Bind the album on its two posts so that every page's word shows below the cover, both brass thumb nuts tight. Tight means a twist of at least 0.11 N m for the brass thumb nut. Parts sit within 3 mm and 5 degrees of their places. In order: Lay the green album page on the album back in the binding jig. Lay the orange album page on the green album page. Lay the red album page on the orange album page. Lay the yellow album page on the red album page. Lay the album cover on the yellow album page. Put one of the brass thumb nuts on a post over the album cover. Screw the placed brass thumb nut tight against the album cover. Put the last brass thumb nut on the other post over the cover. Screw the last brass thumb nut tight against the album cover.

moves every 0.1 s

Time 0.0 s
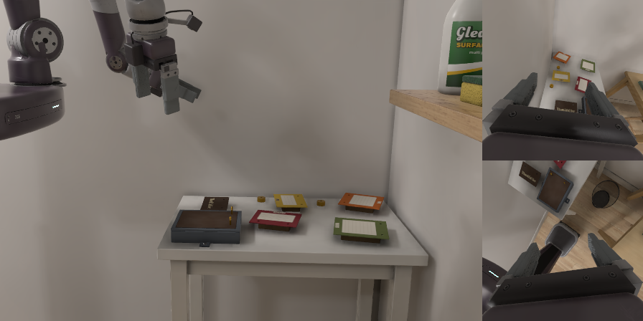C513 R460526486503595530564521427094e407426463 L471533594591542497497501400094e397446576

R499499499 L499499499
B500501495
B501502484
B503505468
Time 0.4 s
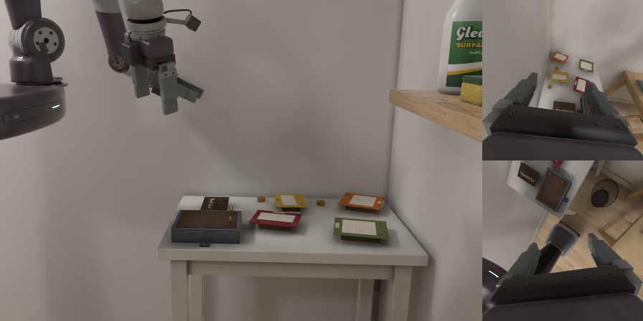C513 R460526483504595530562521425094e406426463 L473533591590542495494501400094e399446575

B505507453
R500500500 B506508440
B507509432
B507510428
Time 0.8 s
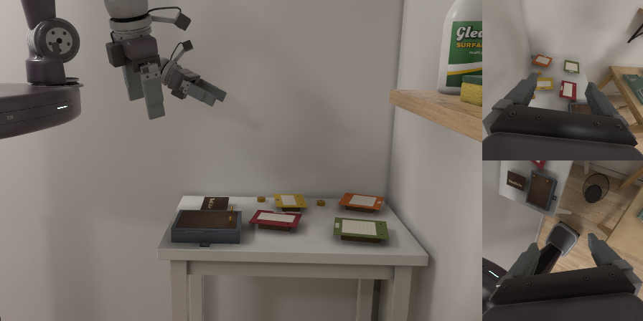C513 R457526469509595529548521415094e401426459 L489533573588542479476501403094e412446571

B507510428
B506510432
B506509441
B504507454
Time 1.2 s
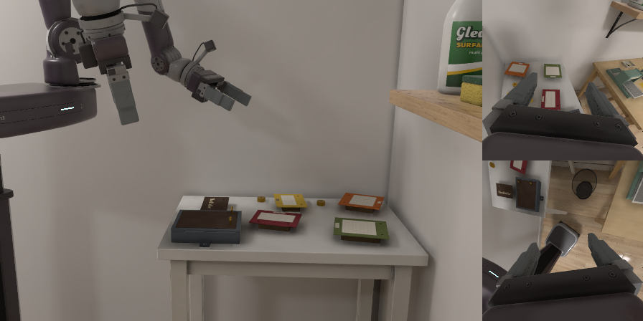C513 R451526455515595527531521407094e394426455 L502533551583542463459501409094e426446563

B503504468
B501502484
hold
hold
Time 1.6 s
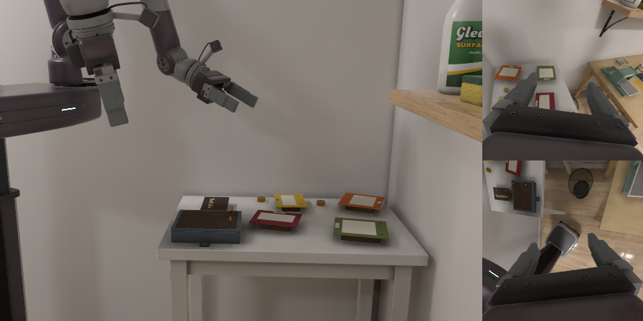C513 R449526452516595526527521406094e391426454 L504533546581542459455501411094e430446560

hold
hold
hold
L499499500
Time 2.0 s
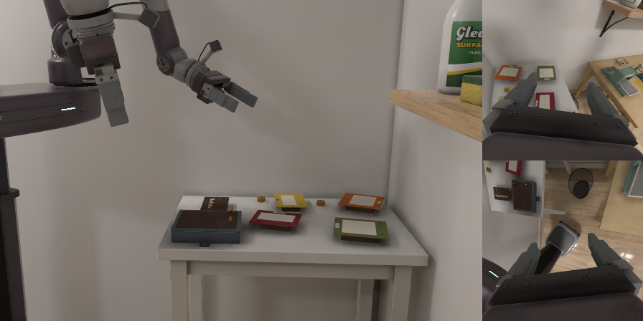C513 R449526452516595526527521406094e391426454 L504533546581542459455501411094e430446560

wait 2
R498500500 L498500500
R499504500e500505500 L499504500e500505500
R499511500e500512500 L499511500e500512500
R499518500e500519500 L499518499e500519500
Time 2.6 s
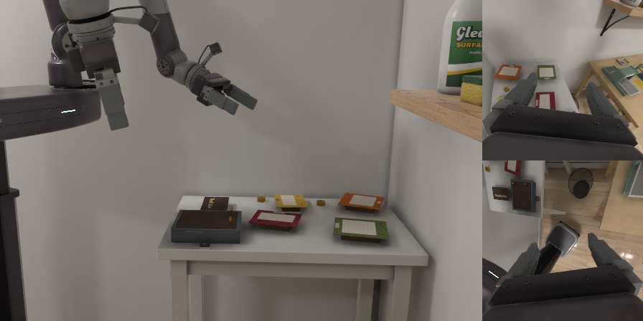C513 R449529452516595526527521406094e392428454 L504536546581542459455501411094e430449560

R499524500e501522499 L499523500e502523501
R499527500e503524499 L499526500e503526501
R498524500e501523499 L499524500e501524501
R498522500e500522500 L499522500e500523500
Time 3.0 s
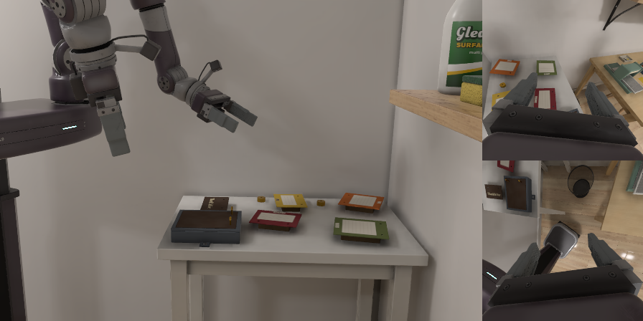C513 R449539452516595526527521406094e392438454 L504547546581543459455501411094e431459561

R498521499e500522500 L498520500e500522500
R499520499e500522500 L498519500e500521500
R499521500e500522500 L499520500e500521500
R499520500e499521500 L499520500e499521499
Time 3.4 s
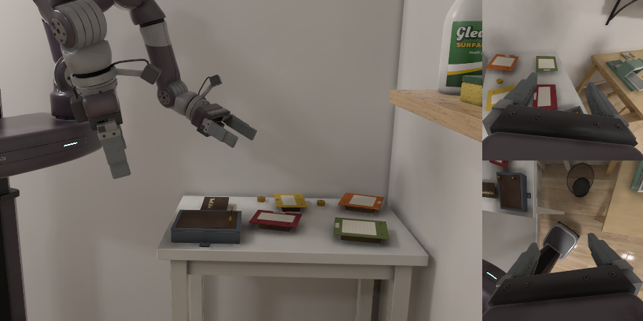C513 R449549452516595526527521406094e392447454 L504555546581542459455501411094e431468561

R499521500e500521500 L499521500e499522500
R499520500e500521500 L499520500e500521500
R499519500e499521500 L499519500e500520500
R499515500e497520501 L499515499e497517499
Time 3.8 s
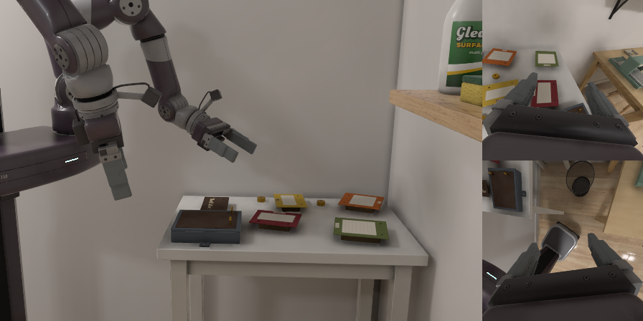C513 R449557452516595526527521406094e392456454 L504564546581542459455501411094e431477561

R498510500e496515501 L498509499e496512498
R498503500 Le497505499
hold
hold
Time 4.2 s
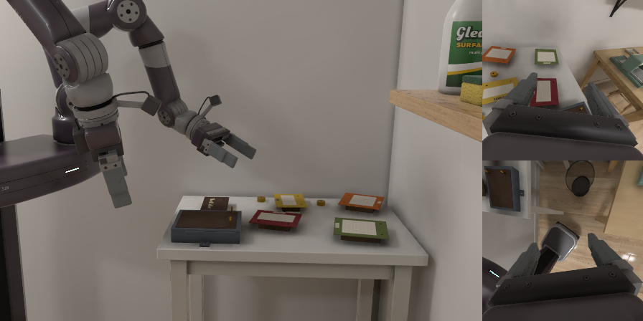C513 R449560452516595526527521406094e391460454 L504567546581542459455501411094e430480560

hold
hold
R492499494501507500500 L506502497495494500500e510504499
R484500487501517501500 L514505492488487500460e518510495
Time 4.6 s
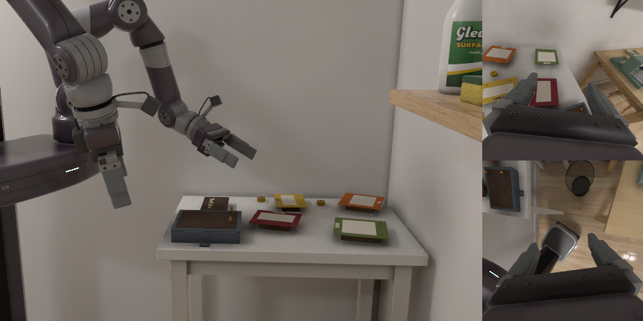C513 R448560451517595526524522405094e390459454 L505567545582541461458498409094e431480560

R473507477502529502500 L525510486478478499460e527519485
R464515469502539502500 L534514482470470499469
R458521464502545503500 L539517480466465499500
R457523463501546504500 L539518480465463499500
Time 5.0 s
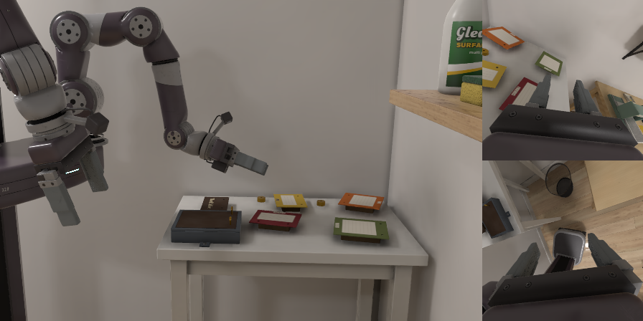C513 R435565440526595518474525407094e382457452 L519573539594530481493462408046e443490550

R462522468501540504500 L538520481465463499500
R470518475500532504500 L537521482464463499500
R480512485499520503500 L537522482464463500500
R489506493499510502500 L537523481464463500500
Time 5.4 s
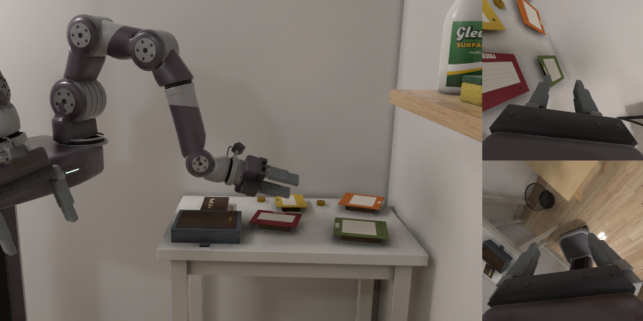C513 R423573430528596507434524429094e379458448 L535582531594529517533423446046e453503531

R495502497499504501500 L537525480464463499500
L536527480464465499500
L532526483469470500500
L527523487475476500500
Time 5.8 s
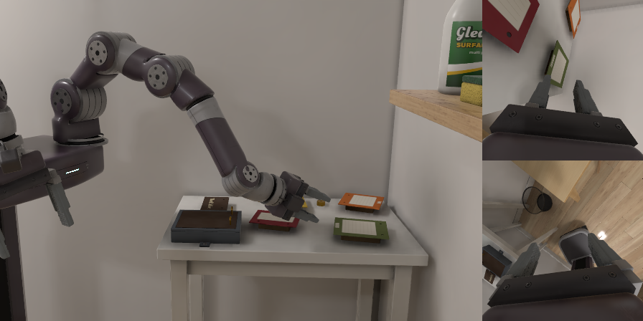C513 R422573429527596505431523432094e379458448 L549591524581541541545410502046e463517519

L517515493485486500500
L508508498493494500500
hold
L500500501
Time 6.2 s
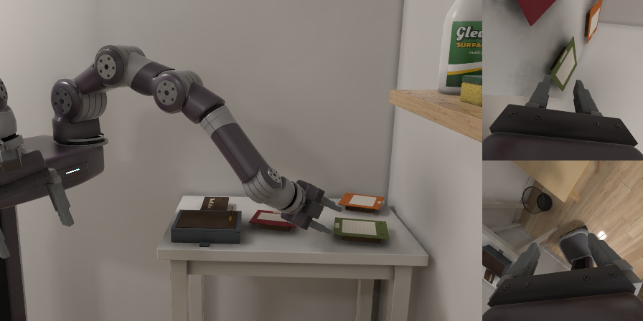C513 R422573429527596505431523431094e379458448 L555597521573550547542413526046e466523517

hold
hold
L500499500
hold
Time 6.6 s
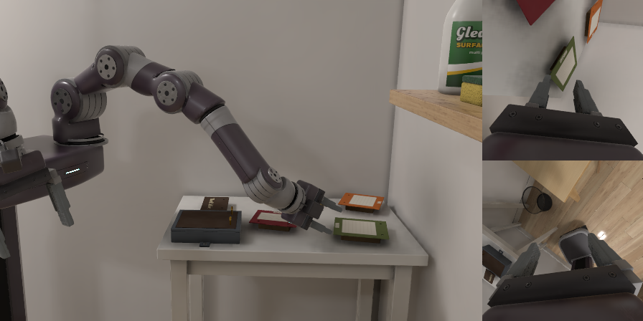C513 R422573429527596505431523431094e379458448 L556598521573550547543413526046e466523517

R499499501
R498499501
hold
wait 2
L502505502499500500500
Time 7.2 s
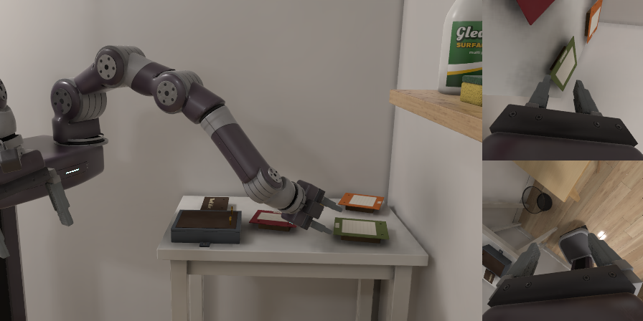C513 R421573429527596505431523431094e379458448 L556598521573550547543413526046e466523517

L506511503
L508515503
L508514503499500499500
L509509505
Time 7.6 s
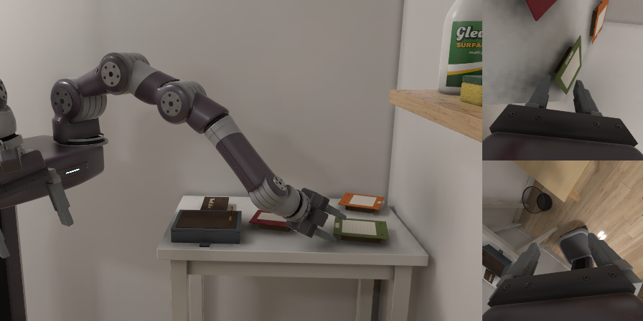C513 R421573429527596505431523431094e379458448 L559603522573550546542414527046e468530518

R499499501 L509503506
L508500506
L505500504
L502500502
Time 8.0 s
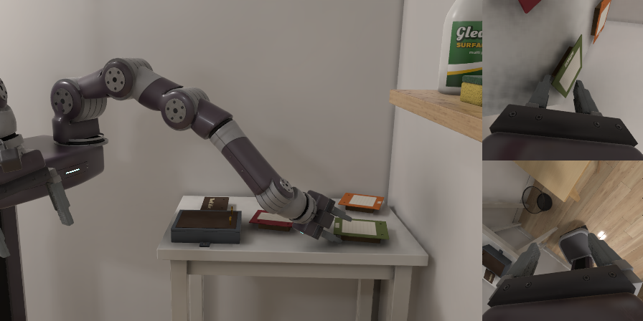C513 R421573429527596505431523431094e379458448 L563605524573550546542414528046e470533519

L500499501500500500460
L500493501500500500460
L501487502500500500460
L502481503
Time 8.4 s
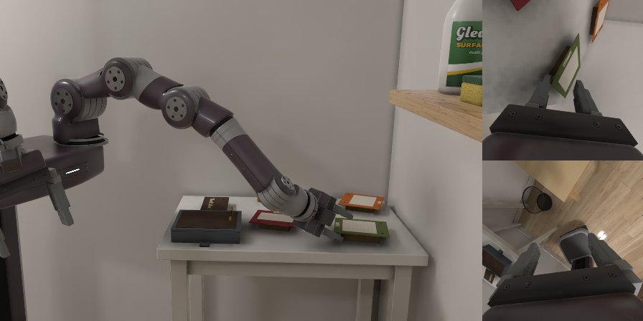C513 R421573429527596505431523431094e379458448 L563603525573550546542414528046e470531520

L504476504
L504473504
L504474504500500500460
L502483503500500500487
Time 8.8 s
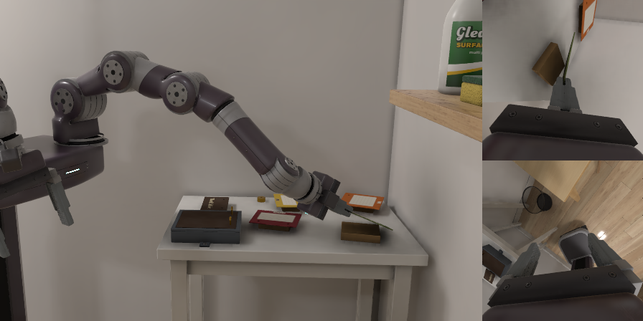C513 R421573429527596505431523431094e379458448 L565592526573550546542414528002e470523521

L500493501
L499493500
L499488500
L499483500
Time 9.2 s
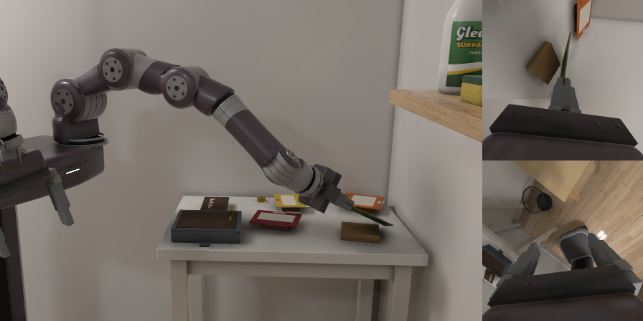C513 R422573429527596505431523431094e379458448 L566589526573551546542414528001e470520521

L499482501
L499486501
L499492500
hold
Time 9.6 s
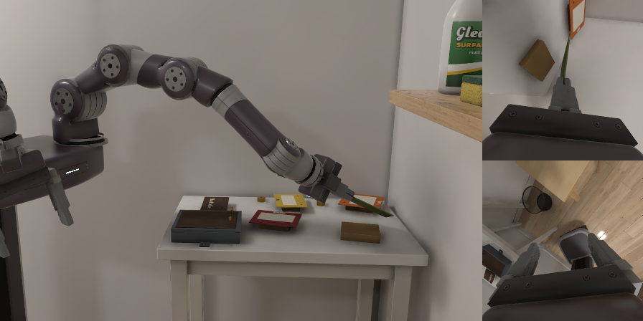C513 R421573429527596505431523431094e379458448 L565584526573550546542414528001e470516521

hold
L499499501
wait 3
L498498500
hold
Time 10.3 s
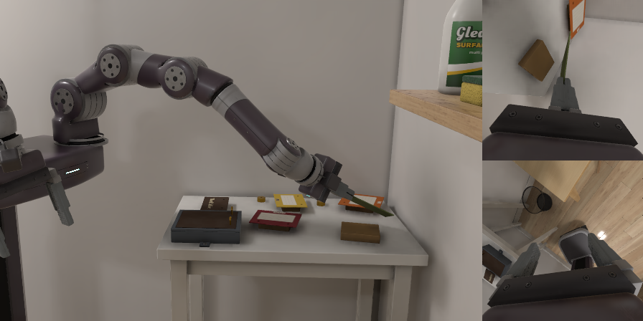C513 R421573429527596505431523431094e379458448 L565584526573551546542414528001e470516521

hold
hold
L488496501501499499500
Re502500499 L476494500502498497500e486489498
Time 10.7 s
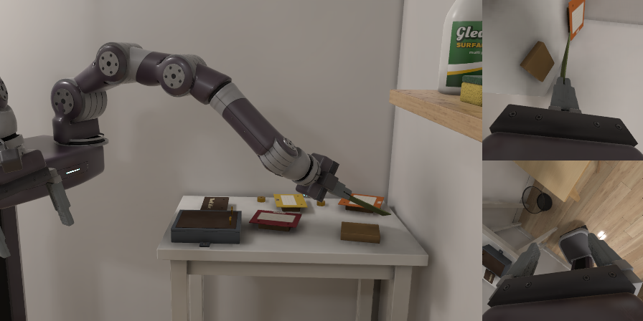C513 R422573429527596505431523431094e379458448 L564583526573550546542413528001e469514521

L458494499503498495500e479484495
L444497499504497494500e474483492
L437500499505496493500e472486489
L435502499505496493500e472492488
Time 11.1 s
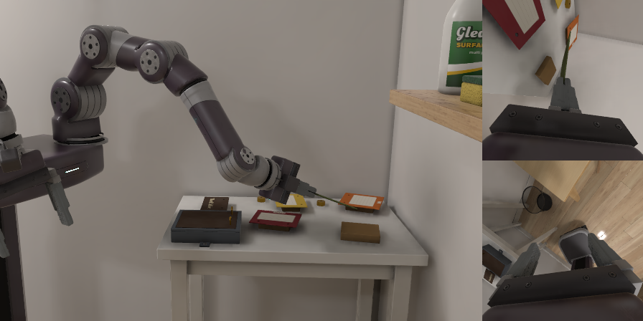C513 R421573429527596505431523431094e379458448 L540582526575540552532408524001e458507518

L435503499505496493500e472496486
L436504499505495493500e473500484
L436504498506495493500e474503482
L435504498506495494500e473506481
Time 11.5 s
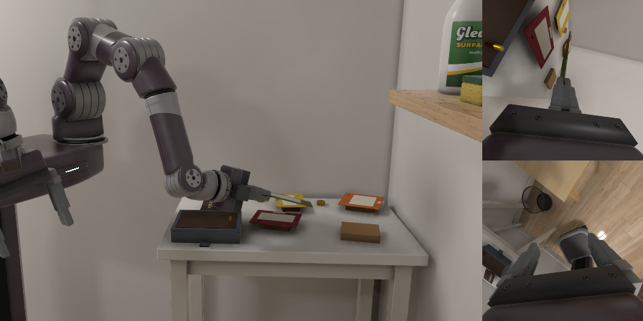C513 R421573429527596505431523431094e380457448 L513584525576529559522404519001e446506512

L435505498506496494500
L435506498506496494500
L435506498506496493500
L437507498505495494500
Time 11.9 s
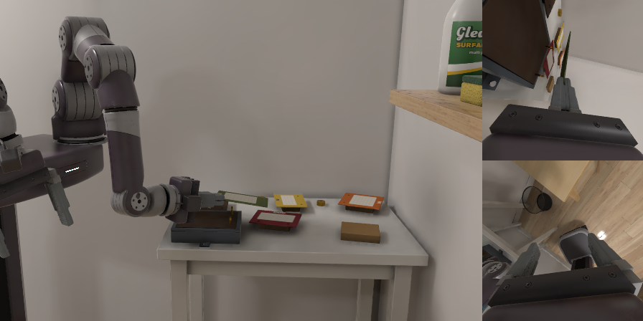C513 R421573429527596505431523431094e380457448 L486587524575517564512401512001e434510503

L446508499505496495500
L457508499504497496500
L473507500
L487505501501498499500
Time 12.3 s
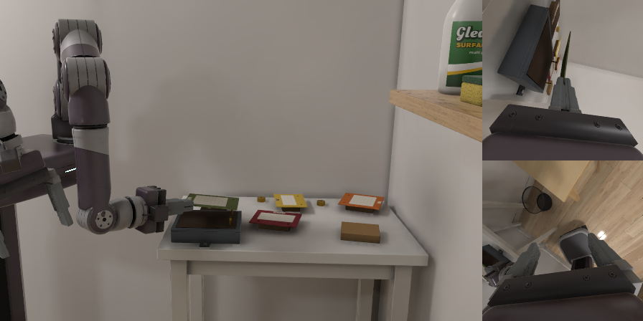C513 R421573429527596505431523431094e380458448 L471590523574511567507401508001e423516497

L495503502
hold
hold
hold
L501503501501500500500
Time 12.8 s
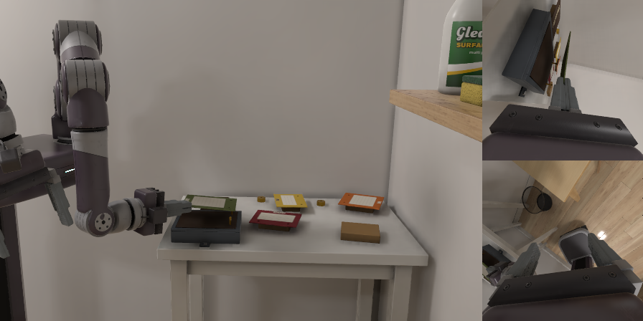C513 R421573429527596505431523431094e380458448 L470591523573510568507401508001e423518496

L501507502
L501507502
L500505501
L500503500
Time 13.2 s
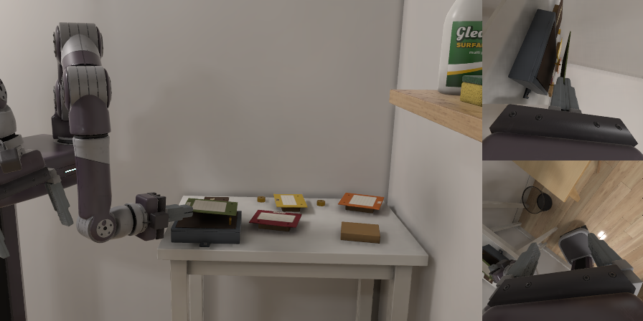C513 R421573429527596505431523431094e380458448 L471594523573510568507400507001e424521495

L499502501
L499503501
L499505501
L500507501
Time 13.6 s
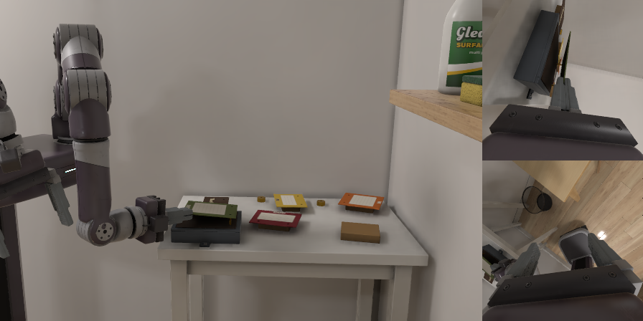C513 R421573429527596505431523431094e380458448 L471596524573510568507400507001e424522495

L500508501
L499508501
L499506501
hold
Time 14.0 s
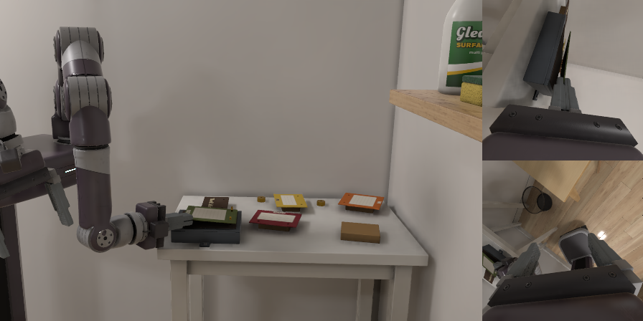C513 R421573429527596505431523431094e380458448 L471599523573510568507400507001e424526494

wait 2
L499500501
L499500501500500500513
L500497501
L500495501
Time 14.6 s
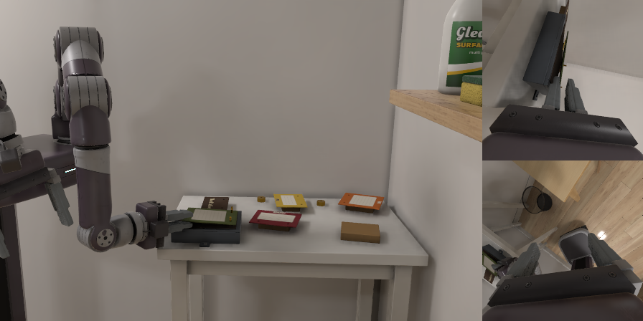C513 R421573429527596505431523431094e380458448 L471598524573510568507400507014e424525494

hold
L498498500
L495499496
L491499493
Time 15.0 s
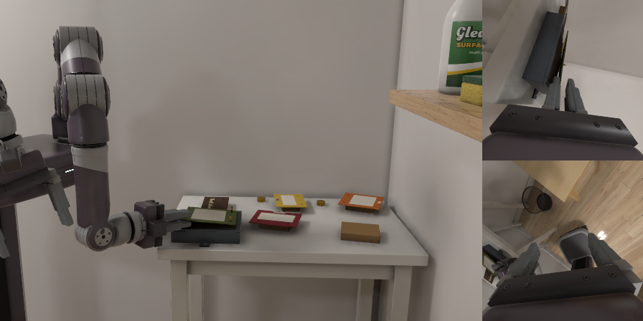C513 R421573429527596505431523431094e380458448 L470598522573510568507400507014e423525494

L487499490
L486496488
L488490490
L494484495498500499500
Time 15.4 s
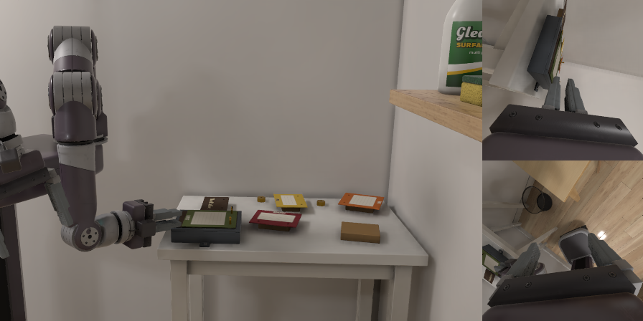C513 R421573429527596505431523431094e380458448 L465595518573510568507401507014e418523492

L508479505488498495500e504473514
L523478516477496491532
L537482525466494486500
L546488530458491482500
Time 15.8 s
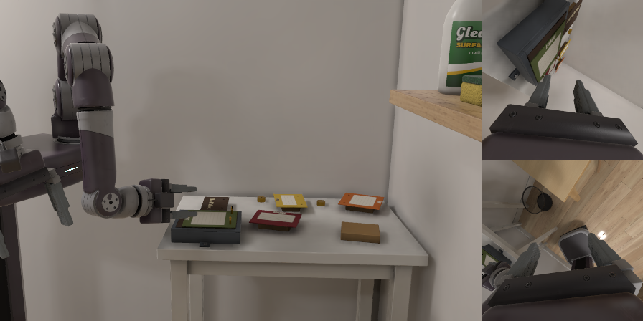C513 R421573429527596506431523431094e380457447 L476587524571525566491410543046e424510501

L550493533454489479500
L551496533454488478500
L551497533455486477500
L553498533455485477500e517488542
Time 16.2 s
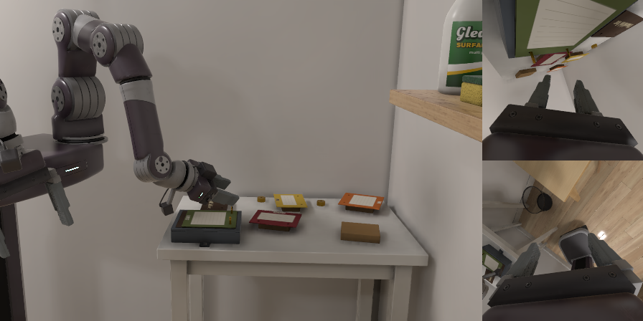C513 R421573429527596506431523431094e380457447 L498586537570543556458462582046e434499520

L554499533456484477500e519492537
L555500533457484477500e518499535
L555501534458483477500e520505533
L556501534459483478500
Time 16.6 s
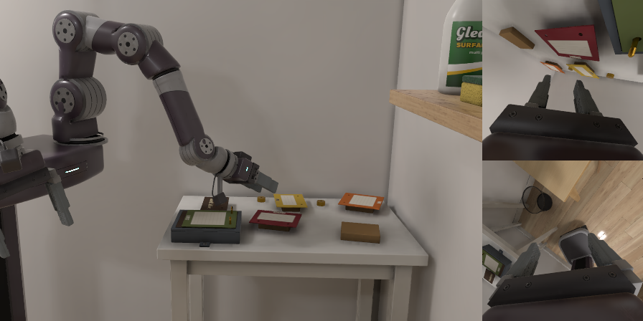C513 R421573429527596505431523431094e379458448 L522587551573552544436529572046e442498535

L556501534461483479500
L556503535463483480500
L555504535465483481500
L555506535466483482500
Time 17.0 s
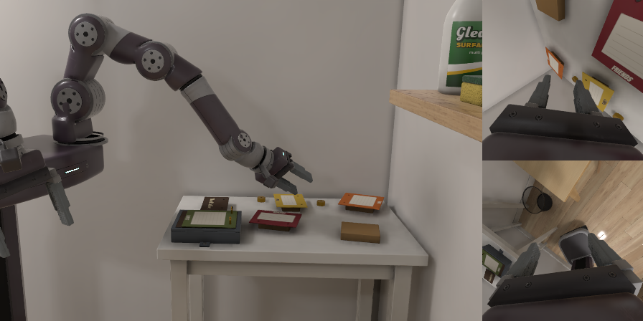C513 R421573429527596505431523431094e379458448 L543588563577552537437570534046e451508545

L554509535469483483500
L552511533472484485500
L542513527478488488500
L530513519485492492500
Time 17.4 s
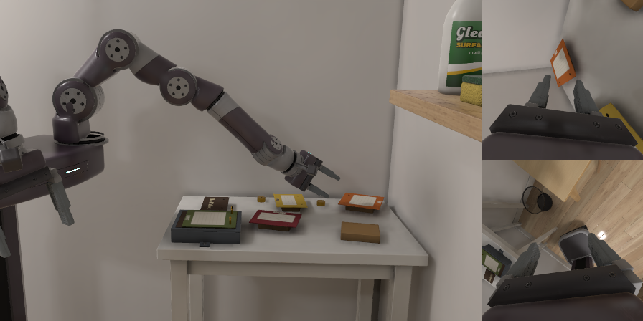C513 R422573429527596505431523431094e379458448 L566594577580550534451586486046e462523553

L516510511492496495500
L506505505
L501502501
L499500499500500500500
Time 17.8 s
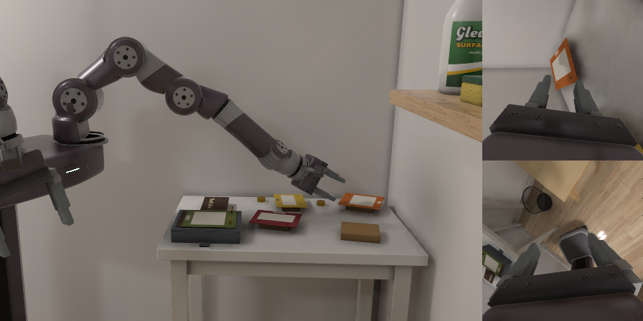C513 R421573429527596505431523431094e379458448 L570596579580550533454587481046e465529555

hold
L499499500
L500500501
L502506503
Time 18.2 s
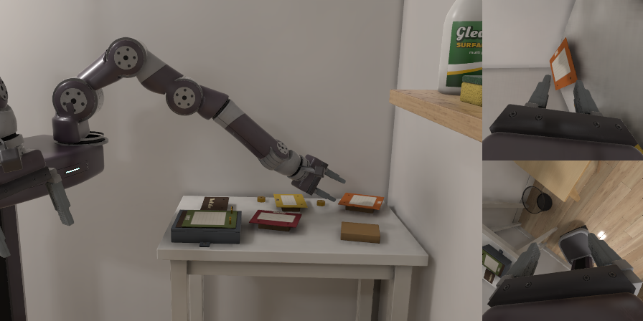C513 R421573429527596505431523431094e379458448 L570596579580550533454587481046e466529555

L504513505500499500500
L506517506
L507516506
L508510506
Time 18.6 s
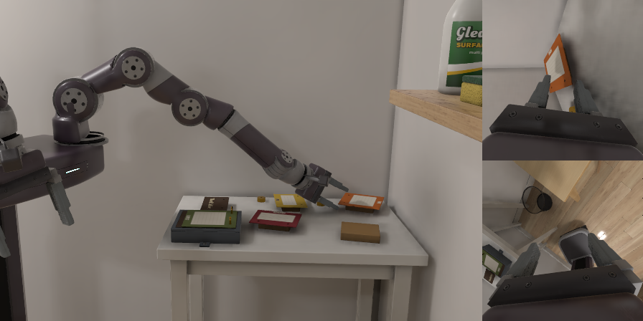C513 R422573429527596505431523431094e379458448 L573604581580550534454587481046e469536556

L508504506
L507500505
L505500503
L503499501
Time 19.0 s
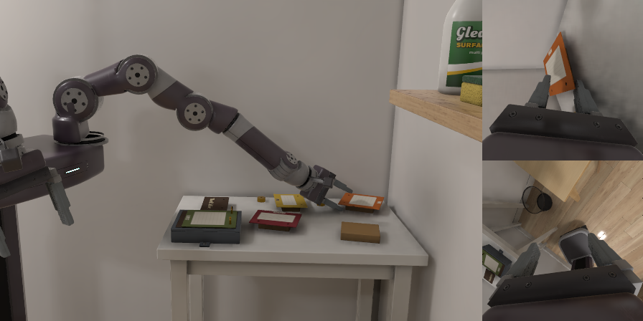C513 R421573429527596505431523431094e379458448 L576605583580550534454587480046e471539557

L501497500500500500460
L500493499500500500460
L501488500500500499460
L502482501500500500483
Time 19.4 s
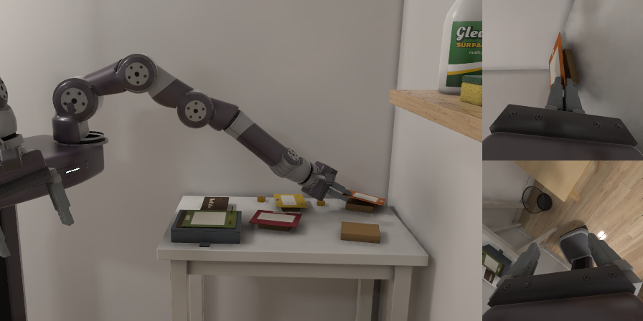C513 R421573429527596505431523431094e379458448 L577601583580549534455587481008e472537557

L502480502500500501500
L502478502
L501482501
L499488501
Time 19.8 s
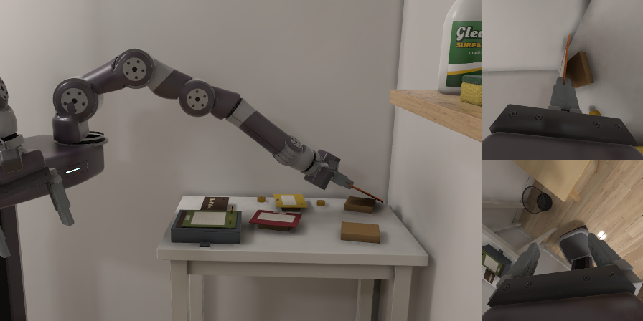C513 R422573429527596505431523431094e379458448 L579593584580549534455587481002e473530557

L499492500
L498491500
L498486500
L499482500
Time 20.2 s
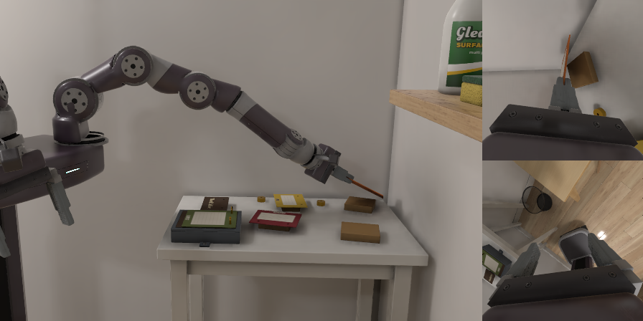C513 R422573429527596505431523431094e379458448 L579589584580550534454587481002e473526558

L499482499
L499487499
L499492500
hold
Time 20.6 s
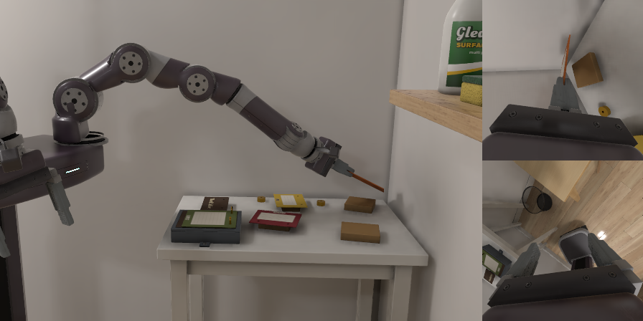C513 R421573429527596505431523431094e379458448 L579585584580550534454587481002e473521558

hold
hold
R510503496494494499500 L491494496506500499500
R523508493486486499460 L480490492514502499500
R541514490475478498460 L462486485527507497500
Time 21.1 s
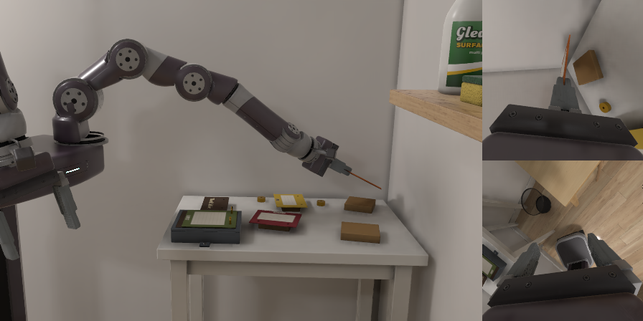C513 R426575428527596499438517424079e383459448 L576583583580546537454588489002e470520556

R555517490465472496465 L447483478537512494500e460488484
R559515497459469493500e553524518 L440481471539520490500
R556509506458467490500e550528523 L440482467535528488500e460488501
R550502520464461485500e539528519 L440486464528536487500e471485514
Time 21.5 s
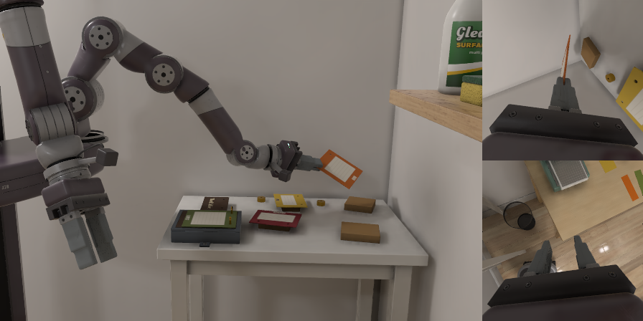C513 R449582426541584464475472407044e403468454 L552576573594516531471584545002e452515552

R544499533474455483500e519515509 L440489460521542489500e484483526
R538498545484450483500 L439491458513547492500e492482536
R531499551489447484500 L438493458507550496500e491486541
R521499554491446484500 L437494459502553501500
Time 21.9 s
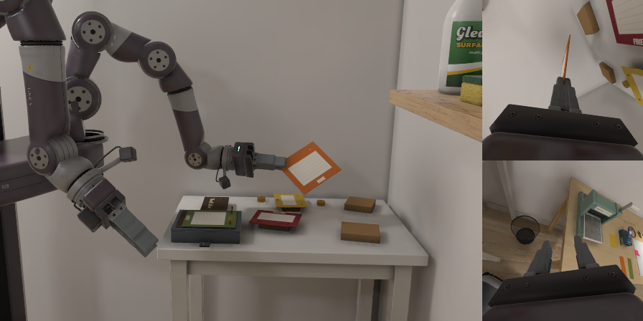C513 R466581442577561483526445420044e411478454 L528572557596504471517572567002e447507565

R512499556491447483500 L434497460499555507500
R503496556491448480500 L431498464496556513500
R494495556491449476500 L430500468494555518500
R485495555491451473500 L430502471494553524500
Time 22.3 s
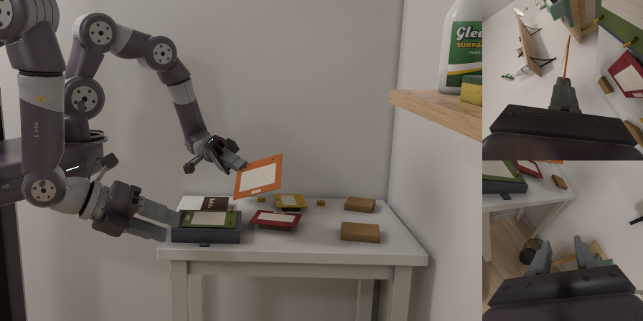C513 R469581465584540537553424462044e416489445 L501572542547512413546581537002e446504577

R477495554493453470500 L432503474494552527500
R467496551495455467500 L434505477495551531500
R459498547498457466500 L438508481497548532500
R458500538500463469500 L447512486499540528500
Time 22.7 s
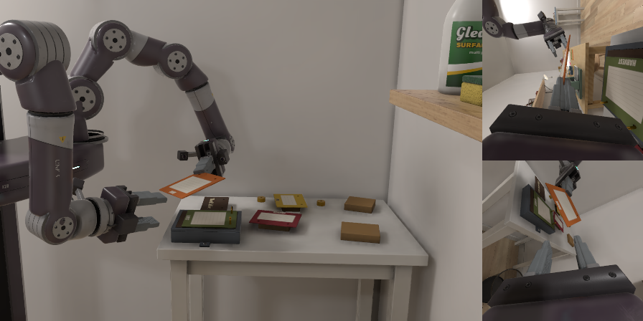C513 R458579486557514581526403498044e421503440 L474575532474511404522597505002e457510574

R462500528502470474500 L459515490500531523500
R473500517503481483500 L476514495500518514500
R484500509502490491500 L489510498500507506500
R492499503501495497500 L496504499500502501500
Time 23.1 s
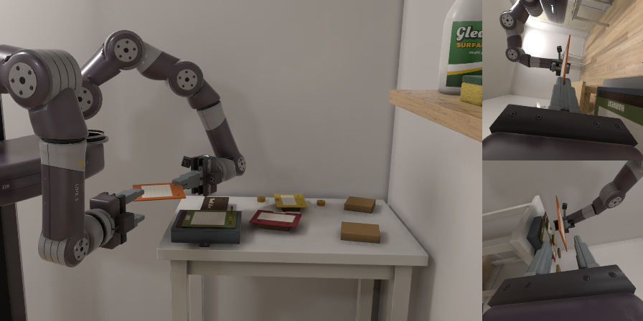C513 R447580495533500594500400500044e424512441 L463580530445501416500600501002e463520569

R496499501500498499500
hold
hold
hold
hold
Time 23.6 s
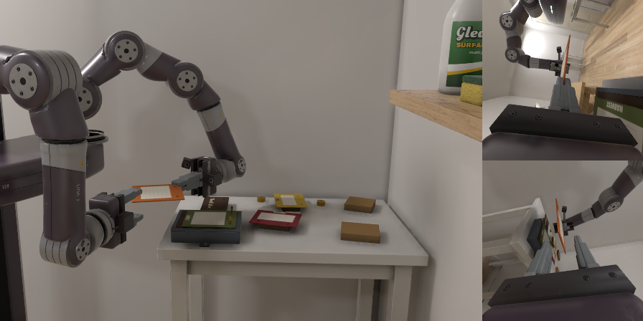C513 R447580495531500595499400500044e424512441 L463581530445501417500600501002e463520569

R500502506501500501500
R501505513502500501500
R503504517
R503501516
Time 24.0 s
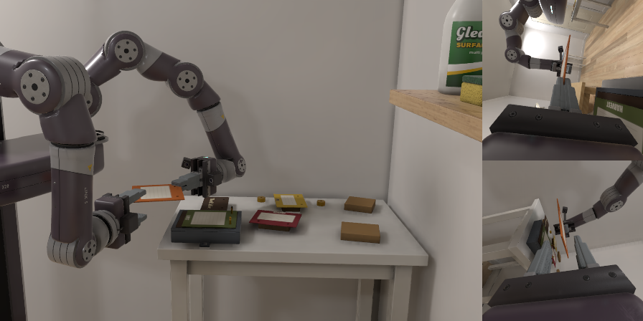C513 R448582501531498595500400498044e426514445 L463581530445501417500600501002e463520569

R502499512
R501499507
hold
hold
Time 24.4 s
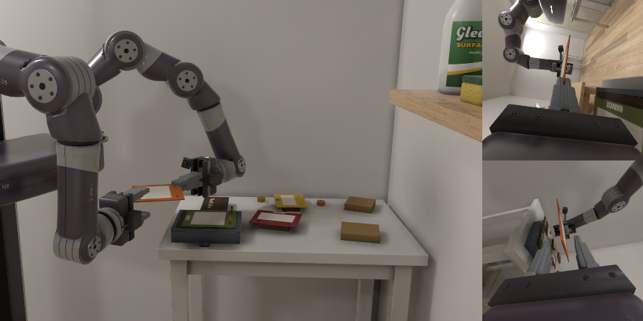C513 R449582503531498595500400498044e427515449 L463581530445501417500600501002e463520569

R499499500500500500460
R499499500500500500460
R499499500500500500467
hold
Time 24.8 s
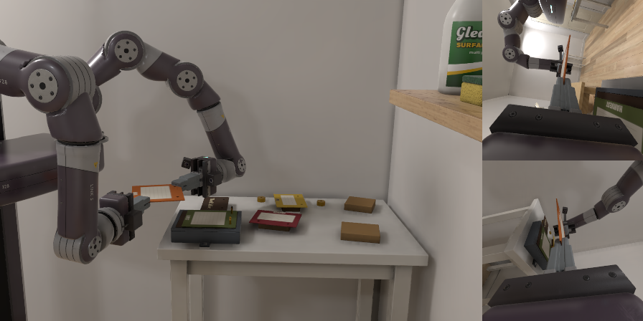C513 R449581503531498595500400498001e427514449 L463581530445502417500600502002e463520569

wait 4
R498500499
hold
hold
R498499499
hold
L499499500499500500528
hold
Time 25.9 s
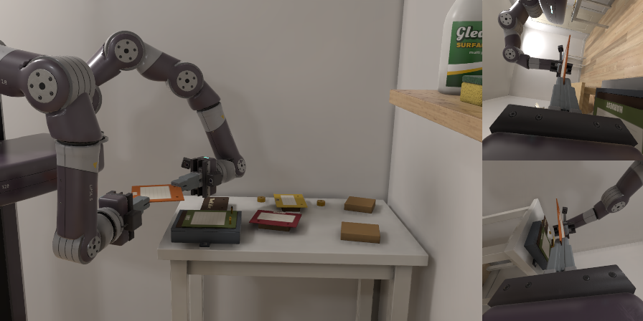C513 R449581503531498595500400498001e427514449 L463581530445501417500600502002e463520569

hold
hold
hold
hold
L499499501
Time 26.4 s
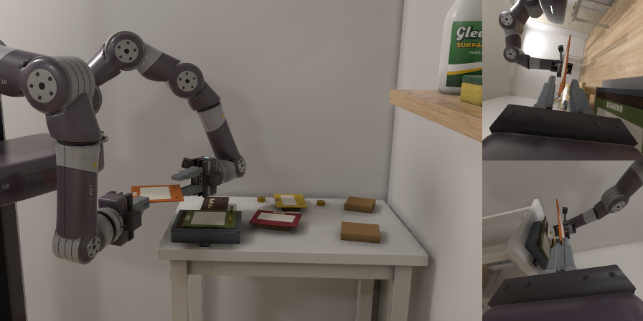C513 R449582503531499595500400498001e427514448 L463581530445501417500600501030e463520569

L504499508
L509499515
L510499517
L508499515
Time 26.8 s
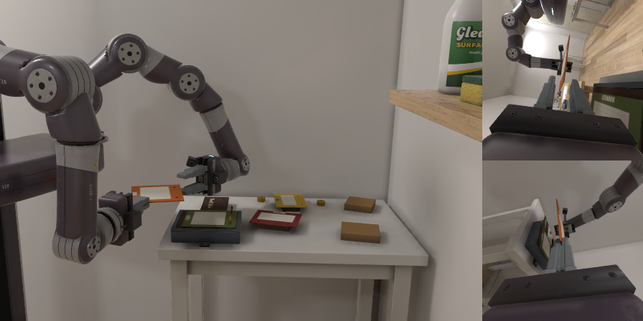C513 R449581503531499595500400498001e427514448 L466581535445501417500600501030e464522572

L504499509
hold
hold
hold
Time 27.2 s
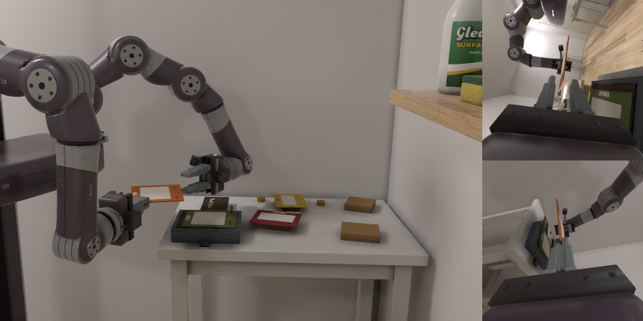C513 R449581503531499595500400498001e427514448 L468581537445501417500600501030e464523573

hold
L499488498500499500500
L498475494500498500500
L496460486498494500500
R499499500 L495448477496490501500
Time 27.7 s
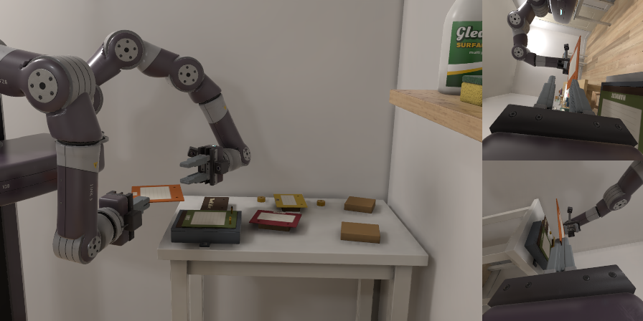C513 R449582503531499595500400498001e427514448 L467572535448500414500600500030e462514572

R505498505498502500500 L495443470495487502500
R513498511497504500500 L495443466494485502500
R526503521495506501500 L495444465493483502500
R536509529493509501500 L496444464492481502500
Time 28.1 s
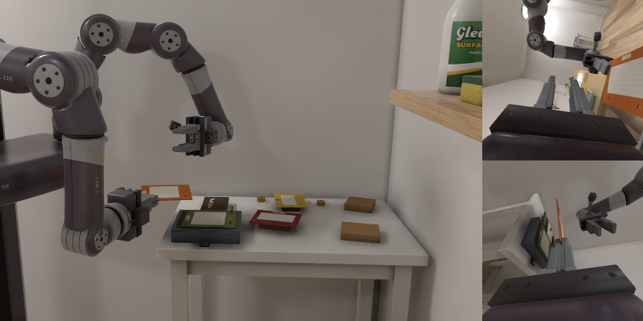C513 R455582508536503593501400502001e428513454 L465549521467493406498600493030e452494566

R542513532493511501500 L497444465491479503500
R542514531495511502500 L497443465490477503500
R536515525497510502500 L497442467490475503500
R528514519498508501500 L496443470489474503500
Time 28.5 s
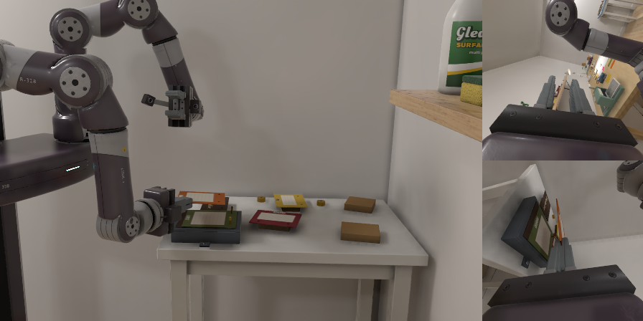C513 R473588521548510587504400509001e430515469 L464525506500480402499598480030e435476557

R516511510499505501500 L495450476490475503500
R507507504499503500500 L495460483491478502500
L496475491494486501500
R499501500500501500500 L498488497496493501500
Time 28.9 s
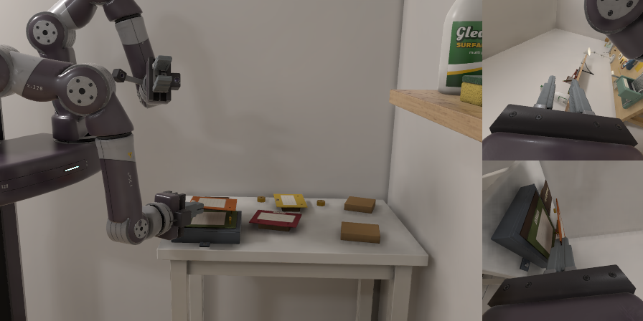C513 R477591523552511585505401510001e431518473 L463509499529469409503595469030e418465550

L499496500498497500500
hold
L498499499
hold
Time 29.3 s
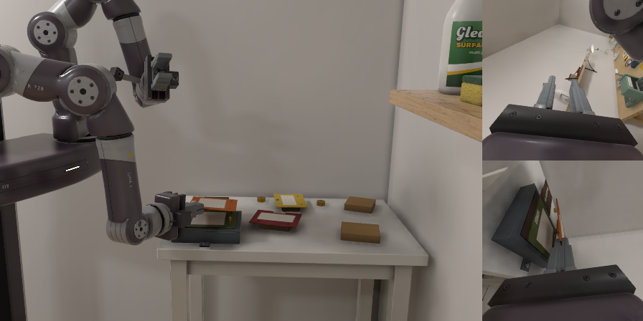C513 R477591523552511585505401510001e431519473 L463508499531468411504594467030e418464550

hold
R499502500
R500505500
R500505499
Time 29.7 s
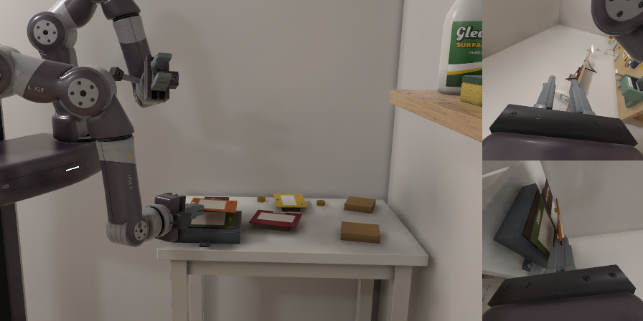C513 R477593524552511585505401510001e431520473 L463508499531468411504594467030e418464550

R499504499
R498503499
R498502500
R499502500
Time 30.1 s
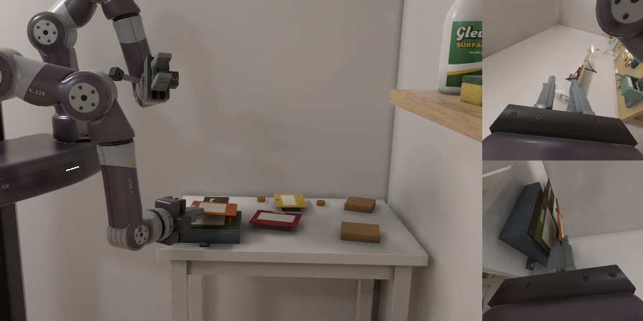C513 R477594523552511584505401510001e431521473 L463508499531468411504594467030e418464550

R499504500
R499506499
R498507499
R499506499
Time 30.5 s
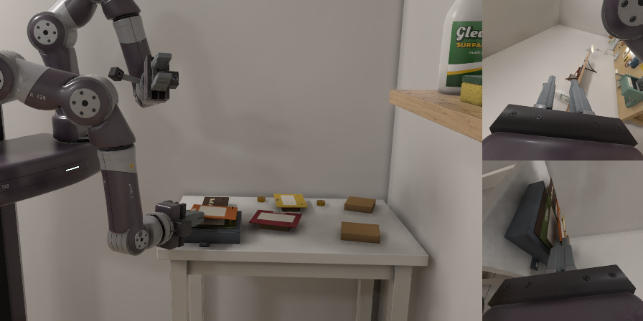C513 R477597523552511585505401510001e432524473 L463508499531468411504594467030e418464550

R499504500
hold
hold
hold
R499498499500500500513
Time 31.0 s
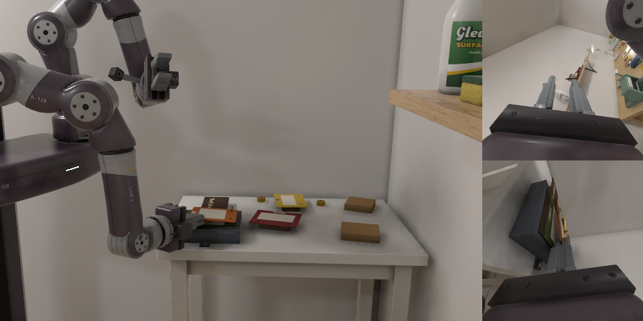C513 R477598523552511584505401510001e432525473 L463508499531468411504594467030e418464550

R499496499
hold
R498498499
R495499495
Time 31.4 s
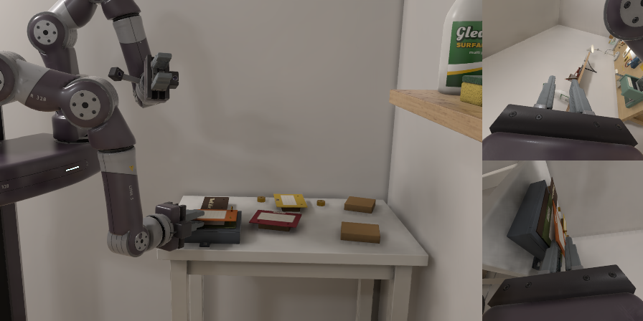C513 R477597523552511584505401510014e432524473 L463508499531468411504594467030e418464550

R493499490
R490498486
R489495484
R491489486
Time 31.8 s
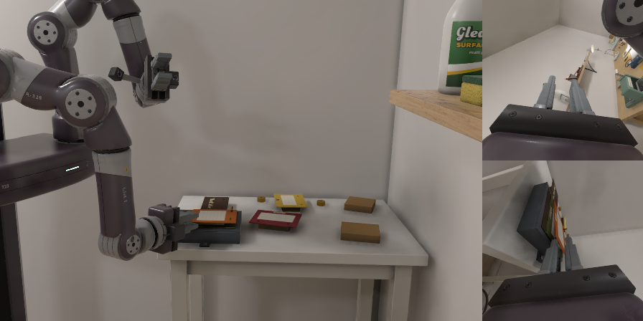C513 R474597518553511584505401510014e431523468 L463508499531468411504594467030e418464550

R492483488500501500500 L499500500501500500536
R492479478498508501500 L504507505503499501500
R488477464495516502500 L510517512505498503500
R483477449493523504500 L518531521509496505500
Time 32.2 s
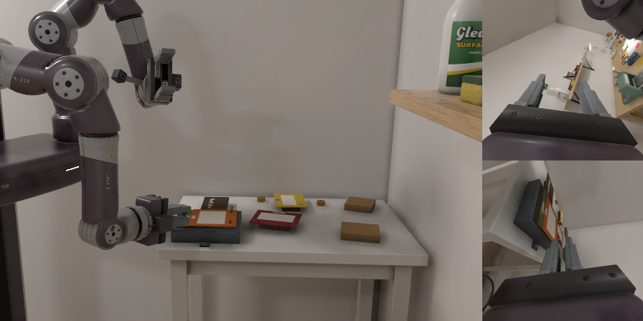C513 R470589508562515577508401512014e429513463 L465512501533472410503596471066e420465551

R479477439492528506500 L525543528513494506500
R477478434492531507500 L528549533515493506500
R477479433493531507500 L529550535516493507500
R476480432495531507500 L528550536516493507500
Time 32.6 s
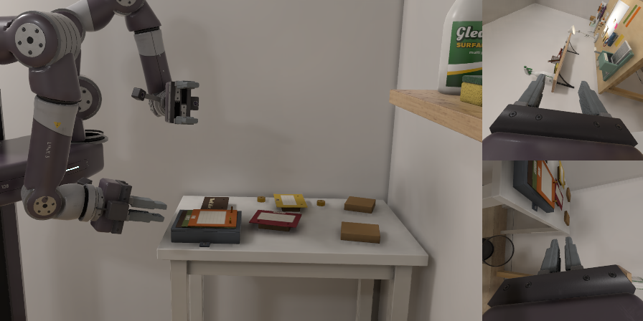C513 R461580482585529544524404516014e419496455 L477531514542493409496599490066e431471560

R475480431496532508500 L528550537516492508500
R474480431497533509500 L528550538515492508500
R473481431498533509500e463462493 L527550538515492508500
R472481431500532509500 L527550539515492508500
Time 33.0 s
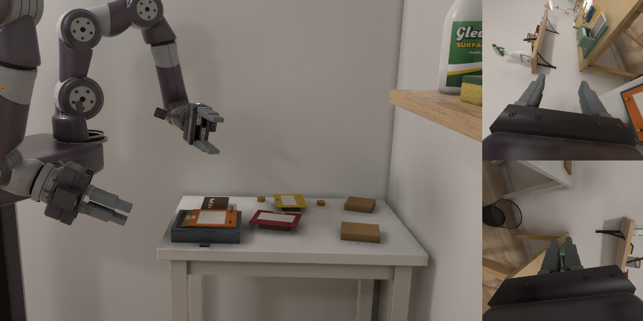C513 R451573457591540507539408507014e406481449 L487550528549513414487599507066e439479569

R470481430502532509500e441461503 L526550540516491508500e531512527
R469480430504533509500e438463509 L526549541516491508500
R469481433504533509500 L525550542515492508500
R472484442505528508500 L526550542515492508500
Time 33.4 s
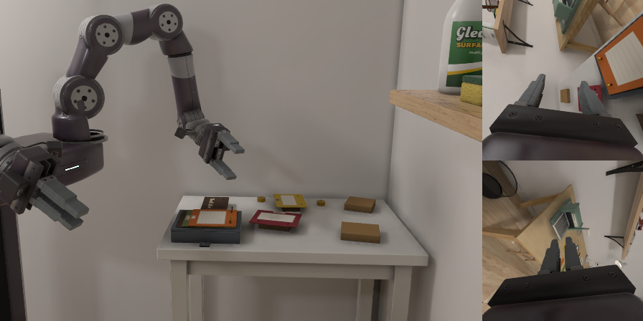C513 R439565429581551470548414484014e384466450 L499571544555536424475593526066e450486579

R478487454505522505500 L525548539514491508500
R486491469503515503500 L522542533512492507500
R493495484501509502500 L518534525510494506500
R497498493 L512522514507496503500
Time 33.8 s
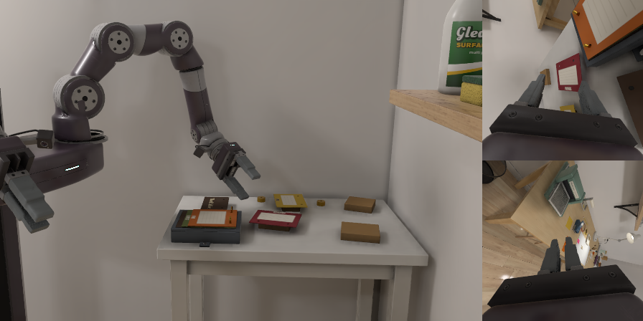C513 R430561413566559453547419465014e376461452 L509591560557555438462584539066e455495584

L506511505504497501500
L502503501
hold
hold
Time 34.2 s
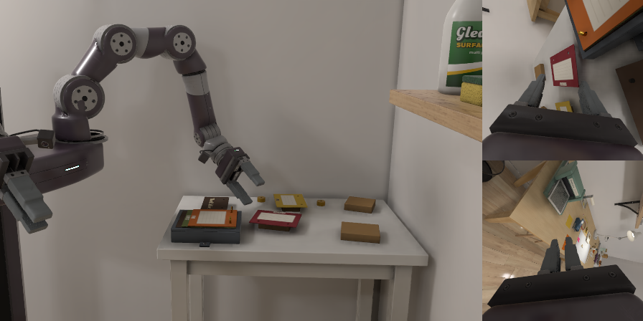C513 R430561413565559452547419465014e377461452 L511594562558557442460582541066e457497583

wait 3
L500499499
L500498498
hold
hold
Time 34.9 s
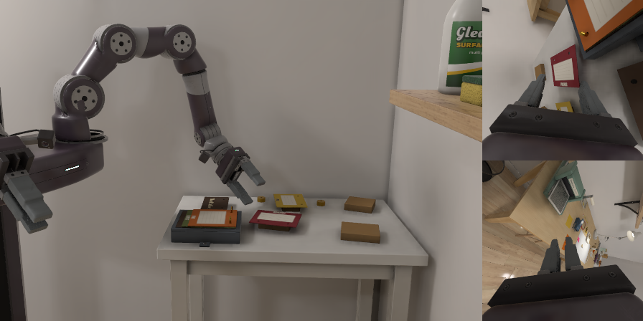C513 R430561413565559452547419465014e377461452 L512594561558557442460582541066e457497583

hold
L502507499
L506515497
L507518496
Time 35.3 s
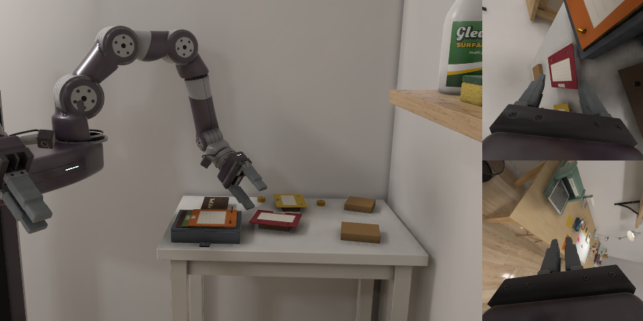C513 R430561413565559452547419465014e377461452 L513599561558557442460582541066e458500583

L507516496501499499500
L507511495
L507505493
L506501494
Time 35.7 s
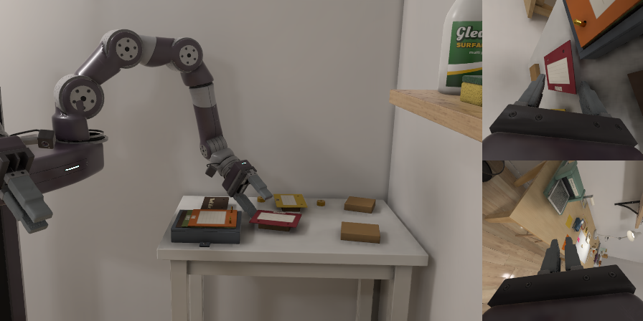C513 R430561413565559452547419465014e377461452 L517603558559557443460582541066e461505582

L504500495
hold
L500498499500500500460
L499494499500500500460
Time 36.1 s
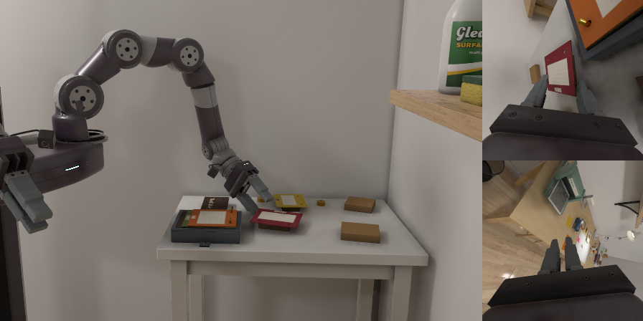C513 R430561413565559452547419465014e377461452 L518603557559557443460582541039e462505581

L500489498500500500460
L500484498500500500474
L501479498
L500479497
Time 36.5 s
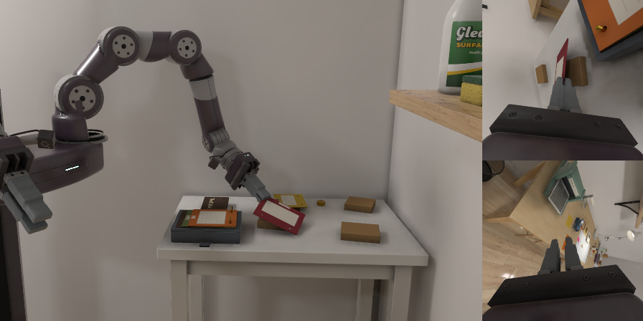C513 R430561412565559452547419465014e377461452 L519595556559556442461583540003e461500579

L501481497
L500487498
L500493499
L499492500
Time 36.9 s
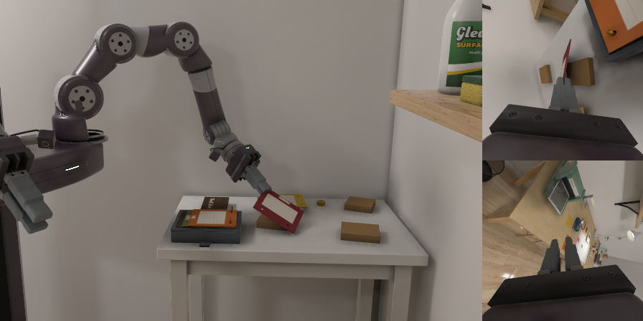C513 R430561413565559452547419465014e377461452 L519591556559557443460582541001e459495578

L499488500
L499483500
L499482499
L498487499
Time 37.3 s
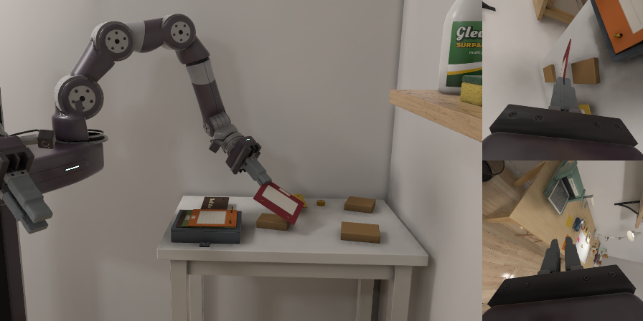C513 R430561413565559452547419465014e377461452 L519585556559557443460582541001e457491577

L499493500
L499497500
hold
hold
L495495494500492497500
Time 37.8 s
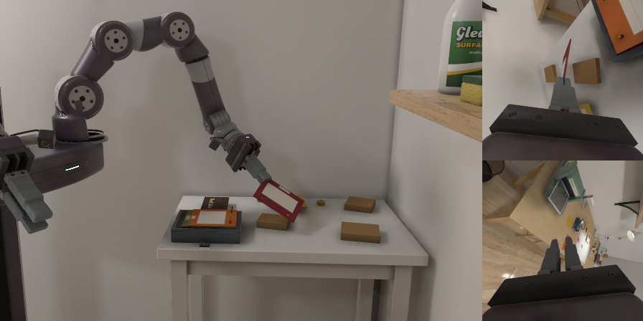C513 R430561413565559452547419465014e377461452 L519584556558557443460582541001e457489576

L491493487500483494500
L485494482501476492500
L482497480501473491500
L482500482501472491500
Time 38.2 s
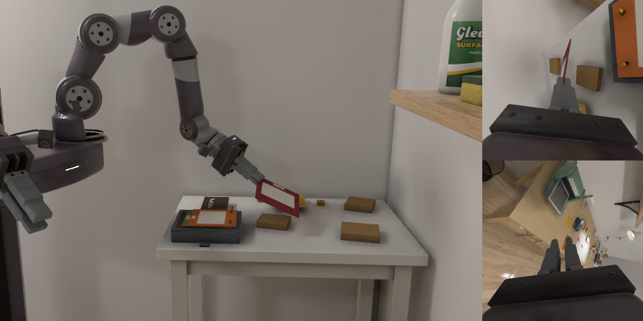C513 R430561412565559452547419465014e377461452 L514582549578550464458586528001e452486566

L483502485501472491500
L483503486501472492500
L482503486502472491500
L480502484502471490500
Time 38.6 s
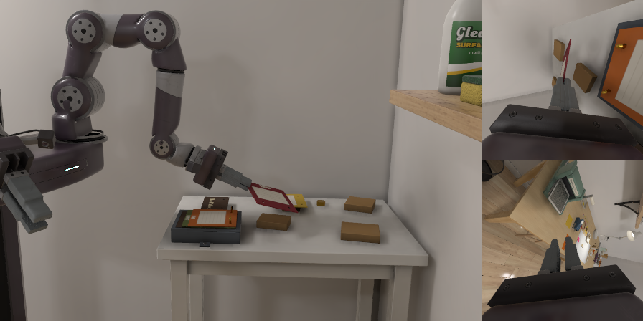C513 R430561412565559452547419465014e377461452 L506584543591540499460591514001e452492544

L479502483502470490500
L477503482501469489500
L475504480501467488500
L470506476501462486500
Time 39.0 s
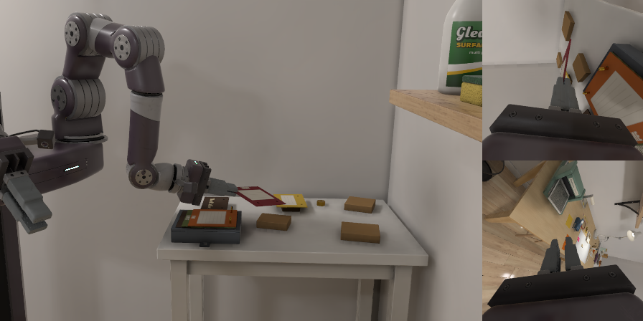C513 R430561412565559452547419465014e377461452 L497585536588526540471596501001e444502513

L465508473500459486500
L465512473500460487500
L469514476500465488500
L479513484500477492500
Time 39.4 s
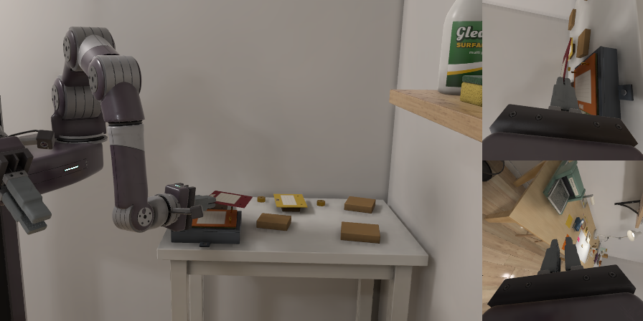C513 R430561412565559452547419465014e377461452 L482589525557511581492599492001e438517494

L490509492499489496500
L497504498499496498500
hold
hold
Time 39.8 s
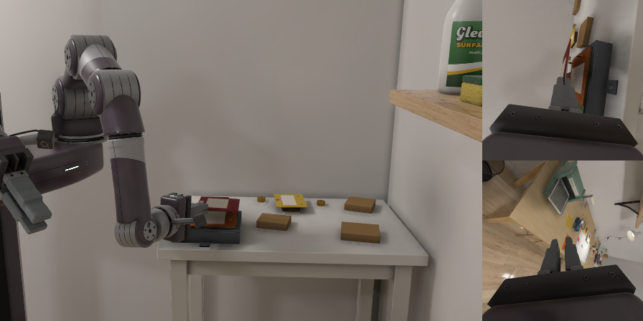C513 R430561412565559452547419465014e377461452 L479592523549509587496600492001e438522492

L501500500
L500500501499500500500
L498503502499500501500
L495505504
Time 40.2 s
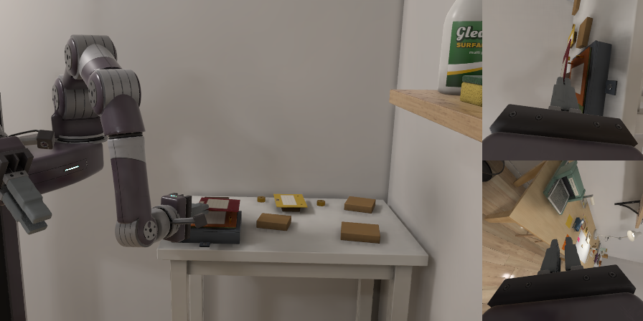C513 R430561412565559452547419465014e377461452 L479592523549510587495599491001e438522492

L496506503500500501500
L498505502
L499503501
L500502501
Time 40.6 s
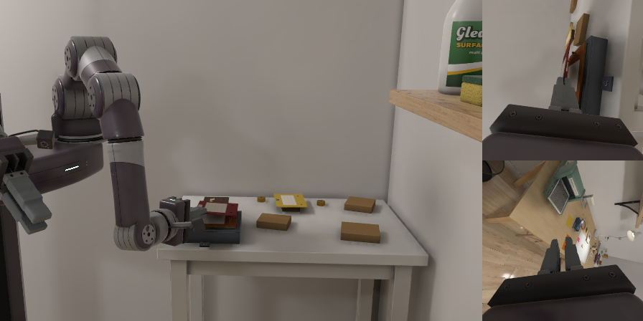C513 R430561412565559452547419465014e377461452 L478595524549511587494599491001e438524491

L500503501
L499504501
L499507501
L499509501
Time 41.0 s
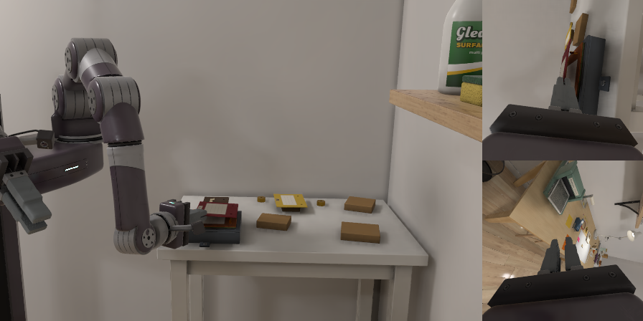C513 R430561412565559452547419465014e377461452 L478596524549510587495600491002e438526491

L500508501
L500504501
hold
hold
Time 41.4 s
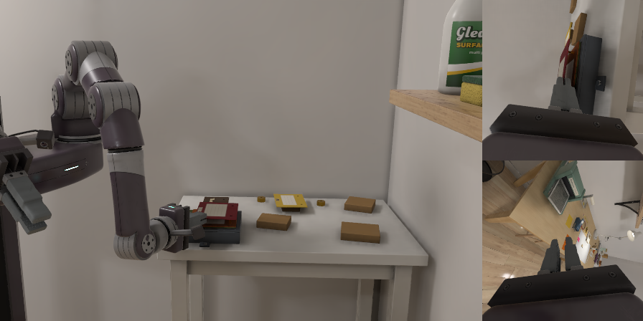C513 R430561412565559452547419465014e377461452 L478598524549508587496600493002e438528491

L500494501
L500487501
L500486501
L499488501
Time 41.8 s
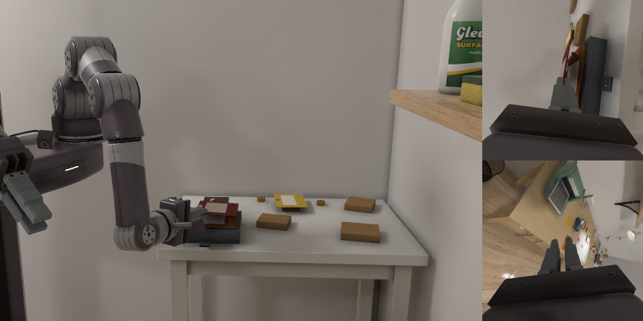C513 R430561412565559452547419465014e377461452 L479594524549511587494599491001e438523492

L499493501
L499496501
hold
hold
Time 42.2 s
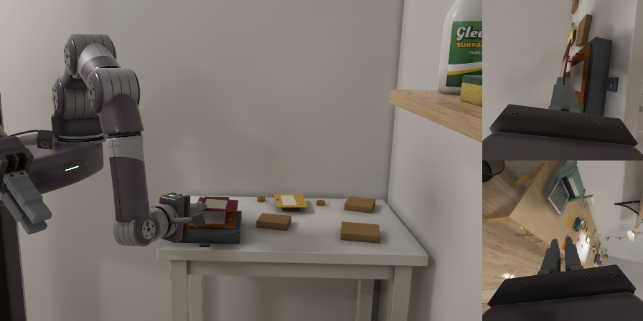C513 R430561412565559452547419465014e377461452 L478592524549511587494599491001e438521492

hold
hold
hold
L500500502
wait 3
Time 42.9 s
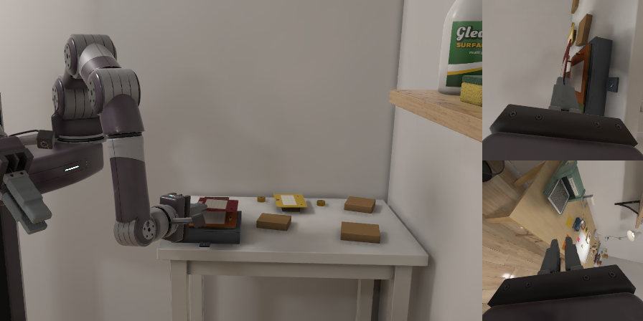C513 R430561412565559452547419465014e377461452 L479592524549511587494599491001e438521492

L498501500
L497503500500499500500
L498504501
L499504501
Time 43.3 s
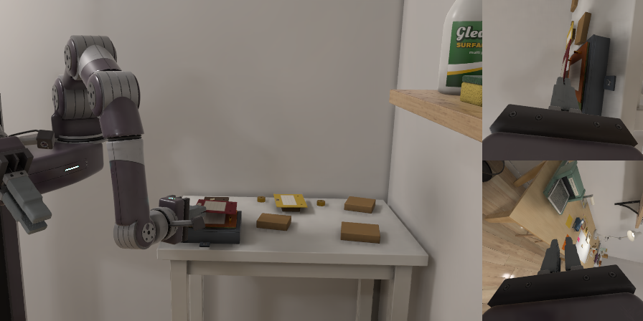C513 R430561412565559452547419465014e377461452 L478594524548511587494599491001e438523492

L500504501
L499503501
L499503501
L499504501
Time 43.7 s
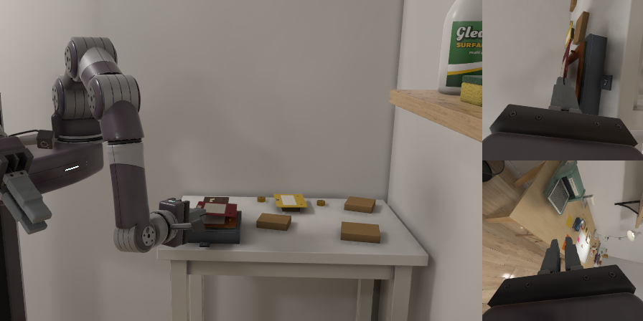C513 R430561412565559452547419465014e377461452 L478595524548510587495599491001e438524491

L500507501
L500508501
L500506501
hold
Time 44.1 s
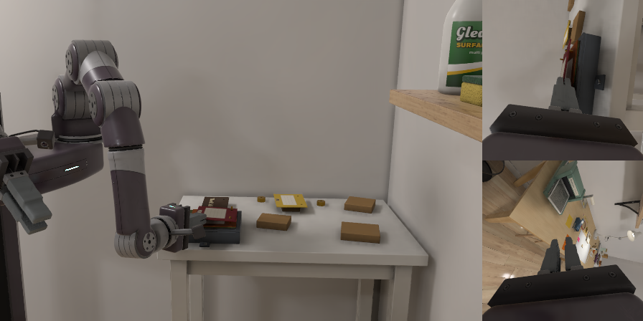C513 R430561412565559452547419465014e377461452 L478598524548511587495599491001e439527491

hold
L499499501
L499499501500500500513
L499497501
L499495500
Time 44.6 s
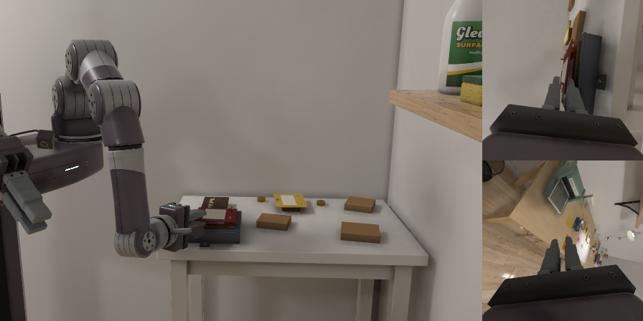C513 R430561412565559452547419465014e377461452 L478598524548511587495599491014e438527491

hold
hold
L497499496
L494499491
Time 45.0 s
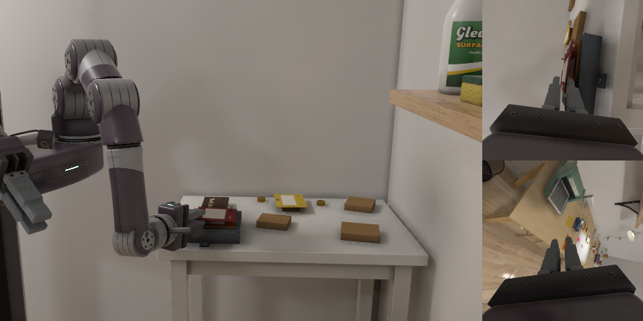C513 R430561412565559452547419465014e377461452 L477597523548511587495599491014e438526491

R499499501 L492498486
L491497484
L492491487
L495483492499500499540
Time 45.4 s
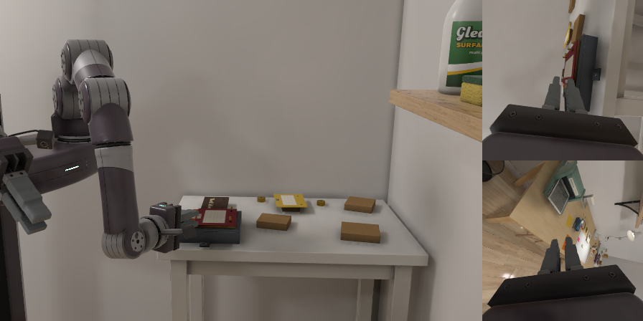C513 R430561412565559452547419465014e377461452 L474595517548511587495599491017e434526488

L504472499495497497540
L514466506491492494540
L531471516484484488540
L544481525478478482500
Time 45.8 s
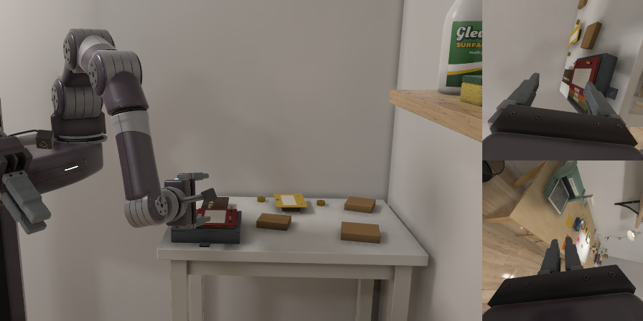C513 R430561412565559452547419465014e377461452 L483583520536521591510596474094e439513493

L551491532476475478500
L551497535478475476500
L549501539481476476500
L547503543483477475500
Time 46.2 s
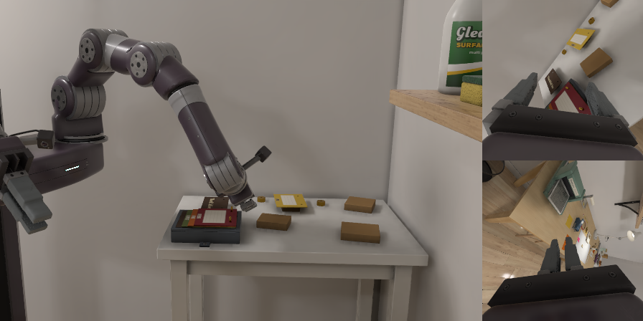C513 R430561412565559452547419465014e376461452 L504582535513542590552575458094e456508508

L544504546486478475500
L541504549488479476500
L538504553489480477500
L534505555490481477500
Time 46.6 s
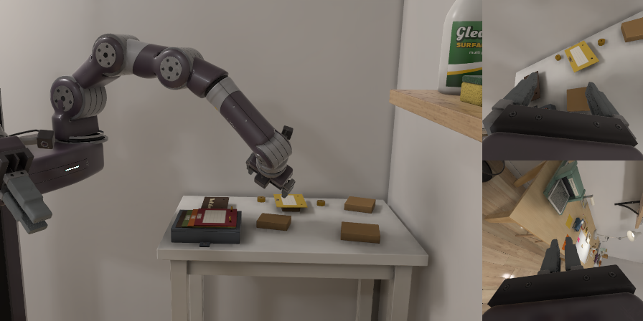C513 R430561412565559452547419465014e376461452 L521584555502555584584545469094e467511523

L530507557492481477500
L527508558494481477500
L522513560495482478500
L518517558496484479500
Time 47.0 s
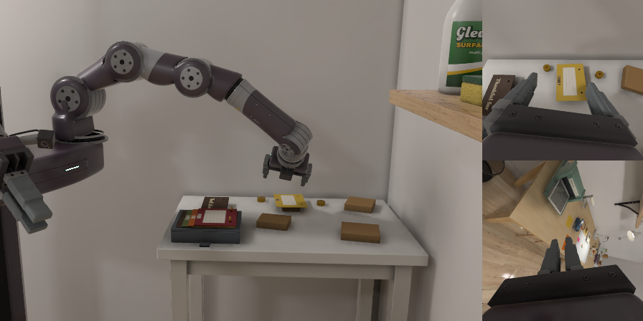C513 R430561412565559452547419465014e376461452 L533588579498563578599514492094e474517539

L512523547497487484500
L507526532499491489500
L503521517500496494500
L500512506
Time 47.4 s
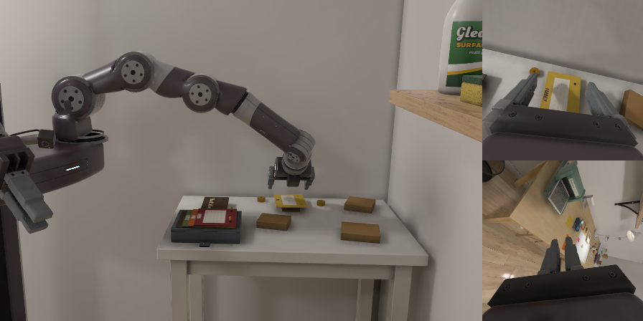C513 R430561413565559452547419465014e376461452 L536597591497564576600500503094e477526548

L499505500
L499501499
hold
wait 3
L498499499
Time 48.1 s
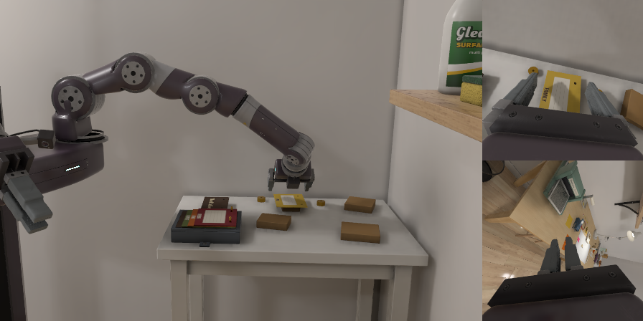C513 R430561413565559452547419465014e376461452 L536598591498564577600500502094e477528548

L498498499
L498498499
hold
hold
hold
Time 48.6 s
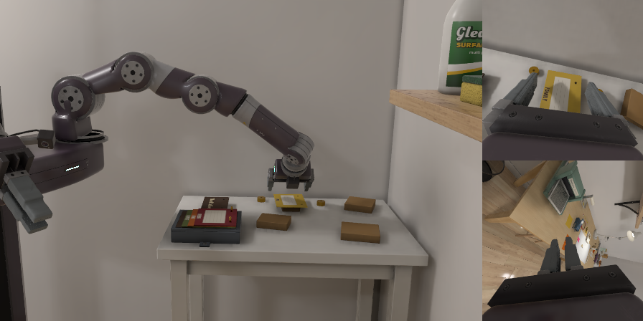C513 R430561413565559452547419465014e376461452 L536598591498564577600500502094e477527548

L502508496499500499500
L504517493498501499500
L503519494
L500514497
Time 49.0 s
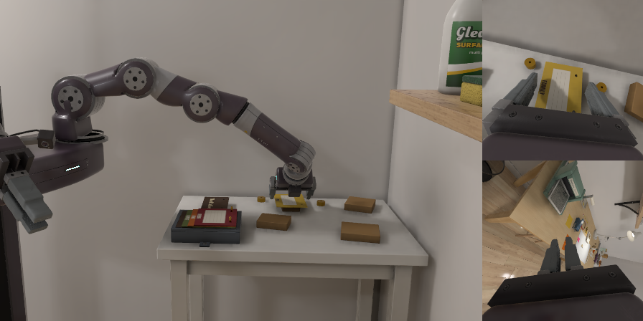C513 R430561412565559452547419465014e376461452 L537604589499566575600500501094e477532547

L499508499
L499504500
hold
hold
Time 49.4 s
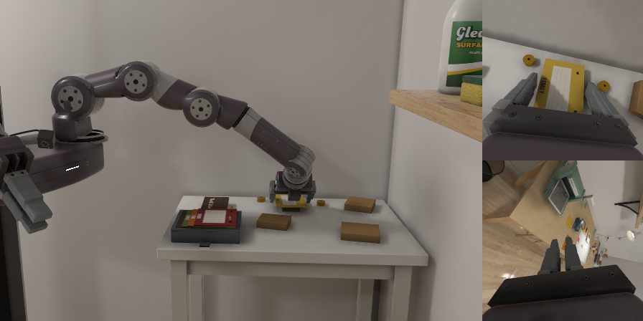C513 R430561413565559452547419465014e376461452 L537606589499566575600500501094e477535547

L499499500500500500486
hold
hold
hold
L498497500
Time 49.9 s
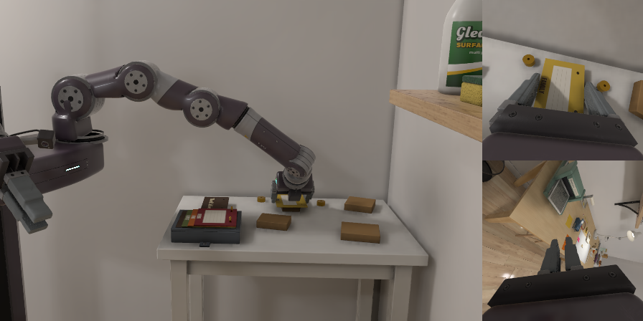C513 R430561413565559452547419465014e376461452 L537606589499566575600500501085e477535547

L498492500500500500493
L499487500500500500504
L499483500
L498483500
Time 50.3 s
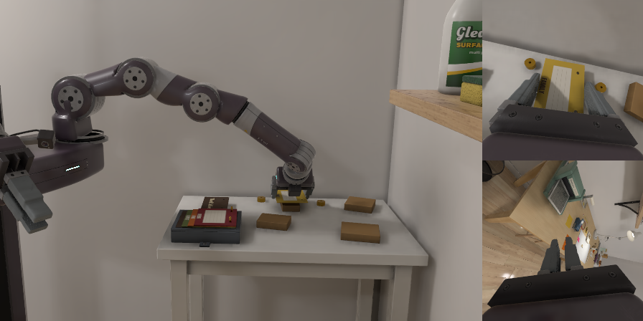C513 R430561413565559452547419465014e376461452 L537602589499566575600500501085e477531547

L498486500
L499492500
L499497500
L499498500
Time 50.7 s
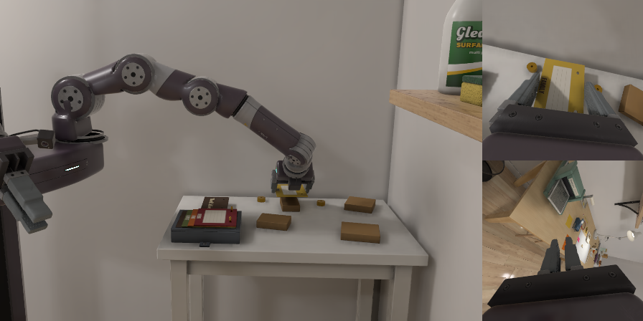C513 R430561413565559452547419465014e376461452 L537599589499566575600500501085e477528547

hold
hold
L492495492
L484491482499501499500
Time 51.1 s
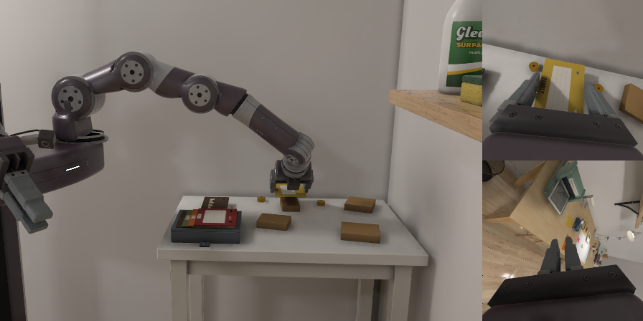C513 R430561413565559452547419465014e376461452 L535598587500566575600500501085e477527546

L472489467498501499500
L462490455498501500500
L456491450498501501500
L454493450498501501500e474474474
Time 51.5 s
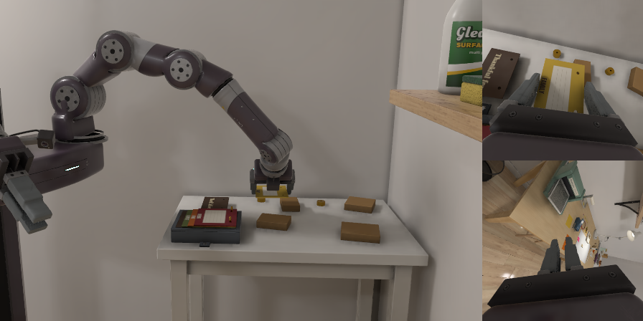C513 R430561412565559452547419465014e377461452 L520594569502568574600499498085e469512538

L453494451
L452494451
L452494451500500501500
L453495453501500501500
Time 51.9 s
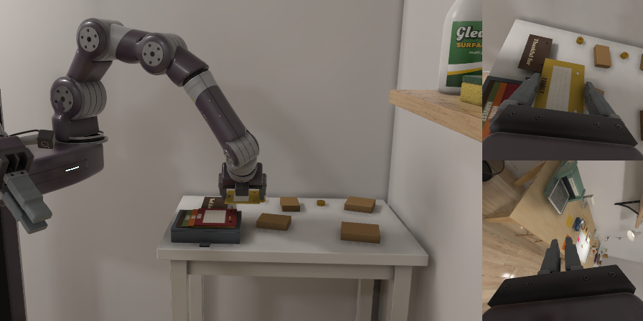C513 R430561412565559452547419465014e376461452 L501592549503568574600499497085e457503527

L458498460502500501500
L466500469502499500500
L479502481
L489503491
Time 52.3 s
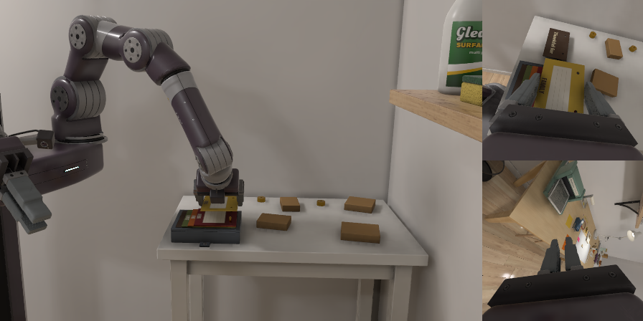C513 R430561412565559452547419465014e376461452 L489593538503566575600498497085e450501518

hold
hold
hold
hold
L499504500
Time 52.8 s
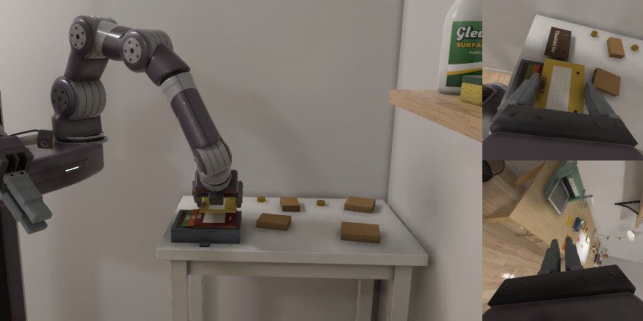C513 R430561412565559452547419465014e376461452 L488593538503566575600499498085e450502518

L499509501500500501500
L499509501
L500506501
L500503500
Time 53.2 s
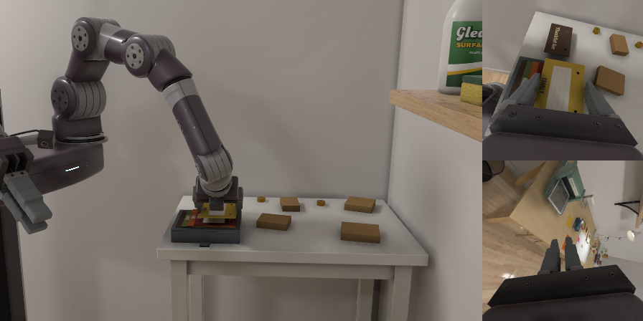C513 R430561412565559452547419465014e376461452 L488597538502566575600500498085e451504517

L499502500
L499503500
L499504501
L499505500
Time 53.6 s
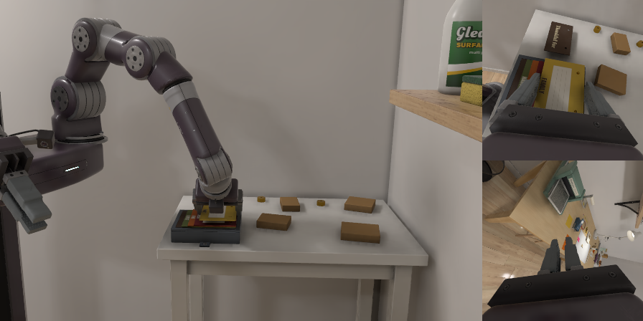C513 R430561412565559452547419465014e376461452 L488598538502566575600500498085e452506517

L499505500
hold
hold
hold
L499501501500501500510
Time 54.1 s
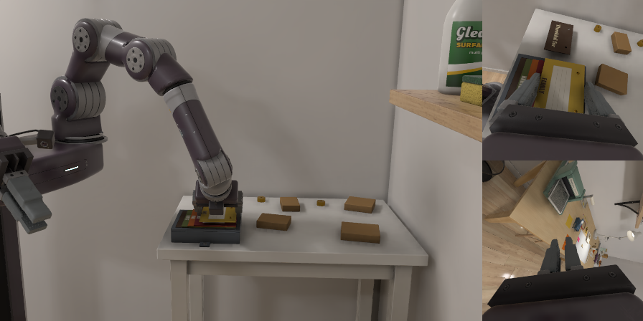C513 R430561412565559452547419465014e376461452 L488599538502566575600500498085e452506517

L499499501
L499495501
L500488501
L499479501
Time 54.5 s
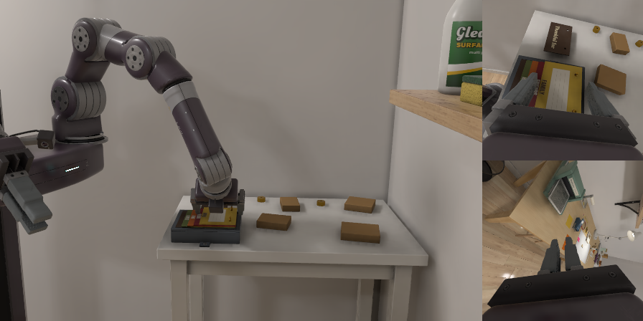C513 R430561412565559452547419465014e376461452 L488597538502566575600500497094e451505517

L498474503
L497477517
L495484534500499500494
L494494549
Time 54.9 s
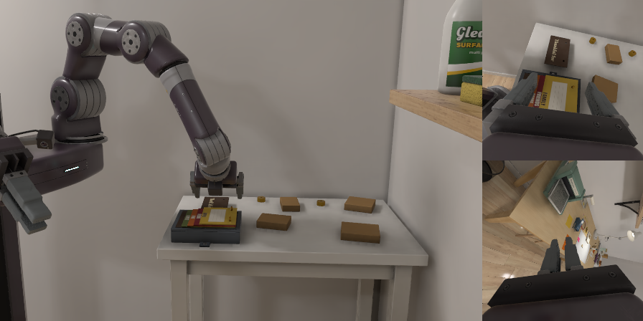C513 R430561412565559452547419465014e376461452 L488588545502566575600500497088e449496522

L492504559501500500500
L491512562
L491516560
L493519549501501500500
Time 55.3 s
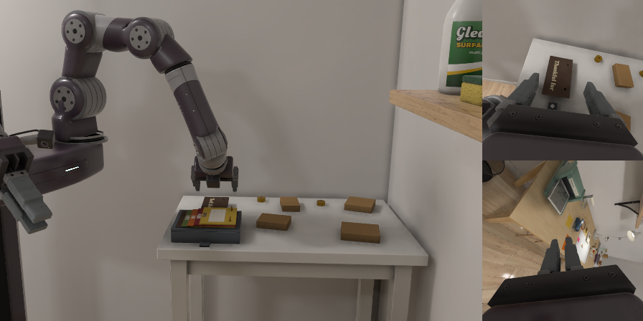C513 R430561412565559452547419465014e376461452 L485592569502566575600500497088e449495535

L494520537
L496515521
L498509509500500500500
L498504502
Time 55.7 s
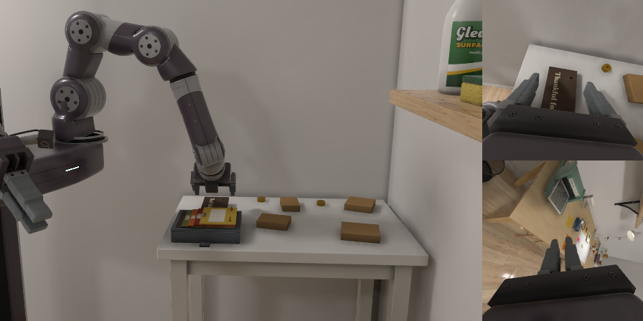C513 R430561412565559452547419465014e376461452 L484599580502565576600500497088e451500541

hold
hold
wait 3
L500500501
hold
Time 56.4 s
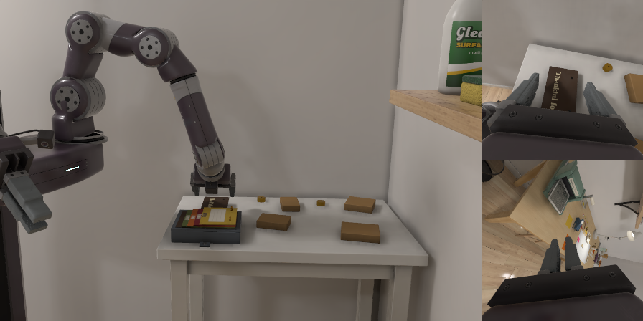C513 R430561412565559452547419465014e376461452 L484599580502565576600500497088e451500541

hold
hold
L500506500
L500513500
L500515500
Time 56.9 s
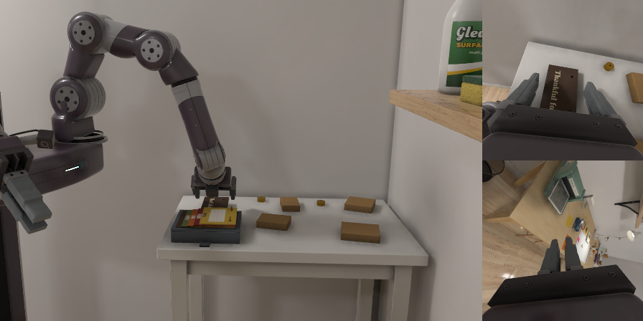C513 R430561412565559452547419465014e376461452 L484602580502565576600500497088e453503541

L500513500500500499500
L499509500
L499504500
L499501500500500500500
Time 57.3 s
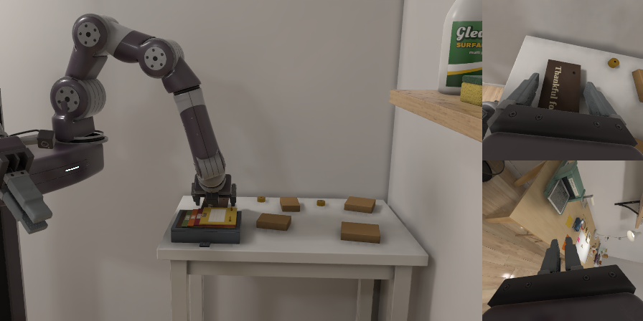C513 R430561412565559452547419465014e376461452 L484606580503565576600500497088e454506540

hold
hold
L499499500500500500478
hold
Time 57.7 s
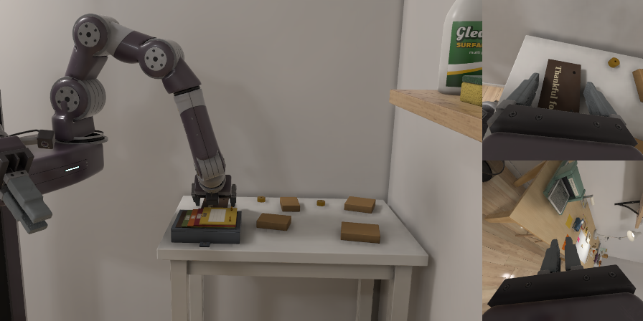C513 R430561412565559452547419465014e376461452 L484606580502565576600500497077e454506540

hold
hold
L499498500
L499493500500500500493
L499488500500500500504
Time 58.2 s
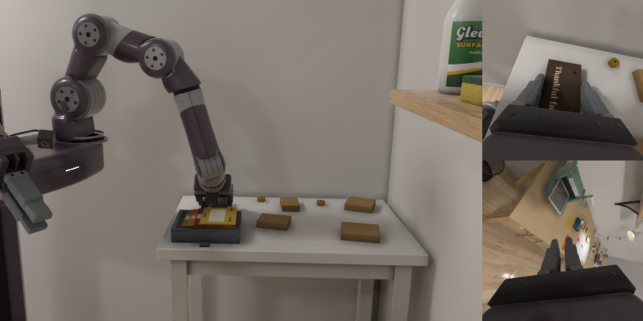C513 R430561412565559452547419465014e376461452 L484606580502565576600500497071e454505540

L499484500
L499483501
L499487501
L499492500
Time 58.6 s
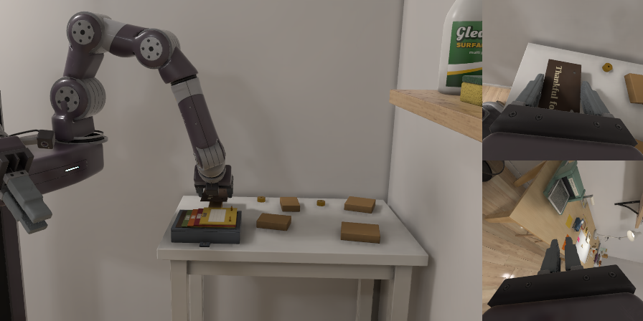C513 R430561412565559452547419465014e376461452 L484600580502565576600500497071e452501541

hold
hold
hold
L501493492500500499500
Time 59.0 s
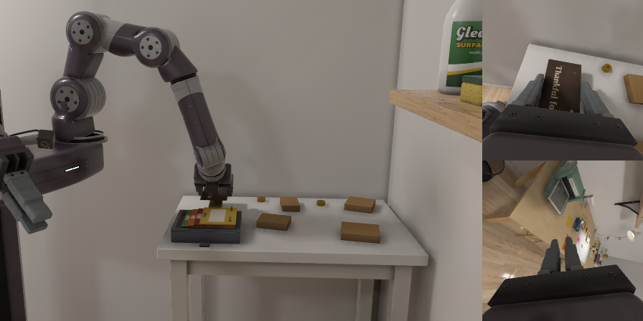C513 R430561412565559452547419465014e376461452 L484599580502565576600500497071e452500541

L503487480501500499500
L506484461501499499500
L509485446501499499500
L511488437
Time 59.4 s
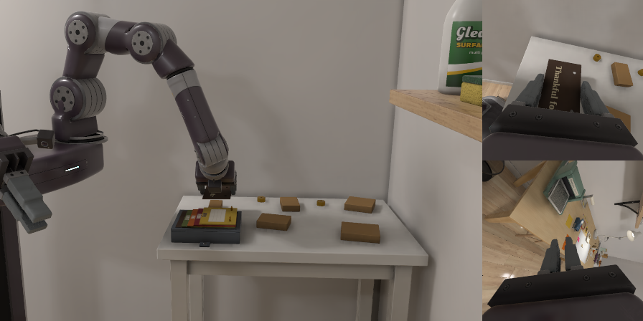C513 R430561412565559452547419465014e376461452 L487593562503564577600498497071e451498532

L510492436
L508497444499500501500
L507502455498500501500
L504504473
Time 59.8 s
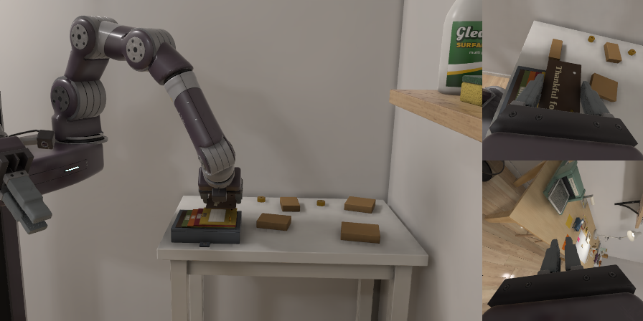C513 R430561412565559452547419465014e376461452 L490592540502564576600499497071e451501519

L501505488
L500503497
hold
hold
hold
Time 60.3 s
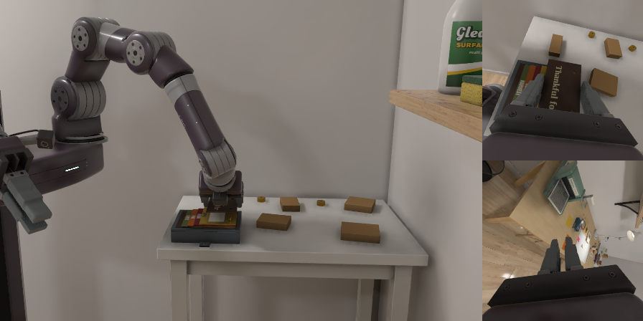C513 R430561412565559452547419465014e376461452 L491593538502565576600499497071e452503517

L498504500500500501500
L498508500
L498509500
L499506500499500500500
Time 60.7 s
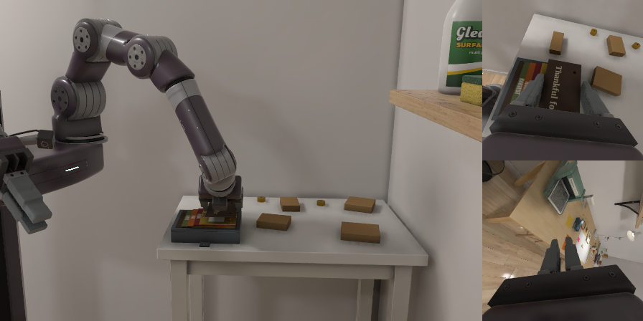C513 R430561412565559452547419465014e376461452 L490596538502565576600500497071e452505517

L499503501
L499502501
L499503501
L499504500
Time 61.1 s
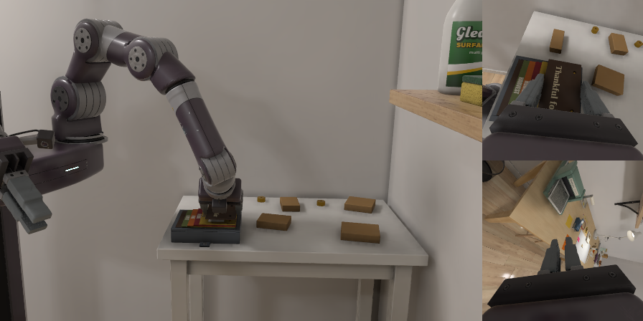C513 R430561412565559452547419465014e376461452 L490598538502565576600501498071e453506517

L499503500
L499502500
hold
hold
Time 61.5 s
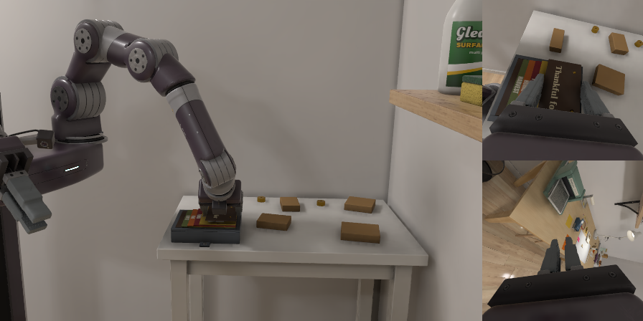C513 R430561412565559452547419465014e376461452 L490598538502565576600500497071e453507517

L499501501500500500513
L499500501
hold
hold
L500499500
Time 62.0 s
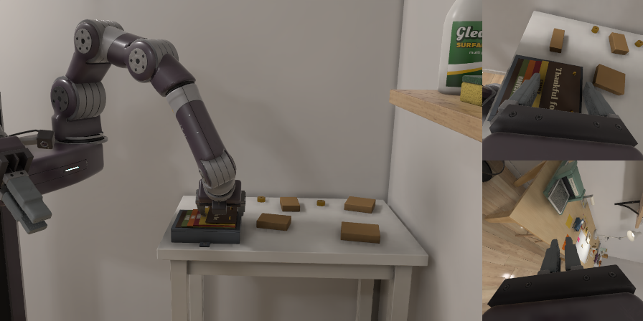C513 R430561412565559452547419465014e376461452 L490598538502565576600501498084e453507516

L500494500
L499487501
L499479501
L500475504
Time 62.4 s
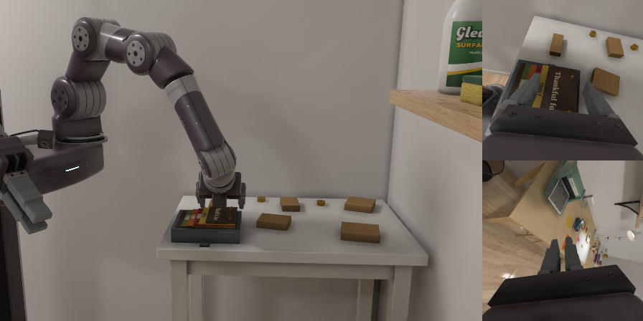C513 R430561412565559452547419465014e376461452 L490594538502565576600500497084e452503517

L506479517499501500500
L513487533498503499461
L520497547498505498500
L524503556498506498500
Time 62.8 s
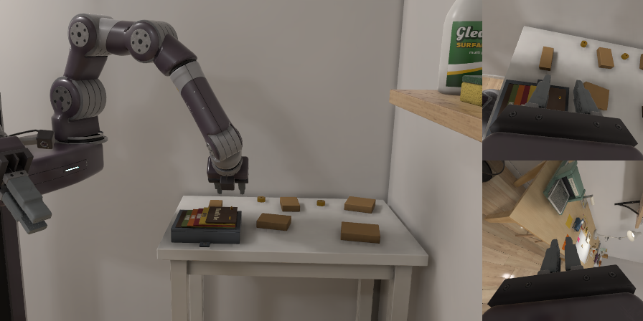C513 R430561412565559452547419465014e376461452 L497588553507567574600499493045e452497526

L524507560498506499500
Re501500500 L524509560497507499500e506505536
L523511559498508500500
L522512559498508500500
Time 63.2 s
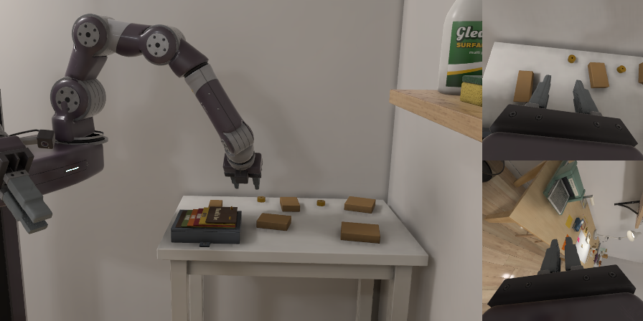C513 R430561412565559452547419465014e376461452 L507593578513570570599499483045e456499540

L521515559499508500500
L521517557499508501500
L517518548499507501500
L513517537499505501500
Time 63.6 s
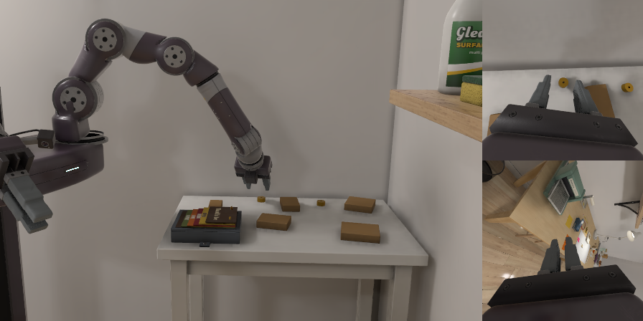C513 R430561413565559452547419465014e376461452 L516600600518572567597500474045e460505554

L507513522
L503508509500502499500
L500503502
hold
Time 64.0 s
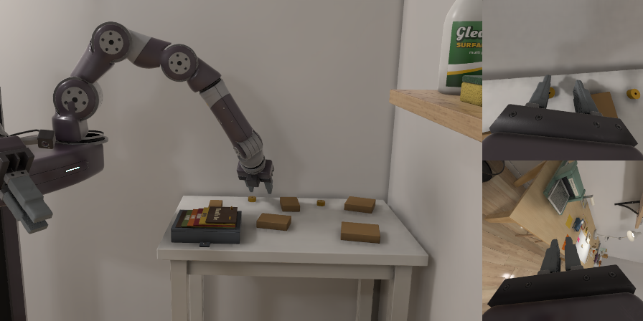C513 R430561412565559452547419465014e376461452 L517603604520572567596500472045e462509558

hold
hold
hold
L504494492499504500500
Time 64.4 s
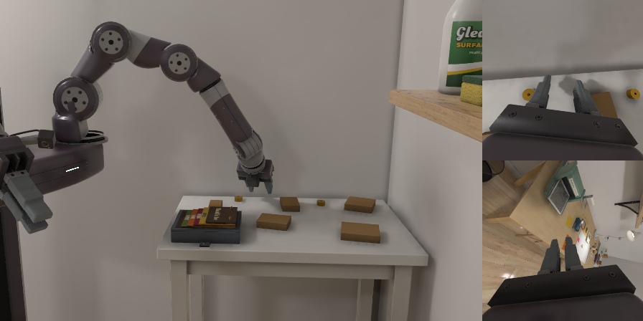C513 R430561413565559452547419465014e376461452 L517603603520572567596500471045e462509558

L512488484499509500500
L528485479502520501500
L543485478505529501500
L552488481503526503500
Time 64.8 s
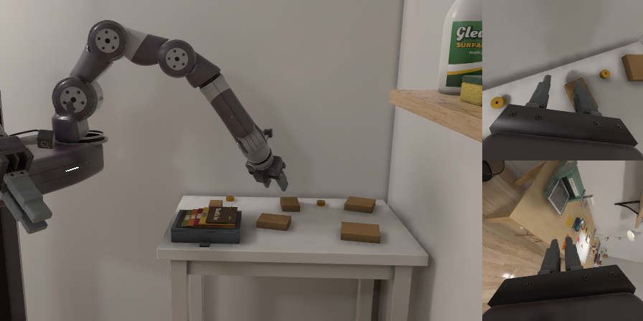C513 R430561412565559452547419465014e376461452 L531598595538570560583503444045e462507555

L555491487499516505500
L558498494496511503500
L557505498496510500500
L547510505497509496500
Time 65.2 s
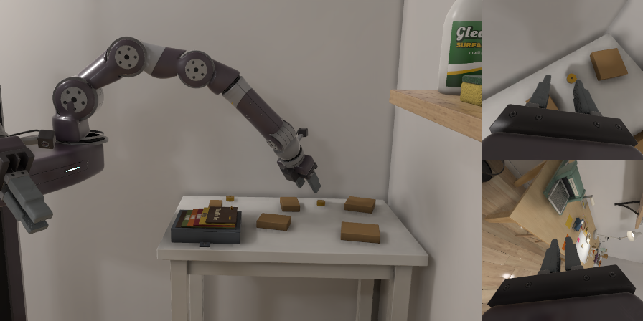C513 R431561413565559452547419465014e376461452 L555599592544574551573504431045e472513556

L535511510499507494500
L521508509500504495500
L510504505500502497500
L504500502500501498500
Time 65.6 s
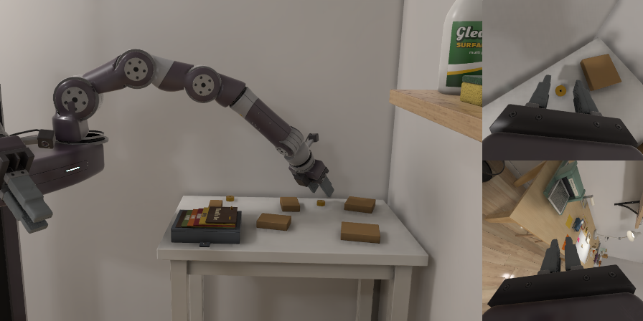C513 R430561413565559452547419465014e376461452 L563602595550572548569500428045e476522559

hold
hold
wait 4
L498498500
hold
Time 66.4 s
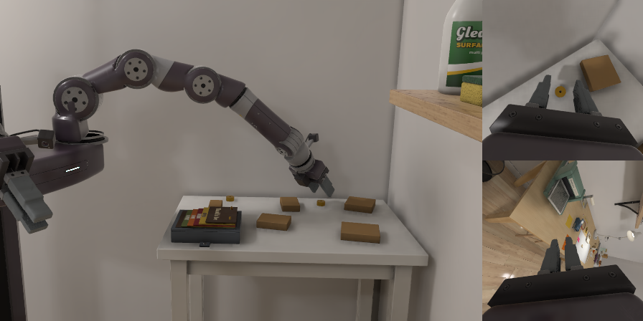C513 R430561413565559452547419465014e376461452 L563602595551572548569499428045e476522560

hold
hold
L498507499
L498515498501500500500
L498517498
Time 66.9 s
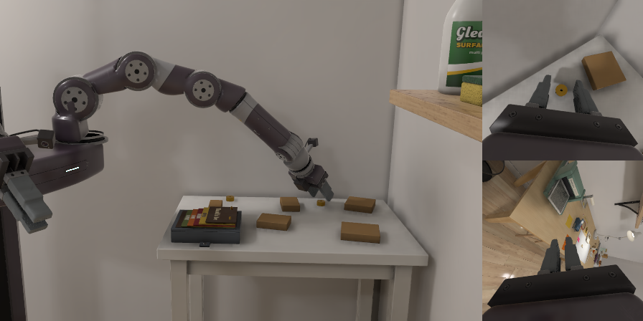C513 R430561413565559452547419465014e376461452 L563606595551571548569500428045e476525559

L499513499
L499508500
L499504500
L499500500
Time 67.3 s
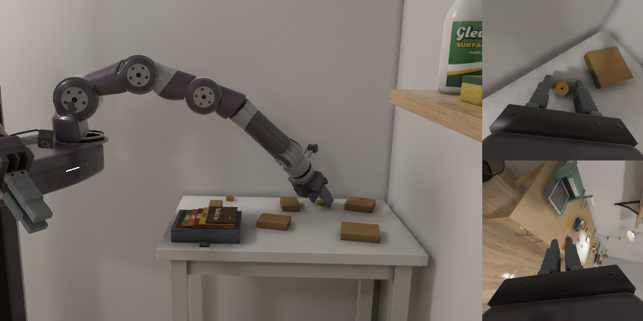C513 R430561413565559452547419465014e376461452 L563610595551571548569500427045e476529559

hold
hold
hold
L499500500500500500472
hold
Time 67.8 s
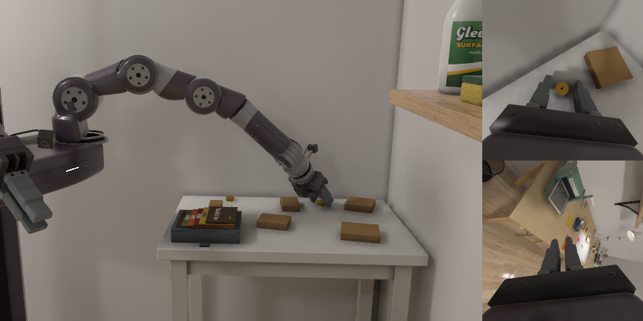C513 R430561412565559452547419465014e376461452 L563610595551571548569500427031e476529559

hold
hold
L498499500
L498494500500500500493
L498488500500500500504
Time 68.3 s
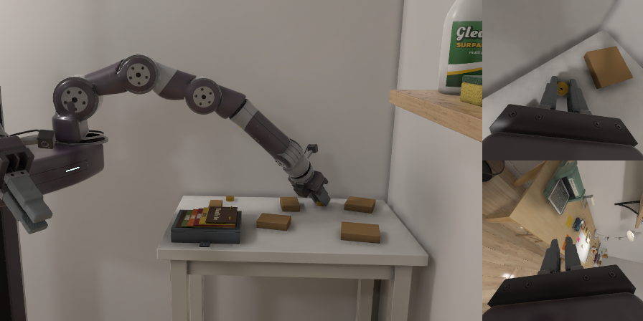C513 R430561413565559452547419465014e376461452 L562609595551571548569500427023e476529559

L499482500
L499481500
L499485500
L499491500
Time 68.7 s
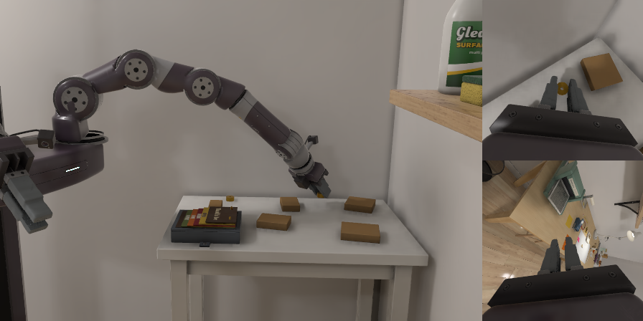C513 R430561413565559452547419465014e376461452 L563603595551571548569500427023e476523559

hold
hold
hold
L492495492499499500500
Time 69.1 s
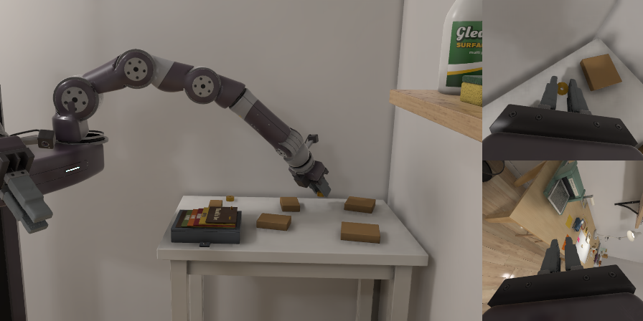C513 R430561413565559452547419465014e376461452 L562602595551571548569500428023e476523559

L484492482498498501500
L471491468497497502500
L461493458495495503500
L455494453495493503500
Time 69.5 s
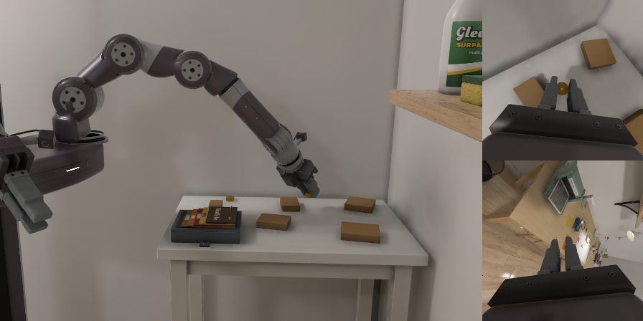C513 R430561412565559452547419465014e376461452 L550599581547575547573497431023e471513553

L454495453496493504500
L454495453497493504500
L453494454498493503500
L452493455499493503500
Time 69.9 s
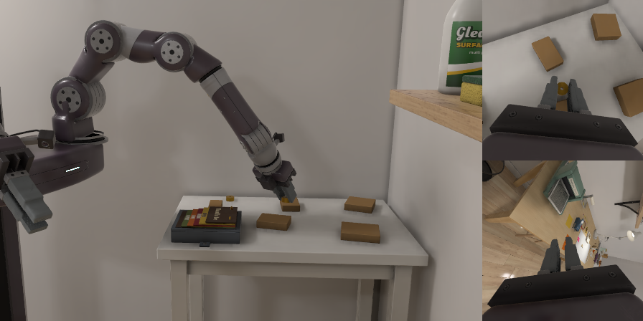C513 R430561412565559452547419465014e376461452 L531597562540578548579498439023e463502542

L452492455500493502500
L453491456502492502500
L454489456503493501500
L455488456504493500500
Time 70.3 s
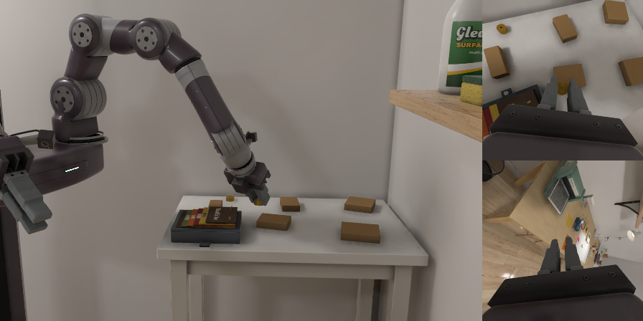C513 R430561412565559452547419465014e376461452 L512593544534577554585500447023e453496530

L456487457505494498500
L462489463505495498500
L470492470504496498500
L482497481503497498500
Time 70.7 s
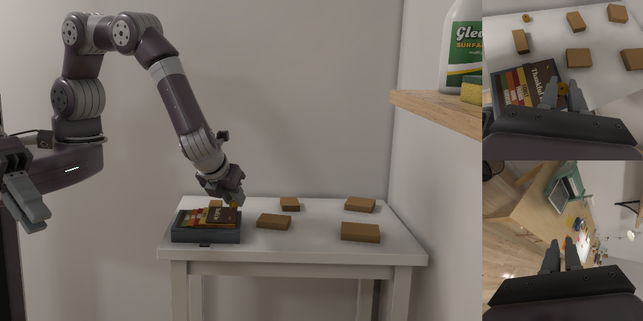C513 R430561412565559452547419465014e376461452 L498589529533572561588500452023e445493519

L491500490
L496501497
L498500500500500500500
hold
hold
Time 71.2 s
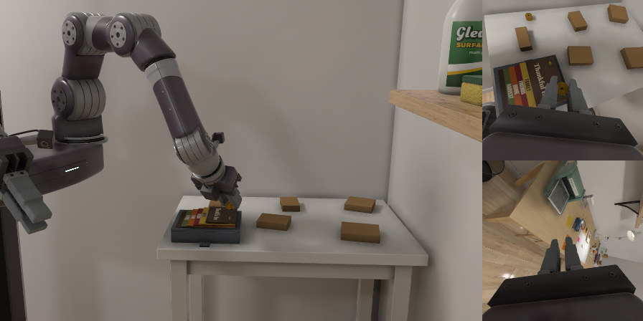C513 R430561412565559452547419465014e376461452 L497590528533571562588500453023e444494517

hold
hold
hold
L500500501
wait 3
L498507501
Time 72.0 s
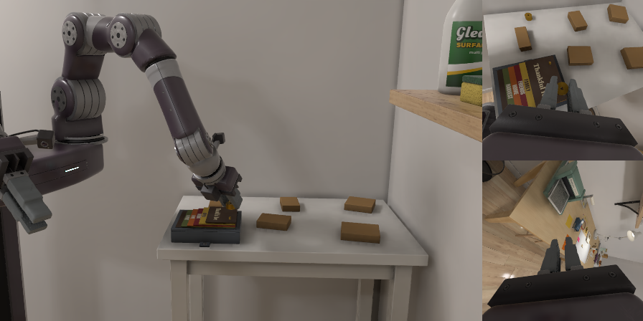C513 R430561412565559452547419465014e376461452 L497590528533571562588500453023e444494517

L497514501499500500500
L498513501
L499508501
L499505501
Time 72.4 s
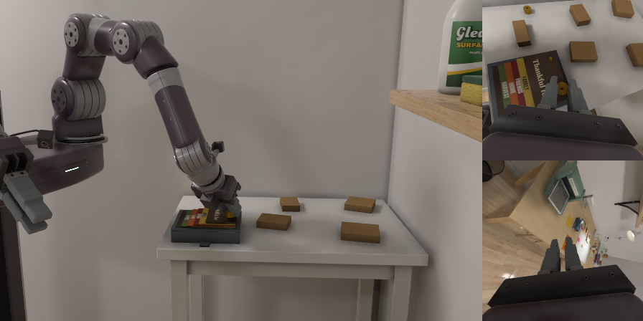C513 R430561412565559452547419465014e376461452 L496596528533572562588500453023e445497516

L499503501
L499501501
L498500501
L498500499
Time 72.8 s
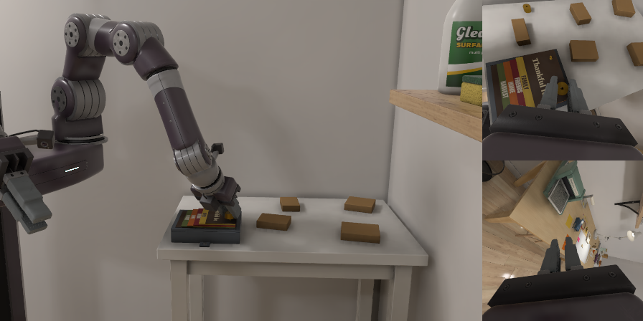C513 R430561412565559452547419465014e376461452 L496596528533572561588500453023e446498516

L499500498
L501500499
L502500501
L500501501
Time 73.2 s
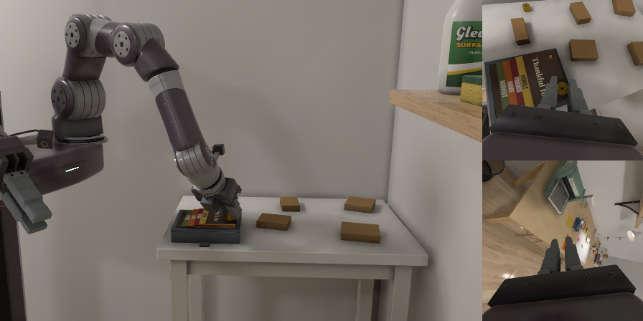C513 R430561412565559452547419465014e376461452 L497597528533572562588500453023e446499516

L498502501
hold
hold
L498501501500499500537
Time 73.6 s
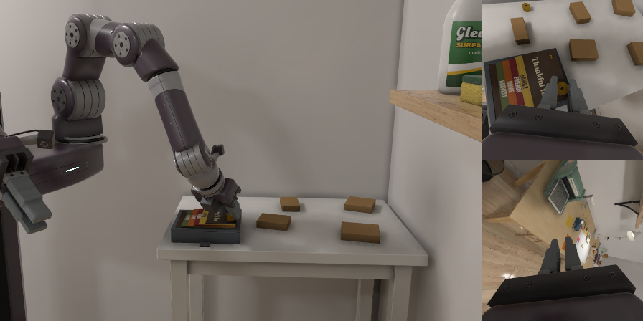C513 R430561412565559452547419465014e376461452 L496597528533571562588500453023e446499516

hold
hold
hold
L501497502500502499500
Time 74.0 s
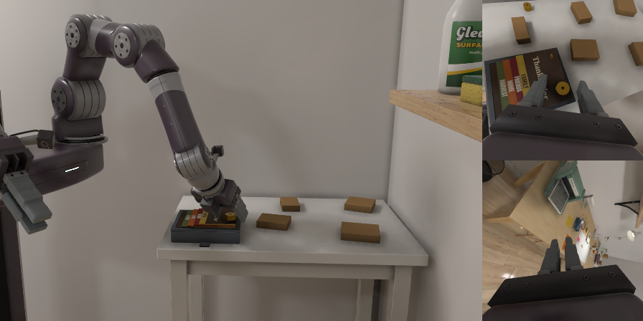C513 R430561412565559452547419465014e376461452 L496597528533571562589500453060e446499515

L511484509502511495500
Re501500500 L522471515504523491500e482483522
L532470513507536492500
L537478506509546496500
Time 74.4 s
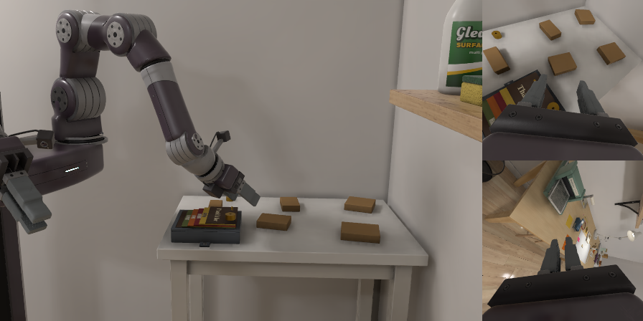C513 R430561412565559452547419465014e376461452 L505589532556564552571495429060e441494523

L532492493510551501500
L521504482509553507500
L508514477507551514500
L496517480505547520500e500496525
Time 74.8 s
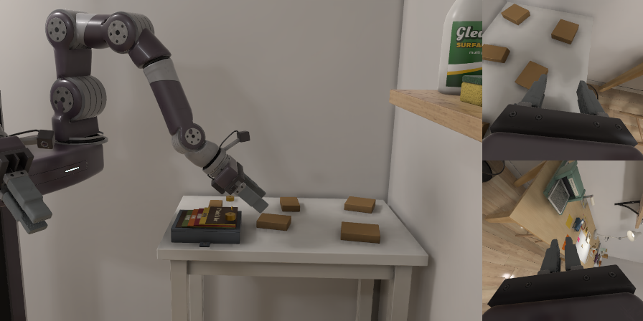C513 R430561412565559452547419465014e376461452 L515590525572569504496510401060e437492535

L486512492502532524500
L482503503501518527500
L480497504500510527500
Re499500500 L477496503499508526500e533468501
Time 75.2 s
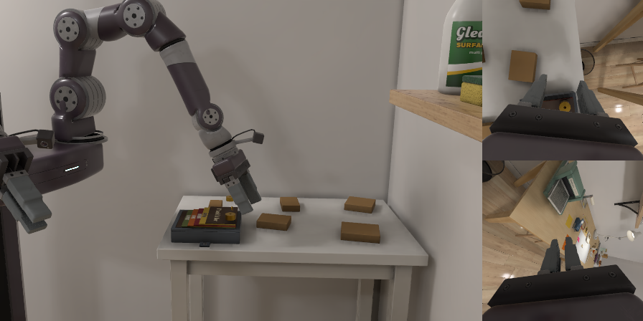C513 R430561412565559452547419465014e377461452 L507591525542590490468504406060e444483540

L473497502500506525500
L472500503502505524500e518490500
L474513502506507524500
L479522502510509521500
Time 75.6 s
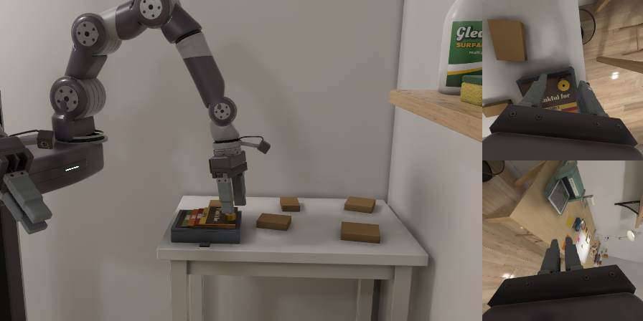C513 R430561412565559452547419465014e376461452 L497594526508599493458497409060e453479539

L488519500508507513500
L496511499504504506500
L499504500
hold
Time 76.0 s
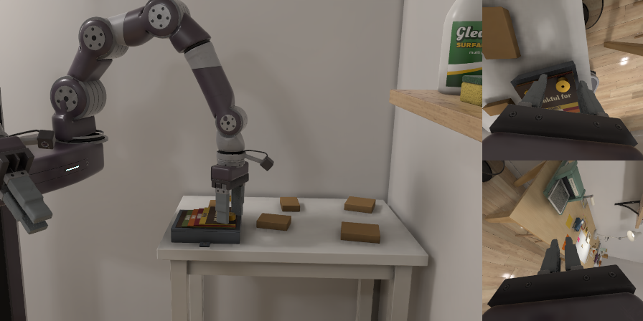C513 R430561412565559452547419465014e376461452 L495599526499600499454498411060e458484536

hold
hold
hold
L499499499500500500460
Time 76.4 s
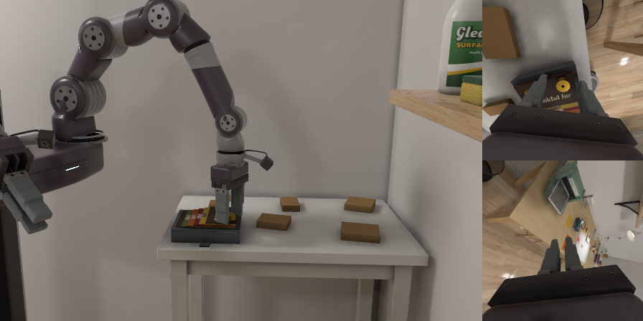C513 R430561412565559452547419465014e376461452 L495599526499600499454498411055e458484536

L499499500501500499460
L499499500502504499478
L499499500502525499500
L499499500501547500500
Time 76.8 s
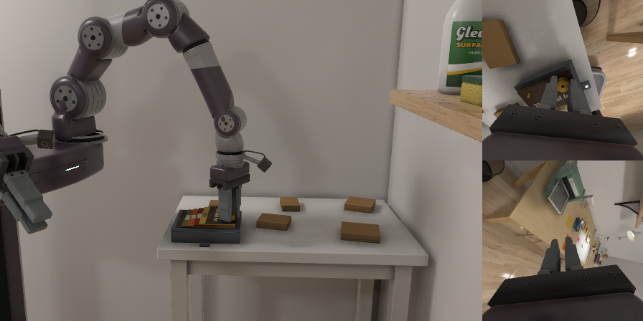C513 R430561412565559452547419465014e376461452 L495599526500600501434501425023e458484535

L499500501500559501493
L499500500500561501504
L499499500500561500500
L498499500500562500500
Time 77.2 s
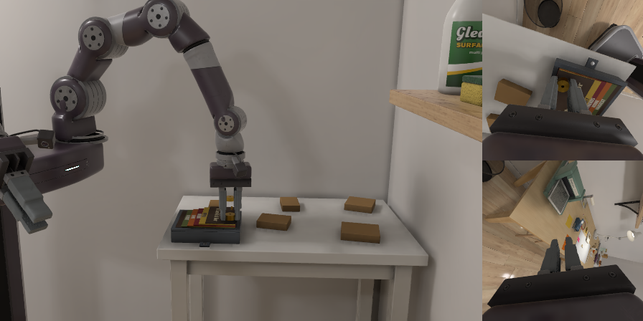C513 R430561412565559452547419465014e376461452 L495599526500600501400500491023e458484535

L498499500500562501500
L498499500500562501500
L498499500500562501500
L498499500500561501500
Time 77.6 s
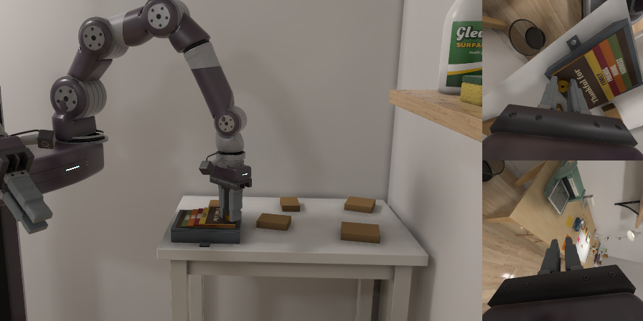C513 R430561412565559452547419465014e376461452 L496599526501600500440500580023e458484535

L497499500501561501500
L497499500501562501500
L497499501501562501500
L497500501500562501500
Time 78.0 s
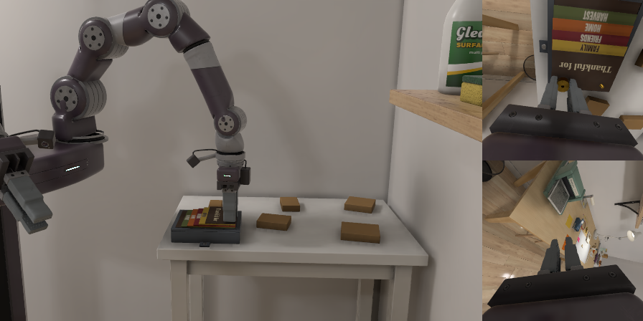C513 R430561412565559452547419465014e376461452 L496599526501600500524500597023e458484535

L497499501501562501500
L497499501501561501500
L497499501501561501500
L497500502501562501500
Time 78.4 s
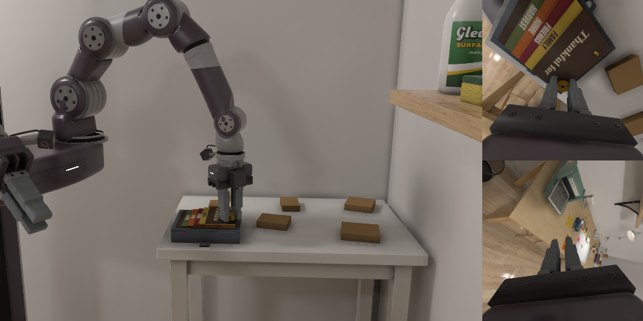C513 R430561412565559452547419465014e376461452 L495599526501600500590499543023e458484535

L498499502501562501500
L498499501501562501500
L498499501501562501500
L498499501500562501500
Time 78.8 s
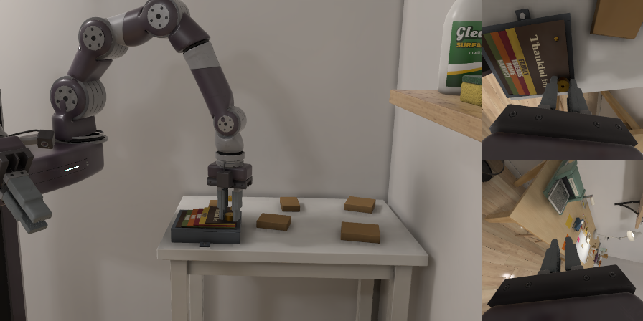C513 R430561412565559452547419465014e376461452 L495599526501600501594500466023e458484535

L499499501500561501500
L499499501500561501500
L499499501500562500500
L499499500500558500500
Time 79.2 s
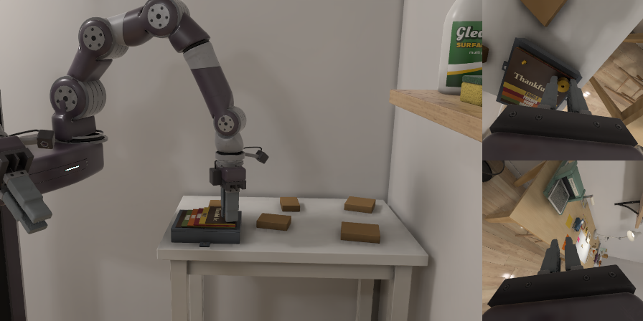C513 R430561412565559452547419465014e376461452 L495599526501600500523500403023e458484535

L499499500500537500500
L499499500500514500500
hold
hold
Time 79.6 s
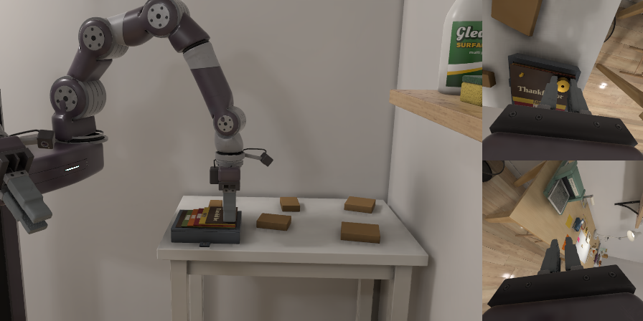C513 R430561412565559452547419465014e376461452 L495599526501600500501500400023e458483535

L499499500500500500515
hold
hold
hold
L500499501500496500500
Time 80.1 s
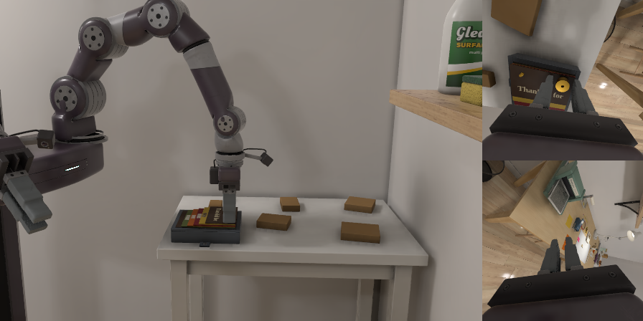C513 R430561412565559452547419465014e376461452 L495599526500600500501500400038e458483535

L500499501500477500500
L499499500500455500500
L499500500500444500500
L499499500501442499500
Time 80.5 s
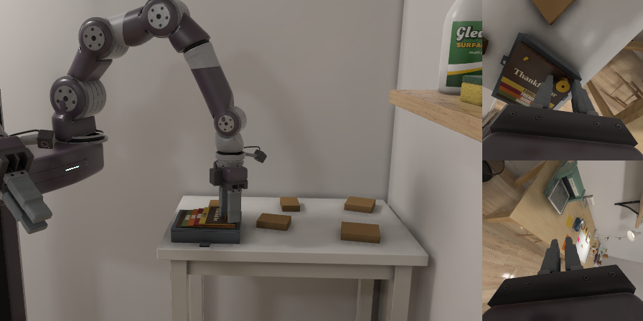C513 R430561412565559452547419465014e376461452 L495599526500600500552500414038e458484535

L499499500501442499500
L499499500500441499500
L499499500499441500500
L499499500500441500500
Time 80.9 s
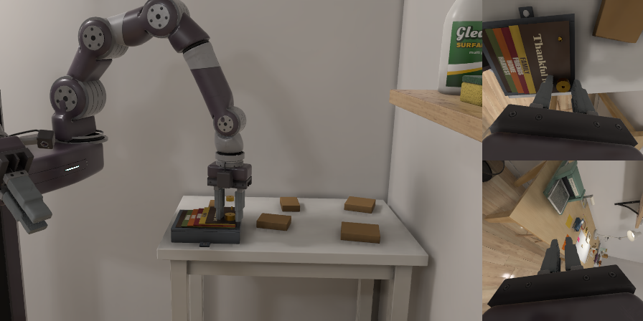C513 R430561412565559452547419465014e376461452 L495599526500600500598500482038e458484535

L499499501500442500500
L499499500500442499500
L499499500500442499500
L499499500500442499500
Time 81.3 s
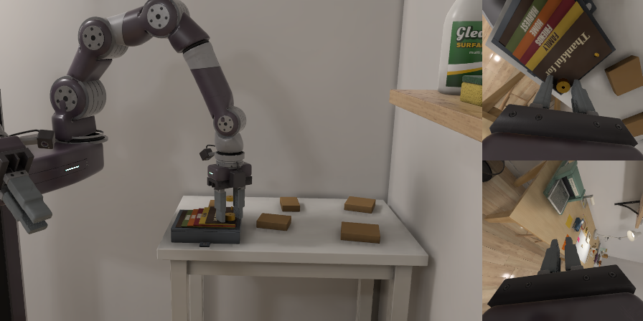C513 R430561412565559452547419465014e376461452 L495599526500600501579499561038e458484535

L500499501500441500500
L500499500500441500500
L499499500500442499500
L498499500500442499500
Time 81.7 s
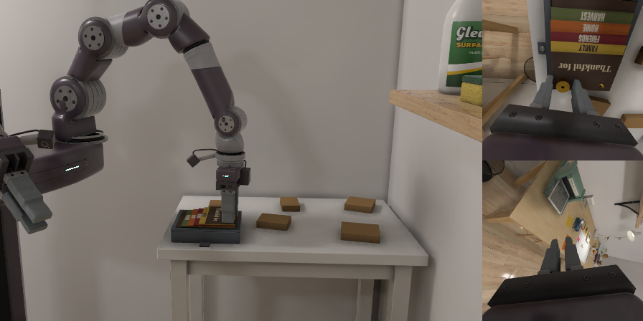C513 R430561412565559452547419465014e376461452 L495599526500600501506499600038e458484535

L499499500500441499500
L499499500500441500500
L499500500500442500500
L499500501500442499500
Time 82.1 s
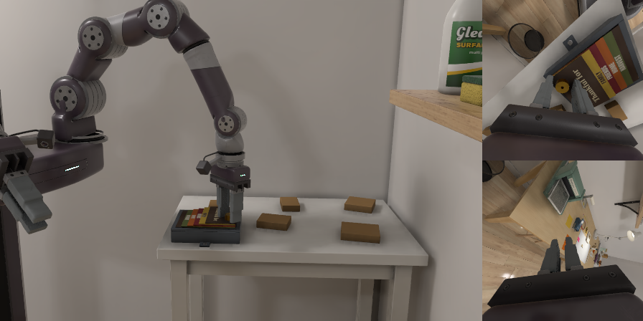C513 R430561412565559452547419465014e376461452 L495599526500600501429499571038e458484535

L499499501500442499500
L499498500500441499500
L499499500500442499500
L499500500500442499500
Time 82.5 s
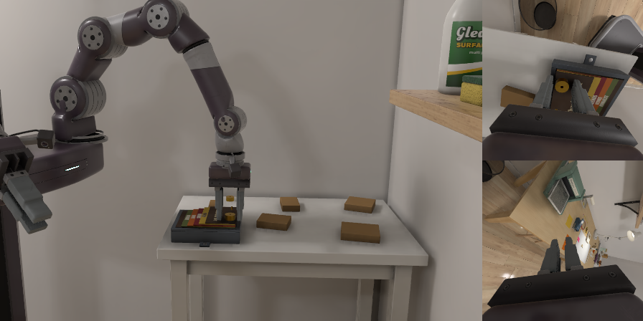C513 R430561412565559452547419465014e376461452 L495599526500600501400500494038e458484535

L500499500500442499500
L500499500500445499500
L499499500500465499500
L499499501500487500500
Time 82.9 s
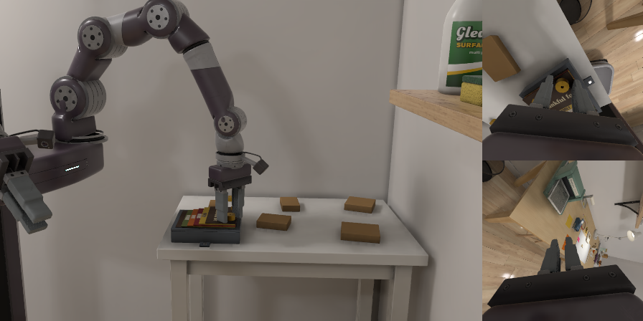C513 R430561412565559452547419465014e376461452 L495599526500600501429501430038e458484535

L499499501500498500500
hold
hold
hold
L498499501499500500480
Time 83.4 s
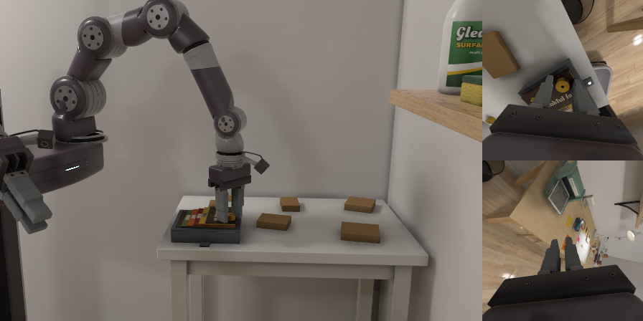C513 R430561412565559452547419465014e376461452 L495599526500600501430501429038e458484535

hold
hold
hold
L498499500500504500493
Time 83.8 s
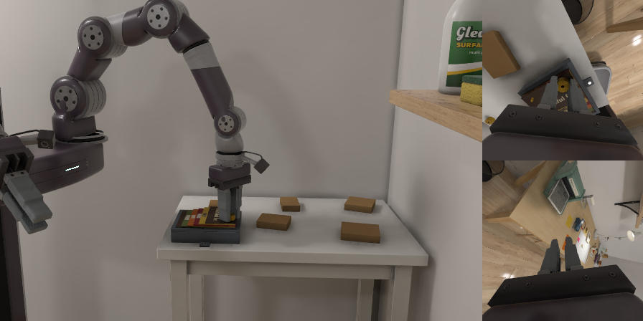C513 R430561412565559452547419465014e376461452 L495599526500600500430500429023e458484536

L498499500500524500504
L498499500500546500500
L498499500500557500500
L498499500500559500500
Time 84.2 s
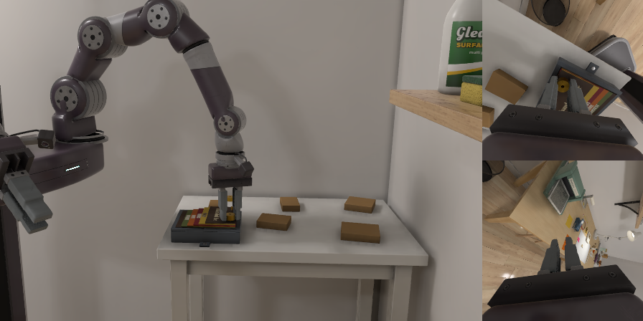C513 R430561412565559452547419465014e376461452 L495599526501600500401501485023e458484536

L498499500500560500500
L497499500501560501500
L497500500501560501500
L497500500500560501500
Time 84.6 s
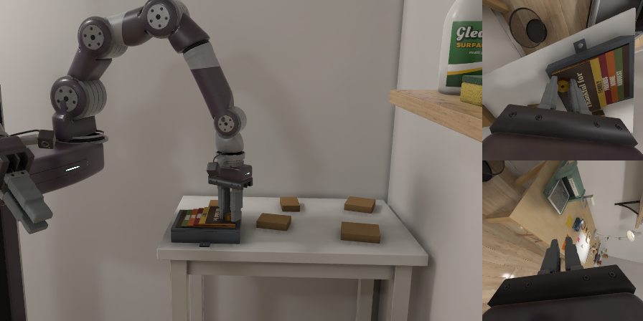C513 R430561412565559452547419465014e376461452 L496599526501600500424500565023e458484536

L497499501500560501500
L496499501501560501500
L496499500501560501500
L496500500501560501500
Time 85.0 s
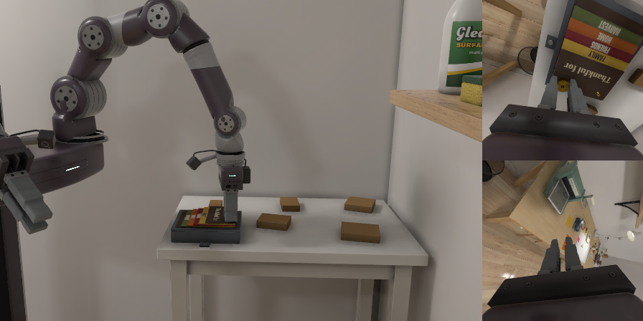C513 R430561412565559452547419465014e376461452 L496599526501600500499500600023e458484536

L496500501501559501500
L496499501501559501500
L496499501501560501500
L496499501501560501500
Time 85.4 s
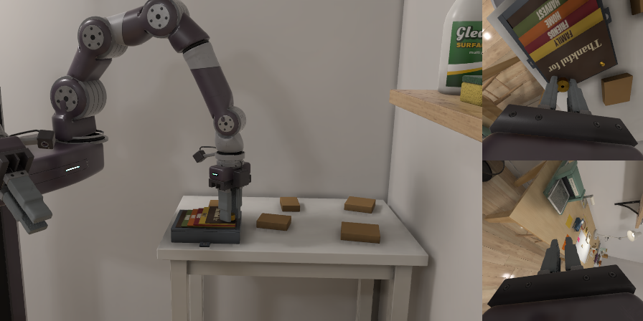C513 R430561412565559452547419465014e376461452 L496599526501600500575499567023e458484536

L497500502501560501500
L497500502501560501500
L497500502501560501500
L497500502501560501500
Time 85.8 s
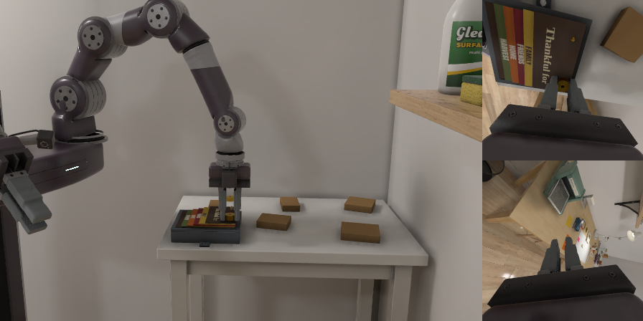C513 R430561412565559452547419465014e376461452 L495599526501600500599499487023e458484536

L497500502501560501500
L498499502501560500500
L498499502501560500500
L498499502501559500500
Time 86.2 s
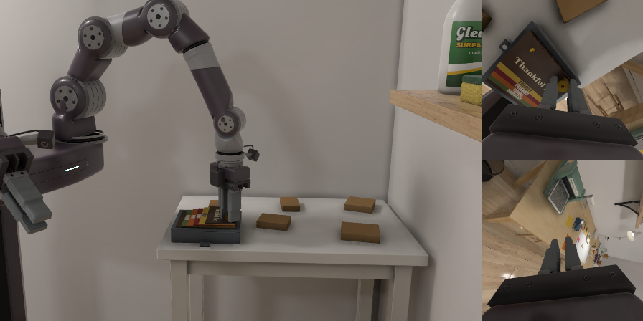C513 R430561412565559452547419465014e376461452 L495600526501600500555499417023e458484536

L498499502501559500500
L498499501501556500500
L498499501501537500500
hold
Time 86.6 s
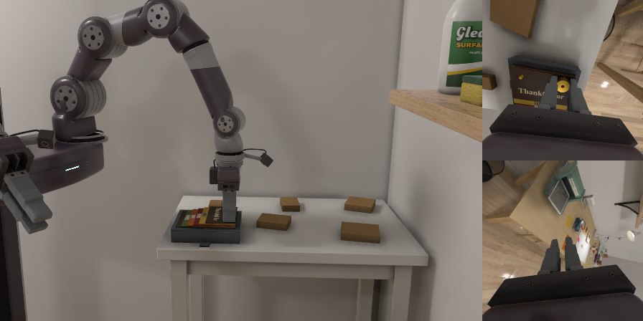C513 R430561412565559452547419465014e376461452 L495600526501600500497500400023e458484536

hold
hold
L499499501500500501515
hold
hold
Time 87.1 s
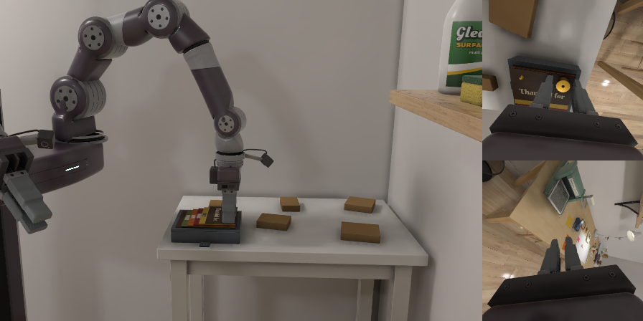C513 R430561412565559452547419465014e376461452 L495600526500600500495500400038e458484536

L499499500
L499499500500488499500
L499499500500465499500
L499499500500448500500
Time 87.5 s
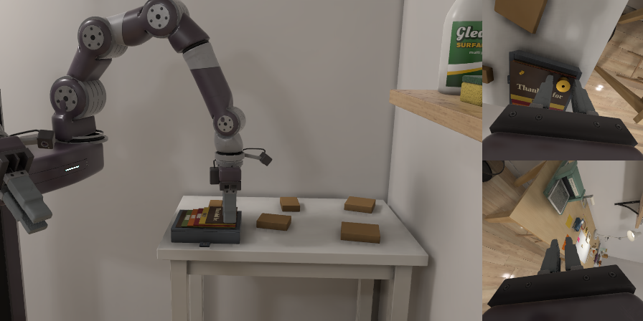C513 R430561412565559452547419465014e376461452 L495600526501600500508500400038e458484536

L499499500500443500500
L499499500500442500500
L499499500500441500500
L499500501500441500500
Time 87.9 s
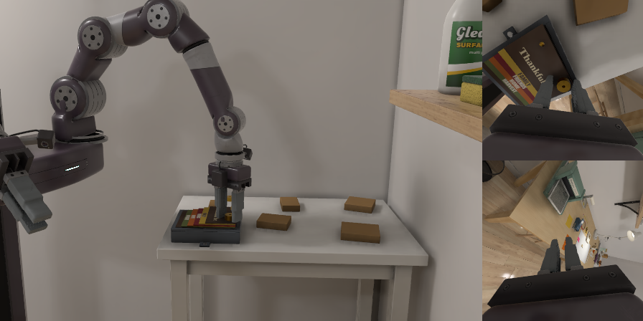C513 R430561412565559452547419465014e376461452 L495599526500600500585500447038e458484536

L499500501500442500500
L499499500500442500500
L499499500500442500500
L499499500500442500500
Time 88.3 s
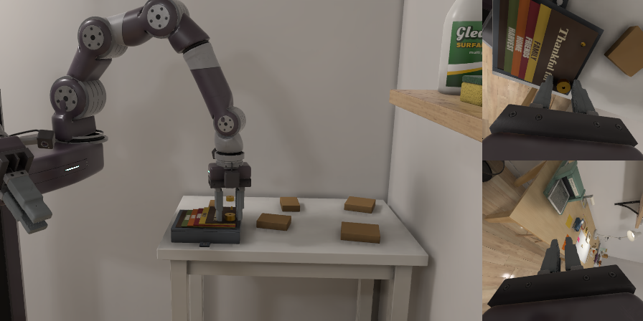C513 R430561412565559452547419465014e376461452 L495600526500600500598500517038e458484536

L499499500500441500500
L500499500500441500500
L500499500500442499500
L499499501500442499500
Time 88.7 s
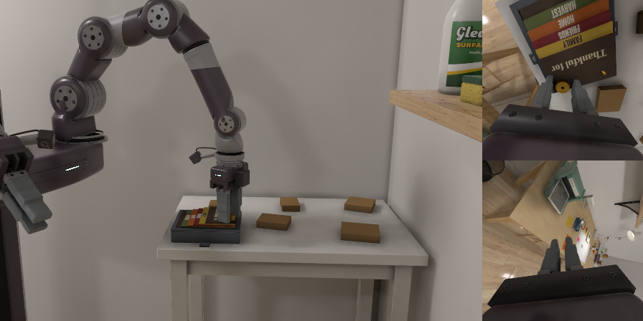C513 R430561412565559452547419465014e376461452 L495600526500600500543500590038e458484536

L499499500500442500500
L499499500500441500500
L499499500500441500500
L499499501500442500500
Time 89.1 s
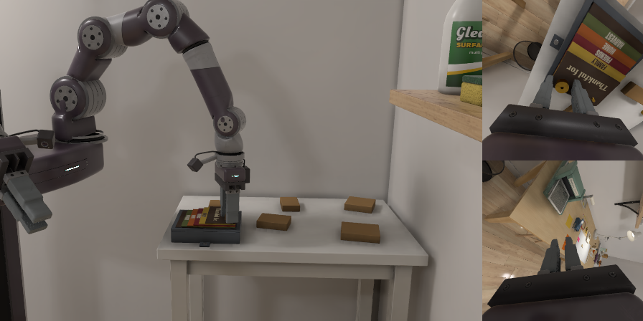C513 R430561412565559452547419465014e376461452 L495600526500600500461500592038e458484535

L499499501500442499500
L499499500500441499500
L499499500500441499500
L499499500500442500500
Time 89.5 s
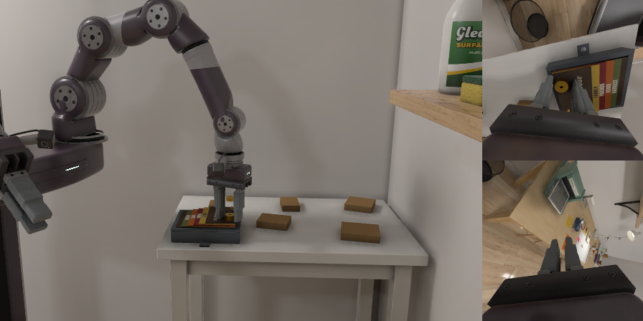C513 R430561412565559452547419465014e376461452 L495600527500600501405500531038e458484535

L499499500499442500500
L500499500500442499500
L500499500500441499500
L499499500500454499500
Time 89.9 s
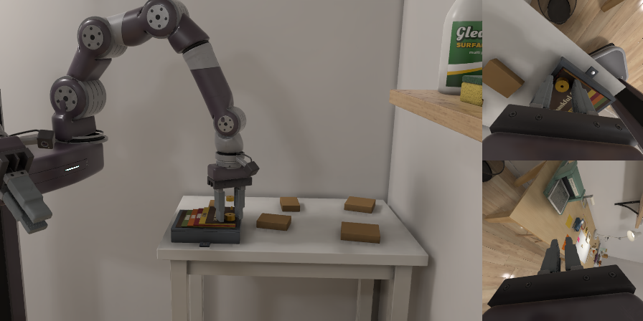C513 R430561412565559452547419465014e376461452 L495600526500600500413500450038e458484536

L499499501500477500500
L499499500500494500500
hold
hold
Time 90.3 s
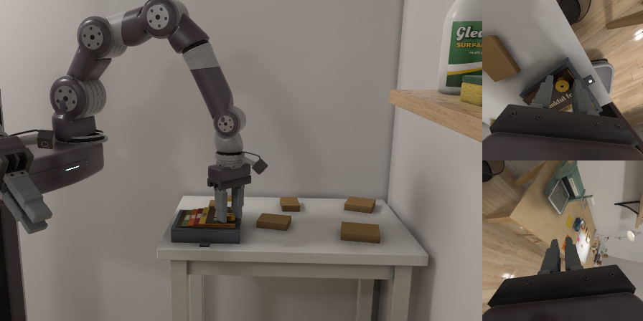C513 R430561412565559452547419465014e376461452 L495599526500600500426500433038e458484536

L499499501500500500480
L499499501500504500500
L499500501500524500500
L499500501500545500500
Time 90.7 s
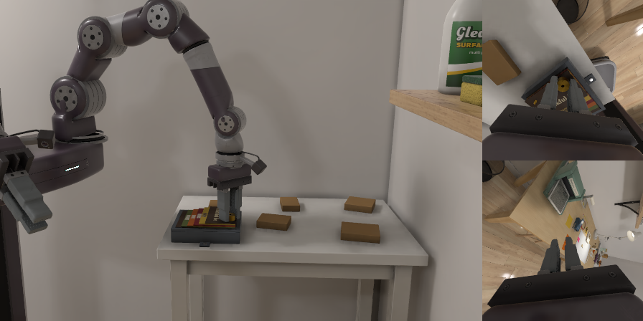C513 R430561412565559452547419465014e376461452 L495599527500600500417500444023e458484536

L499500501500556500500
L498500501500558500493
L498500500500558500504
L498500500500558500500
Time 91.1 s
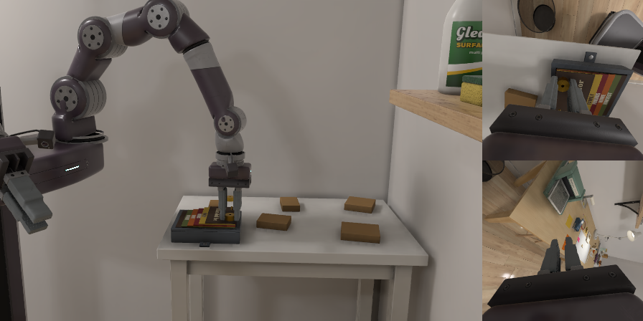C513 R430561412565559452547419465014e376461452 L495599527501600500401501512023e458484536

L497500500500559500500
L497500500500559500500
L496500500500558500500
L496500501501558501500
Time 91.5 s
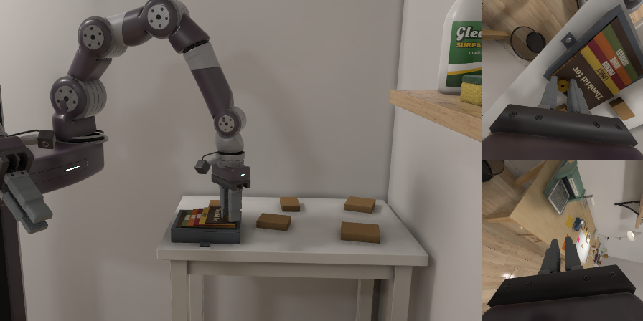C513 R430561412565559452547419465014e376461452 L496600527501600499452501587023e458484536

L496500501501559501500
L496500501501559501500
L496500501501558501500
L496500502501558501500
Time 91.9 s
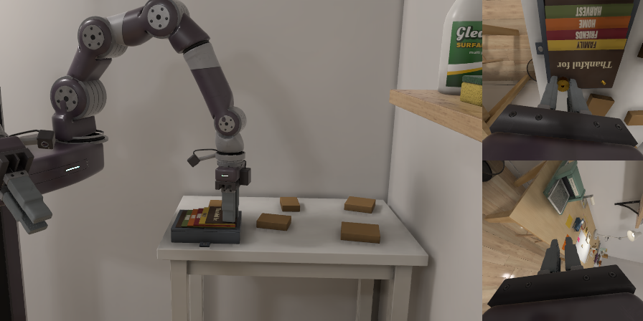C513 R430561412565559452547419465014e376461452 L496600526501600499523501597023e458484536

L496500502501558501500
L496500503501558500500
L496500503501559500500
L496500503502559500500
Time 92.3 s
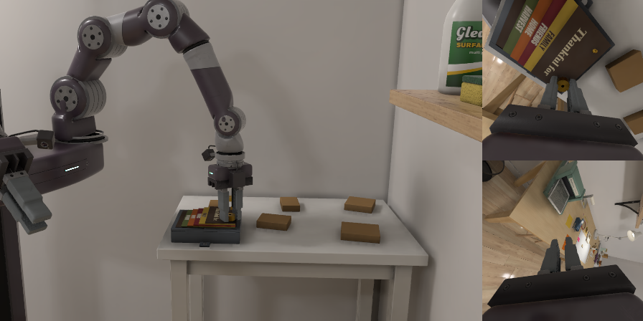C513 R430561412565559452547419465014e376461452 L496600526501600499593500538023e458484536

L497500503502558500500
L497500503501558500500
L498500503501558500500
L498500503501558500500
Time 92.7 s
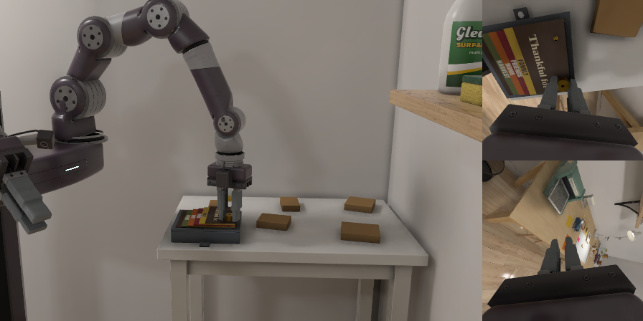C513 R430561412565559452547419465014e376461452 L495600526501600499590499456023e458484536

L498500503501558500500
L499500503501559500500
L499500503501559500500
L499500503501554499500
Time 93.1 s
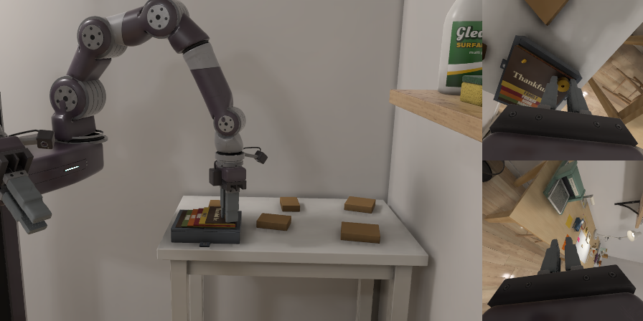C513 R430561412565559452547419465014e376461452 L495600526500600499526499404023e458484536

L499500502501535499500
hold
hold
hold
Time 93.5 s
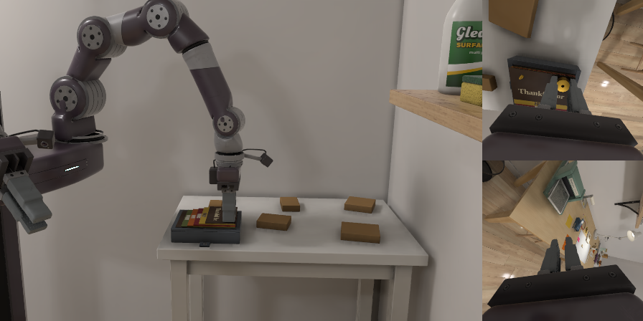C513 R430561412565559452547419465014e376461452 L495600526501600499496499400023e458484536

L499499502501500500515
hold
hold
hold
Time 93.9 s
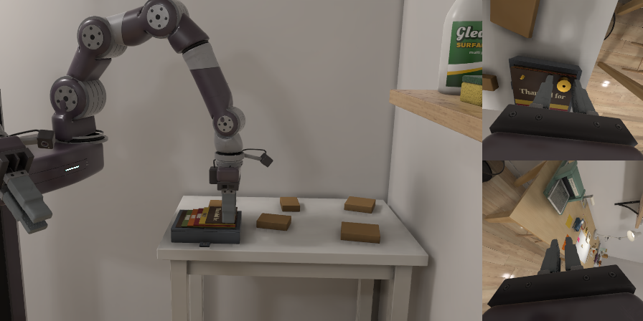C513 R430561412565559452547419465014e376461452 L495600527501600500495500400038e458484536

L500499500500487500500
L500500500500465500500
L499500500500448500500
L499499500500442500500
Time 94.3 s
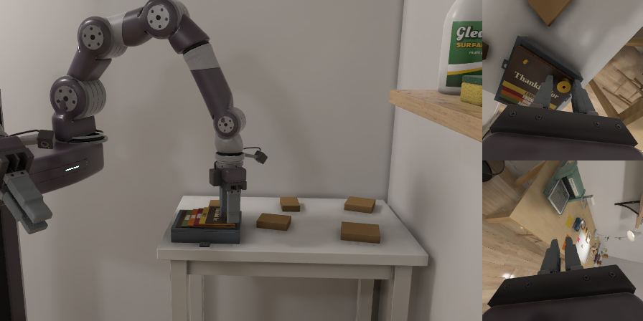C513 R430561412565559452547419465014e376461452 L495600527500600500547500412038e458484536

L499498500500441499500
L499499500500441499500
L499499500499442500500
L499499500499442500500
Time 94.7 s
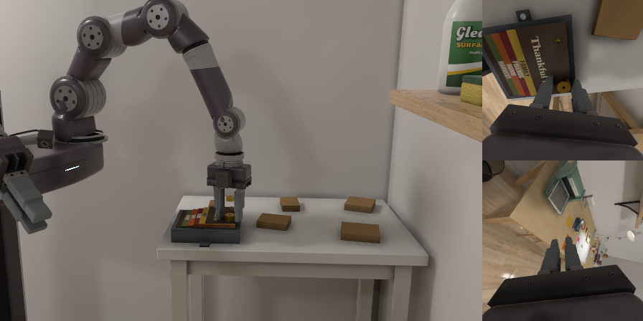C513 R430561412565559452547419465014e376461452 L495600527501600500597499477038e458484536

L499499501500442500500
L499500500500441500500
L499499500500441500500
L499499500500442500500
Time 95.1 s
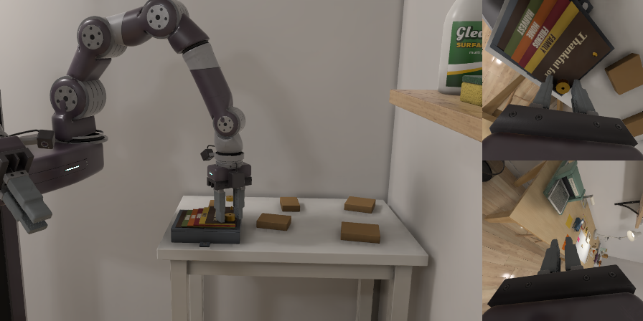C513 R430561412565559452547419465014e376461452 L495600527501600500582499558038e458484536

L499499500500442500500
L499499500499441500500
L500499500499441500500
L500499501500442500500
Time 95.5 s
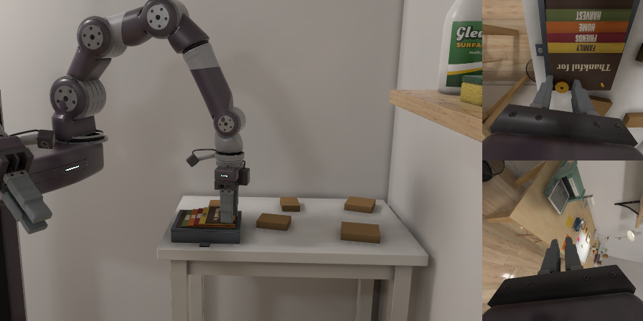C513 R430561412565559452547419465014e376461452 L495600527500600500511500599038e458484536

L499500501500442500500
L499499500500442499500
L499499500500441499500
L499499500500441500500
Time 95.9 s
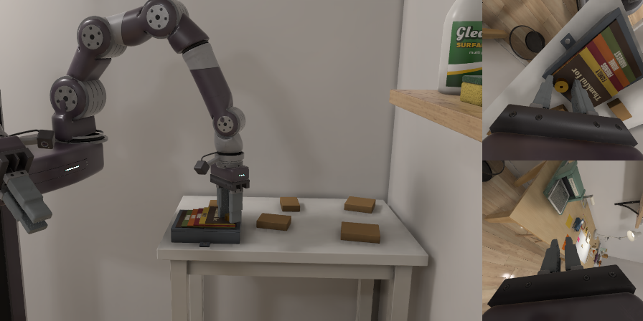C513 R430561412565559452547419465014e376461452 L495600527501600500433500574038e458484536

L499499500499442500500
L499499500499442500500
L499499500500442500500
L499499500500441500500
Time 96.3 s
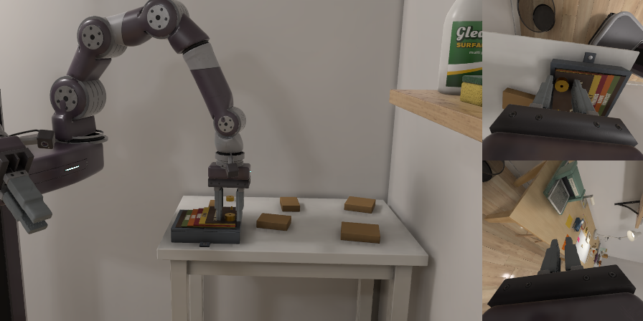C513 R430561412565559452547419465014e376461452 L495600527500600500400500499038e458484536

L499499500500442499500
L499499501500442499500
L499499500500454500500
L499499500500476500500
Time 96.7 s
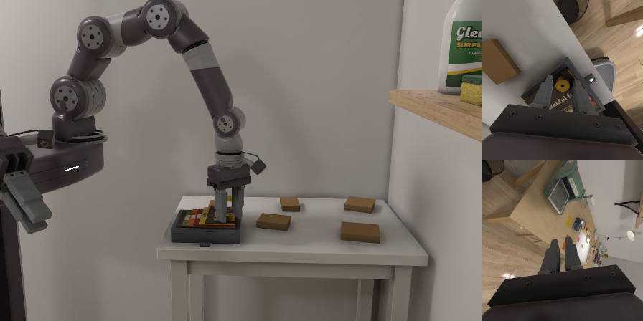C513 R430561412565559452547419465014e376461452 L495600527500600500425500434038e458484536

hold
hold
hold
L500500501500501500480
L500500501500504500500
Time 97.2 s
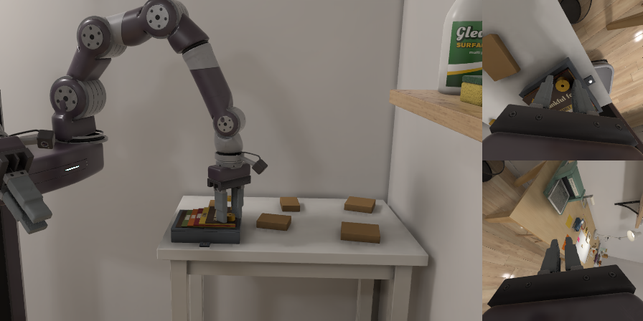C513 R430561412565559452547419465014e376461452 L495600527501600500426500432029e458484536

L499499501500523500500
L499499501500545500500
L499499500500557500500
L499499500500559500493
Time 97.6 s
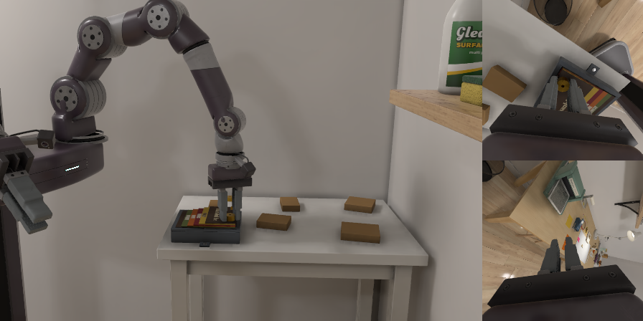C513 R430561412565559452547419465014e376461452 L495600527501600500405501469023e458484536

L498499500500558500504
L498499500500558500500
L497499500500558500500
L497500500500559501500
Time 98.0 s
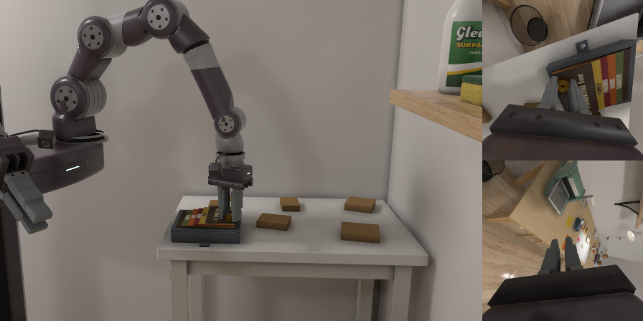C513 R430561412565559452547419465014e376461452 L496600527501600500419501559023e458484536

L497500501501559501500
L496500501501558500500
L496499501501558500500
L496499501501559501500
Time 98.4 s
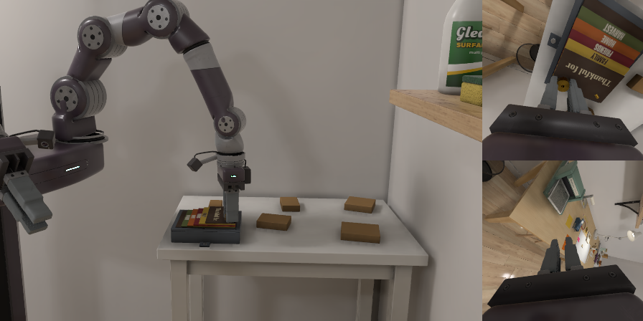C513 R430561412565559452547419465014e376461452 L496600526502600500491501600023e458484536

L496499502501559501500
L496500502501558501500
L496500503501558501500
L496500503501559501500
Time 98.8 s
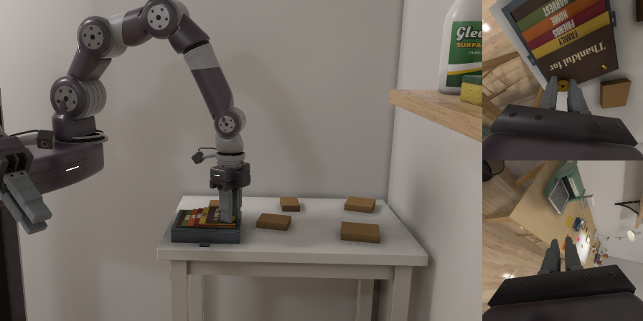C513 R430561412565559452547419465014e376461452 L496600526501600499568500573023e458484536

L496500503502559501500
L497500504502558500500
L497500504501558500500
L497499504501558500500
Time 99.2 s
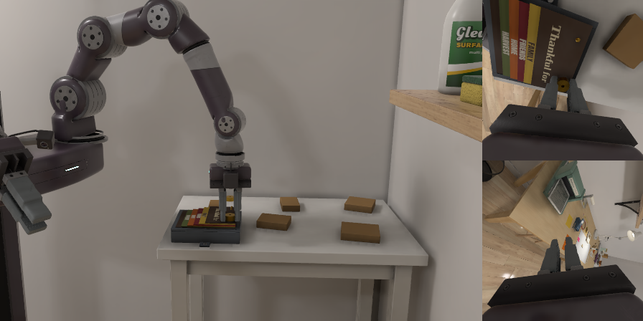C513 R430561412565559452547419465014e376461452 L495600526501600499600499497023e458484536

L498500504501558500500
L498500504501559500500
L499500504501559500500
L499500504501559500500
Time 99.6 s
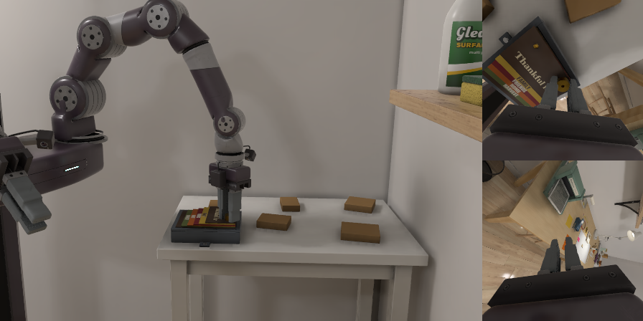C513 R430561412565559452547419465014e376461452 L495600526501600499564499423023e458484536

L499500503501558500500
L500500503501554500500
L500499503501535500500
hold
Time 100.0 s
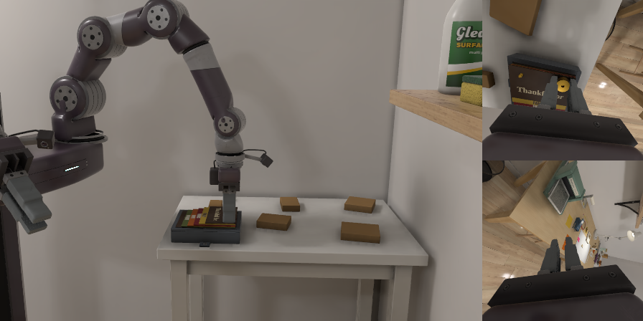C513 R430561412565559452547419465014e376461452 L495600526500600500498500400023e458484536

hold
hold
L500499502500500500515
hold
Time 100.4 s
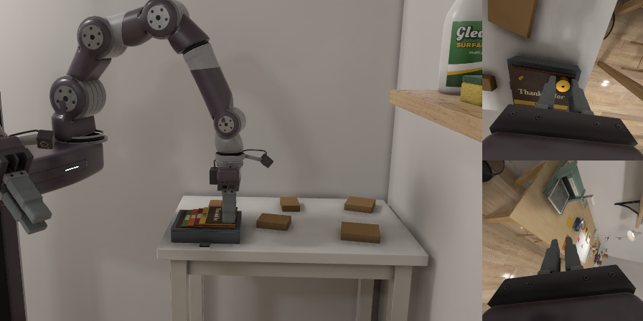C513 R430561412565559452547419465014e376461452 L495600527500600499495499400038e458484536

hold
hold
L499499500501487499500
L499499500500464500500
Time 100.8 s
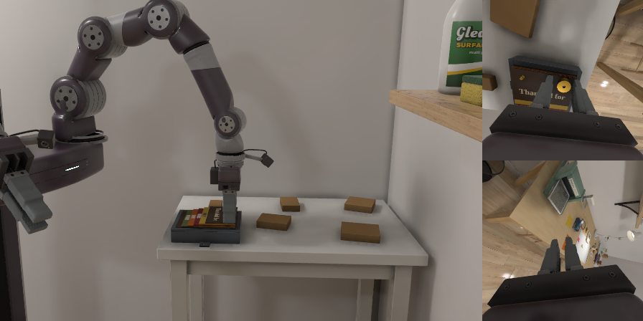C513 R430561412565559452547419465014e376461452 L495600527500600500502500400038e458484536

L499499500500447500500
L499499501500442500500
L499499500500441500500
L499499500500440500500
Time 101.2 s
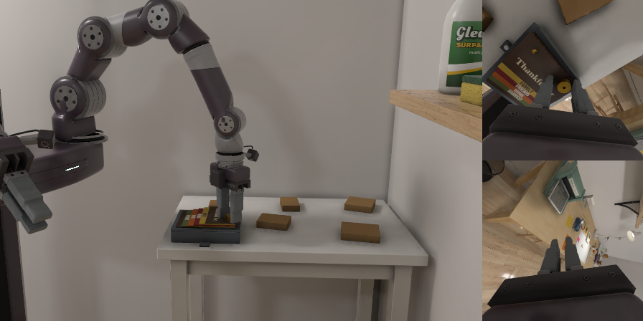C513 R430561412565559452547419465014e376461452 L495600527500600500573500431038e458484536

L499500500500440500500
L499500500500441500500
L499499500500441500500
L499499500500441500500
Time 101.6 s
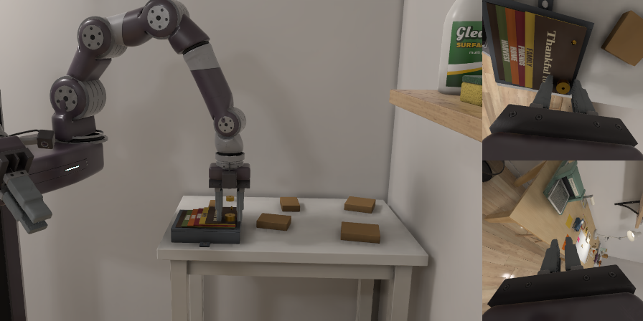C513 R430561412565559452547419465014e376461452 L495600527500600500599500511038e458484536

L499499500500441500500
L499499501500441500500
L499499501500441500500
L499499500500441500500
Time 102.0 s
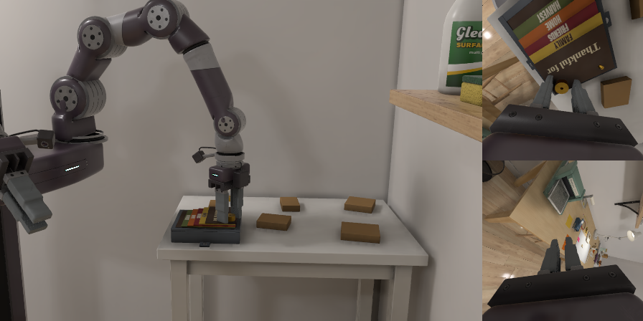C513 R430561412565559452547419465014e376461452 L495600527500600500557500582038e458484536

L499499500500441500500
L499499500500441499500
L499499500500441499500
L499499500499441500500
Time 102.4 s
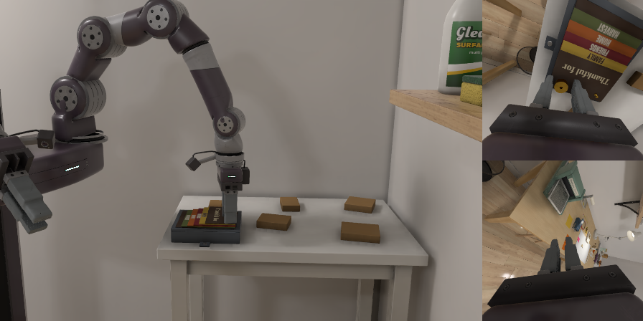C513 R430561412565559452547419465014e376461452 L495600527501600500476500597038e458484536

L500499500499441500500
L500499501500441500500
L499499500500441500500
L499499500500440500500
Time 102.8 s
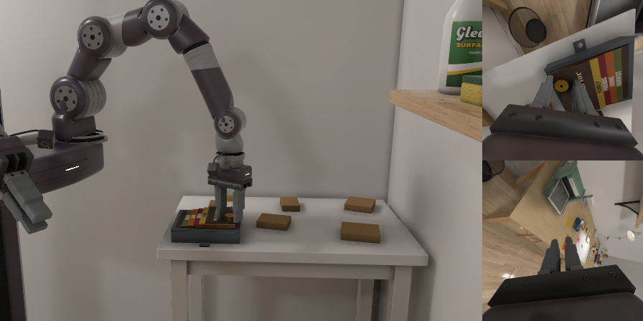C513 R430561412565559452547419465014e376461452 L495600527500600500411500545038e458484536

L499500500500453500500
L499500500500476499500
hold
L499499500
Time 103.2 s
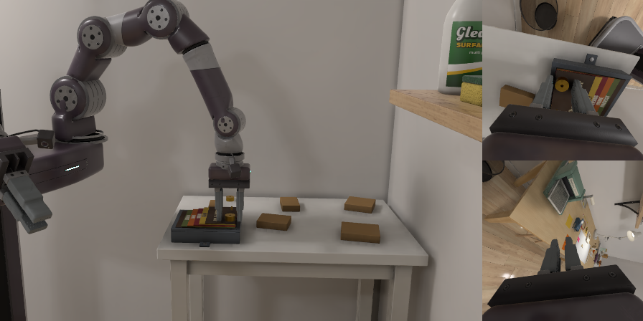C513 R430561412565559452547419465014e376461452 L495600527501600500400501504038e458484536

hold
hold
L500499501
L501499501500500500480
hold
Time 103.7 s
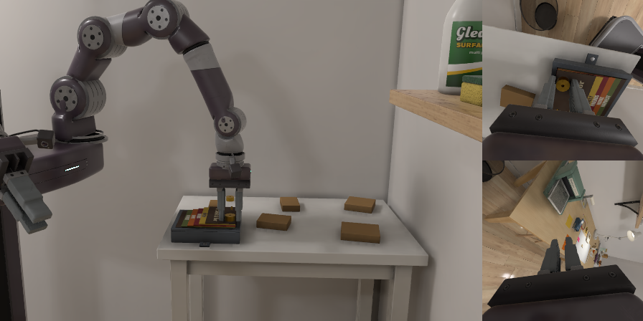C513 R430561412565559452547419465014e376461452 L495600527501600500400501504023e458484536

hold
L499499500
L499499500500513500500
L499499500500536500493
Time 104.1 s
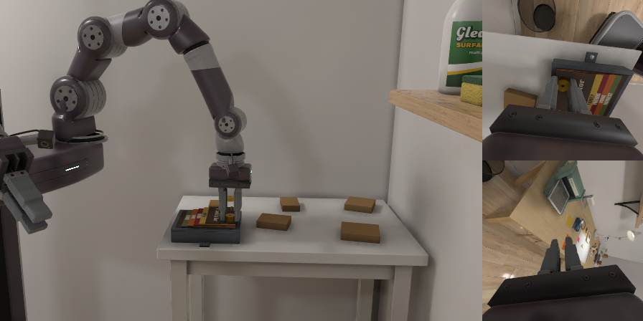C513 R430561412565559452547419465014e376461452 L496600527501600500402501517023e458484536

L499499500500553500504
L499499500500559500500
L498499500501559501500
L498499500501559501500
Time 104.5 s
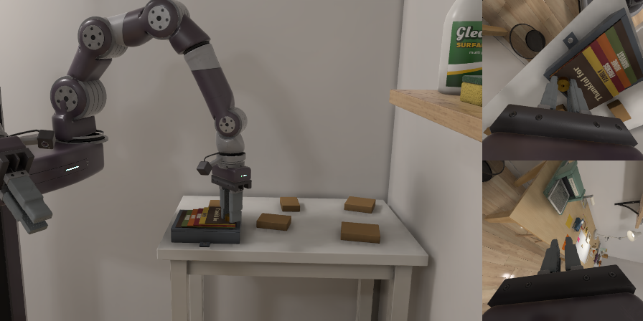C513 R430561412565559452547419465014e376461452 L496600527501600500439501579023e458484536

L497499501501560501500
L497499501500560501500
L497499502501559501500
L497499502501559501500
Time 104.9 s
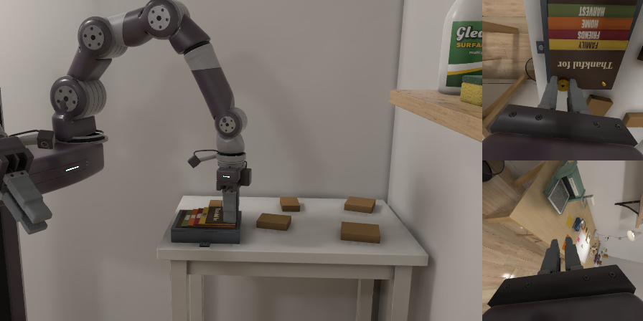C513 R430561412565559452547419465014e376461452 L496600526501600500530500595023e458484536

L497499502501560501500
L497499503501560501500
L497499503501552500500
L498499504501538500500
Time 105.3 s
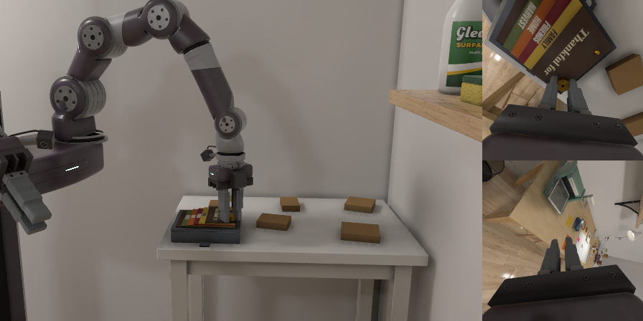C513 R430561412565559452547419465014e376461452 L496600526501600499588500547023e458484536

L498500504501527500500
L499500504501521500500
L499500504501518500500
L499500504501516500500
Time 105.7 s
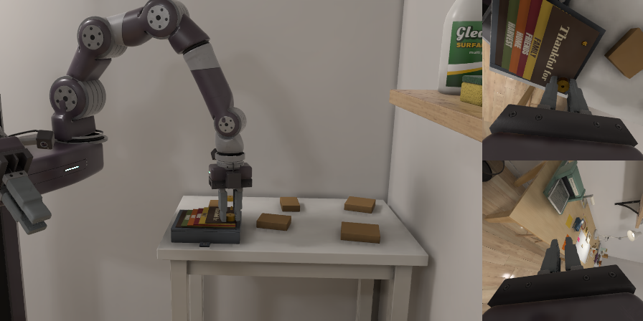C513 R430561412565559452547419465014e376461452 L495600526501600499598499522023e458484536

L499500503501515500500
L500499503501515500500
L500499502501515500500
L500499502500516500490
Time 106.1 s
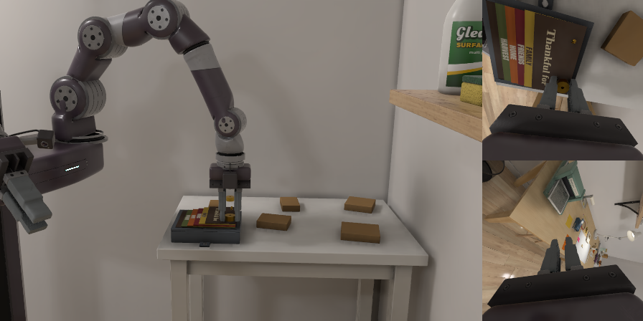C513 R430561412565559452547419465014e376461452 L495600527500600500600500501024e458484536

L500499501500513500500
L500499501500507500500
hold
hold
hold
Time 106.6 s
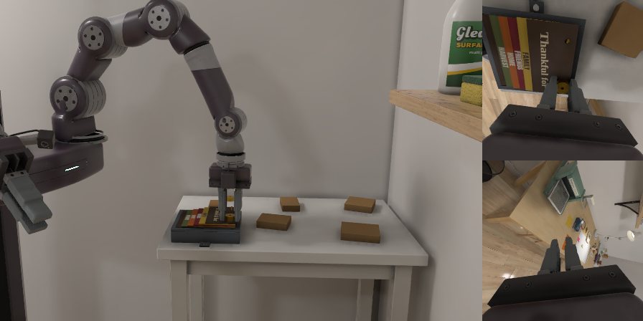C513 R430561412565559452547419465014e376461452 L496600527500600500599500489024e458485536

hold
L499499500500507500500
L499499500500513500500
L499499500500516500500
L499499501500516500500
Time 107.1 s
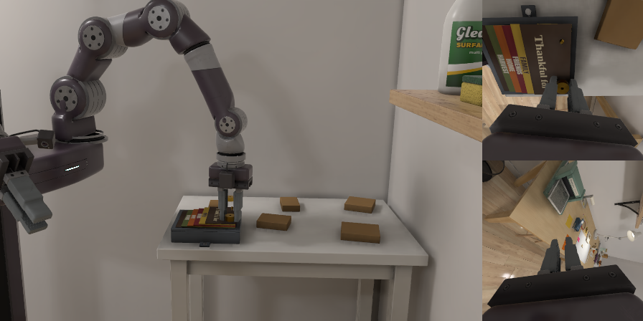C513 R430561412565559452547419465014e376461452 L496600527500600500597500474024e458485536

L499499501500516500500
L499499500500515500500
L498499500500510500500
hold
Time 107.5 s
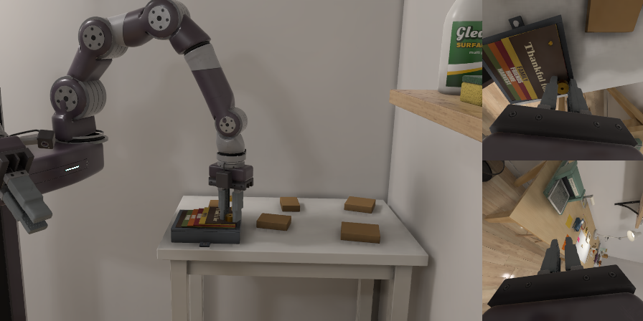C513 R430561412565559452547419465014e376461452 L496600527500600500589500455023e458484536

L498499500500500500504
hold
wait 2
L498499500500506500500
L498499500500512500500
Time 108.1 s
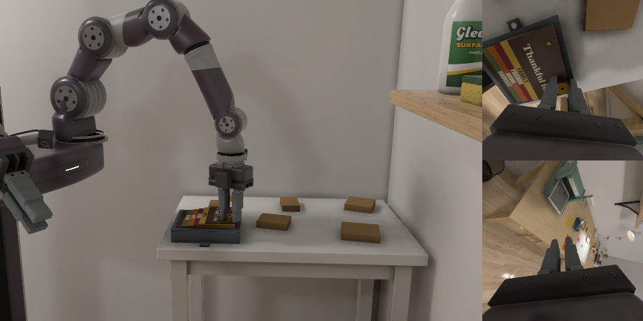C513 R430561412565559452547419465014e376461452 L496600527501600500587500450023e458484536

L498499501500516500500
L498499501500517500500
L498499501500517500500
L497499501500516500500
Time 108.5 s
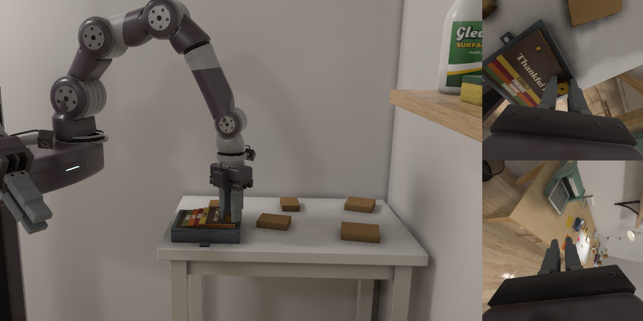C513 R430561412565559452547419465014e376461452 L496600527501600500573499432024e458484536

L497499501500511501500
hold
hold
L497499501501500500521
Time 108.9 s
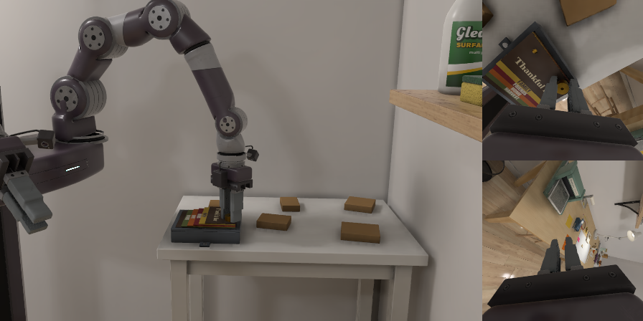C513 R430561412565559452547419465014e376461452 L496600527501600500569499428025e458484536

hold
hold
hold
L500499500
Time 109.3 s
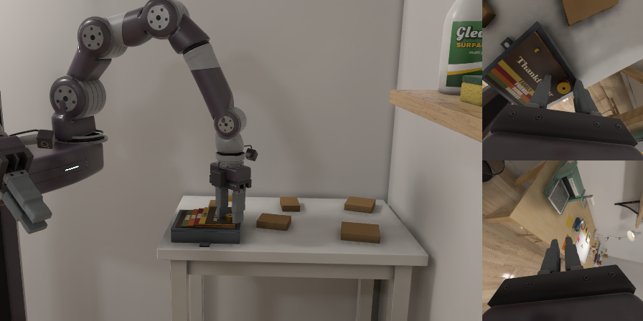C513 R430561412565559452547419465014e376461452 L495600527501600501569500428045e458484536

L500494500
L499487500
L498479500
L499475504
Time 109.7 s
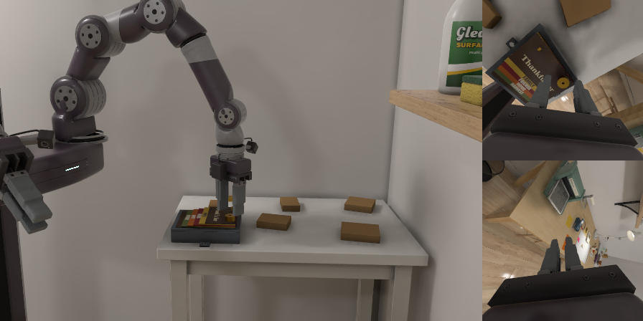C513 R430561412565559452547419465014e376461452 L496595527501600501569500428045e456481536

L501480520505495498500
L503488539510490496500
L502498556515485494500
L502504566518482493500
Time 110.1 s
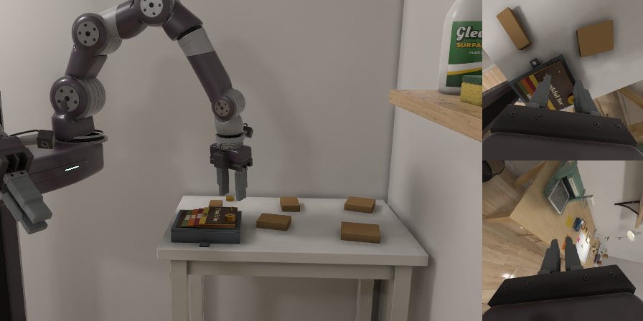C513 R430561412565559452547419465014e376461452 L497590544506599516580505440045e453477541

L501507570520481492500
L499508571520481491500
L497509571520481491500
L495509571520481491500
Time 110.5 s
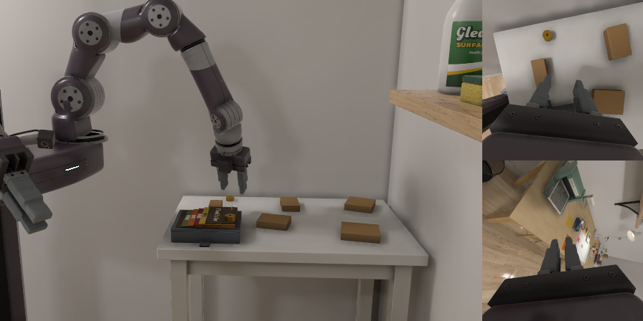C513 R430561412565559452547419465014e376461452 L497594570509591540592508462045e454483548

L493510570521481491500
L492510567520482492500
L492511557518484493500
L493513544514488494500
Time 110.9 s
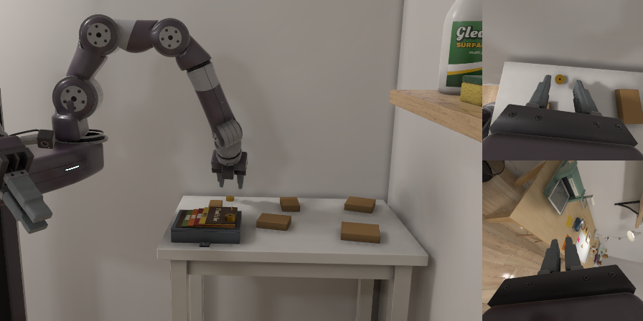C513 R430561413565559452547419465014e376461452 L495599599503575566600503491045e458494556

L495511526509493496500
L496507511505496498500
L497503503
hold
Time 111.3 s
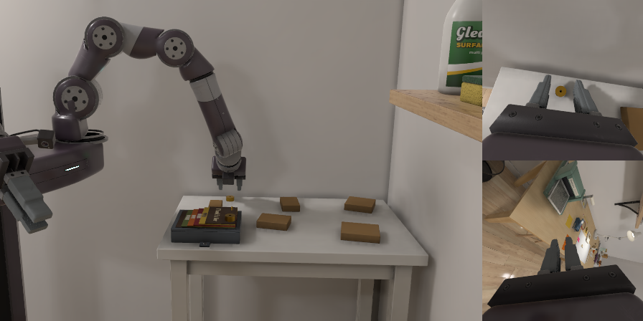C513 R430561412565559452547419465014e376461452 L494602604502571570600501496045e460500558

hold
hold
L500508499500500499500
L500516499500499499500
L499517499
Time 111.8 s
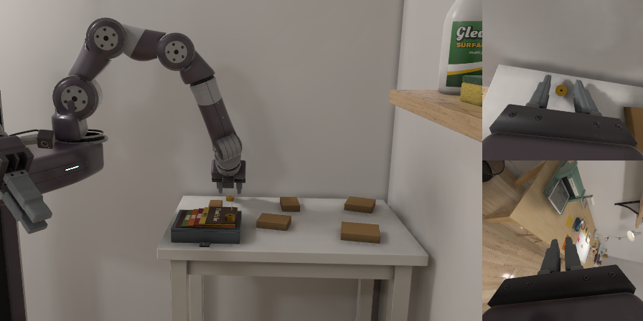C513 R430561413565559452547419465014e376461452 L494604604502571570600501496045e461504558

L499513500
L499508500
L499504500
hold
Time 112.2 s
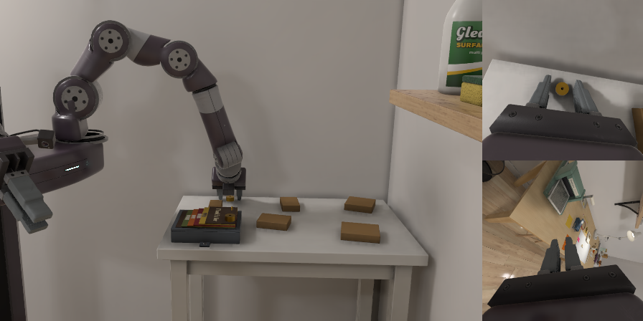C513 R430561413565559452547419465014e376461452 L494610604502571571600500497045e462507558

hold
hold
L499500500500500500473
hold
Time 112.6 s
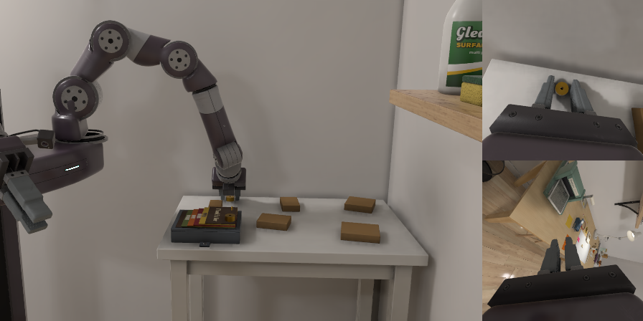C513 R430561412565559452547419465014e376461452 L494610604502571571600500497023e462507558

hold
hold
L499496500
L498491500500500500493
L499485500500500499504
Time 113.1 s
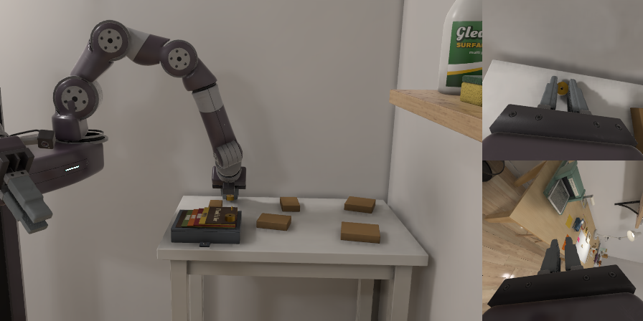C513 R430561413565559452547419465014e376461452 L494608604502571571600500497023e462506558

L499482500
L499484500500500500500
L499490500
L499495500
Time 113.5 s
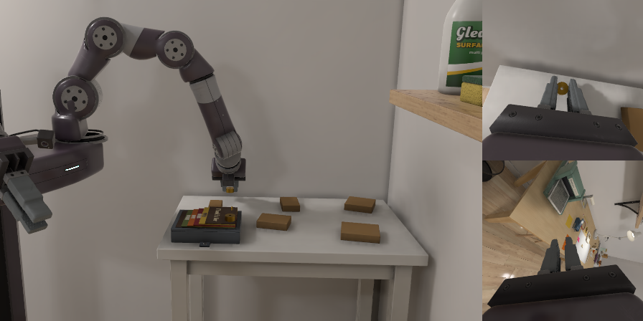C513 R430561412565559452547419465014e376461452 L494603604502571570600500497023e460501558

hold
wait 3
L499498499
hold
hold
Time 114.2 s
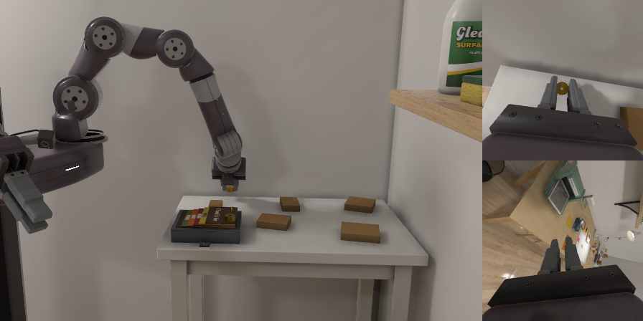C513 R430561413565559452547419465014e376461452 L494602604502571570600500497023e460501558

hold
L500493491501505500500
L501486479502511500500
L503480461503520500500
L504480445503528500500
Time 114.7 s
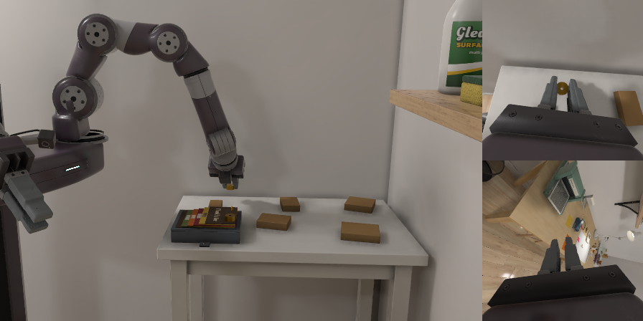C513 R430561413565559452547419465014e376461452 L495598596513569571598500481023e456496552

L505481435502534500500
L505484432500536500500
L506487431499536500500
L505490432498535501500
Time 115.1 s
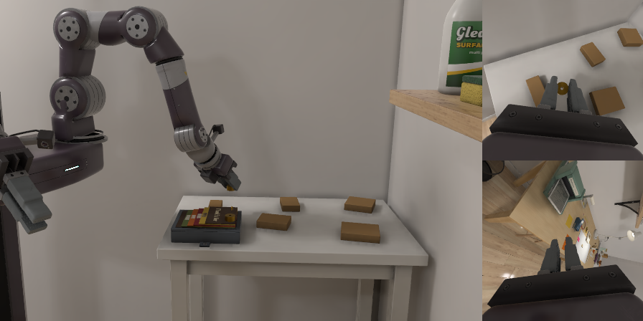C513 R430561412565559452547419465014e376461452 L497591568547567557577501437023e443488540

L504494439497531502500
L502498451497525503500
L501501469498516502500
L501503485498509501500
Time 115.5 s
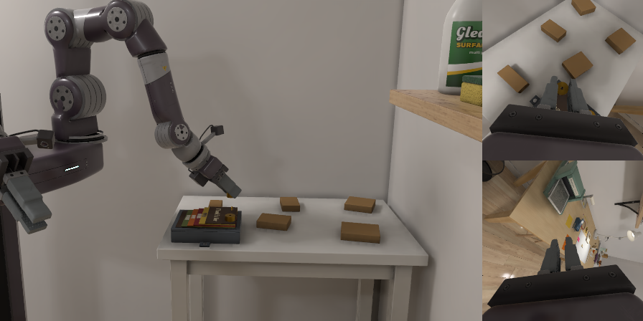C513 R430561412565559452547419465014e376461452 L498590547561570536550501414023e437486536

L501502495
hold
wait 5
L500499501
hold
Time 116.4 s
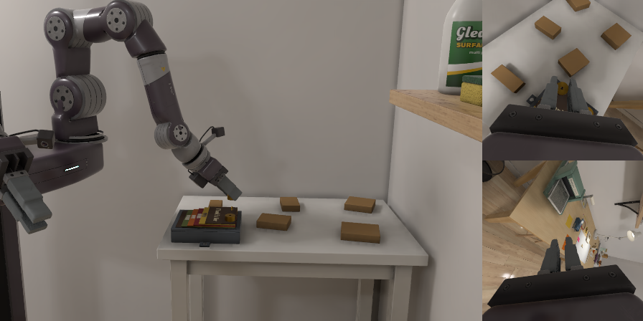C513 R430561412565559452547419465014e376461452 L498590546562571533548500412023e437486536

hold
hold
L499506501
L498513501
L498513501
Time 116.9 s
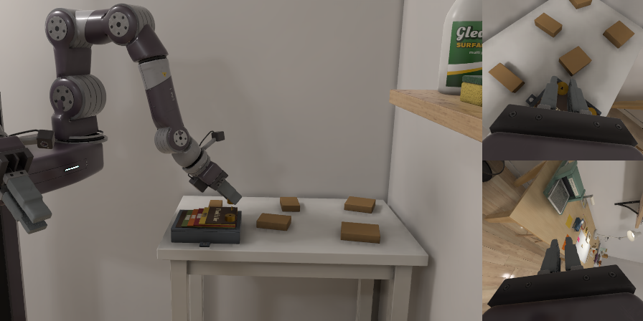C513 R430561412565559452547419465014e376461452 L498594546562571534548500412023e438488536

L499508500
L500505501
L500503501
L499502501
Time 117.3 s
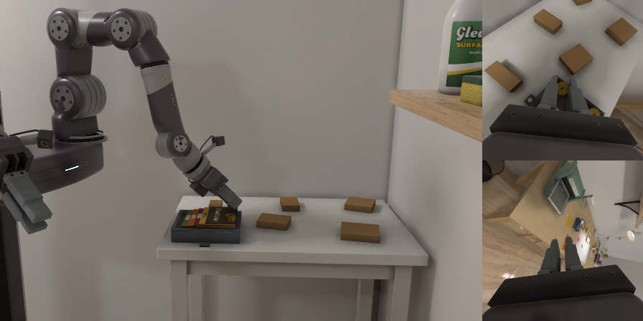C513 R430561412565559452547419465014e376461452 L498596546562571533548500412023e439491535

L497500501
L497499500
L497499498
L499500498
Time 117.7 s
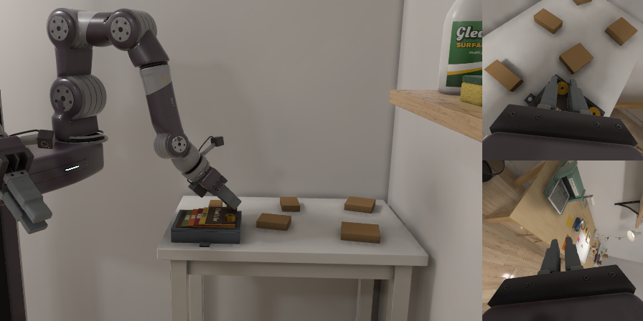C513 R430561412565559452547419465014e376461452 L498596546562571534548500412023e439491535

L501500499
L501501500
L500502501500500500500
hold
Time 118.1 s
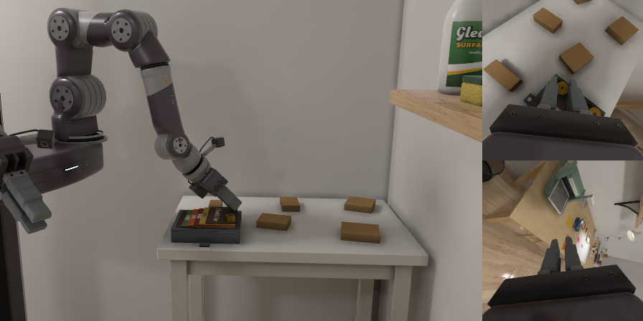C513 R430561412565559452547419465014e376461452 L498597546562571534548500412023e439491535

hold
hold
L499502501500500500526
hold
hold
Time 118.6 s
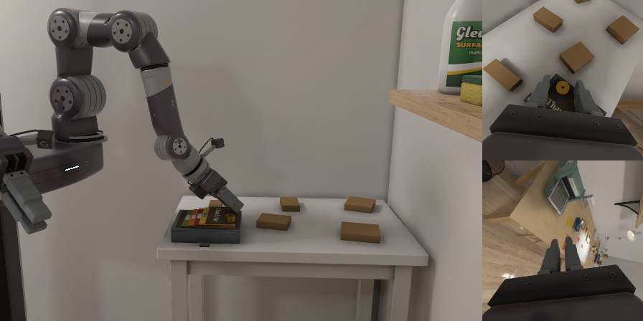C513 R430561412565559452547419465014e376461452 L498597546562571534548500412049e440492535

hold
L499494501496493498500
L499486502489480495500
L499483502483468491500
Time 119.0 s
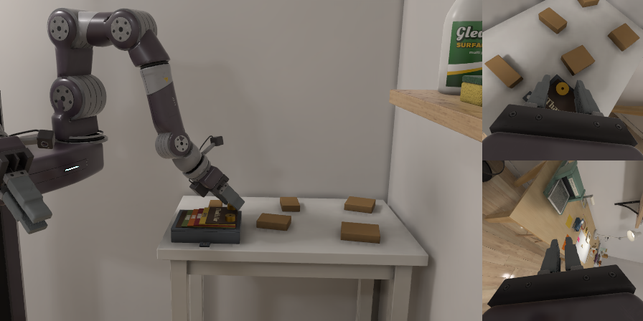C513 R430561412565559452547419465014e376461452 L498595547560571536558492419049e439490535

L498486503479459487500
L498490503477454485500
L498492503477452484500
L498494503478452483500
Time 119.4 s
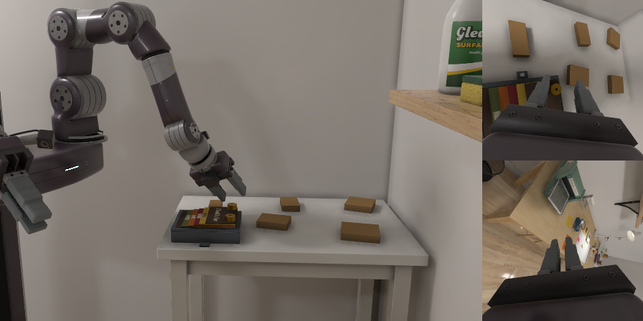C513 R430561412565559452547419465014e376461452 L497590548548574547588459476049e439487533

L498495502479452483500
L497496502480452482500
L497498501481451482500
L497498501482451481500
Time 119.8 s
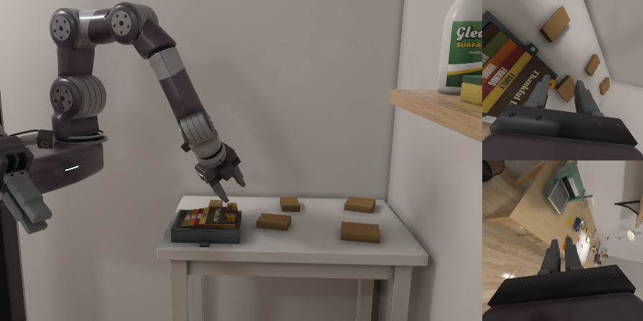C513 R430561412565559452547419465014e376461452 L497589548532579552565442549049e440488533

L498498501483451481500
L497499501484451481500
L497500500485450481500
L498500500486450482500
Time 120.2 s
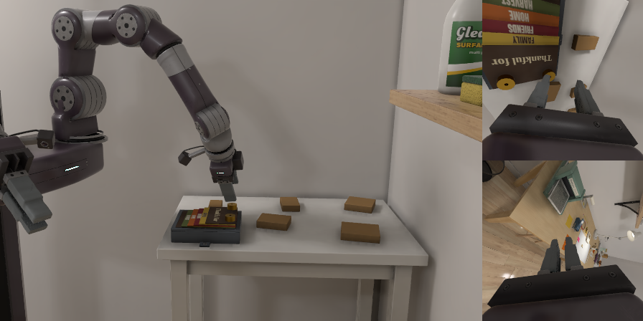C513 R430561412565559452547419465014e376461452 L496589548519584551507447585049e442489535

L498500500486450482500
L498501499487449482500
Re499500500 L498501499488449483500e507499507
Re502499498 L498501499489449485500
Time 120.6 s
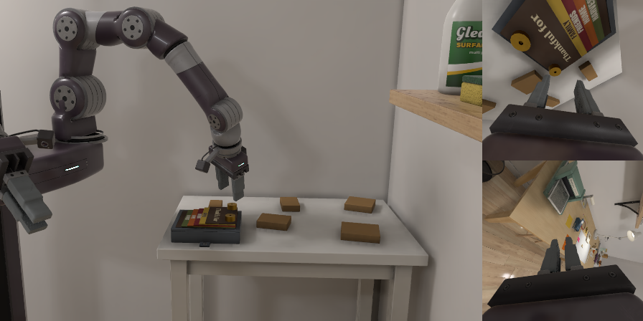C513 R430561412565559452547419465014e376461452 L495590548505591541428475565049e444489537

L499502499489448485500
L499503498490447486500
L499503498490447487500
L499503498490447488500
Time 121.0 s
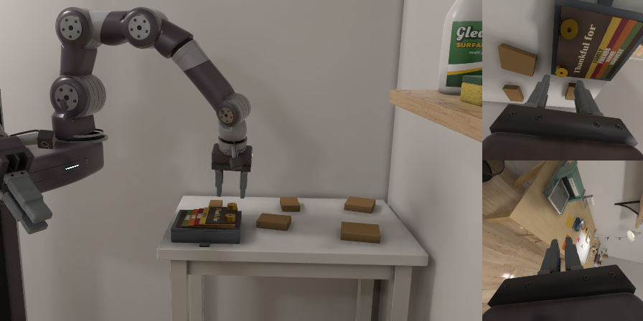C513 R430561412565559452547419465014e377461452 L495591547497596527400498497049e446490541

L499504498491447489500
L500506497491446490500
L500508498490446491500
L500510498491451493500
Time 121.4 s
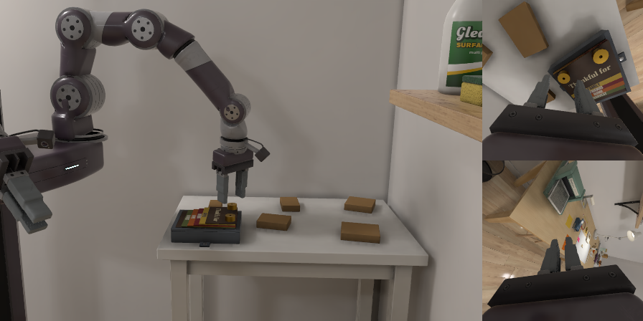C513 R430561412565559452547419465014e377461452 L496594546497599510432505427049e446490545

L500511498492459495500
L500511498494471497500
L499509500497484498500
L500505500499494499500
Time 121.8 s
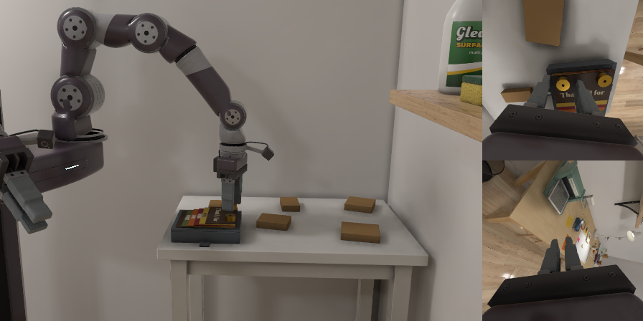C513 R430561412565559452547419465014e377461452 L496598545499600500471500404049e447492547

hold
hold
L499499500500500500500
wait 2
L498500500500500499489
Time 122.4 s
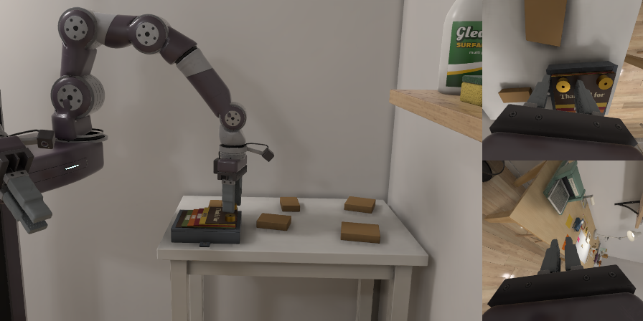C513 R430561412565559452547419465014e377461452 L496599545499600500472500404049e447493548

L497500500500500499469
hold
hold
hold
L499498500500504500493
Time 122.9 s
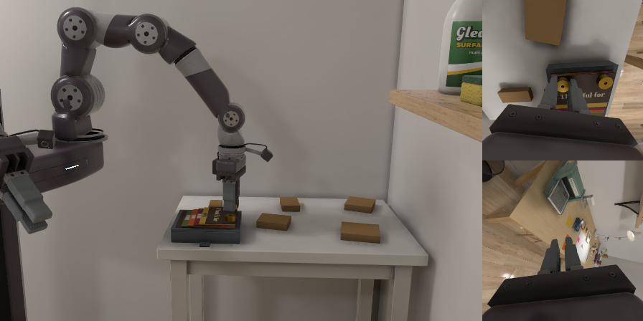C513 R430561412565559452547419465014e377461452 L496599545500600500472500404023e447493548

L499499500500523500504
L499499500500544500500
L499499500500555500500
L499499500500558500500
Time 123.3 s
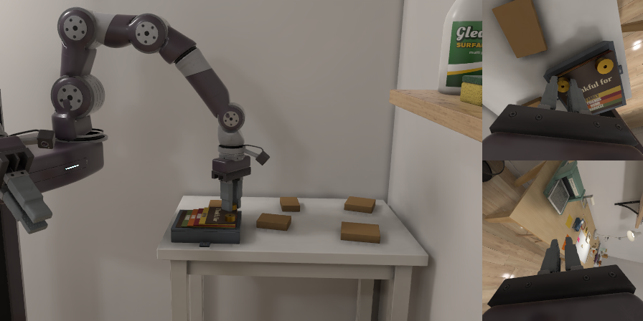C513 R430561412565559452547419465014e377461452 L496599545500600500428500431023e447492547

L498499500500558500500
L498499499500558500500
L498499499500558500500
L498499499500558500500
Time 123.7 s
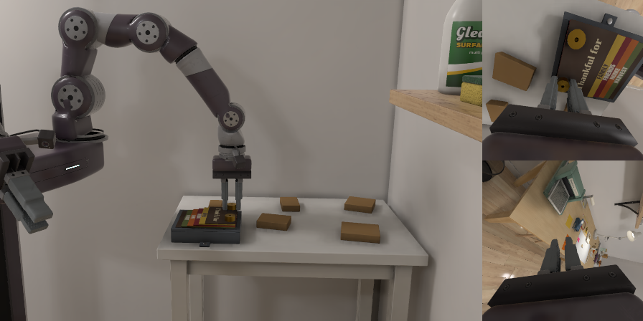C513 R430561413565559452547419465014e377461452 L496599545501600500400501497023e448492547

L497499499500557500500
L497499499500557500500
L497499499500558501500
L497499499500558501500e498503500
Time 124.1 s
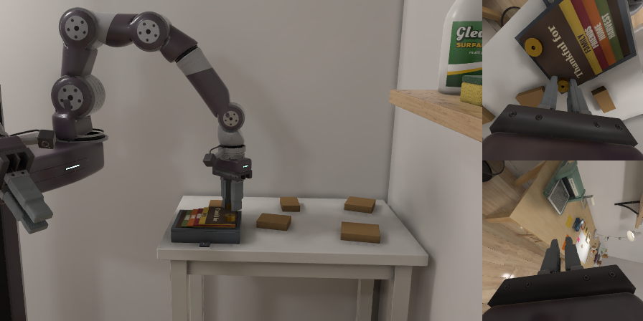C513 R430561413565559452547419465014e377461452 L496599545501600500438501579023e448491547

Re499500501 L496499500500558501500
L496499500500557501500
L496499500500557501500
L496500500500558501500
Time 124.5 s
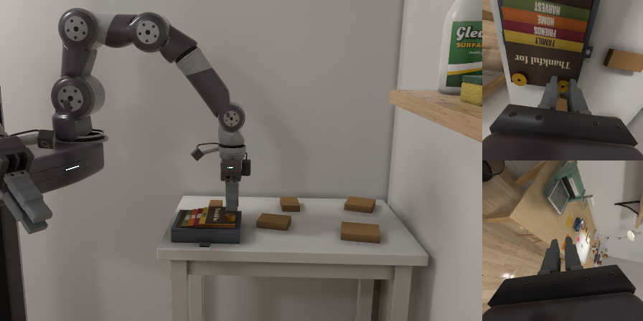C513 R430561412565559452547419465014e376461452 L496599545501600500517500599023e448492548

L496499501500558500500
L496499501500557500500
L496500500501557501500e499502500
Re501499500 L496500500501558501500e498504499
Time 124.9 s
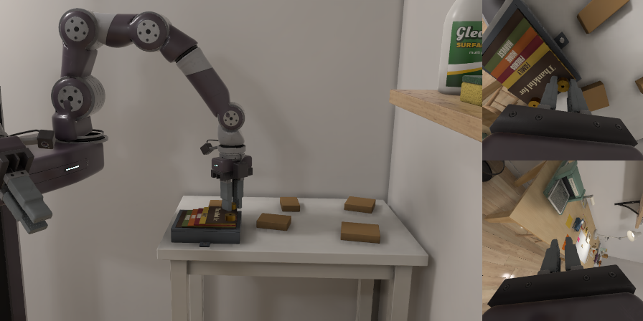C513 R430561412565559452547419465014e376461452 L496599545501600500584499554023e448492547

L497499501500558501500
L497499501500558500500
L497499501500558500500
L498499501501557500500
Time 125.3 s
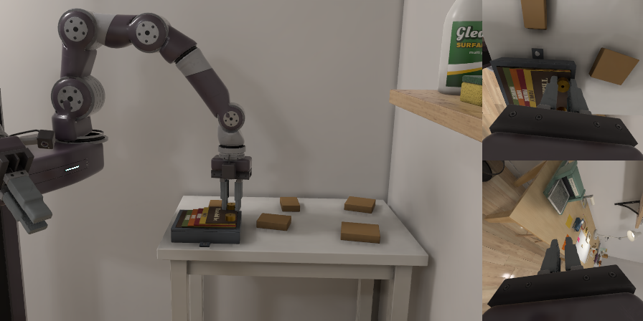C513 R430561412565559452547419465014e376461452 L496599545501600499596499473023e447492548

L498499501500557500500
L498499501500558500500
L498499501500558500500
L499499500500554500500
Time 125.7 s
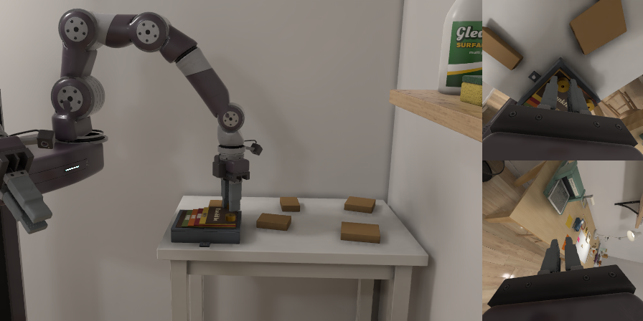C513 R430561412565559452547419465014e376461452 L496599545500600500545500411023e448492548

L499499500500534500500
L499499500500513500500
hold
hold
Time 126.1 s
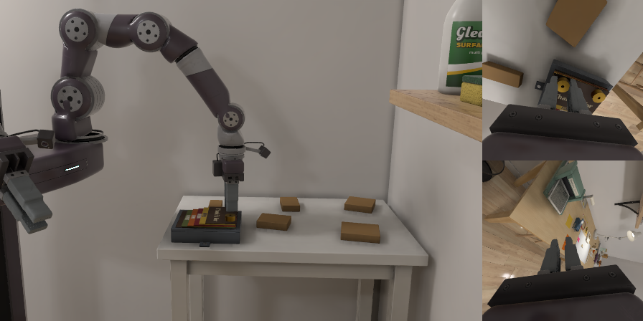C513 R430561412565559452547419465014e376461452 L496600545500600500516500401023e448492547

L499499500500500500515
hold
hold
hold
L499499500500496499500
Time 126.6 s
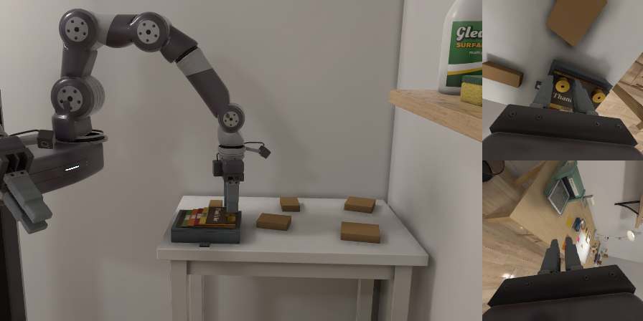C513 R430561412565559452547419465014e376461452 L496600545500600500516500401038e448492547

L499499500500476499500e498501500
L499499500500455500500
L499499500500444500500
L499499500500442500500
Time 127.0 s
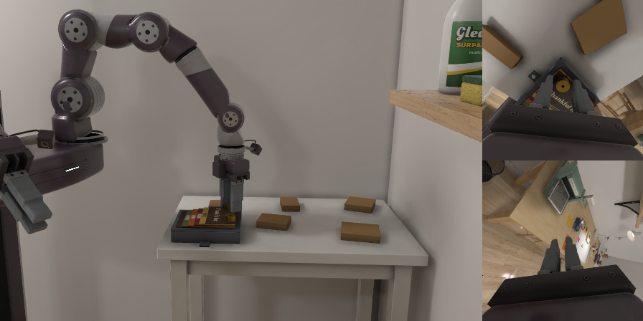C513 R430561412565559452547419465014e376461452 L496599545501600500564500424038e448492547

L499499500500442500500e499501500
Re502499498 L499499501500442500500
L499499501500442500500
L499499500500441500500e500500500
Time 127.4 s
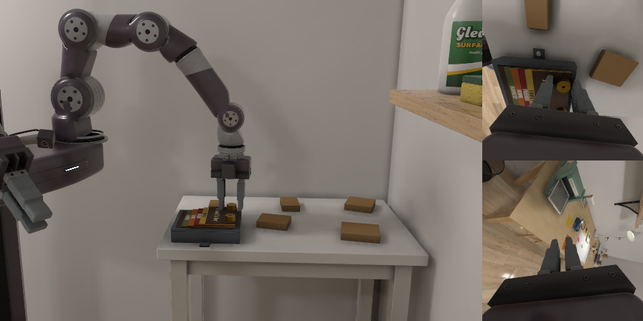C513 R430561412565559452547419465014e377461452 L496599545501600500600499497038e448491547

L499500500500441500500
L499499500500442500500
L499499500500442500500
L499499500500442500500
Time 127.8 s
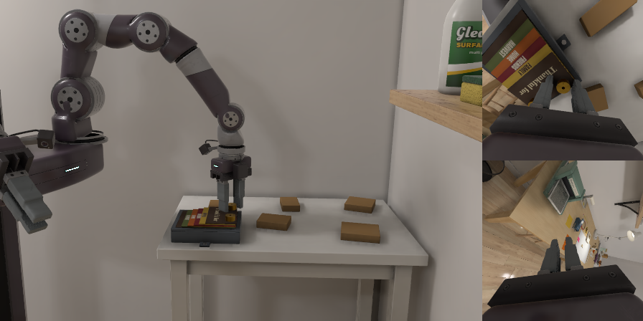C513 R430561412565559452547419465014e376461452 L496600545500600500568500573038e448492547

Re501500500 L499499500500442499500e497502500
L499499500500441499500
L499499500499441500500
L500498500499442500500
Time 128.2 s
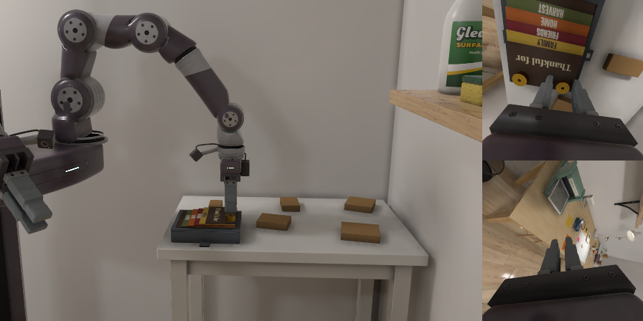C513 R430561412565559452547419465014e376461452 L496599545501600500501500600038e447492547

L499499500500442500500
L499499500500442500500
L499499500500441500500
L499499500500441500500
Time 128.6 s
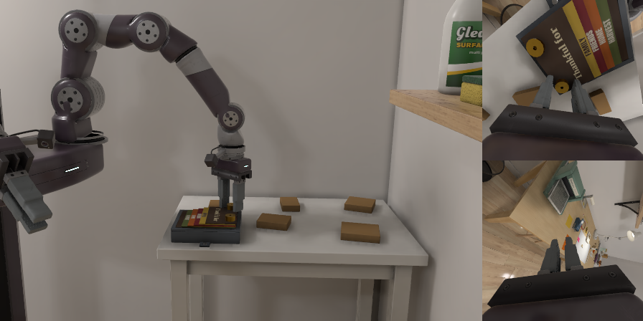C513 R430561412565559452547419465014e376461452 L496599545500600500419500559038e448492547

L499499500500442500500
Re501500500 L499499500500442500500e497502500
L499499500500442499500
L499499500500441499500
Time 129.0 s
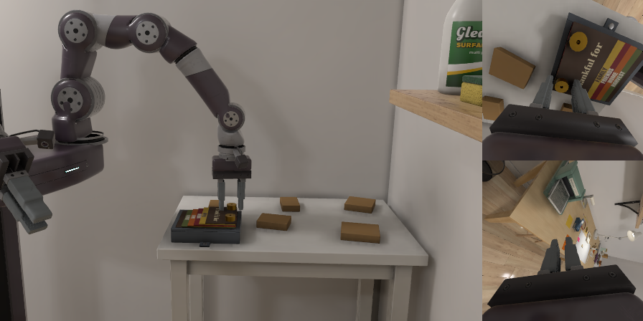C513 R430561412565559452547419465014e376461452 L496599545500600500402500479038e447492547

L499499500500441500500
L499500500500446500500
L499500500500465500500
L499499500
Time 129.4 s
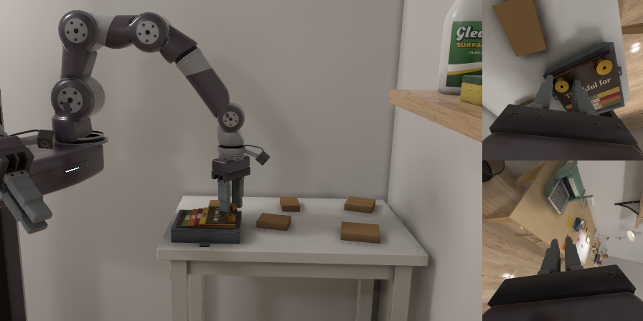C513 R430561412565559452547419465014e376461452 L496600545500600500440500420038e448492547

hold
hold
L500498501
L500498502500500499480
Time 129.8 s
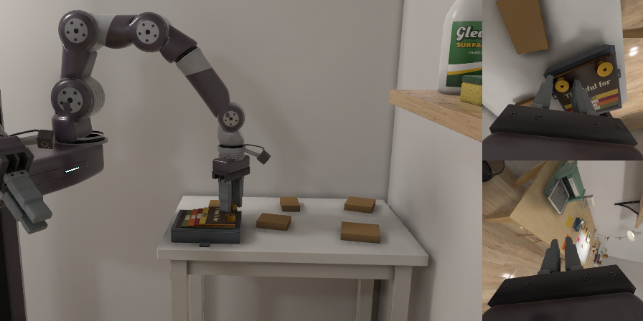C513 R430561412565559452547419465014e376461452 L496599545500600500442500419037e448492548

hold
L499499501
hold
L499499501500504500493
L499499501500523500504
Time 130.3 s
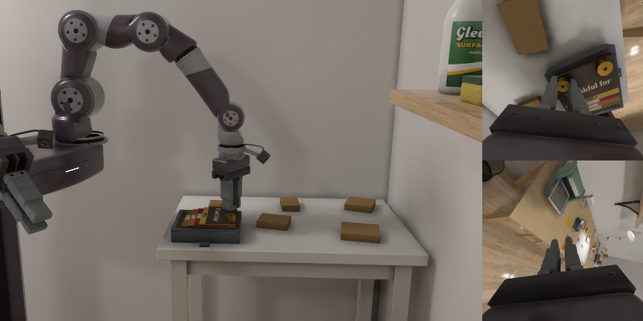C513 R430561412565559452547419465014e376461452 L496599545501600500437500422023e448491548

L499499500500545500500
L499499500501556500500
L499499500501558500500
Re501500500 L499499500500559500500e498502500
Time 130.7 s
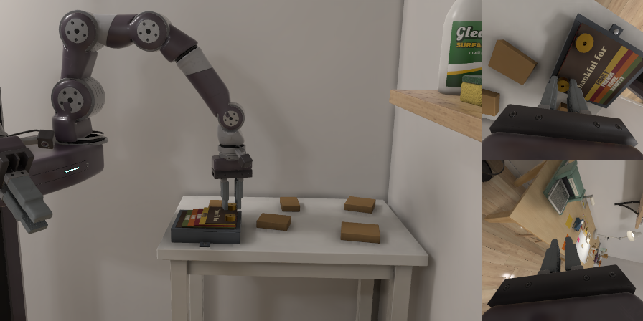C513 R430561412565559452547419465014e376461452 L496599546501600500401501490023e448491548

L498499500500559500500
L498499500500558500500
L498499501501558500500
L498499501501558500500
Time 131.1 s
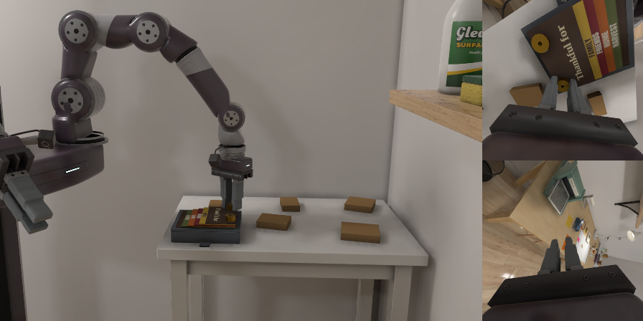C513 R430561412565559452547419465014e377461452 L496599545501600500420501560023e448492548

L498499501500559500500
L497499500500559500500
Re501500500 L497499501501558500500e498502500
L497499501501558500500
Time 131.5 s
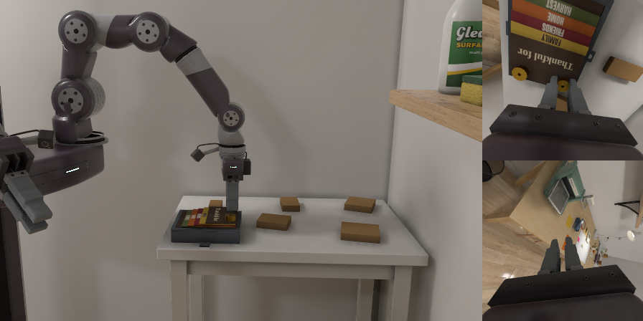C513 R430561412565559452547419465014e377461452 L496599545501600499502501600023e447491548

L497499501501559501500
L497499501501559501500
L497499501501558500500
L497499502501558500500
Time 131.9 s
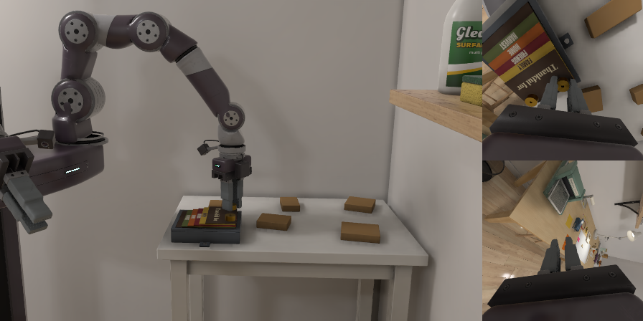C513 R430561412565559452547419465014e377461452 L496599545501600499576500565023e448491548

L498499502501559500500
L498499502501559500500
L498499502501558500500
L498499502501558500500
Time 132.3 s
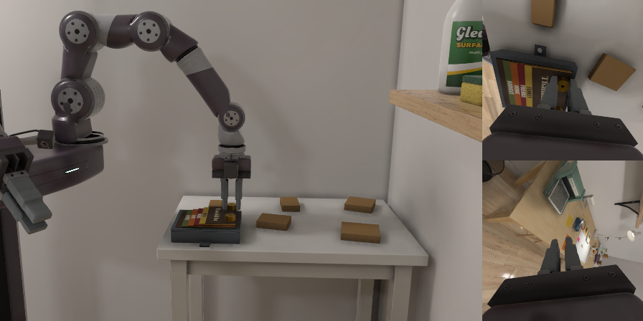C513 R430561412565559452547419465014e377461452 L496599545500600499599499486023e448491548

L498499502501558500500
L499499502501558499500
L499499502501559499500
L499499502501559499500
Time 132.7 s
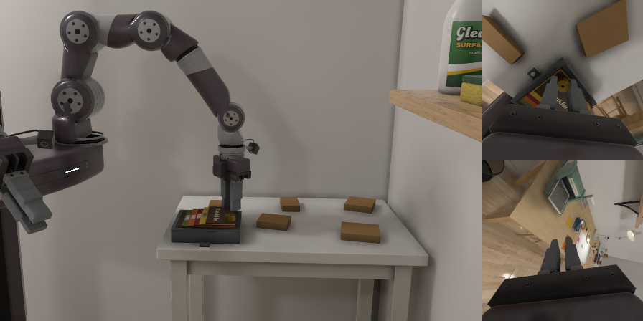C513 R430561412565559452547419465014e377461452 L496599545501600499555499416023e448491548

L499499502501555500500
L499499502501535500500
hold
L499499501500502500500
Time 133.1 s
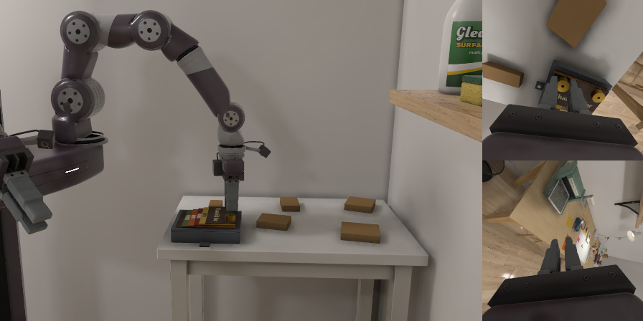C513 R430561412565559452547419465014e377461452 L496599545500600500516500401023e449491548

hold
hold
L499499501500499499515
hold
hold
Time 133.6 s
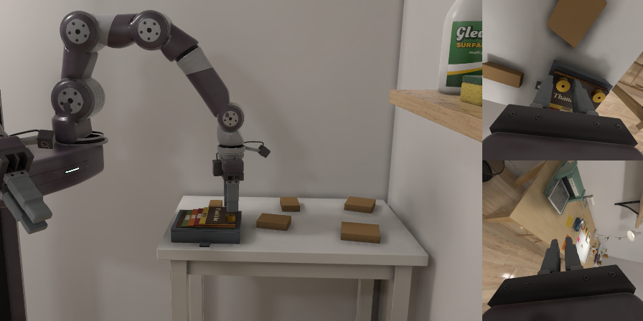C513 R430561412565559452547419465014e377461452 L496599545501600499517499401038e448491548

hold
L500499500500496500500
L500499500500477500500
L499499500500455500500
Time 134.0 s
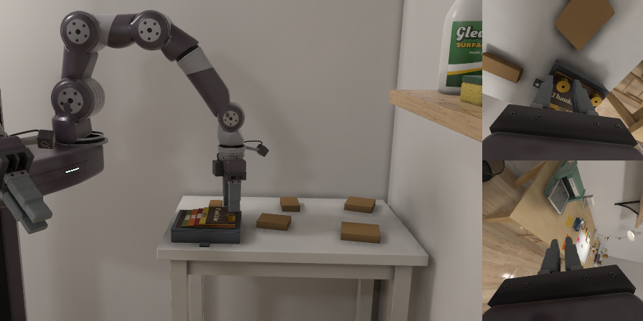C513 R430561412565559452547419465014e377461452 L496599546501600500538499407038e449491548

L499499500500444500500
L499499500500442500500
L499499500500442500500
L499499500500441500500
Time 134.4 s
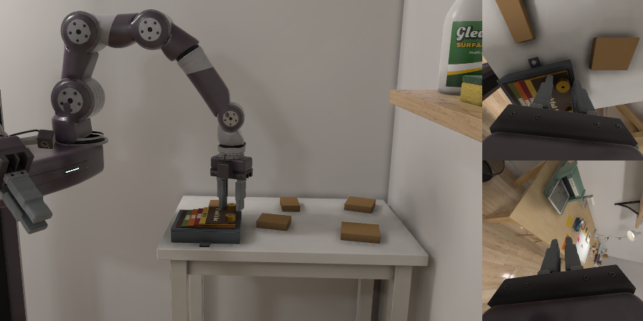C513 R430561412565559452547419465014e377461452 L496599545501600500594499466038e449490548

L499499501500441500500
L499499501499442500500
L499499500499442500500
L499499500500441500500
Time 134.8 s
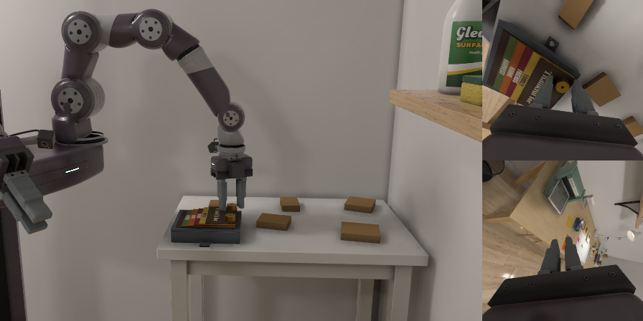C513 R430561412565559452547419465014e377461452 L496599546501600500588500548038e449490548

L499499500500441500500
L499499500500442500500
L499499500500442500500
L499499500500442500500
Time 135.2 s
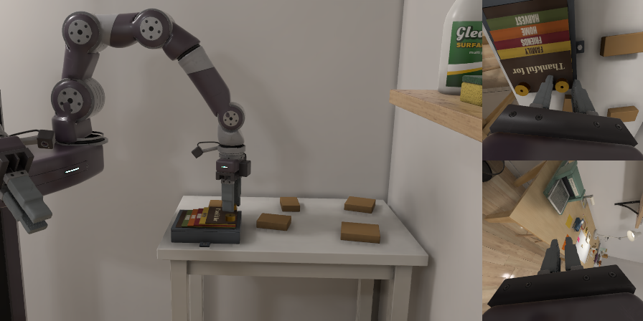C513 R430561412565559452547419465014e377461452 L496599546501600500522500598038e450490548

L499499500499441500500
L499499500499441499500
L499499500500442500500
L499499500500442500500
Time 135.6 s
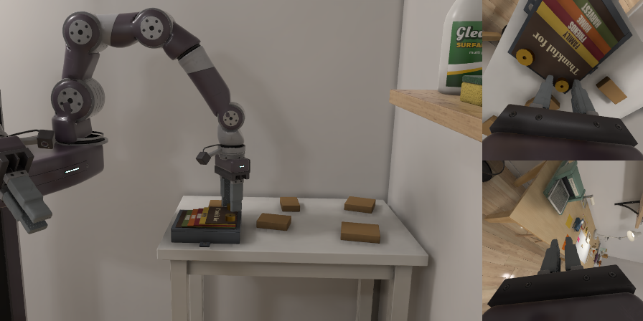C513 R430561412565559452547419465014e377461452 L496599546500600500442500581038e450489548

L499500500500442500500
L499500500500442500500
L499499500500441500500
L499499500500441499500
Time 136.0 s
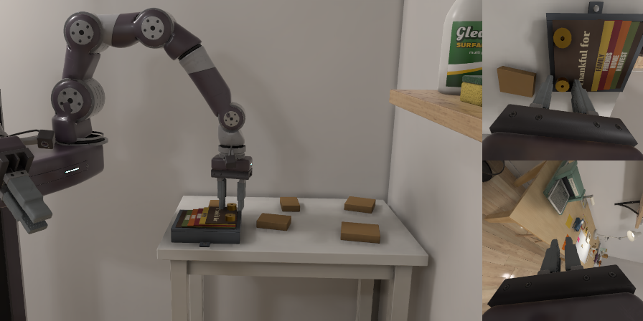C513 R430561412565559452547419465014e377461452 L496599546500600500400500510038e451489547

L499499500500442499500
L499499500499442499500
L499499500499441499500
L499498500500445500500
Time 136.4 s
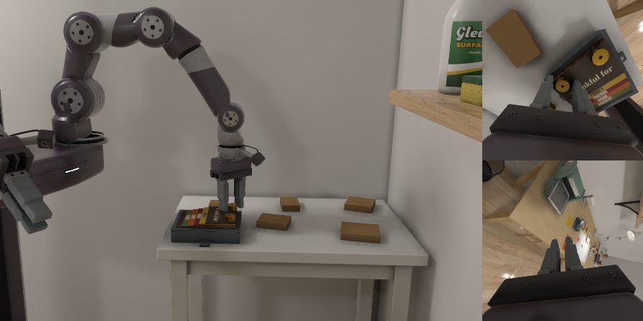C513 R430561412565559452547419465014e377461452 L496599546501600500426500432038e450489548

L499498500500465500500
L499499500500487500500
hold
hold
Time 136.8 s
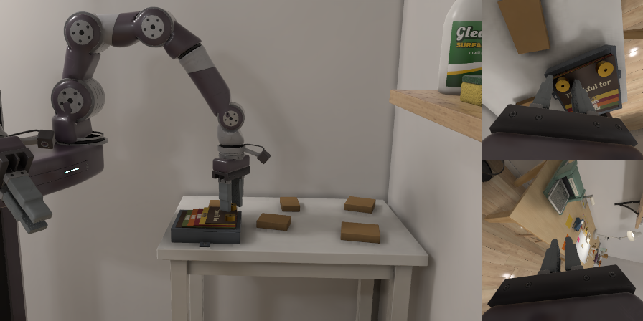C513 R430561412565559452547419465014e377461452 L496599546501600500442500418038e451489548

L499500501500500500480
L499500501500504500500
L499500501500524500500
L499500501501545500500
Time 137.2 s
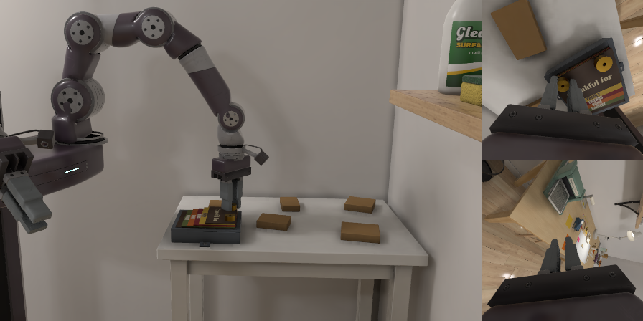C513 R430561412565559452547419465014e377461452 L496599546500600500425500433023e451489548

L499500500501556500500
L499500500500558500493
L499500500500558501504
L498500500500559501500
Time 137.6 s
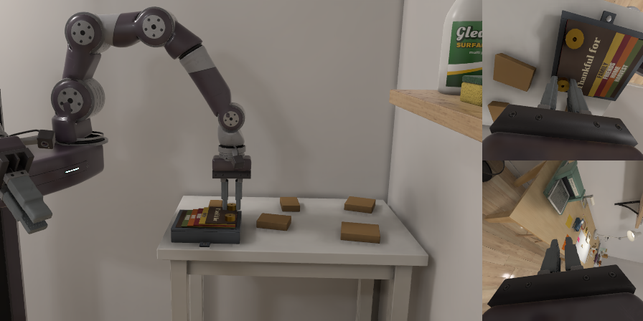C513 R430561412565559452547419465014e377461452 L496599546501600500401501511023e451489547

L498500500500559501500
L498500500500558501500
L497500500500558501500
L497500501500558501500
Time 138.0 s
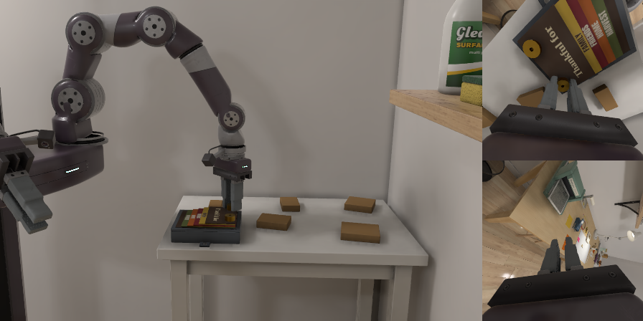C513 R430561412565559452547419465014e377461452 L496599546501600500442501581023e451488547

L497500501500559501500e499501500
L497500501501559501500
L497500501501558501500
L496500501501558501500
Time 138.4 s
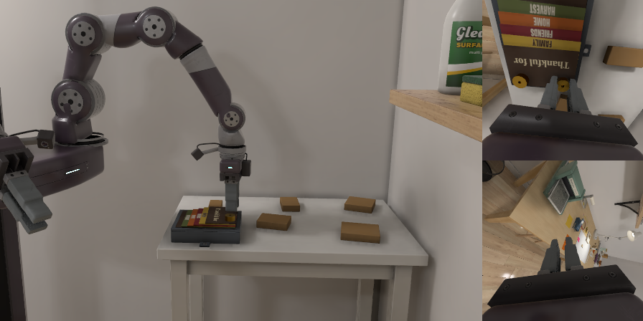C513 R430561412565559452547419465014e376461452 L496599545501600500522500597023e451489548

L496500502501559501500
L497500502501559501500
L497500502501558501500
Re501500500 L497500502501558501500e498503500
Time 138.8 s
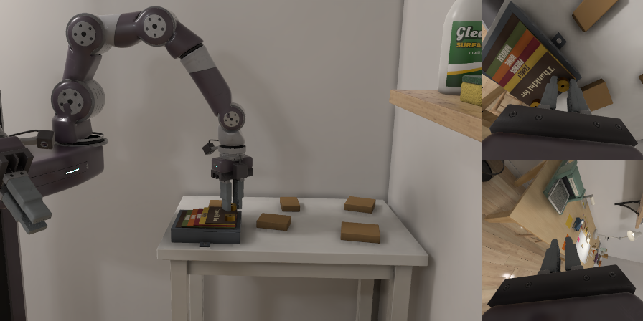C513 R430561412565559452547419465014e376461452 L496599545501600500588500548023e452488548

L497500503501558501500
L497500503501559500500
L498500503501559500500
L498500503501559500500
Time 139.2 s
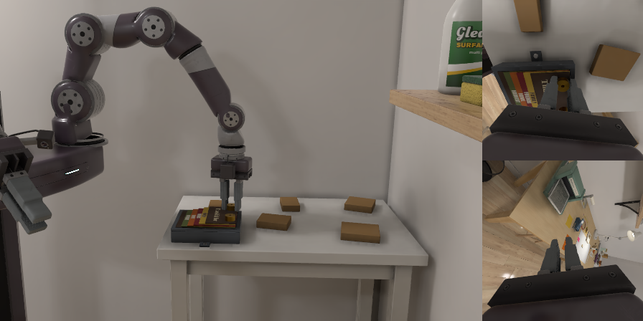C513 R430561412565559452547419465014e376461452 L496600545501600500594499465023e451489547

L498500503501558500500
L499500503501558500500
L499500503501558500500
L499500503501554500500
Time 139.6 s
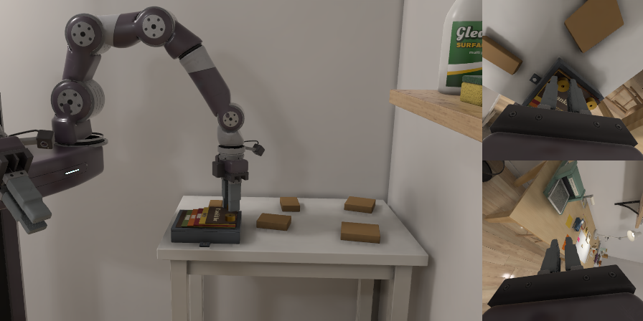C513 R430561412565559452547419465014e376461452 L496600545501600500537499407023e451489548

L499500502501535500500
L499500502501514500500
hold
hold
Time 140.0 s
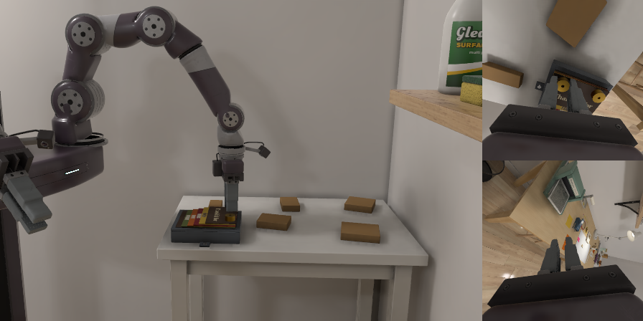C513 R430561412565559452547419465014e376461452 L496600545501600500516500401023e451488548

L499500502501499500515
hold
L500499501
L500498500500500500500
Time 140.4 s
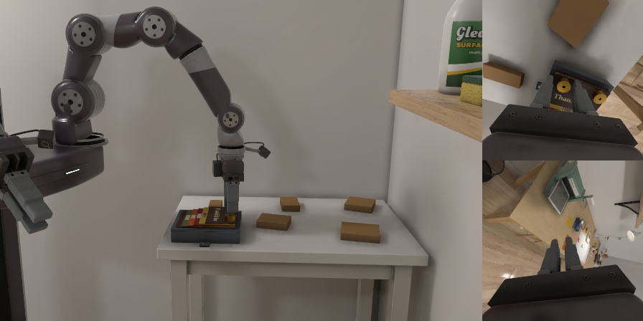C513 R430561413565559452547419465014e376461452 L496600546500600500517500401038e451489548

L499498500500496500500
L499499500500476500500
L499499500500455500500
L499499500500444500500
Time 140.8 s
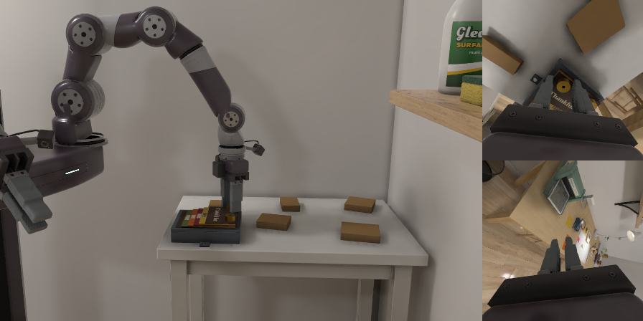C513 R430561412565559452547419465014e376461452 L496600546500600500556500417038e452489548

L499499500500442500500
Re501500500 L499499500500442499500e497502500
L499499500500441499500
L499499500500441500500
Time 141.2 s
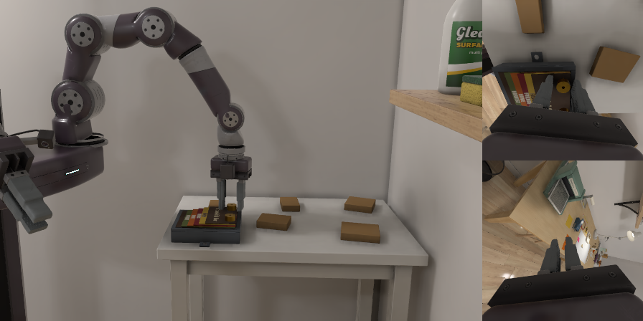C513 R430561412565559452547419465014e376461452 L496600546501600500599499487038e451489548

L499499501500442500500
L499500501500442500500
L499499500500442500500
L499499500500441500500
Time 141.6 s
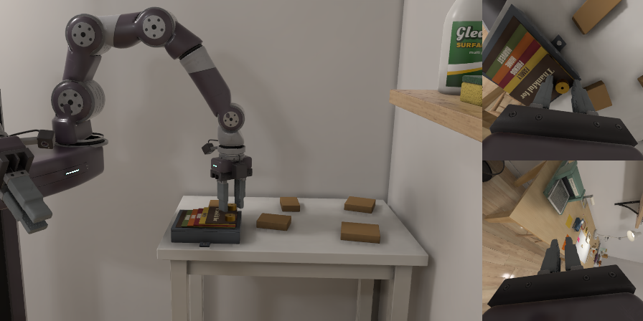C513 R430561412565559452547419465014e376461452 L496600546500600500576500565038e451489548

L499499500500441500500
L499499500500442500500
L499499500500442500500
L499499500500441499500
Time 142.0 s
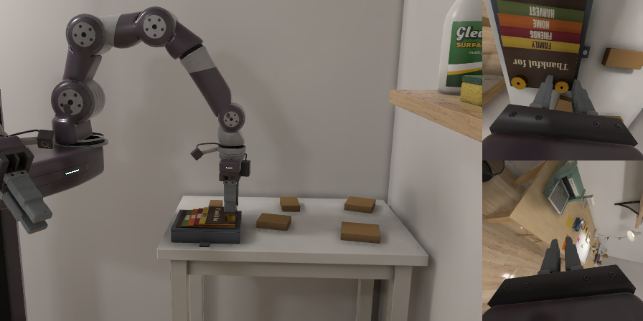C513 R430561412565559452547419465014e376461452 L496600546500600500501500600038e452489548

L499499500500441499500
L499499500500442500500
L499499500500442500500
L500499500500442499500
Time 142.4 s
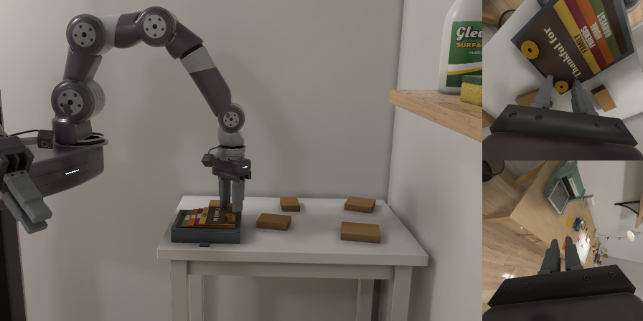C513 R430561412565559452547419465014e376461452 L496600546500600500426500567038e452488547

L499499500500442499500
L499499500500441500500
L499499500500441500500
L499499500500442499500
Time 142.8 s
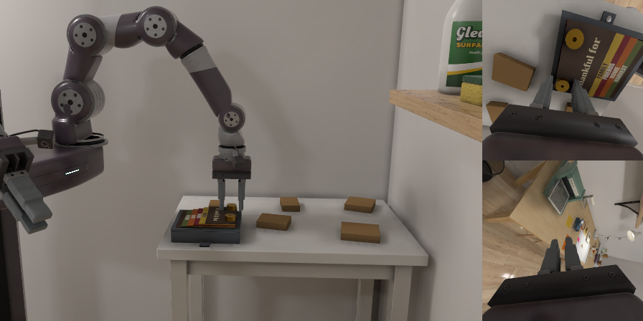C513 R430561412565559452547419465014e376461452 L496600546500600500401500488038e452488547

L499499500500442499500
L499499500500442500500
L499499500500445500500
L499500500500465500500
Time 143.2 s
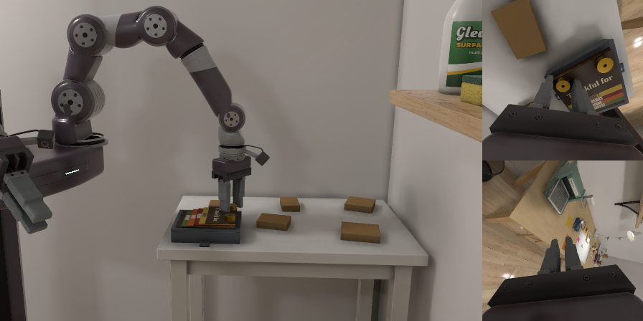C513 R430561412565559452547419465014e376461452 L496600546500600500438500421038e452488547

L499500500500487499500
hold
L498499500500500500500
hold
hold
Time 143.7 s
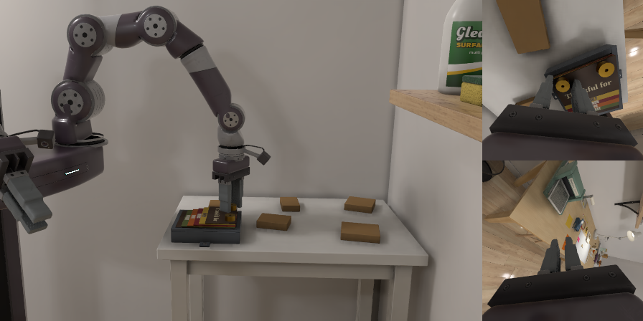C513 R430561412565559452547419465014e376461452 L496600546500600500442500418038e452488547

L500498501500500500480
L500498501500504500500
L500498501500524500500
L499498501500545500500
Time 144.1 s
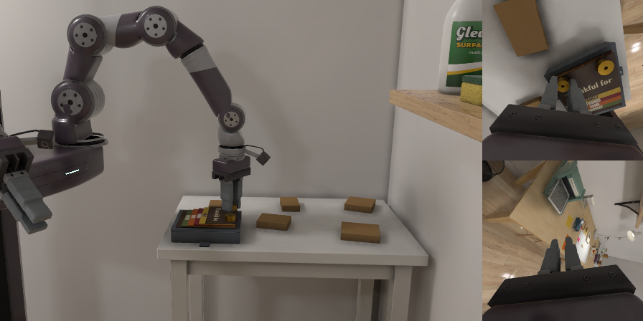C513 R430561412565559452547419465014e376461452 L496600546500600500432500427023e452488548

L499499500500556500493
L499499500500558500504
L499498500500559500500
L499498500500559500500
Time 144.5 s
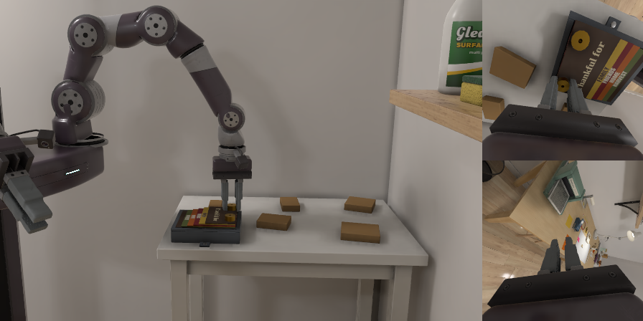C513 R430561412565559452547419465014e376461452 L496600546501600500400501500023e452488547

L498499500500559501500
L498499500500558501500
L498499501500558501500
L497498501500558501500
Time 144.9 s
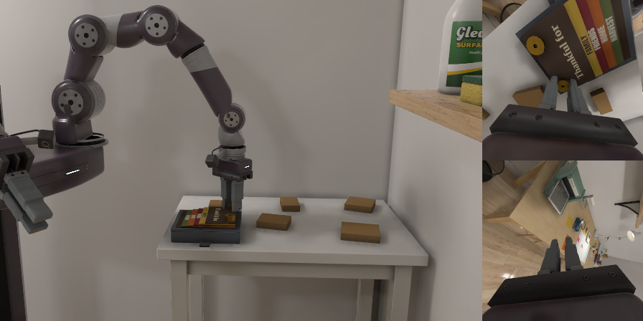C513 R430561412565559452547419465014e376461452 L496600546501600500434500575023e453488548

L497498501500559501500
L497499501501559501500
L497499501501559501500
L497499501501558501500
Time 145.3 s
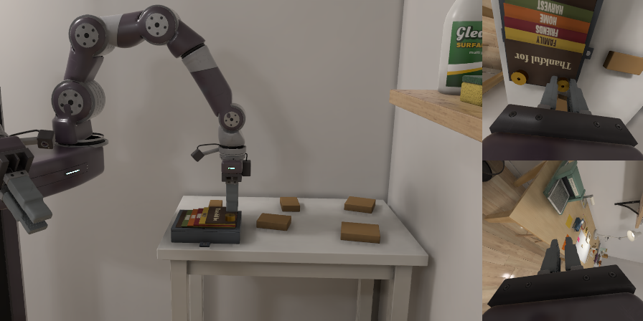C513 R430561412565559452547419465014e376461452 L496600545501600500513500599023e453488547

L497499502501558501500
L497499502501558501500
L497499502501559501500
L497499503501559501500
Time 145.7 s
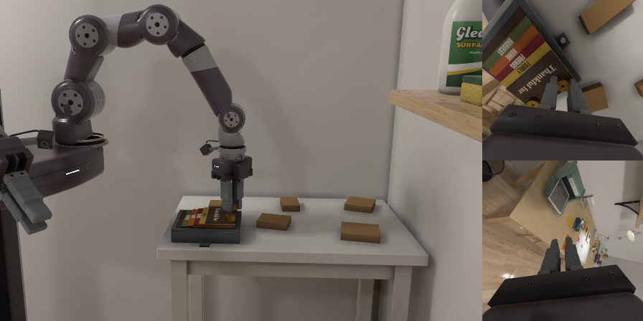C513 R430561412565559452547419465014e376461452 L496600545501600500576500565023e453487547

L497499503501559501500
L498499503501558501500
L498499503501558500500
L498499503500559500500
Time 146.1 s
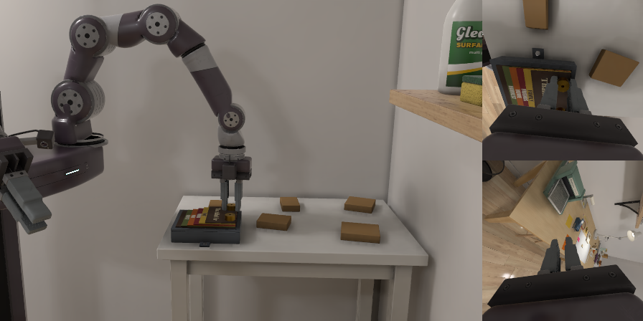C513 R430561412565559452547419465014e376461452 L496600545501600500597499476023e453487547

L499499503501559500500
L499499503501558500500
L499499503501558501500
L499499502501555501500
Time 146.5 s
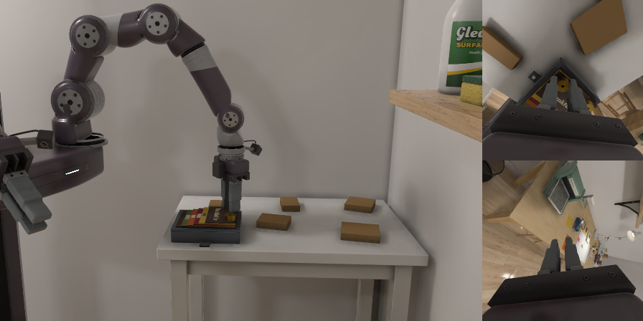C513 R430561412565559452547419465014e376461452 L496600545501600500546500411023e453487547

L500499502501535500500
L500499502500513500500
L500499502500502500500
hold
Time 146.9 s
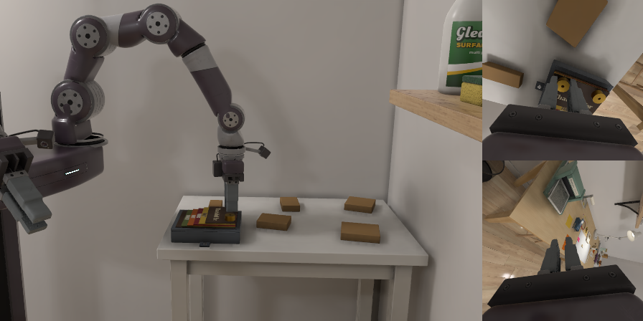C513 R430561412565559452547419465014e376461452 L496600545500600500516500401023e454487547

L500499502500500500515
hold
L499499501
hold
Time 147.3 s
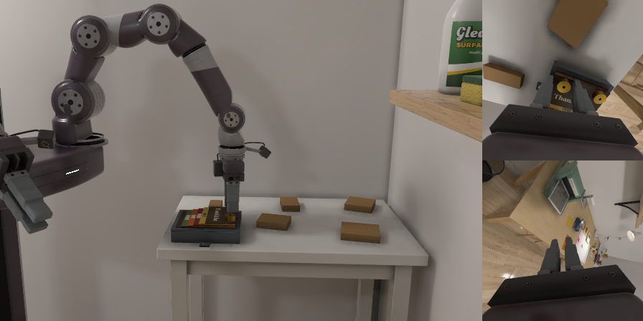C513 R430561413565559452547419465014e376461452 L496600546500600500516500401038e454487548

L499499500500496500500
L499499500500476500500
L499499500500454500500
L499499500501443500500
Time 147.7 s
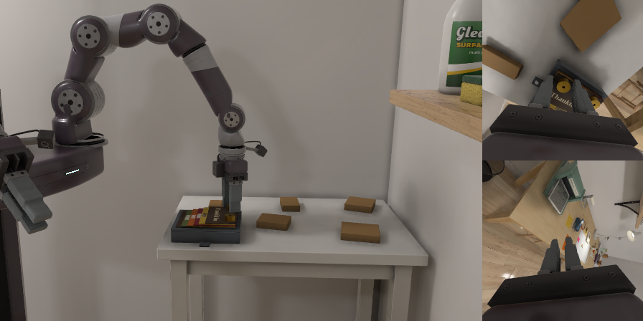C513 R430561412565559452547419465014e376461452 L496600546500600500538500407038e454487548

L499499500501441499500
L499499500500441499500
L499499500500441499500
L499499500500440500500
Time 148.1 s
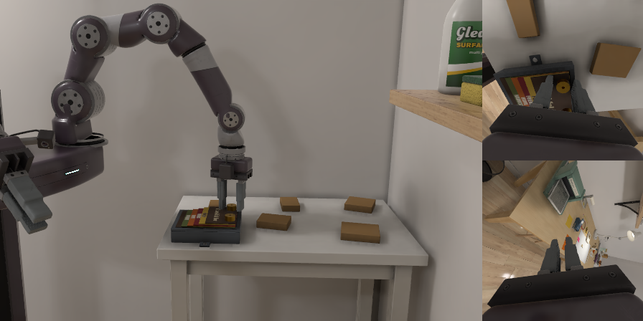C513 R430561412565559452547419465014e376461452 L496600546501600500597500478038e454487547

L499499500500441500500
L499499500500441500500
L499499500500441500500
L499499500500441499500
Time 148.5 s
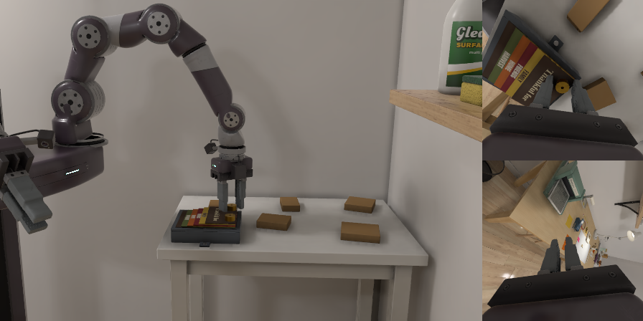C513 R430561412565559452547419465014e376461452 L496600546500600500581500559038e454487547

L499499500500441499500
L499499500500441500500
L499499500500440500500
L499499501500440499500
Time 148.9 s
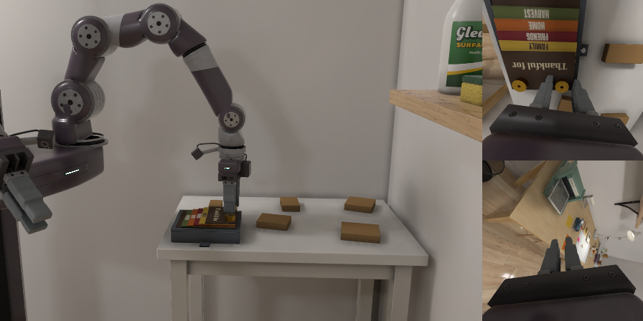C513 R430561412565559452547419465014e376461452 L496600546500600501508499600038e454487547

L499499500500441499500
L499499500500441500500
L499499500500441500500
L499499500500441499500
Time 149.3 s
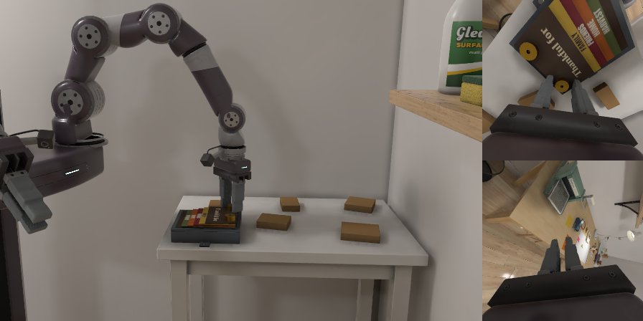C513 R430561412565559452547419465014e376461452 L496600546500600501430499571038e454487547

L498499500500441499500
L498499500500441499500
L499499500500444499500
L500499500500465500500
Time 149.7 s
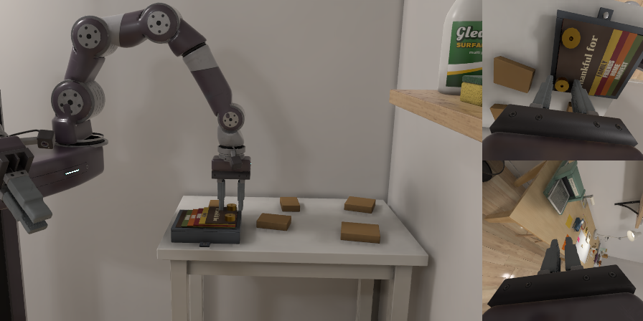C513 R430561412565559452547419465014e376461452 L496600546500600501400500495038e454487547

L499499500500486500500
hold
hold
hold
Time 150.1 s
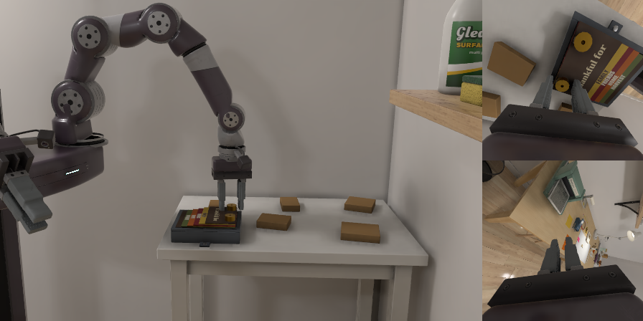C513 R430561412565559452547419465014e376461452 L496600546500600501401500483038e454487547

hold
L500499501
L501499501499501499480
hold
hold
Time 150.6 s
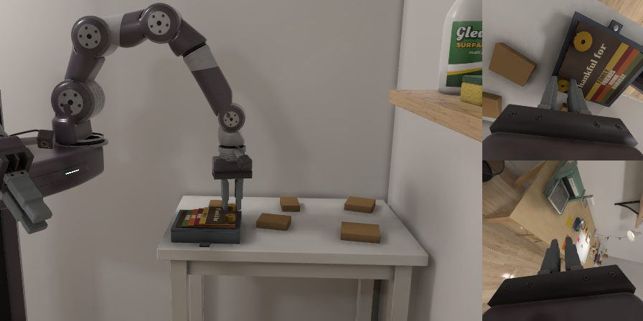C513 R430561412565559452547419465014e376461452 L496600546501600500401501484023e454487548

hold
L499500500500503500493
L499500500500523500504
L499500500500546500500
L499500500500558500500
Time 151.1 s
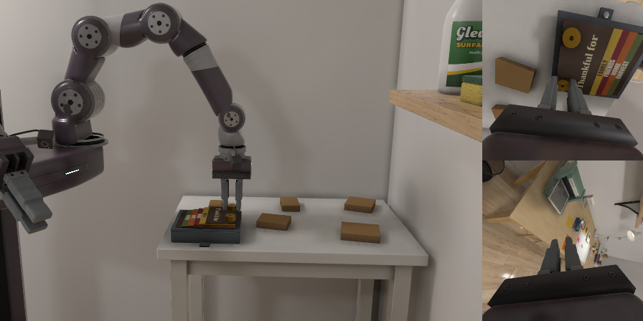C513 R430561412565559452547419465014e376461452 L496600546501600500401501517023e454487548

L498500500500559500500
L498500501501559500500e497502500
Re500500500 L498500501501560500500
L498500501500560500500
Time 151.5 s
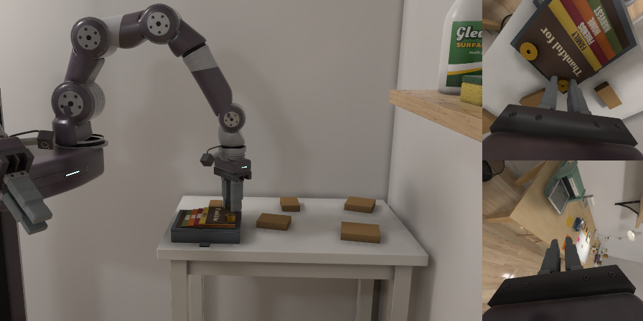C513 R430561412565559452547419465014e376461453 L496600546501600500448501586023e454487548

L498500501500560500500
L498500501501560500500
L498500502501560500500
L498500502501559500500
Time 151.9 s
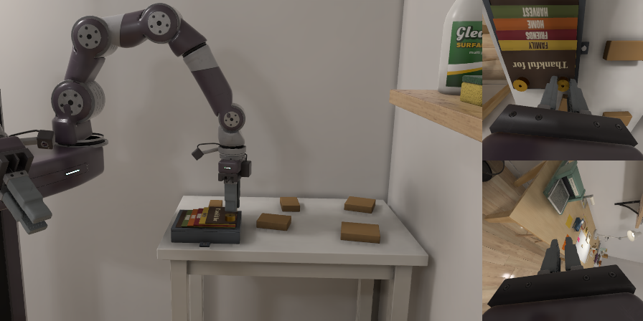C513 R430561412565559452547419465014e376461452 L497600545501600499532500595023e454487548

L498500503501557500500
L498500503501546500500
L498500503501533500500
L498500504501523500500
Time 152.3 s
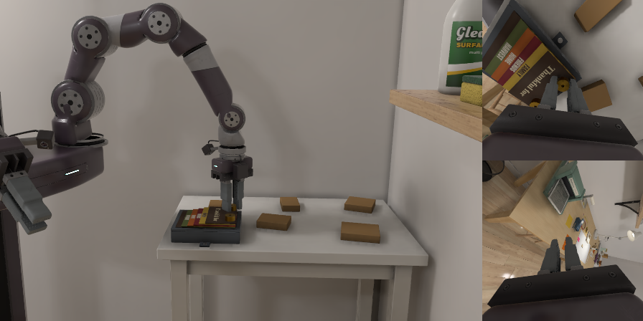C513 R430561412565559452547419465014e376461452 L496600545501600499584500555023e454487548

L498500504501518500500
L499500504501516500500
L499500504501515500500
L499500504501515500500
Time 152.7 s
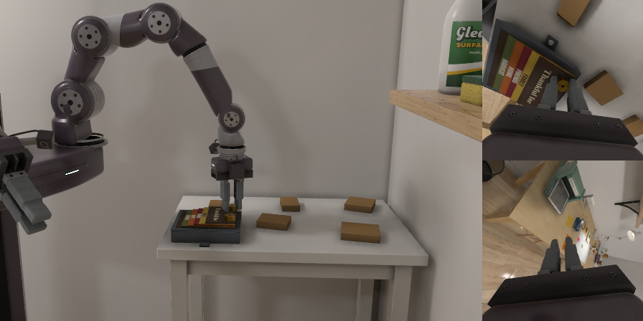C513 R430561412565559452547419465014e376461452 L496600545501600499594500534023e454487548

L499500504501515500500
Re501500500 L499500503501516500500e497503499
L499499503501516500500
L500499502501511500500
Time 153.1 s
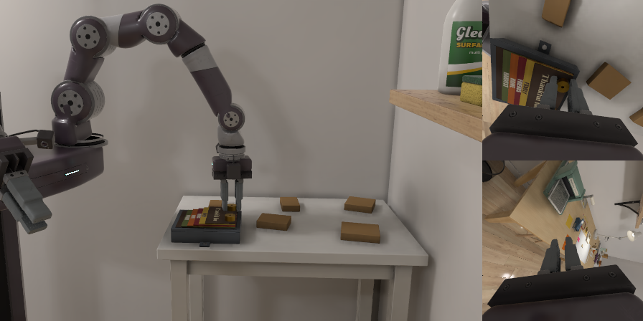C513 R430561412565559452547419465014e376461452 L496600546501600499599499512024e453487548

L500499502501504500490
hold
hold
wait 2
L500500501500506500500
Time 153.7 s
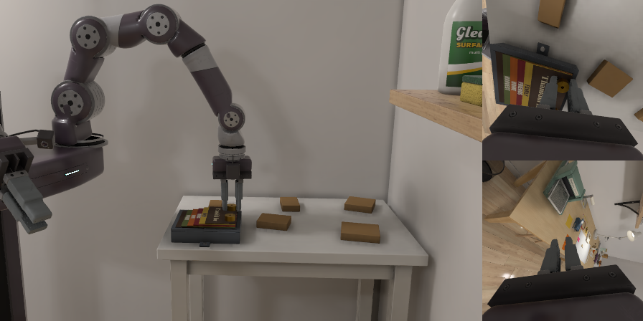C513 R430561412565559452547419465014e376461452 L496600546500600500600500508024e454487548

L500500501500513500500
L500499501501516499500
L499499501501517499500
L499499500500517500500
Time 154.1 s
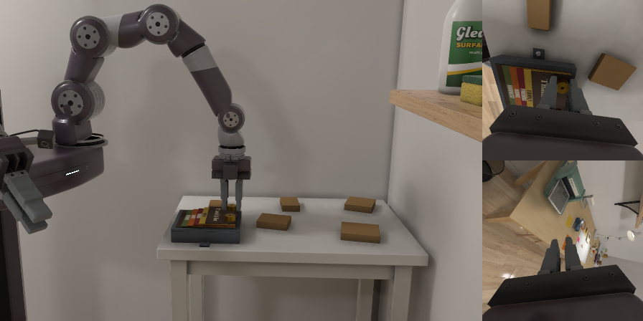C513 R430561412565559452547419465014e376461452 L496600546501600500599499488024e453487548

L499499500500515500500
L499499500500509500500
hold
hold
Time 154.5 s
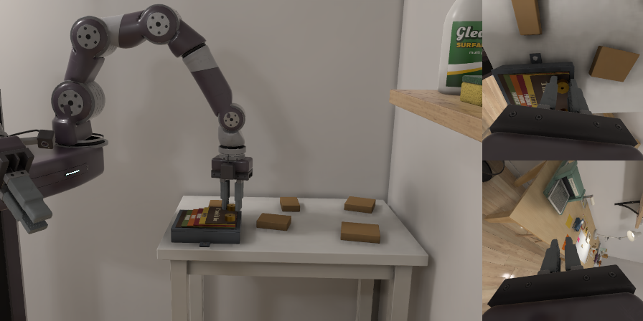C513 R430561412565559452547419465014e376461452 L496600546501600500597499474023e454487548

L499499500500507500500
L499499500500513500500
L499499500500516500500
L499499500500516500500
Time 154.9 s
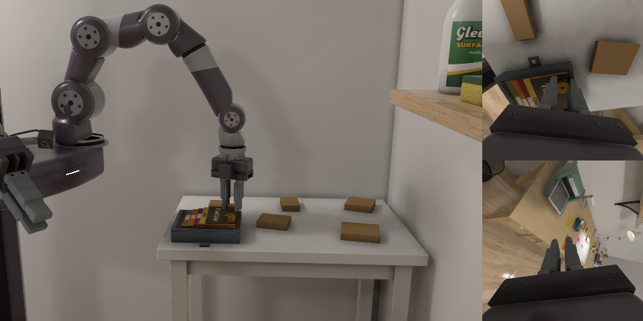C513 R430561412565559452547419465014e376461452 L496600546500600500592500460023e454487548

L498499500500516500504
L498499501500515500500
L498499501500510500500
L498499500500505500500
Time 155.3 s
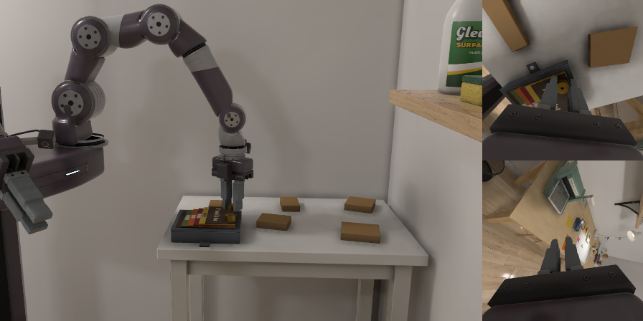C513 R430561412565559452547419465014e376461452 L496600546501600500583499444023e454487548

hold
hold
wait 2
L498499500500500500522
hold
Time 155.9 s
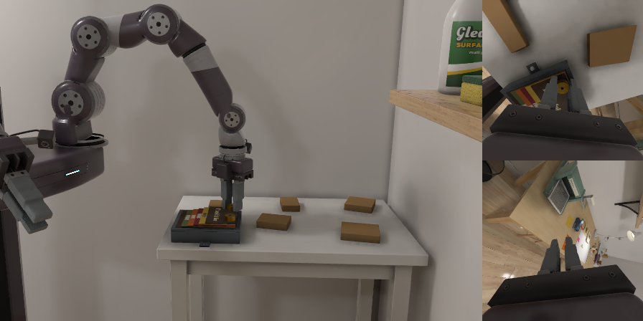C513 R430561412565559452547419465014e376461452 L496600546501600500582499443034e454487548

hold
hold
L499496500
L499491500
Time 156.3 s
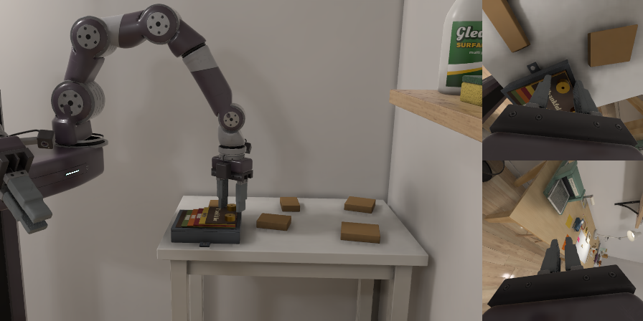C513 R430561412565559452547419465014e376461452 L496599546501600500582499443045e453487548

L499483500
L498476500
L498467500500500500540
L496458500500500500540
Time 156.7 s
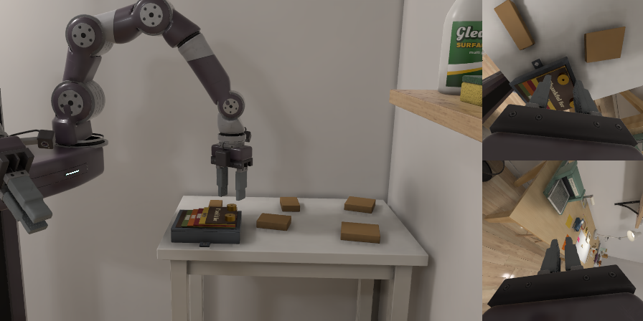C513 R430561412565559452547419465014e376461452 L496590546501600500582499443056e449481548

L493454499500500500538
L491455498
L491464498
L493477499
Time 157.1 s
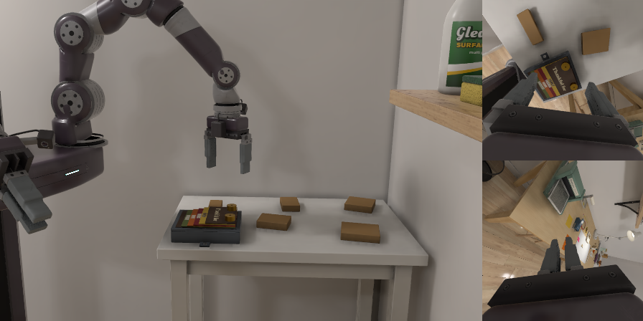C513 R430561412565559452547419465014e377461452 L493573545502600500582499443094e439471548

L496489499
hold
L499499500
hold
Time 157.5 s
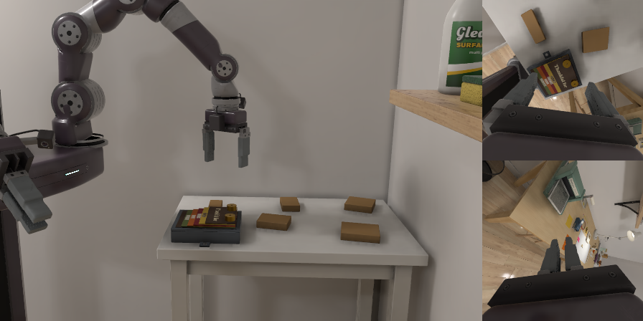C513 R430561412565559452547419465014e376461452 L492570545501600500582499443094e437470548

hold
hold
hold
hold
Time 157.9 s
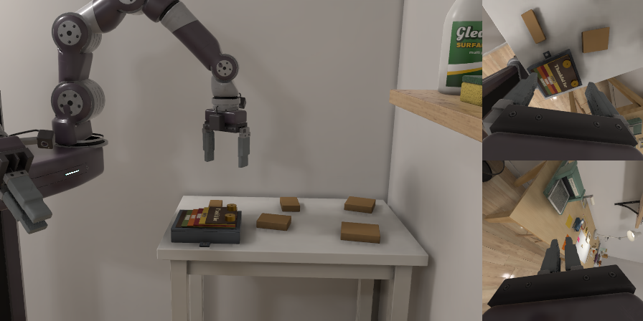C513 R430561412565559452547419465014e376461452 L492570545501600500582499443094e437470548

hold
hold
hold
hold
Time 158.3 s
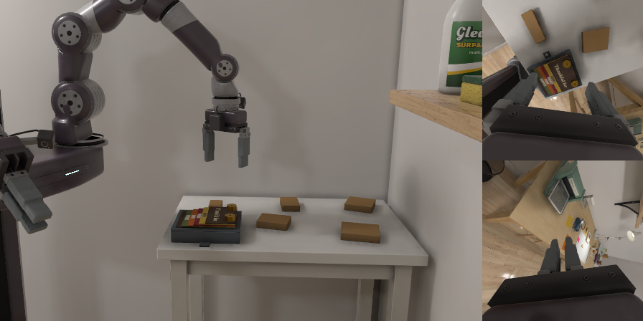C513 R430561412565559452547419465014e376461452 L492570545501600500582499443094e437470548

done
